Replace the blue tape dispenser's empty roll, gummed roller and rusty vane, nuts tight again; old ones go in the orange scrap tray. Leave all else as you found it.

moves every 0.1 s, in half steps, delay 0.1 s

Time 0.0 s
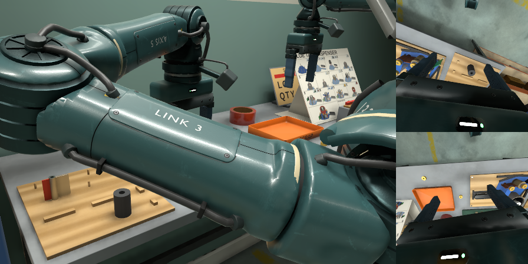C520 R574540462500600501432500427110e647489444 L498557385500600500432500427110e470515316

hold
R500496500 L500496500
R500482500e500482500 L500482500e500482500
R500466500e500464500 L500466500e500464500
R500452500e500452500 L500452500e500452500
R500446500e499452497 L500446500e502450501
R500450500e499456497 L500448500e502454501
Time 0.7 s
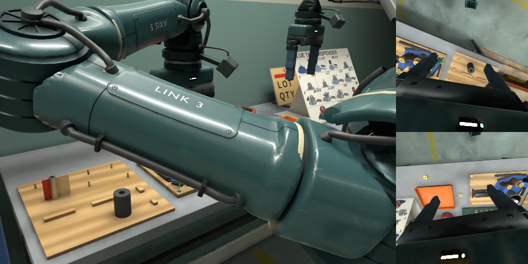C520 R574533462500600501432500427110e646480443 L498549385500600500432500427110e471506316

R500456500e500460500 L500454500e500458500
R500460500e500460500 L500460500e500460500
R500462500e500460500 L500462500e500462500
R500462500e500460500 L500464500e500462500
R500468500e501462503 L500470500e498464499
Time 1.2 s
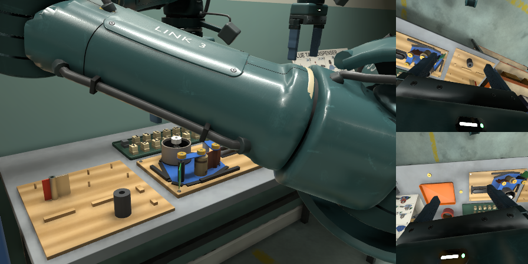C520 R574521462500600500432500427110e646470443 L498538385500600500432500427110e471495316

R500482500e501474503 L500482500e498474499
hold
hold
hold
R500498500
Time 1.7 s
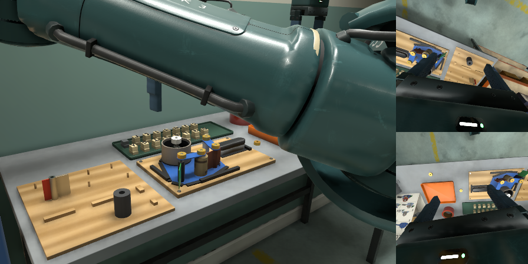C520 R574518462500600500432500427110e647467444 L498535385500600500432500427110e470492316

hold
B501498501
B504493502
B507486503
B511480505
B514475507
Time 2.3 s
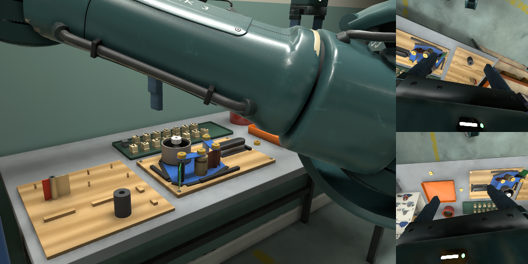C520 R574518466500600501432500427110e647466449 L499535388500600500432500427110e472492321

B516471508
B518467508
B519464509
B520463510
B520463510
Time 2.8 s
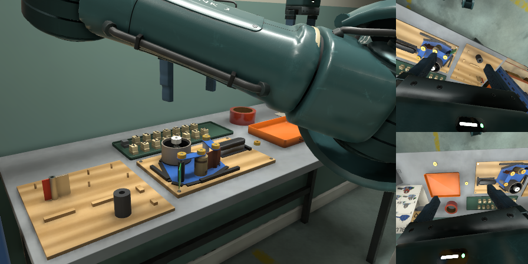C520 R575518484500600501434500425110e648466470 L503535403500600500434500425110e478492336

B520464509
B519466509
B517469508
B515473507
B512478506
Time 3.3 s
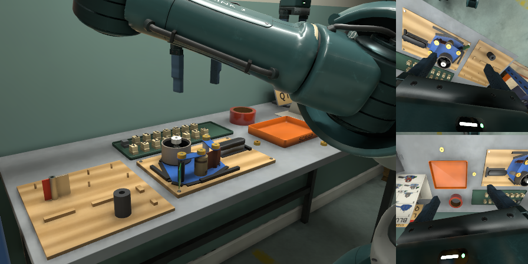C520 R575518503500600500437500422110e649467491 L505535420500600500437500423110e482492351

B509484505
B505490503
hold
hold
hold
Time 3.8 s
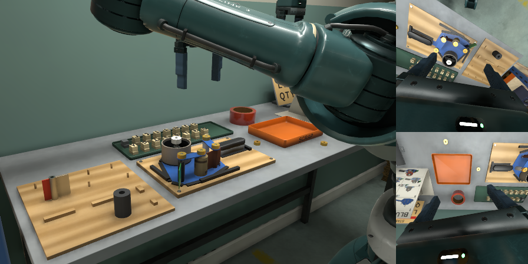C520 R575518509500600500438500422110e649467496 L506535426500600500438500422110e484492355

hold
hold
E502500
E519504
E548510
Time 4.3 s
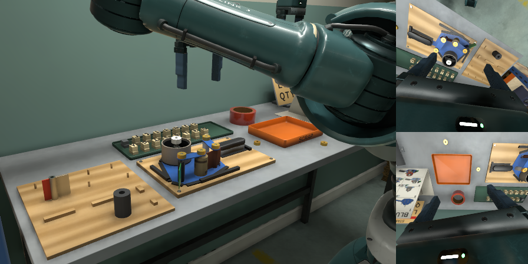C520 R575518509500600500438500422110e649467496 L506535425500600500438500422110e484492355

E579516
E597519
E592518
E565513
hold
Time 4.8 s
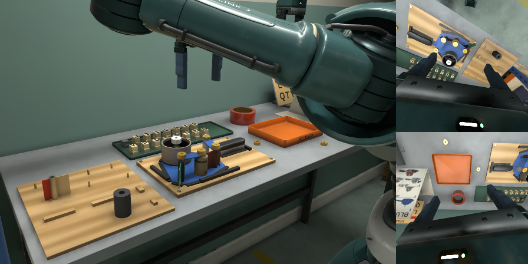C520 R575518509500600500438500422110e649467496 L506535426500600500438500422110e484492355

hold
hold
hold
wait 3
R501500502
R505500504500502500500
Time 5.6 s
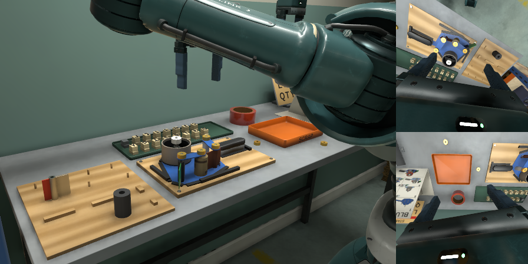C520 R575518509500600500438500422110e649467496 L506535426500600500438500422110e484492355

R512498506500506500500
R520498511501510502500
R526498513501512502500e527504493
R533500516501514502500e532504490
R539500517499518503500e538510491
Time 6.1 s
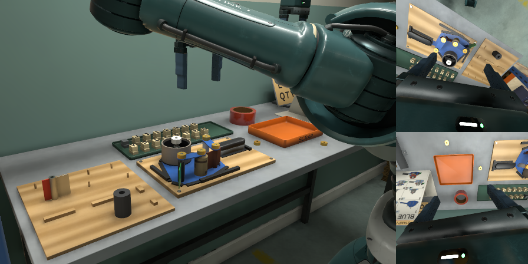C520 R579518511499600501432500426110e654468495 L506535426500600500438500422110e484492355

R544504518499520503500e543516492
R550506519498522504500e548520491
R551510518498522504500e549524490
R552514515496524505500e550532492
R551520511493524505500e549538493
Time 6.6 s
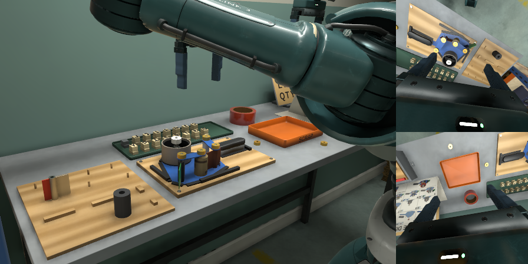C520 R592519516495600500420496441110e667474493 L506535426500600500438500422110e484492355

R548524506492524506500e548544496
R544530501492522506500e545548495
R537536497489520505500
R529540492489518505500
R518542487488516504500e529560507
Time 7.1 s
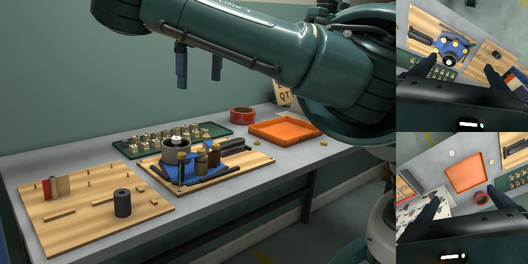C520 R603527517488599493410487459110e678487492 L506535425500600500438500422110e484492355

R509544482486512505500e521568512
R498544477486510505500e511570516
R488544472488506504500e503564518
R480540468490502502500e495562521
R473536465490500502500e485560525
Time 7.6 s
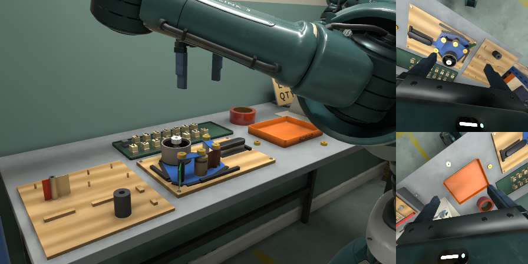C520 R603538511483597484407479469110e681504496 L506535426500600500438500422110e484492355

R468530464493496500500e476552529
R462526463494494499500e467542530
R461522461498492497500e463536531
R463518460499490496500e458530531
R464512462502490496500e456520528 Le502496499
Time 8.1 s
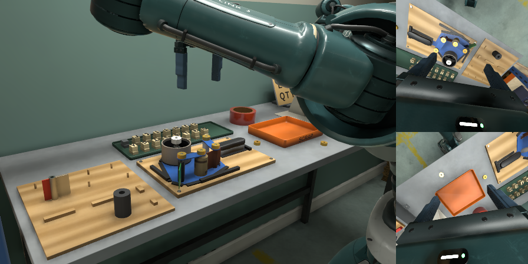C520 R594545502485596478409478466110e672515504 L506535426500600500438500422110e484492355

R465510463504490495500e456512528
R466504465508488494500e451502527 Le502498499
R470502467510488493500e452494526
R477500474513490494500e458490520 Le498508501
R480500478513492494500e461486517 Le498508501
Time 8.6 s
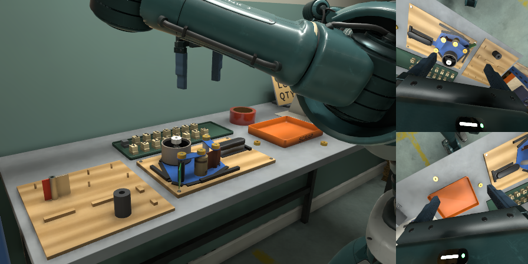C520 R586547493492598483411485457110e661515510 L506535426500600500438500422110e484491355

R482498481513492494500e464486515
R486498483511494495500e471480511
R491498487512494496500e476478507
R493498490512496496500e475480505
R494498492509496496500e477488506
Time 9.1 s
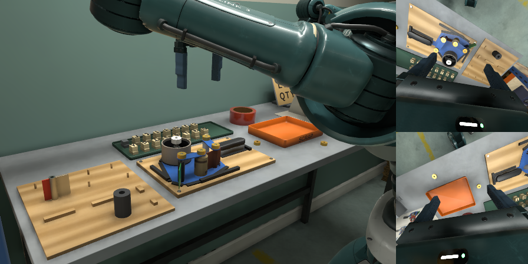C520 R582547489497600494414494450110e653511513 L506535426500600500438500422110e484492355

R497498495508496497500e482488503
R498498497506498498500
R499498498504500499500
R499498498502500499500
hold
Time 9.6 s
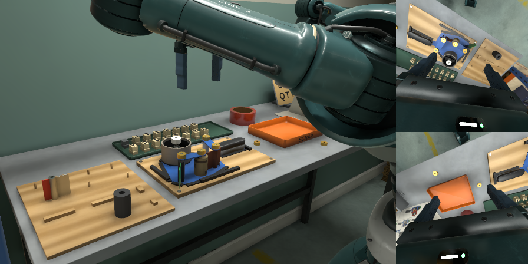C520 R582546488499600500414499449110e650509514 L506535426500600500438500422110e484492355

hold
hold
R481504494500506500490 L484508494500490500460
R461508486500512500500 L465518485500480500460
R434514475502522499500 L439532474500466500460
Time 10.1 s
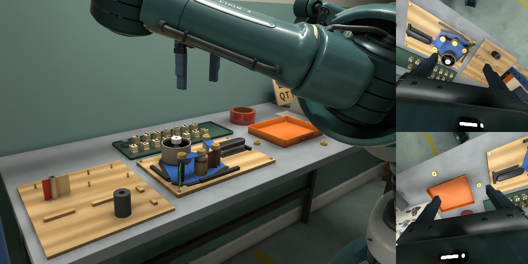C520 R578547486500600500412500452100e645508515 L503536424499600500443500418096e483494353

R416518466502528499500e404486513 L421540467500456500460
R402520461500534500500e386484504 L408546462500448500460
R396520458501536502500 L404550460500444500460
R393522458501538502500 L401552459500444500500
R390522457501538502500 L401550459500444500500
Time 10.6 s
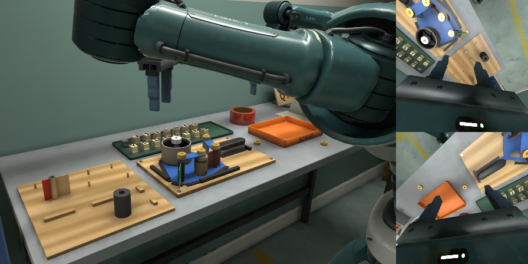C520 R553552476501600500402501480100e616506515 L480548415500600500485500401051e482501340

R391522459500538500500 L401550459500444500500
R393522458501536502500 L401550459500444500500e502518474
R393520458499536503500 L401550459498444501500e502514482
R392522456499536503500 L402550461499444503500
R391522459501538502500 L408548462499446503500
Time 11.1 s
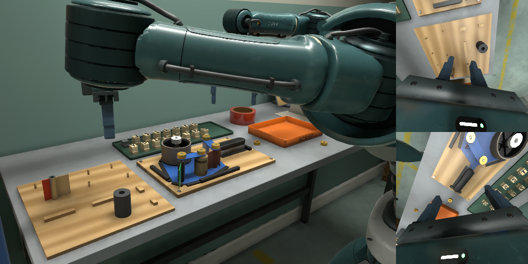C520 R525557465501600500401501513100e588507505 L454561404500600500535500406038e482506335

R391522459501538502500 L417542465500452500500
R391520459501538502500 L439532474500466500500
R394522459501536502500 L463522485501478502500
R401524462501534502500 L482510495
R417526468499532503500 L494504499
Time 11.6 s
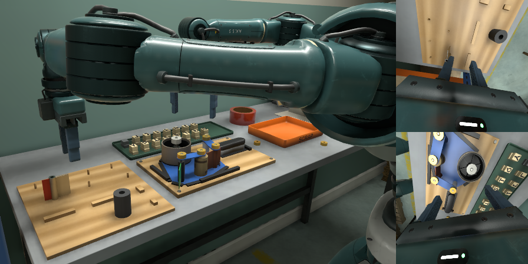C520 R498563455502600500410501544100e566510484 L440569398500600500560500420038e482510336

R447530480499524503500 L500500500500500500500
R478532493499514503500
R494522502
hold
hold
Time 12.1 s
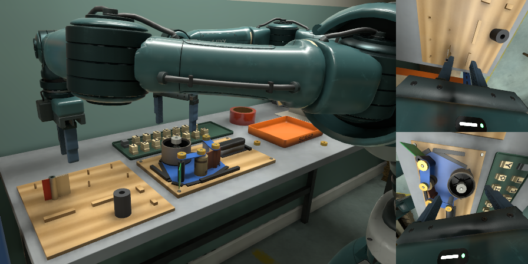C520 R491569452500600500416500555100e561513477 L440569398500600500560500420038e482510336

hold
R503512501
R504528499
R504540499502500499500
R503544501
R502548499
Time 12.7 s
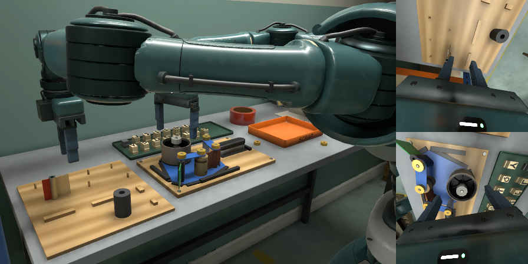C520 R492576452501600500416500555100e562517478 L440569398500600500560500420038e482510336

R500546500
R500540500
R500530500
R500516500
R500506500
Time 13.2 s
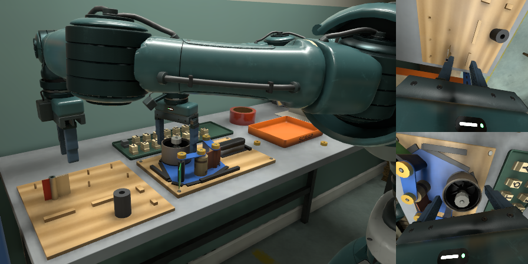C520 R492585452501600500416500555100e561522477 L440569398500600500560500420038e482510336

hold
R500500500498500501478
hold
hold
hold
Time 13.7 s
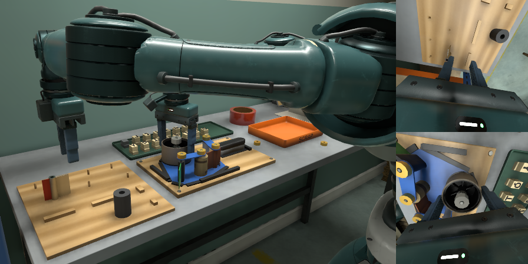C520 R492585452500600500416500555083e562522477 L440569398500600500560500420038e482510336

hold
hold
R500500500500500500495
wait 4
R500480500
R500460500
R500444500
R500440500
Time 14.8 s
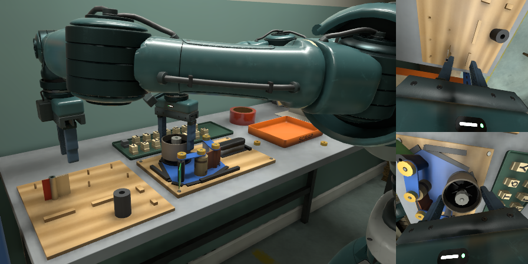C520 R492580452500600500416500555081e562518478 L440569398500600500560500420038e482510336

R498436501
R505438504
R528448519
R556460539
R581478558e566476585
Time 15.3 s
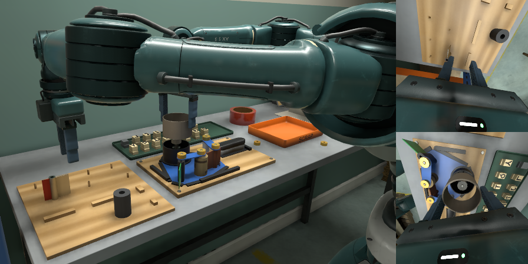C520 R495565454500600500416500554081e567510485 L440569398500600500560500420038e482510336

R597492567e583484591
R604500569
R604502569
R603502568
R604500569
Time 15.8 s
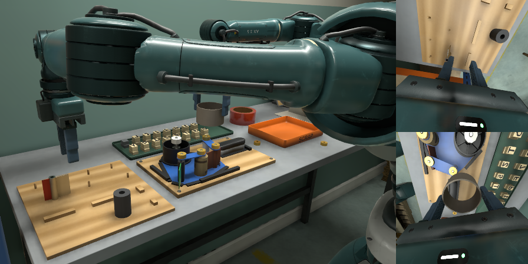C520 R520563471499600500416499555081e591508506 L440569398500600500560500420038e482510336

R604500569
R604500569
R604502569
R604502569
R604502569
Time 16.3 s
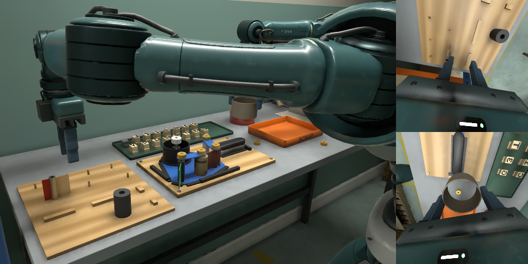C520 R547563489499600500416500555081e621510516 L440569398500600500560500420038e482510336

R604500569
R604500569e621500492
R604500569
R601498569
R601502569
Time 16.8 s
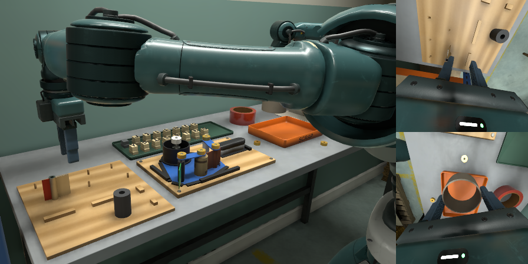C520 R574563507499600500416499554081e652512514 L440569398500600500560500420038e482510336

R596522565
R586544557
R558576538
R530598518
R509592506
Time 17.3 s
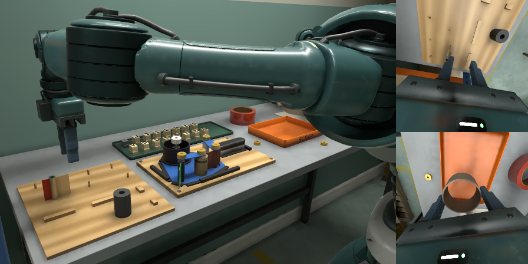C520 R594575520500600500416500554081e668516507 L440569398500600500560500420038e482510336

R501570502
R499546498
R501532497
R500516500
hold
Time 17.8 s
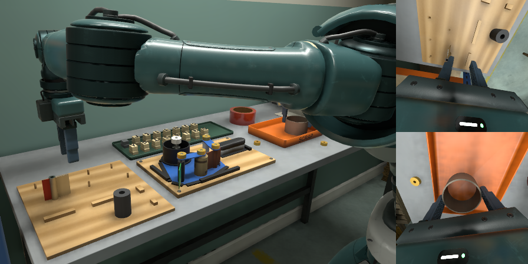C520 R595589521500600500416500555081e667518507 L440569398500600500560500420038e482510336

R500500500
hold
R500500500500500500517
hold
hold
hold
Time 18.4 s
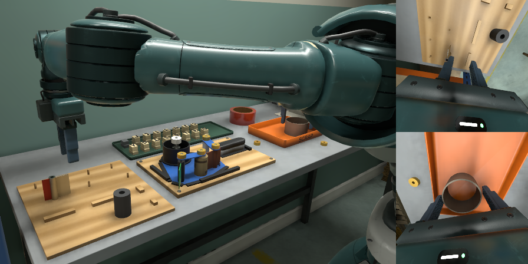C520 R595590521500600500416500555098e667518507 L440569398500600500560500420038e482510336

R500496500
R500482500
R500462500
R498444501
R492434503500500500512
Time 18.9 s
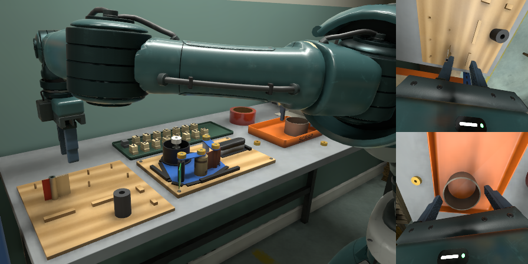C520 R595584521500600500416500555098e668517507 L440569398500600500560500420038e482510336

R471428518e475484513
R446432535e445482526
R423456551e419484534
R410486560e403488536
R402500563
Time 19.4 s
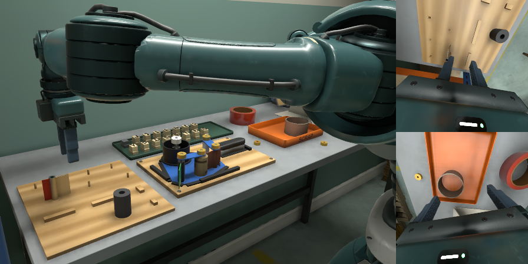C520 R583569529500600500416500555110e653513513 L440569398500600500560500420038e482510336

R399500565
R399502565
R402506563
R418524554
R438542541
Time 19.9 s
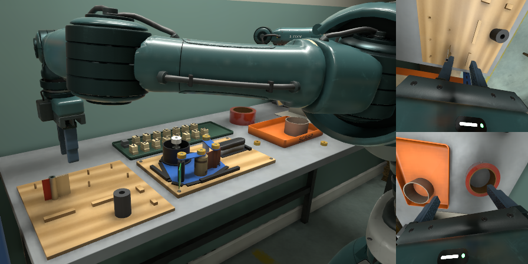C520 R557570545500600499416500555110e624514517 L440569398500600500560500420038e482510336

R467548526
R488542511
R501526502
R502512499
hold
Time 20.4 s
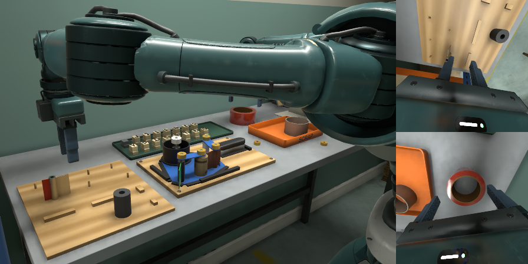C520 R551579549500600500416500555110e618517516 L440569398500600500560500420038e482510336

hold
R496514512
R493528522502498499500
R495546518
R498552508500500500500
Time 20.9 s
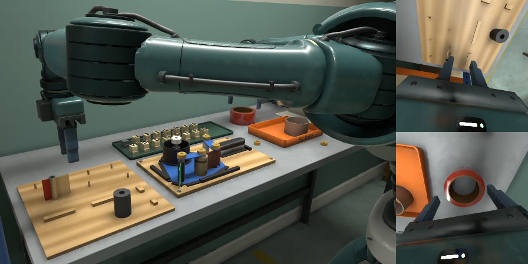C520 R550583552500600501416500554110e615520516 L440569398500600500560500420038e482510336

R501550502
R500540500500500500500
R499524498
hold
hold
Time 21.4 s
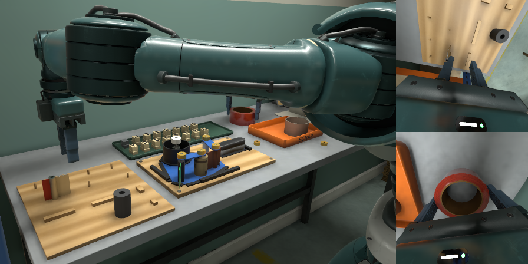C520 R550593552500600500416500554110e613524515 L440569398500600500560500420038e482510336

R500500500500500500486
R501500502
hold
hold
hold
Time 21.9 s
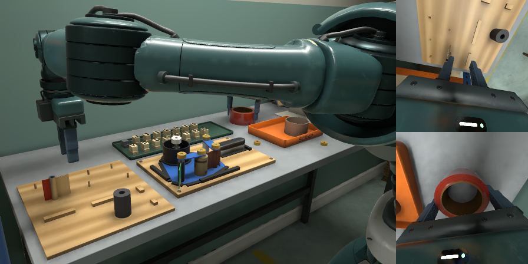C520 R550593552500600500416500554101e614524515 L440569398500600500560500420038e482510336

R500500500500500500494
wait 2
R500480500
R500454500
R500420500 L500500500
R497400495
R486392480
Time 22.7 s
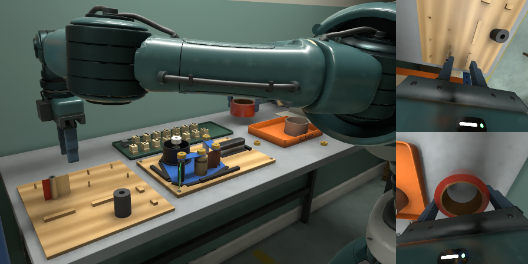C520 R550579552500600500416500554101e616518516 L440569398500600500560500420038e482510336

R472400456e496450498
R456434426
R443468403
R438492392
R434498390
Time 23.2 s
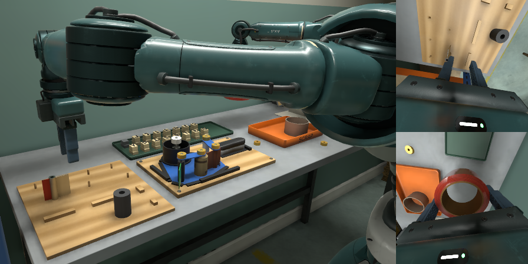C520 R539564533500600500416500554101e611510515 L440569398500600500560500420038e482510336

R436500391
R435500389
R436500391
R436498391
R436498391
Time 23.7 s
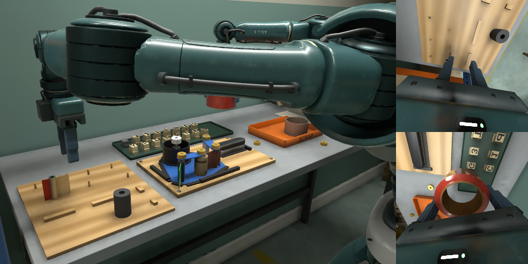C520 R522564504501600500416501554101e597510510 L440569398500600500560500420038e482510336

R436498391
R435500392e425490452
R435498392e429492447
R436498391
R438500390
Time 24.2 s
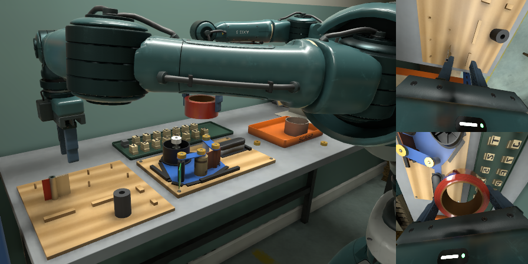C520 R506564476501600500416501554101e577509497 L440569398500600500560500420038e482510336

R436500391501500502500
R440502396
R453518418
R471538447
R487544477
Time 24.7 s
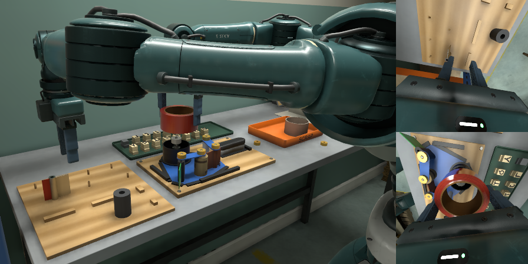C520 R492568453501600501416500554101e562512479 L440569398500600500560500420038e482510336

R495538493
R500520500
R500508500
hold
hold
hold
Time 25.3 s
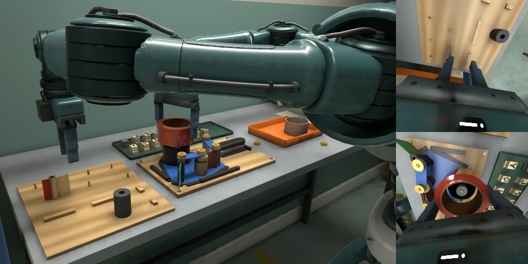C520 R492574452500600500416500554101e562515478 L440569398500600500560500420038e482510336

R500502500
R500504500
R500504500
R500502500
R500506500
R502510499
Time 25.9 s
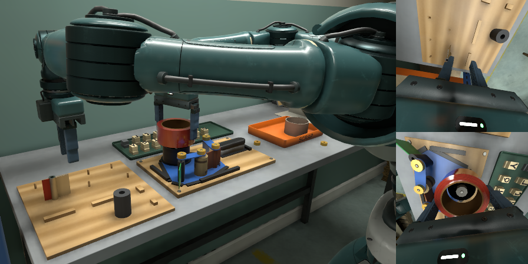C520 R492575452500600500416500554101e562515478 L440569398500600500560500420038e482510336

R503512501
R501510502
R500510500498500501500
R499510498
R500512500
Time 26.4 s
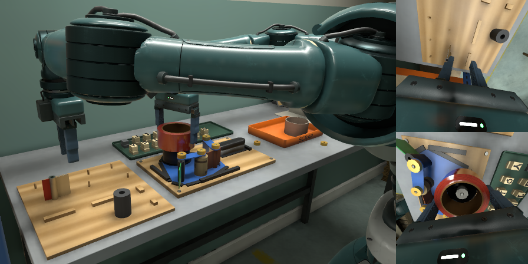C520 R492578452500600500416500554101e562517478 L440569398500600500560500420038e482510336

R500512500
R500510500
R500510500
R500510500
R500512500
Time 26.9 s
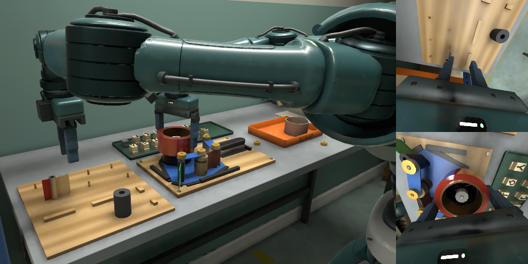C520 R492581452500600500416500554101e562519478 L440569398500600500560500420038e482510336

R500512500
R500510500
R500510500
R500510500
R500512500
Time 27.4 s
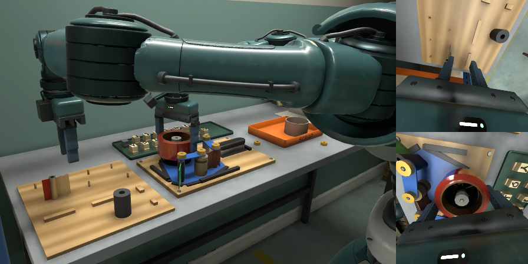C520 R492584452500600500416500554101e562520478 L440569398500600500560500420038e482510336

R500510500
R502512499
R500510500
R500512500
R500510500
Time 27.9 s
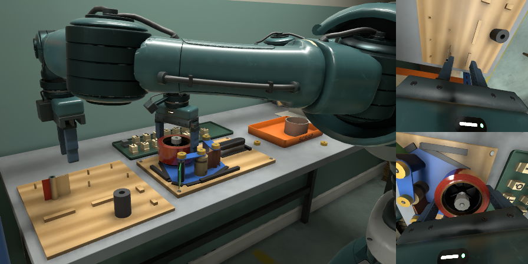C520 R492588452500600500416500554101e562522477 L440569398500600500560500420038e482510336

R500508500
hold
hold
R500500500500500500500
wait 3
R500500500500500500510
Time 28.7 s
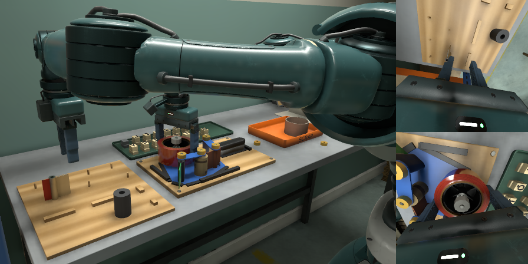C520 R492588452500600500416501554101e562522477 L440569398500600500560500420038e482510336

hold
hold
hold
R498498501
R500486500
R500468500
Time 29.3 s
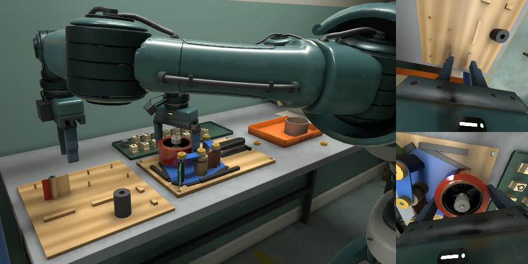C520 R492588452501600500416501554110e561522477 L440569398500600500560500420038e482510336

R500450500
R500442500500504500500
R504442502505528497500
R512448506510558493460 L503500501500502500495
R526462513511582488460 L516500509500516500500
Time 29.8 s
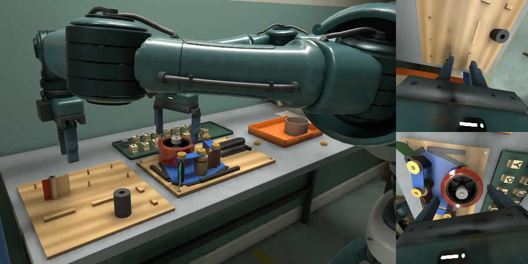C520 R492575453502600502424500564109e561514477 L440569398500600500560500420038e482510336

R545474522511594485460 L533500516500534500500
R561488528509598482460 L560500531500562500500
R569494530506600481460 L582500541500584500500
R572498530501600480460 L596502548500598500500
R572498530498600480460 L601502551500604500500
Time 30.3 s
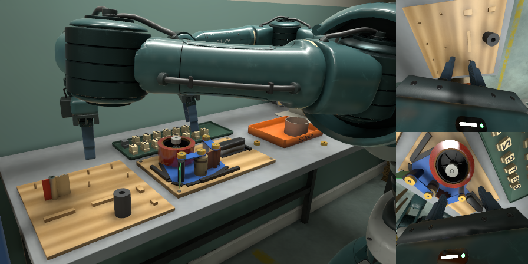C520 R506570459519598500498500600064e567512486 L454569405500600500515500401033e481510336

R571500529494602480460 L605502554500606500500e496490529
R570500527492602481460 L605500554499606498500
R567500527489600484466 L606500551499606498500
R562500523485600486500e592508570 L604500552502606499500e495502528
R554506521483600490500 L597502549502602499500e498498553
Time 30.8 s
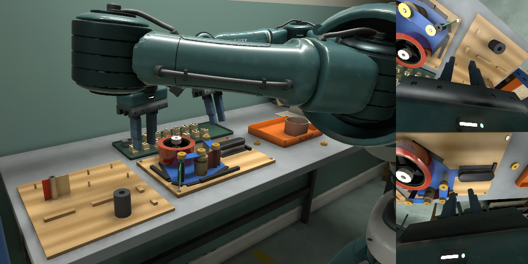C520 R524570466522594472577501564019e586515504 L481569419500600500427499431033e480509345

R544514518483600493500 L587504544499592498500
R530528516481600494500 L559512529499568498500
R518540512481600496500 L528524512500542500500
R506546505482592503500 L507520503502518499500
R499548503486578505500
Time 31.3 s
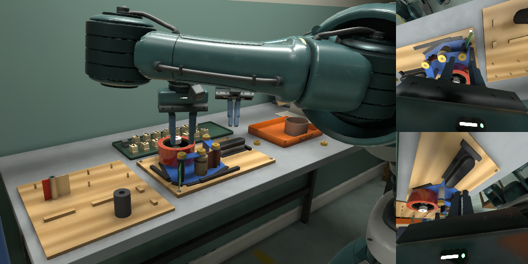C520 R532576470489586450598500479006e613520515 L497573426500600500401500487033e480510354

R497540502489556505500 L498500501500500500500
R494528502492534503500
R497520502497516502500
R500518500500506500500
R500516500
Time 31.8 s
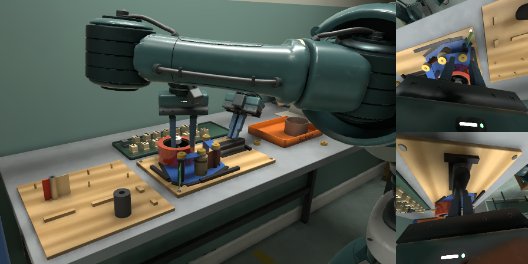C520 R532584470468582452584501445006e620524516 L497573427500600500401500488033e480511354

R500514500
R500516500
hold
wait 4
L497502502
hold
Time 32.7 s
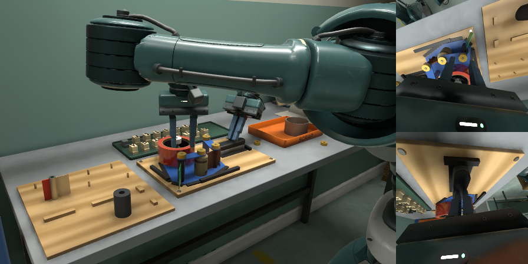C520 R532585470467581452583501445005e620524516 L497573427500600500401500487033e480511354

hold
hold
L497512499
L496524498
L496530498
L497528499500500500482
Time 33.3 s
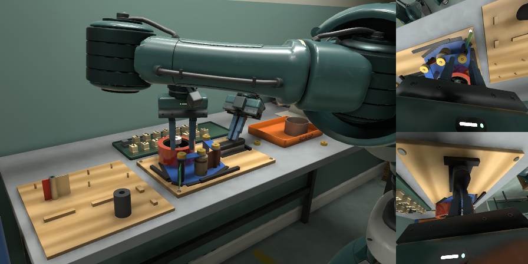C520 R532585470467581452583501445005e620524516 L496576426500600500401500487033e480512354

L500518500
hold
hold
L498500501500494500500
L498500501500466500500
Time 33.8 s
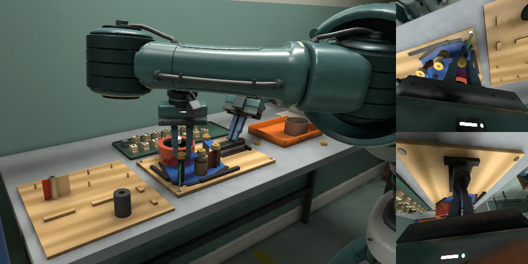C520 R532585470467581452583501445005e620524516 L496579426500600500401500487020e480513354

L498500501500432500500
L498500501500402500500
L498500501500384500500e500498500
L498500501500376500500
L498500501500374500500
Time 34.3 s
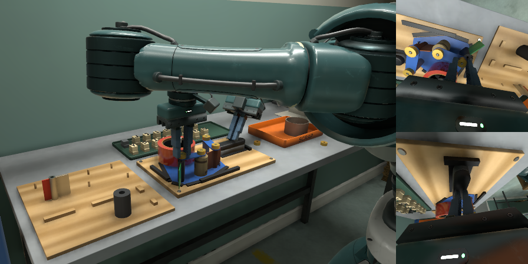C520 R532585470467581452583501445005e620524516 L496579426500600500436500423020e480514354

L498500501500374500500e500498500
L498500501500374500500
L498500501499374498500
Re494504499 L498500501499374498500e500498500
L498500501500374500500
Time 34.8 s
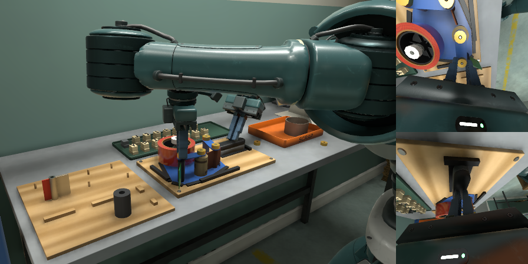C520 R532585470467581452583501445005e620524516 L496579426500600500542500409020e480514354

L497500499498374501500
L497500499498374501500
L497500499500374500500e501494502
L497500499500374500500
L498500501497374499500
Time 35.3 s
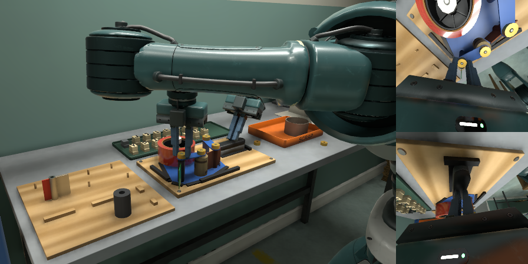C520 R532585470467581452583501445005e620524516 L496579426500600501600500499020e480513354

L498500501497374499500
L498500501500374500500
L498500501500374500500
L498500501500374500500e500498500
L498500501498374501500
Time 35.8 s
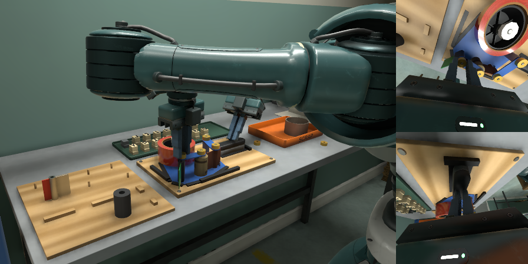C520 R532585470467581452583501445005e620524516 L496579426500600500544500590020e480514354

L498500501498376501500
L498500501500376500500e500500500
L498500501499376498500
L498500501499388498500
L498500501500410500500
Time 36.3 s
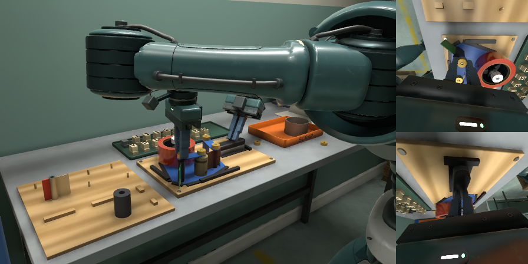C520 R532585470467581452583501445005e620524516 L496579426500600500440500580020e480514354

Re494504499 L498500501500446500500e500494500
hold
hold
hold
L498500501500538500510
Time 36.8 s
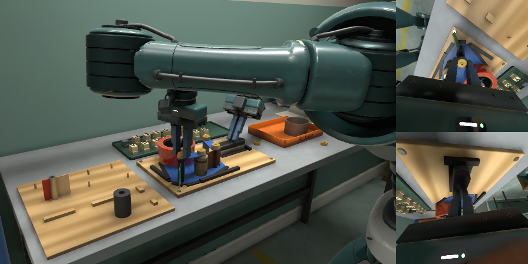C520 R532585470467581452583501445005e620524516 L496579426500600500417500557020e480513354

L498500501500576500500
L498502501500604500500
L498502501500616500500
L500502500500624500500e500496500
L500502500500626500500
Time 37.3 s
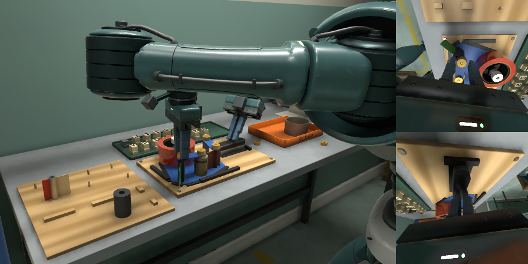C520 R532585470467581452583501445005e620523516 L496579426500600500481500598030e480514354

L498502501500626500500
L498502501500626500500
L498500501500626500500
L500500500502626499500
L498502501502626499500e501494497
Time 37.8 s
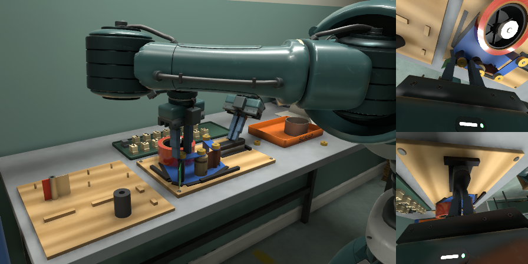C520 R532585470467581452583501445005e620523516 L496579426500600500580500560030e480514354

L498502501500626500500
L499500503500626500500
L499500503500626500500
L498502501500624500500
L498502501500624500500
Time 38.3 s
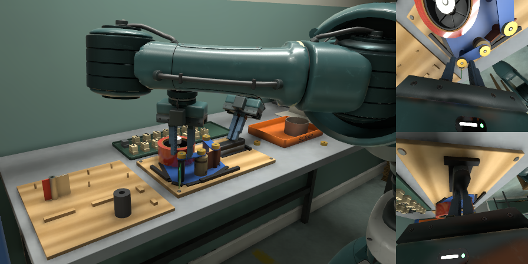C520 R532585470467581452583501445005e620524516 L496579426500600500588500453030e480514354

L498502501500626500500e500498500
L497502499500626500500
L500500500500626500500
L500502500499626498500
L498502501499626498500e500494500
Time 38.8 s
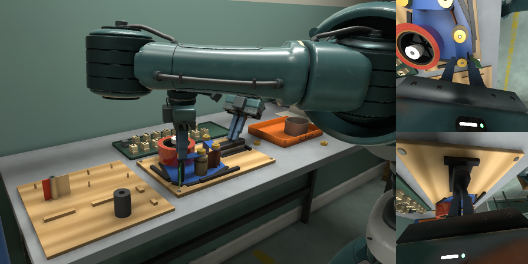C520 R532585470467581452583501445005e620524516 L496579426500600500496500400030e480514354

L498502501500626500500
L498500501500624500500
L498500501500622500500
L498500501500612500500
L498502501500592500484
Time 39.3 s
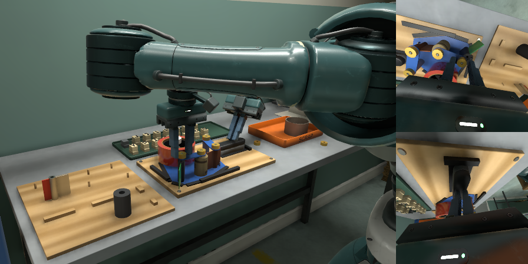C520 R532585470467581452583501445005e620524516 L496579426500600500409500458030e480514354

L498502501500532500500
L498502501499470498500e500494500
L498500501500418500500
L498500501500390500497
L498500501500378500500
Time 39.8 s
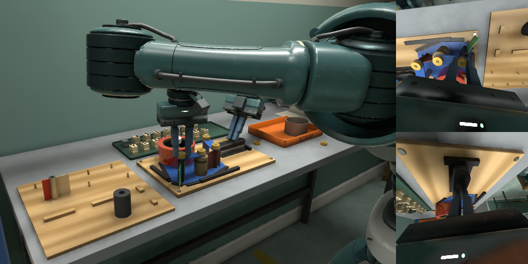C520 R532585470467581452583501445005e620524516 L496579426500600500414500449020e480513354

L498500501499374498500
L498500501500374500500e500498500
L498500501500374500500
L498500501500374500500
Re494504499 L498500501500374500500e500496500
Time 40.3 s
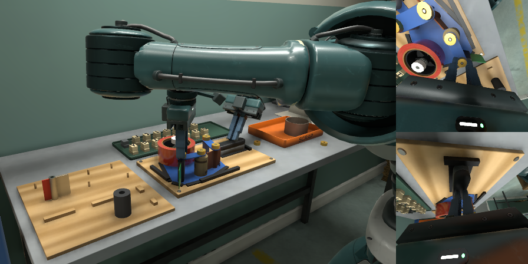C520 R532585470467581452583501445005e620523516 L496579426500600500508500400020e480514354

L498500501500374500500
L498500501499374498500
L498500501499374498500
L498500501500374500500e500498500
L498500501498374501500
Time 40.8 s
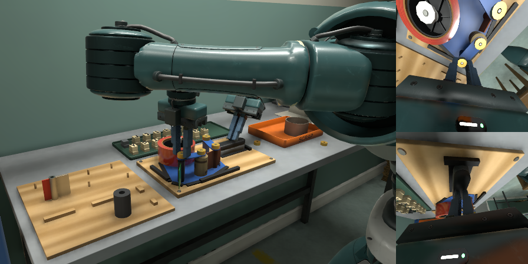C520 R532585470467581452583501445005e620523516 L496579426500600500593500464020e480514354

L498500501498376501500
L498500501500376500500e501496502
L498500501500374500500
L498500501500374500500
L498500501499374498500
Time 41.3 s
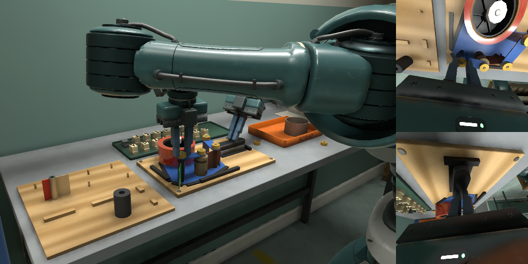C520 R532585470467581452583501445005e620524516 L496579426500600500573500568020e480513354

L498500501499374498500
L498500501498374501500
L498500501498374501500e501492504
L498500501500376500500
L498500501500376500500
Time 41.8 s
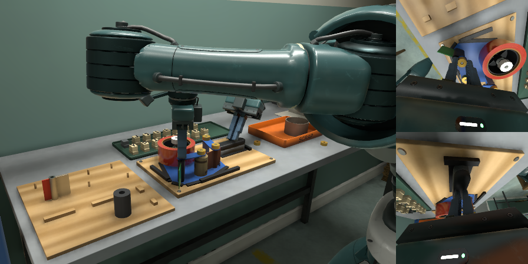C520 R532585470467581452583501445005e620524516 L496578426500600500471500596020e480513354

L498500501499382498500
L498502501499424498500
L498502501500470500500
hold
hold
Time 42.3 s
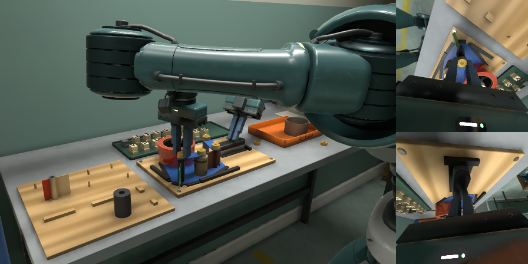C520 R532585470467581452583501445005e620524516 L496578426500600500418500557020e480514354

L498502501500536500510
L498502501500576500509
L498502501500606500500e500494500
L498500501500618500500
L498500501500624500500
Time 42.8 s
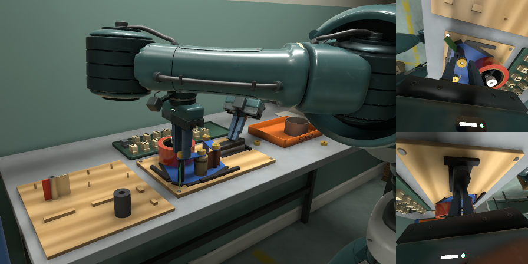C520 R532585470467581452583501445005e620524516 L496579426500600500460500592029e480513354

L498502501500626500500
L498502501500626500500
L500500500500626500500e500498500
L500500500500626500500
L498502501502626499500
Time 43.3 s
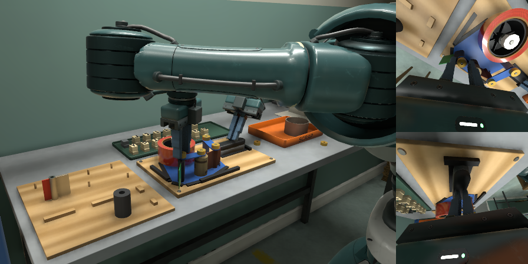C520 R532585470467581452583501445005e620523516 L496578426500600500565500576029e480513354

L498504501502624499500
L498502501500624500500e500496500
L498500501500626500500
L498500501500626500500
L498502501500626500500
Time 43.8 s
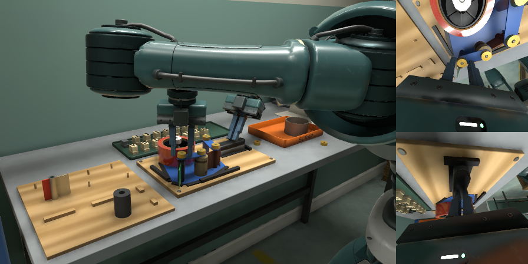C520 R532585470467581452583501445005e620523516 L496578426500600500597500474029e480513354

L498502501500626500500
Re494504499 L498500501500626500500e500496500
L498500501500626500500
L500500500500624500500
L500502500499624498500
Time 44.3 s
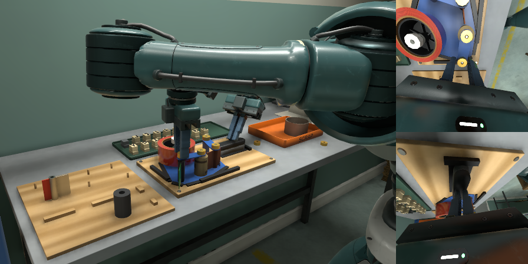C520 R532585470467581452583501445005e620523516 L496578426500600500519500402029e480514354

L498502501499626498500e500496500
L498502501500626500500
L498500501500626500500
L498500501500624500500
L498502501500612500500
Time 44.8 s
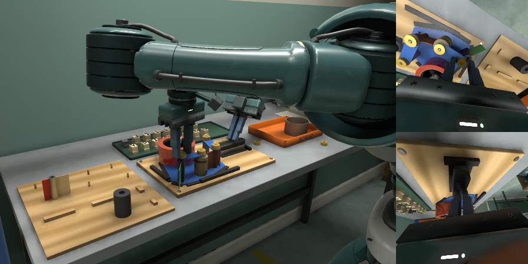C520 R532585470467581452583501445005e620523516 L496578426500600500420500440029e480514354

L500502500500590500484e500498500
L498502501499532498500
L498500501499470498500
L498502501500418500500
L498502501500390500497e501494502
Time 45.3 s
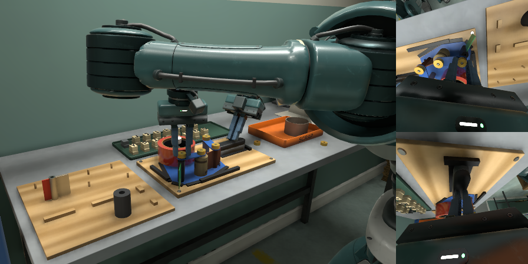C520 R532585470467581452583501445005e620523516 L496578426500600500406500467020e480514354

L498502501500378500500
L498502501500374500500
L498502501500374500500
L498502501500374500500
L498502501500374500500
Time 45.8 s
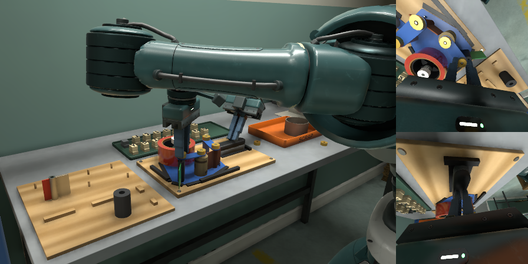C520 R532585470467581452583501445005e620524516 L496578426500600500485500401020e480513354

L498502501499374498500
L498502501499376498500e500494500
L498502501500376500500
L498502501498374501500
L497502499498374501500
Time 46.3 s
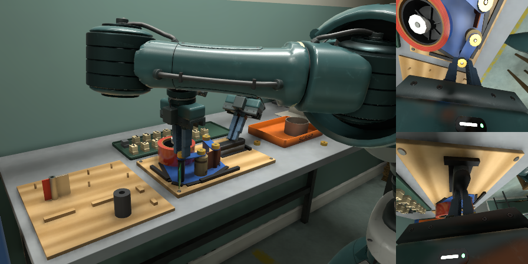C520 R532585470467581452583501445005e620524516 L496578426500600501582500443020e480513354

L498502501499374498500
L498502501500374500500
L498502501500374500500e500496500
L498502501500374500500
L498502501499374498500
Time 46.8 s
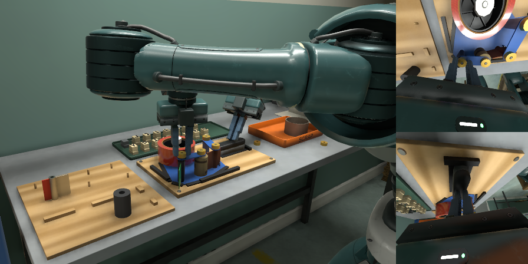C520 R532585470467581452583501445005e620523516 L496578426500600501587500550020e480513354

L498502501499374498500
L498502501497374499500
L498502501498374501500e501494504
L498502501498376501500
L498502501500376500500
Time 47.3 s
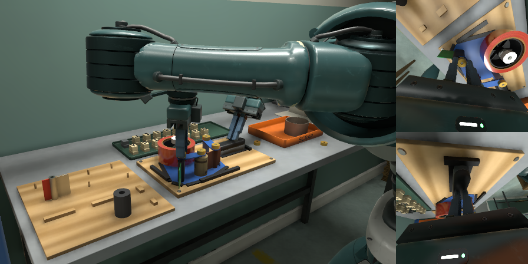C520 R532585470467581452583501445005e620523516 L496578426500600500492500600020e480513354

L498502501500374500500
L498502501500382500500
L498502501500424500500
hold
hold
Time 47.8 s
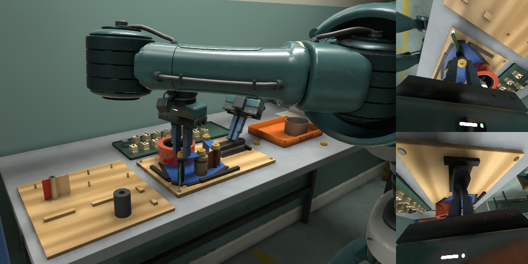C520 R532585470467581452583501445005e620523516 L496578426500600500418500557020e480514354

hold
L498502501500536500510e500494500
L498502501500576500509
L498502501500606500500
L498502501500618500500
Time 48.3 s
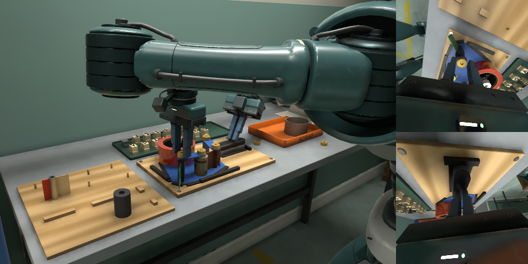C520 R532585470467581452583501445005e620523516 L496578426500600500442500581029e480513354

L498500501500624500500
L498500501500624500500e500498500
Re496514498 L498500501500626500500
L498502501500626500500
Re497508499 L500502500500626500500e500496500
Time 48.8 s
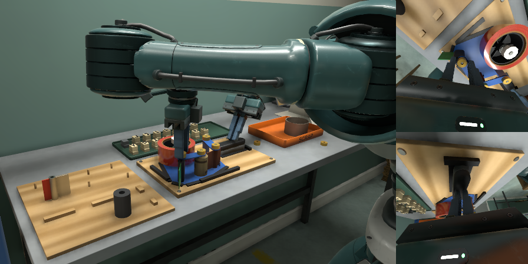C520 R532585470467581452583501445005e620524516 L496578426499600500547500588029e480514354

L500500500500626500500
L498500501500626500500
L499502503501626497500
L498502501499624498500
L498502501500624500500e500496500
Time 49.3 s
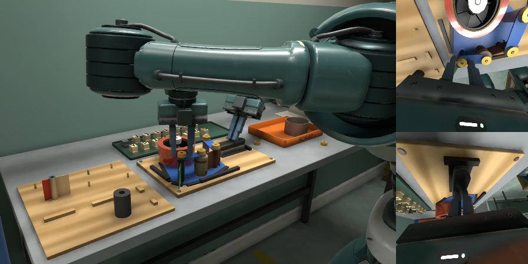C520 R532585470467581452583501445005e620524516 L496578426500600500600500496029e480514354

L498500501500626500500
L498500501502626499500
L498502501502626499500
L500502500500626500500
L500502500500626500500e500494500
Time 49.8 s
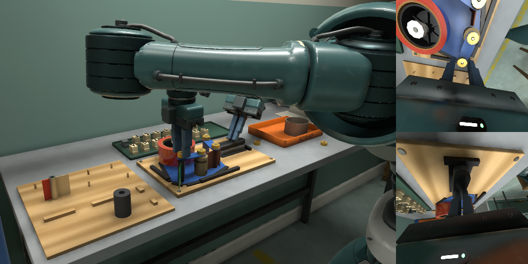C520 R532585470467581452583501445005e620524516 L496578426500600500540500408029e480514354

L498500501500626500500
L498500501500626500500
L498502501500624500500
L498502501500624500500
L498502501500624500500
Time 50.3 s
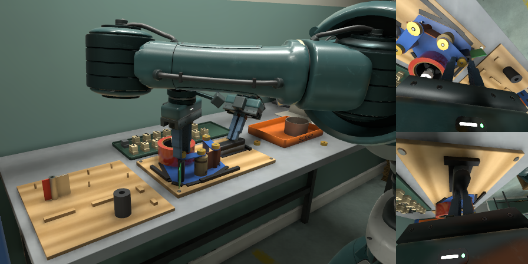C520 R532585470467581452583501445005e620524516 L496578426500600500435500424029e480514354

L498502501500614500500e500496500
L498502501500592500484
L498500501500532500500
L498500501500470500500
L498500501500418500500
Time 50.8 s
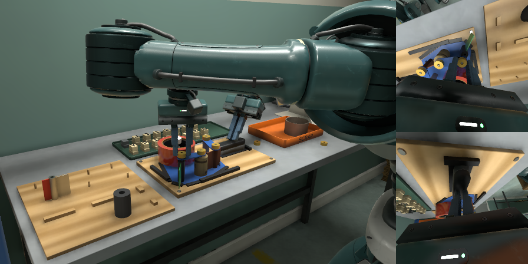C520 R532585470467581452583501445005e620524516 L496578426500600500402500480020e480513354

L498500501499388498497
Re494504499 L498500501499376498500e501496502
L498500501498374501500
L498500501498374501500
L498500501500376500500
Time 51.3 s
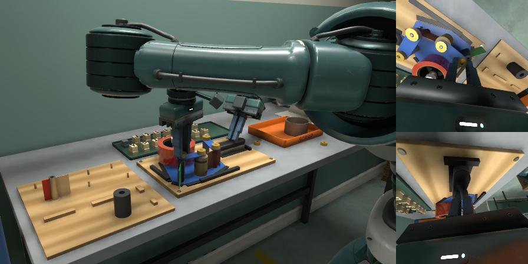C520 R532585470467581452583501445005e620524516 L496578426500600500464500407020e480513354

L498500501500374500500e499496496
L498500501500374500500
L498500501500374500500
L498500501500376500500
L498500501500374500500e500498500
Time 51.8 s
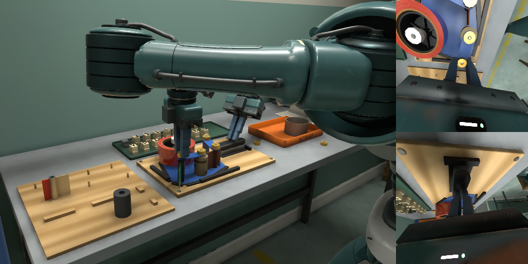C520 R532585470467581452583501445005e620523516 L496578426500600500568500427020e480514354

L498500501500374500500
L498500501499374498500
L498500501499374498500e500498500
Re497510499 L498500501500374500500
L498500501498376501500e500496500
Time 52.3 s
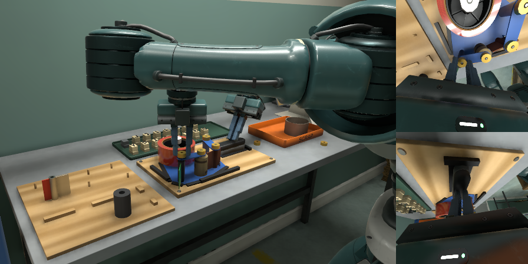C520 R532585470467581452583501445005e620523516 L496578426500600500596500530020e480513354

L498500501497374499500
L498500501499374498500
L498500501500374500500
L498500501498374501500e500494500
L498500501498374501500
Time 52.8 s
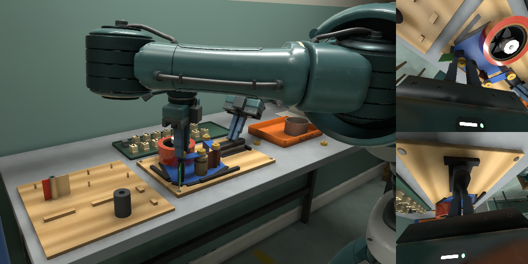C520 R532585470467581452583501445005e620524516 L496578426500600500515500599020e480513354

L498500501498376501500
L498500501500376500500
L498500501500382500500
L498502501500424500500
L498502501500470500500
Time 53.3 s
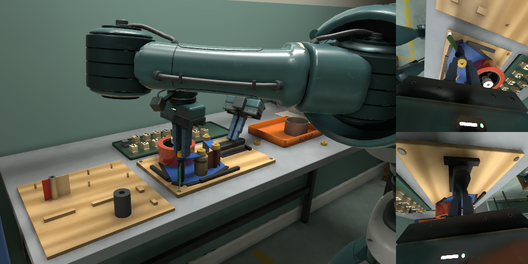C520 R532585470467581452583501445005e620524516 L496578426500600500421500561020e480514354

hold
hold
L498502501500536500510e500494500
L498502501500576500509
L498502501500604500500
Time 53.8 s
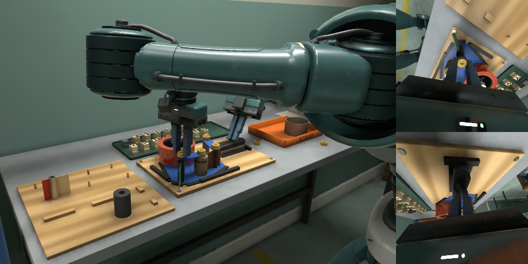C520 R532585470467581452583501445005e620524516 L496578426500600500428500569026e480513354

L498500501500618500500
L498500501500624500500
L500502500500626500500e500498500
L500502500500626500500
L498502501500626500500
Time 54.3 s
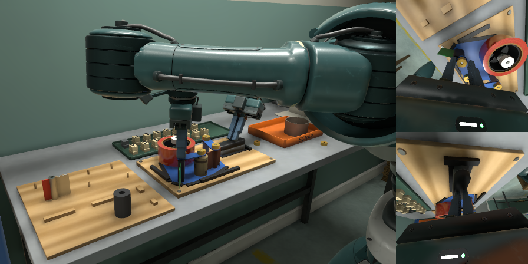C520 R532585470467581452583501445005e620523516 L496578426500600500525500597029e480513354

L498502501500626500500
L498500501500626500500e500498500
L498500501500626500500
L498502501500624500500
L498502501499624498500
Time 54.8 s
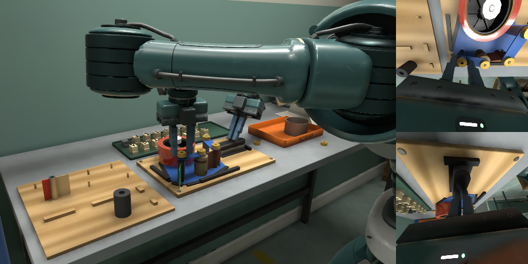C520 R532585470467581452583501445005e620523516 L496578426499600500598501519029e480513354

L498500501499626498500e500498500
L498500501502626499500
L498502501502626499500
L500502500500626500500
Re494504499 L498500501500626500500e501494502
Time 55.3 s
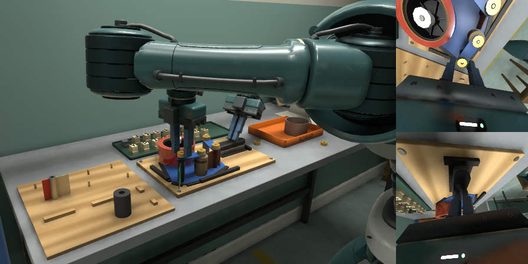C520 R532585470467581452583501445005e620523516 L496578426500600500560500420029e480514354

L498500501500626500500
L498500501500624500500
L500502500500626500500
L500502500500624500500
L498502501500612500500e500498500
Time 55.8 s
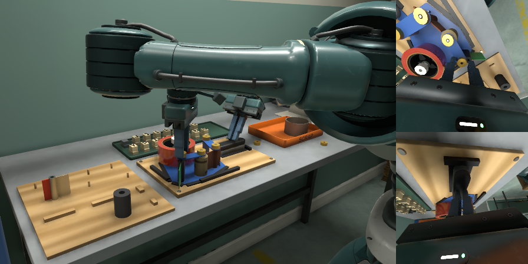C520 R532585470467581452583501445005e620523516 L496578426500600500454500411029e480514354

L498502501499590498483
L498502501499532498500
L498502501500470500500
L498500501500418500500
Re494504499 L498500501500390500495e500496500
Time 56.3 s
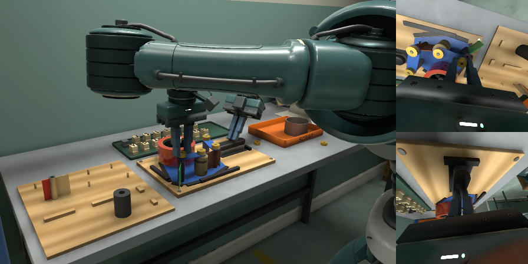C520 R532585470467581452583501445005e620523516 L496578426500600500429500429021e480514354

Re497510499 L498500501500376500500
L498500501498374501495
L498500501499374498500e500498500
L498500501500376500500
L497500499500376500500
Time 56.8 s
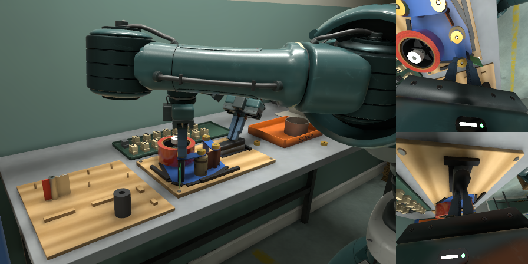C520 R532585470467581452583501445005e620523516 L496578426500600500530500405021e480513354

L497500499498374501500
L497500499498374501500e500496500
L497502499498374501500
L497502499500374500500
L497502499499374498500
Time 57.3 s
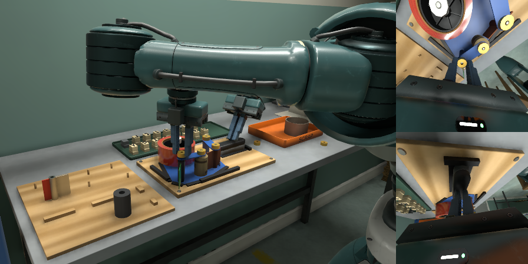C520 R532585470467581452583501445005e620524516 L496578426500600500599500486021e480513354

L497502499499376498500e500498500
L497502499497374499500
L498502501498374501500
L500500500498374501500
L500502500500376500500e501494502
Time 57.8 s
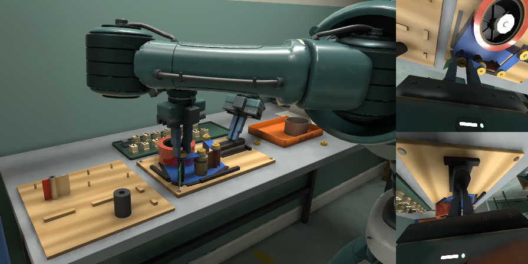C520 R532585470467581452583501445005e620523516 L496578426500600500556500583021e480514354

L498502501500376500500
L498502501499374498500
L498502501499374498500
L498500501500376500500
L498500501498384501500
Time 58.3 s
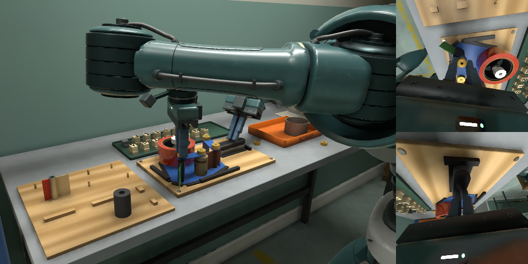C520 R532585470467581452583501445005e620524516 L496578426500600500450500587021e480513354

L498498501499424498500
L500494500499468498500
L498494501500494500500
L498498501
hold
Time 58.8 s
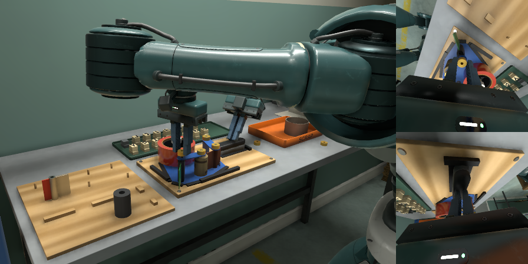C520 R532585470467581452583501445005e620524516 L496577426500600500417500556021e480513354

hold
L498484501500510500500
L497468499500524500500
L487460499500556500500e501476494
L477468494500586500500e501478487
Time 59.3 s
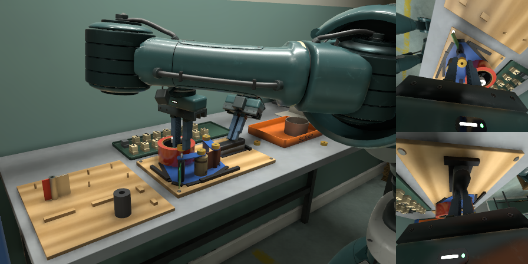C520 R532585470467581452583501445005e620524516 L496572426500600500430500571021e480510353

L456480489500604500500
L441494482500610500500
L431500482500612500500
L430502480500614500500
L433504481500614500500
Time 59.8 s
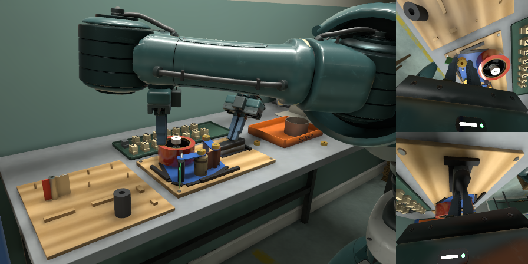C520 R532585470467581452583501445005e620524516 L481569422500600500519500598021e480511347

L436508481500614500500
L443516484501614502500
L445526484501614502500e500506490
L451536485500614500500
L456542489500614500500
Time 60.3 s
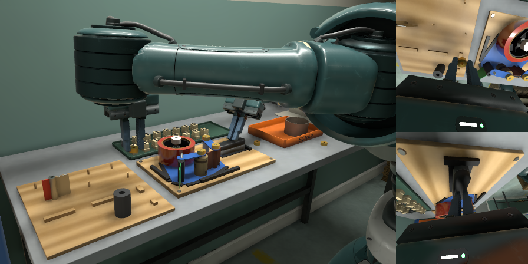C520 R532585470467581452583501445005e620523516 L467574417500600500593500536021e480513344

L462552490500614500500
L464556491500614500500
L468558493500612500500
L471558493500606500500
L475548493501586502500
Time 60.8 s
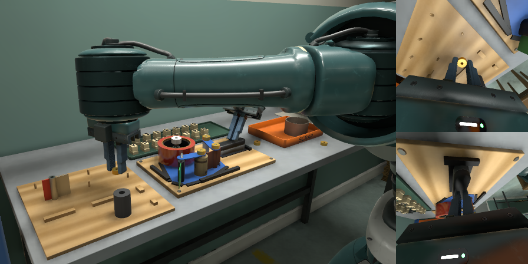C520 R532585470467581452583501445005e620523516 L458588414500600499581500441021e480520345

L482536495501564502500
L491528497500536500500
L497524499e501502502
L498514501
hold
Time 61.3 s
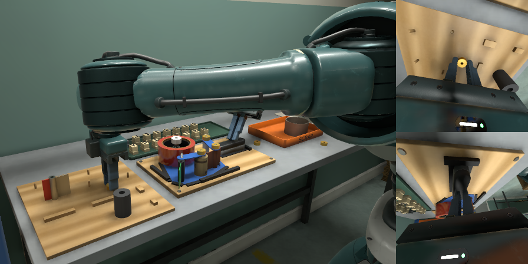C520 R532585470467581452583501445005e620523516 L456595413500600500560500420021e480522345

hold
hold
L500502500500500500512
hold
hold
L498500501
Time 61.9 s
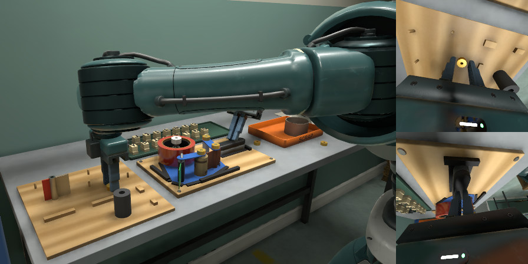C520 R532585470467581452583501445005e620523516 L456595413500600500560500420033e480522345

L501490502500504500500
L505470504500512500500
L517446507502536499500
L535422515499570498500
L552412522500594500500
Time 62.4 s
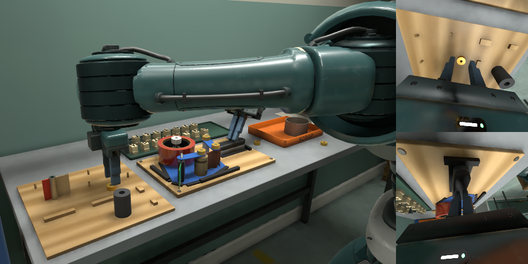C520 R532585470467581452583501445005e620523516 L458587414500600501545501411033e480518344

L567416527500606500500
L583438528499610498500
L598462537499612498500e499478527
L609484541499612498500e499486537
L613494543500610500500e500494549
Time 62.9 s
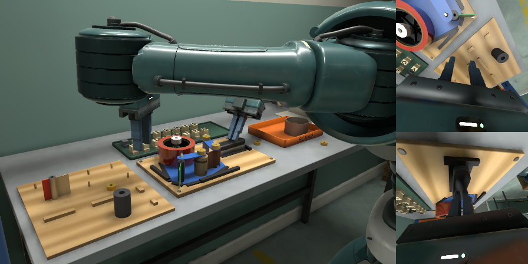C520 R532585470467581452583501445005e620523516 L479570422500600500452500412033e480511349

L614500542500610500500e502500559
L614504542499608498500e505496567
L594514534499596498500e505502557
L556532522501576497500
L523546508501550497500
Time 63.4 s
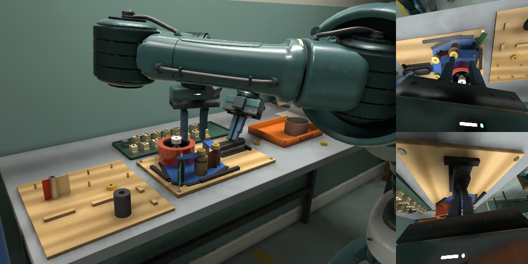C520 R532585470467581452583501445005e620524516 L507571432499600500401499486033e481512363

L505544504500524500500
L499532503500506500500
hold
hold
hold
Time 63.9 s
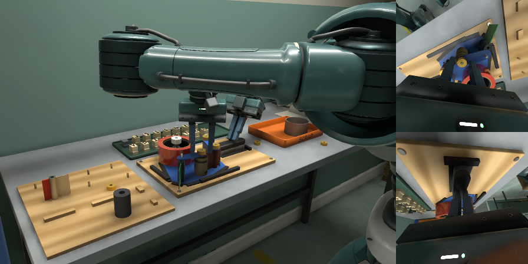C520 R532585470467581452583501445005e620524516 L508579433500600500400500502033e481516364

hold
L500502500500500500496
hold
L498502501500500500486
hold
hold
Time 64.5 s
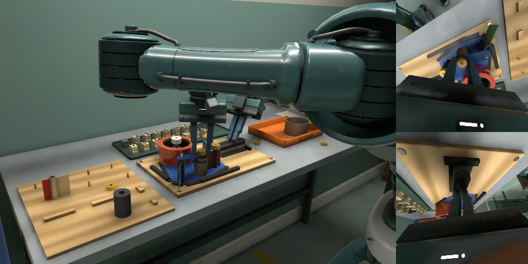C520 R532585470467581452583501445005e620524516 L508579433500600500400500502022e481516363

hold
L498500501500482500494
L498500501500448500500
L498500501500414500500
L498500501500392500500
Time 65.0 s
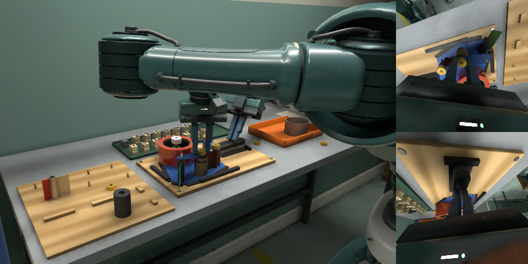C520 R532585470467581452583501445006e620524516 L508579433500600500405500469020e481516363

L498500501500380500500
L498500501500374500500
L498500501499374498500e500500500
L498500501499374498500
L498500501500374500500
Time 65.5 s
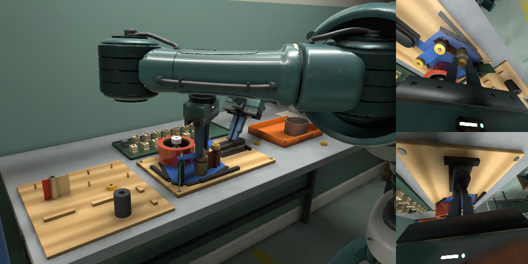C520 R532585470467581452583501445006e620523516 L508579433500600500484500401020e481517363

L497500499498374501500
L497500499498376501500e499496498
L497500499498374501500
L497500499498374501500
L497500499500374500500
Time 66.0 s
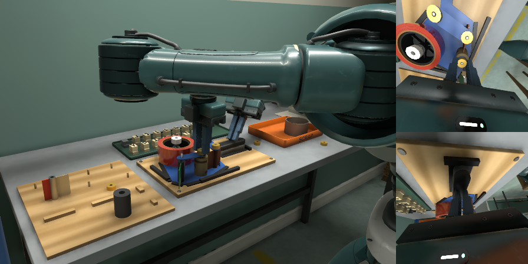C520 R532585470467581452583501445006e620524516 L508579433500600500582500443020e481517363

L497500499500374500500
L497500499497374499500
L499500498497374499500e500500500
L499500498499374498500
L499500498500376500500
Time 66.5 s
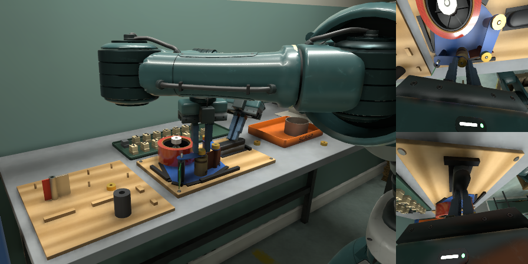C520 R532585470467581452583501445006e620523516 L508579433500600500587500549020e481518363

L500500500498374501500
L500500500497374499500e501500504
L500502500499374498500
L500502500499376498500
L500500500499374498500
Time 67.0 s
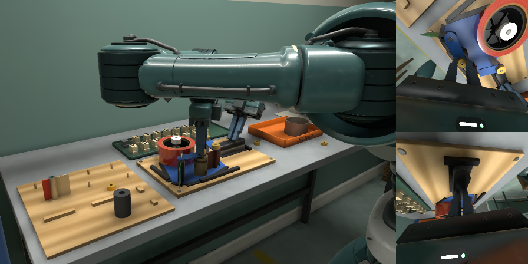C520 R532585470467581452583501445006e620523516 L508579433500600500494500600020e481519363

L500500500499382498500e500498500
L500502500499398498500
L500502500497428499500
L498502501497464499500
L498502501500490500500
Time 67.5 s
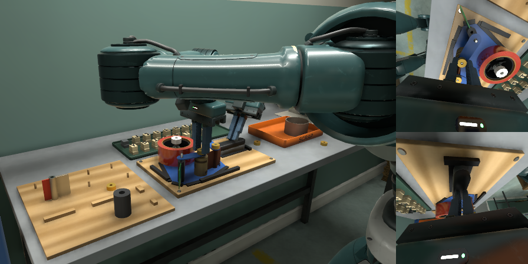C520 R532585470467581452583501445006e620523516 L508579433500600500427500568020e481519363

hold
hold
L498502501500538500510
L498502501500576500500
L498502501500604500500
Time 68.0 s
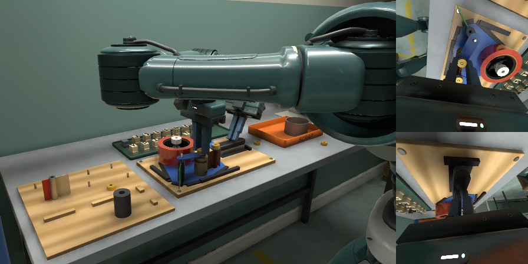C520 R532585470467581452583501445006e620523516 L508579433500600500446500584020e481519363

L500502500500618500500
L500502500500624500500
L498500501500626500500
L498500501500626500500e499492498
L498500501502626499500
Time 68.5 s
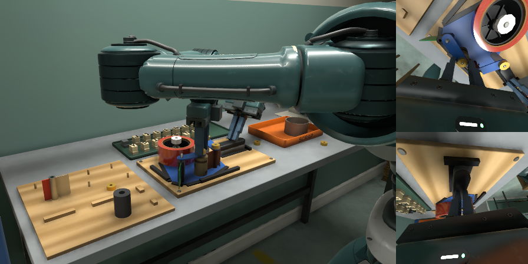C520 R532585470467581452583501445006e620523516 L508579433500600500549500587030e481519363

L498500501502626499500
L498500501500626500500
L498502501500626500500e501490504
L498502501500626500500
L498500501502624499500
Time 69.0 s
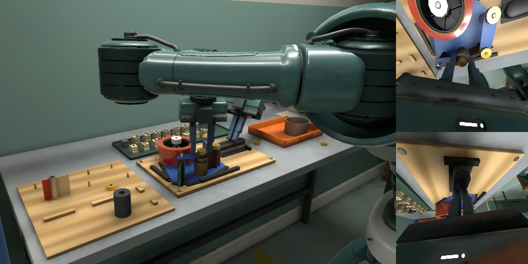C520 R532585470467581452583501445006e620524516 L508579433500600500600500493030e481517363

L498500501500624500500
L498502501500626500500
L498502501500626500500
L498502501500626500500
L498502501500626500500e499490498
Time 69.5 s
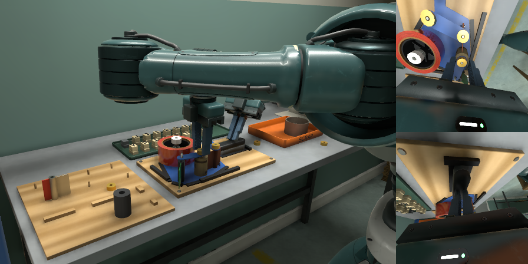C520 R532585470467581452583501445006e620524516 L508579433500600500537500407030e481517363

L498502501500626500500
L498500501500624500500
L501500502499626498500
L499500503499626498500
L498502501500626500500
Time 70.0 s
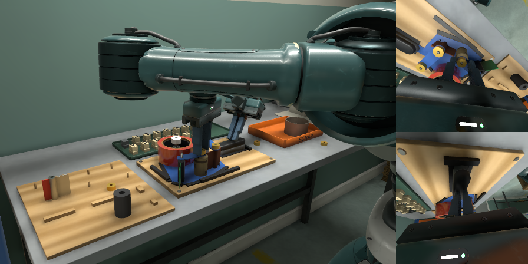C520 R532585470467581452583501445006e620523516 L508579433500600500432500426030e481516364

L498502501502624499500
L500500500500612500500
L498500501500590500484
L498502501500532500500e498492501
L498502501500470500500
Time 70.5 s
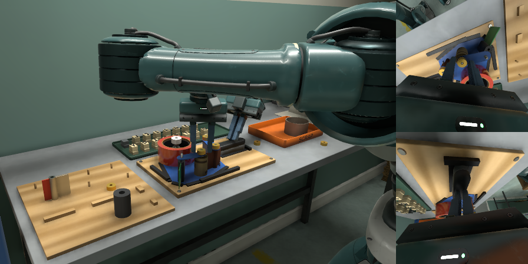C520 R532585470467581452583501445006e620524516 L508579433500600500400500498022e481516363

L498500501500418500500
L498500501500390500496
L498500501500378500500
L498500501499374498500
L498500501499374498500
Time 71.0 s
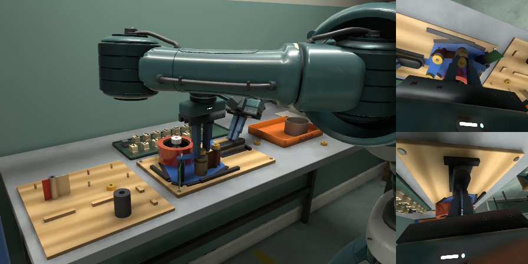C520 R532585470467581452583501445006e620524516 L508579433500600500441500419021e481517363

L498500501500374500500e500498500
L498500501498374501500
L498500501498374501500
L497500499500374500500
L497500499500376500500e500496500
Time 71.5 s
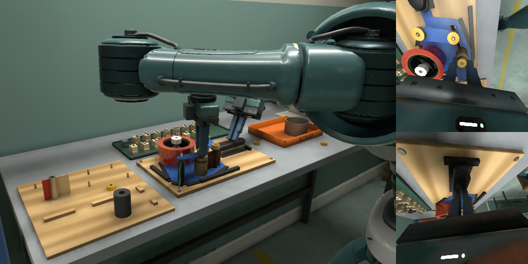C520 R532585470467581452583501445006e620523516 L508579433500600500547500412021e481517363

L497500499500374500500
L498500501498374501500
L497500499497374499500
L497500499499374498500
L497500499500374500500
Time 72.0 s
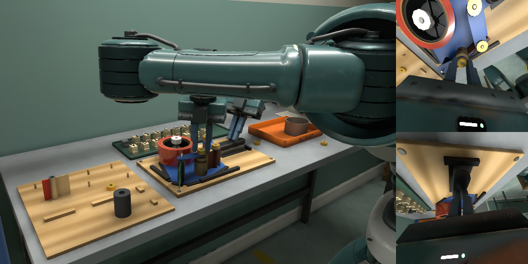C520 R532585470467581452583501445006e620524516 L508579433500600500600500504021e481518363

L498500501498374501500
L498500501498376501500
L498500501500376500500e500498500
L500500500500374500500
L500500500500374500500
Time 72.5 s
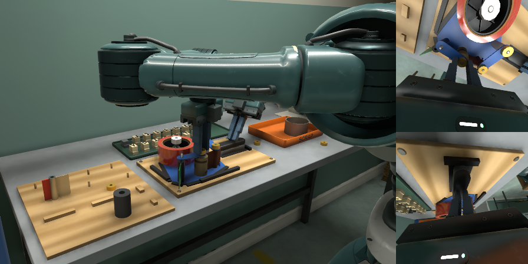C520 R532585470467581452583501445006e620524516 L508579433500600500540500592021e481518363

L500500500499374498500
L498500501499374498500
L498500501499374498500e500500500
L498500501498382501500
L498500501498424501500
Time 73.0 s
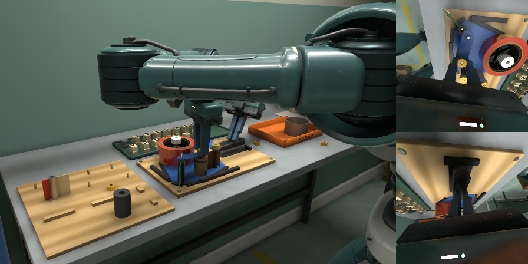C520 R532585470467581452583501445006e620523516 L508579433500600500436500577021e481519363

hold
hold
hold
L498500501499536498510
L498500501499576498508
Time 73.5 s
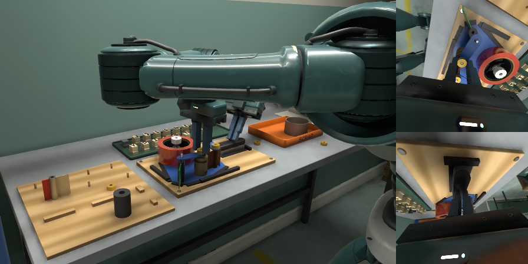C520 R532585470467581452583501445006e620523516 L508578433500600500433500574023e481519363

L500502500502606499500
L500502500502618499500
L500502500500624500500e499494498
L498500501500626500500
L498502501500626500500
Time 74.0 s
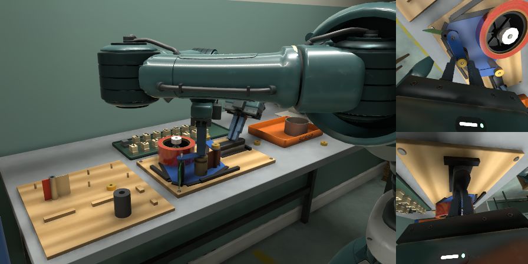C520 R532585470467581452583501445006e620524516 L508578433500600500529500596029e481519363

L498502501500624500500
L498502501500624500500e499492498
L498500501500626500500
L498500501502626499500
L498502501502626499500
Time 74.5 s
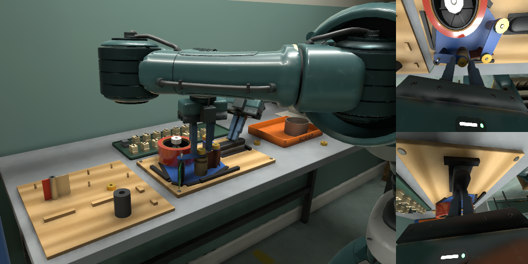C520 R532585470467581452583501445006e620524516 L508578433500600500599500516029e481518363

L498502501500626500500
L498500501500626500500
L498500501500626500500e499490498
L498500501500626500500
L500502500500624500500
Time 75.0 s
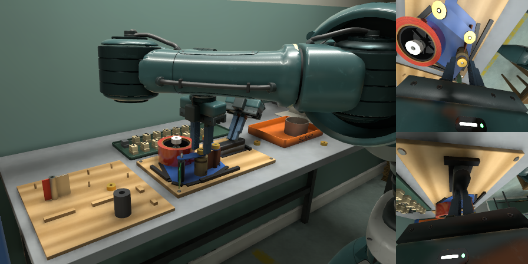C520 R532585470467581452583501445006e620524516 L508578433500600500557500418029e481516363

L500502500500624500500
L498502501500626500500
L498500501499626498500
L498500501499626498500
L498502501500626500500e498490501
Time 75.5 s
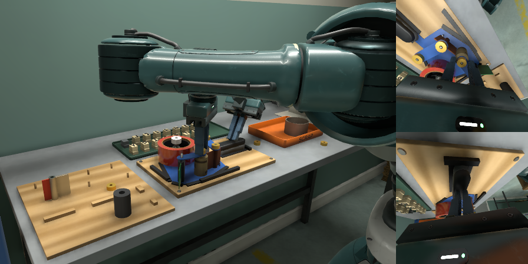C520 R532585470467581452583501445006e620524516 L508578433500600500451500413029e481517363

L498502501502626499500
L498500501500624500500
L498502501500612500500
L500502500500590500484
L500502500500532500500
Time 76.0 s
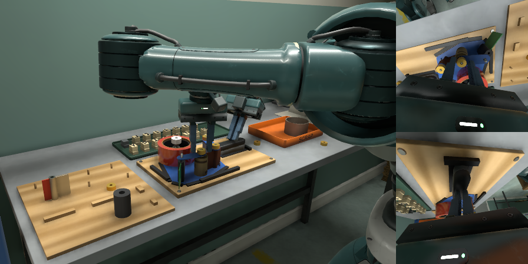C520 R532585470467581452583501445006e620524516 L508579433500600500400500496028e481516363

L498500501500470500500
L498500501500418500500
L498500501500390500496
L498500501499378498500e499496498
L498500501499374498500
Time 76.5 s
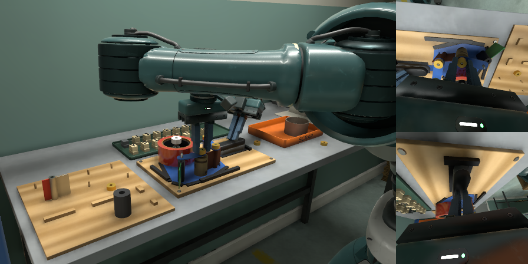C520 R532585470467581452583501445006e620524516 L508579433500600500424500434021e481516363

L498500501500374500500
L497500502498374501500
L498500501498374501500
L497500499500374500500
L498500501500374500500
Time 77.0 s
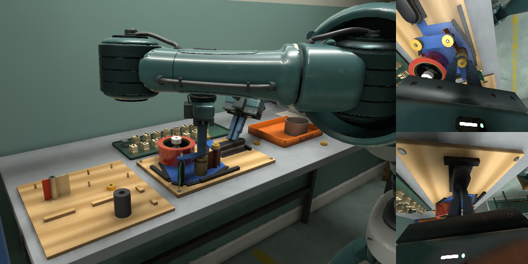C520 R532585470467581452583501445006e620524516 L508578433500600500527500404020e481517363

L497500499500374500500e500496500
L497500499498376501500
L497500499497376499500
L497500499499374498500
L499500498500374500500
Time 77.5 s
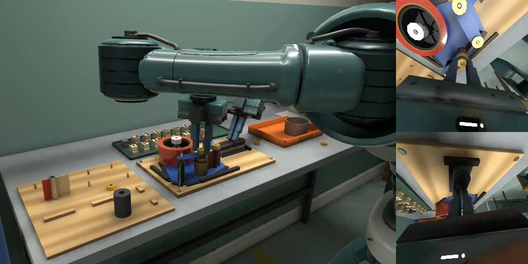C520 R532585470467581452583501445006e620524516 L508578433500600500598500482020e481517363

L499502498498374501500
L499502498497374499500e500500500
L499502498497374499500
L500502500497374499500
L500502500497374499500
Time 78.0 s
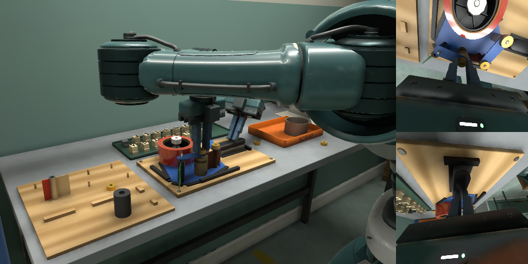C520 R532585470467581452583501445006e620523516 L508578433500600500559500581020e481518363

L500502500500376500500e500500500
L500502500500376500500
L500502500499374498500
L500502500499374498500
L500502500499382498500
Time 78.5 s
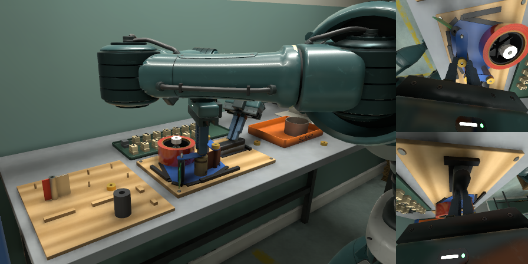C520 R532585470467581452583501445006e620523516 L508578433500600501453499588020e481519363

L500502500499424498500
hold
hold
hold
L500502500500536500510e501488504
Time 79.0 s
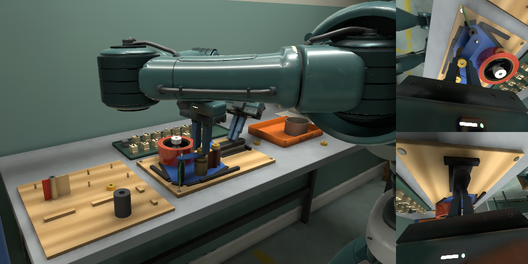C520 R532585470467581452583501445006e620523516 L508578433500600501427500568020e481520363

L500502500500576500509
L498500501500604500500
L497500502500618500500
L497500502500624500500
L498500501500626500500
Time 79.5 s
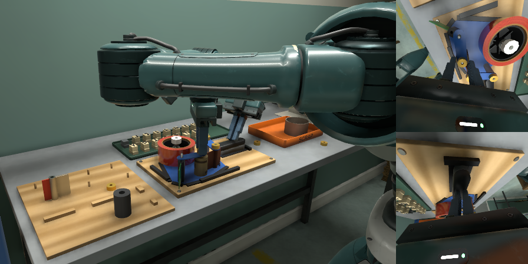C520 R532585470467581452583501445006e620523516 L508578433500600500507500600029e481518363

L498500501500626500500
L498500501500626500500
L498502501500624500500
L498502501500626500500e499492498
L498502501500626500500
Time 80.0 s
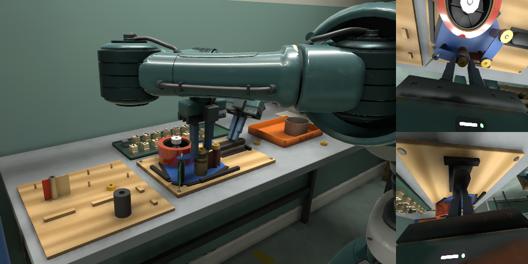C520 R532585470467581452583501445006e620524516 L508578432500600500593500537029e481518363

L499500503502626499500
L501502502502626499500
L498502501500626500500
L498502501500626500500
L498500501500624500500e501492504
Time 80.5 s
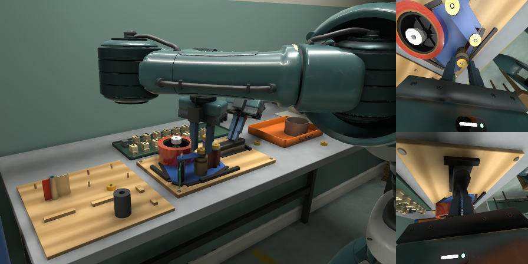C520 R532585470467581452583501445006e620524516 L508578433500600500574500432029e481517363

L498500501500624500500
L498500501500626500500
L500502500499626498500
L500502500499626498500
L498502501500626500500e500494500
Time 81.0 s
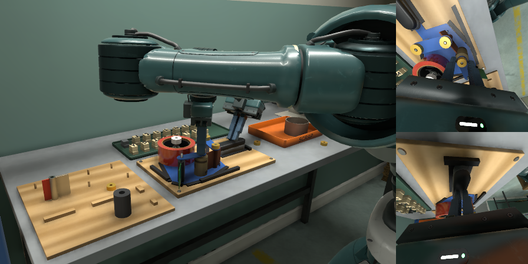C520 R532585470467581452583501445006e620524516 L508578433500600500471500404029e481517363

L498500501502626499500
L498500501500626500500
L498502501500622500500
L498502501500612500500
L498502501500590500484
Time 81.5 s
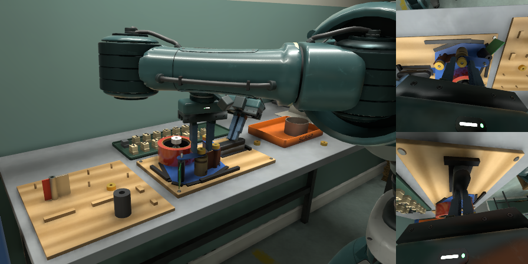C520 R532585470467581452583501445006e620523516 L508578433500600500402500481029e481516363

L498500501500532500500
L498500501500470500500e498494501
L498500501500418500500
L498500501500390500497
L498500501500378500500
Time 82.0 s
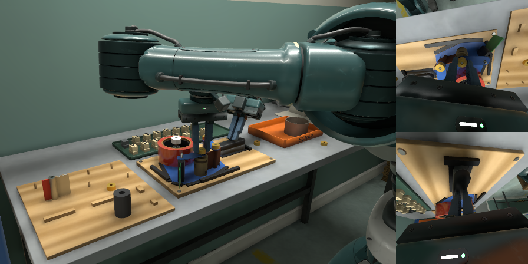C520 R532585470467581452583501445006e620524516 L508578433500600500412500452020e481516363

L498500501500376500500
L498500501499374498500e499496498
L498500501499374498500
L498500501500374500500
L498500501498374501500
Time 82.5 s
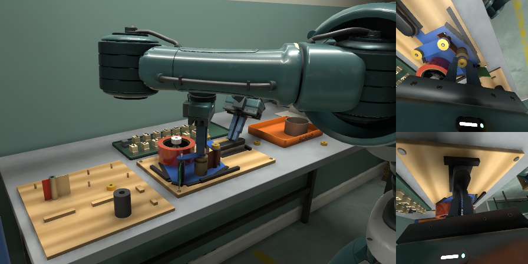C520 R532585470467581452583501445006e620524516 L508578433500600500504500400020e481516363

L498500501498374501500
L498500501500374500500
L498500501500374500500
L498500501500376500500e500498500
L498500501500376500500
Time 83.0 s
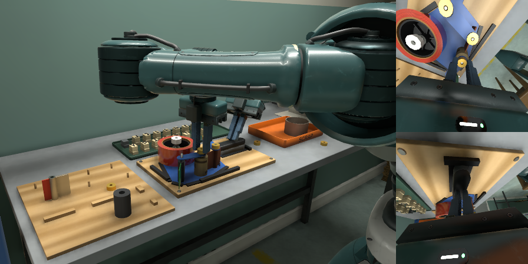C520 R532585470467581452583501445006e620524516 L508578433500600500592500460020e481517363

L498500501500374500500
L498500501500374500500
L498500501499374498500
L498500501499374498500e500500500
L498500501498374501500
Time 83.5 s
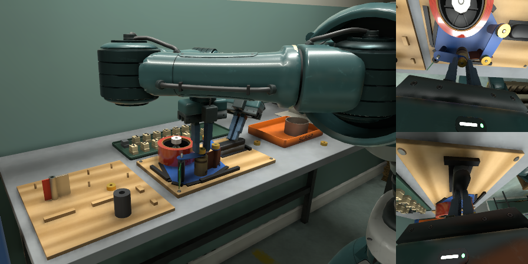C520 R532585470467581452583501445006e620523516 L508578433500600500576500566020e481518363

L498500501498376501500
L498500501500374500500
L498500501499374498500e500500500
L498500501499374498500
L498500501500376500500
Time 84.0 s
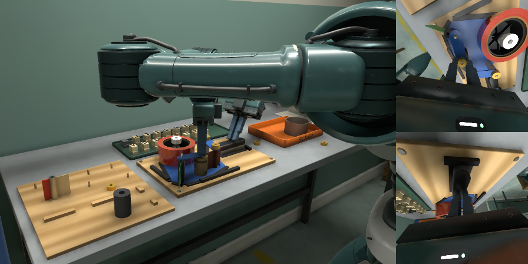C520 R532585470467581452583501445006e620523516 L508578433500600500474500597020e481518363

L498500501498384501500
L498500501498424501500
L498500501500468500500
hold
hold
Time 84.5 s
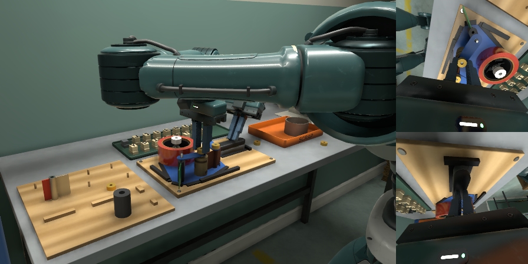C520 R532585470467581452583501445006e620523516 L508578433500600500426500568020e481519363

L498500501500538500510
L498500501500576500509
L500502500500604500500e499492498
L500502500500618500500
L498502501500624500500
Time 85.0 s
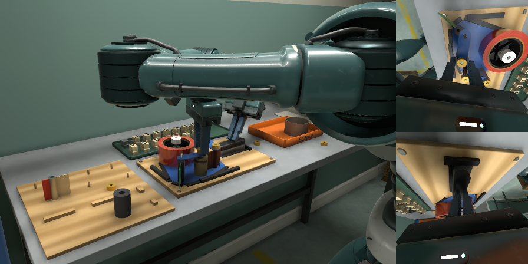C520 R532585470467581452583501445006e620524516 L508578433500600500484500599029e481518363

L498500501500626500500
L498502501500626500500
L500500500500626500500e500494500
L498502501500626500500
L498500501500626500500
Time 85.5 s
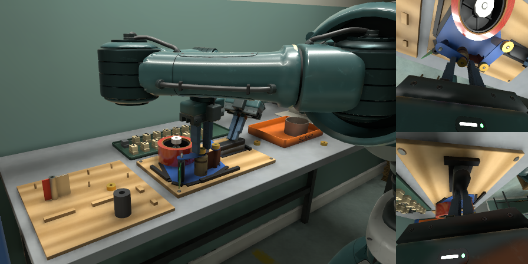C520 R532585470467581452583501445006e620523516 L508578433500600500582500557029e481517363

L498502501500626500500
L498500501500626500500
L498502501500626500500e499492498
L498502501499624498500
L498500501499624498500
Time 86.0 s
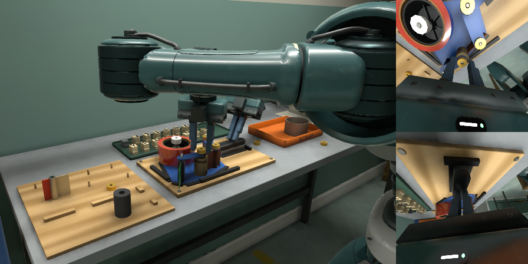C520 R532585470467581452583501445006e620524516 L508578433500600500587500451029e481517363

L498500501502626499500
L500502500502626499500
L500502500500626500500
L498500501500626500500e499490503
L498500501500626500500
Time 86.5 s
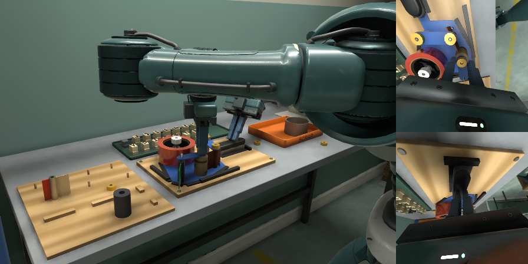C520 R532585470467581452583501445006e620524516 L508578433500600500493500400029e481516363

L498502501500624500500
L498502501500622500500
L498502501500612500500
L498500501500592500483
L500502500499532498500
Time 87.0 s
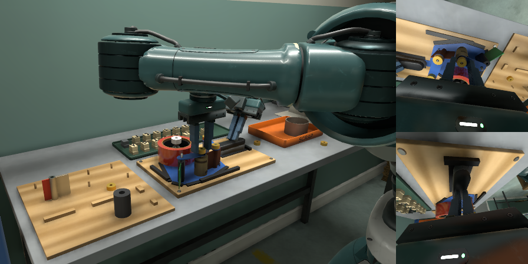C520 R532585470467581452583501445006e620524516 L508578433500600500412500453027e481516363

L498500501499470498500
L498502501500418500500
L498502501500390500494e498494501
L498502501500378500500
L498502501499374498500
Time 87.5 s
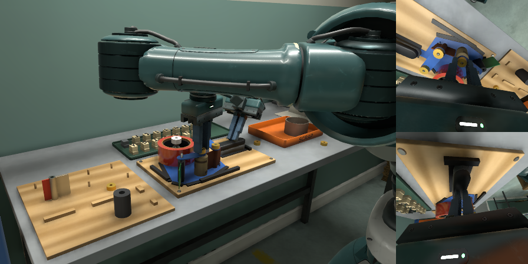C520 R532585470467581452583501445006e620523516 L508578433500600500461500408021e481515363

L498502501499374498500
L498502501498374501500
L498502501498376501500
L498502501500376500500
L498502501500374500500e499496498
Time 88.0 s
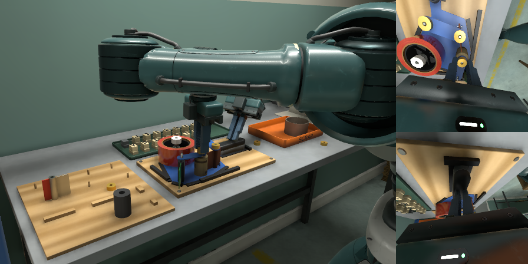C520 R532585470467581452583501445006e620524516 L508578433500600500565500424021e481517363

L498502501499374498500
L498502501499374498500
L498502501500374500500
L498502501498374501500
L498502501499374498500
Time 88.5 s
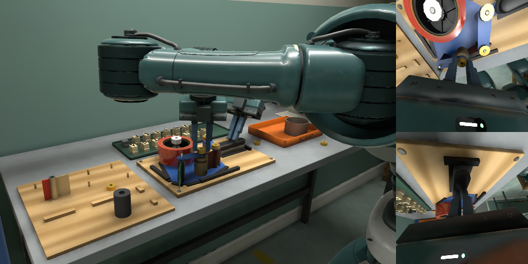C520 R532585470467581452583501445006e620524516 L508578433500600500596500527021e481517363

L498502501500376500500
L498502501500376500500
L498502501500374500500e500498500
L498502501497374499500
L498502501497374499500
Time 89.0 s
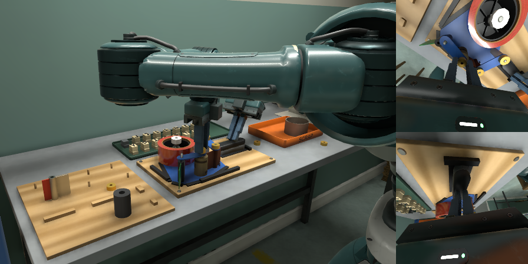C520 R532585470467581452583501445006e620523516 L508578433500600500518500598021e481518363

L498502501500374500500
L498502501500374500500
L500502500499384498500e500500500
L500498500499424498500
L498494501
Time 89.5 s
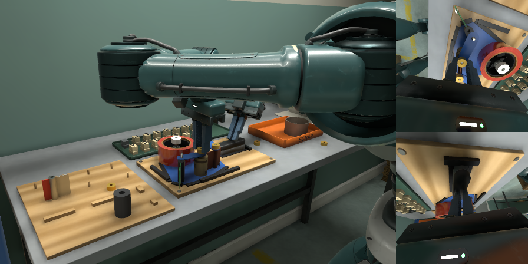C520 R532585470467581452583501445006e620524516 L508578433500600500428500569021e481518363

hold
L498498501
hold
hold
L498484501500508500500
L496466501500522500500
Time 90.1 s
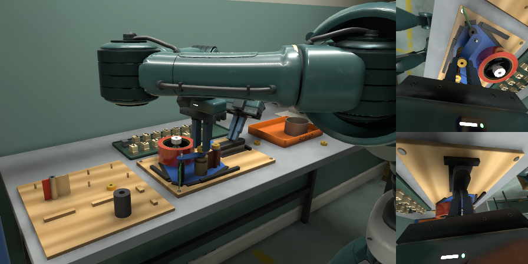C520 R532585470467581452583501445006e620523516 L508576433500600500428500569021e481518363

L483460497500552500500
L466468490500582500500
L443480484500600500500
L428494480500606500500
L420502475500608500500
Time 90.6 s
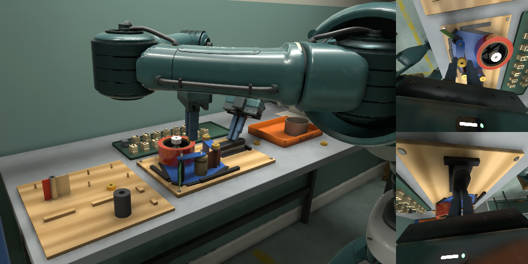C520 R532585470467581452583501445006e620523516 L498569429500600500490500600021e480515357

L420502475500610500500
L418500477501610502500
L419502478501610502500e499496471
L422506479500610500500e498498477
L426512478500610500500e499502481
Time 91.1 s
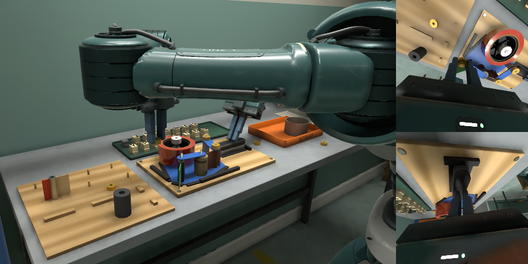C520 R532585470467581452583501445006e620523516 L477569423500600500577500564021e480515348

L436524481500610500500e500506483
L445534484501610502500
L458550488501612502500
L467564491500610500500
L477572494500608500500
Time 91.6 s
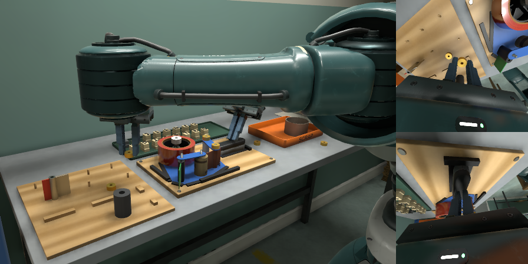C520 R532585470467581452583501445006e620524516 L464579419500600500596500472021e480519346

L483572497500600500500
L488560496500582500500
L492544498500558500500
L494532499500532500500
L497524499
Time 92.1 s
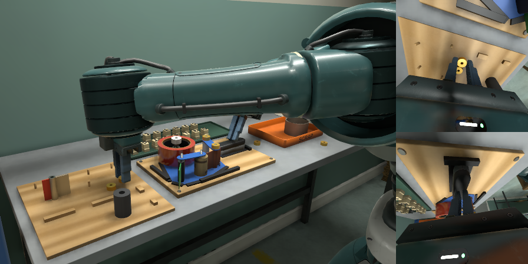C520 R532585470467581452583501445006e620524516 L462593418500600500560500420021e481525347

L498514501
hold
hold
L500504500500500500512
hold
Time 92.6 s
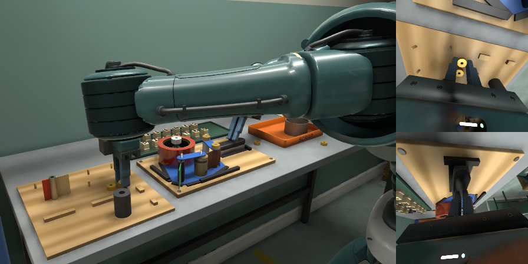C520 R532585470467581452583501445006e620524516 L462595418500600500560500420027e481525347

L498502501
hold
L498496501
L501482502500506500500
L502460503500518500500
L509432506500544500500
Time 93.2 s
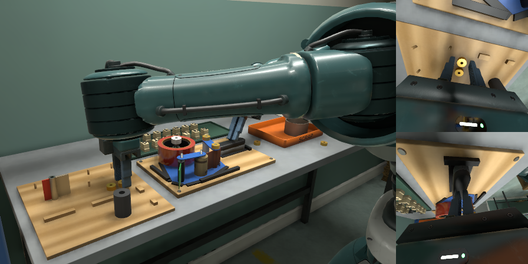C520 R532585470467581452583501445006e620524516 L462592418500600500557500418033e481524347

L520410511500572500500
L540408519500592500500
L557422526499602498500e497462514
L580452535499604498500e500472524
L596476543499602498500
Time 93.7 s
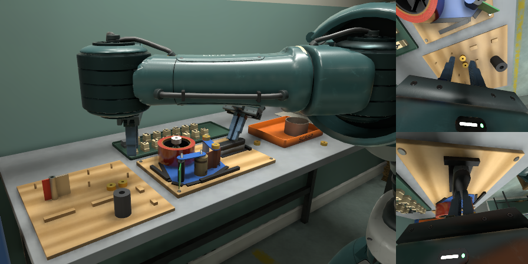C520 R532585470467581452583501445006e620523516 L472571422499600500489500401033e480515349

L608494547499598498500
L609498549500596500500
L609502549500596500500
L609502549499596498500
L606502548499594498500
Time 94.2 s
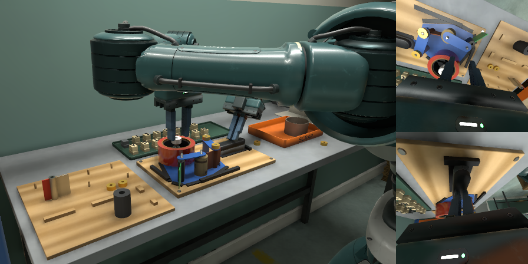C520 R532585470467581452583501445006e620523516 L500570434499600500416499446033e481515364

L598508544501590497500
L568524531501576497500
L535542515502556499500e509514528
L509546506500530500500
L501538502
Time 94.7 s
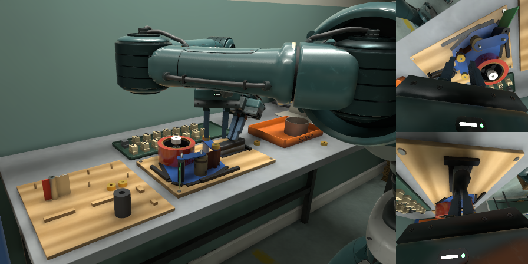C520 R532585470467581452583501445006e620523516 L518575442500600500400500509033e484517376

L498522501
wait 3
L498500501500500500496
hold
L498500501500500500482
hold
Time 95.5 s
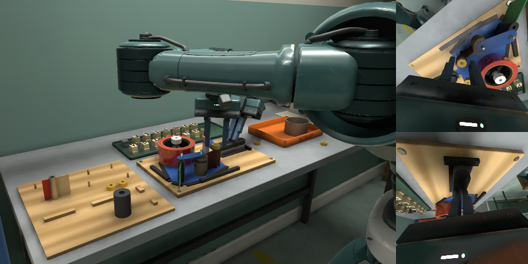C520 R532585470467581452583501445006e620523516 L518579442500600500401500511033e484519376

hold
hold
L498502501500494500500
L498502501500466500500
L498502501500432500493
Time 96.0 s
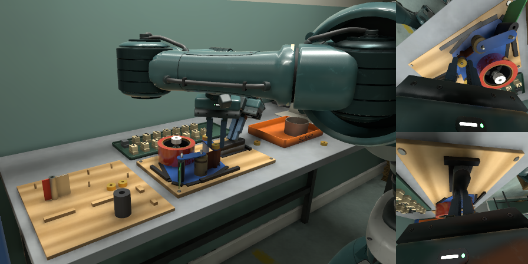C520 R532585470467581452583501445006e620523516 L518579442500600500400500507021e484519376

L498502501500402500504
L498500501500384500500
L498500501500376500504
L498500501500374500500
L498500501500374500500
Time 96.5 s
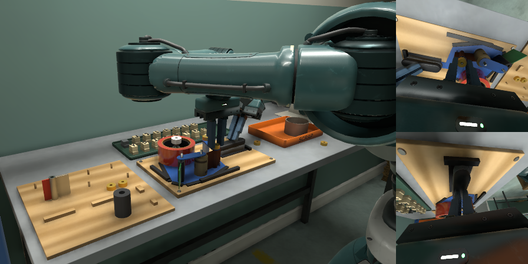C520 R532585470467581452583501445006e620523516 L518579442500600500435500424020e484521375

L498500501500374500500
L498500501500374500500
L498500501500374500500e500500500
L498500501500374500500
L498500501500374500500
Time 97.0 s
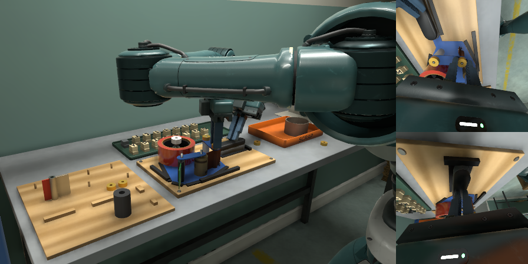C520 R532585470467581452583501445006e620524516 L518579442500600500541500409020e484522375

L498500501500374500500
L498500501499374498500
L498500501499374498500
L498500501500374500500
L498500501498374501500
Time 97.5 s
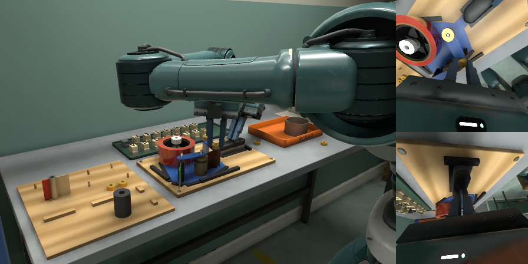C520 R532585470467581452583501445006e620524516 L518579442500600500600500498020e485524375

L498500501498376501500
L498500501500376500500e500500500
L498500501500374500500
L498500501500374500500
L498500501500374500500
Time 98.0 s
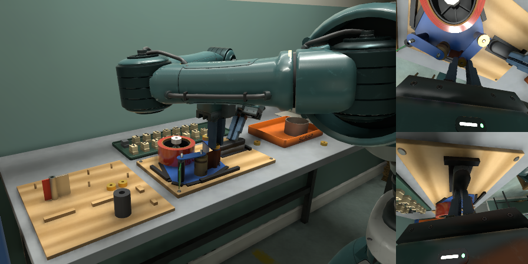C520 R532585470467581452583501445006e620524516 L518579442500600500546500589020e485525375

L498500501499374498500
L498500501499376498500
L498500501498390501500
L498500501498410501500
L498500501500446500500
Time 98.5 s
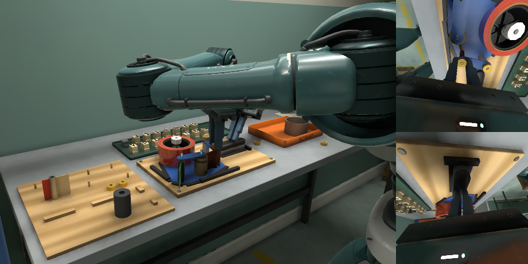C520 R532585470467581452583501445006e620524516 L518579442499600500446500584020e485528375

hold
hold
hold
L498500501500538500510
L498500501500576500500
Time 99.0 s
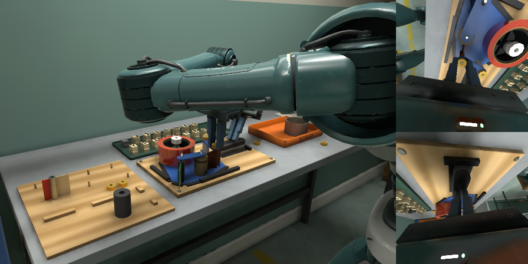C520 R532585470467581452583501445006e620524516 L518579442500600500435500576021e485528375

L500502500499606498500
L500502500500618500500
L498502501502624499500
L498502501502624499500
L498502501500626500500
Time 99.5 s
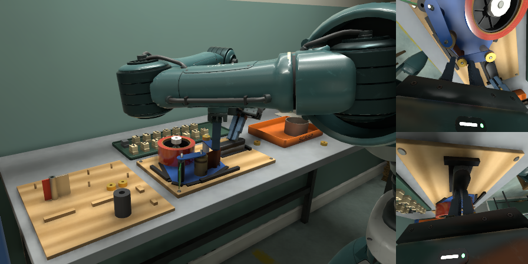C520 R532585470467581452583501445006e620524516 L518579442500600500527500596030e485526375

L498500501500626500500
L498500501500626500500
L498500501500626500500e498484501
L498502501500626500500
L498502501502626499500
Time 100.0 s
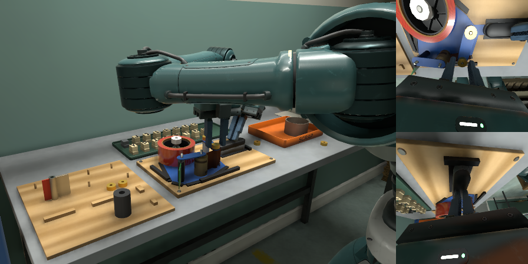C520 R532585470467581452583501445006e620524516 L517579442500600500599500517030e485523375

L500502500502626499500
L500500500500624500500
L498500501500624500500
L498500501500626500500
L498502501500626500500
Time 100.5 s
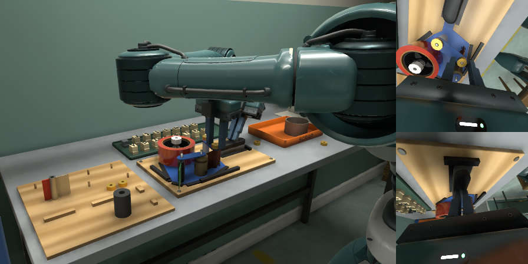C520 R532585470467581452583501445006e620524516 L517579442500600500559500419030e484522375

L500502500500626500500
L498502501500626500500
L498500501500626500500
L498500501500626500500
L498502501499626498500
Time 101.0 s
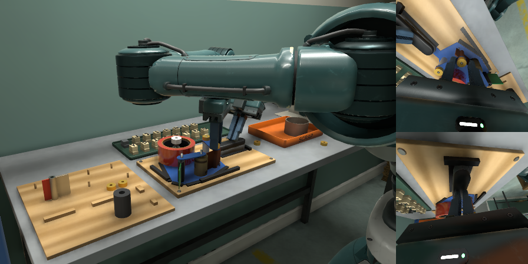C520 R532585470467581452583501445006e620524516 L518579442500600500452500412030e484521375

L498502501499626498500
L498500501500622500500e500490500
Re496510498 L498500501500612500500
L498502501500590500484
L501504502500532500500
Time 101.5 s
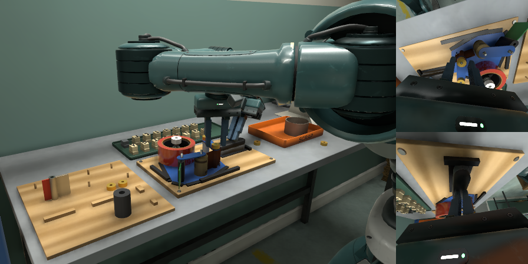C520 R532585470467581452583501445006e620524516 L517579442500600500400500498030e484520375

L499500503500470500500
L498500501500418500500e499496498
L498500501500390500497
L498500501500378500500
L498500501500376500500
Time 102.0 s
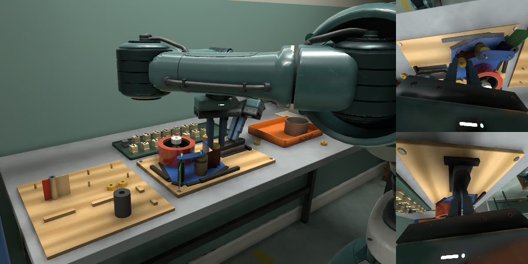C520 R532585470467581452583501445006e620525516 L518579442500600500413500451020e484520375

L498500501500374500500
L498500501500374500500
L498500501500374500500
L498500501500374500500
L497500499500374500500
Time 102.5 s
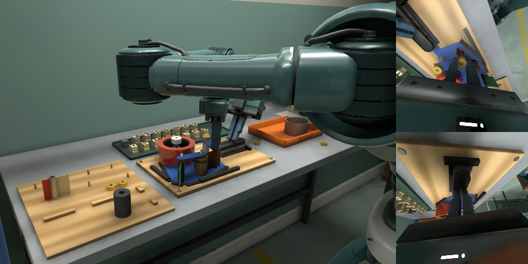C520 R532585470467581452583501445006e620525516 L518579442500600500506500400020e484521375

L497500499499374498500
L497500499499374498500
L497500499498374501500e500500500
L497500499498374501500
L497500499497374499500
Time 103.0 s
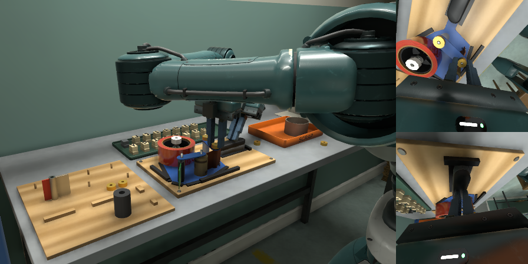C520 R532585470467581452583501445006e620524516 L518579442500600500593500462020e485523375

L497500499499374498500
L497500499498376501500
L497500499498376501500
L500500500498374501500
L500500500500374500500e500502500
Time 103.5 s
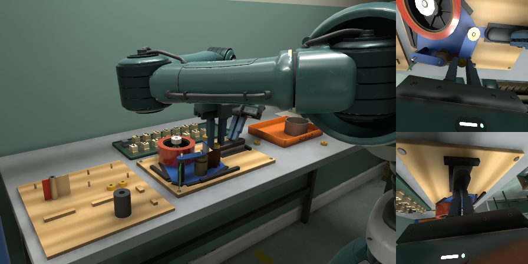C520 R532585470467581452583501445006e620524516 L518579442500600500575500567020e485525375

L500500500499374498500
L500500500499374498500
L500500500499374498500
L500500500500376500500
L498500501499384498500
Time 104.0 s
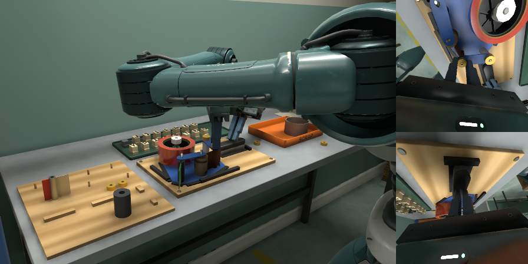C520 R532585470467581452583501445006e620524516 L518579442500600500472500596020e485527375

L498500501499424498500
hold
hold
hold
L498500501500536500510
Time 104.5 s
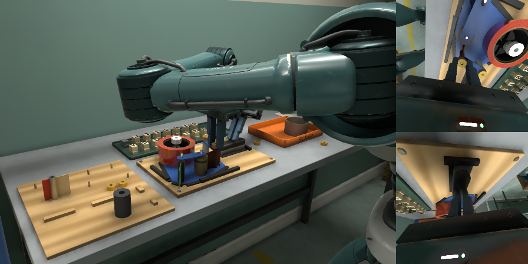C520 R532585470467581452583501445006e620524516 L518579442500600500433500575020e485528375

L498500501500576500509
L500500500500606500500
L498502501500618500500
L498502501500624500500
L498502501500626500500
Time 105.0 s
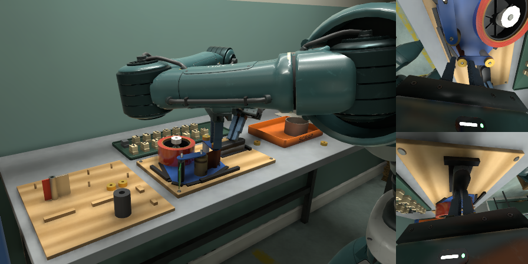C520 R532585470467581452583501445006e620524516 L517578442500600500505500600029e485526375

L500502500500626500500e498484501
L500500500500626500500
L498500501502626499500
L498502501502624499500
L498502501500624500500
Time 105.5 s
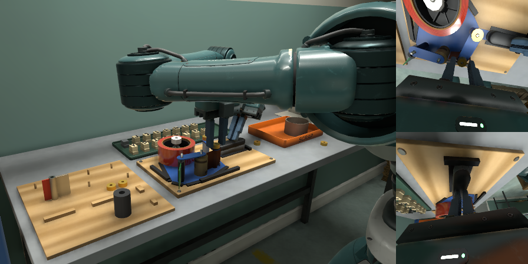C520 R532585470467581452583501445006e620524516 L518579442500600500592500539029e485523375

L498500501500626500500
L498500501500626500500
L498500501502626499500
L498502501500626500500
L498502501500626500500
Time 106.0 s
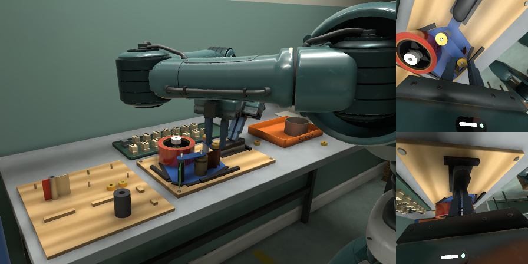C520 R532585470467581452583501445006e620524516 L518578442500600500575500434029e484522375

L500502500500624500500
L500500500499624498500
L498500501500626500500
L498500501500626500500
L498502501500626500500
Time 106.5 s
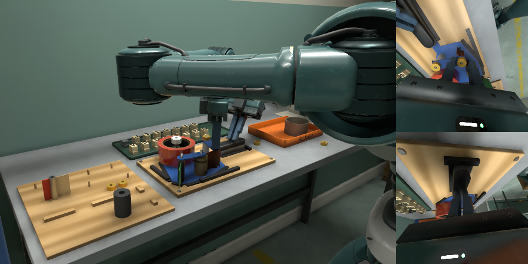C520 R532585470467581452583501445006e620524516 L518578442500600500473500404029e484521375

L498502501500626500500
L498502501500626500500
L498500501500624500500
L498500501499612498500
L498500501499590498484e499492498
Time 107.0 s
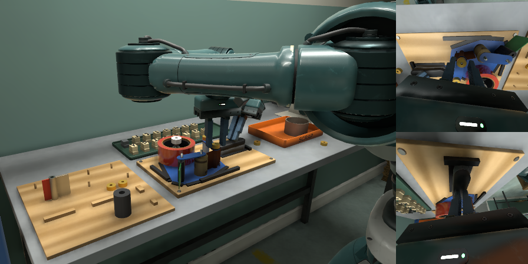C520 R532585470467581452583501445006e620524516 L518578442499600500402500481029e484520375

L498502501500532500500
L498502501500470500500
L498502501500418500500
L498502501500390500497
L498502501500378500500
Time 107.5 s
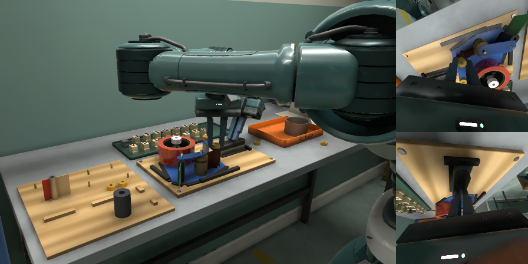C520 R532585470467581452583501445006e620524516 L518578442500600500404500471020e484520375

L498502501500374500500
L498502501500374500500e499500498
L498502501500374500500
L498502501497374499500
L498502501499374498500
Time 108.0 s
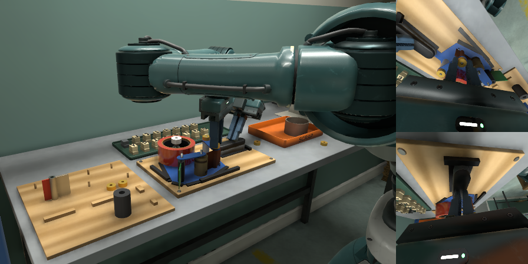C520 R532585470467581452583501445006e620525516 L518578442500600500484500401020e484521375

L498502501500374500500
L497502499500376500500
L497502499498376501500
L497502499498374501500
L497502499498374501500
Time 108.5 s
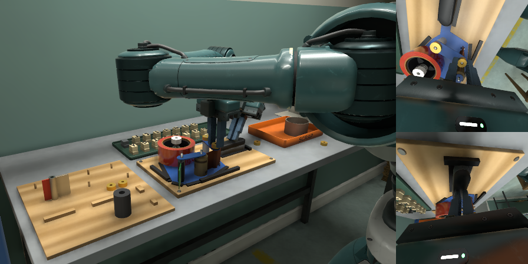C520 R532585470467581452583501445006e620525516 L518578442500600500582500442020e485523375

L497502499500374500500e501500502
L497502499500374500500
L497502499499374498500
L500502500499374498500
L500502500497374499500
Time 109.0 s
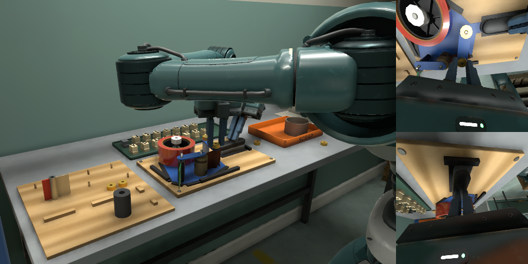C520 R532585470467581452583501445006e620524516 L518578442500600501587500549020e485524375

L500502500498374501500
L500502500498374501500
L500502500499376498500
L500502500499376498500
L500502500499374498500
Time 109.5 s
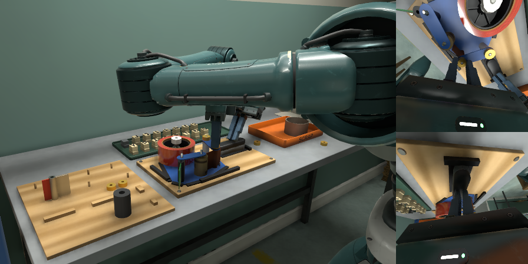C520 R532585470467581452583501445006e620524516 L518578442500600500494500600020e485526375

L498502501500382500500e501504502
L498502501499424498500
L498502501499470498500
hold
hold
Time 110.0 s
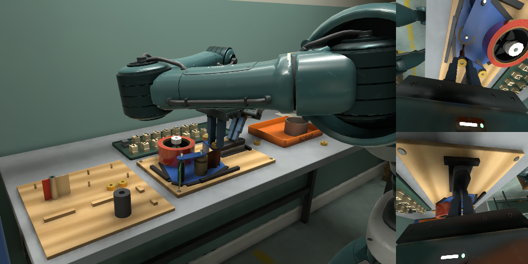C520 R532585470467581452583501445006e620525516 L518578442500600500433500574020e485527375

L498502501500538500510
L498502501500576500509
L498502501500604500500
L498500501500618500500
L500500500500624500500
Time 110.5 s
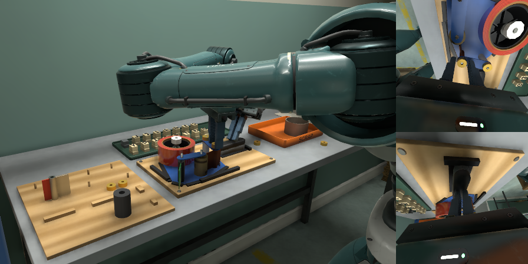C520 R532585470467581452583501445006e620525516 L517578442500600500482500598029e485526375

L500500500500626500500
L498502501502626499500
L498500501502626499500
L498500501500626500500
L498500501500626500500
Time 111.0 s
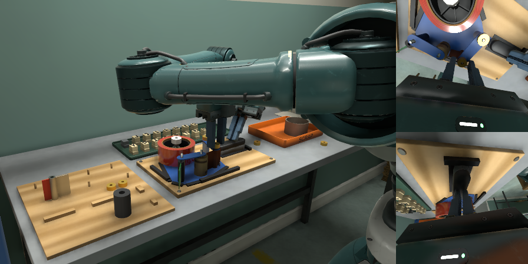C520 R532585470467581452583501445006e620524516 L518578442500600500581500558029e485524375

L498502501500626500500
L498502501502626499500e498488497
L498502501502624499500
L498500501500624500500
L500502500500626500500
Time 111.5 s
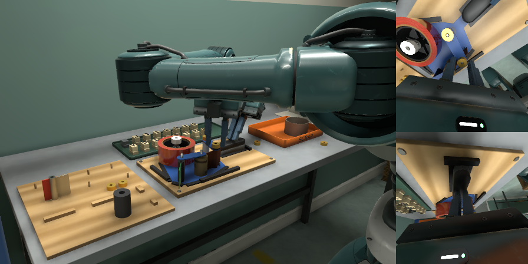C520 R532585470467581452583501445006e620524516 L517578442500600500588500453029e484522375

L498502501500626500500
L498502501500626500500
L498500501500626500500
L498500501500626500500
L498500501500624500500
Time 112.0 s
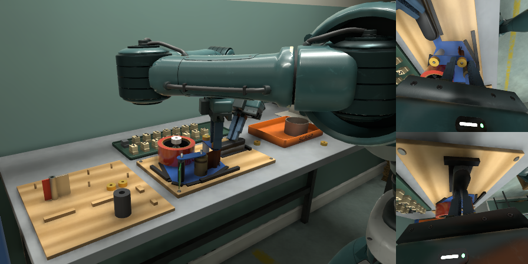C520 R532585470467581452583501445006e620524516 L518578442500600500495500400029e484521375

L498502501500624500500
L498502501500626500500
L498502501499626498500
L500500500499624498500
L500500500500614500500
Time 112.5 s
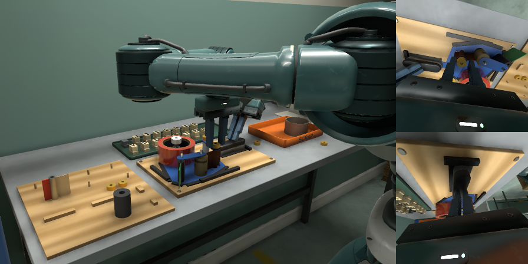C520 R532585470467581452583501445006e620524516 L517578442500600500408500461029e484520375

L498502501502590499484
L498502501500532500500
L498502501500470500500e500496500
L498500501500418500500
L498500501500388500497
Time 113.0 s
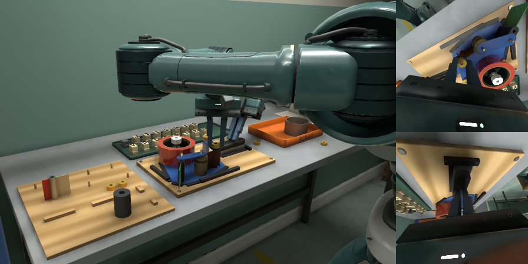C520 R532585470467581452583501445006e620524516 L518578442500600500400500491020e484519375

L498500501498378501500
L498500501500376500500
L498500501500374500500
L498500501500374500500e499500498
L498500501499374498500
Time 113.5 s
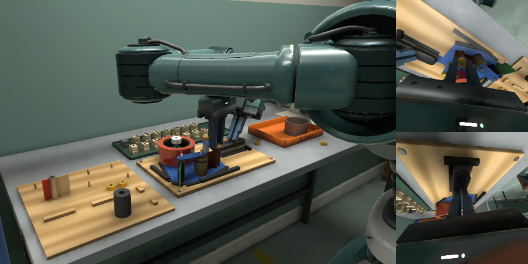C520 R532585470467581452583501445006e620524516 L518578442500600500462500407020e484521375

L498500501499374498500
L497500499500374500500
L497500499498374501500
L497500499498374501500
L497500499498376501500
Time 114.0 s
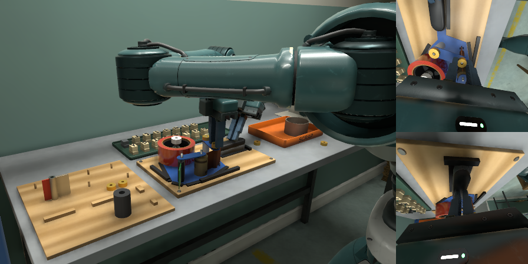C520 R532585470467581452583501445006e620524516 L518578442500600500567500426020e484522375

L497500499500376500500
L497500499499374498500e500498500
L497500499497374499500
L499500498497374499500
L499500498498374501500
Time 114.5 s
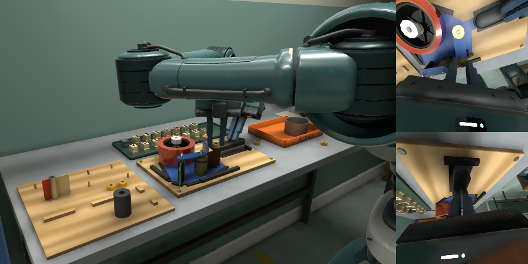C520 R532585470467581452583501445006e620524516 L518578442500600500596500528020e485523375

L499500498498374501500
L500500500498374501500
L500500500499374498500
L500500500499376498500
L500500500499376498500
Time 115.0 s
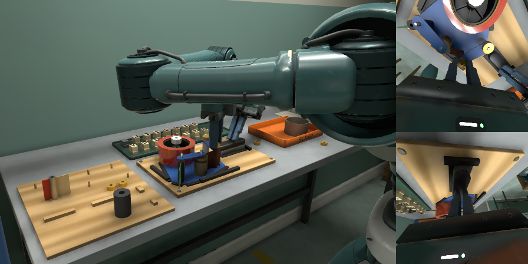C520 R532585470467581452583501445006e620524516 L517578442500600501516499599020e485525375

L500500500498374501500
L500500500497382499500
L500500500499424498500
hold
hold
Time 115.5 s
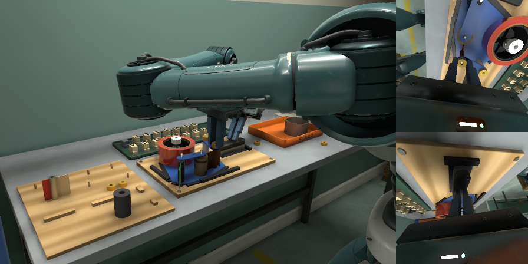C520 R532585470467581452583501445006e620524516 L518578442500600500434500575020e485527375

L498500501500500500500
L498500501500506500510
L498500501500536500509
L498502501500572500500
L498502501500602500500
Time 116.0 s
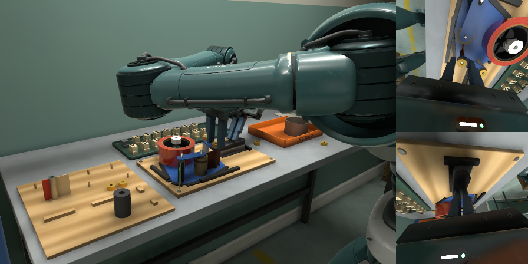C520 R532585470467581452583501445006e620524516 L518578442500600500447500585029e485527375

L498502501500618500500
L498502501500624500500
L500502500500624500500
L500500500500624500500
L498500501500626500500
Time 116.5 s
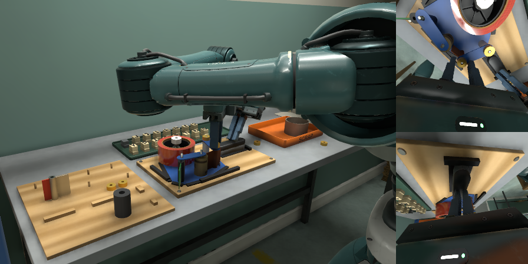C520 R532585470467581452583501445006e620524516 L518578442500600500547500588029e485525375

L498500501500626500500
L498502501499626498500e499484503
L498502501499626498500
L498500501502626499500
L498500501502626499500
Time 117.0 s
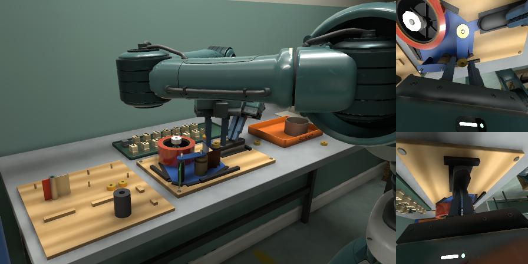C520 R532585470467581452583501445006e620524516 L518578442500600500600500495029e484522375

L498502501500626500500
L498502501500624500500
L498502501500624500500
L498500501502626499500
L500500500500626500500
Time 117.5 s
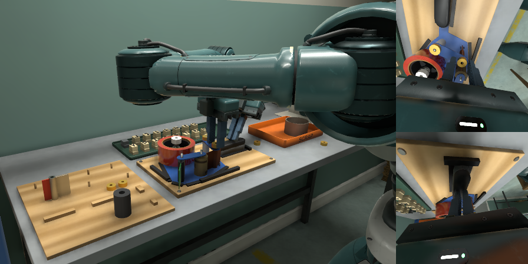C520 R532585470467581452583501445006e620524516 L517578442500600500540500408029e484521375

L498500501500626500500
L498502501500626500500
L498502501500626500500
L500500500500622500500
L498500501500612500500
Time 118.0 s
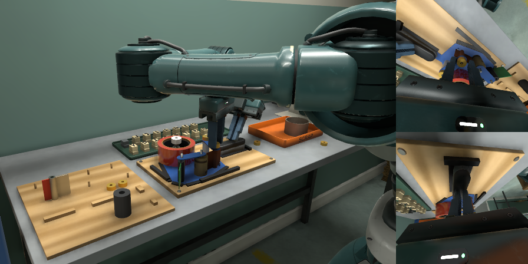C520 R532585470467581452583501445006e620524516 L517578442500600500434500425029e484520375

L498502501499590498483
L498502501499532498500
L500502500500470500500
L498502501500418500500
L498502501500390500494e500498500
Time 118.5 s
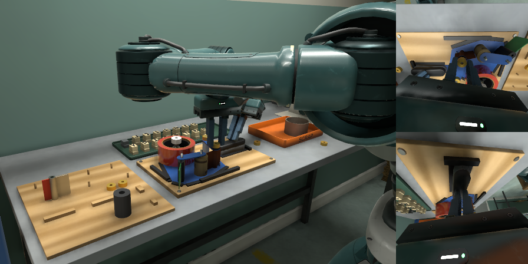C520 R532585470467581452583501445006e620524516 L518578442500600500415500448021e484520375

L498502501498378501500
L498502501498374501500
L498500501499374498500
L498500501500374500500
L498500501500374500500
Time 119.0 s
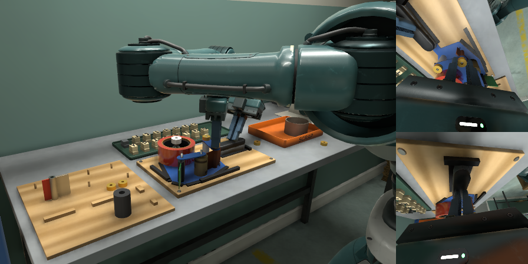C520 R532585470467581452583501445006e620524516 L518578442500600500507500400021e484521375

L498500501500376500500
L498502501500376500500
L498502501499374498500e500500500
L498502501499374498500
L498502501498374501500
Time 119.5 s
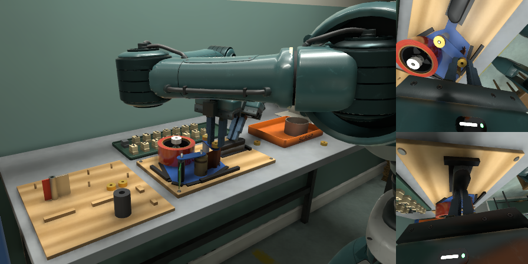C520 R532585470467581452583501445006e620524516 L518578442500600500593500462021e484522375

L498500501498374501500
L498502501500374500500
L498502501500374500500
L498500501500376500500
L498502501499376498500
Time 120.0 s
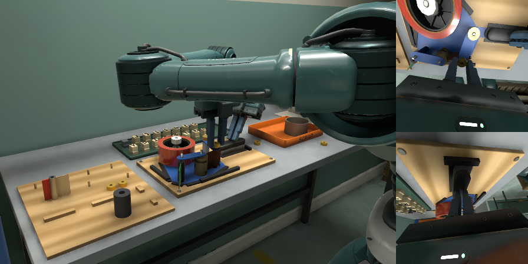C520 R532585470467581452583501445006e620524516 L518578442500600500574500567021e485524375

L498502501499374498500
L498500501500374500500
L500500500498374501500
L500502500497374499500e500502500
L498502501499384498500
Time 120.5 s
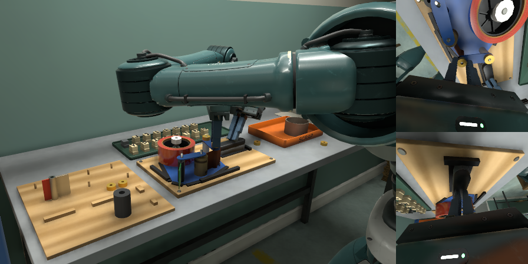C520 R532585470467581452583501445006e620524516 L518578442500600500472500596021e485526375

L498498501500426500500
L498494501500470500500
hold
hold
L500500500
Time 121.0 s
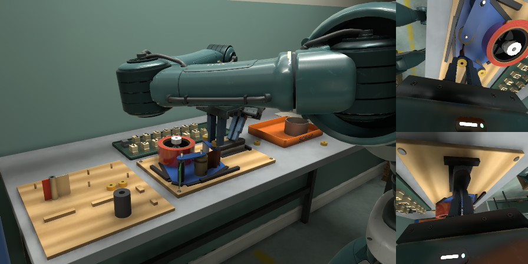C520 R532585470467581452583501445006e620524516 L518577442500600500433500574021e485526375

hold
L498498501
L498482501500508500500
L493466500500520500500
L472462495500550500500
L447468490500578500500
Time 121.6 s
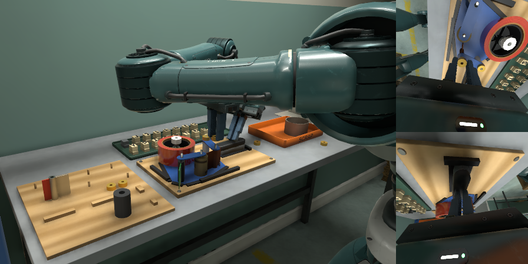C520 R532585470467581452583501445006e620524516 L516571442500600500447500585021e484523374

L421482484500596500500
L403494480500604500500
L394502476500608500500
L392502478500608500500
L392500478501608502500
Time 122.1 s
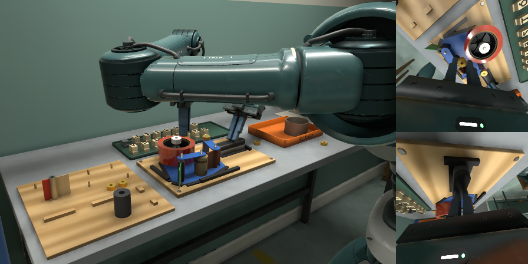C520 R532585470467581452583501445006e620524516 L492569436500600500534500594021e481520363

L395500478501608502500
L396502480501606502500
L399504480500604500500
L403514480500606500500
L409526481501608502500
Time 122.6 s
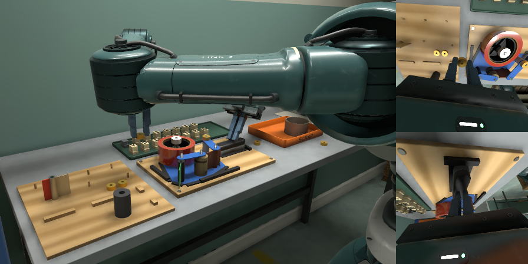C520 R532585470467581452583501445006e620524516 L466570431501600500596499528021e480519358

L420548483501608502500
L429564486501608502500
L440578488499606503500
L447582490501598502500
L461570493500580500500
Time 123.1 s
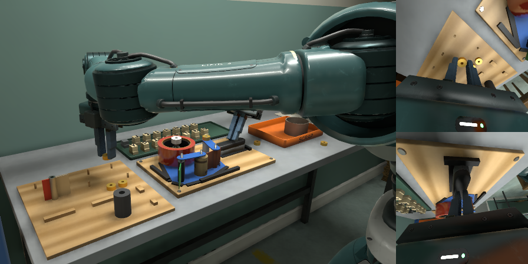C520 R532585470467581452583501445006e620524516 L448586427500600500580500439021e481525360

L472552495500558500500
L484534499500532500500
L493526500500512500500
L498514501
hold
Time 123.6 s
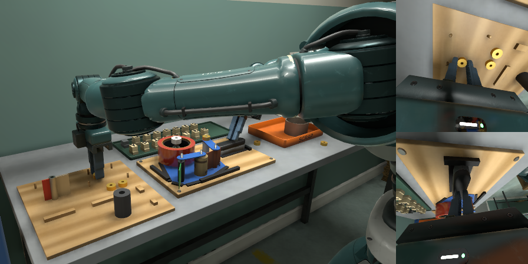C520 R532585470467581452583501445006e620524516 L444595426500600500560500420021e482529362

hold
L498502501500500500512
hold
hold
hold
L501500502
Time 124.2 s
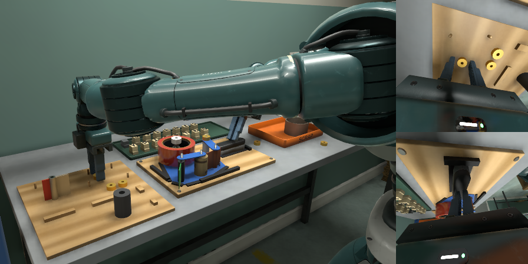C520 R532585470467581452583501445006e620524516 L444595426500600500560500420033e482529362

L505484504500506500500
L509462506500516500500
L526434513500540500500
L546416521500564500500
L566412532500584500500
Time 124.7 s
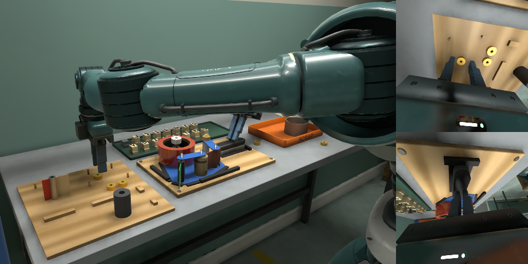C520 R532585470467581452583501445006e620524516 L448585428500600500543501410033e481524360

L581420539499592498500
L597444545499594498500
L609470551499594498500
L614490552499590498500
L615498554500588500500e509494545
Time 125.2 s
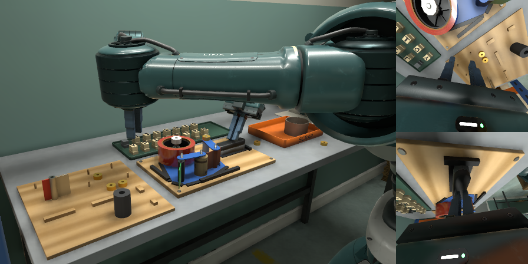C520 R532585470467581452583501445006e620524516 L472570439500600500463500407033e482519366

L615502554500588500500e513494550
L614502555500588500500
L614502555499586498500
L610504550499584498500
L582520538501574497500
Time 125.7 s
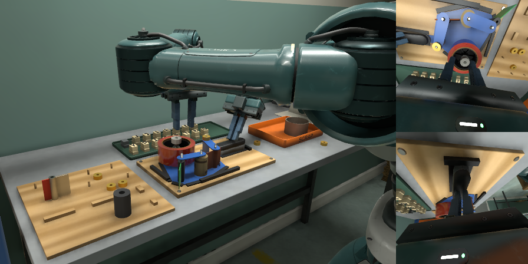C520 R532585470467581452583501445006e620524516 L502570452500600500408500460033e487518381

L549540525502560499500
L520548511500536500500
L505542504
L498526501
hold
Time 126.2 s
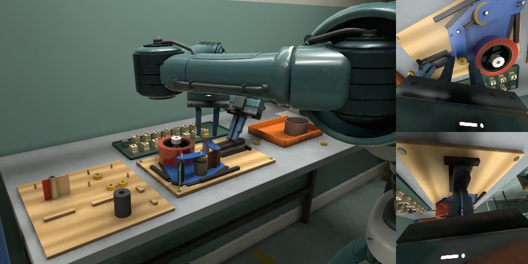C520 R532585470467581452583501445006e620524516 L512578457500600500400500496033e489522386

hold
hold
L498500501502500499496
hold
L499502498500500500485
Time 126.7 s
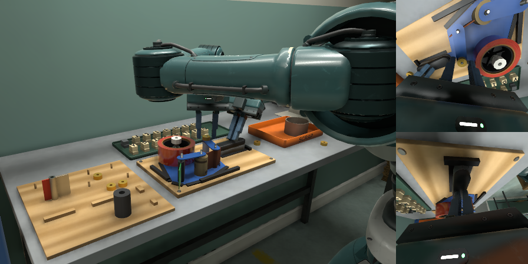C520 R532585470467581452583501445006e620524516 L512579457500600501400500496029e489522385

hold
hold
hold
L497502499499484498494
L497502499499452498500
L498502501500418500500
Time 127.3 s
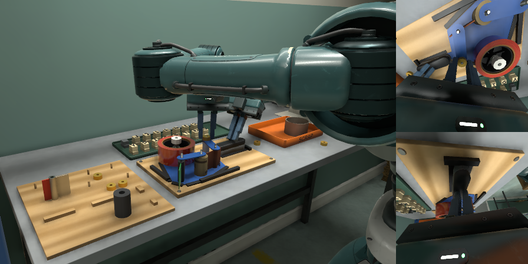C520 R532585470467581452583501445006e620524516 L512579457500600500401500488021e489523385

L498500501498394501500
L498500501498380501500
L498500501500374500500
L498500501500374500500
L498500501500374500500
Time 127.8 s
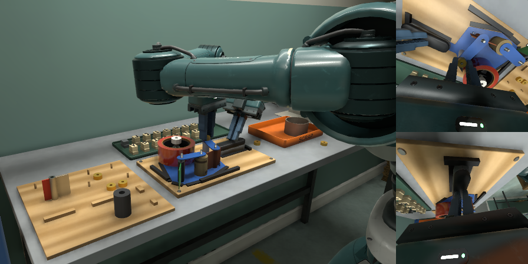C520 R532585470467581452583501445006e620524516 L512579457500600500456500410020e489524385

L498500501500374500500
L497500499500374500500
L497500499500374500500
L497500499499374498500
L497500499499374498500
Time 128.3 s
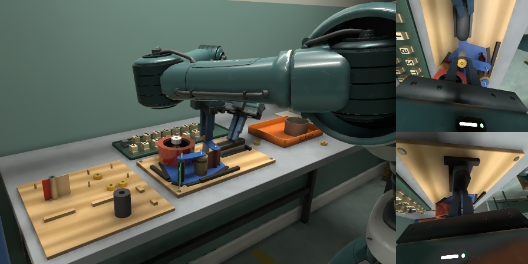C520 R532585470467581452583501445006e620524516 L512579457500600500562501421020e489526385

L497500499497374499500
L497500499498374501500
L497500499498374501500
L497500499500374500500
L499500498499376498500
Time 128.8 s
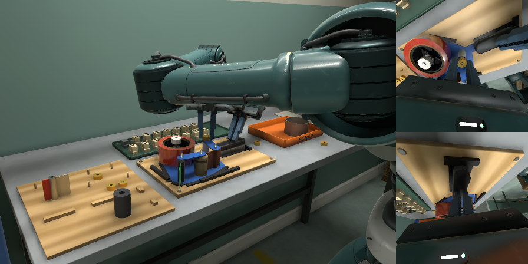C520 R532585470467581452583501445006e620524516 L512579457500600500598500521020e490528385

L499500498499376498500
L500500500497374499500
L500500500497374499500
L500500500497374499500
L500500500500376500500
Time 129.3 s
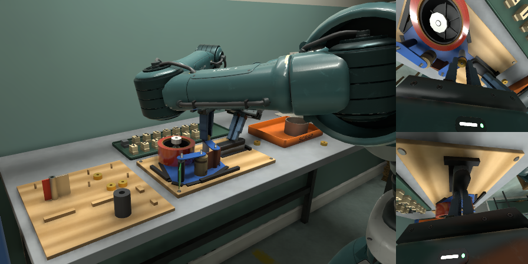C520 R532585470467581452583501445006e620524516 L512579457500600500523500597020e490531385

L500500500500374500500
L500500500499382498500
L500500500499396498500
L498500501499424498500
L498500501500460500500
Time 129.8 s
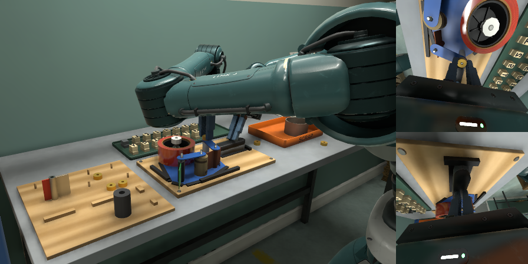C520 R532585470467581452583501445006e620524516 L512579456500600500430500571020e491534385

hold
hold
L498500501500538500510
L498500501500576500500
L498502501500604500500
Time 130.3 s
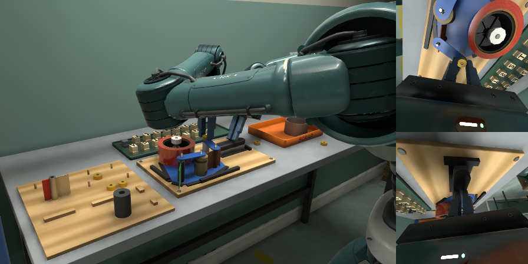C520 R532585470467581452583501445006e620524516 L512579457500600500435500576027e491533385

L500502500500618500500
L500502500500624500500
L498500501500626500500
L498502501500626500500
L498502501500626500500
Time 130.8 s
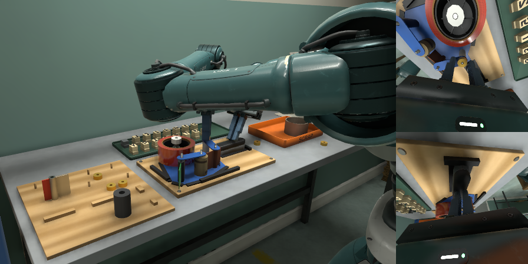C520 R532585470467581452583501445006e620524516 L512579457500600500534500594030e490530385

L498502501500626500500
L498500501502626499500
L498502501502624499500
L498500501500624500500
L498500501500626500500
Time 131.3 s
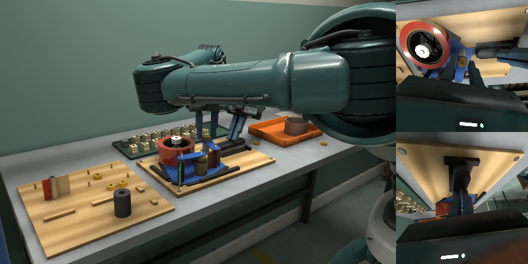C520 R532585470467581452583501445006e620524516 L512579457500600500599500510030e489527385

L498502501500626500500
L498502501500626500500
L498500501500626500500
L500500500500626500500
L500502500500624500500
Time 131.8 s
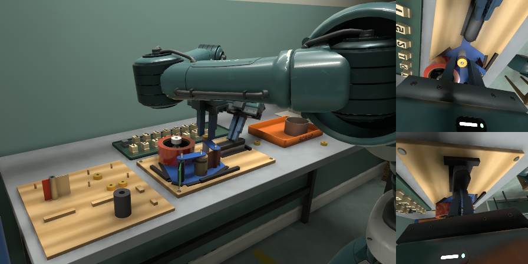C520 R532585470467581452583501445006e620524516 L512579457499600500552500415030e489524385

L498502501500624500500
L498502501499626498500
L498502501499626498500
L498500501500626500500
L498500501502626499500
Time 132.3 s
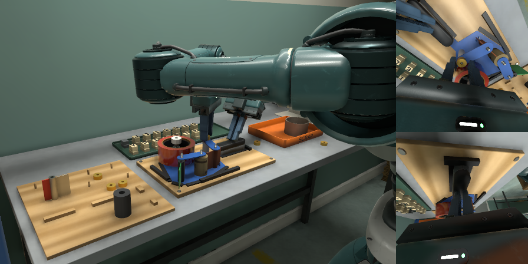C520 R532585470467581452583501445006e620524516 L512579457500600500446500416030e489523385

L498500501500624500500
L498502501500612500500
L498502501500590500484
L498502501500532500500
L498502501500470500500
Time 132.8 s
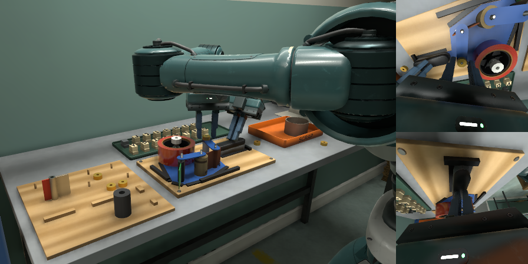C520 R532585470467581452583501445006e620524516 L512579457500600500400500494021e489522385

L498502501500418500500
L498502501500390500497
L498502501499378498500
L498502501499374498500
L498502501500374500500
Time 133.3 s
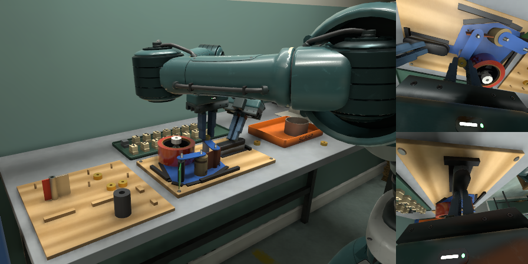C520 R532585470467581452583501445006e620524516 L512579457500600500437500423020e489523385

L498502501498374501500
L498500501498374501500
L498500501500374500500
L498500501500376500500
L498500501500374500500
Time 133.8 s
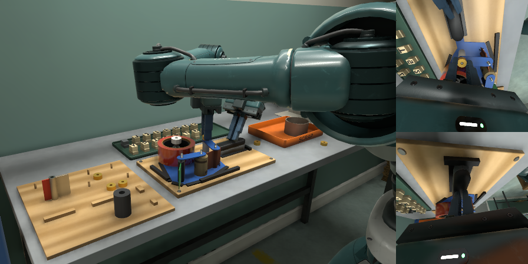C520 R532585470467581452583501445006e620524516 L512579457500600500543500409020e489525385

L498500501500374500500
L498500501500374500500
L498500501500376500500
L498500501500374500500
L498500501499374498500
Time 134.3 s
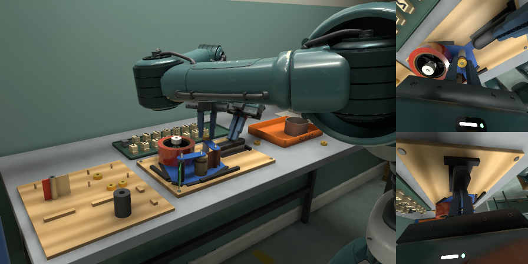C520 R532585470467581452583501445006e620524516 L512579457500600500600500498020e489527385

L498500501499374498500
L498500501500374500500
L498500501500374500500
L498500501500376500500
L498500501500376500500
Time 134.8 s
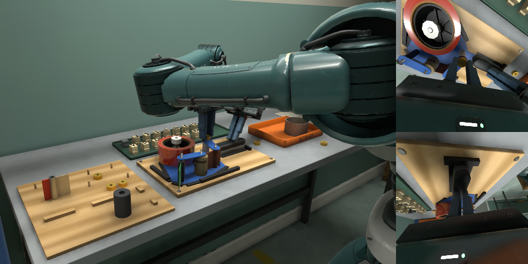C520 R532585470467581452583501445006e620524516 L512579457500600500544500590020e490529385

L498500501500374500500
L498500501499374498500e504520499
L498500501499374498500
L498500501497382499500
L498500501498424501500
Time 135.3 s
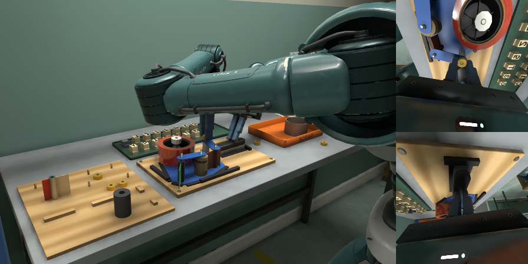C520 R532585470467581452583501445006e620524516 L512578457500600500439500579020e491534385

L498500501500470500500
hold
hold
L498502501500538500510
L498502501500576500509
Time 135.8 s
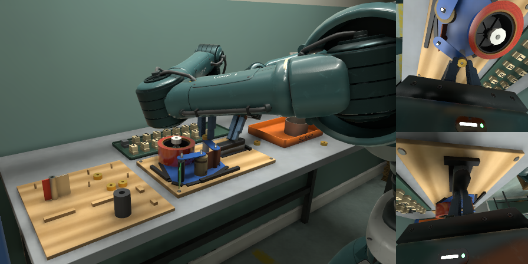C520 R532585470467581452583501445006e620524516 L512578457500600500424500565020e491534385

L498502501500606500500
L498502501500618500500
L498502501500624500500
L498500501500626500500
L500500500502626499500
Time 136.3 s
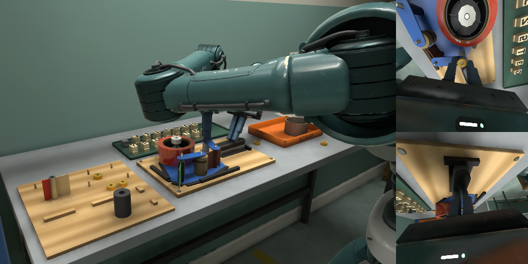C520 R532585470467581452583501445006e620524516 L512579457500600500512500599029e490530386

L500502500502626499500
L498502501500626500500
L498500501500626500500
L498502501500626500500
L498502501500624500500
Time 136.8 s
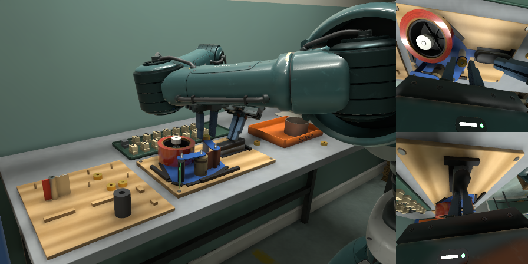C520 R532585470467581452583501445006e620524516 L512578457500600500595500532029e490527385

L498500501500624500500
L500500500502626499500
L498502501502626499500
L498502501500626500500
L498500501500626500500
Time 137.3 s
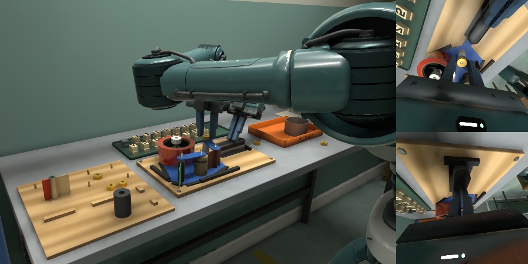C520 R532585470467581452583501445006e620524516 L512579457500600500570500429029e489525385

L498500501500626500500
L498502501500624500500
L498502501500624500500
L498502501500626500500
L498500501500626500500
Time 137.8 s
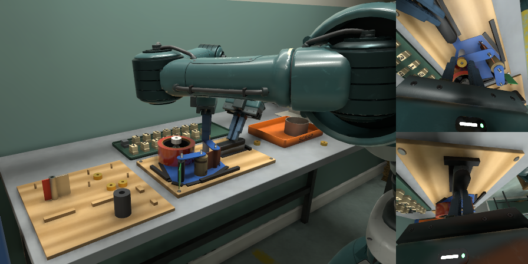C520 R532585470467581452583501445006e620524516 L512578457500600500466500406029e489523385

L500500500500626500500
L500500500500624500500
L498502501500612500500
L498502501500590500484
L498502501499532498500
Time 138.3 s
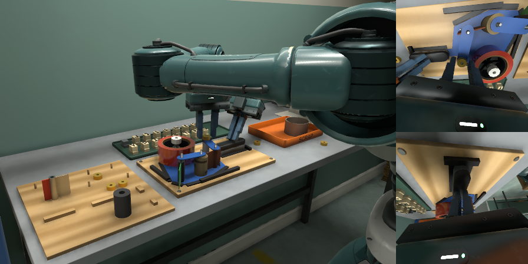C520 R532585470467581452583501445006e620524516 L512578457500600501401500483028e489522385

L498502501499470498500
L498502501500418500500
L498502501498390501497
L498502501498378501500
L498502501500374500500
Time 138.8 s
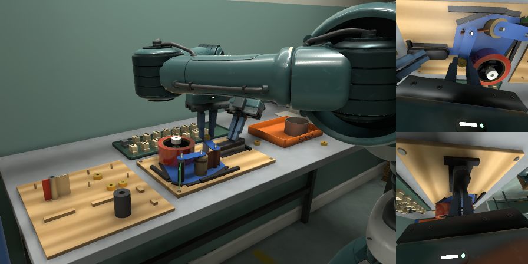C520 R532585470467581452583501445006e620524516 L512578457500600500421500438020e489522385

L498502501500374500500
L498502501500374500500
L498502501500374500500
L498502501500374500500
L497502499500376500500
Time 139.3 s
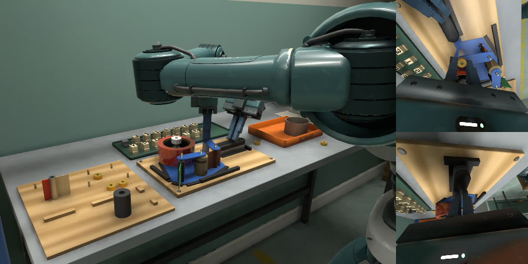C520 R532585470467581452583501445006e620524516 L512578457500600500522500402020e489524385

L497502499500376500500
L497502499499374498500
L497500499499374498500
L497502499500374500500
L497502499498374501500
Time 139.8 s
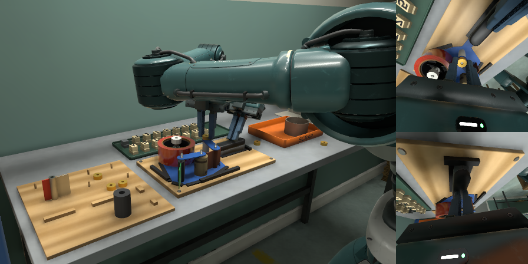C520 R532585470467581452583501445006e620524516 L512578457500600500597500476020e489526385

L497502499497374499500
L498500501497374499500
L498500501500374500500
L500500500500374500500
L500500500500376500500
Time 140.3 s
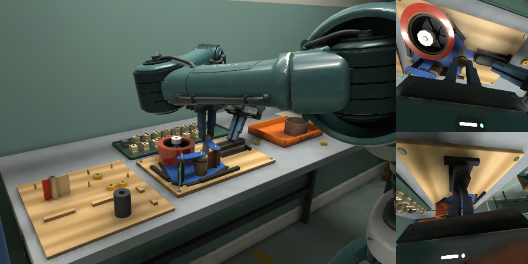C520 R532585470467581452583501445006e620524516 L512578457500600500563500578020e490528385

L500500500497376499500
L500500500499374498500
L498500501499374498500e504520499
L498500501500374500500
L498500501498382501500
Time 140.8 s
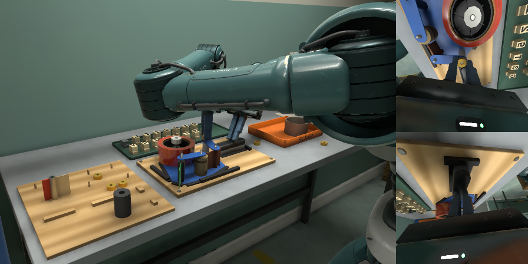C520 R532585470467581452583501445006e620524516 L512578457500600500458500591020e491533385

L498500501499424498500
hold
L498502501500496500500
hold
hold
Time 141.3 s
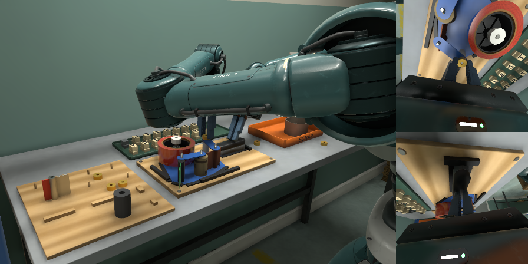C520 R532585470467581452583501445006e620524516 L512578457500600500423500564020e491534385

L498502501500536500510
L498502501500576500509
L498500501500606500500
L498500501500618500500
L498500501500624500500
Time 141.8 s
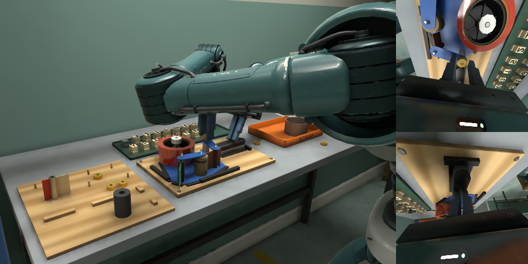C520 R532585470467581452583501445006e620524516 L512578457500600500468500595029e490531385

L500502500500624500500
L500502500502626499500
L498502501500626500500
L498500501500626500500
L499502503500626500500
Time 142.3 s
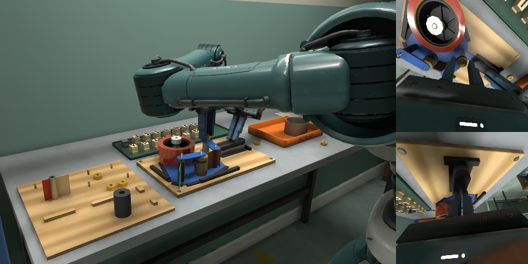C520 R532585470467581452583501445006e620524516 L512578457500600500571500570029e490528385

L498502501500626500500
L498500501500626500500
L498500501502624499500
L498502501501624497500
L498502501500626500500
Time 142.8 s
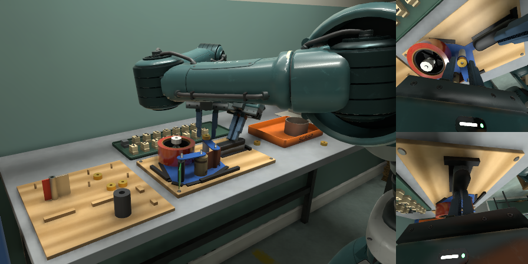C520 R532585470467581452583501445006e620524516 L512578457500600500594500466029e489526385

L498500501500626500500
L500500500500626500500
L498502501500626500500
L498502501500626500500
L498502501500624500500
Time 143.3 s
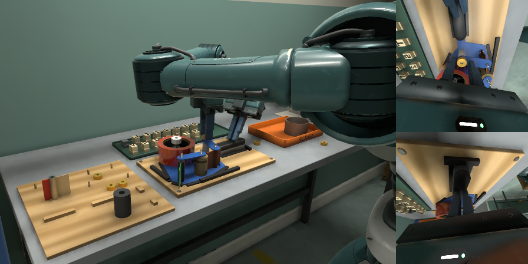C520 R532585470467581452583501445006e620524516 L512578457500600500510500401029e489523385

L498502501500624500500
L497502499500626500500
L498500501500626500500
L500500500499624498500
L500500500499614498500
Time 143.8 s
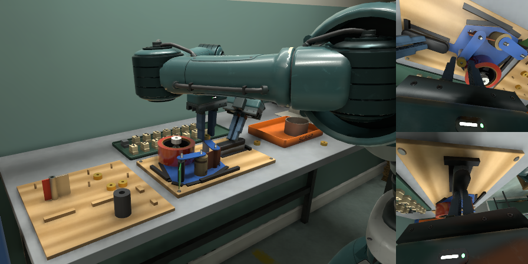C520 R532585470467581452583501445006e620524516 L512578457500600500415500447029e489522385

L498502501500592500484
L498502501500532500500
L498502501500470500500
L498500501500418500500
L498500501500388500497
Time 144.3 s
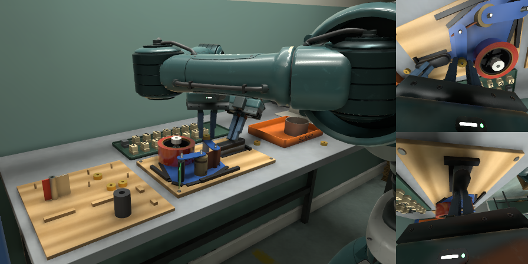C520 R532585470467581452583501445006e620524516 L512578457500600500403500476020e489522385

L498500501500376500500
L498500501500374500500
L498500501500374500500
L498500501500374500500
L497500499499376498500
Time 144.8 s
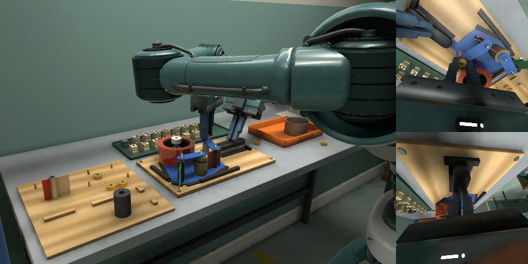C520 R532585470467581452583501445006e620524516 L512578457500600500477500403020e489523385

L497500499499374498500
L497500499498374501500
L497500499498374501500
L497500499500374500500
L497500499500374500500
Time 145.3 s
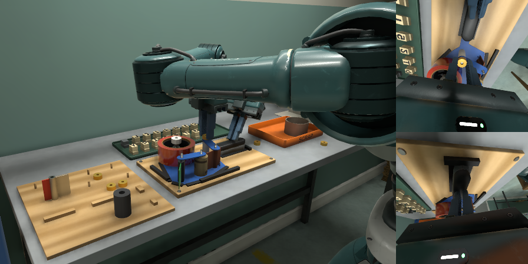C520 R532585470467581452583501445006e620524516 L512578457500600500578500437020e489525385

L497500499497376499500
L497500499497374499500
L497500499500374500500
L497500499500374500500
L497500499500376500500
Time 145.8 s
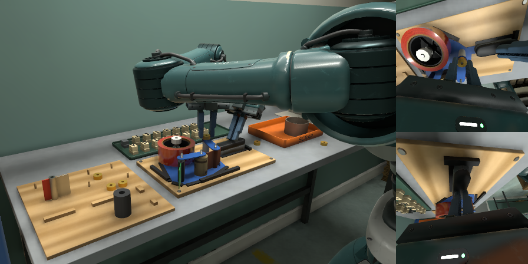C520 R532585470467581452583501445006e620524516 L512578457500600501591500542020e489527385

L500500500497374499500
L500500500497374499500
L500500500499374498500
L500500500500376500500
L498500501500376500500
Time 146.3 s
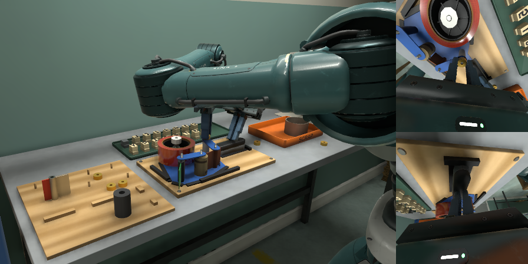C520 R532585470467581452583501445006e620524516 L512578457500600500501500600020e490530385

L498500501499374498500
L498500501499382498500
L498500501500424500500
L498502501498470501500
hold
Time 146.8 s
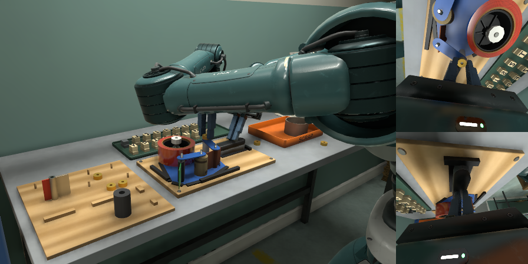C520 R532585470467581452583501445006e620524516 L512578457500600501423500564020e491532385

hold
L498502501500538500510
L498502501500576500509
L498502501500604500500
L500500500500616500500
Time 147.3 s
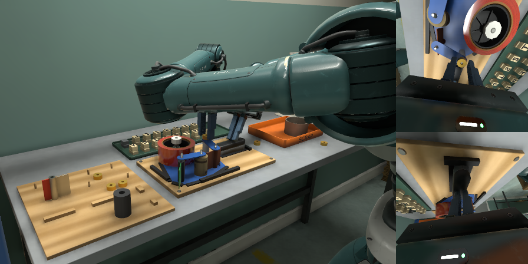C520 R532585470467581452583501445006e620524516 L512578457500600500449500586029e490531385

L500500500500624500500
L498500501500626500500
L498502501499626498500
L498502501499626498500
L498502501502626499500
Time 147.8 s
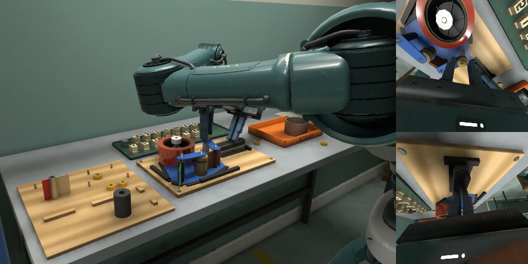C520 R532585470467581452583501445006e620524516 L512578456500600499554501584029e490528386

L498500501502626499500
L498500501500626500500
L498502501500624500500
L498502501500624500500
L498500501502626499500
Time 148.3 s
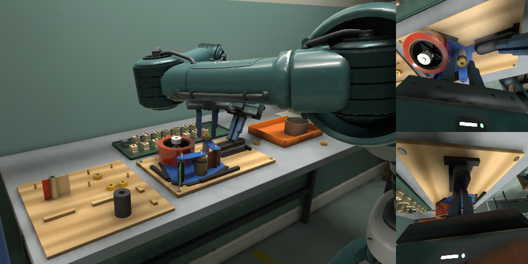C520 R532585470467581452583501445006e620524516 L512578457500600500599500489029e489525385

L498500501502626499500
L500502500500626500500
L500502500500626500500
L498502501500626500500
L498502501500626500500
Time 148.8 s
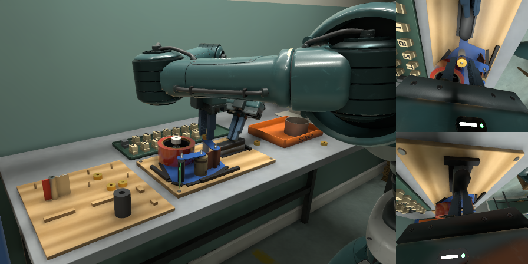C520 R532585470467581452583501445006e620524516 L512578457500600500532500405029e489523385

L498500501500624500500
L498500501500624500500
L498500501500624500500
L498502501500614500500
L498502501500590500483
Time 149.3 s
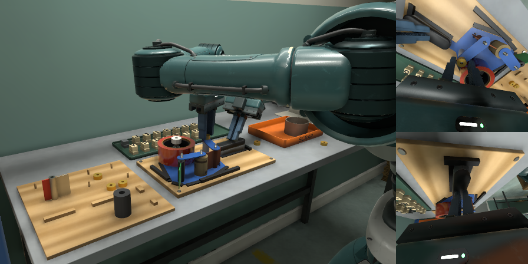C520 R532585470467581452583501445006e620524516 L512578457500600500430500429029e489522385

L498502501499532498500
L498502501499470498500
L498502501500418500500
L498500501500390500495
L498500501500376500500
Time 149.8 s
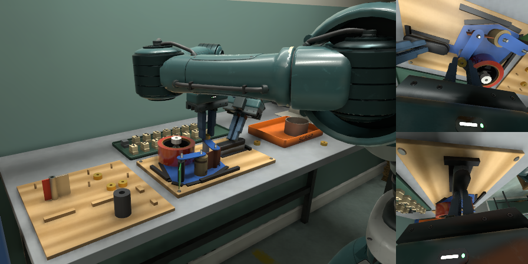C520 R532585470467581452583501445006e620524516 L512578457500600500438500422021e489522385

L498502501500374500495
L498500501500374500500
L498500501499376498500
L498502501499376498500
L498502501498374501500
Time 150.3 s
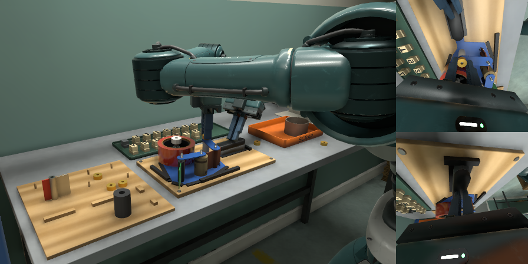C520 R532585470467581452583501445006e620524516 L512578457500600500542500409021e489524385

L497502499498374501500
L498502501500374500500
L498502501500374500500
L498502501499374498500
L498502501499376498500
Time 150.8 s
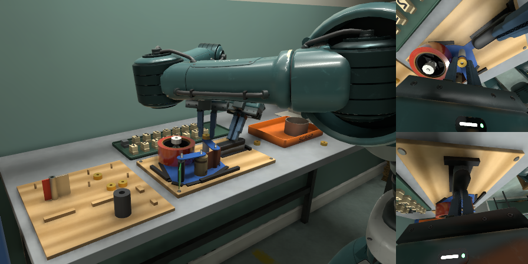C520 R532585470467581452583501445006e620524516 L512578457500600500600500499021e489526385

L498502501500376500500
L498502501500374500500
L498502501500374500500
L498500501497374499500e504516502
L498500501499374498500
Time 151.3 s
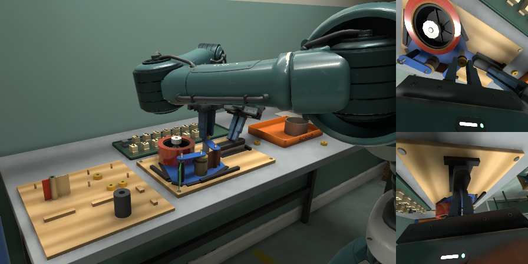C520 R532585470467581452583501445006e620524516 L512578457500600500545500589021e490529385

L498500501500374500500
L498502501498376501500
L498502501500376500500
L498500501499384498500
L500498500499424498500
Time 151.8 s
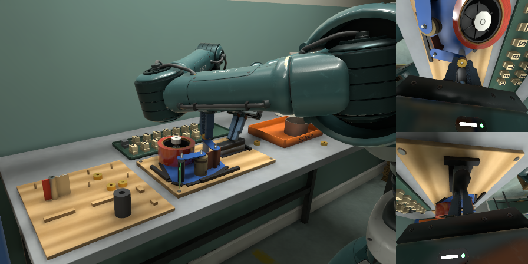C520 R532585470467581452583501445006e620525516 L512578457500600500439499580021e490532385

L498494501500468500500
hold
L498498501
hold
hold
L498482501500510500500
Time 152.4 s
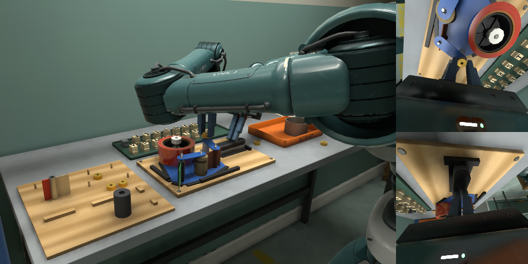C520 R532585470467581452583501445006e620525516 L512577457500600500422500563021e490532385

L494464499500524500500
L476460490500554500500
L452470480499582498500
L426482471499602498500
L412494464500608500500
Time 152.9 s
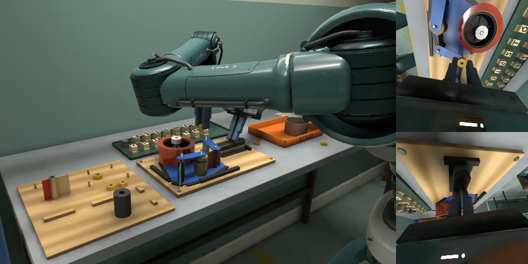C520 R532585470467581452583501445006e620525516 L505569454501600500458500591021e487526381

L405500461501610502500
L405502461501612502500
L405502461500612500500
L403502462500612500500
L403502462500612500500
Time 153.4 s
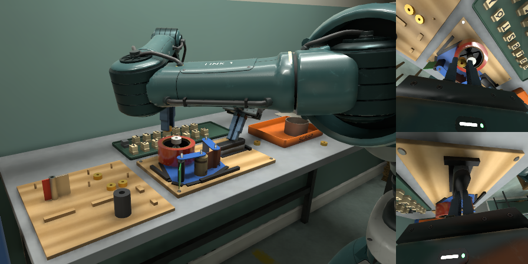C520 R532585470467581452583501445006e620525516 L481569443500600500552500585021e483523368

L405504461501612502500
L412512464501612502500
L421524467501612502500
L435542472500612500500
L446562479500610500500
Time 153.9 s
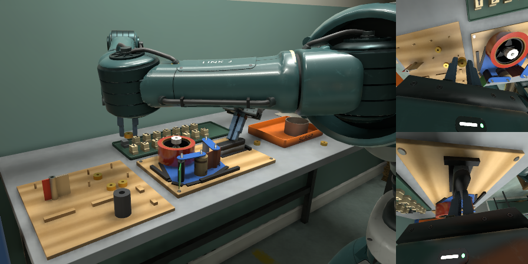C520 R532585470467581452583501445006e620525516 L459572434500600500600500503021e481523362

L460578484501608502500
L470584489499602503500
L479572490499584503500
L485554496500562500500
L492536498500534500500
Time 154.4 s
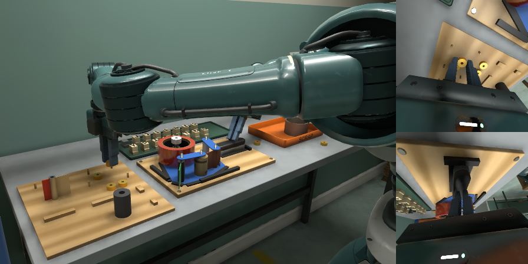C520 R532585470467581452583501445006e620525516 L450590430499600500568501426021e482530363

L498526501
L498514501
L498506501
hold
hold
L498502501500500500512
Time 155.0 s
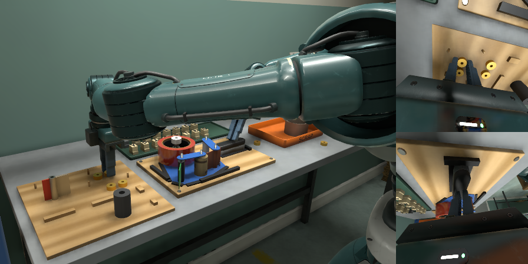C520 R532585470467581452583501445006e620525516 L450595430499600500560500420021e483531363

hold
hold
hold
L501492502
L503472501500502500500
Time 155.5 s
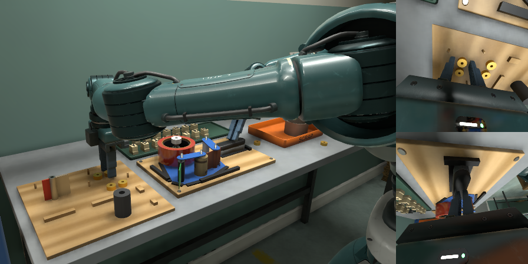C520 R532585470467581452583501445006e620525516 L450594430499600500560500420033e483531363

L510444500500504500505
L523418501499504498500
L544408501501506497500
L568414499500508500500
L592438499500508500500
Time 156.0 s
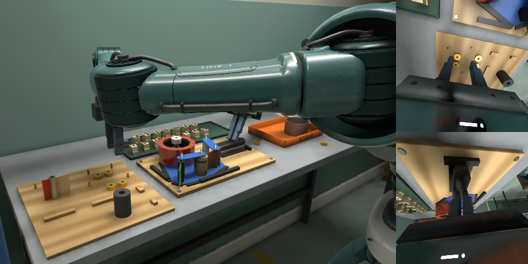C520 R532585470467581452583501445006e620525516 L459575430499600501556501417038e481523358

L610466501499508498500
L621490499498508497500
L624500499499508498500
L623506498499506498500
L618512498499506498500
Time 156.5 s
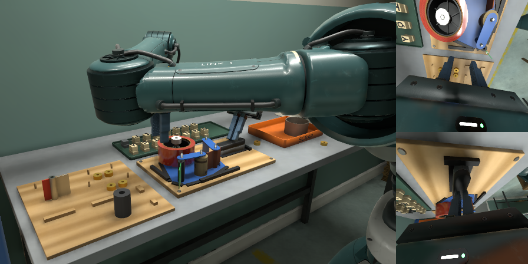C520 R532585470467581452583501445006e620525516 L489570430498600501551501414038e480523355

L592526499499506498500
L552544501499506498500
L520554501
L506548501501502497500
L501532502
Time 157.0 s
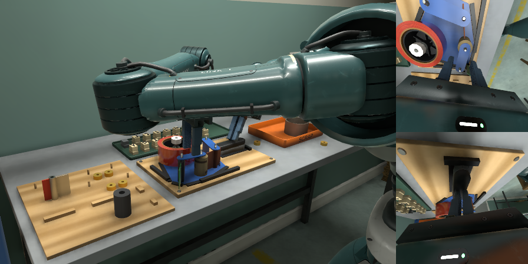C520 R532585470467581452583501445006e620525516 L502580429499600500547501412038e481528358

hold
L498504501
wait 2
L498502501
L498502501499498498482
hold
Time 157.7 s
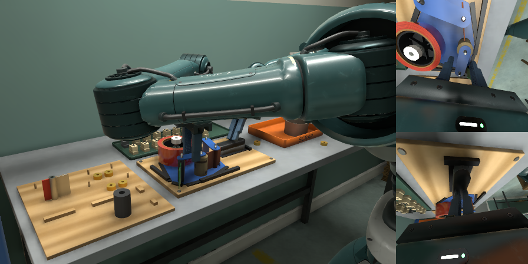C520 R532585470467581452583501445006e620525516 L502581429499600500547501412037e481529357

hold
hold
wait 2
L500486500
L497468499
L491452497
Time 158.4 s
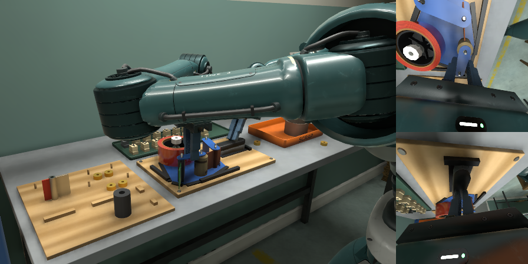C520 R532585470467581452583501445006e620525516 L502580429500600500548500412023e481527357

L478450489500498500500
L447464466500496500500
L414484443500494500500
L393498430500494500500
L391502430498494501500e505486426
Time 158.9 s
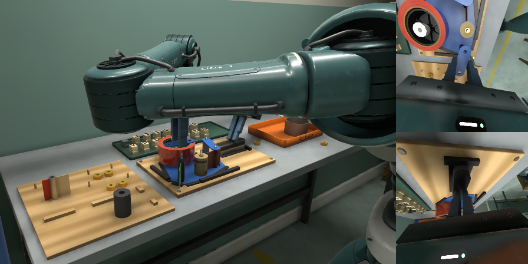C520 R532585470467581452583501445006e620525516 L489571421500600501551501414023e481523344

L391502430498494501500
L391502430500494500500
L392510429500494500500
L393520430498494501500
L401542435498494501500
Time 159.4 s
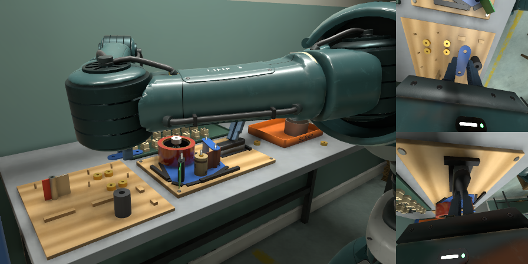C520 R532585470467581452583501445006e620524516 L462572402500600500555500416023e483522330

L407560440500494500500
L418576448500494500500
L426578454499494503500
L443568464499496503500
L461550476
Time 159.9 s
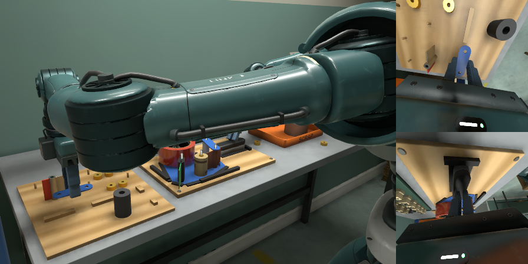C520 R532585470467581452583501445006e620524516 L440588387500600500559500419023e484527328

L480536489500498500500
L492526498
L499514503
hold
hold
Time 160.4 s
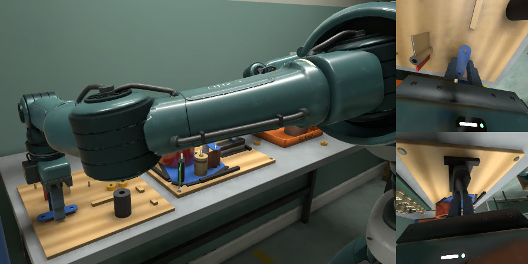C520 R532585470467581452583501445006e620524516 L436595385500600500560500420023e484529329

hold
L500506500500500500513
hold
hold
hold
L501490504500498500500
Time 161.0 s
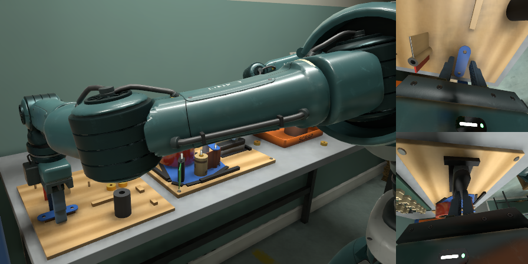C520 R532585470467581452583501445006e620524516 L436595385500600500560500420036e484529329

L506472508500496500500
L522450521500486500500
L543432538499474498500
L562422554499464498500
L571420560500460500500e494472509
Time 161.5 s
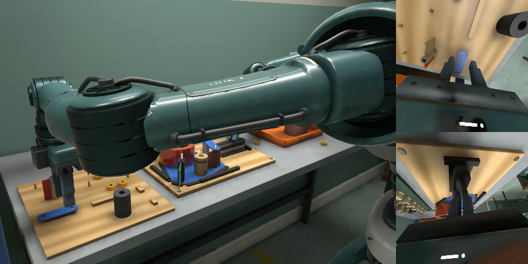C520 R532585470467581452583501445006e620524516 L443584390500600500570500429036e484525328

L580432566500456500500
L587452573499456498500
L594472579499456498500
L596490579499456498500
L597498581499458498500
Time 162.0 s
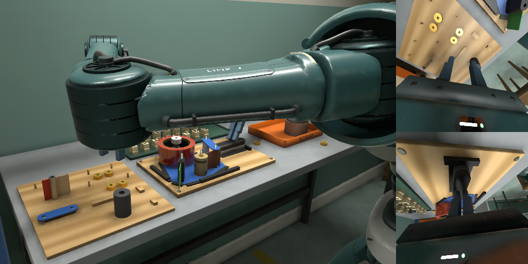C520 R532585470467581452583501445006e620525516 L465570409499600500592501460036e481522338

L599502583499458498500
L597502584502458499500
L599502583502458499500
L599502583500458500500e505500589
L599502583499458498500
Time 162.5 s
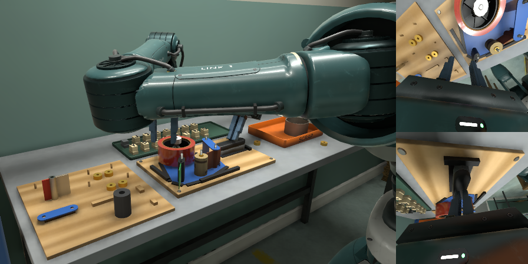C520 R532585470467581452583501445006e620525516 L491570430500600500600500497036e481524359

L596502582500456500500
L594506579502456499500
L575522562502462499500
L544544535500470500500
L516554516500480500500
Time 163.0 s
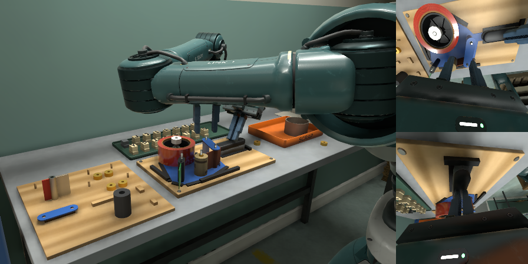C520 R532585470467581452583501445006e620525516 L513573448500600500595500532036e487526380

L503548505
L498532501
L497516499
hold
hold
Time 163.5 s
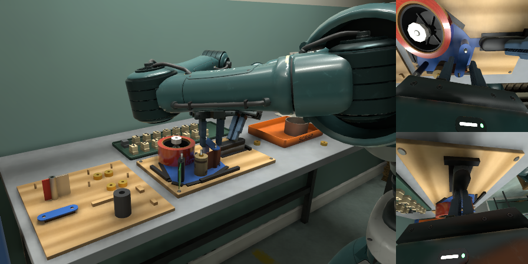C520 R532585470467581452583501445006e620525516 L515582449500600500593500538036e487530380

hold
L499500503500498500500
L499500503500498500484
hold
hold
hold
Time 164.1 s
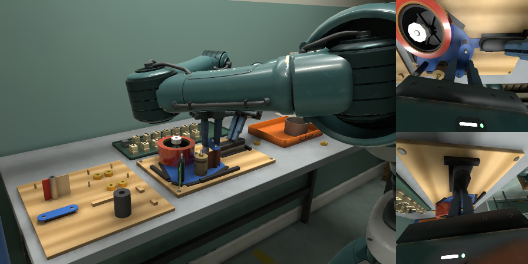C520 R532585470467581452583501445006e620525516 L515581450500600500592500539023e487530380

hold
L498502501500500500496
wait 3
L500486500
L497470499499502498500
L492454496500512500500
L482450488500524500500
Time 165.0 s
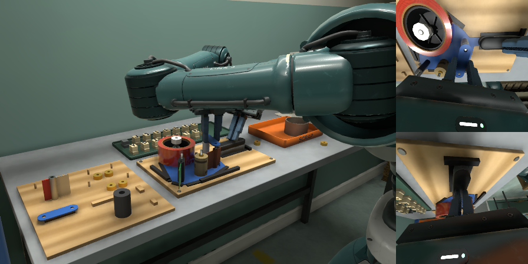C520 R532585470467581452583501445006e620525516 L514576449500600500593500536023e487527380

L452464463500536500500
L425484438499546498500
L405496422499552498500
L404500421500554500500
L403502419500552500500
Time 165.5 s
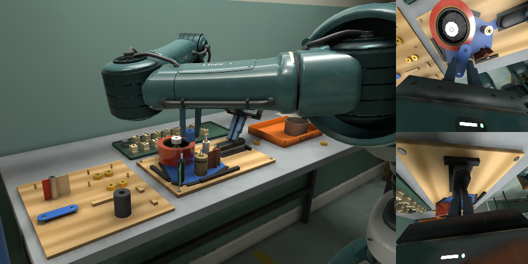C520 R532585470467581452583501445006e620525516 L496571434500600500600500496023e481524361

L403504419500552500500
L403508419500554500500
L404516421500556500500
L410538426498556501500
L417560433498556501500
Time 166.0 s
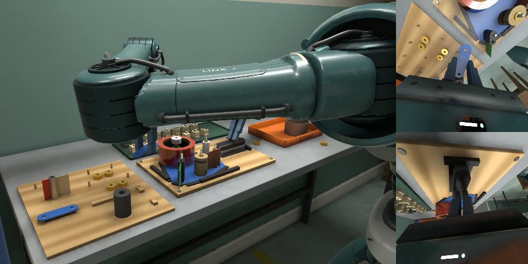C520 R532585470467581452583501445006e620525516 L471574413500600500587500450023e481524339

L427578441500554500500
L437582448500550500500
L454568461500538500500
L468548476501526502500
L485534489501514502500
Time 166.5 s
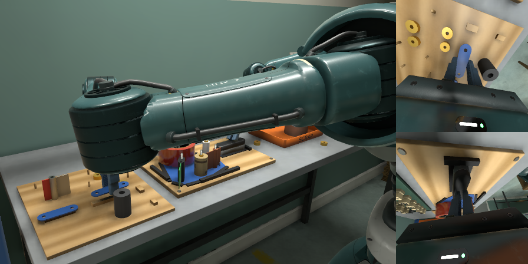C520 R532585470467581452583501445006e620525516 L457592401500600500562500421023e483528331

L495526496
L498514501
hold
hold
L498502501
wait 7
L498502501500500500510
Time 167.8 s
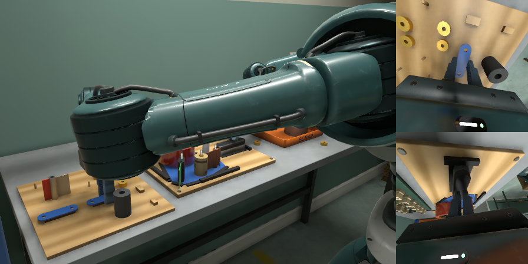C520 R532585470467581452583501445006e620525516 L457595400500600500560500420023e484529331

hold
hold
hold
R502512499501498497500 L500496500
R502496499501494497500 L500482500
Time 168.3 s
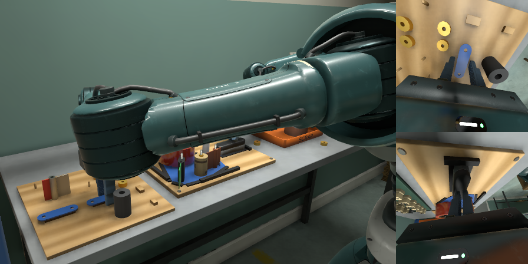C520 R532585470468581452583501445006e620525516 L457594400500600500560500420033e484529331

R503476498505482497540 L498462501
R505452497509452496540 L501446502
R505440494515422494538 L504438499500502500500
R501442487519402496500 L509434492500510500500
R496452481519396499500 L520438476499520498515
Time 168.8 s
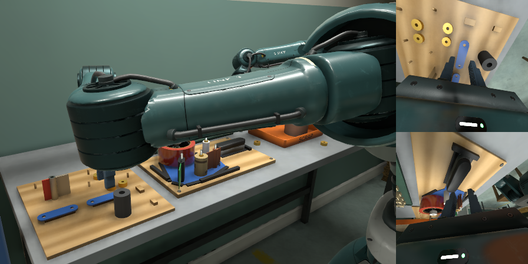C520 R533574469495587451600501491036e608519514 L458581400500600500558500418033e483525329

R489464471519394504500 L546460454499528498500
R483474461519394506500 L559490442500530500500
R473486451520396511500 L546518454500522500500
R465496446516396513500 L521530478500514500500
R458502444513396515500 L508524494
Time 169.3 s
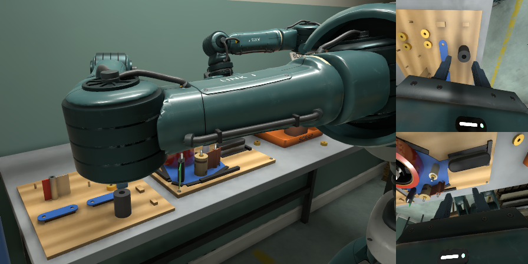C520 R527568458524595479565501576047e582514501 L468579389499600500540500408048e488523317

R456502443510396518500 L502508499499502498500
R456502440505396521500
R455502439502394523500
R451502437496396522500
R453502435495396521500
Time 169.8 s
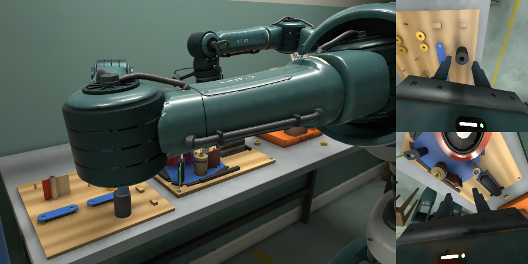C520 R516569443514599503477501597047e568512486 L468580389500600500539500408048e488523317

R459508441491402518500
R468514454489412515500
R482524474490438510500
R493528490495464506500
R499518498497484502500
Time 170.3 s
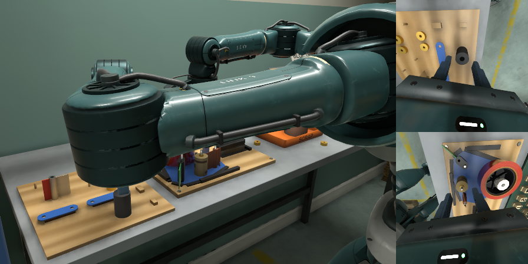C520 R509573433501600501422500563047e564515482 L468580389500600500539500408048e488523317

R500506500
hold
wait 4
L502500499
hold
hold
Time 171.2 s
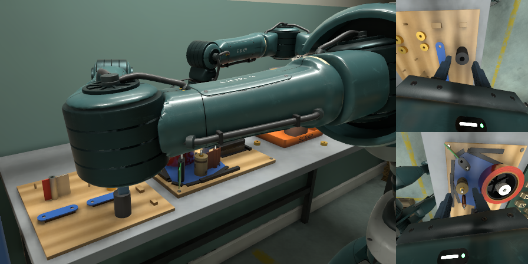C520 R509574433501600500421501561047e565516482 L468580389500600500539500408048e488523317

R500502500 L500504500
R500514500 L500518500
R500530500 L500534500
R500542500 L500540500
R500546500501500502500 L500536500
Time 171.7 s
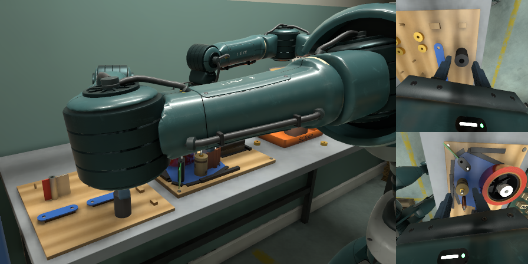C520 R509578433501600500421501561047e564518482 L468584389500600500539500408048e488525317

R500540500 L500522500
R500532500
R500518500
L500500500
hold
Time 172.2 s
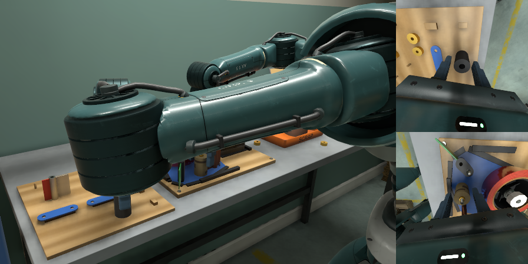C520 R509586433500600500421500562047e564522482 L468588389500600500539500408048e488526318

R500500500500500500481 L500500500500500500480
hold
hold
hold
hold
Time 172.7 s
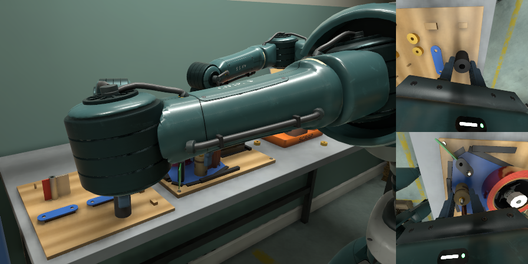C520 R509586433500600500421500562032e564522482 L468588389500600500539500408033e488526318

hold
L500500500500500500495
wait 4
R500480500 L502480503
R500458500 L506464505
R500442500 L503468505
R500438500
R498434501
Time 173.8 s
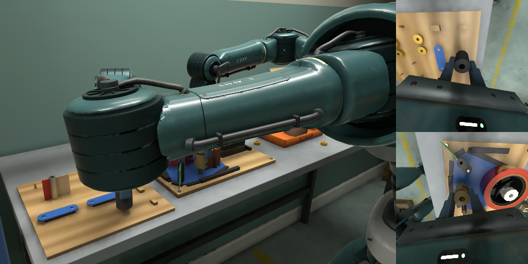C520 R509577433500600500421500561032e565517482 L469583390500600500539500408033e488525318

R503436505 L504494502
R521444527 L519462521
R539456553 L537428543
R559476581 L551412560e479474546
R570492595499500498500e577492580 L561414567
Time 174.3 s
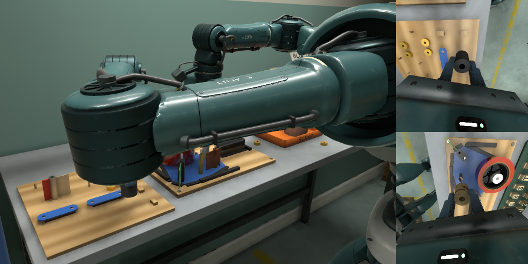C520 R514563440499600500421499561032e572510492 L474573396500600500539500408033e485522323

R575500601e589496579 L571436578
R575500601e596498572 L579460586
R576502603e603500565 L584484593
R576500603 L585494594
R578500602 L580502588
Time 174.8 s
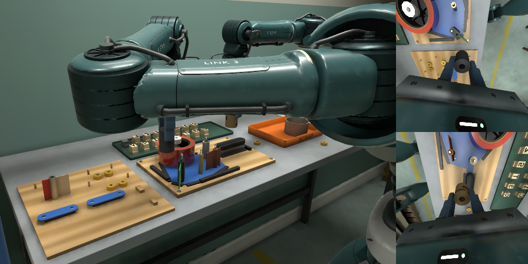C520 R533563466499600500421500561032e598510510 L493562417500600500539500408033e480519348

R577500600 L571506578
R575500601 L544520550
R575500601 L519530521
R575500601 L504524502
R577502600
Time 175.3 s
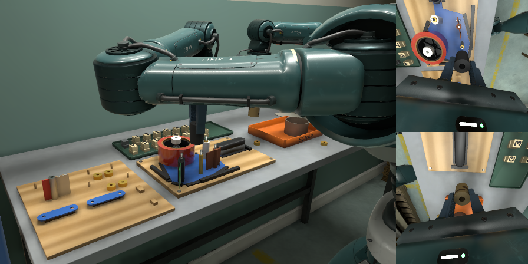C520 R553563493499600500421500561032e627512517 L505566431500600500539500408033e481521361

R573516598
R567536590e575510492
R547572560e549516493
R524598532
R510596510
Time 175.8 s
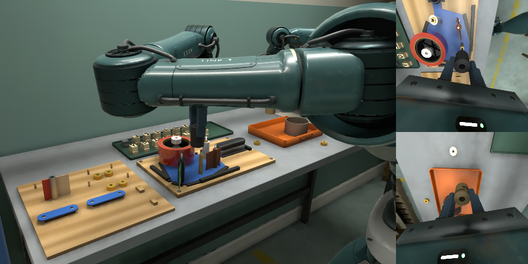C520 R569573513500600500421500561032e644516516 L505566431500600500539500408033e481521361

R502574503500500500500 L498500501
R502550499
R502534499
R499516498
hold
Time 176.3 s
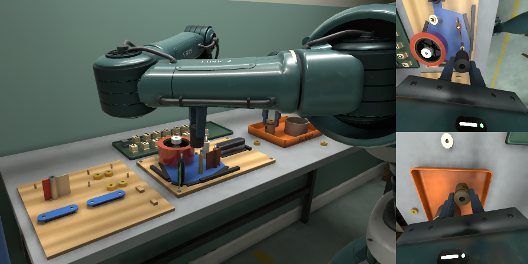C520 R570589514500600500421500561032e643520516 L505566431500600500539500408033e481521361

hold
R500502500
hold
L504502502
L506504505
L509506506
L509506506
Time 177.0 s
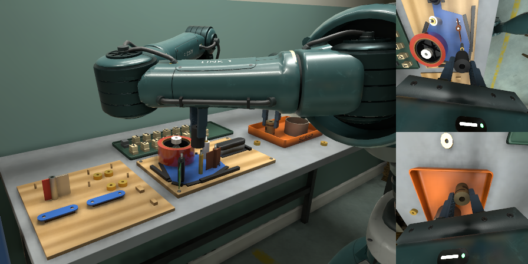C520 R570589514500600500421500561032e643520516 L506567431500600500539500408033e481522362

L509506506
L507506507
L505508504
L504510502
L501512502
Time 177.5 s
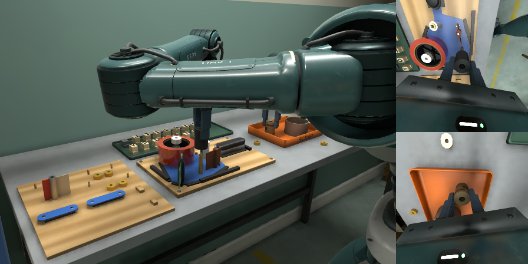C520 R570589514500600500421500561032e643520516 L508569433500600500539500408033e481523363

L500512500
L500512500
L500512500
L500512500
L500510500
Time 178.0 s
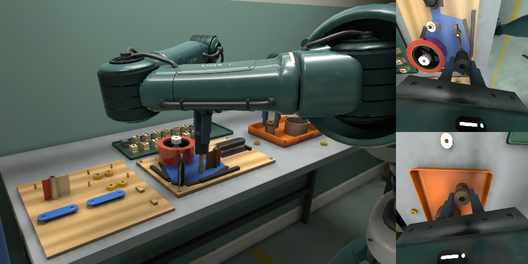C520 R570589514500600500421500561032e643520516 L508572433500600500539500408033e482524363

L500510500
L500512500
L500512500
L500512500
L498512501
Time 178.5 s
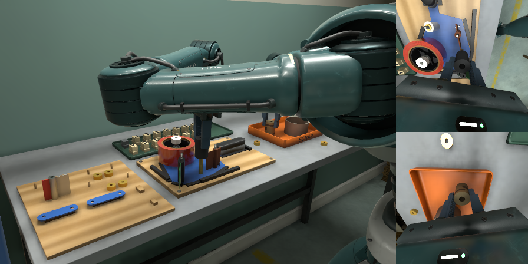C520 R570589514500600500421500561032e643520516 L508575433500600500539500408033e482526363

L498512501
L500512500
L500512500
L500512500
L500512500
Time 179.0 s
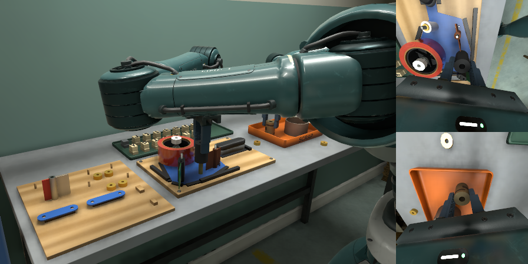C520 R570589514500600500421500561032e643520516 L508578433500600500539500408033e482527363

L501512502
L501512502
L500512500
L500512500
L500512500
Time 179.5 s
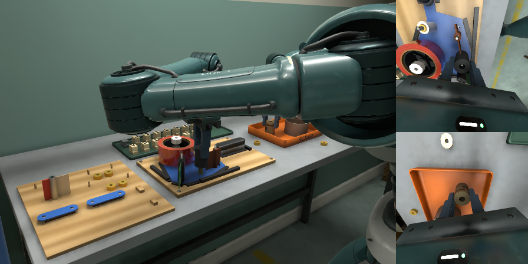C520 R570589514500600500421500561032e643520516 L508581433500600500539500408033e482529362

L500512500
L500512500
L500512500
L500512500
L501512502
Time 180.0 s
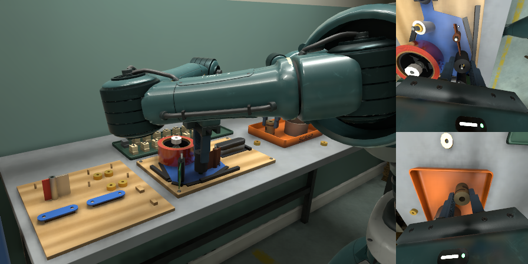C520 R570589514500600500421500561032e643520516 L508584433500600500539500408033e482530362

L501512502
L500510500
L498508501
hold
hold
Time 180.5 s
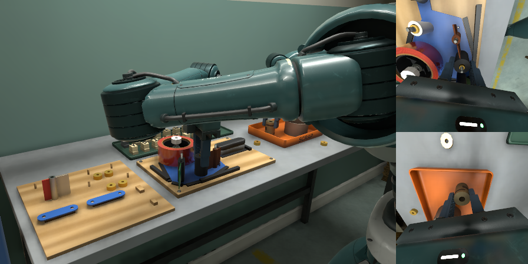C520 R570589514500600500421500561032e643520516 L508587433500600500539500408033e483531362

L500500500
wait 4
R500502500500500500513 L498500501500500500515
hold
hold
hold
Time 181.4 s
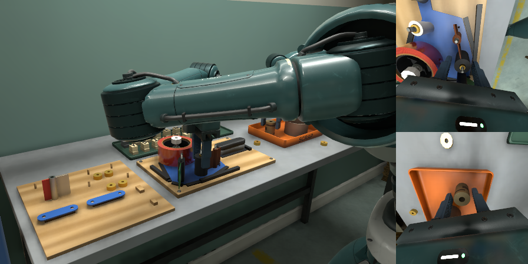C520 R570589514500600500421500561045e643520516 L508587433500600500539500408048e483531362

R500490500 L500492500
R500472500 L500474500
R497450499 L500456500500494500500
R498432497500502500500 L500442500500482500500
R486424483500504500485 L489438495500458500482
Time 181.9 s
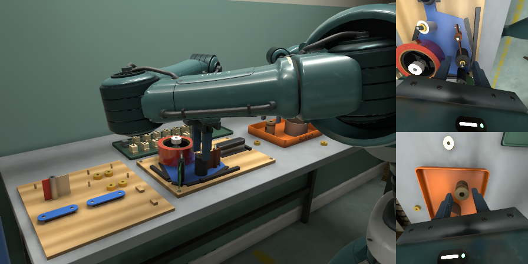C520 R569580514499600500421499562045e644518516 L508579433500600500544500410048e482528363

R466430455499504498500 L470440489500426500500
R446448426499504498500 L444456478498402501500
R432474406500504500500e417486506 L417480468497390499500
R427492398500504500500e402490502 L400496465500388500500
R427500398500504500500e395492495 L395502461500388500500
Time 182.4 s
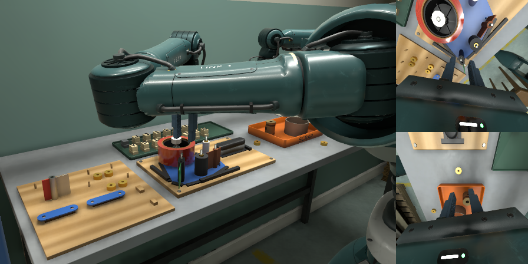C520 R556569495500600500424500565030e628514517 L492569427500600500596500472030e480524353

R427502398500506500500 L395500461500388500500
R427500398 L394500459498386501500
R425500396500504500500 L392500460498386501500
R427500398498504501500 L395502461498388501500
R427500398498504501500 L396502462500388500500
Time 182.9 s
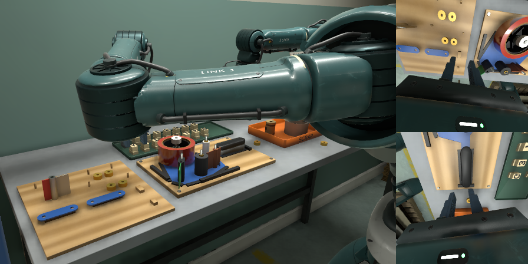C520 R537569468501600500427500568030e598514511 L465569416501600500574500567030e481524344

R427500398498504501500 L395506461501388502500
R428502399501504502500 L395512461499388503500e501494497
R432504406501504502500 L398520461498388501500
R449512426 L403524465498390501500
R472528459498502501500 L410530468498396501500
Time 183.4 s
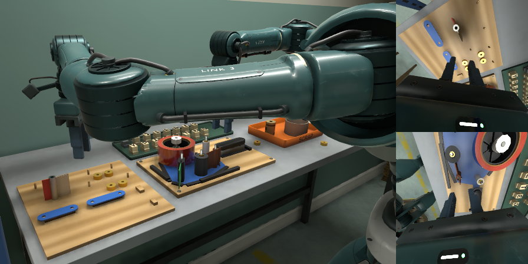C520 R520570444501600500429500570030e575514494 L438573406501600500482500598030e481524345

R489530488 L423530473499414503500
R497518499 L450526484499442503500
L473520492499470503500
L489510498501488502500
R501500502
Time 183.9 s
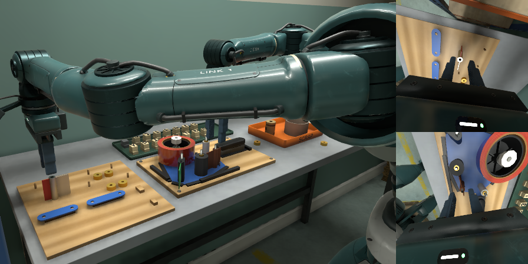C520 R518574442500600500429500571030e573516493 L426579402500600500439500580030e481525350

hold
hold
R500514500 L507516500
R500528500 L513532498
R500540500 L510542498
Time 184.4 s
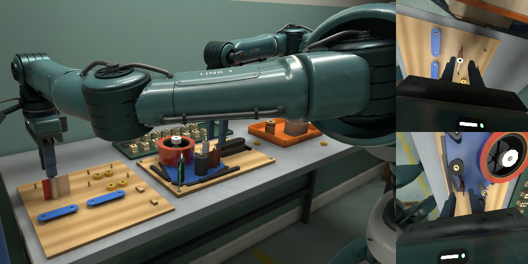C520 R518577443500600500429500571030e573518493 L428582402500600500440500580030e481527349

R500542500 L502536499
R500538500 L500524500
R500530500
hold
R500506500 L500500500
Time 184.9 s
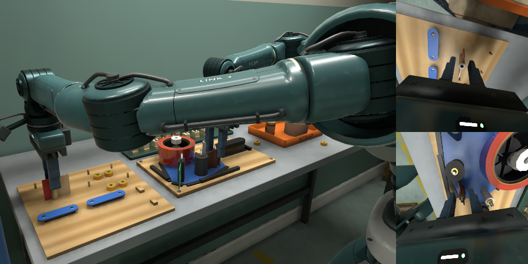C520 R518585442500600500429500571030e573522493 L428587401500600500440500580030e481529349

hold
R500500500500500500479 L500500500500500500479
hold
hold
hold
hold
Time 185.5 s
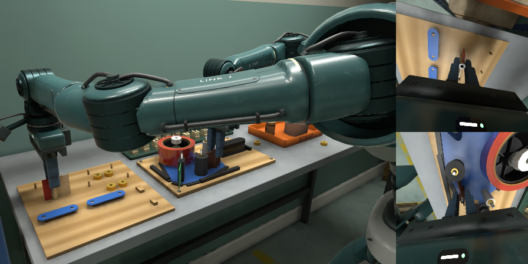C520 R518585442500600500429500571013e573522493 L428587401500600500440500580013e481529348

hold
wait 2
R500480500 L500480500
R500460500 L504458502500506500500
R500442500 L522440511500528500500
R500438500 L546434521500556500500
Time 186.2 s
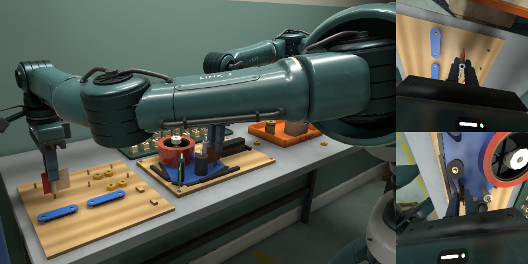C520 R518578442500600500429500571013e573519493 L430580402500600500446500584013e481526347

R498436501 L570426531500580500500
R503436505 L584422537499596498500
R522444521 L597430542499606498500
R545456544 L605446546499610498500
R566474567 L613468551500610500500
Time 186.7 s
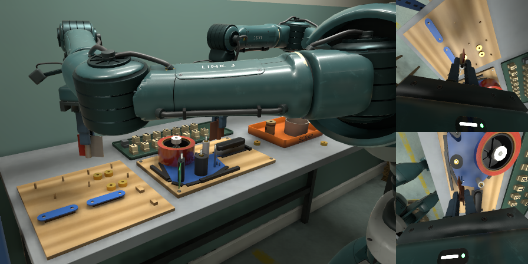C520 R523563447500600500429500571013e578511497 L452563412499600500527500596013e480520344

R580490581 L618486554502610499500
R589500587 L621496552501608497500
R590502588 L621500552499606498500
R590500588e618498547 L620502553499604498500e500496546
R590500588 L620502553501604497500
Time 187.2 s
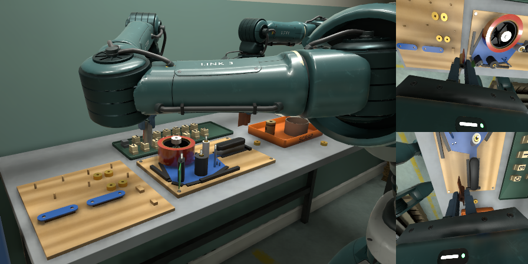C520 R545562469499600500429500571013e605511513 L482561426499600500595501532013e480520352

R590500588 L619500552502604499500
R590502588 L617500550502604499500
R590500588 L612500549500598500500
R590502588 L602502546499590498500
R585518584 L577504534499568498500
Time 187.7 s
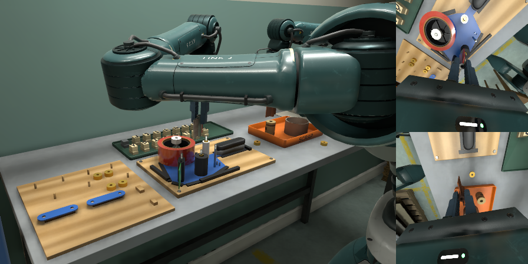C520 R568562491499600500429500571013e639513516 L512561439499600500584500446013e483520371

R577540576 L549506522502544499500
R553572551 L521504510502522499500
R528596527 L507502503
R508594509502500499500
R503574501e498512501
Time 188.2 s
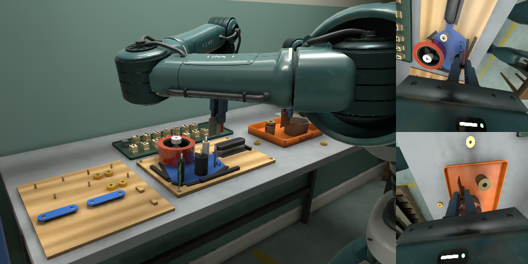C520 R580580503500600500429500571013e654519513 L518562442500600500571500429013e485521376

R499550498e497504502
R500530500
R500514500
hold
hold
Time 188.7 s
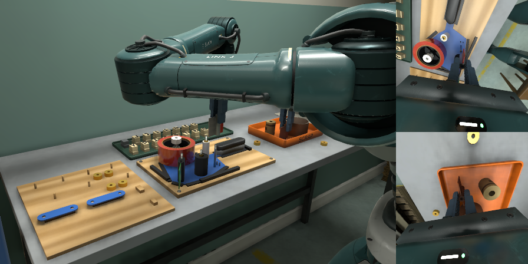C520 R580588503500600500429500571013e653520513 L518562441500600500571500430013e485521376

hold
L498504501
L498508504
L498512504500498500500
L498512504
L498512501
L500510500
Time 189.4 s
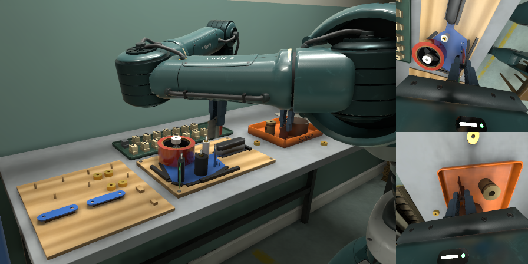C520 R580588503500600500429500571013e653520513 L517564442500600500572500430013e485522376

L500510500
L500512500
L500512500
L500512500
L500512500
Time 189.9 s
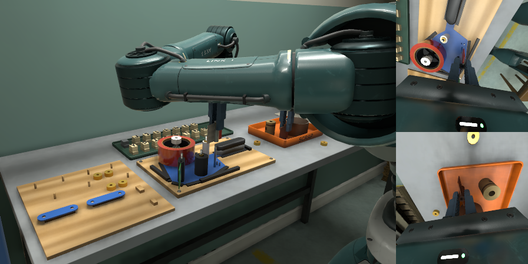C520 R580588503500600500429500571013e653520513 L518567442500600500572500430013e485524376

L500512500
L500512500
L500512500
L500512500
L500512500
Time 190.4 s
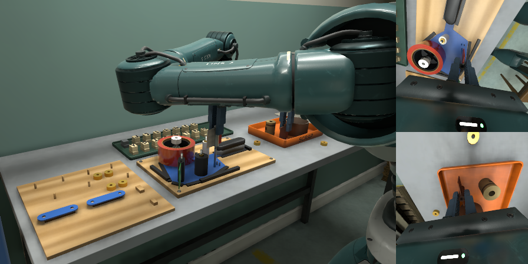C520 R580588503500600500429500571013e653520513 L517570442500600500572500430013e485525376

R500502500 L500512500
L500512500
L500512500
R500500500 L500500500
hold
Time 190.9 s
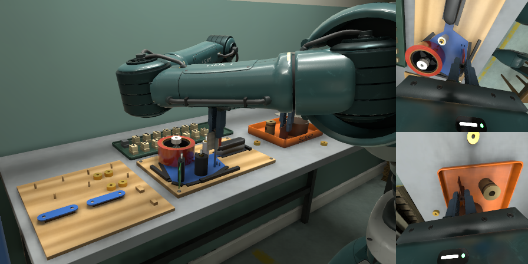C520 R580588503500600500429500571013e653520513 L518572442500600500572500430013e485526375

hold
hold
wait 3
L500504500
L500508500
L500514500
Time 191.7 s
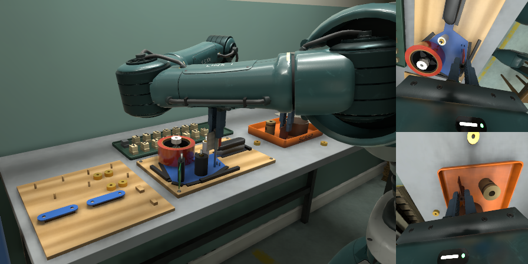C520 R580588503500600500429500571013e653520513 L518573442500600500572500430013e485526375

L500512500
L500512500
L500510500
L500512500
L500512500
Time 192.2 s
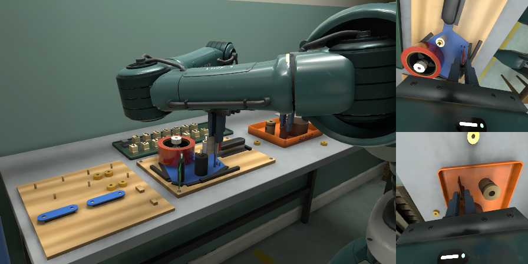C520 R580588503500600500429500571013e653520513 L518576442500600500572500430013e485528375

L500512500
L500512500
L500512500
L500512500
L500512500
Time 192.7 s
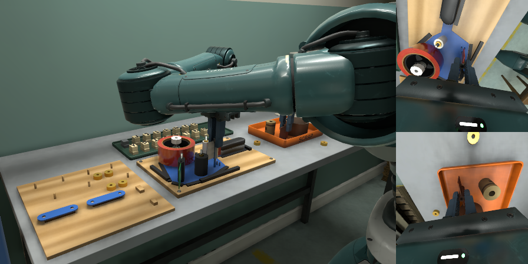C520 R580588503500600500429500571013e653520513 L517579442500600500572500430013e485529375

L500512500
L500512500
L500512500
L500512500
L500512500
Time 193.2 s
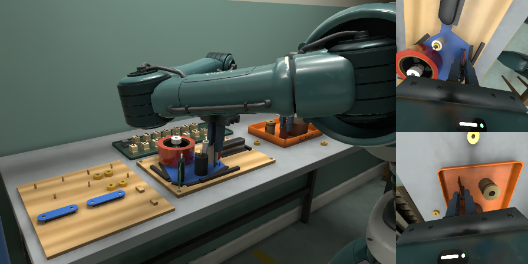C520 R580588503500600500429500571013e653520513 L517582442500600500572500430013e486531375

L500512500
L500510500
L500510500
L500512500
L500510500
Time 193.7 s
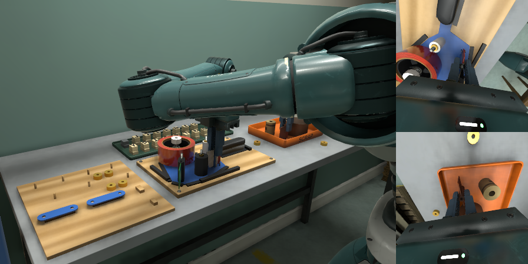C520 R580588503500600500429500571013e653520513 L517585442500600500572500430013e486532374

L500506500
hold
hold
L500500500
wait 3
R500500500500500500515 L500500500500500500517
hold
hold
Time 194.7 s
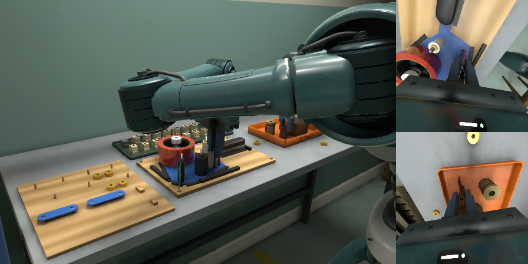C520 R580588503500600500429500571025e653520513 L517585442500600500572500430023e486532374

hold
R500498500 L500498500
R500482500 L500482500
R498462501500502500500 L500462500
R498448501503518498500 L497442499
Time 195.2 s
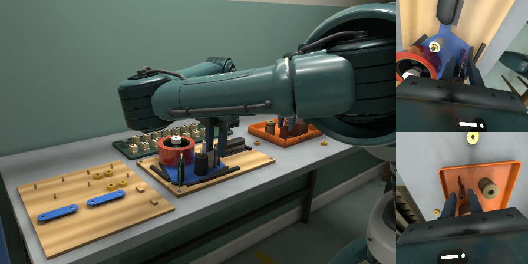C520 R580584503500600500430500571028e653519513 L517582442500600500572500430030e486531375

R498442501505538494480 L490436492500502500510
R491442494506564488500 L459448472500506500500
R479446483509584484500 L425468448500508500500
R460462470508594480500e410486521 L400486433500506500500
R444478458505596479500e395490517 L394496428500506500500
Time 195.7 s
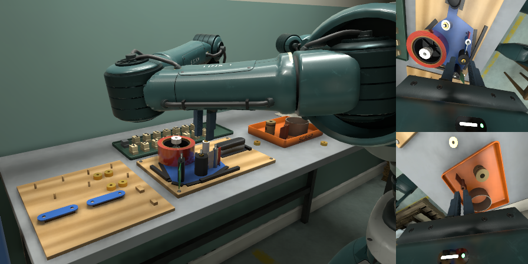C520 R576571500512599502481500598006e642516516 L504571433500600500568501427033e481525362

R433492452500598478500e389496509 L393500426500506500500
R428498445496598481500e395502502 L393502426500506500500
R424500443494598480500e406506494 L394508428498506501500
R423500441490598482500e424504492 L397518428498508501500
R420500441487600485500e436508488 L400534433498508501500
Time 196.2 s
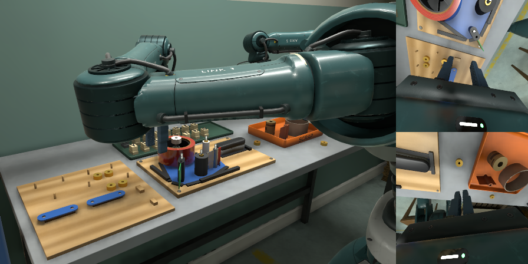C520 R557569486524595480563500578006e616516516 L477572414500600500564500423040e481524339

R421500443486600487500 L407554436500506500500
R421504445484598491500 L420566444500506500500
R424512450482598495500 L433566452
R435526460480598499500 L458552471499504503500
R448540470481596501500 L478540486
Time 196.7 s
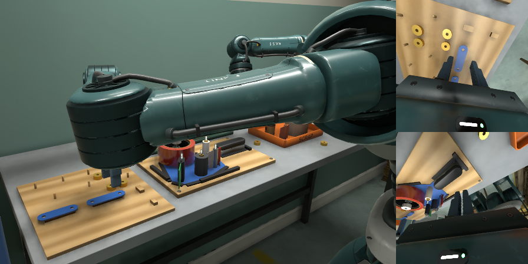C520 R537572472501588453600500501006e610521514 L458587400500600500560500420040e483527331

R465550485483588504500 L493522497
R478554493485574506500 L499508498500500500500
R490544500490552507500
R497530499495530503500
R498520501498514501500
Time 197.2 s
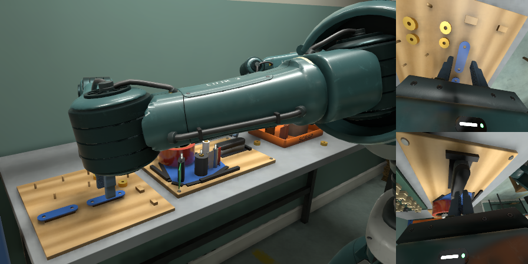C520 R532583470470582451585500447006e620527515 L457590400500600500560500420040e484528330

R501518502
R501516502e501498502
R501514502
R501516502
hold
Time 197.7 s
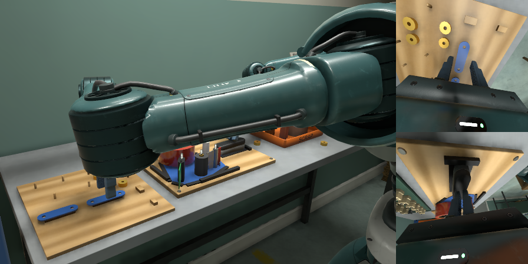C520 R532585470468582451584500445006e620528516 L457590400500600500560500420040e484528330

hold
hold
hold
L498502504
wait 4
R500518500
hold
R500520500502500499500
hold
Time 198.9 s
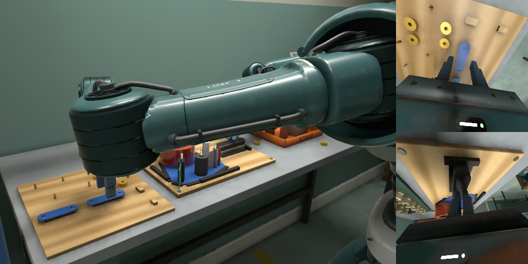C520 R532585470468581452584500445006e620528516 L457590400499600500560500420040e483528331

hold
L497512499
L496522501
L496526501
L498522501
L498514501
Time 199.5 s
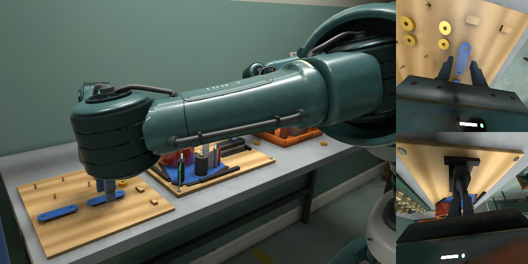C520 R532585470468581451584500445006e620528516 L456593400500600500560500420040e484530331

L498506501
hold
L498502501499500498479
hold
hold
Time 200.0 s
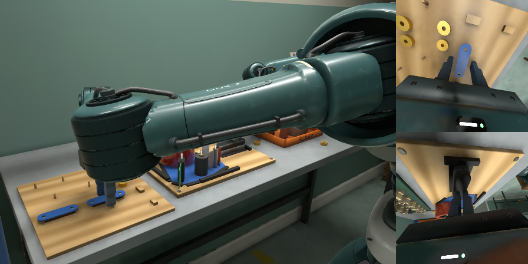C520 R532585470468581452584500445006e620528516 L456595400500600500560500420033e484530332

hold
hold
hold
L498500501500500500495
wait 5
L503484505500496500500
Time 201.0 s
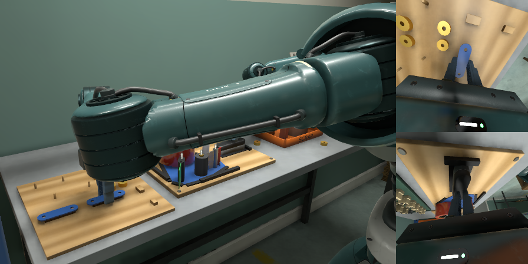C520 R532585470468581452584500445006e620528516 L456595400500600500560500420023e484530332

L514464513500490500500
L529442528500476500500
L547428540500462500500
L561422553500454500500
L570426559499450498500
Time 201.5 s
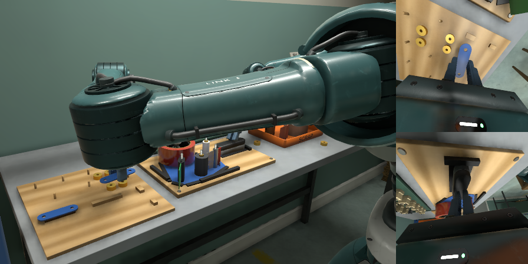C520 R532585470468581452584500445006e620528516 L466579408499600500578501437023e482526335

L578444567499448498500
L586464574499446498500e491486567
L590484577499446498500e495496577
L592496577502448499500e500504580
L595502578502450499500
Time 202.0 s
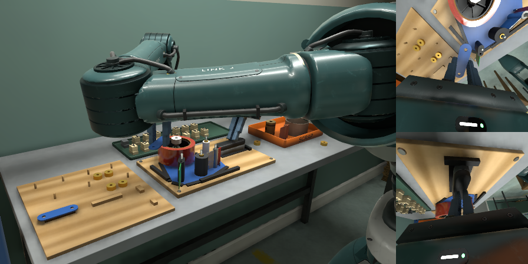C520 R532585470468581451584500445006e620528516 L488570426500600500598500479023e481525352

L594502579500450500500
L592500580499448498500
L591502578500448500500
L585508573500452500500
L571514560500456500500
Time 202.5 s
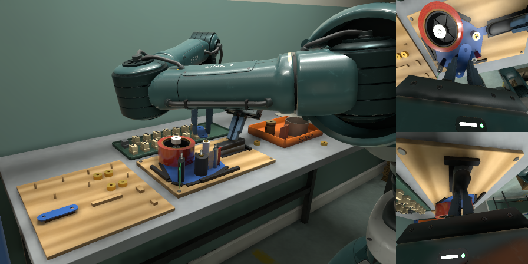C520 R532585470468581452584500445006e620528516 L512571446499600500597501523023e486526377

L542526536502470499500
L516532516502484499500
L499524503
L498510501500498500500
hold
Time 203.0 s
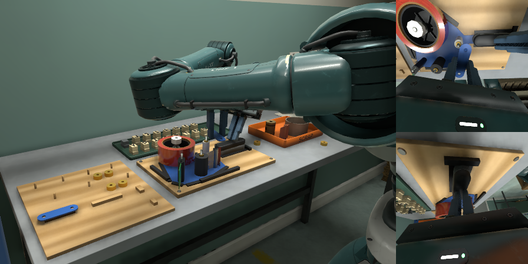C520 R532585470468581452584500445006e620528516 L518576451500600500593500538023e488529383

hold
hold
L492502498
L488502496
L488502496
L489502498499498498500
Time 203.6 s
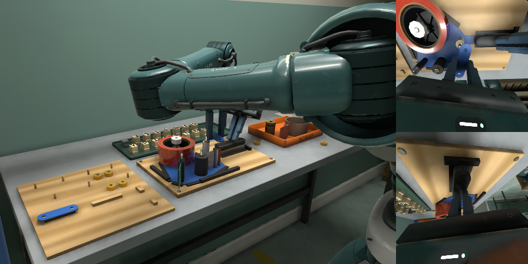C520 R532585470468581452584500445006e620528516 L517576450500600500593500538023e488529381

L486502497
L486502497
L492504498
hold
L498508501
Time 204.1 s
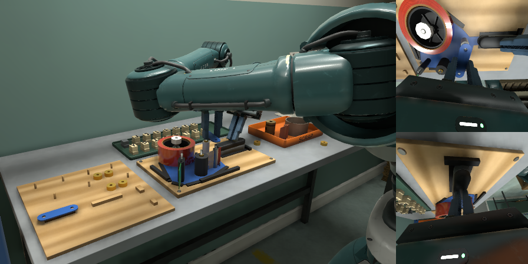C520 R532585470468581452584500445006e620528516 L515576449500600500592500538023e487529380

L498512501
L498514501
L498514501
L498514501
L498514501
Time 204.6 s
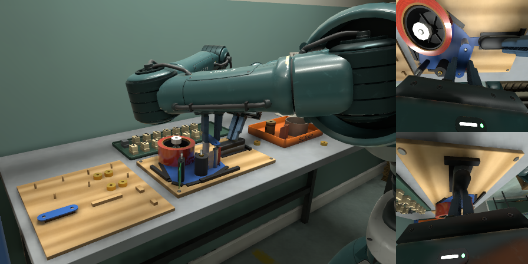C520 R532585470468581452584500445006e620528516 L515579449500600500592500538023e488531380

L498512501
L498512501
L498512501
L498510501
hold
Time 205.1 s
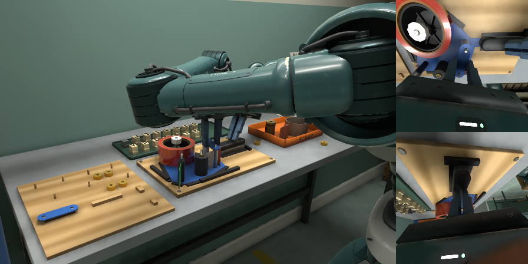C520 R532585470468581452584500445006e620528516 L515582449500600500592500538023e488532380

hold
L498502501500500500500
hold
hold
hold
L498502501500500500513
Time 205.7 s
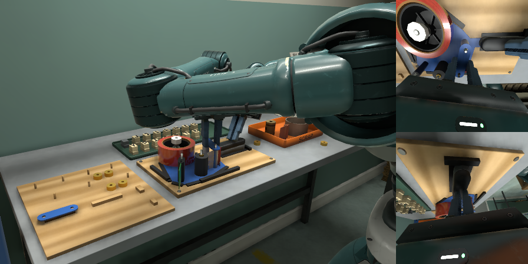C520 R532585470468581452584500445006e620528516 L515582449500600500592500538023e488532380

hold
hold
hold
L497496502
L497480502
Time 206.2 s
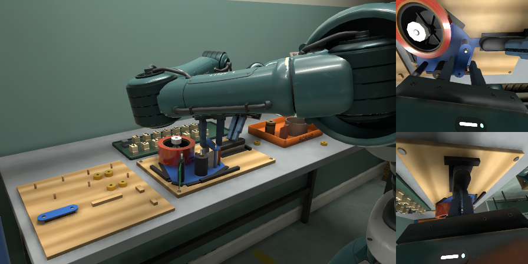C520 R532585470468581452584500445006e620528516 L515582449500600500592500538036e488532380

L493462497500506500504
L480450485500520500500
L457450466499532498500
L429468447499538498500
L411490431500540500500
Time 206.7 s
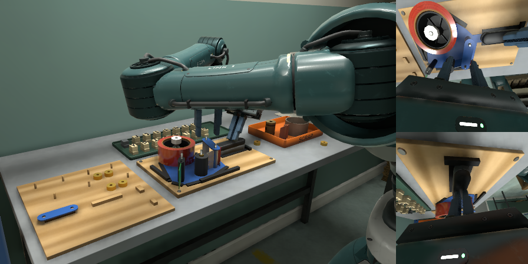C520 R532585470468581451584500445006e620528516 L509571445500600500597500523040e484526372

L403502424500542500500
L403504424500542500500
L404502425500542500500
L403502424498542501500
L403502424498542501500
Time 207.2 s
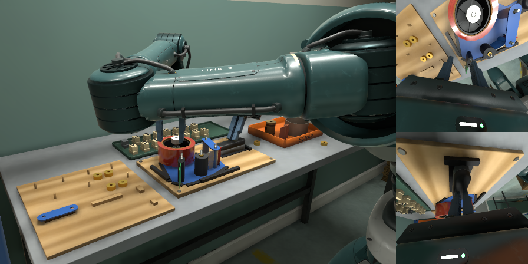C520 R532585470468581452584500445006e620528516 L485571425500600501599500486040e481524348

L402502425500542500500
L402502425500542500500
L404506425500542500500
L405518427498542501500
L408532427498542501500
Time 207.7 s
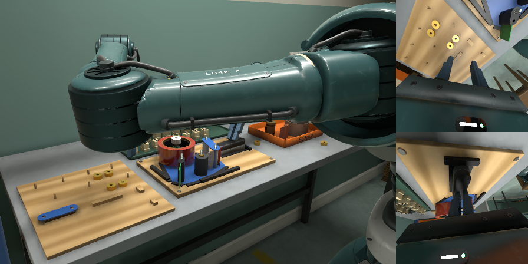C520 R532585470468581452584500445006e620528516 L460571404500600501587500451040e482523332

L412550429498542501500
L418560435500542500500
L427562444500538500500
L443556457500532500500
L466546475498520501500
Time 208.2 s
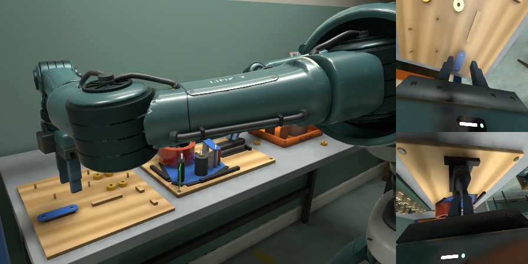C520 R532585470468581452584500445006e620528516 L439584387501600500565500424040e484526328

L483534490
L494518499
hold
hold
hold
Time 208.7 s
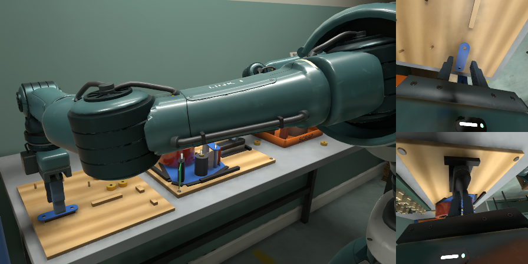C520 R532585470468581452584500445006e620528516 L436590385500600500560500420040e484528328

L498512501
L499522503
L499528503
L498524501
L498516501
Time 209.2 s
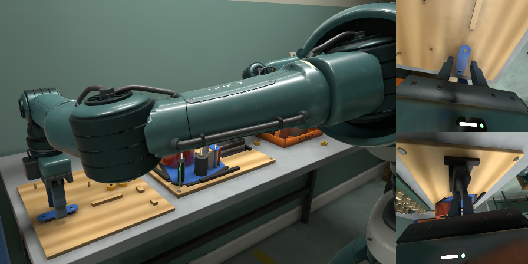C520 R532585470468581452584500445006e620528516 L436594385500600500560500420040e484529329

L498506501
hold
L498502501502500499479
hold
hold
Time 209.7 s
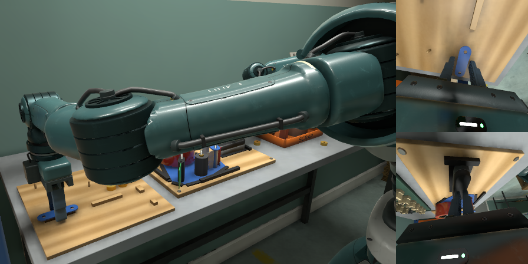C520 R532585470468581452584500445006e620528516 L436595385500600500560500420025e484530329

hold
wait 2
L505484504500502500495
L512466511
L532446524500502500500
L551436538500504500500
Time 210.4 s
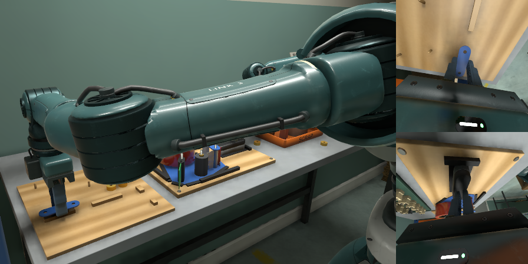C520 R532585470468581452584500445006e620528516 L438590387500600501560501420023e484528328

L564428546500506500500e496474501
L571430550499506498500e495470506
L580440556499506498500e493480517
L588456561499506498500
L593476564499506498500
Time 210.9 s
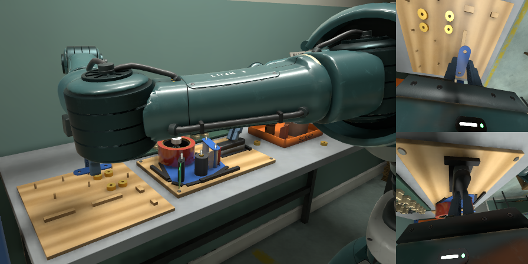C520 R532585470468581452584500445006e620528516 L457573399499600500555501417023e483522330

L596492568499506498500
L596500568501506497500
L596502568501506497500
L596502568500506500500
L594502566500506500500
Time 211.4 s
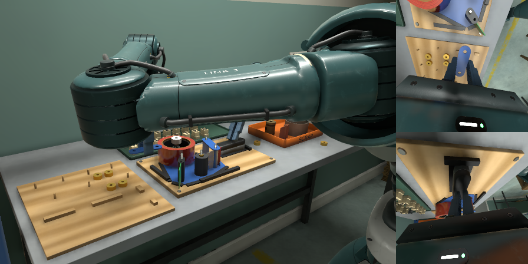C520 R532585470468581452584500445006e620528516 L482570416500600500551500414023e481524344

L585508560
L571516550501504497500
L540526530499504498500
L514530513
L499524503
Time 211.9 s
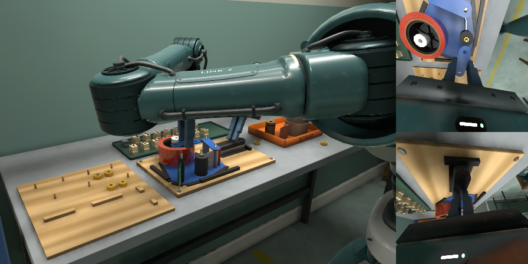C520 R532585470468581451584500445006e620528516 L499574428500600499548500412023e481527356

L498510501502500499500
hold
hold
L501502502
L505502504
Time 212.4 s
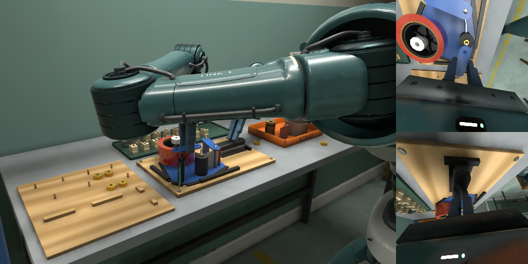C520 R532585470468581452584500445006e620528516 L499576428500600500548500412023e481528356

L509502506
L509502506500502500500
L509504506
L506504505e500494507
hold
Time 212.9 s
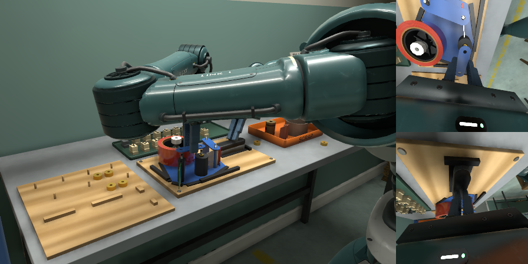C520 R532585470468581452584500445006e620528516 L502577429500600500547500412023e481528357

L499504503
L498510501
L498514501
L498514501
L498512501
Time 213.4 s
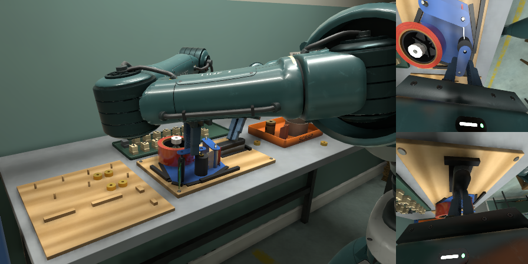C520 R532585470468581452584500445006e620528516 L502579429500600500547500412023e481528357

L498512501
L498514501
L498514501
L498514501
L498512501
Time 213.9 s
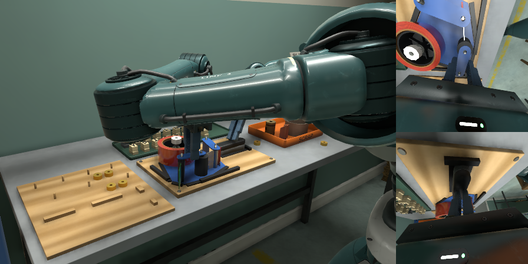C520 R532585470468581452584500445006e620528516 L502582429500600500547500412023e482530357

hold
L498502501
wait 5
L498502501500500500513
hold
hold
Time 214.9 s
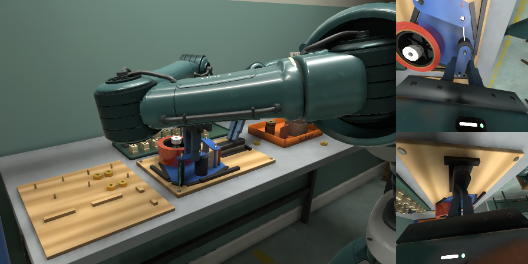C520 R532585470468581452584500445006e620528516 L502582429500600501547501412036e482530357

hold
L498490501
L498472501
L484456499500498500497
L462450490499494498500
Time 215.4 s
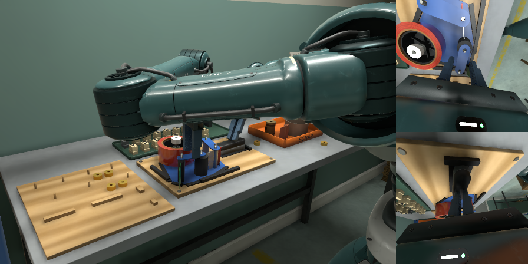C520 R532585470468581452584500445006e620528516 L501577429500600501547501412036e481527357

L432460479499492498500
L403482470498492501500
L387500464498492501500
L382508463500492500500
L387524464500492500500
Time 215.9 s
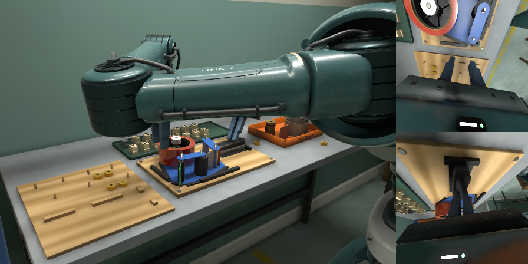C520 R532585470468581452584500445006e620528516 L478572421500600500553500415033e481524347

L394548466500490500500
L410566472500490500500
L428576477498492501500
L451570485498494501500
L474554494
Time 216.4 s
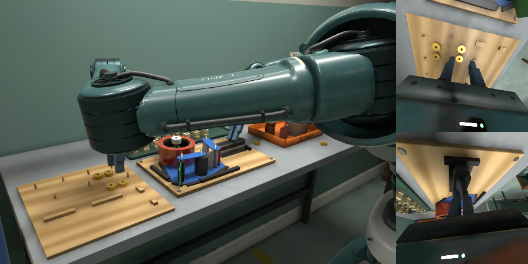C520 R532585470468581452584500445006e620528516 L457587414501600499560499420033e481529344

L490534500
hold
hold
hold
L498502501
L498506501
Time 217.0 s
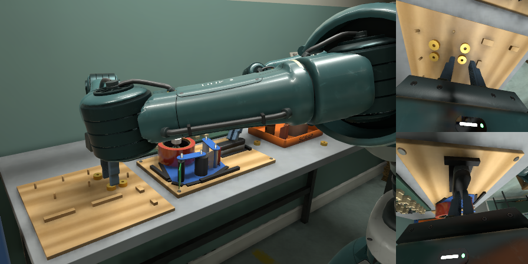C520 R532585470468581452584500445006e620528516 L456591414500600500560500420033e482530344

L497516499
L497522499
L498522501
L499516503
hold
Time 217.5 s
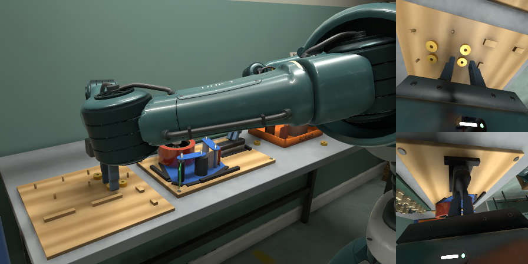C520 R532585470468581452584500445006e620528516 L456595413500600500560500420033e482532344

hold
L498502501500500500484
hold
hold
hold
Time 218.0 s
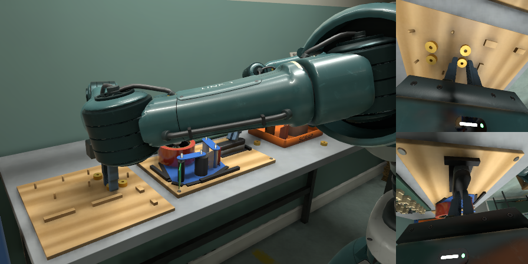C520 R532585470468581452584500445006e620528516 L456595413500600500560500420021e482532344

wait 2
L501484502500490500500
L504468502500476500500
L512454506500444500500
L521450510500414500500
L527446511500394500500
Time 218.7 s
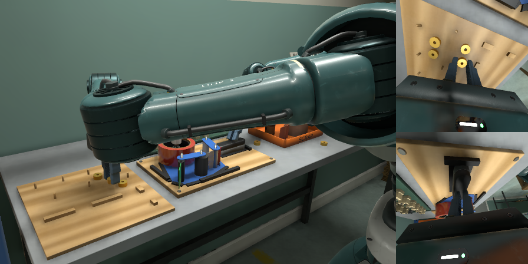C520 R532585470468581452584500445006e620528516 L458588414500600500580500440021e482530343

L530446511499388498500
L531448513499386498500e497480502
L534454513499384498500
L538460513499384498500
L542468515500384500500
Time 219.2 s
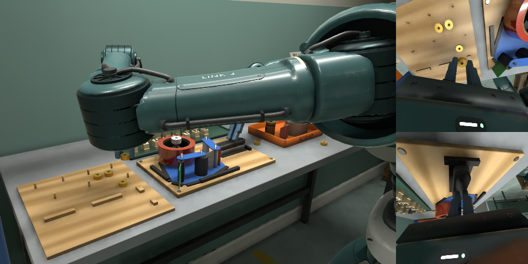C520 R532585470468581452584500445006e620528516 L466574417500600500594500535021e481526344

L547478519500386500500
L551486521499384498500
L555492520499384498500
L558498521499384498500
L561502521499384498500
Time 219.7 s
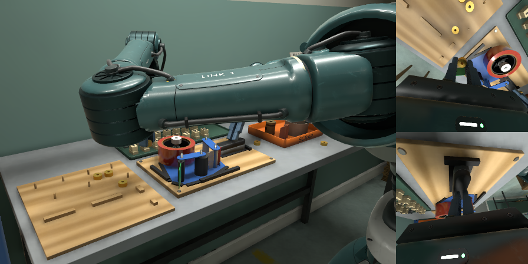C520 R532585470468581452584500445006e620528516 L480569421499600500518500598021e481527348

L561502521499386498500
L558502521499390498500
L553502520499400498500
L539506514499424498500
L524508510500450500500
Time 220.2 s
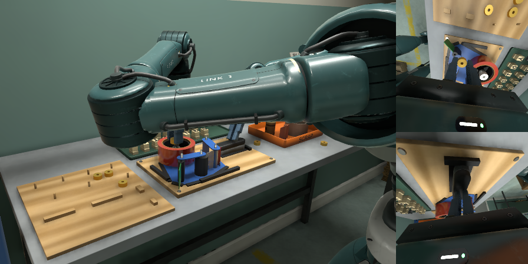C520 R532585470468581452584500445006e620528516 L495569426500600500431500572021e481530355

L511506505500476500500
hold
hold
hold
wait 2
L497506499
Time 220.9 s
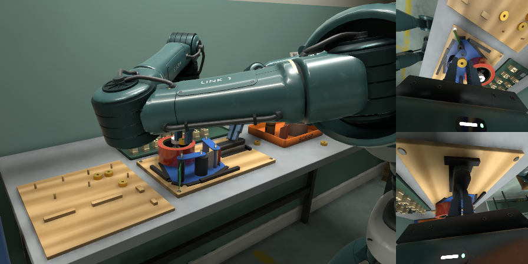C520 R532585470468581452584500445006e620528516 L497570427500600500421500561021e482531355

L494510499
L495512496
L496512498
L497514499
L498514501
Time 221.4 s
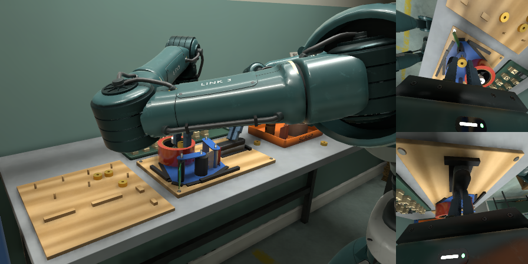C520 R532585470468581452584500445006e620528516 L496573426500600500421500561021e482532354

L498514501
L498514501
L498514501
L498514501
L498512501
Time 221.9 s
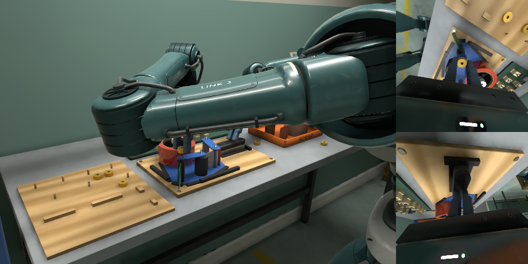C520 R532585470468581452584500445006e620528516 L496576426500600500421500561021e482533354

L497512502
L497514502
L498514501
L498510501
L498506501
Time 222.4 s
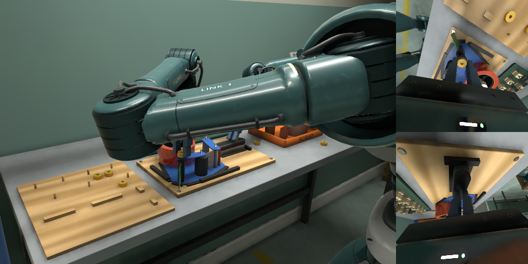C520 R532585470468581452584500445006e620528516 L496578426500600500421500561021e482534354

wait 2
L498506501500532500500
L498506501500568500500
L498506501500600500500e497486499
L498506501500616500500
L498506501500624500500
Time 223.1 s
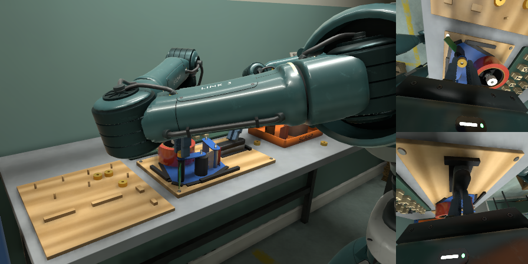C520 R532585470468581452584500445006e620528516 L496578426500600500461500592021e482532353

L498506501500626500500
L498506501500628500500
L498506501500628500500
L498504501500626500500
L498504501500626500500
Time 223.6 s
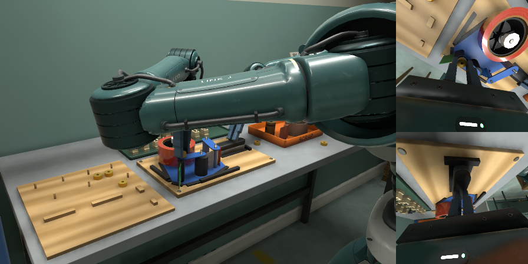C520 R532585470468581452584500445006e620528516 L496578426499600500566500575021e481530353

L498504501499628498500
L498504501499628498500
L498504501500626500500
L498504501502626499500e498486497
L498504501502626499500
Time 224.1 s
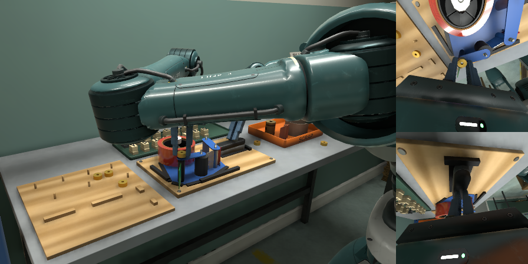C520 R532585470468581452584500445006e620528516 L496578426499600500596501473021e481527353

L498504501500626500500
L498504501500626500500
L498504501500626500500
L498504501500626500500
L498502501500626500500
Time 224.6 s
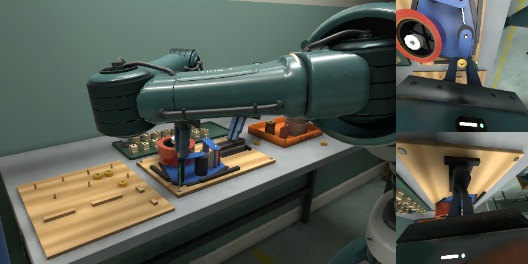C520 R532585470468581452584500445006e620528516 L496578426500600500518501402021e481526353

L498502501500626500500
L498502501500626500500
L498502501500626500500
L498502501500622500500
L498502501500608500500
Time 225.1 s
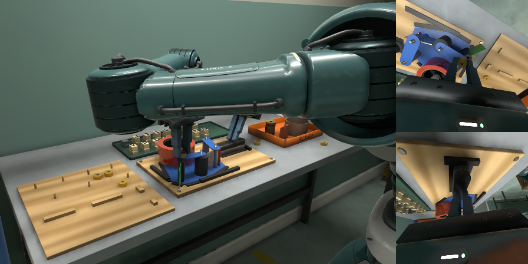C520 R532585470468581452584500445006e620528516 L496578426500600500419500441021e481524353

L498502501500582500510
L498502501500516500508e499492498
L498502501500448500500
L498502501497400499500
L498502501499382498500
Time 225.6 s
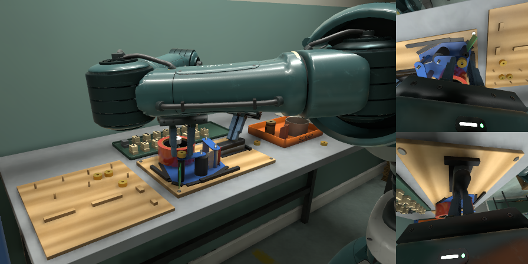C520 R532585470468581452584500445006e620528516 L496579426500600500410500457029e480524353

L498502501500376500500
L498502501500374500500
L498500501500374500500
L498500501499374498500
L498502501499374498500
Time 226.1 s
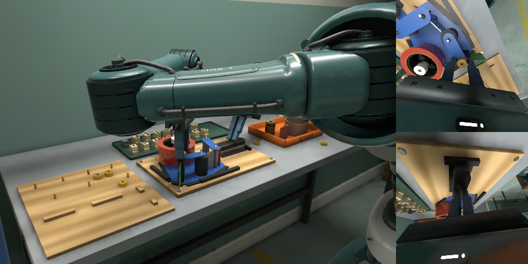C520 R532585470468581452584500445006e620528516 L496578426500600500498500400029e481526353

L498502501499376498500e500500500
L498502501500376500500
L497502502498374501500
L498502501498374501500
L499502503500374500500
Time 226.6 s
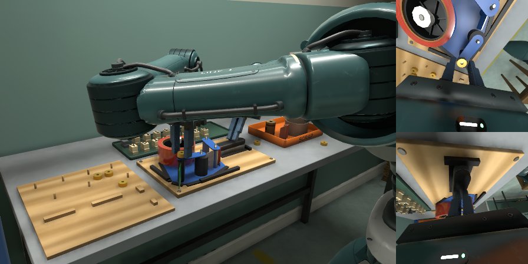C520 R532585470468581452584500445006e620528516 L496578426500600500589500455029e481527353

L498502501500374500500
L498502501499374498500
L498502501499376498500
L498502501500376500500
L498500501498374501500
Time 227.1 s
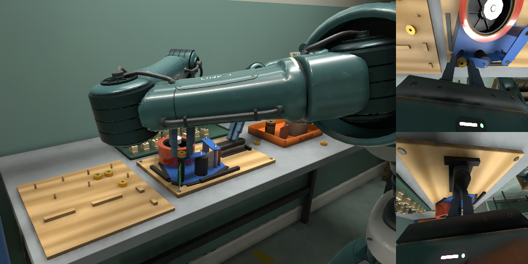C520 R532585470468581452584500445006e620528516 L496578426500600500579500561029e481530353

L498502501498374501500
L498502504500374500500e501504502
L498502501500374500500
L498502501499374498500
L498502501499376498500
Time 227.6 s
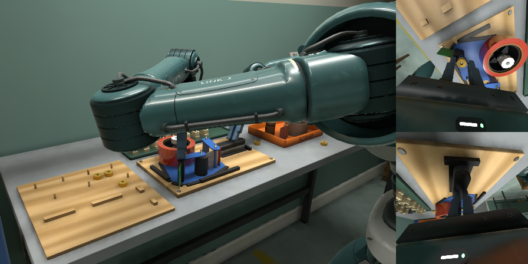C520 R532585470468581452584500445006e620528516 L496578426500600500479500598029e482532353

L498502501500388500500
L498500501500406500500
L498502501500442500500
hold
L498502501
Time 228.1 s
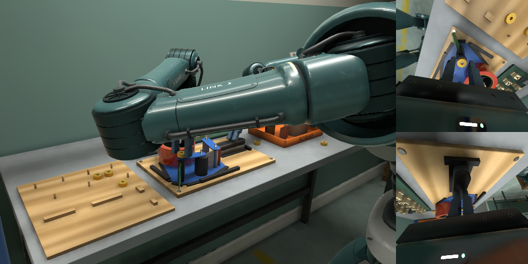C520 R532585470468581452584500445006e620528516 L496579426500600501416499555029e482534353

L498500501499500498500
hold
hold
L498502501500526500484
L498502501500556500500
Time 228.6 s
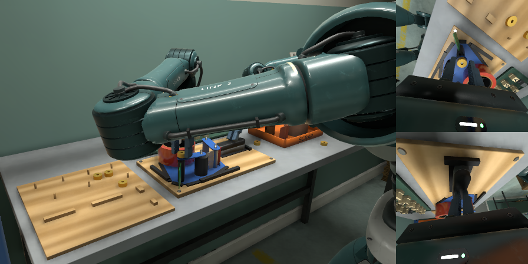C520 R532585470468581452584500445006e620528516 L496578426500600500417500556029e482534353

L498502501500588500500
L498502501500610500495
L498502501500622500500
L498502501500624500500
L498502501502626499500e496484498
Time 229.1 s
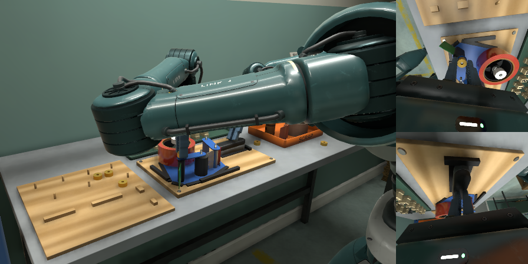C520 R532585470468581452584500445006e620528516 L496578426500600500491500600021e482532354

L498502501502626499500
L498502501500626500500
L498502501500626500500
L498502501502626499500
L498502501502624499500
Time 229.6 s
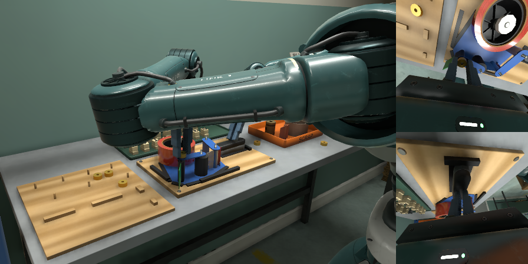C520 R532585470468581452584500445006e620528516 L496578426500600500586500552021e481529353

L498502501502624499500
L498502501500626500500
L498502501500626500500
L498502501500626500500e498486501
L498502501500626500500
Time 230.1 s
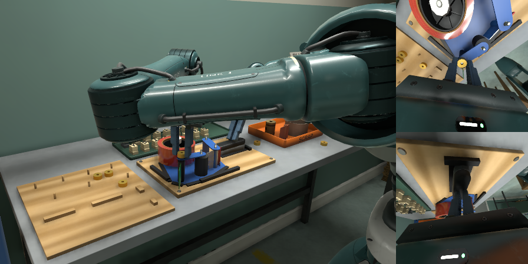C520 R532585470468581452584500445006e620528516 L496579426500600500584500446021e481527353

L498502501500626500500
L498502501500626500500
L498502501502626499500
L498502501502624499500
L498502501500624500500
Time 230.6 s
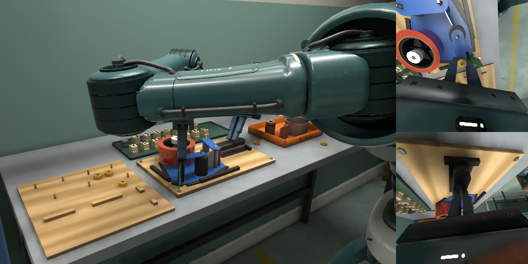C520 R532585470468581452584500445006e620528516 L496579426500600500487500401021e481525353

L498502501500626500500
L498502501500626500500
L498502501500626500500
L498502501500612500510
L498502501500538500508e499492498
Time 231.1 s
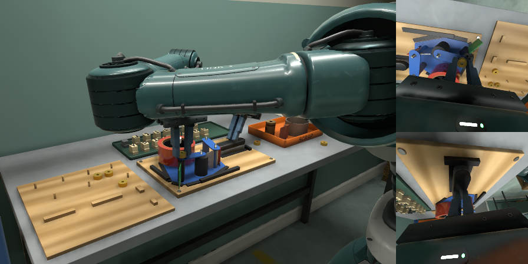C520 R532585470468581452584500445006e620528516 L496579426500600500405500467022e481524353

L498502501500456500500
L498500501500402500500
L498502501499384498500
L497502502499376498500
L497502502500374500500
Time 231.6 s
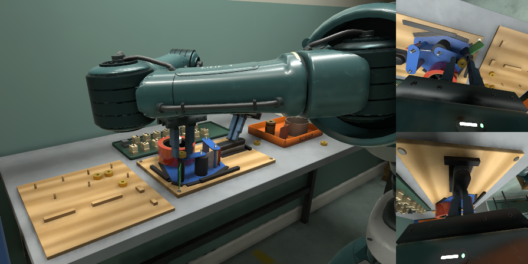C520 R532585470468581452584500445006e620528516 L496579426500600500436500423029e481525353

L498502501500374500500
L500502500499374498500
L498502501499374498500
L498500501498374501500e501502504
L498502501498376501500
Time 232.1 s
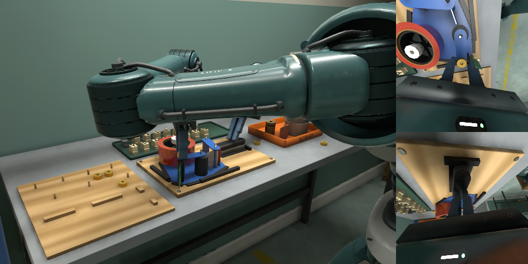C520 R532585470468581452584500445006e620528516 L496579426500600500542500409029e481527353

L499502503500376500500
L498502501500374500500
L498500501500374500500
L498500501500374500500
L498502501499374498500e500502500
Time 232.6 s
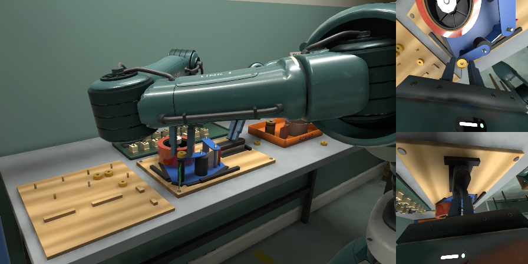C520 R532585470468581452584500445006e620528516 L496578426500600500600500498029e481529353

L498502501499374498500
L497502502500374500500
L498502501500376500500
L498502501500376500500
L498502501497374499500
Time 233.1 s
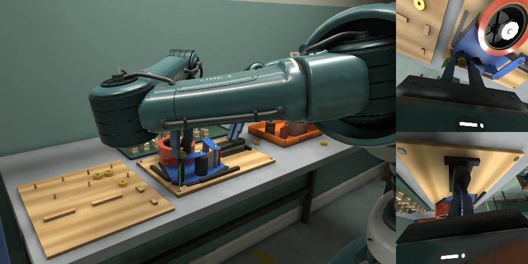C520 R532585470468581452584500445006e620528516 L496579426500600501545499589029e481530353

L498502501497374499500
L498502501500374500500
L498502501500376500500
L498502501499388498500
L497502502499406498500
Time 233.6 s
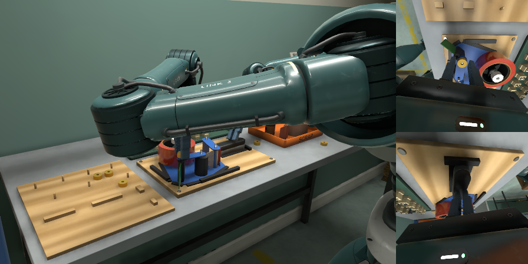C520 R532585470468581452584500445006e620528516 L496579426500600500440500580029e482534353

L498502501500442500500
hold
hold
hold
L498500501500526500484
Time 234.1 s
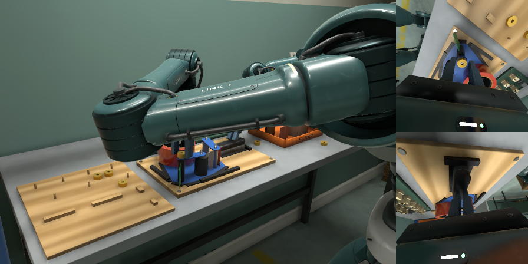C520 R532585470468581452584500445006e620528516 L496579426500600501416500555029e482534353

L498500501500554500500e498490501
L498502501500586500500
L498502501500610500497
L498502501500622500500
L498502501500626500500
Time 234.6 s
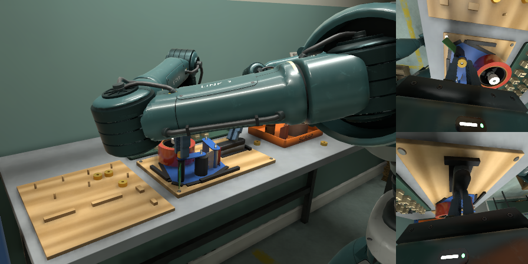C520 R532585470468581452584500445006e620528516 L496579426500600500469500595020e482532353

L498502501500626500500
L498502501500626500500
L498502501500626500500e497486499
L498502501500626500500
L498502501500626500500
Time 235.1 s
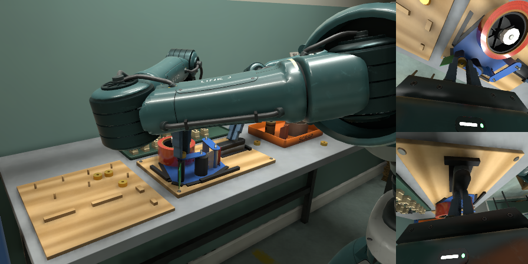C520 R532585470468581452584500445006e620528516 L496579426500600500572500569020e481529353

L498502501500626500500
L498504501500624500500
L498504501502624499500
L498502501502626499500
L498502501500626500500
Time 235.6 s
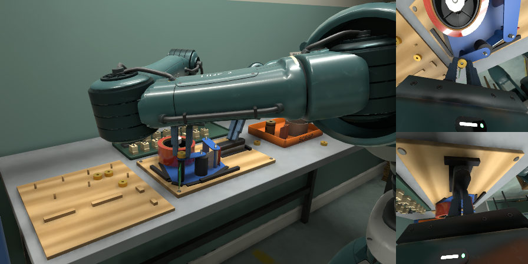C520 R532585470468581452584500445006e620528516 L496579426500600500594500466020e481528353

L498502501500626500500
L498502501500626500500e498488501
L498502501500626500500
L498504501500626500500
L498502501500626500500
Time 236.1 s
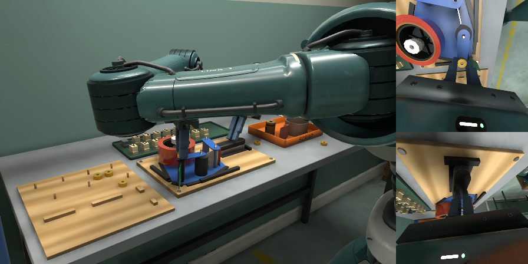C520 R532585470468581452584500445006e620528516 L496579426500600500510500400020e481525353

L498502501502626499500
L498502501502624499500
L498502501500624500500
L498502501500626500500
L498502501500612500509
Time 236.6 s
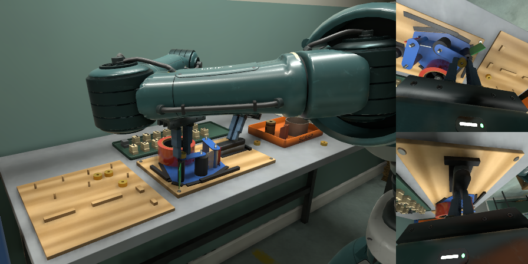C520 R532585470468581452584500445006e620528516 L496579426500600500415500448020e481524353

L498502501500538500500e499492503
L497502502500458500500
L497502502500404500500
L498502501499382498500
L498502501499374498500
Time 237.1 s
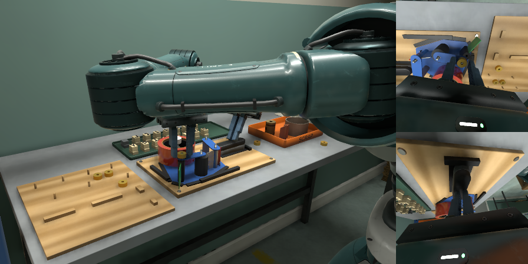C520 R532585470468581452584500445006e620528516 L496579426500600500421500439029e481524353

L498502501498374501500
L498502501498374501500
L499500503500374500500
L498502501500374500500
L498502501500376500500e500500500
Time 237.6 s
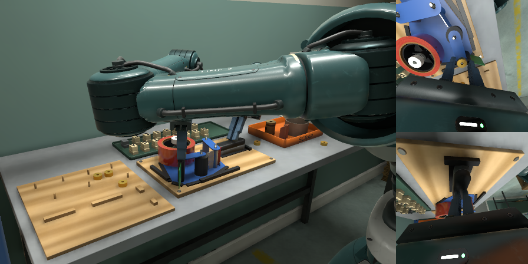C520 R532585470468581452584500445006e620528516 L496579426499600500521500402029e481526353

L498502501500374500500
L498500501500374500500
L498502501499374498500
L498502501500376500500
L498502501500374500500
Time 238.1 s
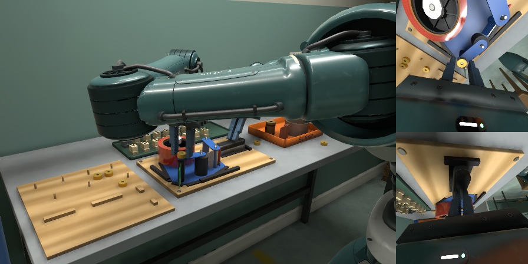C520 R532585470468581452584500445006e620528516 L496579426500600500597500476029e481528353

L498502501500374500500
L498502501499374498500
L498502501499376498500
L498500501500376500500
L498502501498374501500e501504502
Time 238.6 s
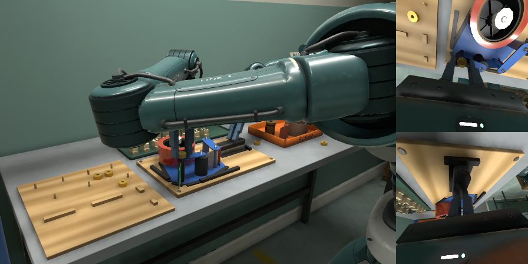C520 R532585470468581452584500445006e620528516 L496579426500600500564500577029e482531353

L498502501498374501500
L498502501499374498500
L498502501499374498500
L497502502499376498500
L499502503500388500500
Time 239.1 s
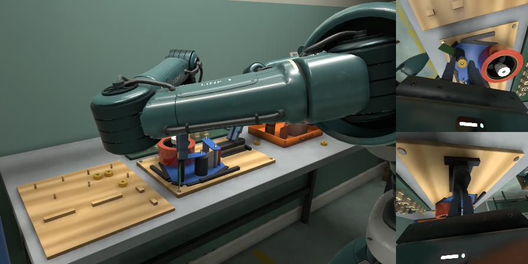C520 R532585470468581452584500445006e620528516 L496579426500600500458500591029e482533353

L498502501498406501500
L498502501498442501500
hold
hold
hold
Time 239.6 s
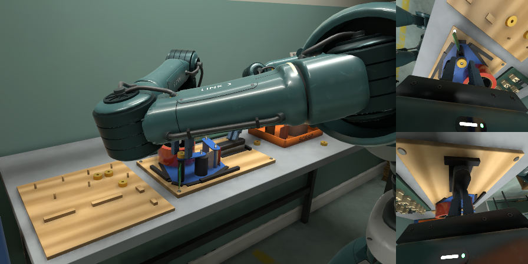C520 R532585470468581452584500445006e620528516 L496579426499600500416500555029e482534354

L498500501499526498484
L498500501502554499500
L498502501502588499500
L498502501500610500496e496484498
L498502501500622500500
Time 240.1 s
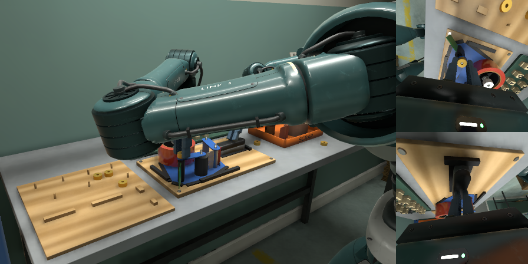C520 R532585470468581452584500445006e620528516 L496579426500600500449500586021e482532353

L498502501500626500500
L498502501500626500500
L498502501500626500500
L498502501500624500500
L498502501502626499500
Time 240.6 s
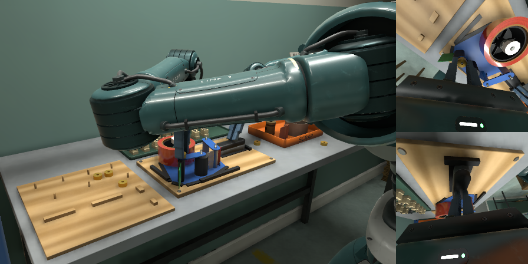C520 R532585470468581452584500445006e620528516 L496579426500600500555500584021e481530353

L498502501502626499500
L498502501500626500500
L498502501500626500500
L498502501500626500500
L498502501500624500500e497486499
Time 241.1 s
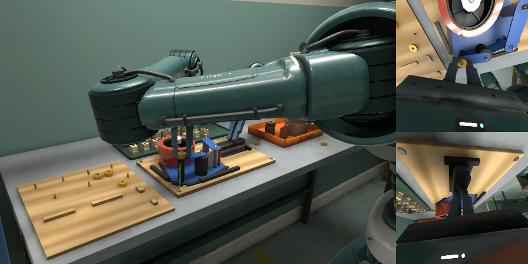C520 R532585470468581452584500445006e620528516 L496579426500600500599500487021e481528353

L498502501500624500500
L498502501502626499500
L498502501502626499500
L498502501500626500500
L498502501500626500500
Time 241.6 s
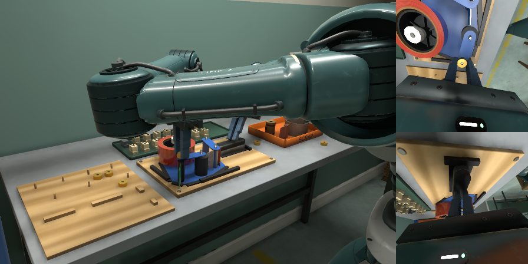C520 R532585470468581452584500445006e620528516 L496579426500600500532500405021e481526353

L498502501500626500500
L498502501500626500500
L498502501500626500500
L498502501500624500500e499490503
L498502501500624500500
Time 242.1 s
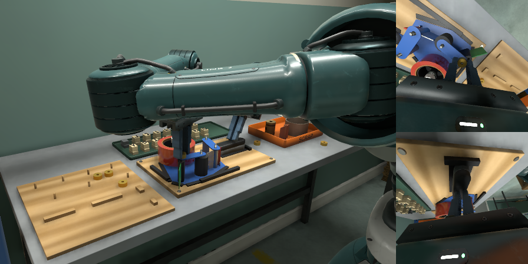C520 R532585470468581452584500445006e620528516 L496579426500600500428500430021e481524353

L498502501500612500510
L498502501500540500508
L498502501500458500500
L498502501500402500500
L498502501499382498500
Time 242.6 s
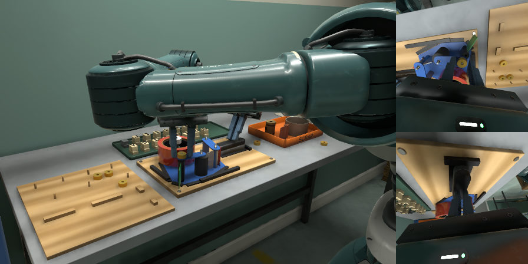C520 R532585470468581452584500445006e620528516 L496579426500600500410500457029e481524353

L498502501499376498500
L498502501499374498500e500500500
L498500501500374500500
L497500502498374501500
L498502501498374501500
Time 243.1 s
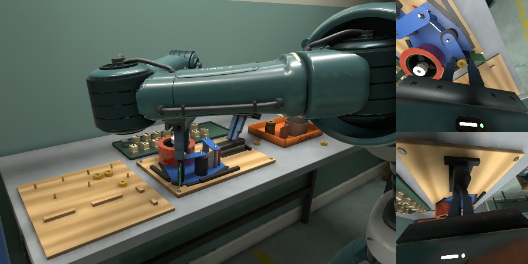C520 R532585470468581452584500445006e620528516 L496579426500600500498500400029e481525353

L499502503500374500500
L498502501500376500500
L498502501499376498500
L498502501500374500500
L498502501500374500500
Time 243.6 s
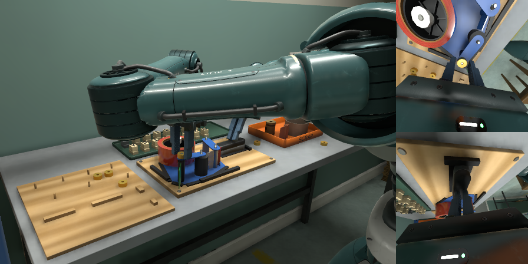C520 R532585470468581452584500445006e620528516 L496579426500600500589500455029e481528353

L498502501500374500500e500500500
L498502501499374498500
L498500501499374498500
L498502501500374500500
L498502501498376501500
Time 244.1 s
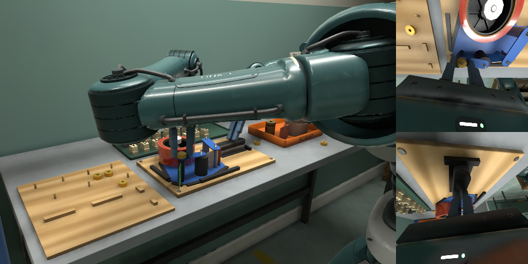C520 R532585470468581452584500445006e620528516 L496579426500600500579500561029e481529353

L498502501497376499500
L498502501499374498500
L498502501500374500500
L498500501498374501500
L498502501497376499500
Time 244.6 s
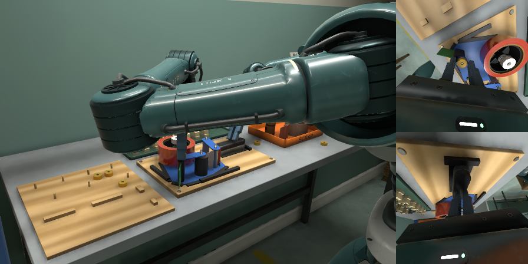C520 R532585470468581452584500445006e620528516 L496579426500600500480500598029e482532353

L497502502500386500500
L497502502500406500500
L498502501500442500500
hold
hold
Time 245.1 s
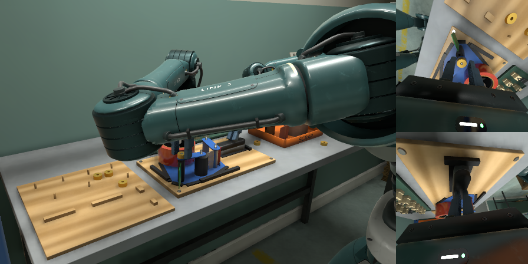C520 R532585470468581452584500445006e620528516 L496579426500600500416500555029e482534353

hold
L498502501500518500485
L498500501500540500500
L498500501500572500500
L498500501500598500500e496484498
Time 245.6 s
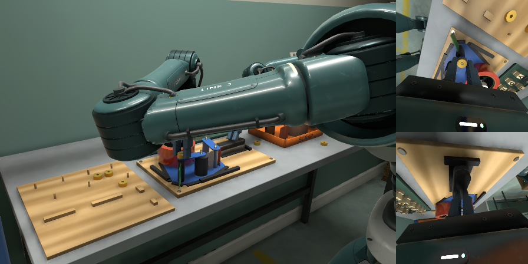C520 R532585470468581452584500445006e620528516 L496579426500600500428500570021e482534353

L498500501500612500500
L498500501500616500500
L498500501500618500504
L498500501500616500500
L498500501500616500500
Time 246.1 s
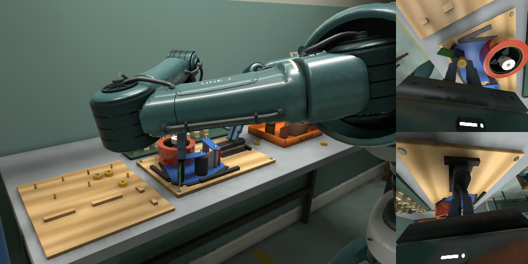C520 R532585470468581452584500445006e620528516 L496579426500600500521500598021e482531353

L498500501500616500500
L498500501500616500500
L498500501500616500500
L498500501500616500500
L498500501502614499500
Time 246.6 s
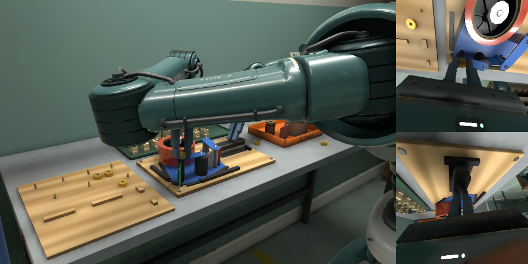C520 R532585470468581451584500445006e620528516 L496579426500600500595500533021e481529353

L498500501502606499500
L498500501500594500500e498488501
L498500501500576500500
L498500501500564500500
L498500501500558500500
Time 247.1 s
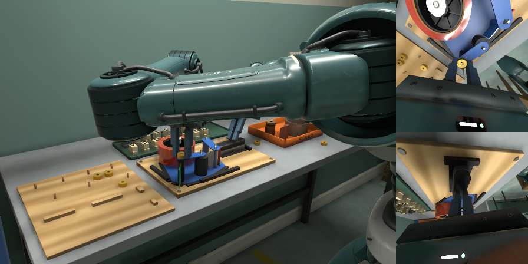C520 R532585470468581452584500445006e620528516 L496579426500600500588500452021e481527353

L498500501500556500500
L498500501500556500500
L498500501500556500500
L498500501500556500500
L498500501500554500500
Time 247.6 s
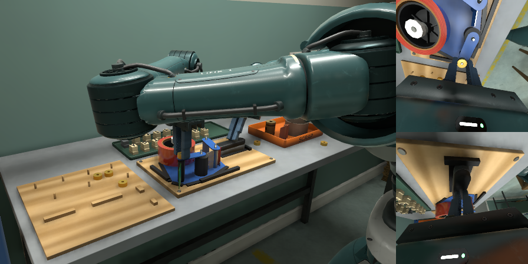C520 R532585470468581451584500445006e620528516 L496579426500600500553500415021e481526353

L498500501500554500500
L498500501500556500500
L498500501500556500500
L498500501500556500500
L498500501500556500500
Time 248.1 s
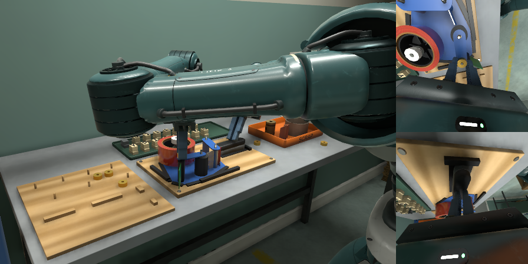C520 R532585470468581452584500445006e620528516 L496579426500600500507500400021e481526353

L498500501500554500500
L498500501500542500500
L498500501500528500500
L498500501500520500500
L498500501500518500500
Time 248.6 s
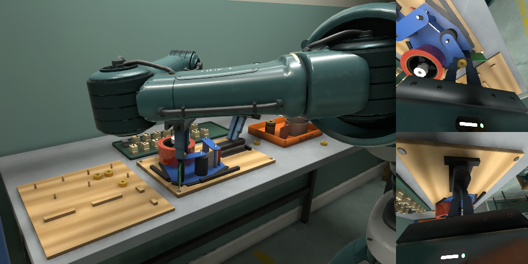C520 R532585470468581452584500445006e620528516 L496579426499600500470500405020e481525353

L498500501500518500504
L498500501499520498500
L498500501499534498500
L498500501500546500500
L498500501500540500500e499492498
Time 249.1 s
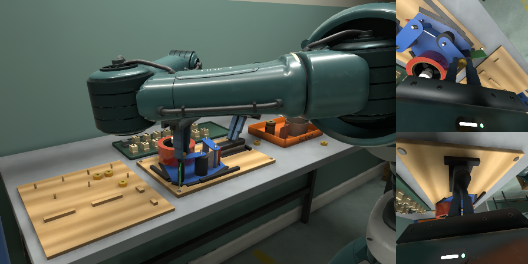C520 R532585470468581451584500445006e620528516 L496579426500600500449500414020e481525353

L498502501500492500500
hold
hold
hold
hold
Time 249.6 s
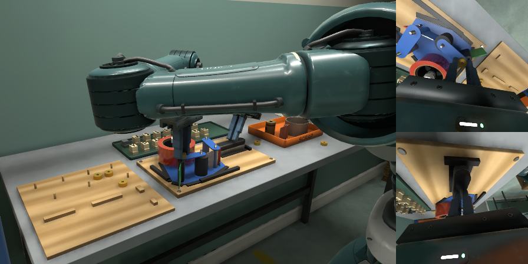C520 R532585470468581452584500445006e620528516 L496579426500600500448500415020e481525353

L498502501499510498500
L498502501499520498500
L498502501500518500500
hold
hold
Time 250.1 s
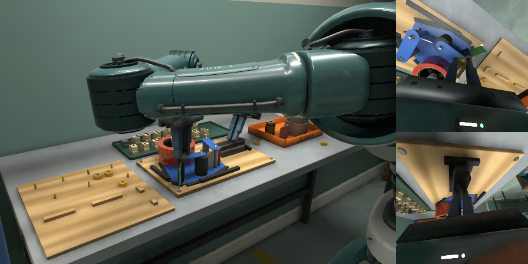C520 R532585470468581452584500445006e620528516 L496579426500600500440500420020e481524353

L498502501500502500513
hold
hold
hold
L498498501
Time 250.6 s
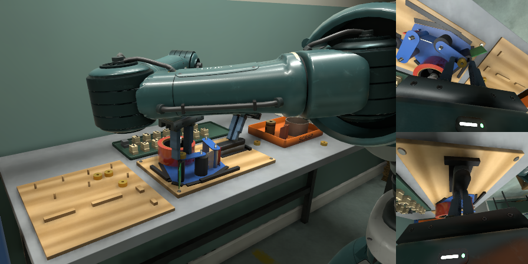C520 R532585470468581452584500445006e620528516 L496579426500600500439500420033e481524353

L498482501499494498500
L492464498499482498500
L461460493500456500500
L427470485500432500500
L400486479500418500500
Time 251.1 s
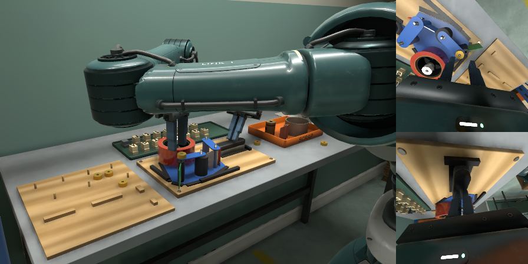C520 R532585470468581452584500445006e620528516 L489572424500600500465500407033e480521350

L388502475500414500500
L391528476499408498500
L402556478499406498500
L429576486498414501500
L455580492498430501500
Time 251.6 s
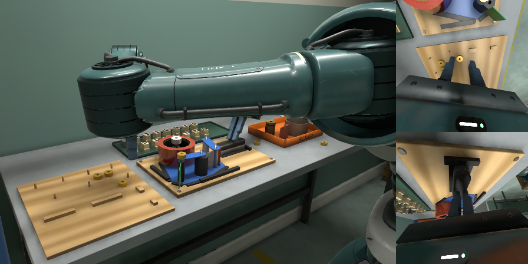C520 R532585470468581452584500445006e620528516 L464580418501600500543500410033e481525346

L479568498501456502500
L490548500501480502500
L496524501
hold
L499502503500500500500
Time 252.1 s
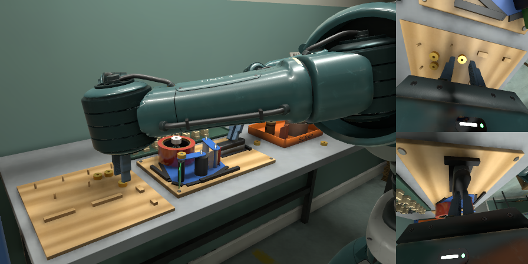C520 R532585470468581452584500445006e620528516 L461591418500600500561500420033e481529346

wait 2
L500512500
L499520498
L499524498
L498518501
L498512504500502500500
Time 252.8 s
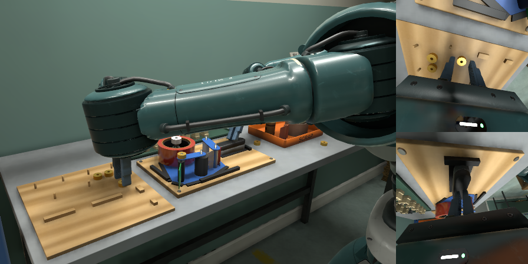C520 R532585470468581452584500445006e620528516 L462594418500600500561500420033e482531346

hold
hold
L500502500500500500485
hold
hold
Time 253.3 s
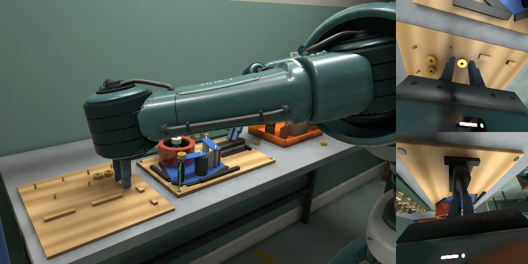C520 R532585470468581452584500445006e620528516 L462595418500600501560500420023e482531346

hold
hold
L497502499499500498496
hold
hold
hold
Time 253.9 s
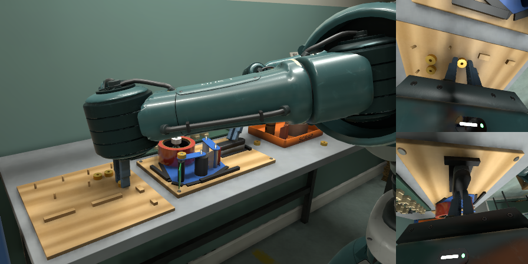C520 R532585470468581452584500445006e620528516 L462595418501600500560500420021e482531346

L499484503500492500500
L502466503500478500500
L506446505500448500500
L511436505500418500500
L516432509499400498500
L521434510499392498500
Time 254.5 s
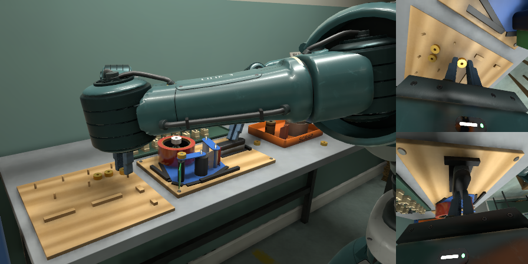C520 R532585470468581452584500445006e620528516 L464583418500600501588500453021e481526345

L530444511497390499500
L536452514497388499500
L547468519499388498500e498488511
L555478520500388500500
L565490523500390500500
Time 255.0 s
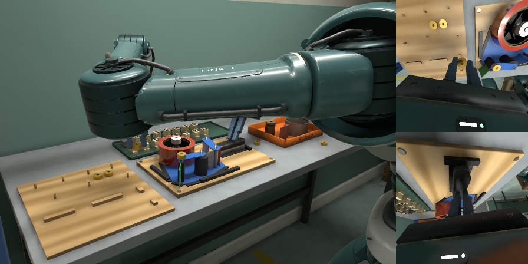C520 R532585470468581452584500445006e620528516 L473570422500600501588500548021e480523348

L570496524499390498500
L574502526499388498500
L573504525499388498500
L574504526499388498500
L573502525499390498500
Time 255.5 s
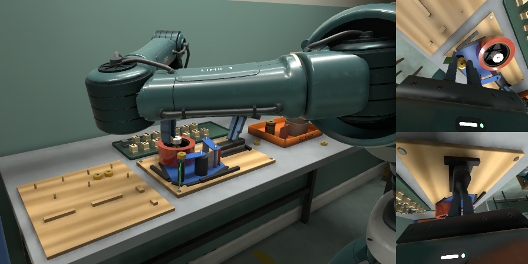C520 R532585470468581452584500445006e620528516 L492569428499600500509500600021e481526356

L570502524500394500500
L564502522500404500500
L546504517499428498500
L527506511499454498500
L512506506499478498500
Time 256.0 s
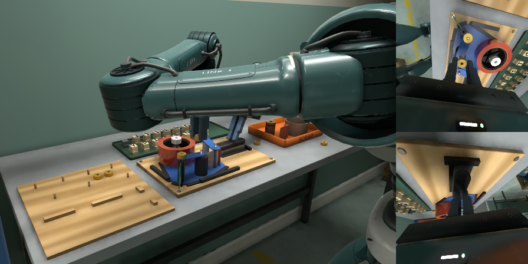C520 R532585470468581451584500445006e620528516 L508570433499600500435500576021e482528364

hold
hold
hold
L497504499
L494506499
L493510497
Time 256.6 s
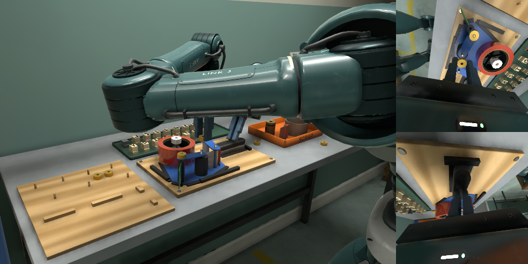C520 R532585470468581452584500445006e620528516 L509571433500600500431500572021e482528364

L493512497
L496512498
L497512499
L497514499
L498514501
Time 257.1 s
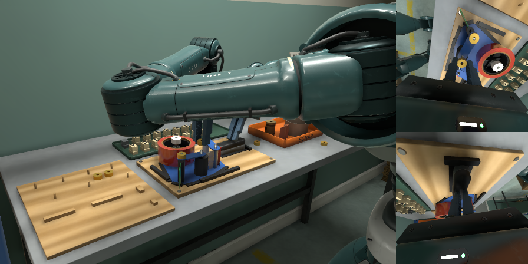C520 R532585470468581452584500445006e620528516 L508573432500600500431500572021e482530363

L498514501e500498500
L498514501
L497512502
L498514501
L498514501
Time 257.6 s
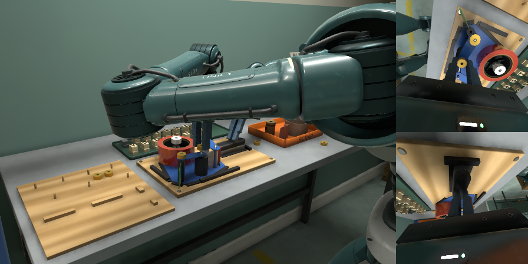C520 R532585470468581452584500445006e620528516 L508577432500600500431500572021e482530363

L498514501
L498512501
L498508501500500500500
hold
hold
L498506501500532500500
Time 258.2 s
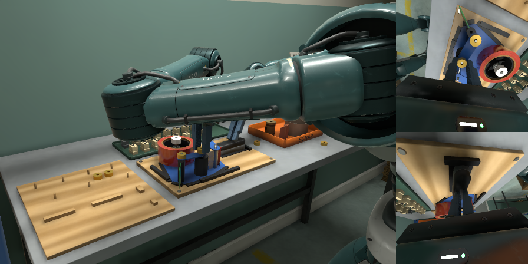C520 R532585470468581452584500445006e620528516 L508578432500600500431500572021e483531363

L498506501500570500500
L498506501502600499500
L498506501502616499500
L498506501500626500500
L498506501500628500500
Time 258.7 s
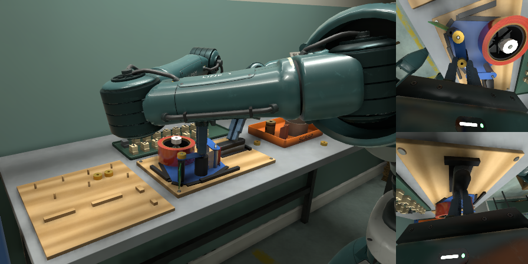C520 R532585470468581452584500445006e620528516 L508578433500600501509499600021e482529362

L500504500500626500500
L499504498500626500500
L499504498500628500500
L499504498500628500500e498484501
L499504498500628500500
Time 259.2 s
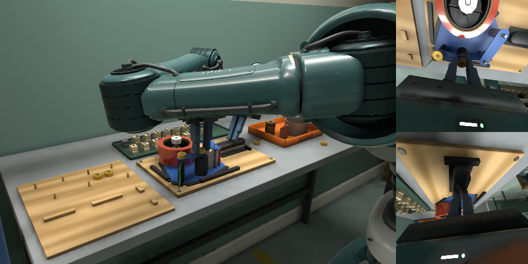C520 R532585470468581451584500445006e620528516 L508578433500600501594500535021e482527362

L499504498498626501500
L499504498498626501500
L496504498497628499500
L496504498499628498500
L496502498500626500500
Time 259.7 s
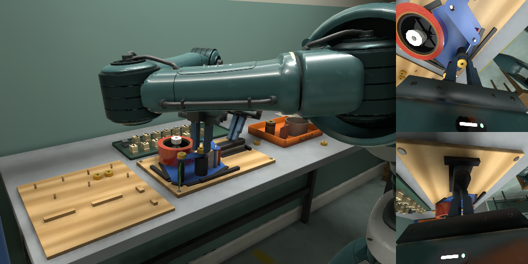C520 R532585470468581451584500445006e620528516 L508578433500600500572500431021e482525363

L496502498500626500500
L496502498498628501500
L496502498498628501500
L497502499500626500500
L496502501500626500500
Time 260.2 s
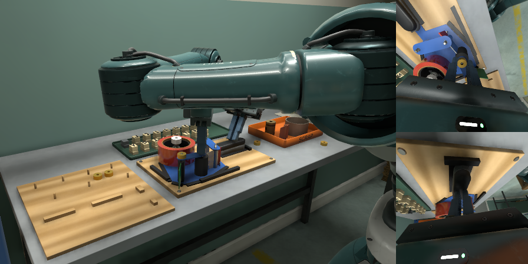C520 R532585470468581451584500445006e620528516 L508578433500600500470500405021e481524363

L496502501500626500500e499486503
L496502501500626500500
L496502501500624500500
L496502501500610500500
L496502501500584500510
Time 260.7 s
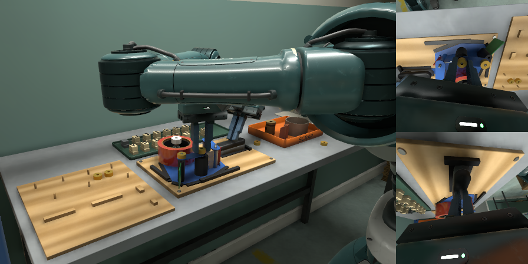C520 R532585470468581452584500445006e620528516 L508578433500600500402500482021e481521363

L497502499500518500508
L497500499500448500500
L498500501500402500500
L499502503500382500500
L499502503500376500500
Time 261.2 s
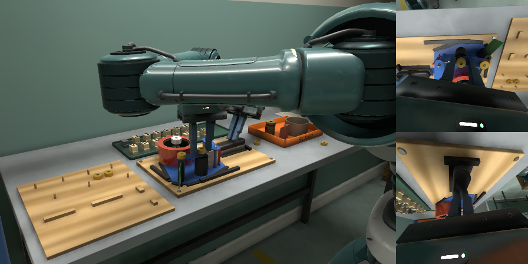C520 R532585470468581452584500445006e620528516 L508578432500600500418500443029e481522363

L499500503500374500500
L498500501500374500500e500500500
L498502501499374498500
L498502501499374498500
L498502501500374500500
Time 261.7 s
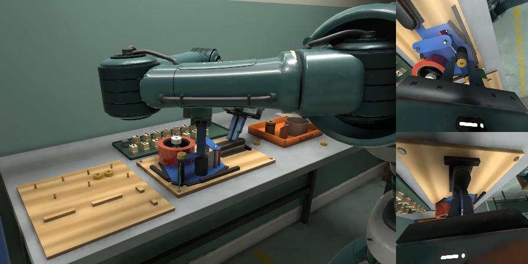C520 R532585470468581452584500445006e620528516 L508578433500600500516500401029e481524363

L498502501498376501500
L498502501500376500500
L497502502500374500500
L498502501499374498500
L498502501499374498500
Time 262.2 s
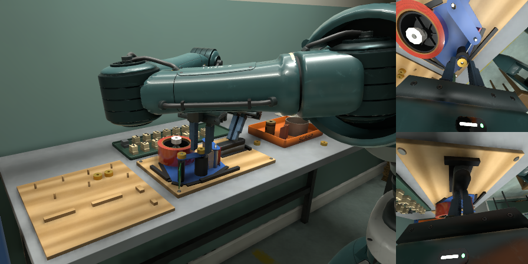C520 R532585470468581452584500445006e620528516 L508578432500600500596500471029e482526362

L498502501500374500500e501502502
L498502501498374501500
L498500501500374500500
L498500501500376500500
L498502501499376498500
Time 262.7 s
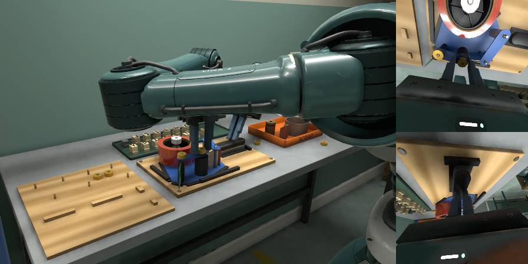C520 R532585470468581452584500445006e620528516 L508578432500600501567500574029e482528362

L499502503499374498500
L498502501497374499500
L498502501498374501500
L498502501500376500500
L498502501500388500500e501502502
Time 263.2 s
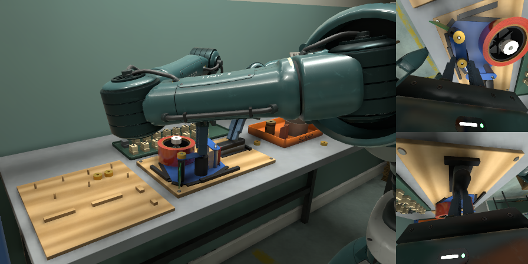C520 R532585470468581452584500445006e620528516 L508578432500600500463499593029e482531362

L497500502500404500500
L498500501499442498500
L498502501499478498500
hold
hold
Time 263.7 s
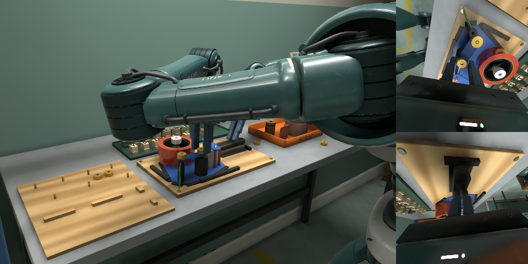C520 R532585470468581452584500445006e620528516 L508578432500600500426500567029e483531362

L498502501500526500484
L498502501500554500500
L498500501500588500500
L498500501500610500496
L498500501500622500500
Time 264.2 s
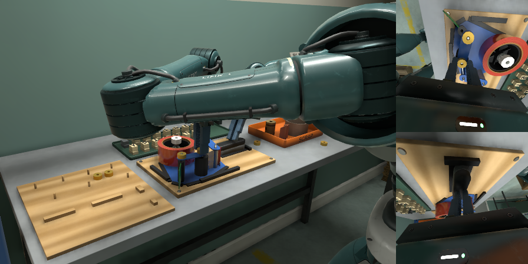C520 R532585470468581451584500445006e620528516 L508578433500600500473500596021e482530363

L500500500500626500500
L500500500502626499500
L500500500502626499500
L499500498500626500500
L499502498500626500500
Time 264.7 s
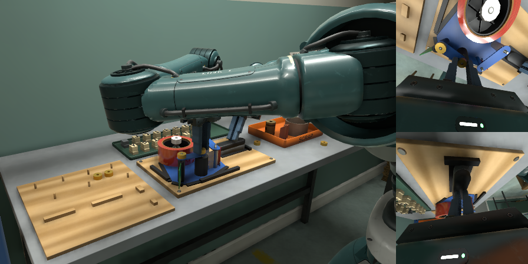C520 R532585470468581451584500445006e620528516 L508578433500600501575500566021e482528362

L499502498500626500500
L499502498500624500500e498484501
L499502498498624501500
L498502497498626501500
L497502499499626498500
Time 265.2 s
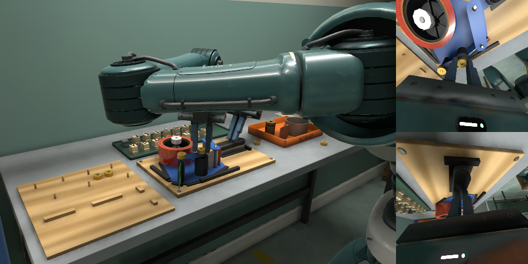C520 R532585470468581451584500445006e620528516 L508579433500600500592500461021e482525363

L497500499499626498500
L498502501500626500500
L498502501500626500500
L500502500500624500500
L500502500500626500500
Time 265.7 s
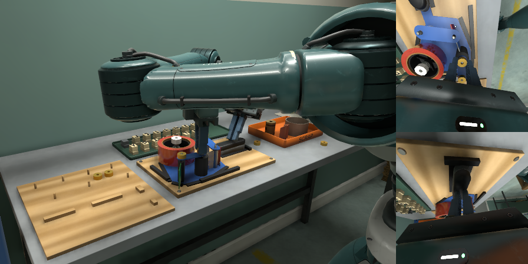C520 R532585470468581451584500445006e620528516 L508579433500600500506500400020e481524363

L500502500500626500500
L499502498499626498500
L499502498499626498500
L499502498500626500500e499490498
L499502498500626500500
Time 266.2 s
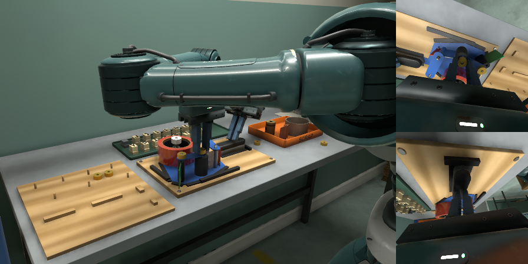C520 R532585470468581451584500445006e620528516 L508579433499600500412500452020e481522363

L498502497500610500509
L498500497497538499500
L498500497497458499500
L498500501500402500500
L498502501500382500500
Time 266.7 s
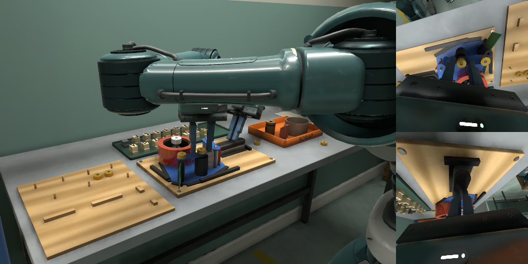C520 R532585470468581452584500445006e620528516 L508578432499600500408499462029e481522363

L498502501500376500500
L498502504499374498500e500502500
L498502504499374498500
L498502501500374500500
L500502500500374500500
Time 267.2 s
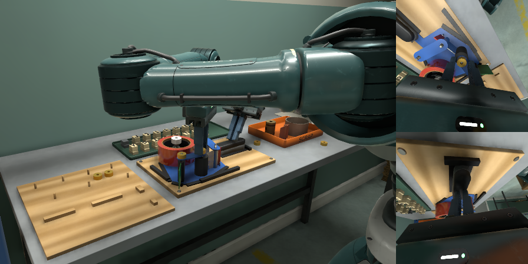C520 R532585470468581452584500445006e620528516 L508579433500600500494500400029e481523363

L498502501500374500500
L497502502497374499500
L498500501499376498500
L498502501500376500500e500502500
L498502501500374500500
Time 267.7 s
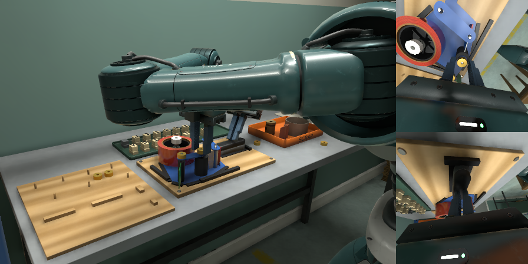C520 R532585470468581452584500445006e620528516 L508579432500600500587500451029e482525362

L499502503500374500500
L498500501500374500500
L498502501497374499500
L498502501499374498500
L498502501500376500500
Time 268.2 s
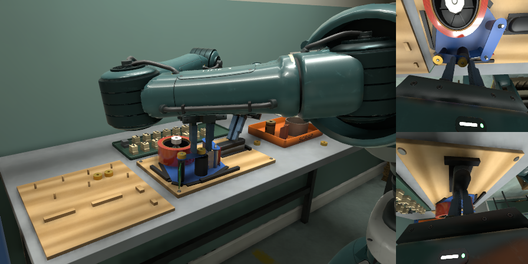C520 R532585470468581452584500445006e620528516 L508579432500600500582500557029e482527362

L498502501500376500500
L498502501497374499500
L498502501497374499500e501504502
L498500501500374500500
L498500501500376500500
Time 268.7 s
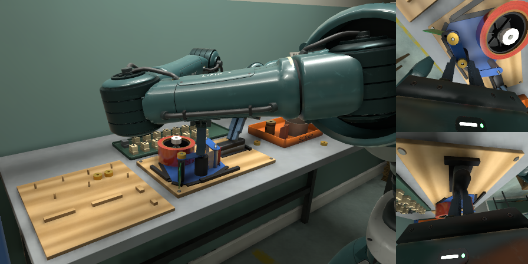C520 R532585470468581452584500445006e620528516 L508578432500600500484499599029e482529362

L498502501499388498500
L498502504499406498500
L498502501500442500500
L498502501
hold
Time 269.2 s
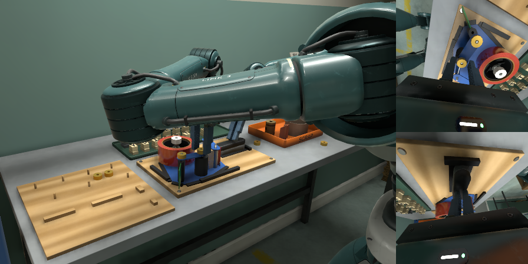C520 R532585470468581452584500445006e620528516 L508579432500600501426499567029e483532362

hold
L498502501500526500484
L498502501500554500500
L498500501500586500500
L498500501500610500496
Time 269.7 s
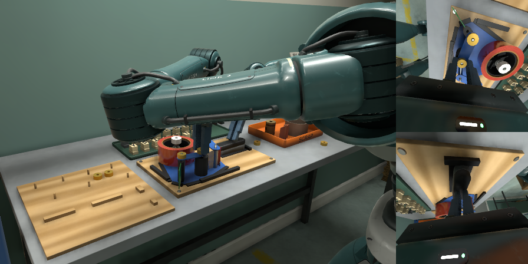C520 R532585470468581452584500445006e620528516 L508579433500600501454499589021e482531362

L498500501500622500500
L500500500500626500500
L500500500500626500500e496484498
L500502500500626500500
L499500498500626500500
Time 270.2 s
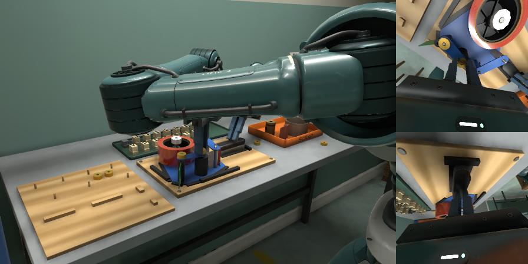C520 R532585470468581451584500445006e620528516 L508579433500600501559500581021e482528362

L499500498500626500500
L499500498500626500500
L497500499500624500500
L497502499500624500500
L497502499500626500500
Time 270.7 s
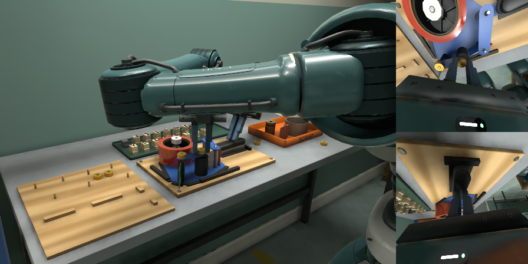C520 R532585470468581451584500445006e620528516 L508579433500600500599500483020e482526362

L497502499500626500500
L497500499500626500500
L497500499500626500500e499488503
L497502499500626500500
L497502499500626500500
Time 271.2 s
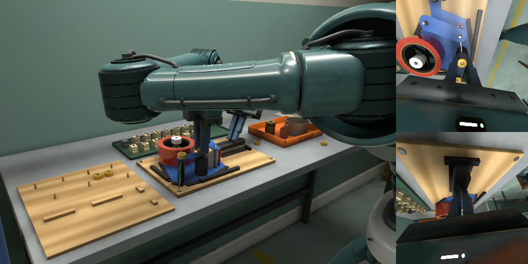C520 R532585470468581451584500445006e620528516 L508579433500600500527500404020e481524363

L497502499500626500500
L497502499500626500500
L497502499500624500500
L497502499500624500500
L497502499500626500500e498486497
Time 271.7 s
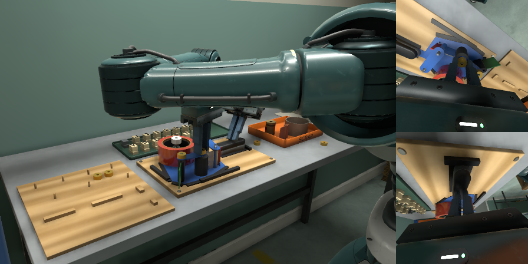C520 R532585470468581451584500445006e620528516 L508579433500600500426500433020e481523363

L497502499500626500500
L497502499500612500510
L497500499500538500509
L497500499500458500500
L497500499498402501500
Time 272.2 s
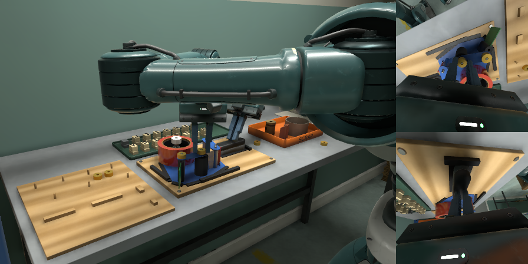C520 R532585470468581451584500445006e620528516 L508579433500600500402500481020e481521363

L497500499498380501500
L497502499497372499500
L497502499499374498500
L498502501500374500500
L498500501500374500500
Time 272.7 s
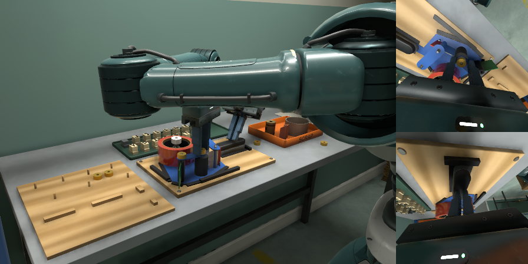C520 R532585470468581452584500445006e620528516 L508579432500600500472500404029e481523363

L501502502500374500500e500502500
L498502501500374500500
L498502501500376500500
L498502501499376498500
L498502501499374498500
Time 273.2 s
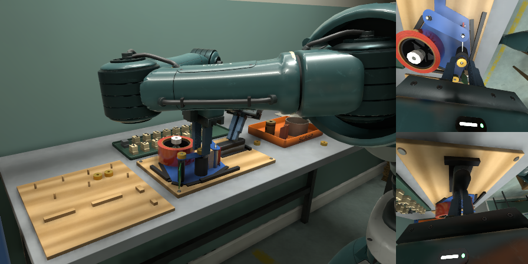C520 R532585470468581452584500445006e620528516 L508579432500600500574500432029e482525362

L497500502498374501500
L498502501498374501500
L499502503500374500500
L498502501500374500500e499504496
L498500501500374500500
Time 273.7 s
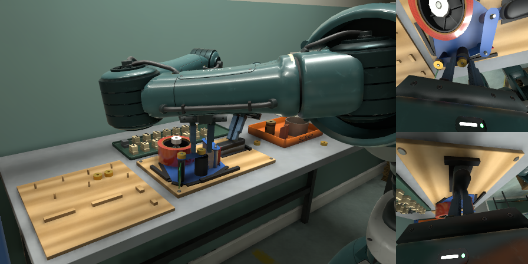C520 R532585470468581452584500445006e620528516 L508579432500600500593500538029e482527362

L498502501499374498500
L498502501499376498500
L497502502500376500500
L498500501498374501500
L498502501497374499500
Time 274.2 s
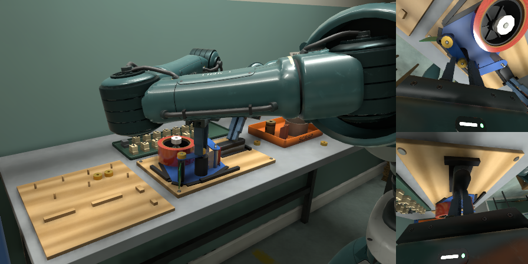C520 R532585470468581452584500445006e620528516 L508579432500600501506499600029e482529362

L499502503499376498500
L498502501500388500500e501502502
L498502501500406500500
L498502501500442500500
L498502501
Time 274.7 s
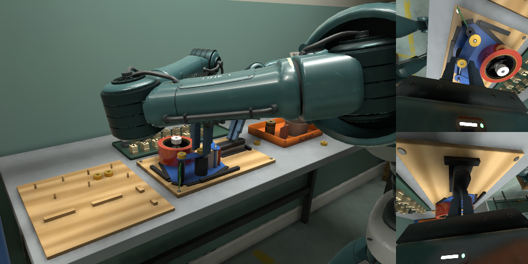C520 R532585470468581452584500445006e620528516 L508579432500600501427499569029e483531362

hold
hold
L498500501499526498484
L498500501500554500500
L498502501500586500500
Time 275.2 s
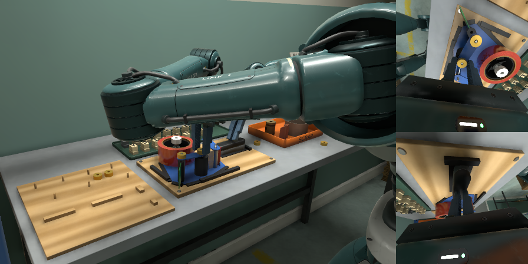C520 R532585470468581452584500445006e620528516 L508579432500600500439500580021e482531362

L498502501500610500496
L498502501500622500500
L500502500500626500500
L500502500500626500500
L500502500500626500500
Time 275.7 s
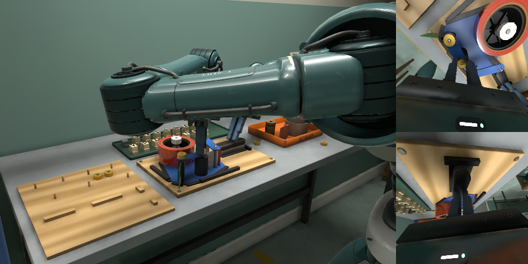C520 R532585470468581451584500445006e620528516 L508579433500600500539500592021e482528363

L499502498500626500500
L499502498499626498500
L499502498499626498500
L497502499500624500500e498486501
L497502499500626500500
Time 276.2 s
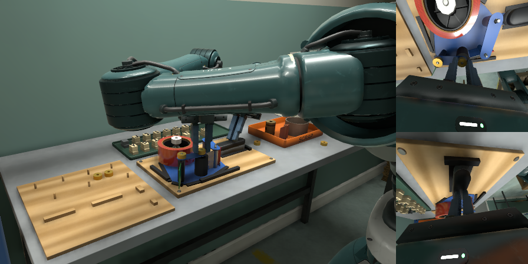C520 R532585470468581451584500445006e620528516 L508579432500600500600500505020e482526363

L497502499500626500500
L498502501500626500500
L498502501500626500500
L498502501500626500500
L497502499499626498500
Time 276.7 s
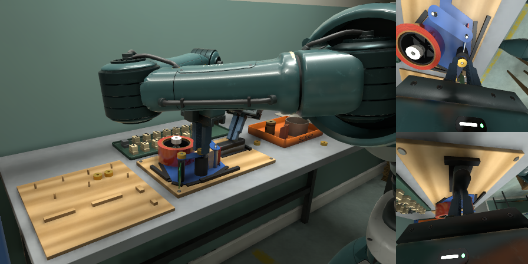C520 R532585470468581451584500445006e620528516 L508579433500600500548500412020e482524363

L497502499499624498500
L497502499500624500500
L497502499500626500500
L499502498500626500500e498486497
L499502498500626500500
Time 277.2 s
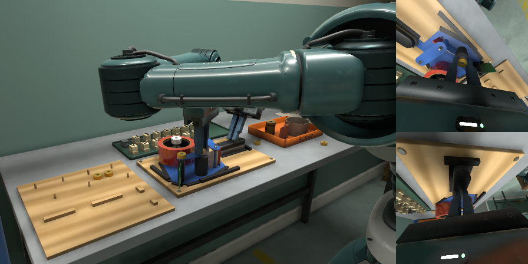C520 R532585470468581451584500445006e620528516 L508579433500600500442500419020e481522363

L499502498500626500500
L499502498499626498500
L497502499497610499509
L496502498498538501500
L497502499500456500500
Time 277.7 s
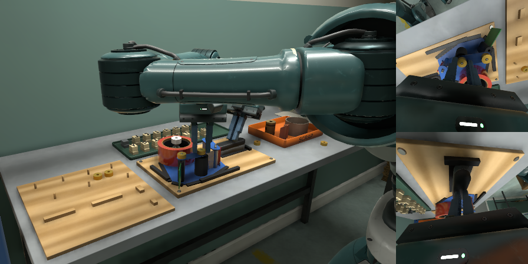C520 R532585470468581452584500445006e620528516 L508579432499600500400499494029e481521363

L498502501500402500500
L498502501499382498500
L498502501499376498500
L498500501500374500500
L498500501498374501500e500502500
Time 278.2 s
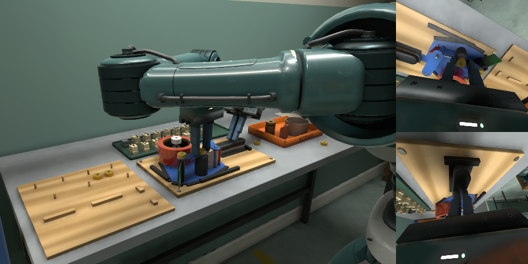C520 R532585470468581452584500445006e620528516 L508579432500600500451500413029e481523363

L499502503500376500500
L498502501499376498500
L498502501499374498500
L498502501500374500500
L499502503500374500500e500500500
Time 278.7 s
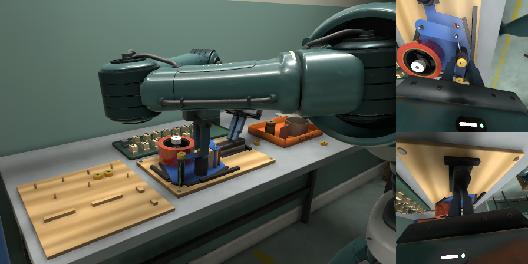C520 R532585470468581452584500445006e620528516 L508579432500600500557500418029e482525363

L498502501500374500500
L498500501497374499500
L498500501497376499500
L498502501500376500500
L498502501500374500500
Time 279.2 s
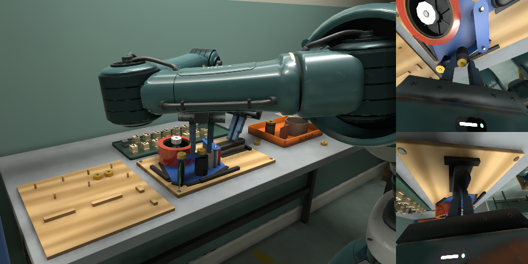C520 R532585470468581452584500445006e620528516 L508579432500600500599500516029e482526362

L498502501500374500500
L497502502498374501500
L498502501498374501500
L498500501500374500500
L498502501499376498500
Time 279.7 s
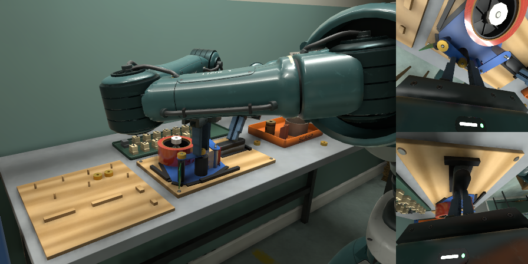C520 R532585470468581452584500445006e620528516 L508579432500600501528500596029e482529362

L498502501499376498500e501504502
L499502503500376500500
L499500503500386500500
L498502501499404498500
L498502501499442498500
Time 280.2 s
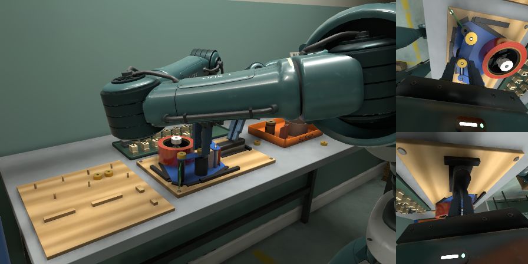C520 R532585470468581452584500445006e620528516 L508579433500600501433500574029e483531362

L498502501
hold
hold
L498502501500518500485
L498502501500540500500
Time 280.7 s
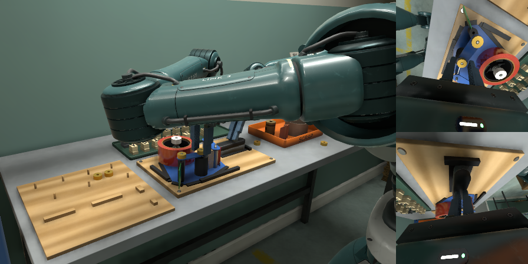C520 R532585470468581452584500445006e620528516 L508579432500600500429500570028e483531362

L498502501500572500500
L498500501500598500500
L498500501500612500500
L498500501500616500500
L498500501500618500500
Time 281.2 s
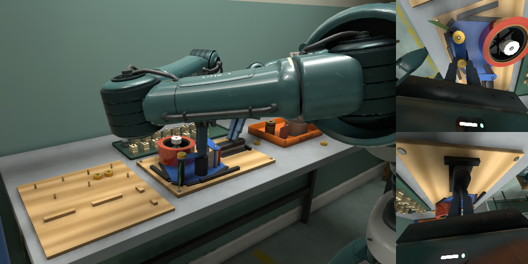C520 R532585470468581451584500445006e620528516 L508579433500600500505500600021e482530363

L497500499500618500500
L499500498502616499500e497484495
L499500498502616499500
L499500498500616500500
L497500499500616500500
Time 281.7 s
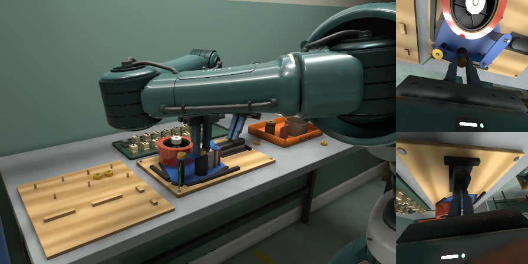C520 R532585470468581451584500445006e620528516 L508579433500600500589500546020e482527362

L497500499500616500500
L497500499500614500500
L497500499500604500500
L497500499500592500500
L497500499500578500500
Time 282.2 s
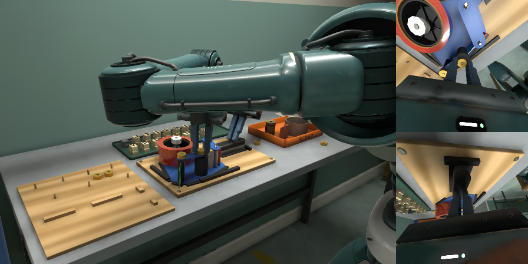C520 R532585470468581451584500445006e620528516 L508579433500600500589500454020e482525363

L497500499500564500500
L497500499500558500500
L497500499500556500500
L497500499500556500500
L497500499500556500500
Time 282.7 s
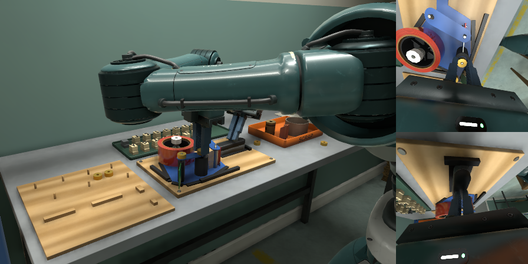C520 R532585470468581451584500445006e620528516 L508579433500600500553500415020e482525363

L497500499500556500500
L497500499500554500500
L497500499500554500500
L497500499500556500500
L497500499500556500500e499486503
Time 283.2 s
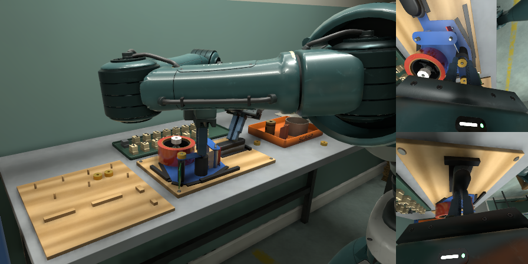C520 R532585470468581451584500445006e620528516 L508579433500600500505500400020e481524363

L497500499500556500500
L497500499500556500500
L497500499500556500500
L499500498500556500500
L499500498500556500500
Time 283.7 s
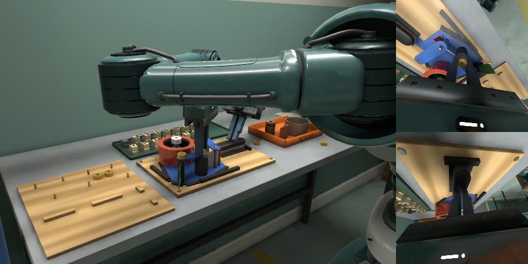C520 R532585470468581451584500445006e620528516 L508579433500600500457500410020e481522363

L499500498500556500500
L497500499497554499500
L497500499497542499500
L498502501500484500500
hold
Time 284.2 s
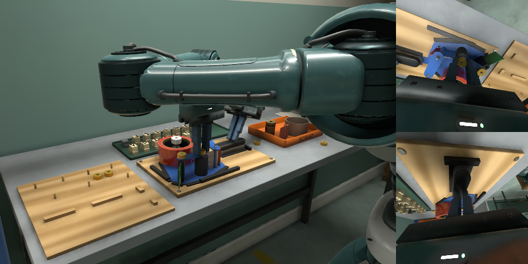C520 R532585470468581451584500445006e620528516 L508579433500600500432500427020e481522363

hold
hold
hold
L498502501500510500500
L498502501500518500500
L498502501500516500500
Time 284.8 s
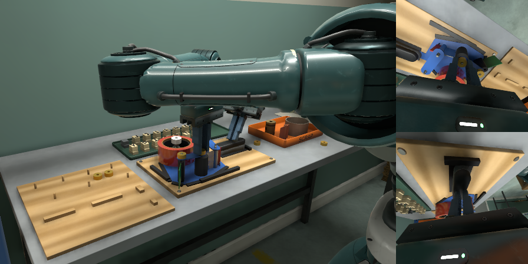C520 R532585470468581452584500445006e620528516 L508579433500600501435500424020e481522363

hold
L498502501500504500500
hold
L498502501500502500513
hold
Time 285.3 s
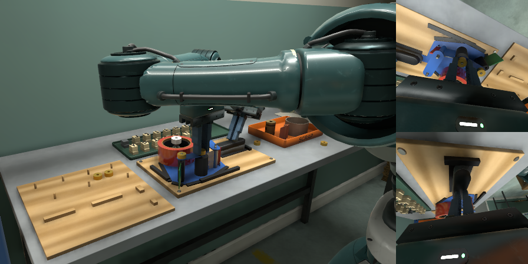C520 R532585470468581452584500445006e620528516 L508579433499600501431500428021e481522363

hold
hold
L498498501
L498486501499492498500
L496472501500480500500
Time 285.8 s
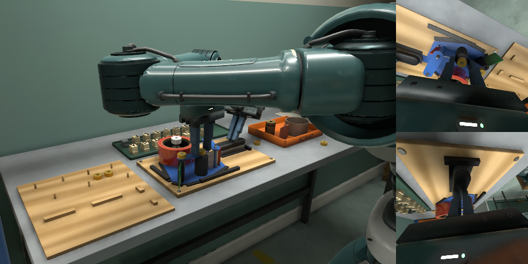C520 R532585470468581452584500445006e620528516 L508578433500600501432500427033e481522363

L490464500500450500500
L480466499500422500500
L463478499499404498500
L447492498499396498500
L438500494500394500500
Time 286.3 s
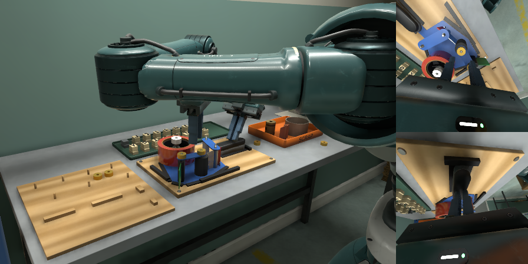C520 R532585470468581452584500445006e620528516 L501571432500600500493500400033e481519360

L437502493500394500500
L435502494500394500500e499496484
L436502496500394500500e498490487
L436502496500394500500e499494491
L436502496499394498500
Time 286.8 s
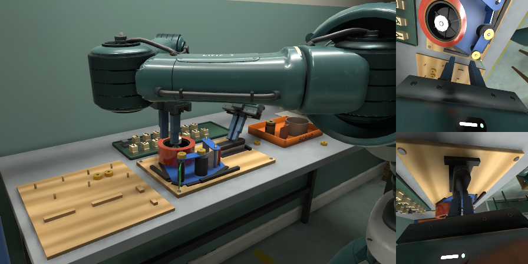C520 R532585470468581452584500445006e620528516 L485571430500600500578500437033e480518356

L436500496500394500500
L437502493498394501500
L437502493498394501500
L436504496500394500500
L439508496500394500500
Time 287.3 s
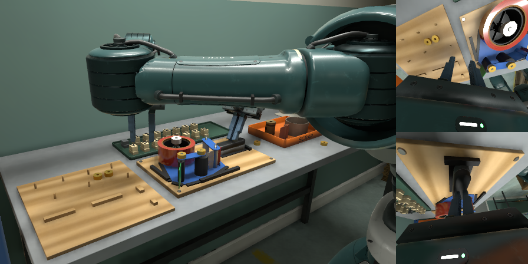C520 R532585470468581452584500445006e620528516 L469571428500600500596500527033e480519355

L442514497500394500500
L444520497498394501500
L446526496498394501500
L451532495498394501500
L453536496501392502500
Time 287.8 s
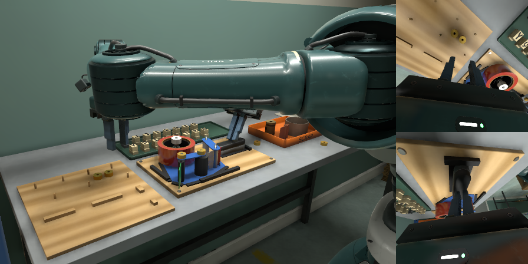C520 R532585470468581452584500445006e620528516 L455576427500600499534500594033e480522357

L454542497501392502500
L457546498500396500500
L463544499500406500500
L470540499500418500500
L480534499500446500500
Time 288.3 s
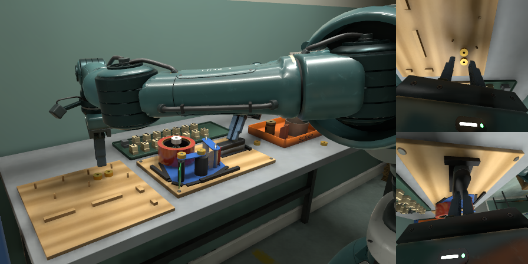C520 R532585470468581452584500445006e620528516 L445587426500600500449500586033e481527361

L490530500498474501500
L496520501
L497510499500498500500
hold
hold
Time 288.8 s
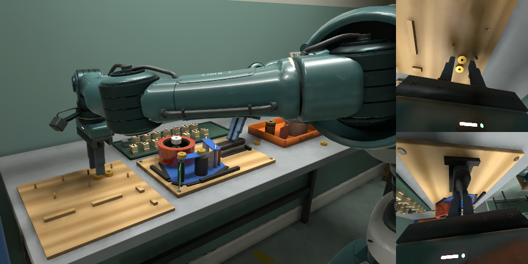C520 R532585470468581452584500445006e620528516 L444591425500600500439500579033e482528361

L498510501500502500500
L498518501
L499524503
L498520504e502500506
hold
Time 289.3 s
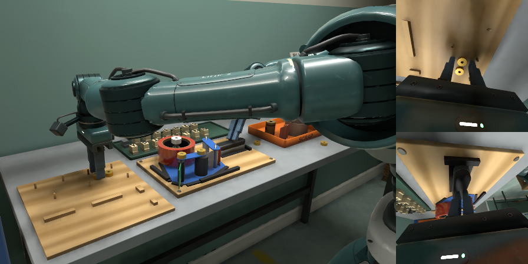C520 R532585470468581452584500445006e620528516 L444594426500600500440500580033e482530362

L498504501
hold
L498502501500500500485
hold
hold
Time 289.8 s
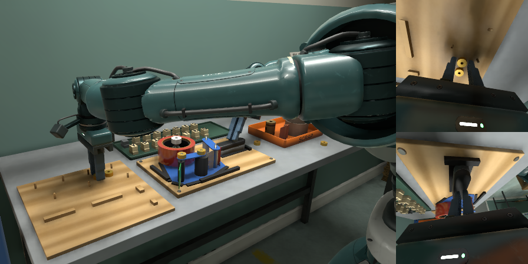C520 R532585470468581452584500445006e620528516 L444595426500600500440500580022e482529362

hold
hold
L498502501500500500496
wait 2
L501484502
L509464503
L525438507
L543424509499500498500
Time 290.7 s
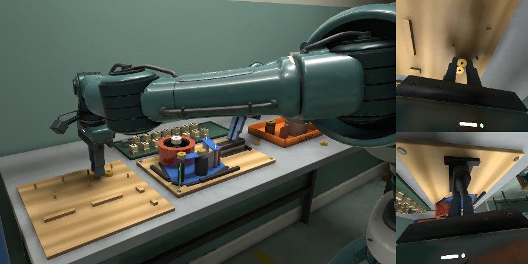C520 R532585470468581452584500445006e620528516 L446590426500600501440499580021e481526360

L559416515
L571420519499498498500
L588438522
L602460524499498498500
L610484526
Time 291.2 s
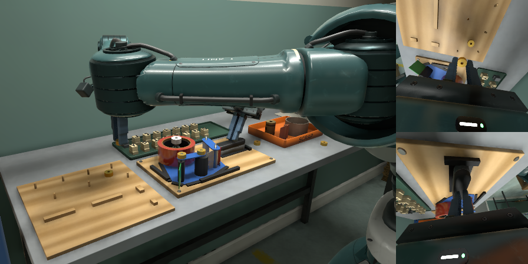C520 R532585470468581452584500445006e620528516 L464570430499600500439499579021e480519357

L613496529
L614502528499498498500
L614502528
L613502526
L611502527
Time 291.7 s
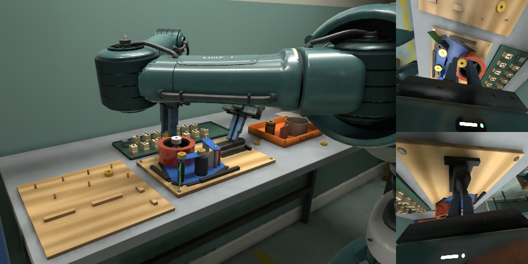C520 R532585470468581452584500445006e620528516 L494569437499600500438499578021e482520365

L603502526499498498500
L592504524
L567506517
L544508511
hold
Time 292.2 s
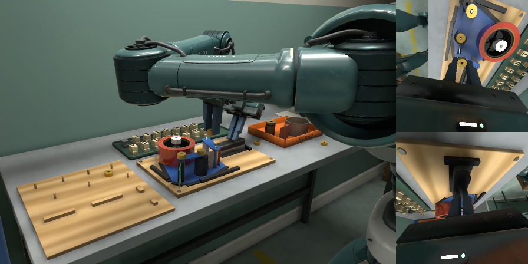C520 R532585470468581451584500445006e620528516 L517570442499600500437500578021e485521376

L504502502
hold
hold
L497502502
L496506501
L494510499
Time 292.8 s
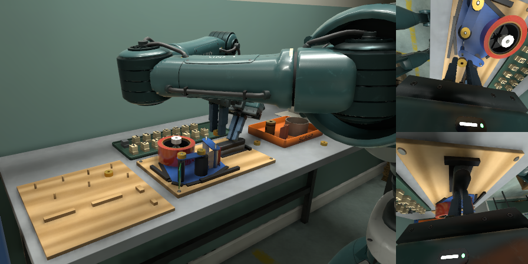C520 R532585470468581452584500445006e620528516 L518570443500600500437500578021e485521376

L493512497
L494512499
L497514499
L498514501
L498514501
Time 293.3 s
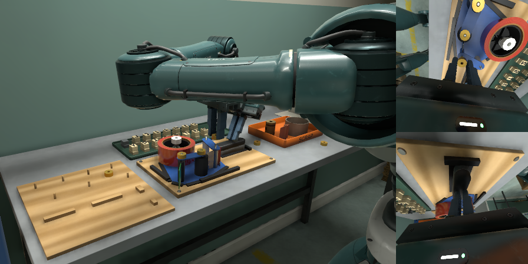C520 R532585470468581452584500445006e620528516 L518573442500600500437500578021e485523375

L498512501
L498512501
L498512501
L498514501
L498514501
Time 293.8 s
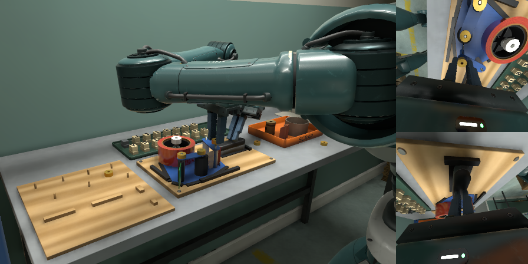C520 R532585470468581452584500445006e620528516 L518576442500600500437500578021e485524375

L498514501
L498514501
L498510501
L498506501
hold
hold
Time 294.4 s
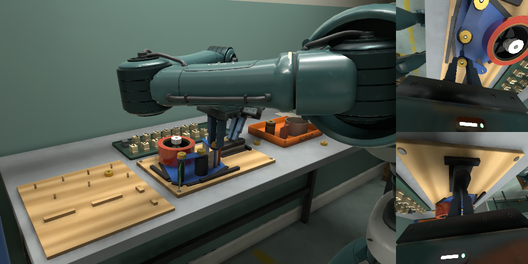C520 R532585470468581452584500445006e620528516 L518578442500600500437500578021e485526375

L498506501499534498500e498494497
L498506501499572498500
L498506501499602498500
L498506501500618500500
L498506501502624499500
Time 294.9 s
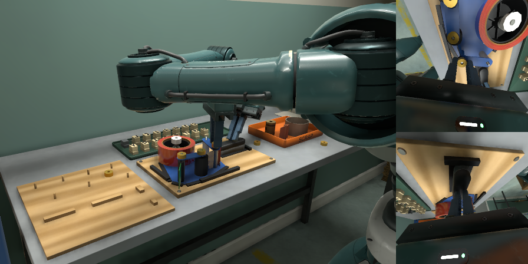C520 R532585470468581452584500445006e620528516 L518578442500600500496500600021e485524375

L498506501502626499500
L498504501500628500500
L498504501500628500500
L498504501500626500500
L498504501500626500500
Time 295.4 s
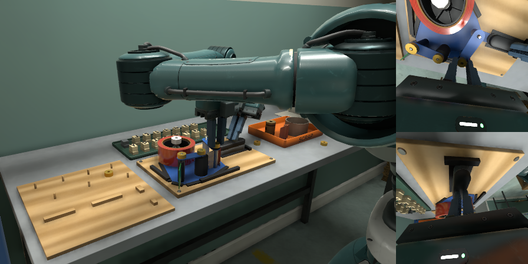C520 R532585470468581452584500445006e620528516 L518578442500600500588500547021e485523375

L498504501500628500500
L498504501500628500500e499490498
L498504501500626500500
L498504501500626500500
L498504501500626500500
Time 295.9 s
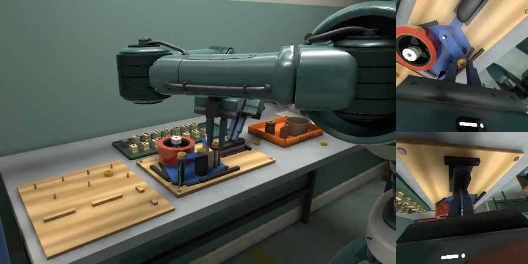C520 R532585470468581452584500445006e620527516 L518578442499600500581501441021e484521375

L498502501500626500500
L498502501500626500500
L498502501500626500500
R501522502 L498502501500626500500
L498502501500626500500
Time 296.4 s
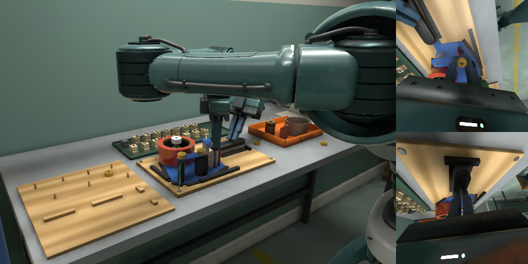C520 R532585470468581451584500445006e620527516 L518578442499600501482500402021e484520375

R501520502 L498502501500626500500
L498502501499626498500
L498502501499626498500
L498502501500624500500
L498502501500610500500
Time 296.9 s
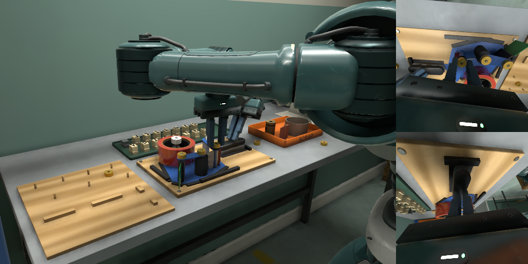C520 R532585470468581451584500445006e620527515 L518578442500600500404500474021e484519375

L498502501500586500510
L498502501500518500508
L498500501500448500500e499496498
L498500501500400500500
L497502502500382500500
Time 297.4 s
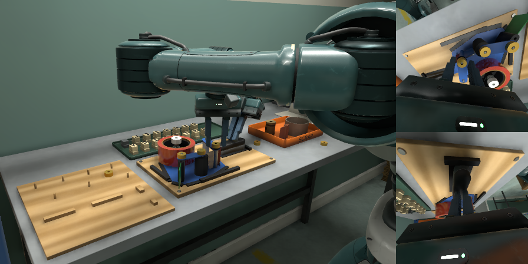C520 R532585470468581451584500445006e620528516 L518578442500600501404500472029e484518375

L497502502499376498500
L498502501499374498500
L498500501500374500500
L498502501500376500500e500498500
L498502501500376500500
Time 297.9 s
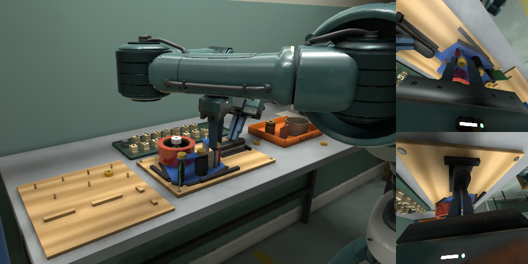C520 R532585470468581451584500445006e620528516 L517578442500600501483501402029e484519375

L498502501499374498500
L499500503499374498500
L498502501500374500500
L498502501498374501500
L498502501498374501500
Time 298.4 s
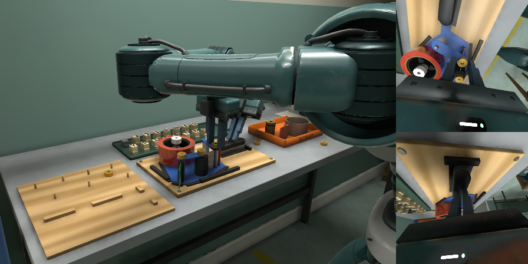C520 R532585470468581451584500445006e620528516 L517578442499600500581501442029e484521375

L499502503500374500500
L498502501500374500500
L498500501500376500500e500500500
L498500501499376498500
L498502501499374498500
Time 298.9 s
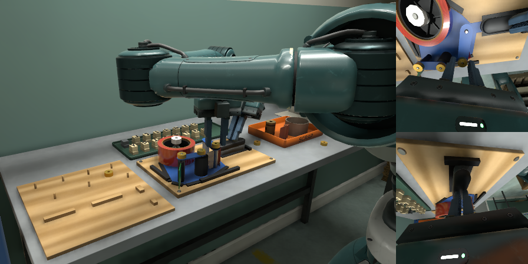C520 R532585470468581451584500445006e620528516 L518578442500600500588500547029e484522375

L498502501500374500500
L498502501498374501500
L499502503498374501500
L499502503499374498500
L498502501500378500500
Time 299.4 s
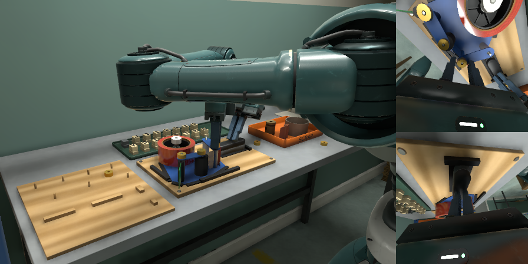C520 R532585470468581451584500445006e620528516 L518578442500600500495500600029e485524375

L497502499500388500500
L498502501500404500500e500500500
L499500503499442498500
L499500503499478498500
hold
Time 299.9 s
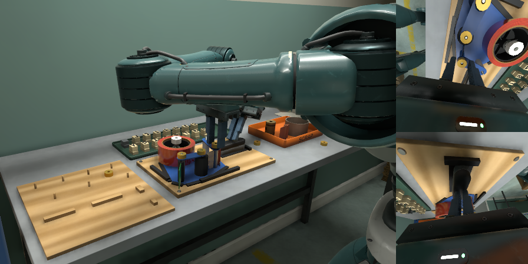C520 R532585470468581451584500445006e620528516 L518578442501600500434500575029e485525375

hold
L498502501500526500484
L498502501500554500500
L498502501500588500500
L498502501500610500496
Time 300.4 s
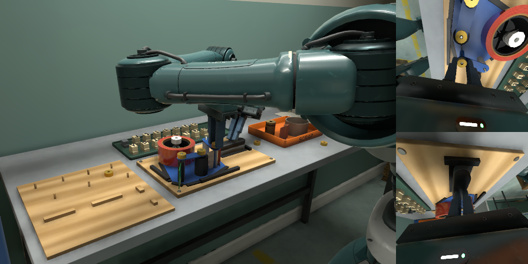C520 R532585470468581451584500445006e620528516 L518578442500600500464500593021e485524375

L498502501500622500500
L498502501500626500496
L498502501500626500500
L498502501500626500500
L498502501500626500500
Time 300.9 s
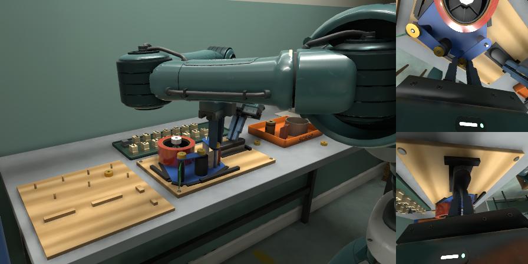C520 R532585470468581451584500445006e620528516 L518578442500600499567501574021e485523376

L497502499502626499500
L497502499502624499500e499488498
L497502499500624500500
L497502499500626500500
L497502499500626500500
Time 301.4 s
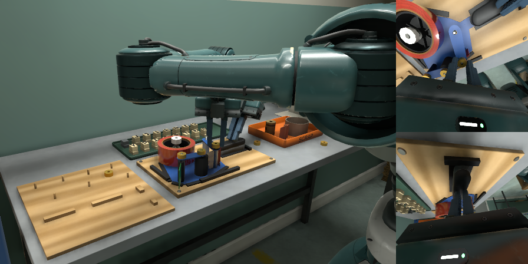C520 R532585470468581451584500445006e620528516 L518578442500600500596500472021e484521375

L497502499500626500500
L497502499500626500500
L498502501500626500500
L499502503500624500500
L499502503500624500500
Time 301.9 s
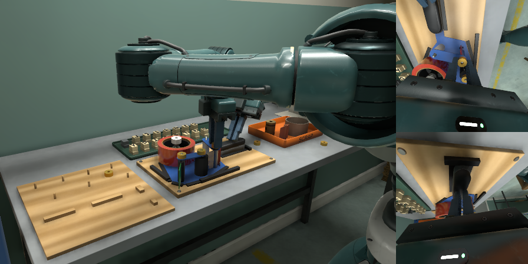C520 R532585470468581451584500445006e620528516 L517578442500600501517501401020e484520375

L500502500500626500500
L500502500500626500500
L500502500500626500500
L500502500499626498500e499492498
L500502500499626498500
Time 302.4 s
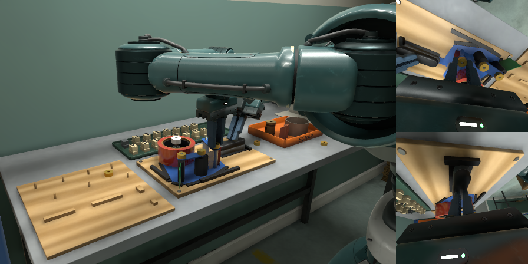C520 R532585470468581451584500445006e620528516 L517578443500600501419501442020e484519375

L499502498500626500500
L499502498500610500510
L499502498498538501509
L498500501498458501500
L497500502500404500500
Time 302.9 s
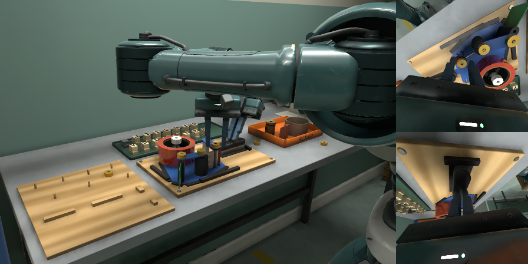C520 R532585470468581451584500445006e620528516 L518578442500600500400500491029e484519375

L497502502500382500500
L498502501499374498500e500500500
L498502501499374498500
L498500501500374500500
L498500501500374500500
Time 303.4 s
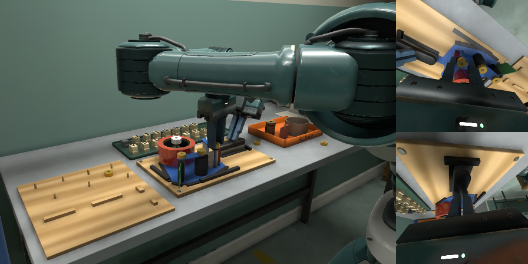C520 R532585470468581451584500445006e620528516 L517578442500600501462500408029e484519375

L498502501500374500500
L498502501499374498500
L498502501499376498500
L498502501498376501500
L498502501498374501500e500500500
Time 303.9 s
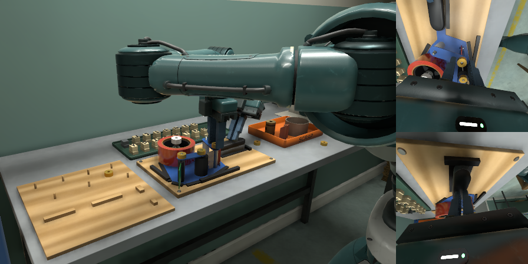C520 R532585470468581451584500445006e620528516 L517579442500600500566500425029e484521375

L499500503500374500500
L498502501500374500500
L498502501500374500500
L498502501500374500500
L498502501499376498500e499500498
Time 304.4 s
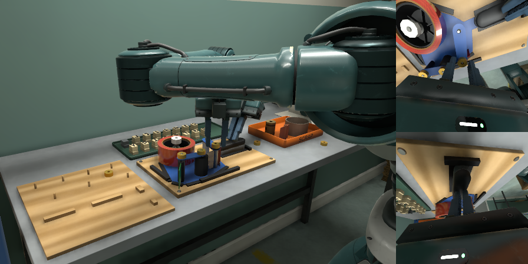C520 R532585470468581451584500445006e620527515 L517578442500600500596500528029e485522375

L498502501499376498500
L498500504498374501500
L499500503498374501500
L499502503500374500500
L498502501499374498500
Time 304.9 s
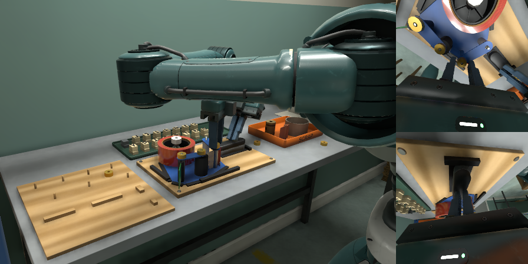C520 R532585470468581451584500445006e620528516 L518578442500600500517500598029e485523375

L498502501499376498500
L498502501500388500500
L498502501498406501500
L498500501500442500500
hold
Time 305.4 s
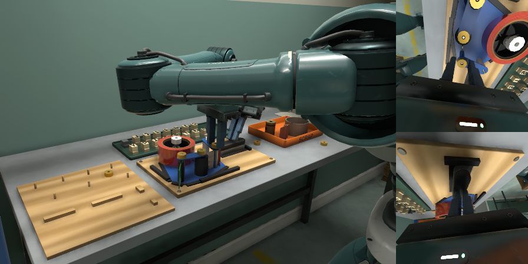C520 R532585470468581451584500445006e620528516 L518578442500600500435500576029e485525375

L498502501500496500500
hold
hold
L498500501499526498484
L498500501499556498500
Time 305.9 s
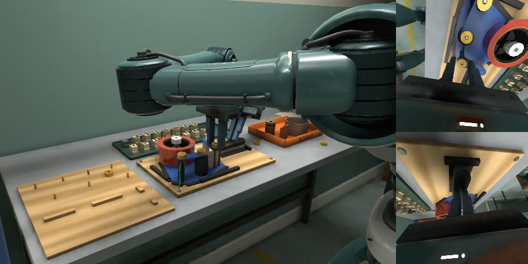C520 R532585470468581451584500445006e620528516 L518578442500600500438500579027e485525375

L498502501500588500500
L498502501500610500496
L498502501500622500500
L498502501502624499500e499486503
L498502501502626499500
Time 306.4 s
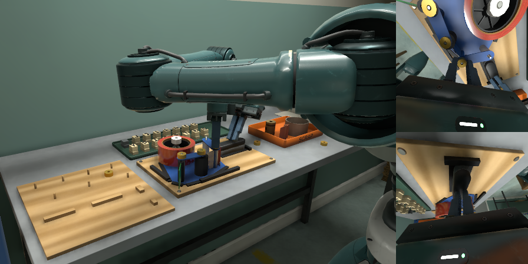C520 R532585470468581451584500445006e620528516 L517578442500600500528500596021e485523375

L498502501500626500500
L498502501500626500500
L497502499500626500500
L497502499500626500500
L497502499500626500500
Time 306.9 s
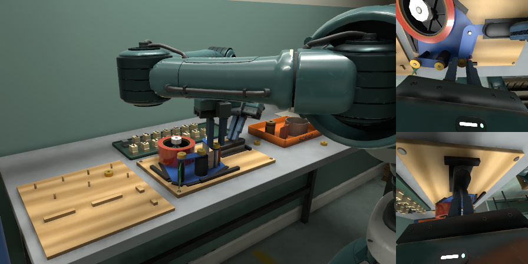C520 R532585470468581451584500445006e620528516 L518578442500600500599500516021e485522376

L497502499500624500500
L497502499500624500500
L497502499500626500500
L497502499500626500500e499486498
L497502499500626500500
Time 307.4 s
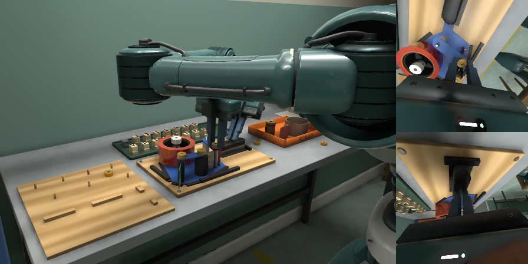C520 R532585470468581451584500445006e620528516 L518578442500600500558500418021e484520375

L496502501500624500500
L496502501500624500500
R501522502 L496502501500626500500
L496502501500626500500
L496502501501626502500
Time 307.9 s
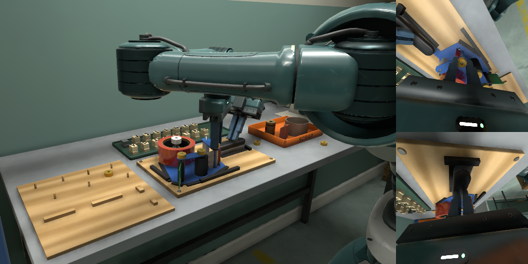C520 R532585470468581451584500445006e620528516 L518579442500600500452500412021e484519375

L497502502501626502500
L497502502500624500500
L497502502500624500500
L497502502500612500510
L497502502500540500508
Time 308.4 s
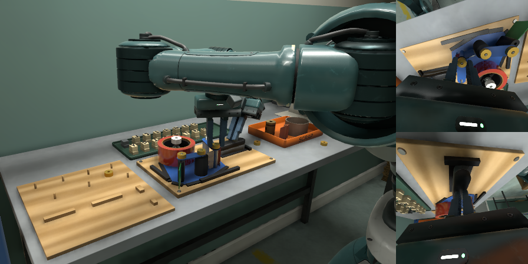C520 R532585470468581451584500445006e620528516 L518579442500600500400500502021e484519375

L497502502500458500500
L498502501500402500500
L498502501500382500500e500498500
L499502503499376498500
L499500503499374498500
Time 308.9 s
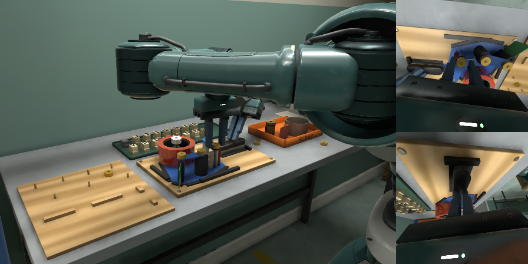C520 R532585470468581451584500445006e620528516 L517579442500600501425500434029e484519375

L500502500499374498500
L498502501498374501500
L498502501498374501500
L499500503500374500500
L498502501500376500500e500500500
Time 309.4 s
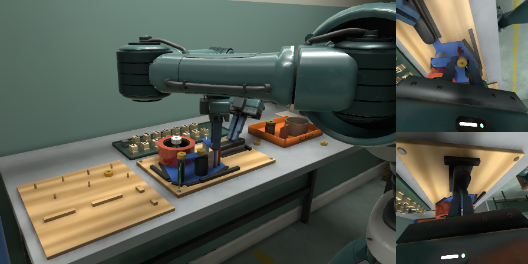C520 R532585470468581451584500445006e620528516 L518579442499600500528500404029e484520376

L498502501500374500500
L498502501500374500500
L498502501500374500500
L497502502500374500500
L497500502500374500500
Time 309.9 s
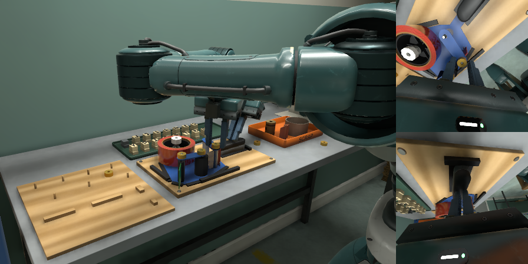C520 R532585470468581451584500445006e620528516 L517579442499600500599501483029e484521375

L498500501499376498500
L498502501499376498500
L498504501499374498500e500500500
L498502501498374501500
L498500501498374501500
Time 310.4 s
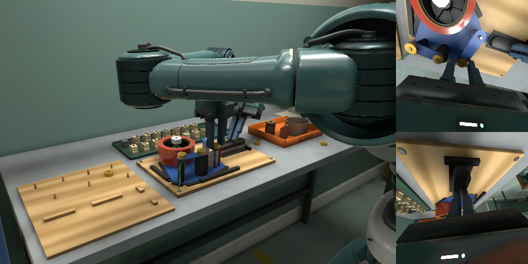C520 R532585470468581451584500445006e620528516 L517579442500600500558500581029e484522375

R501520502 L499502503500374500500
L499502503500374500500
L498502501499378498500
L498500501499388498500
L498502501497404499500
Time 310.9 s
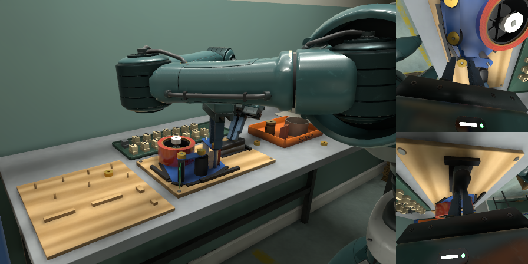C520 R532585470468581451584500445006e620528516 L517579442501600500455500589029e485525375

L499502503498442501500
L499502503500478500500
hold
hold
L498502501500526500485
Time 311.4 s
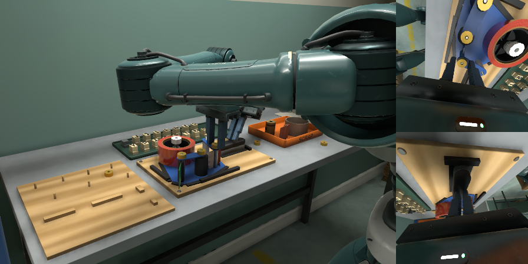C520 R532585470468581451584500445006e620528516 L518579442500600500434500575029e485525375

L498502501500556500500
L498500501500588500500
L498500501500610500496
L498500501500622500500
L498500501500626500496
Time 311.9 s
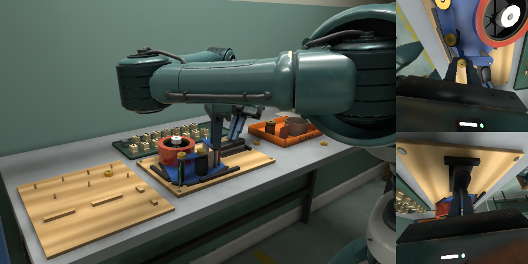C520 R532585470468581451584500445006e620528516 L518579442500600500506500600021e485524375

L498500501500626500500
L498500501500624500500e499486503
L498500501500624500500
L498500501502626499500
L497500499502626499500
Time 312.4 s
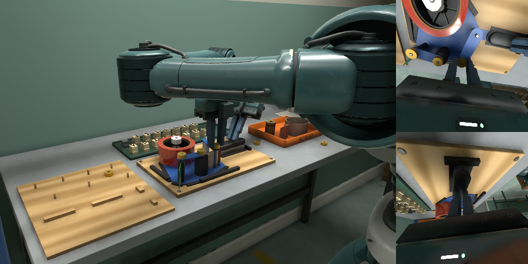C520 R532585470468581451584500445006e620528516 L518579442500600500592501538021e485522376

L497500499500626500500
L497500499500626500500
L497500499500626500500
L497500499500626500500
L497500499498624501500
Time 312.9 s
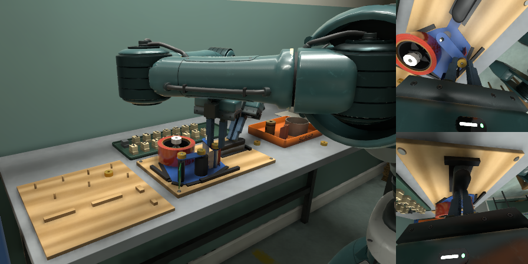C520 R532585470468581451584500445006e621528516 L518579442500600501574500433021e484521375

L497500499500624500500e500490500
L497500499500626500500
L496500501500626500500
L496502501500626500500
L496502501500626500500
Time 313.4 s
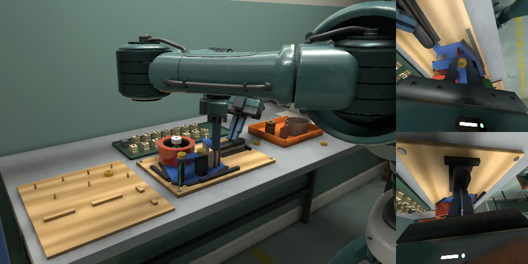C520 R532585470468581451584500445006e620528515 L518579442500600500472500404021e484520375

L497502502501624502500
L497502502501624502500
L497500502500626500500
L498500501500626500500
L498502501500612500510
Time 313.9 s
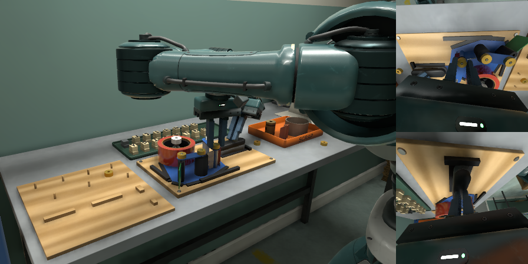C520 R532585470468581451584500445006e620528515 L518579442500600500401500483021e484519375

L498500501500538500508
L498500501500456500500
L498502501500402500500e499496498
L498504501499384498500
L498502501499376498500
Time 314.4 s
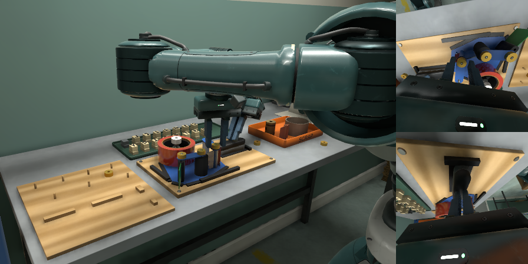C520 R532585470468581451584500445006e620528516 L518579442500600501412500452029e484518375

L498500501500374500500
L498502501498374501500
L498502501500374500500
L499502503500374500500
L498500501499374498500
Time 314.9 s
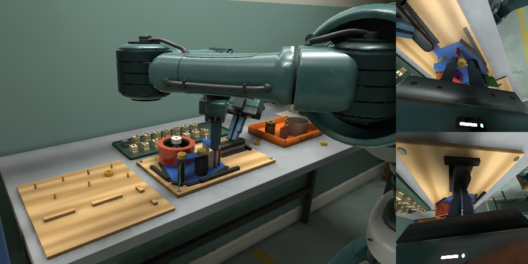C520 R532585470468581451584500445006e620528516 L518579442499600501506501400029e484520375

L498500501499376498500
L498502501500376500500e500500500
L498502501498374501500
L499502503500374500500
L499502503500374500500
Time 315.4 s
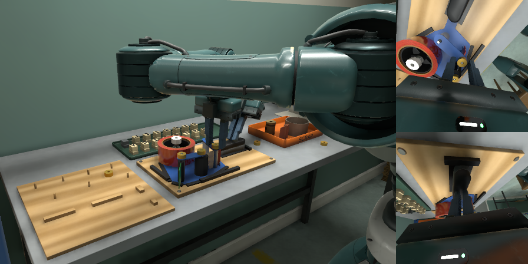C520 R532585470468581451584500445006e620528516 L518579442499600500592500461029e484521375

L498502501500374500500
L498500501499374498500
L498502501499376498500
L498502501498376501500
L498502501498374501500e500500500
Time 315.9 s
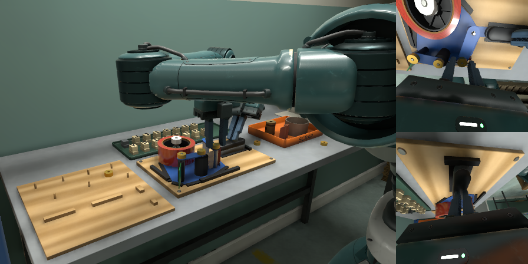C520 R532585470468581451584500445006e620528516 L518579442500600500575500566029e485523375

L498500501500374500500
L498500501500374500500
L498502501499374498500
L499502503499376498500
L497502502498388501500
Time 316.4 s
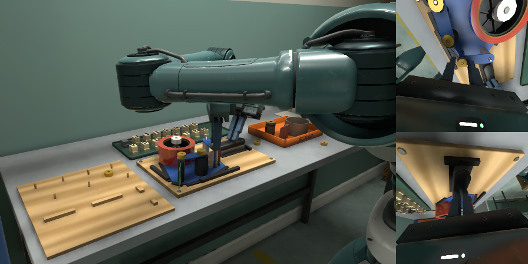C520 R532585470468581451584500445006e620528516 L518579442501600500473500596029e485524375

L498502501498406501500
L498502501500442500500
hold
hold
hold
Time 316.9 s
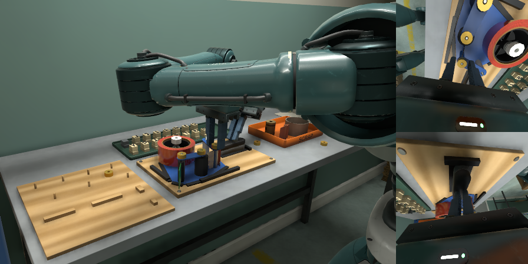C520 R532585470468581451584500445006e620528516 L517579442500600500434500575029e485526375

L499500503499518498485
L499500503500540500500
L498502501500572500500
L498502501500598500500
L498502501500612500500
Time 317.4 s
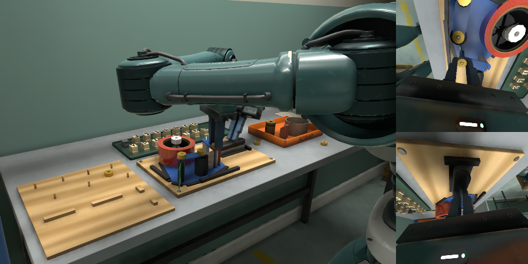C520 R532585470468581451584500445006e620528516 L518579442500600500475500597021e485525375

L498502501500616500500e499486503
L498502501500616500500
L498502501500616500500
L498502501500616500500
L498502501500616500500
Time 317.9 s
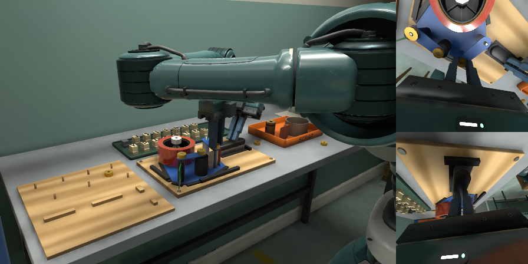C520 R532585470468581451584500445006e620528516 L518579442500600500570500571021e485522376

L498502501500616500500
L498502501499618498500
L498502501499618498500
L498502501500614500500
L498502501502604499500
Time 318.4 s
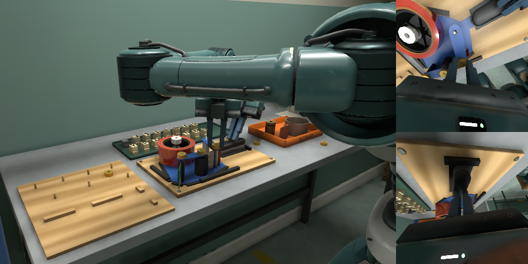C520 R532585470468581451584500445006e620528516 L518579442499600500597501476020e485521376

L498502501502592499500
L498502501500576500500
L498502501500564500500
L498502501500558500500
L498502501500556500500
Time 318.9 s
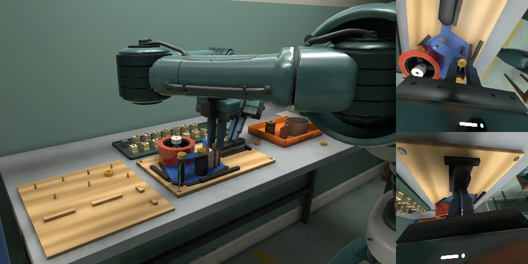C520 R532585470468581451584500445006e620528516 L518579442500600500560501420020e484521375

L498502501500556500500
L498502501500556500500
L498502501500556500500
L498502501500556500500e499492498
L498502501500556500500
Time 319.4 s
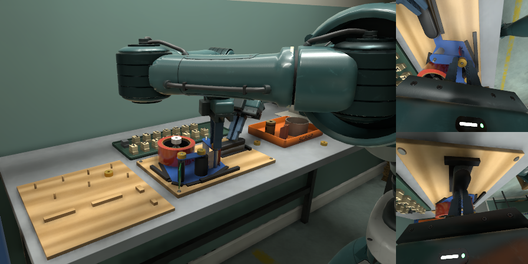C520 R532585470468581451584500445006e620528516 L518579442500600501514501401020e484520375

L498502501500556500500
L498502501500556500500
L498500501500554500500
L498500501500554500500
L498500501500556500500
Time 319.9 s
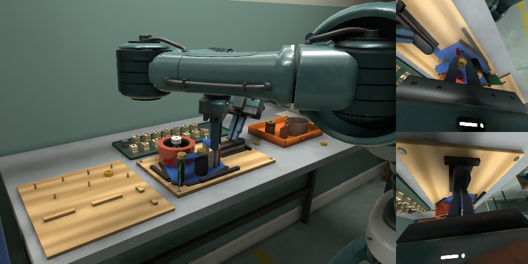C520 R532585470468581451584500445006e620528516 L518579442500600500466500406020e484519375

L498500501500556500500
L498500501500554500500
L498500501500542500500
L498500501500528500500
L498500501500522500500
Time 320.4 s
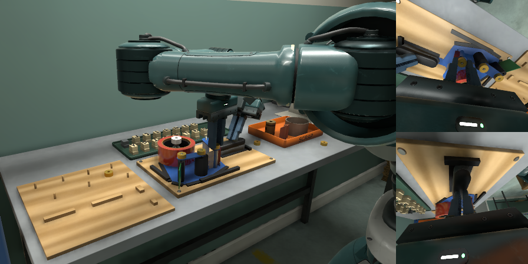C520 R532585470468581451584500445006e620528516 L518579442500600501432500427020e484519375

L498502501500496500500
hold
hold
hold
hold
L498502501500510500500
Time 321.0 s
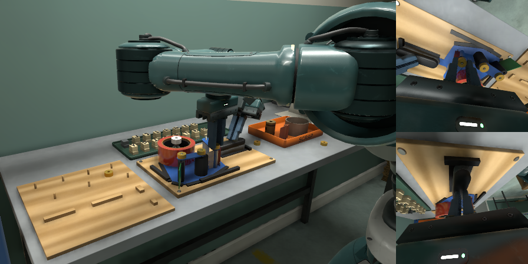C520 R532585470468581451584500445006e620528516 L518579442500600501433500426020e484519375

L498502501500520500500
L498502501499518498500
hold
hold
L498502501500502500513
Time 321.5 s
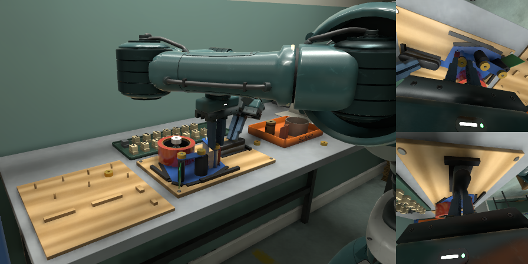C520 R532585470468581451584500445006e620528516 L518579442500600501426500432020e484519375

hold
hold
hold
L498498501500498500500
L498478501500494500500
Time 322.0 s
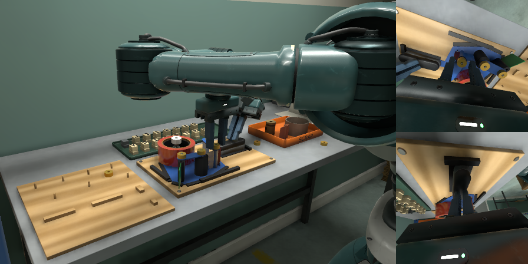C520 R532585470468581451584500445006e620528516 L518579442500600501426500432033e484519375

L490460500500486500500
L452462494500466500500
L412476488499446498500
L383488482499436498500
L374496480500434500500
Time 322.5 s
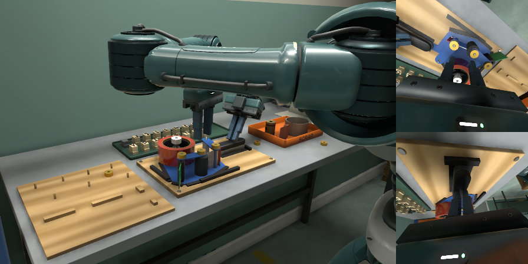C520 R532585470468581451584500445006e620528516 L503571440500600501453501412033e482516368

L373502478498436501500
L371502480497436499500
L371502480500436500500
L371506480500434500500
L379528479498432501500
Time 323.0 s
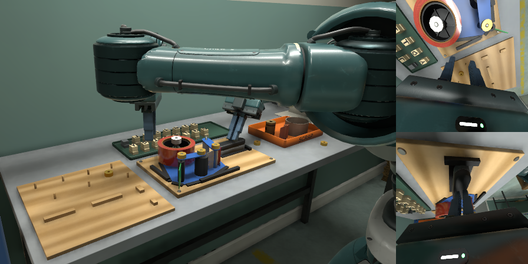C520 R532585470468581451584500445006e620528516 L470571434501600500510500401033e481516360

L390550481498430501500
L415574486501434502500
L441582492501444502500
L469574497498464501500
L487552502498482501500
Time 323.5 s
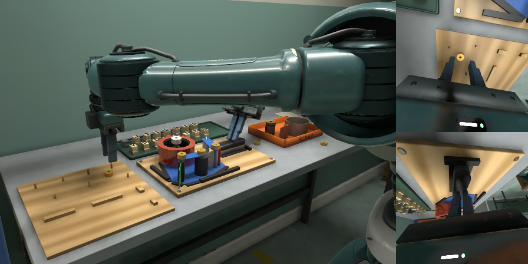C520 R532585470468581451584500445006e620528516 L450587430501600500559499419033e482524363

L495528503
hold
hold
hold
L498510501
L500518500500502500500
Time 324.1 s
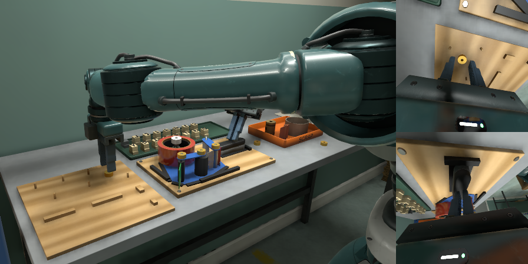C520 R532585470468581451584500445006e620528516 L450591430500600500561500420033e482525364

L500524500
L498520501
L498512501
hold
hold
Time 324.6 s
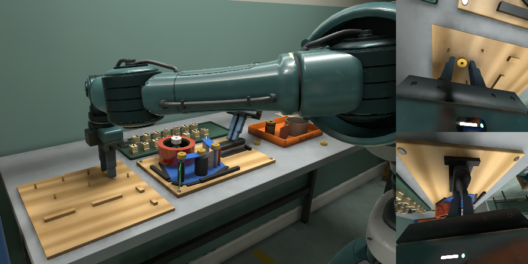C520 R532585470468581451584500445006e620528516 L450595430500600500560500420033e482527364

L499502503500500500485
hold
hold
L498502501
hold
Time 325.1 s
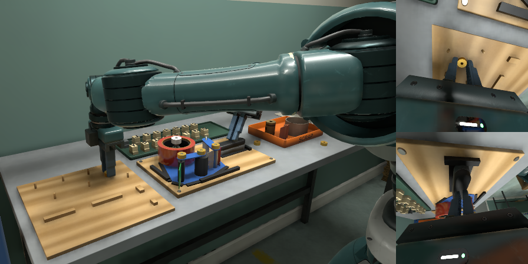C520 R532585470468581451584500445006e620528516 L450595430500600500560500420021e482527364

hold
L499484503500492500496
L502462503500478500500
L510436508500446500500
L521424510499416498500e496460491
L530420516500398500500e497458495
L537426518500390500500e497462499
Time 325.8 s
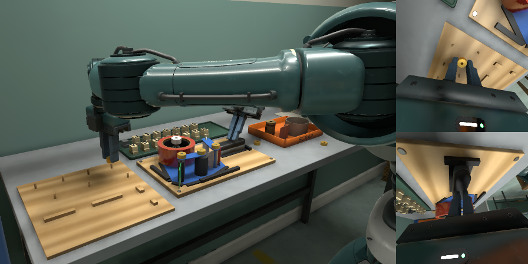C520 R532585470468581451584500445006e620527515 L453581431500600500589501454021e481519362

L549442525499388498500
R501522502 L561460528499386498500
L573478535499386498500
R503520501 L582492538500388500500
L589502541499388498500
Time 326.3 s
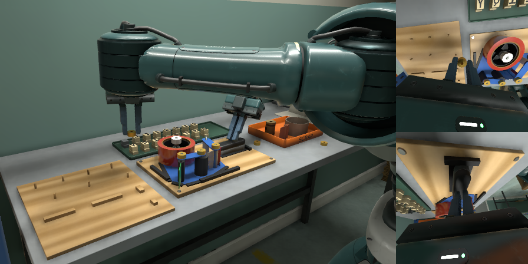C520 R532585470468581451584500445006e620528516 L469569438499600500587500550021e482515365

L589502541499386498500
L590502542499386498500
L590502542500388500500
L592504541500388500500
L589504541500388500500e517494546
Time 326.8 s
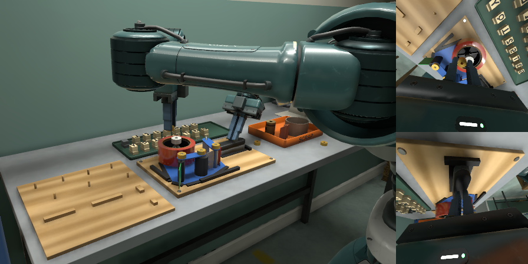C520 R532585470468581451584501445006e621528516 L492569449499600500505500600021e484515376

L585502538499392498500
L576500535499402498500
L557504526500426500500
L534506518500452500500
L516506509500476500500
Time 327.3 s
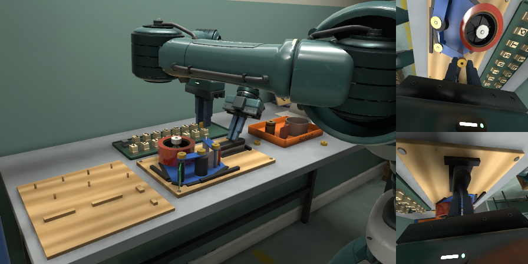C520 R532585470468581451584501445006e621527516 L511570457499600499431500572021e489514386

hold
hold
hold
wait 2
L496506501
L493510497
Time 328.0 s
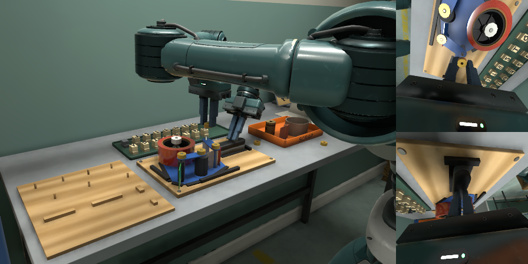C520 R532585470468581451584501445006e621527516 L512570457499600499426500568021e489514387

L494512495
L495510496
L497512499
L498514501
L498514501
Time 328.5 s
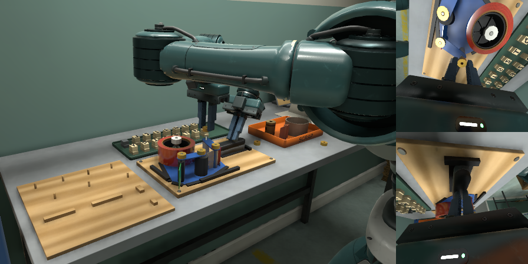C520 R532585470468581451584501445006e621527516 L512573457499600499426500568021e489516386

L498512501
L498512501
L498514501
L498514501
L499514503
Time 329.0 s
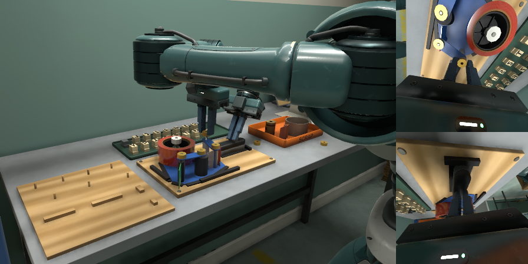C520 R532585470468581451584501445006e621527516 L511576456499600499426500568021e489517386

L499512503
L498514501
L498510501
hold
hold
L498506501502536499500
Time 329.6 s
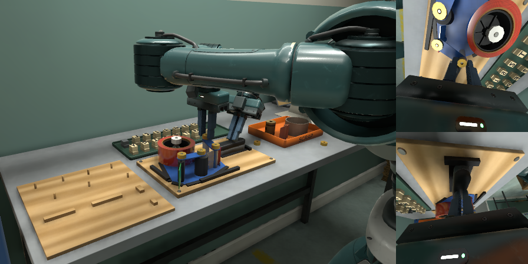C520 R532585470468581452584501445006e621527516 L512578457499600500426500568021e489518386

L498506501501572497500
L498506501499602498500
L498506501500618500500
L498506501500626500500
L498506501500626500500
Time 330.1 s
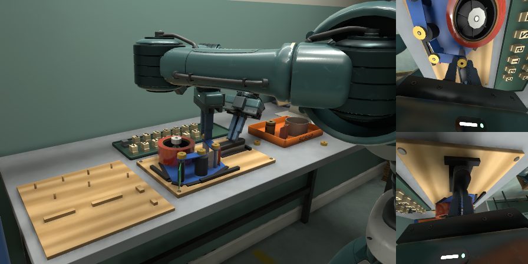C520 R532585470468581452584501445006e621527516 L512578457500600500493500600021e489518386

L498506501500626500500
L498506501500628500500
L498504501500628500500
L498504501500626500500
L497504499500626500500
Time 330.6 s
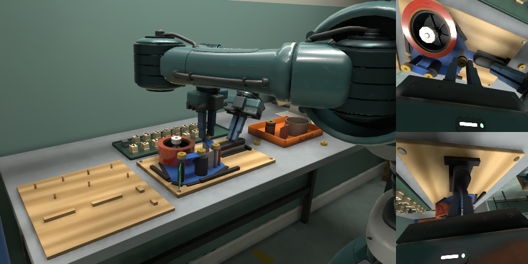C520 R532585470468581452584501445006e621527516 L512578457499600500587501550021e489518386

L497504499500628500500
L497504499500628500500
L497504499500626500500
L497504499500626500500
L497504499500626500500
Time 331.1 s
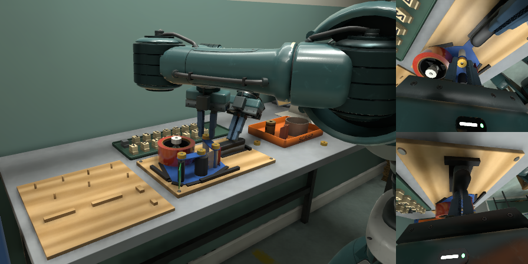C520 R532585470468581451584501445006e621527516 L512578457499600501582501443021e489518386

L497504499500626500500
L498502501500626500500
L498502501500626500500
L498502501500626500500
L498502501500626500500
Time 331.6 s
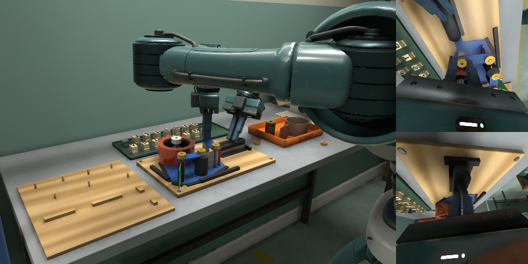C520 R532585470468581452584501445006e621527516 L512578457500600501485501401021e489518386

L498502501500626500500
L498502501500626500500
L498502501500624500500
L498502501500612500500
L498502501500586500510
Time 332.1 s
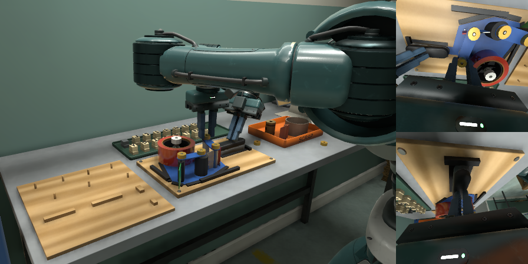C520 R532585470468581452584501445006e621527516 L512578457500600500405500470021e489518386

L498502501500518500508e499490498
L498500501500448500500
L498500501500402500500
L498500501500382500500
L498502501500376500500
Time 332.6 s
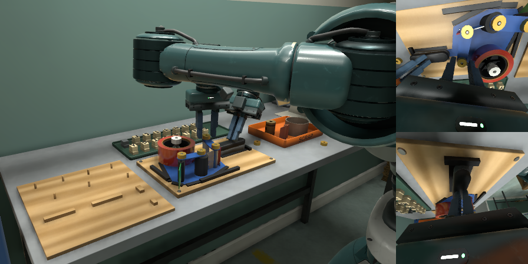C520 R532585470468581452584501445006e621528516 L512578457500600500413500450029e489517386

L498502501500374500500
L498502501499374498500
L498502501499374498500
L498502501500374500500
L499502503500374500500
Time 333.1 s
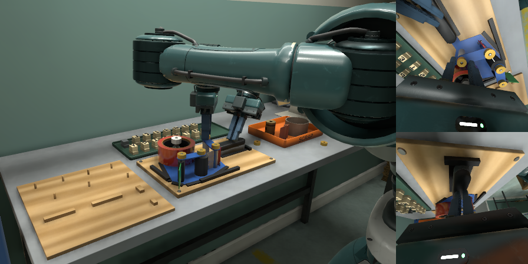C520 R532585470468581452584501445006e621528516 L512578456500600500508500400029e489517386

L498500501500374500500
L498500501500374500500
L498502501500376500500
L498502501499376498500
L498502501499374498500
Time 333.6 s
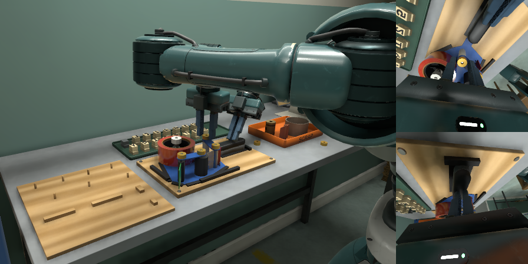C520 R532585470468581452584501445006e621528516 L512578457499600500593501463029e489518386

L499502503500374500500
L499502503498374501500
L500502500497374499500
L498502501499374498500
L498502501500374500500e499492498
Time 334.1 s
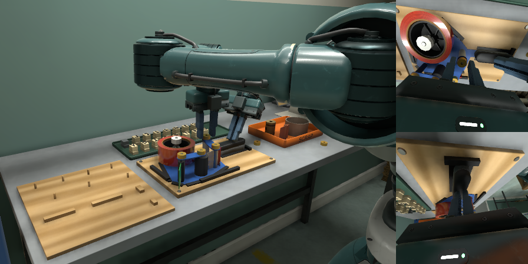C520 R532585470468581451584501445006e621528516 L512578457500600499573500568029e489519386

L498500501500374500500
L498500501498376501500
L498502501500376500500
L499502503500376500500
L498502501499386498500
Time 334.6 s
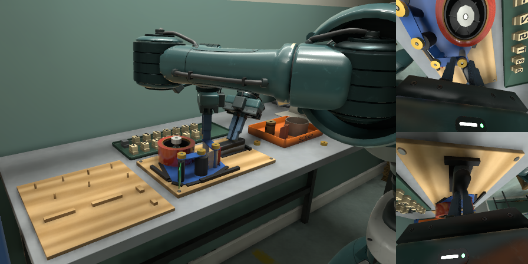C520 R532585470468581451584501445006e621528516 L512578457500600500471500596029e489518386

L498502501499404498500
L498502501500442500500
hold
hold
hold
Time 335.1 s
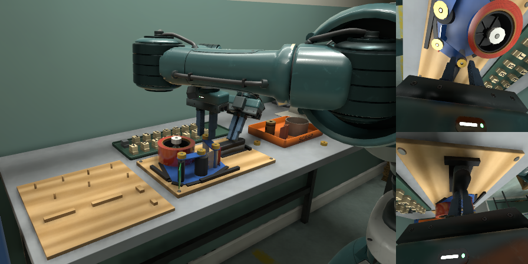C520 R532585470468581452584501445006e621528516 L512578457500600501424500565029e489518385

L498502501499526498484
L498502501499554498500
L498502501500586500500
L498502501501610502495
L498502501500622500500
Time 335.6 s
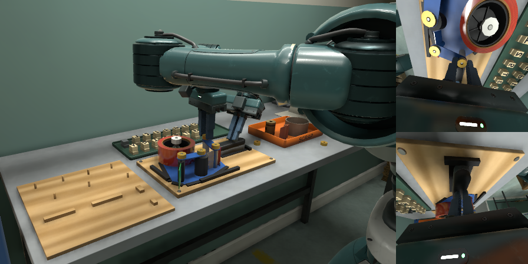C520 R532585470468581451584501445006e621528516 L512578457500600500460500592021e489518386

L498502501500626500500
L498502501500626500500
L500502500500626500500
L500502500500626500500
L500502500500626500500
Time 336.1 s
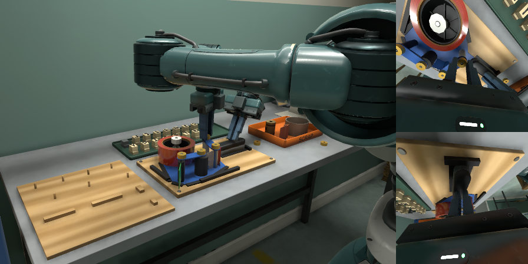C520 R532585470468581451584501445006e621528516 L512578457500600500565500576021e489518386

L499502498500626500500
L497502499500626500500
L497502499499626498500
L497502499499624498500
L497502499500624500500
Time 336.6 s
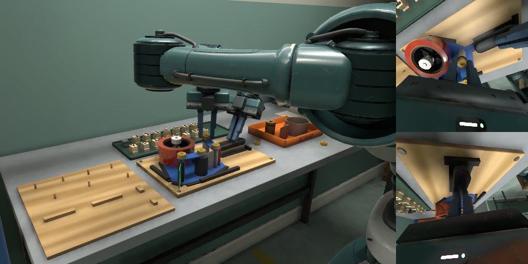C520 R532585470468581451584501445006e621528516 L512578457500600500597500474021e489518386

L497502499500626500500
L497502499500626500500e499490498
L497502499500624500500
L497502499500624500500
L496502501500626500500
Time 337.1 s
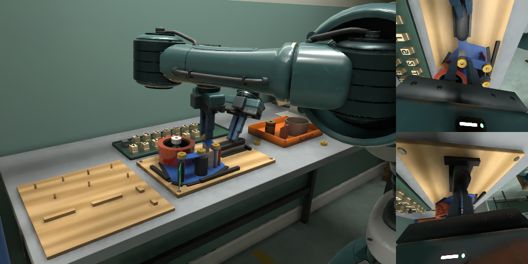C520 R532585470468581451584501445006e621528516 L512578457500600500520500402021e489517386

L496502501500626500500
L496502501500626500500
L497502502500624500500
L497502502500624500500
L497502502502626499500
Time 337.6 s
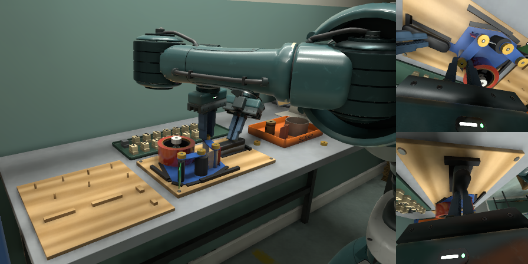C520 R532585470468581452584501445006e621528516 L512578457500600500420500440021e489517386

L497500502502612499510
L497500502500538500508
L498500501500456500500
L501502502500404500500
L499502503500384500500
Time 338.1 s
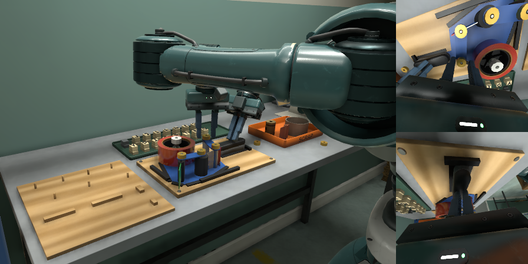C520 R532585470468581451584501445006e621528516 L512578457500600500405500469029e489518386

L498502501500376500500
L498502501500374500500
L498502501500374500500e500496500
L498502501499374498500
L498502501499374498500
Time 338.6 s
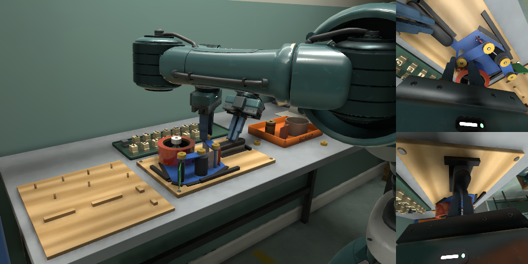C520 R532585470468581451584501445006e621527516 L511578457499600501485500401029e489517386

R501522502 L500502500500374500500
L498500501500374500500
L498500501500374500500
L498502501499374498500
L499502503499376498500e500498500
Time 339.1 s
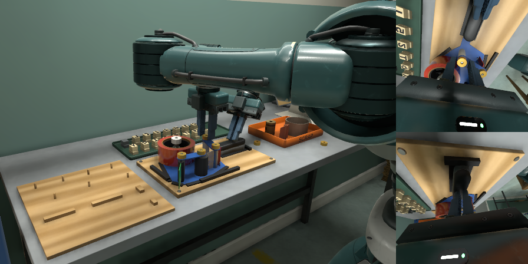C520 R532585470468581451584500445006e620527515 L512578456500600500583501444029e489518385

L498502501498376501500
R503520501 L497502502498374501500
L498502501500374500500
L498502501500374500500
L498502501500374500500
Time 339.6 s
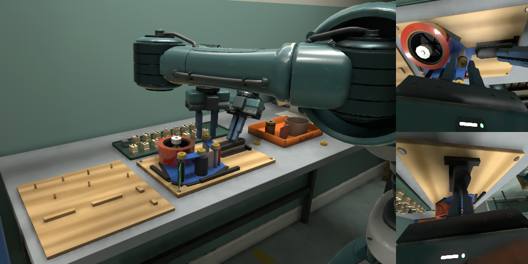C520 R532585470468581451584500445006e621528516 L512578456500600500586500550029e489518386

L499502503499374498500
L498502501499374498500
L498500501498374501500
L498500501498374501500e500494500
L499500503500378500500
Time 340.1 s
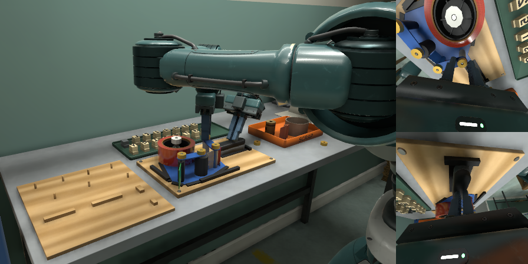C520 R532585470468581452584501445006e621528516 L512578457500600500492500600029e489519386

L498502501500388500500
L500502500499406498500
L498502501499442498500
hold
L498502501500496500500
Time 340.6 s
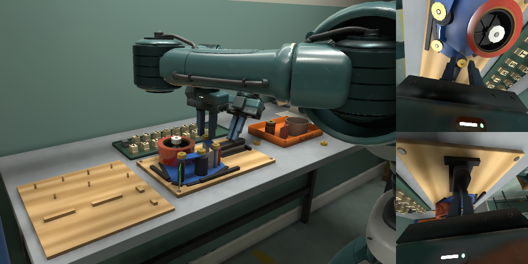C520 R532585470468581452584501445006e621528516 L512578457501600500424500565029e489519386

hold
hold
L498502501500526500484
L498502501500556500500
L498502501500588500500
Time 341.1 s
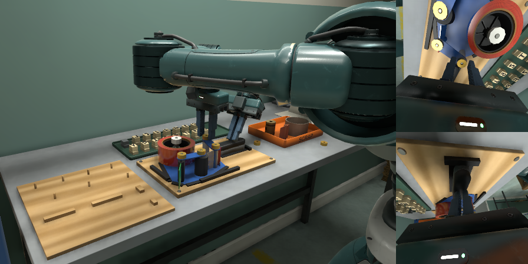C520 R532585470468581452584501445006e621528516 L512578457500600500432500574022e489519385

L498502501500610500496
L498502501500622500500
L498502501500624500500
L500500500500626500500
L500500500500626500500
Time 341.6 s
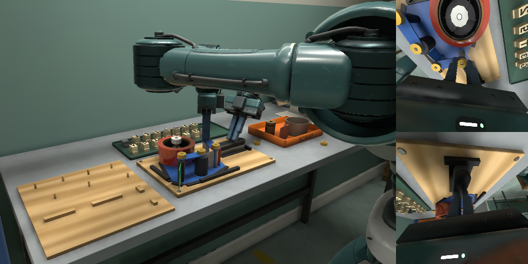C520 R532585470468581451584501445006e621528516 L511578457500600500525500597020e489519386

L500500500500626500500
L500500500500626500500
L499502498500626500500
L499502498500626500500
L499502498500626500500
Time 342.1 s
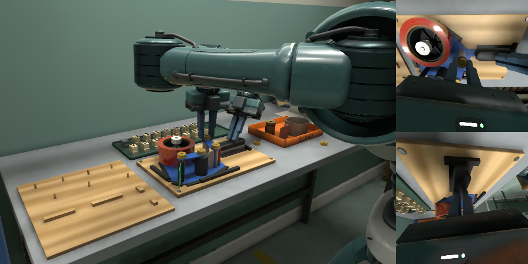C520 R532585470468581451584500445006e621528516 L512579457499600500598501519020e489518386

L499502498500626500500
L497502499500624500500
L497502499500624500500
L496502498500626500500
L496502498498626501500
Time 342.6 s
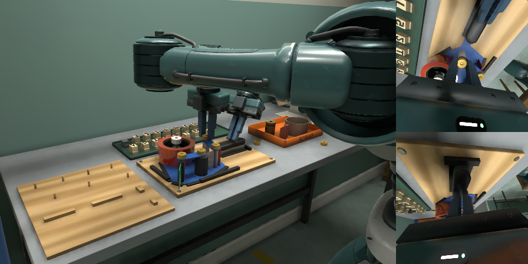C520 R532585470468581451584501445006e621528516 L512579457500600501560501420020e489518386

L496502501498624501500
L496502501500624500500
L496502501500626500500
L496500501500626500500
L496500501500626500500e499488498
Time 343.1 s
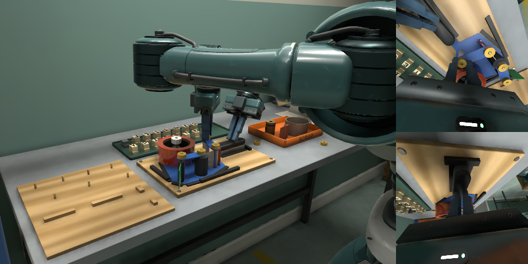C520 R532585470468581452584501445006e621528516 L512579457500600500454500411020e489518386

L497500502500626500500
L497502502501626502500
L497502502500610500509
L497500502500538500500
L499502503500458500500
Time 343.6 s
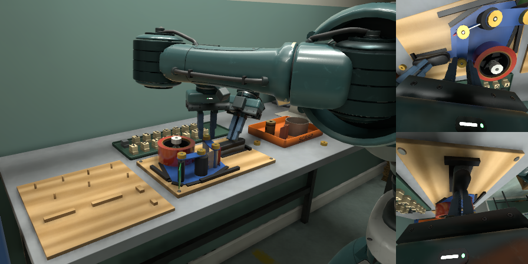C520 R532585470468581452584501445006e621528516 L512579457500600500400500493029e489517386

L498502501500404500500
L498502501500382500500
L498500501500374500500
L498502501500374500500
L498502501500374500500
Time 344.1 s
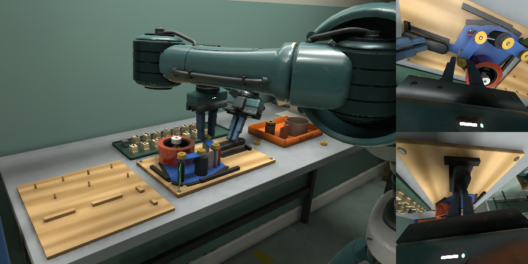C520 R532585470468581452584501445006e621528516 L512578457500600501444500417029e489517386

L498502501499374498500
L501502502499374498500
L501502502500376500500
L498502501500376500500
L498500501500374500500
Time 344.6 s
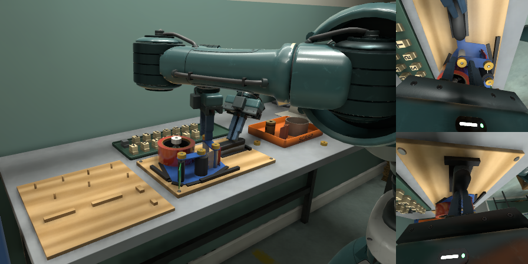C520 R532585470468581452584501445006e621528516 L512579457499600500550501413029e489518386

L498502501499374498500
L498502501500374500500e500494500
L498502501498374501500
L498500501498374501500
L499502503499374498500
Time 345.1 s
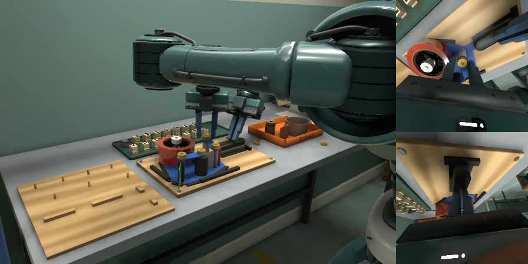C520 R532585470468581452584501445006e621527515 L512579457499600500600501508029e489518386

L498500501500376500500
L498502501500376500500
L498502501500376500500
L498502501500374500500
L498500501500374500500
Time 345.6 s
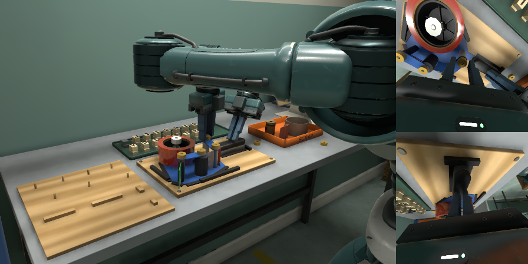C520 R532585470468581451584501445006e621527515 L512579457500600500537500593029e489519386

L498502501499374498500
L498502501499376498500e500498500
L498502501497386499500
L499500503498406501500
L501502502500442500500
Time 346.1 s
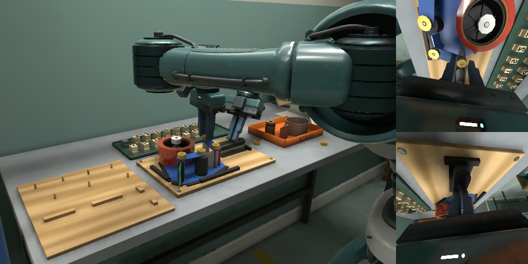C520 R532585470468581452584501445006e620527515 L512579457500600500436500577029e489519386

hold
hold
hold
L498502501500526500484
L498502501500554500500
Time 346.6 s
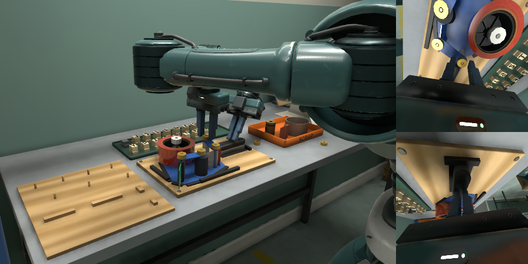C520 R532585470468581451584501445006e620527515 L512579457500600500425500566029e489519386

L498502501500588500500
L498502501500610500496
L498502501500622500500
L498502501500624500500
L498502501500626500500
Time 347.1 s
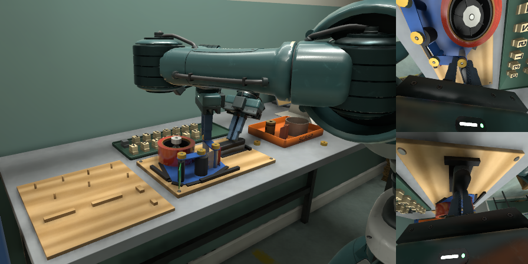C520 R532585470468581451584501445006e620527515 L512579457500600500503500600021e489519386

L498502501500626500500
L498502501500626500500
L498502501500626500500
L498502501500626500500
L497502499500626500500
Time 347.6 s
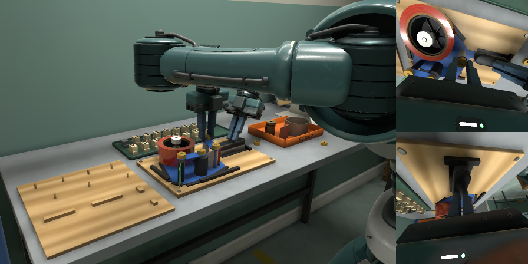C520 R532585470468581451584501445006e620527515 L512579457500600500592500540021e489518386

L497502499500624500500
L497502499500624500500
L497502499500626500500
L497502499500626500500
L497502499500626500500
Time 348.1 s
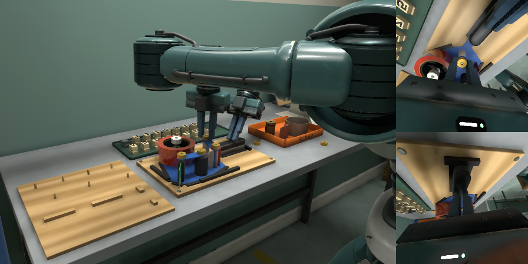C520 R532585470468581451584501445006e620527515 L512579457499600500576501435021e489518386

L498502501500626500500
L498502501500626500500
L498500501500624500500
L498502501500624500500
L498502501500626500500
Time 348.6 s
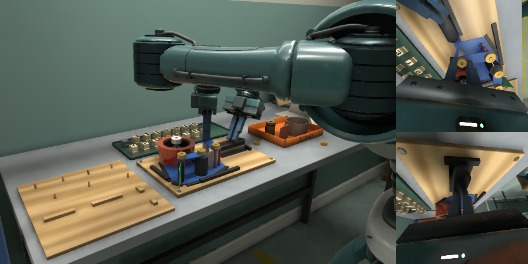C520 R532585470468581451584501445006e620527515 L512579457500600500475500403021e489518386

L498502501500626500500
L498502501500626500500
L498502501500626500500
L498500501500612500510
L498500501499538498508
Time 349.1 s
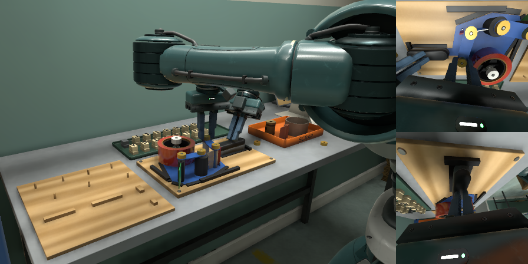C520 R532585470468581451584501445006e620527515 L512579457500600501402500480022e489518386

L498502501499456498500
L498502501500402500500
L498502501500382500500
L498502501500376500500
L498502501498374501500e500496500
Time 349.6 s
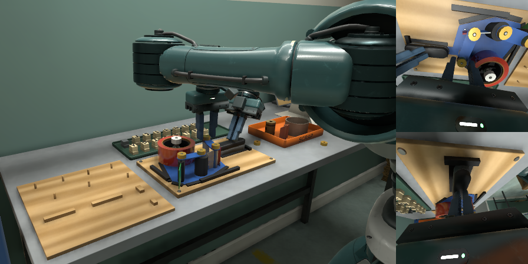C520 R532585470468581451584501445006e620527515 L512579457500600501427501432029e489518385

L498502501498374501500
L499500503500374500500
L499500503501376497500
L498502501499376498500
L498502501500374500500
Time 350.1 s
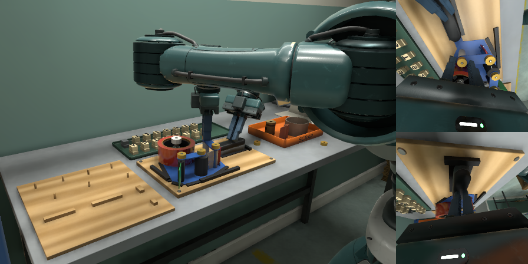C520 R532585470468581452584501445006e621527516 L512579457500600500530500404029e489518386

L498502501500374500500
L498502501500374500500e499492498
L498502501500374500500
L499500503498374501500
L498500501499374498500
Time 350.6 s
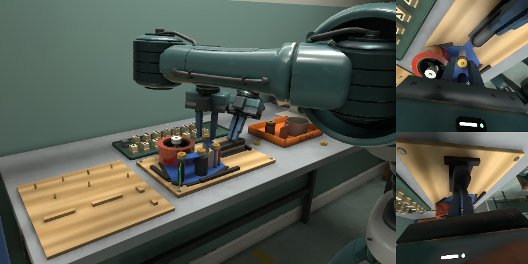C520 R532585470468581451584501445006e621528516 L512579457499600500599501486029e489517386

L498502501499374498500
L498502501500376500500
L498502501498376501500
L498502501498374501500
L498502501500374500500
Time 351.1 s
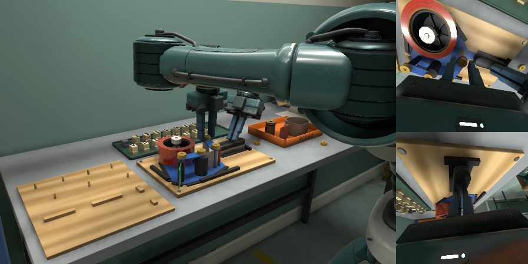C520 R532585470468581452584501445006e621528516 L511579457500600500556500583029e489518386

L499502503500374500500
L500502500500374500500
L500502500499376498500
L498500501499388498500
L498500501500406500500
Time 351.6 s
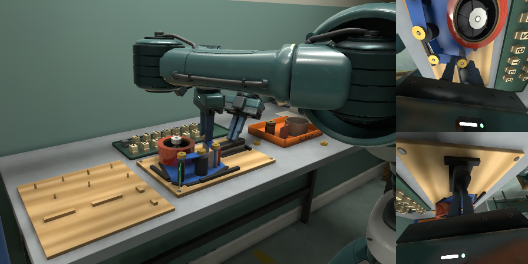C520 R532585470468581452584501445006e621528516 L512579456500600500451500587029e489519386

L498502501500442500500
L498502501
hold
hold
L499502503500518500485
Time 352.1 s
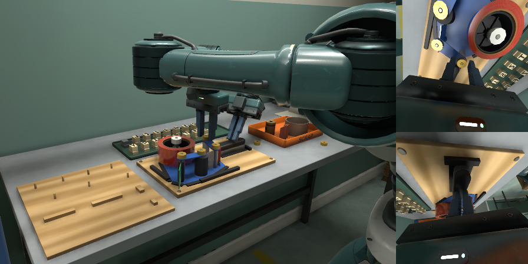C520 R532585470468581452584501445006e621528516 L512579456500600500424500565029e489519385

L498502501500540500500
L498502501500572500500
L498502501500598500500
L498502501500612500500
L498500501500616500500
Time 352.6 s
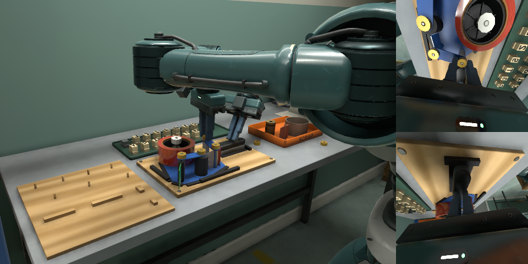C520 R532585470468581452584501445006e621528516 L512579457500600500471500596021e489519386

L498500501500618500504
L498500501500616500500
L498500501500616500500
L498500501500616500500
L498500501500616500500
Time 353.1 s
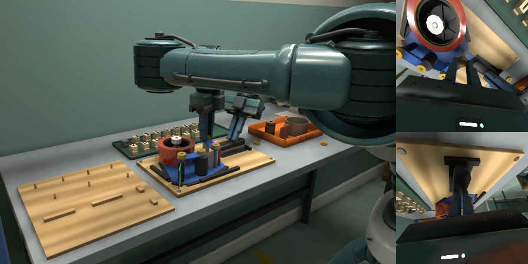C520 R532585470468581451584501445006e621528516 L512579457500600499568500573021e489519386

L498500501502616499500
L498500501502616499500e499492498
L498500501502614499500
L498500501500606500500
L498500501500594500500
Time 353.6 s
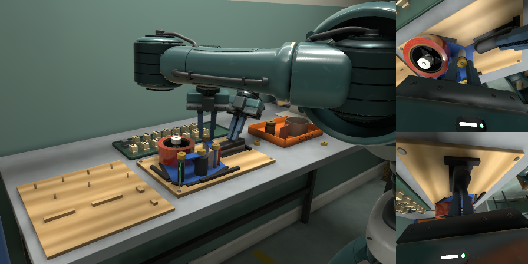C520 R532585470468581451584501445006e621528516 L512579457500600500598500480021e489518386

L498500501500576500500
L498500501500564500500
L498500501500558500500
L498500501500556500500
L498500501500554500500
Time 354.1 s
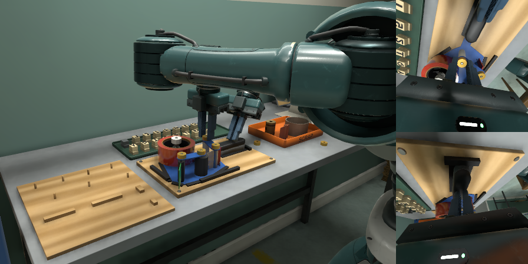C520 R532585470468581451584501445006e621528516 L512579457499600500567500426021e489518386

L498500501500556500500
L498500501502556499500
L498500501502556499500
L498500501500556500500
L498500501500556500500
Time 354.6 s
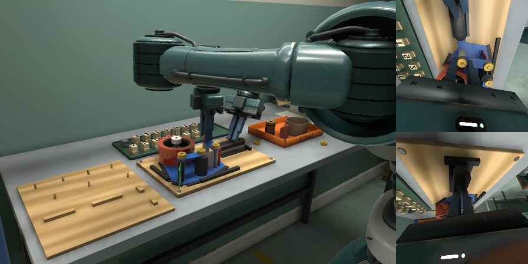C520 R532585470468581451584501445006e621528516 L512579457500600500523500403021e489518386

L498500501500556500500
L498500501500554500500
L498500501500556500500
L498500501500554500500
L498500501500542500500
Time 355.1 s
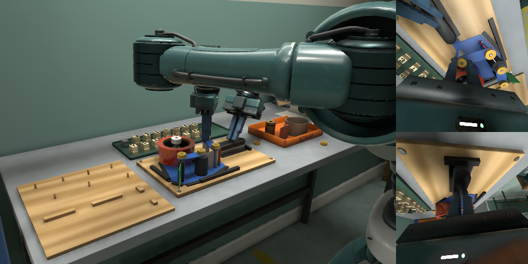C520 R532585470468581451584501445006e621528516 L512579457500600500474500404021e489518386

L498500501500526500500
L498500501500520500504
L498500501500518500500
L498500501500518500500
L498500501500520500500
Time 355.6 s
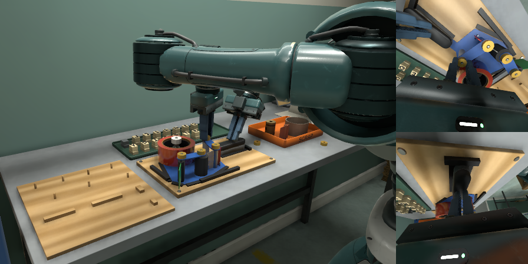C520 R532585470468581451584501445006e621528516 L512579457500600501453500412020e489518386

L498500501500520500500
L498500501500520500500
L498500501500518500500
L498500501500518500500
L498502501500500500500
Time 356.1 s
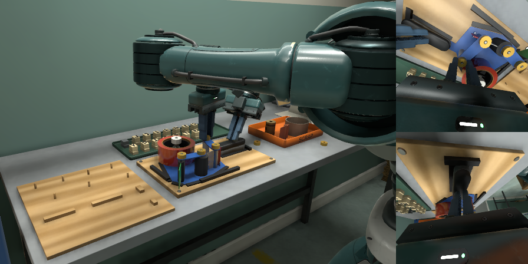C520 R532585470468581451584501445006e621528516 L512579457500600501439500421020e489518386

hold
hold
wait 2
L498502501500500500500
L498502501500510500500
L498502501500520500500
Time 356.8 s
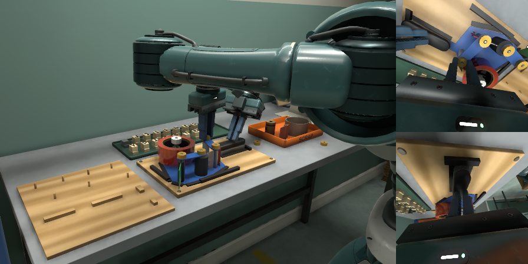C520 R532585470468581451584501445006e621528516 L512579457500600501439500421020e489518386

L498502501500518500500
hold
hold
L500502500499502498513
hold
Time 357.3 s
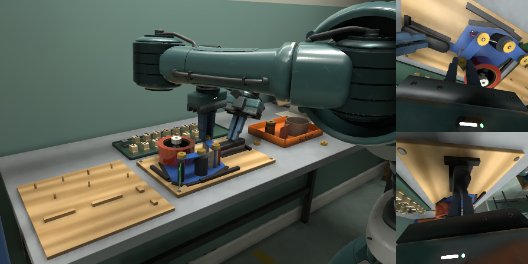C520 R532585470468581451584501445006e621528516 L512579457500600501432500426020e489518386

hold
hold
R503518501 L498498501
R506504501502498496500 L498482501
R513484501504496495540 L496464498500500500527
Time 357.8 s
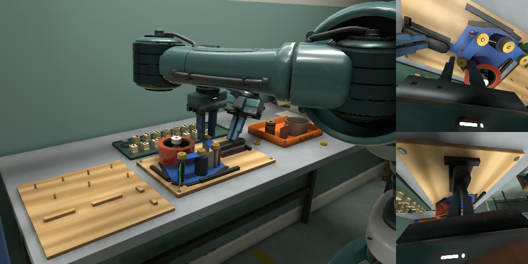C520 R532585470468582452584500445006e620527516 L512578457500600501432501427033e489517385

R537456504510490493540 L484452477
R559432505514484493540 L472450449
R572428506518480490539 L456462423
R571432507518480490500 L446478408
R555448506514484493500 L442486402
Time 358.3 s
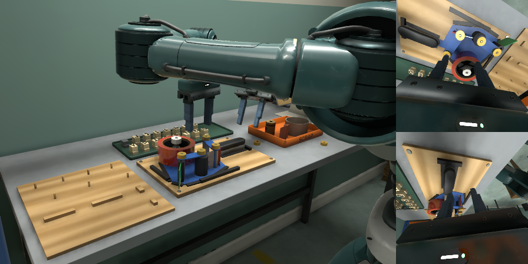C520 R546570472480589459590500456048e628518517 L503567442500600501432501427060e483512370

R537466504508490494500 L443484401497500499500
R518484502505494497500 L443484401
L442486402
R502500499 L446488408
L453488418e509492418
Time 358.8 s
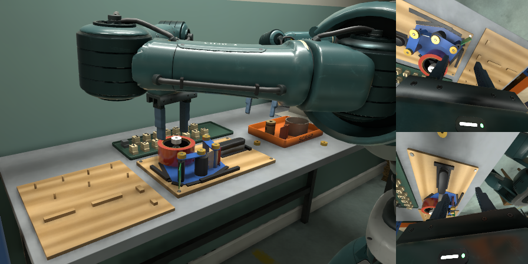C520 R551566472484591462592500461060e631516517 L489564417500600500432500427060e480512343

L465492439
L477496460
L489498481
L497500495
hold
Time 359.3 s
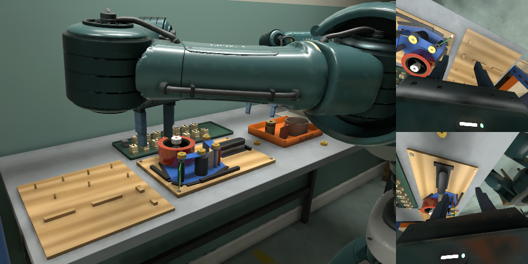C520 R551566472484591462592500461060e631516517 L483562408500600500432500427060e482511333

hold
hold
hold
hold
hold
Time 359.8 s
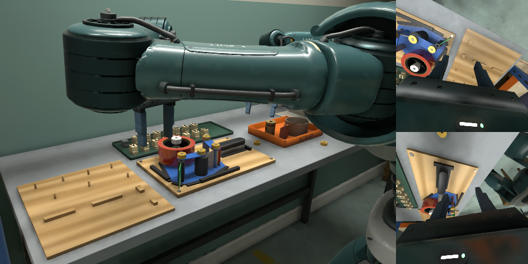C520 R551566472484591462592500461060e631516517 L483562408500600500432500427060e482511333

hold
hold
hold
hold
hold
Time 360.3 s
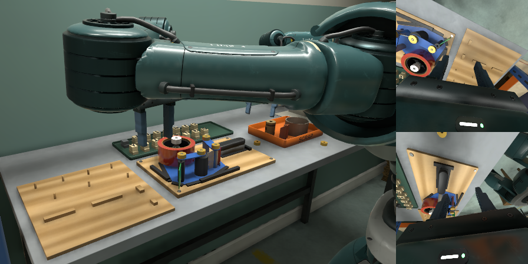C520 R551566472484591462592500461060e631516517 L483562408500600500432500427060e482511333

done
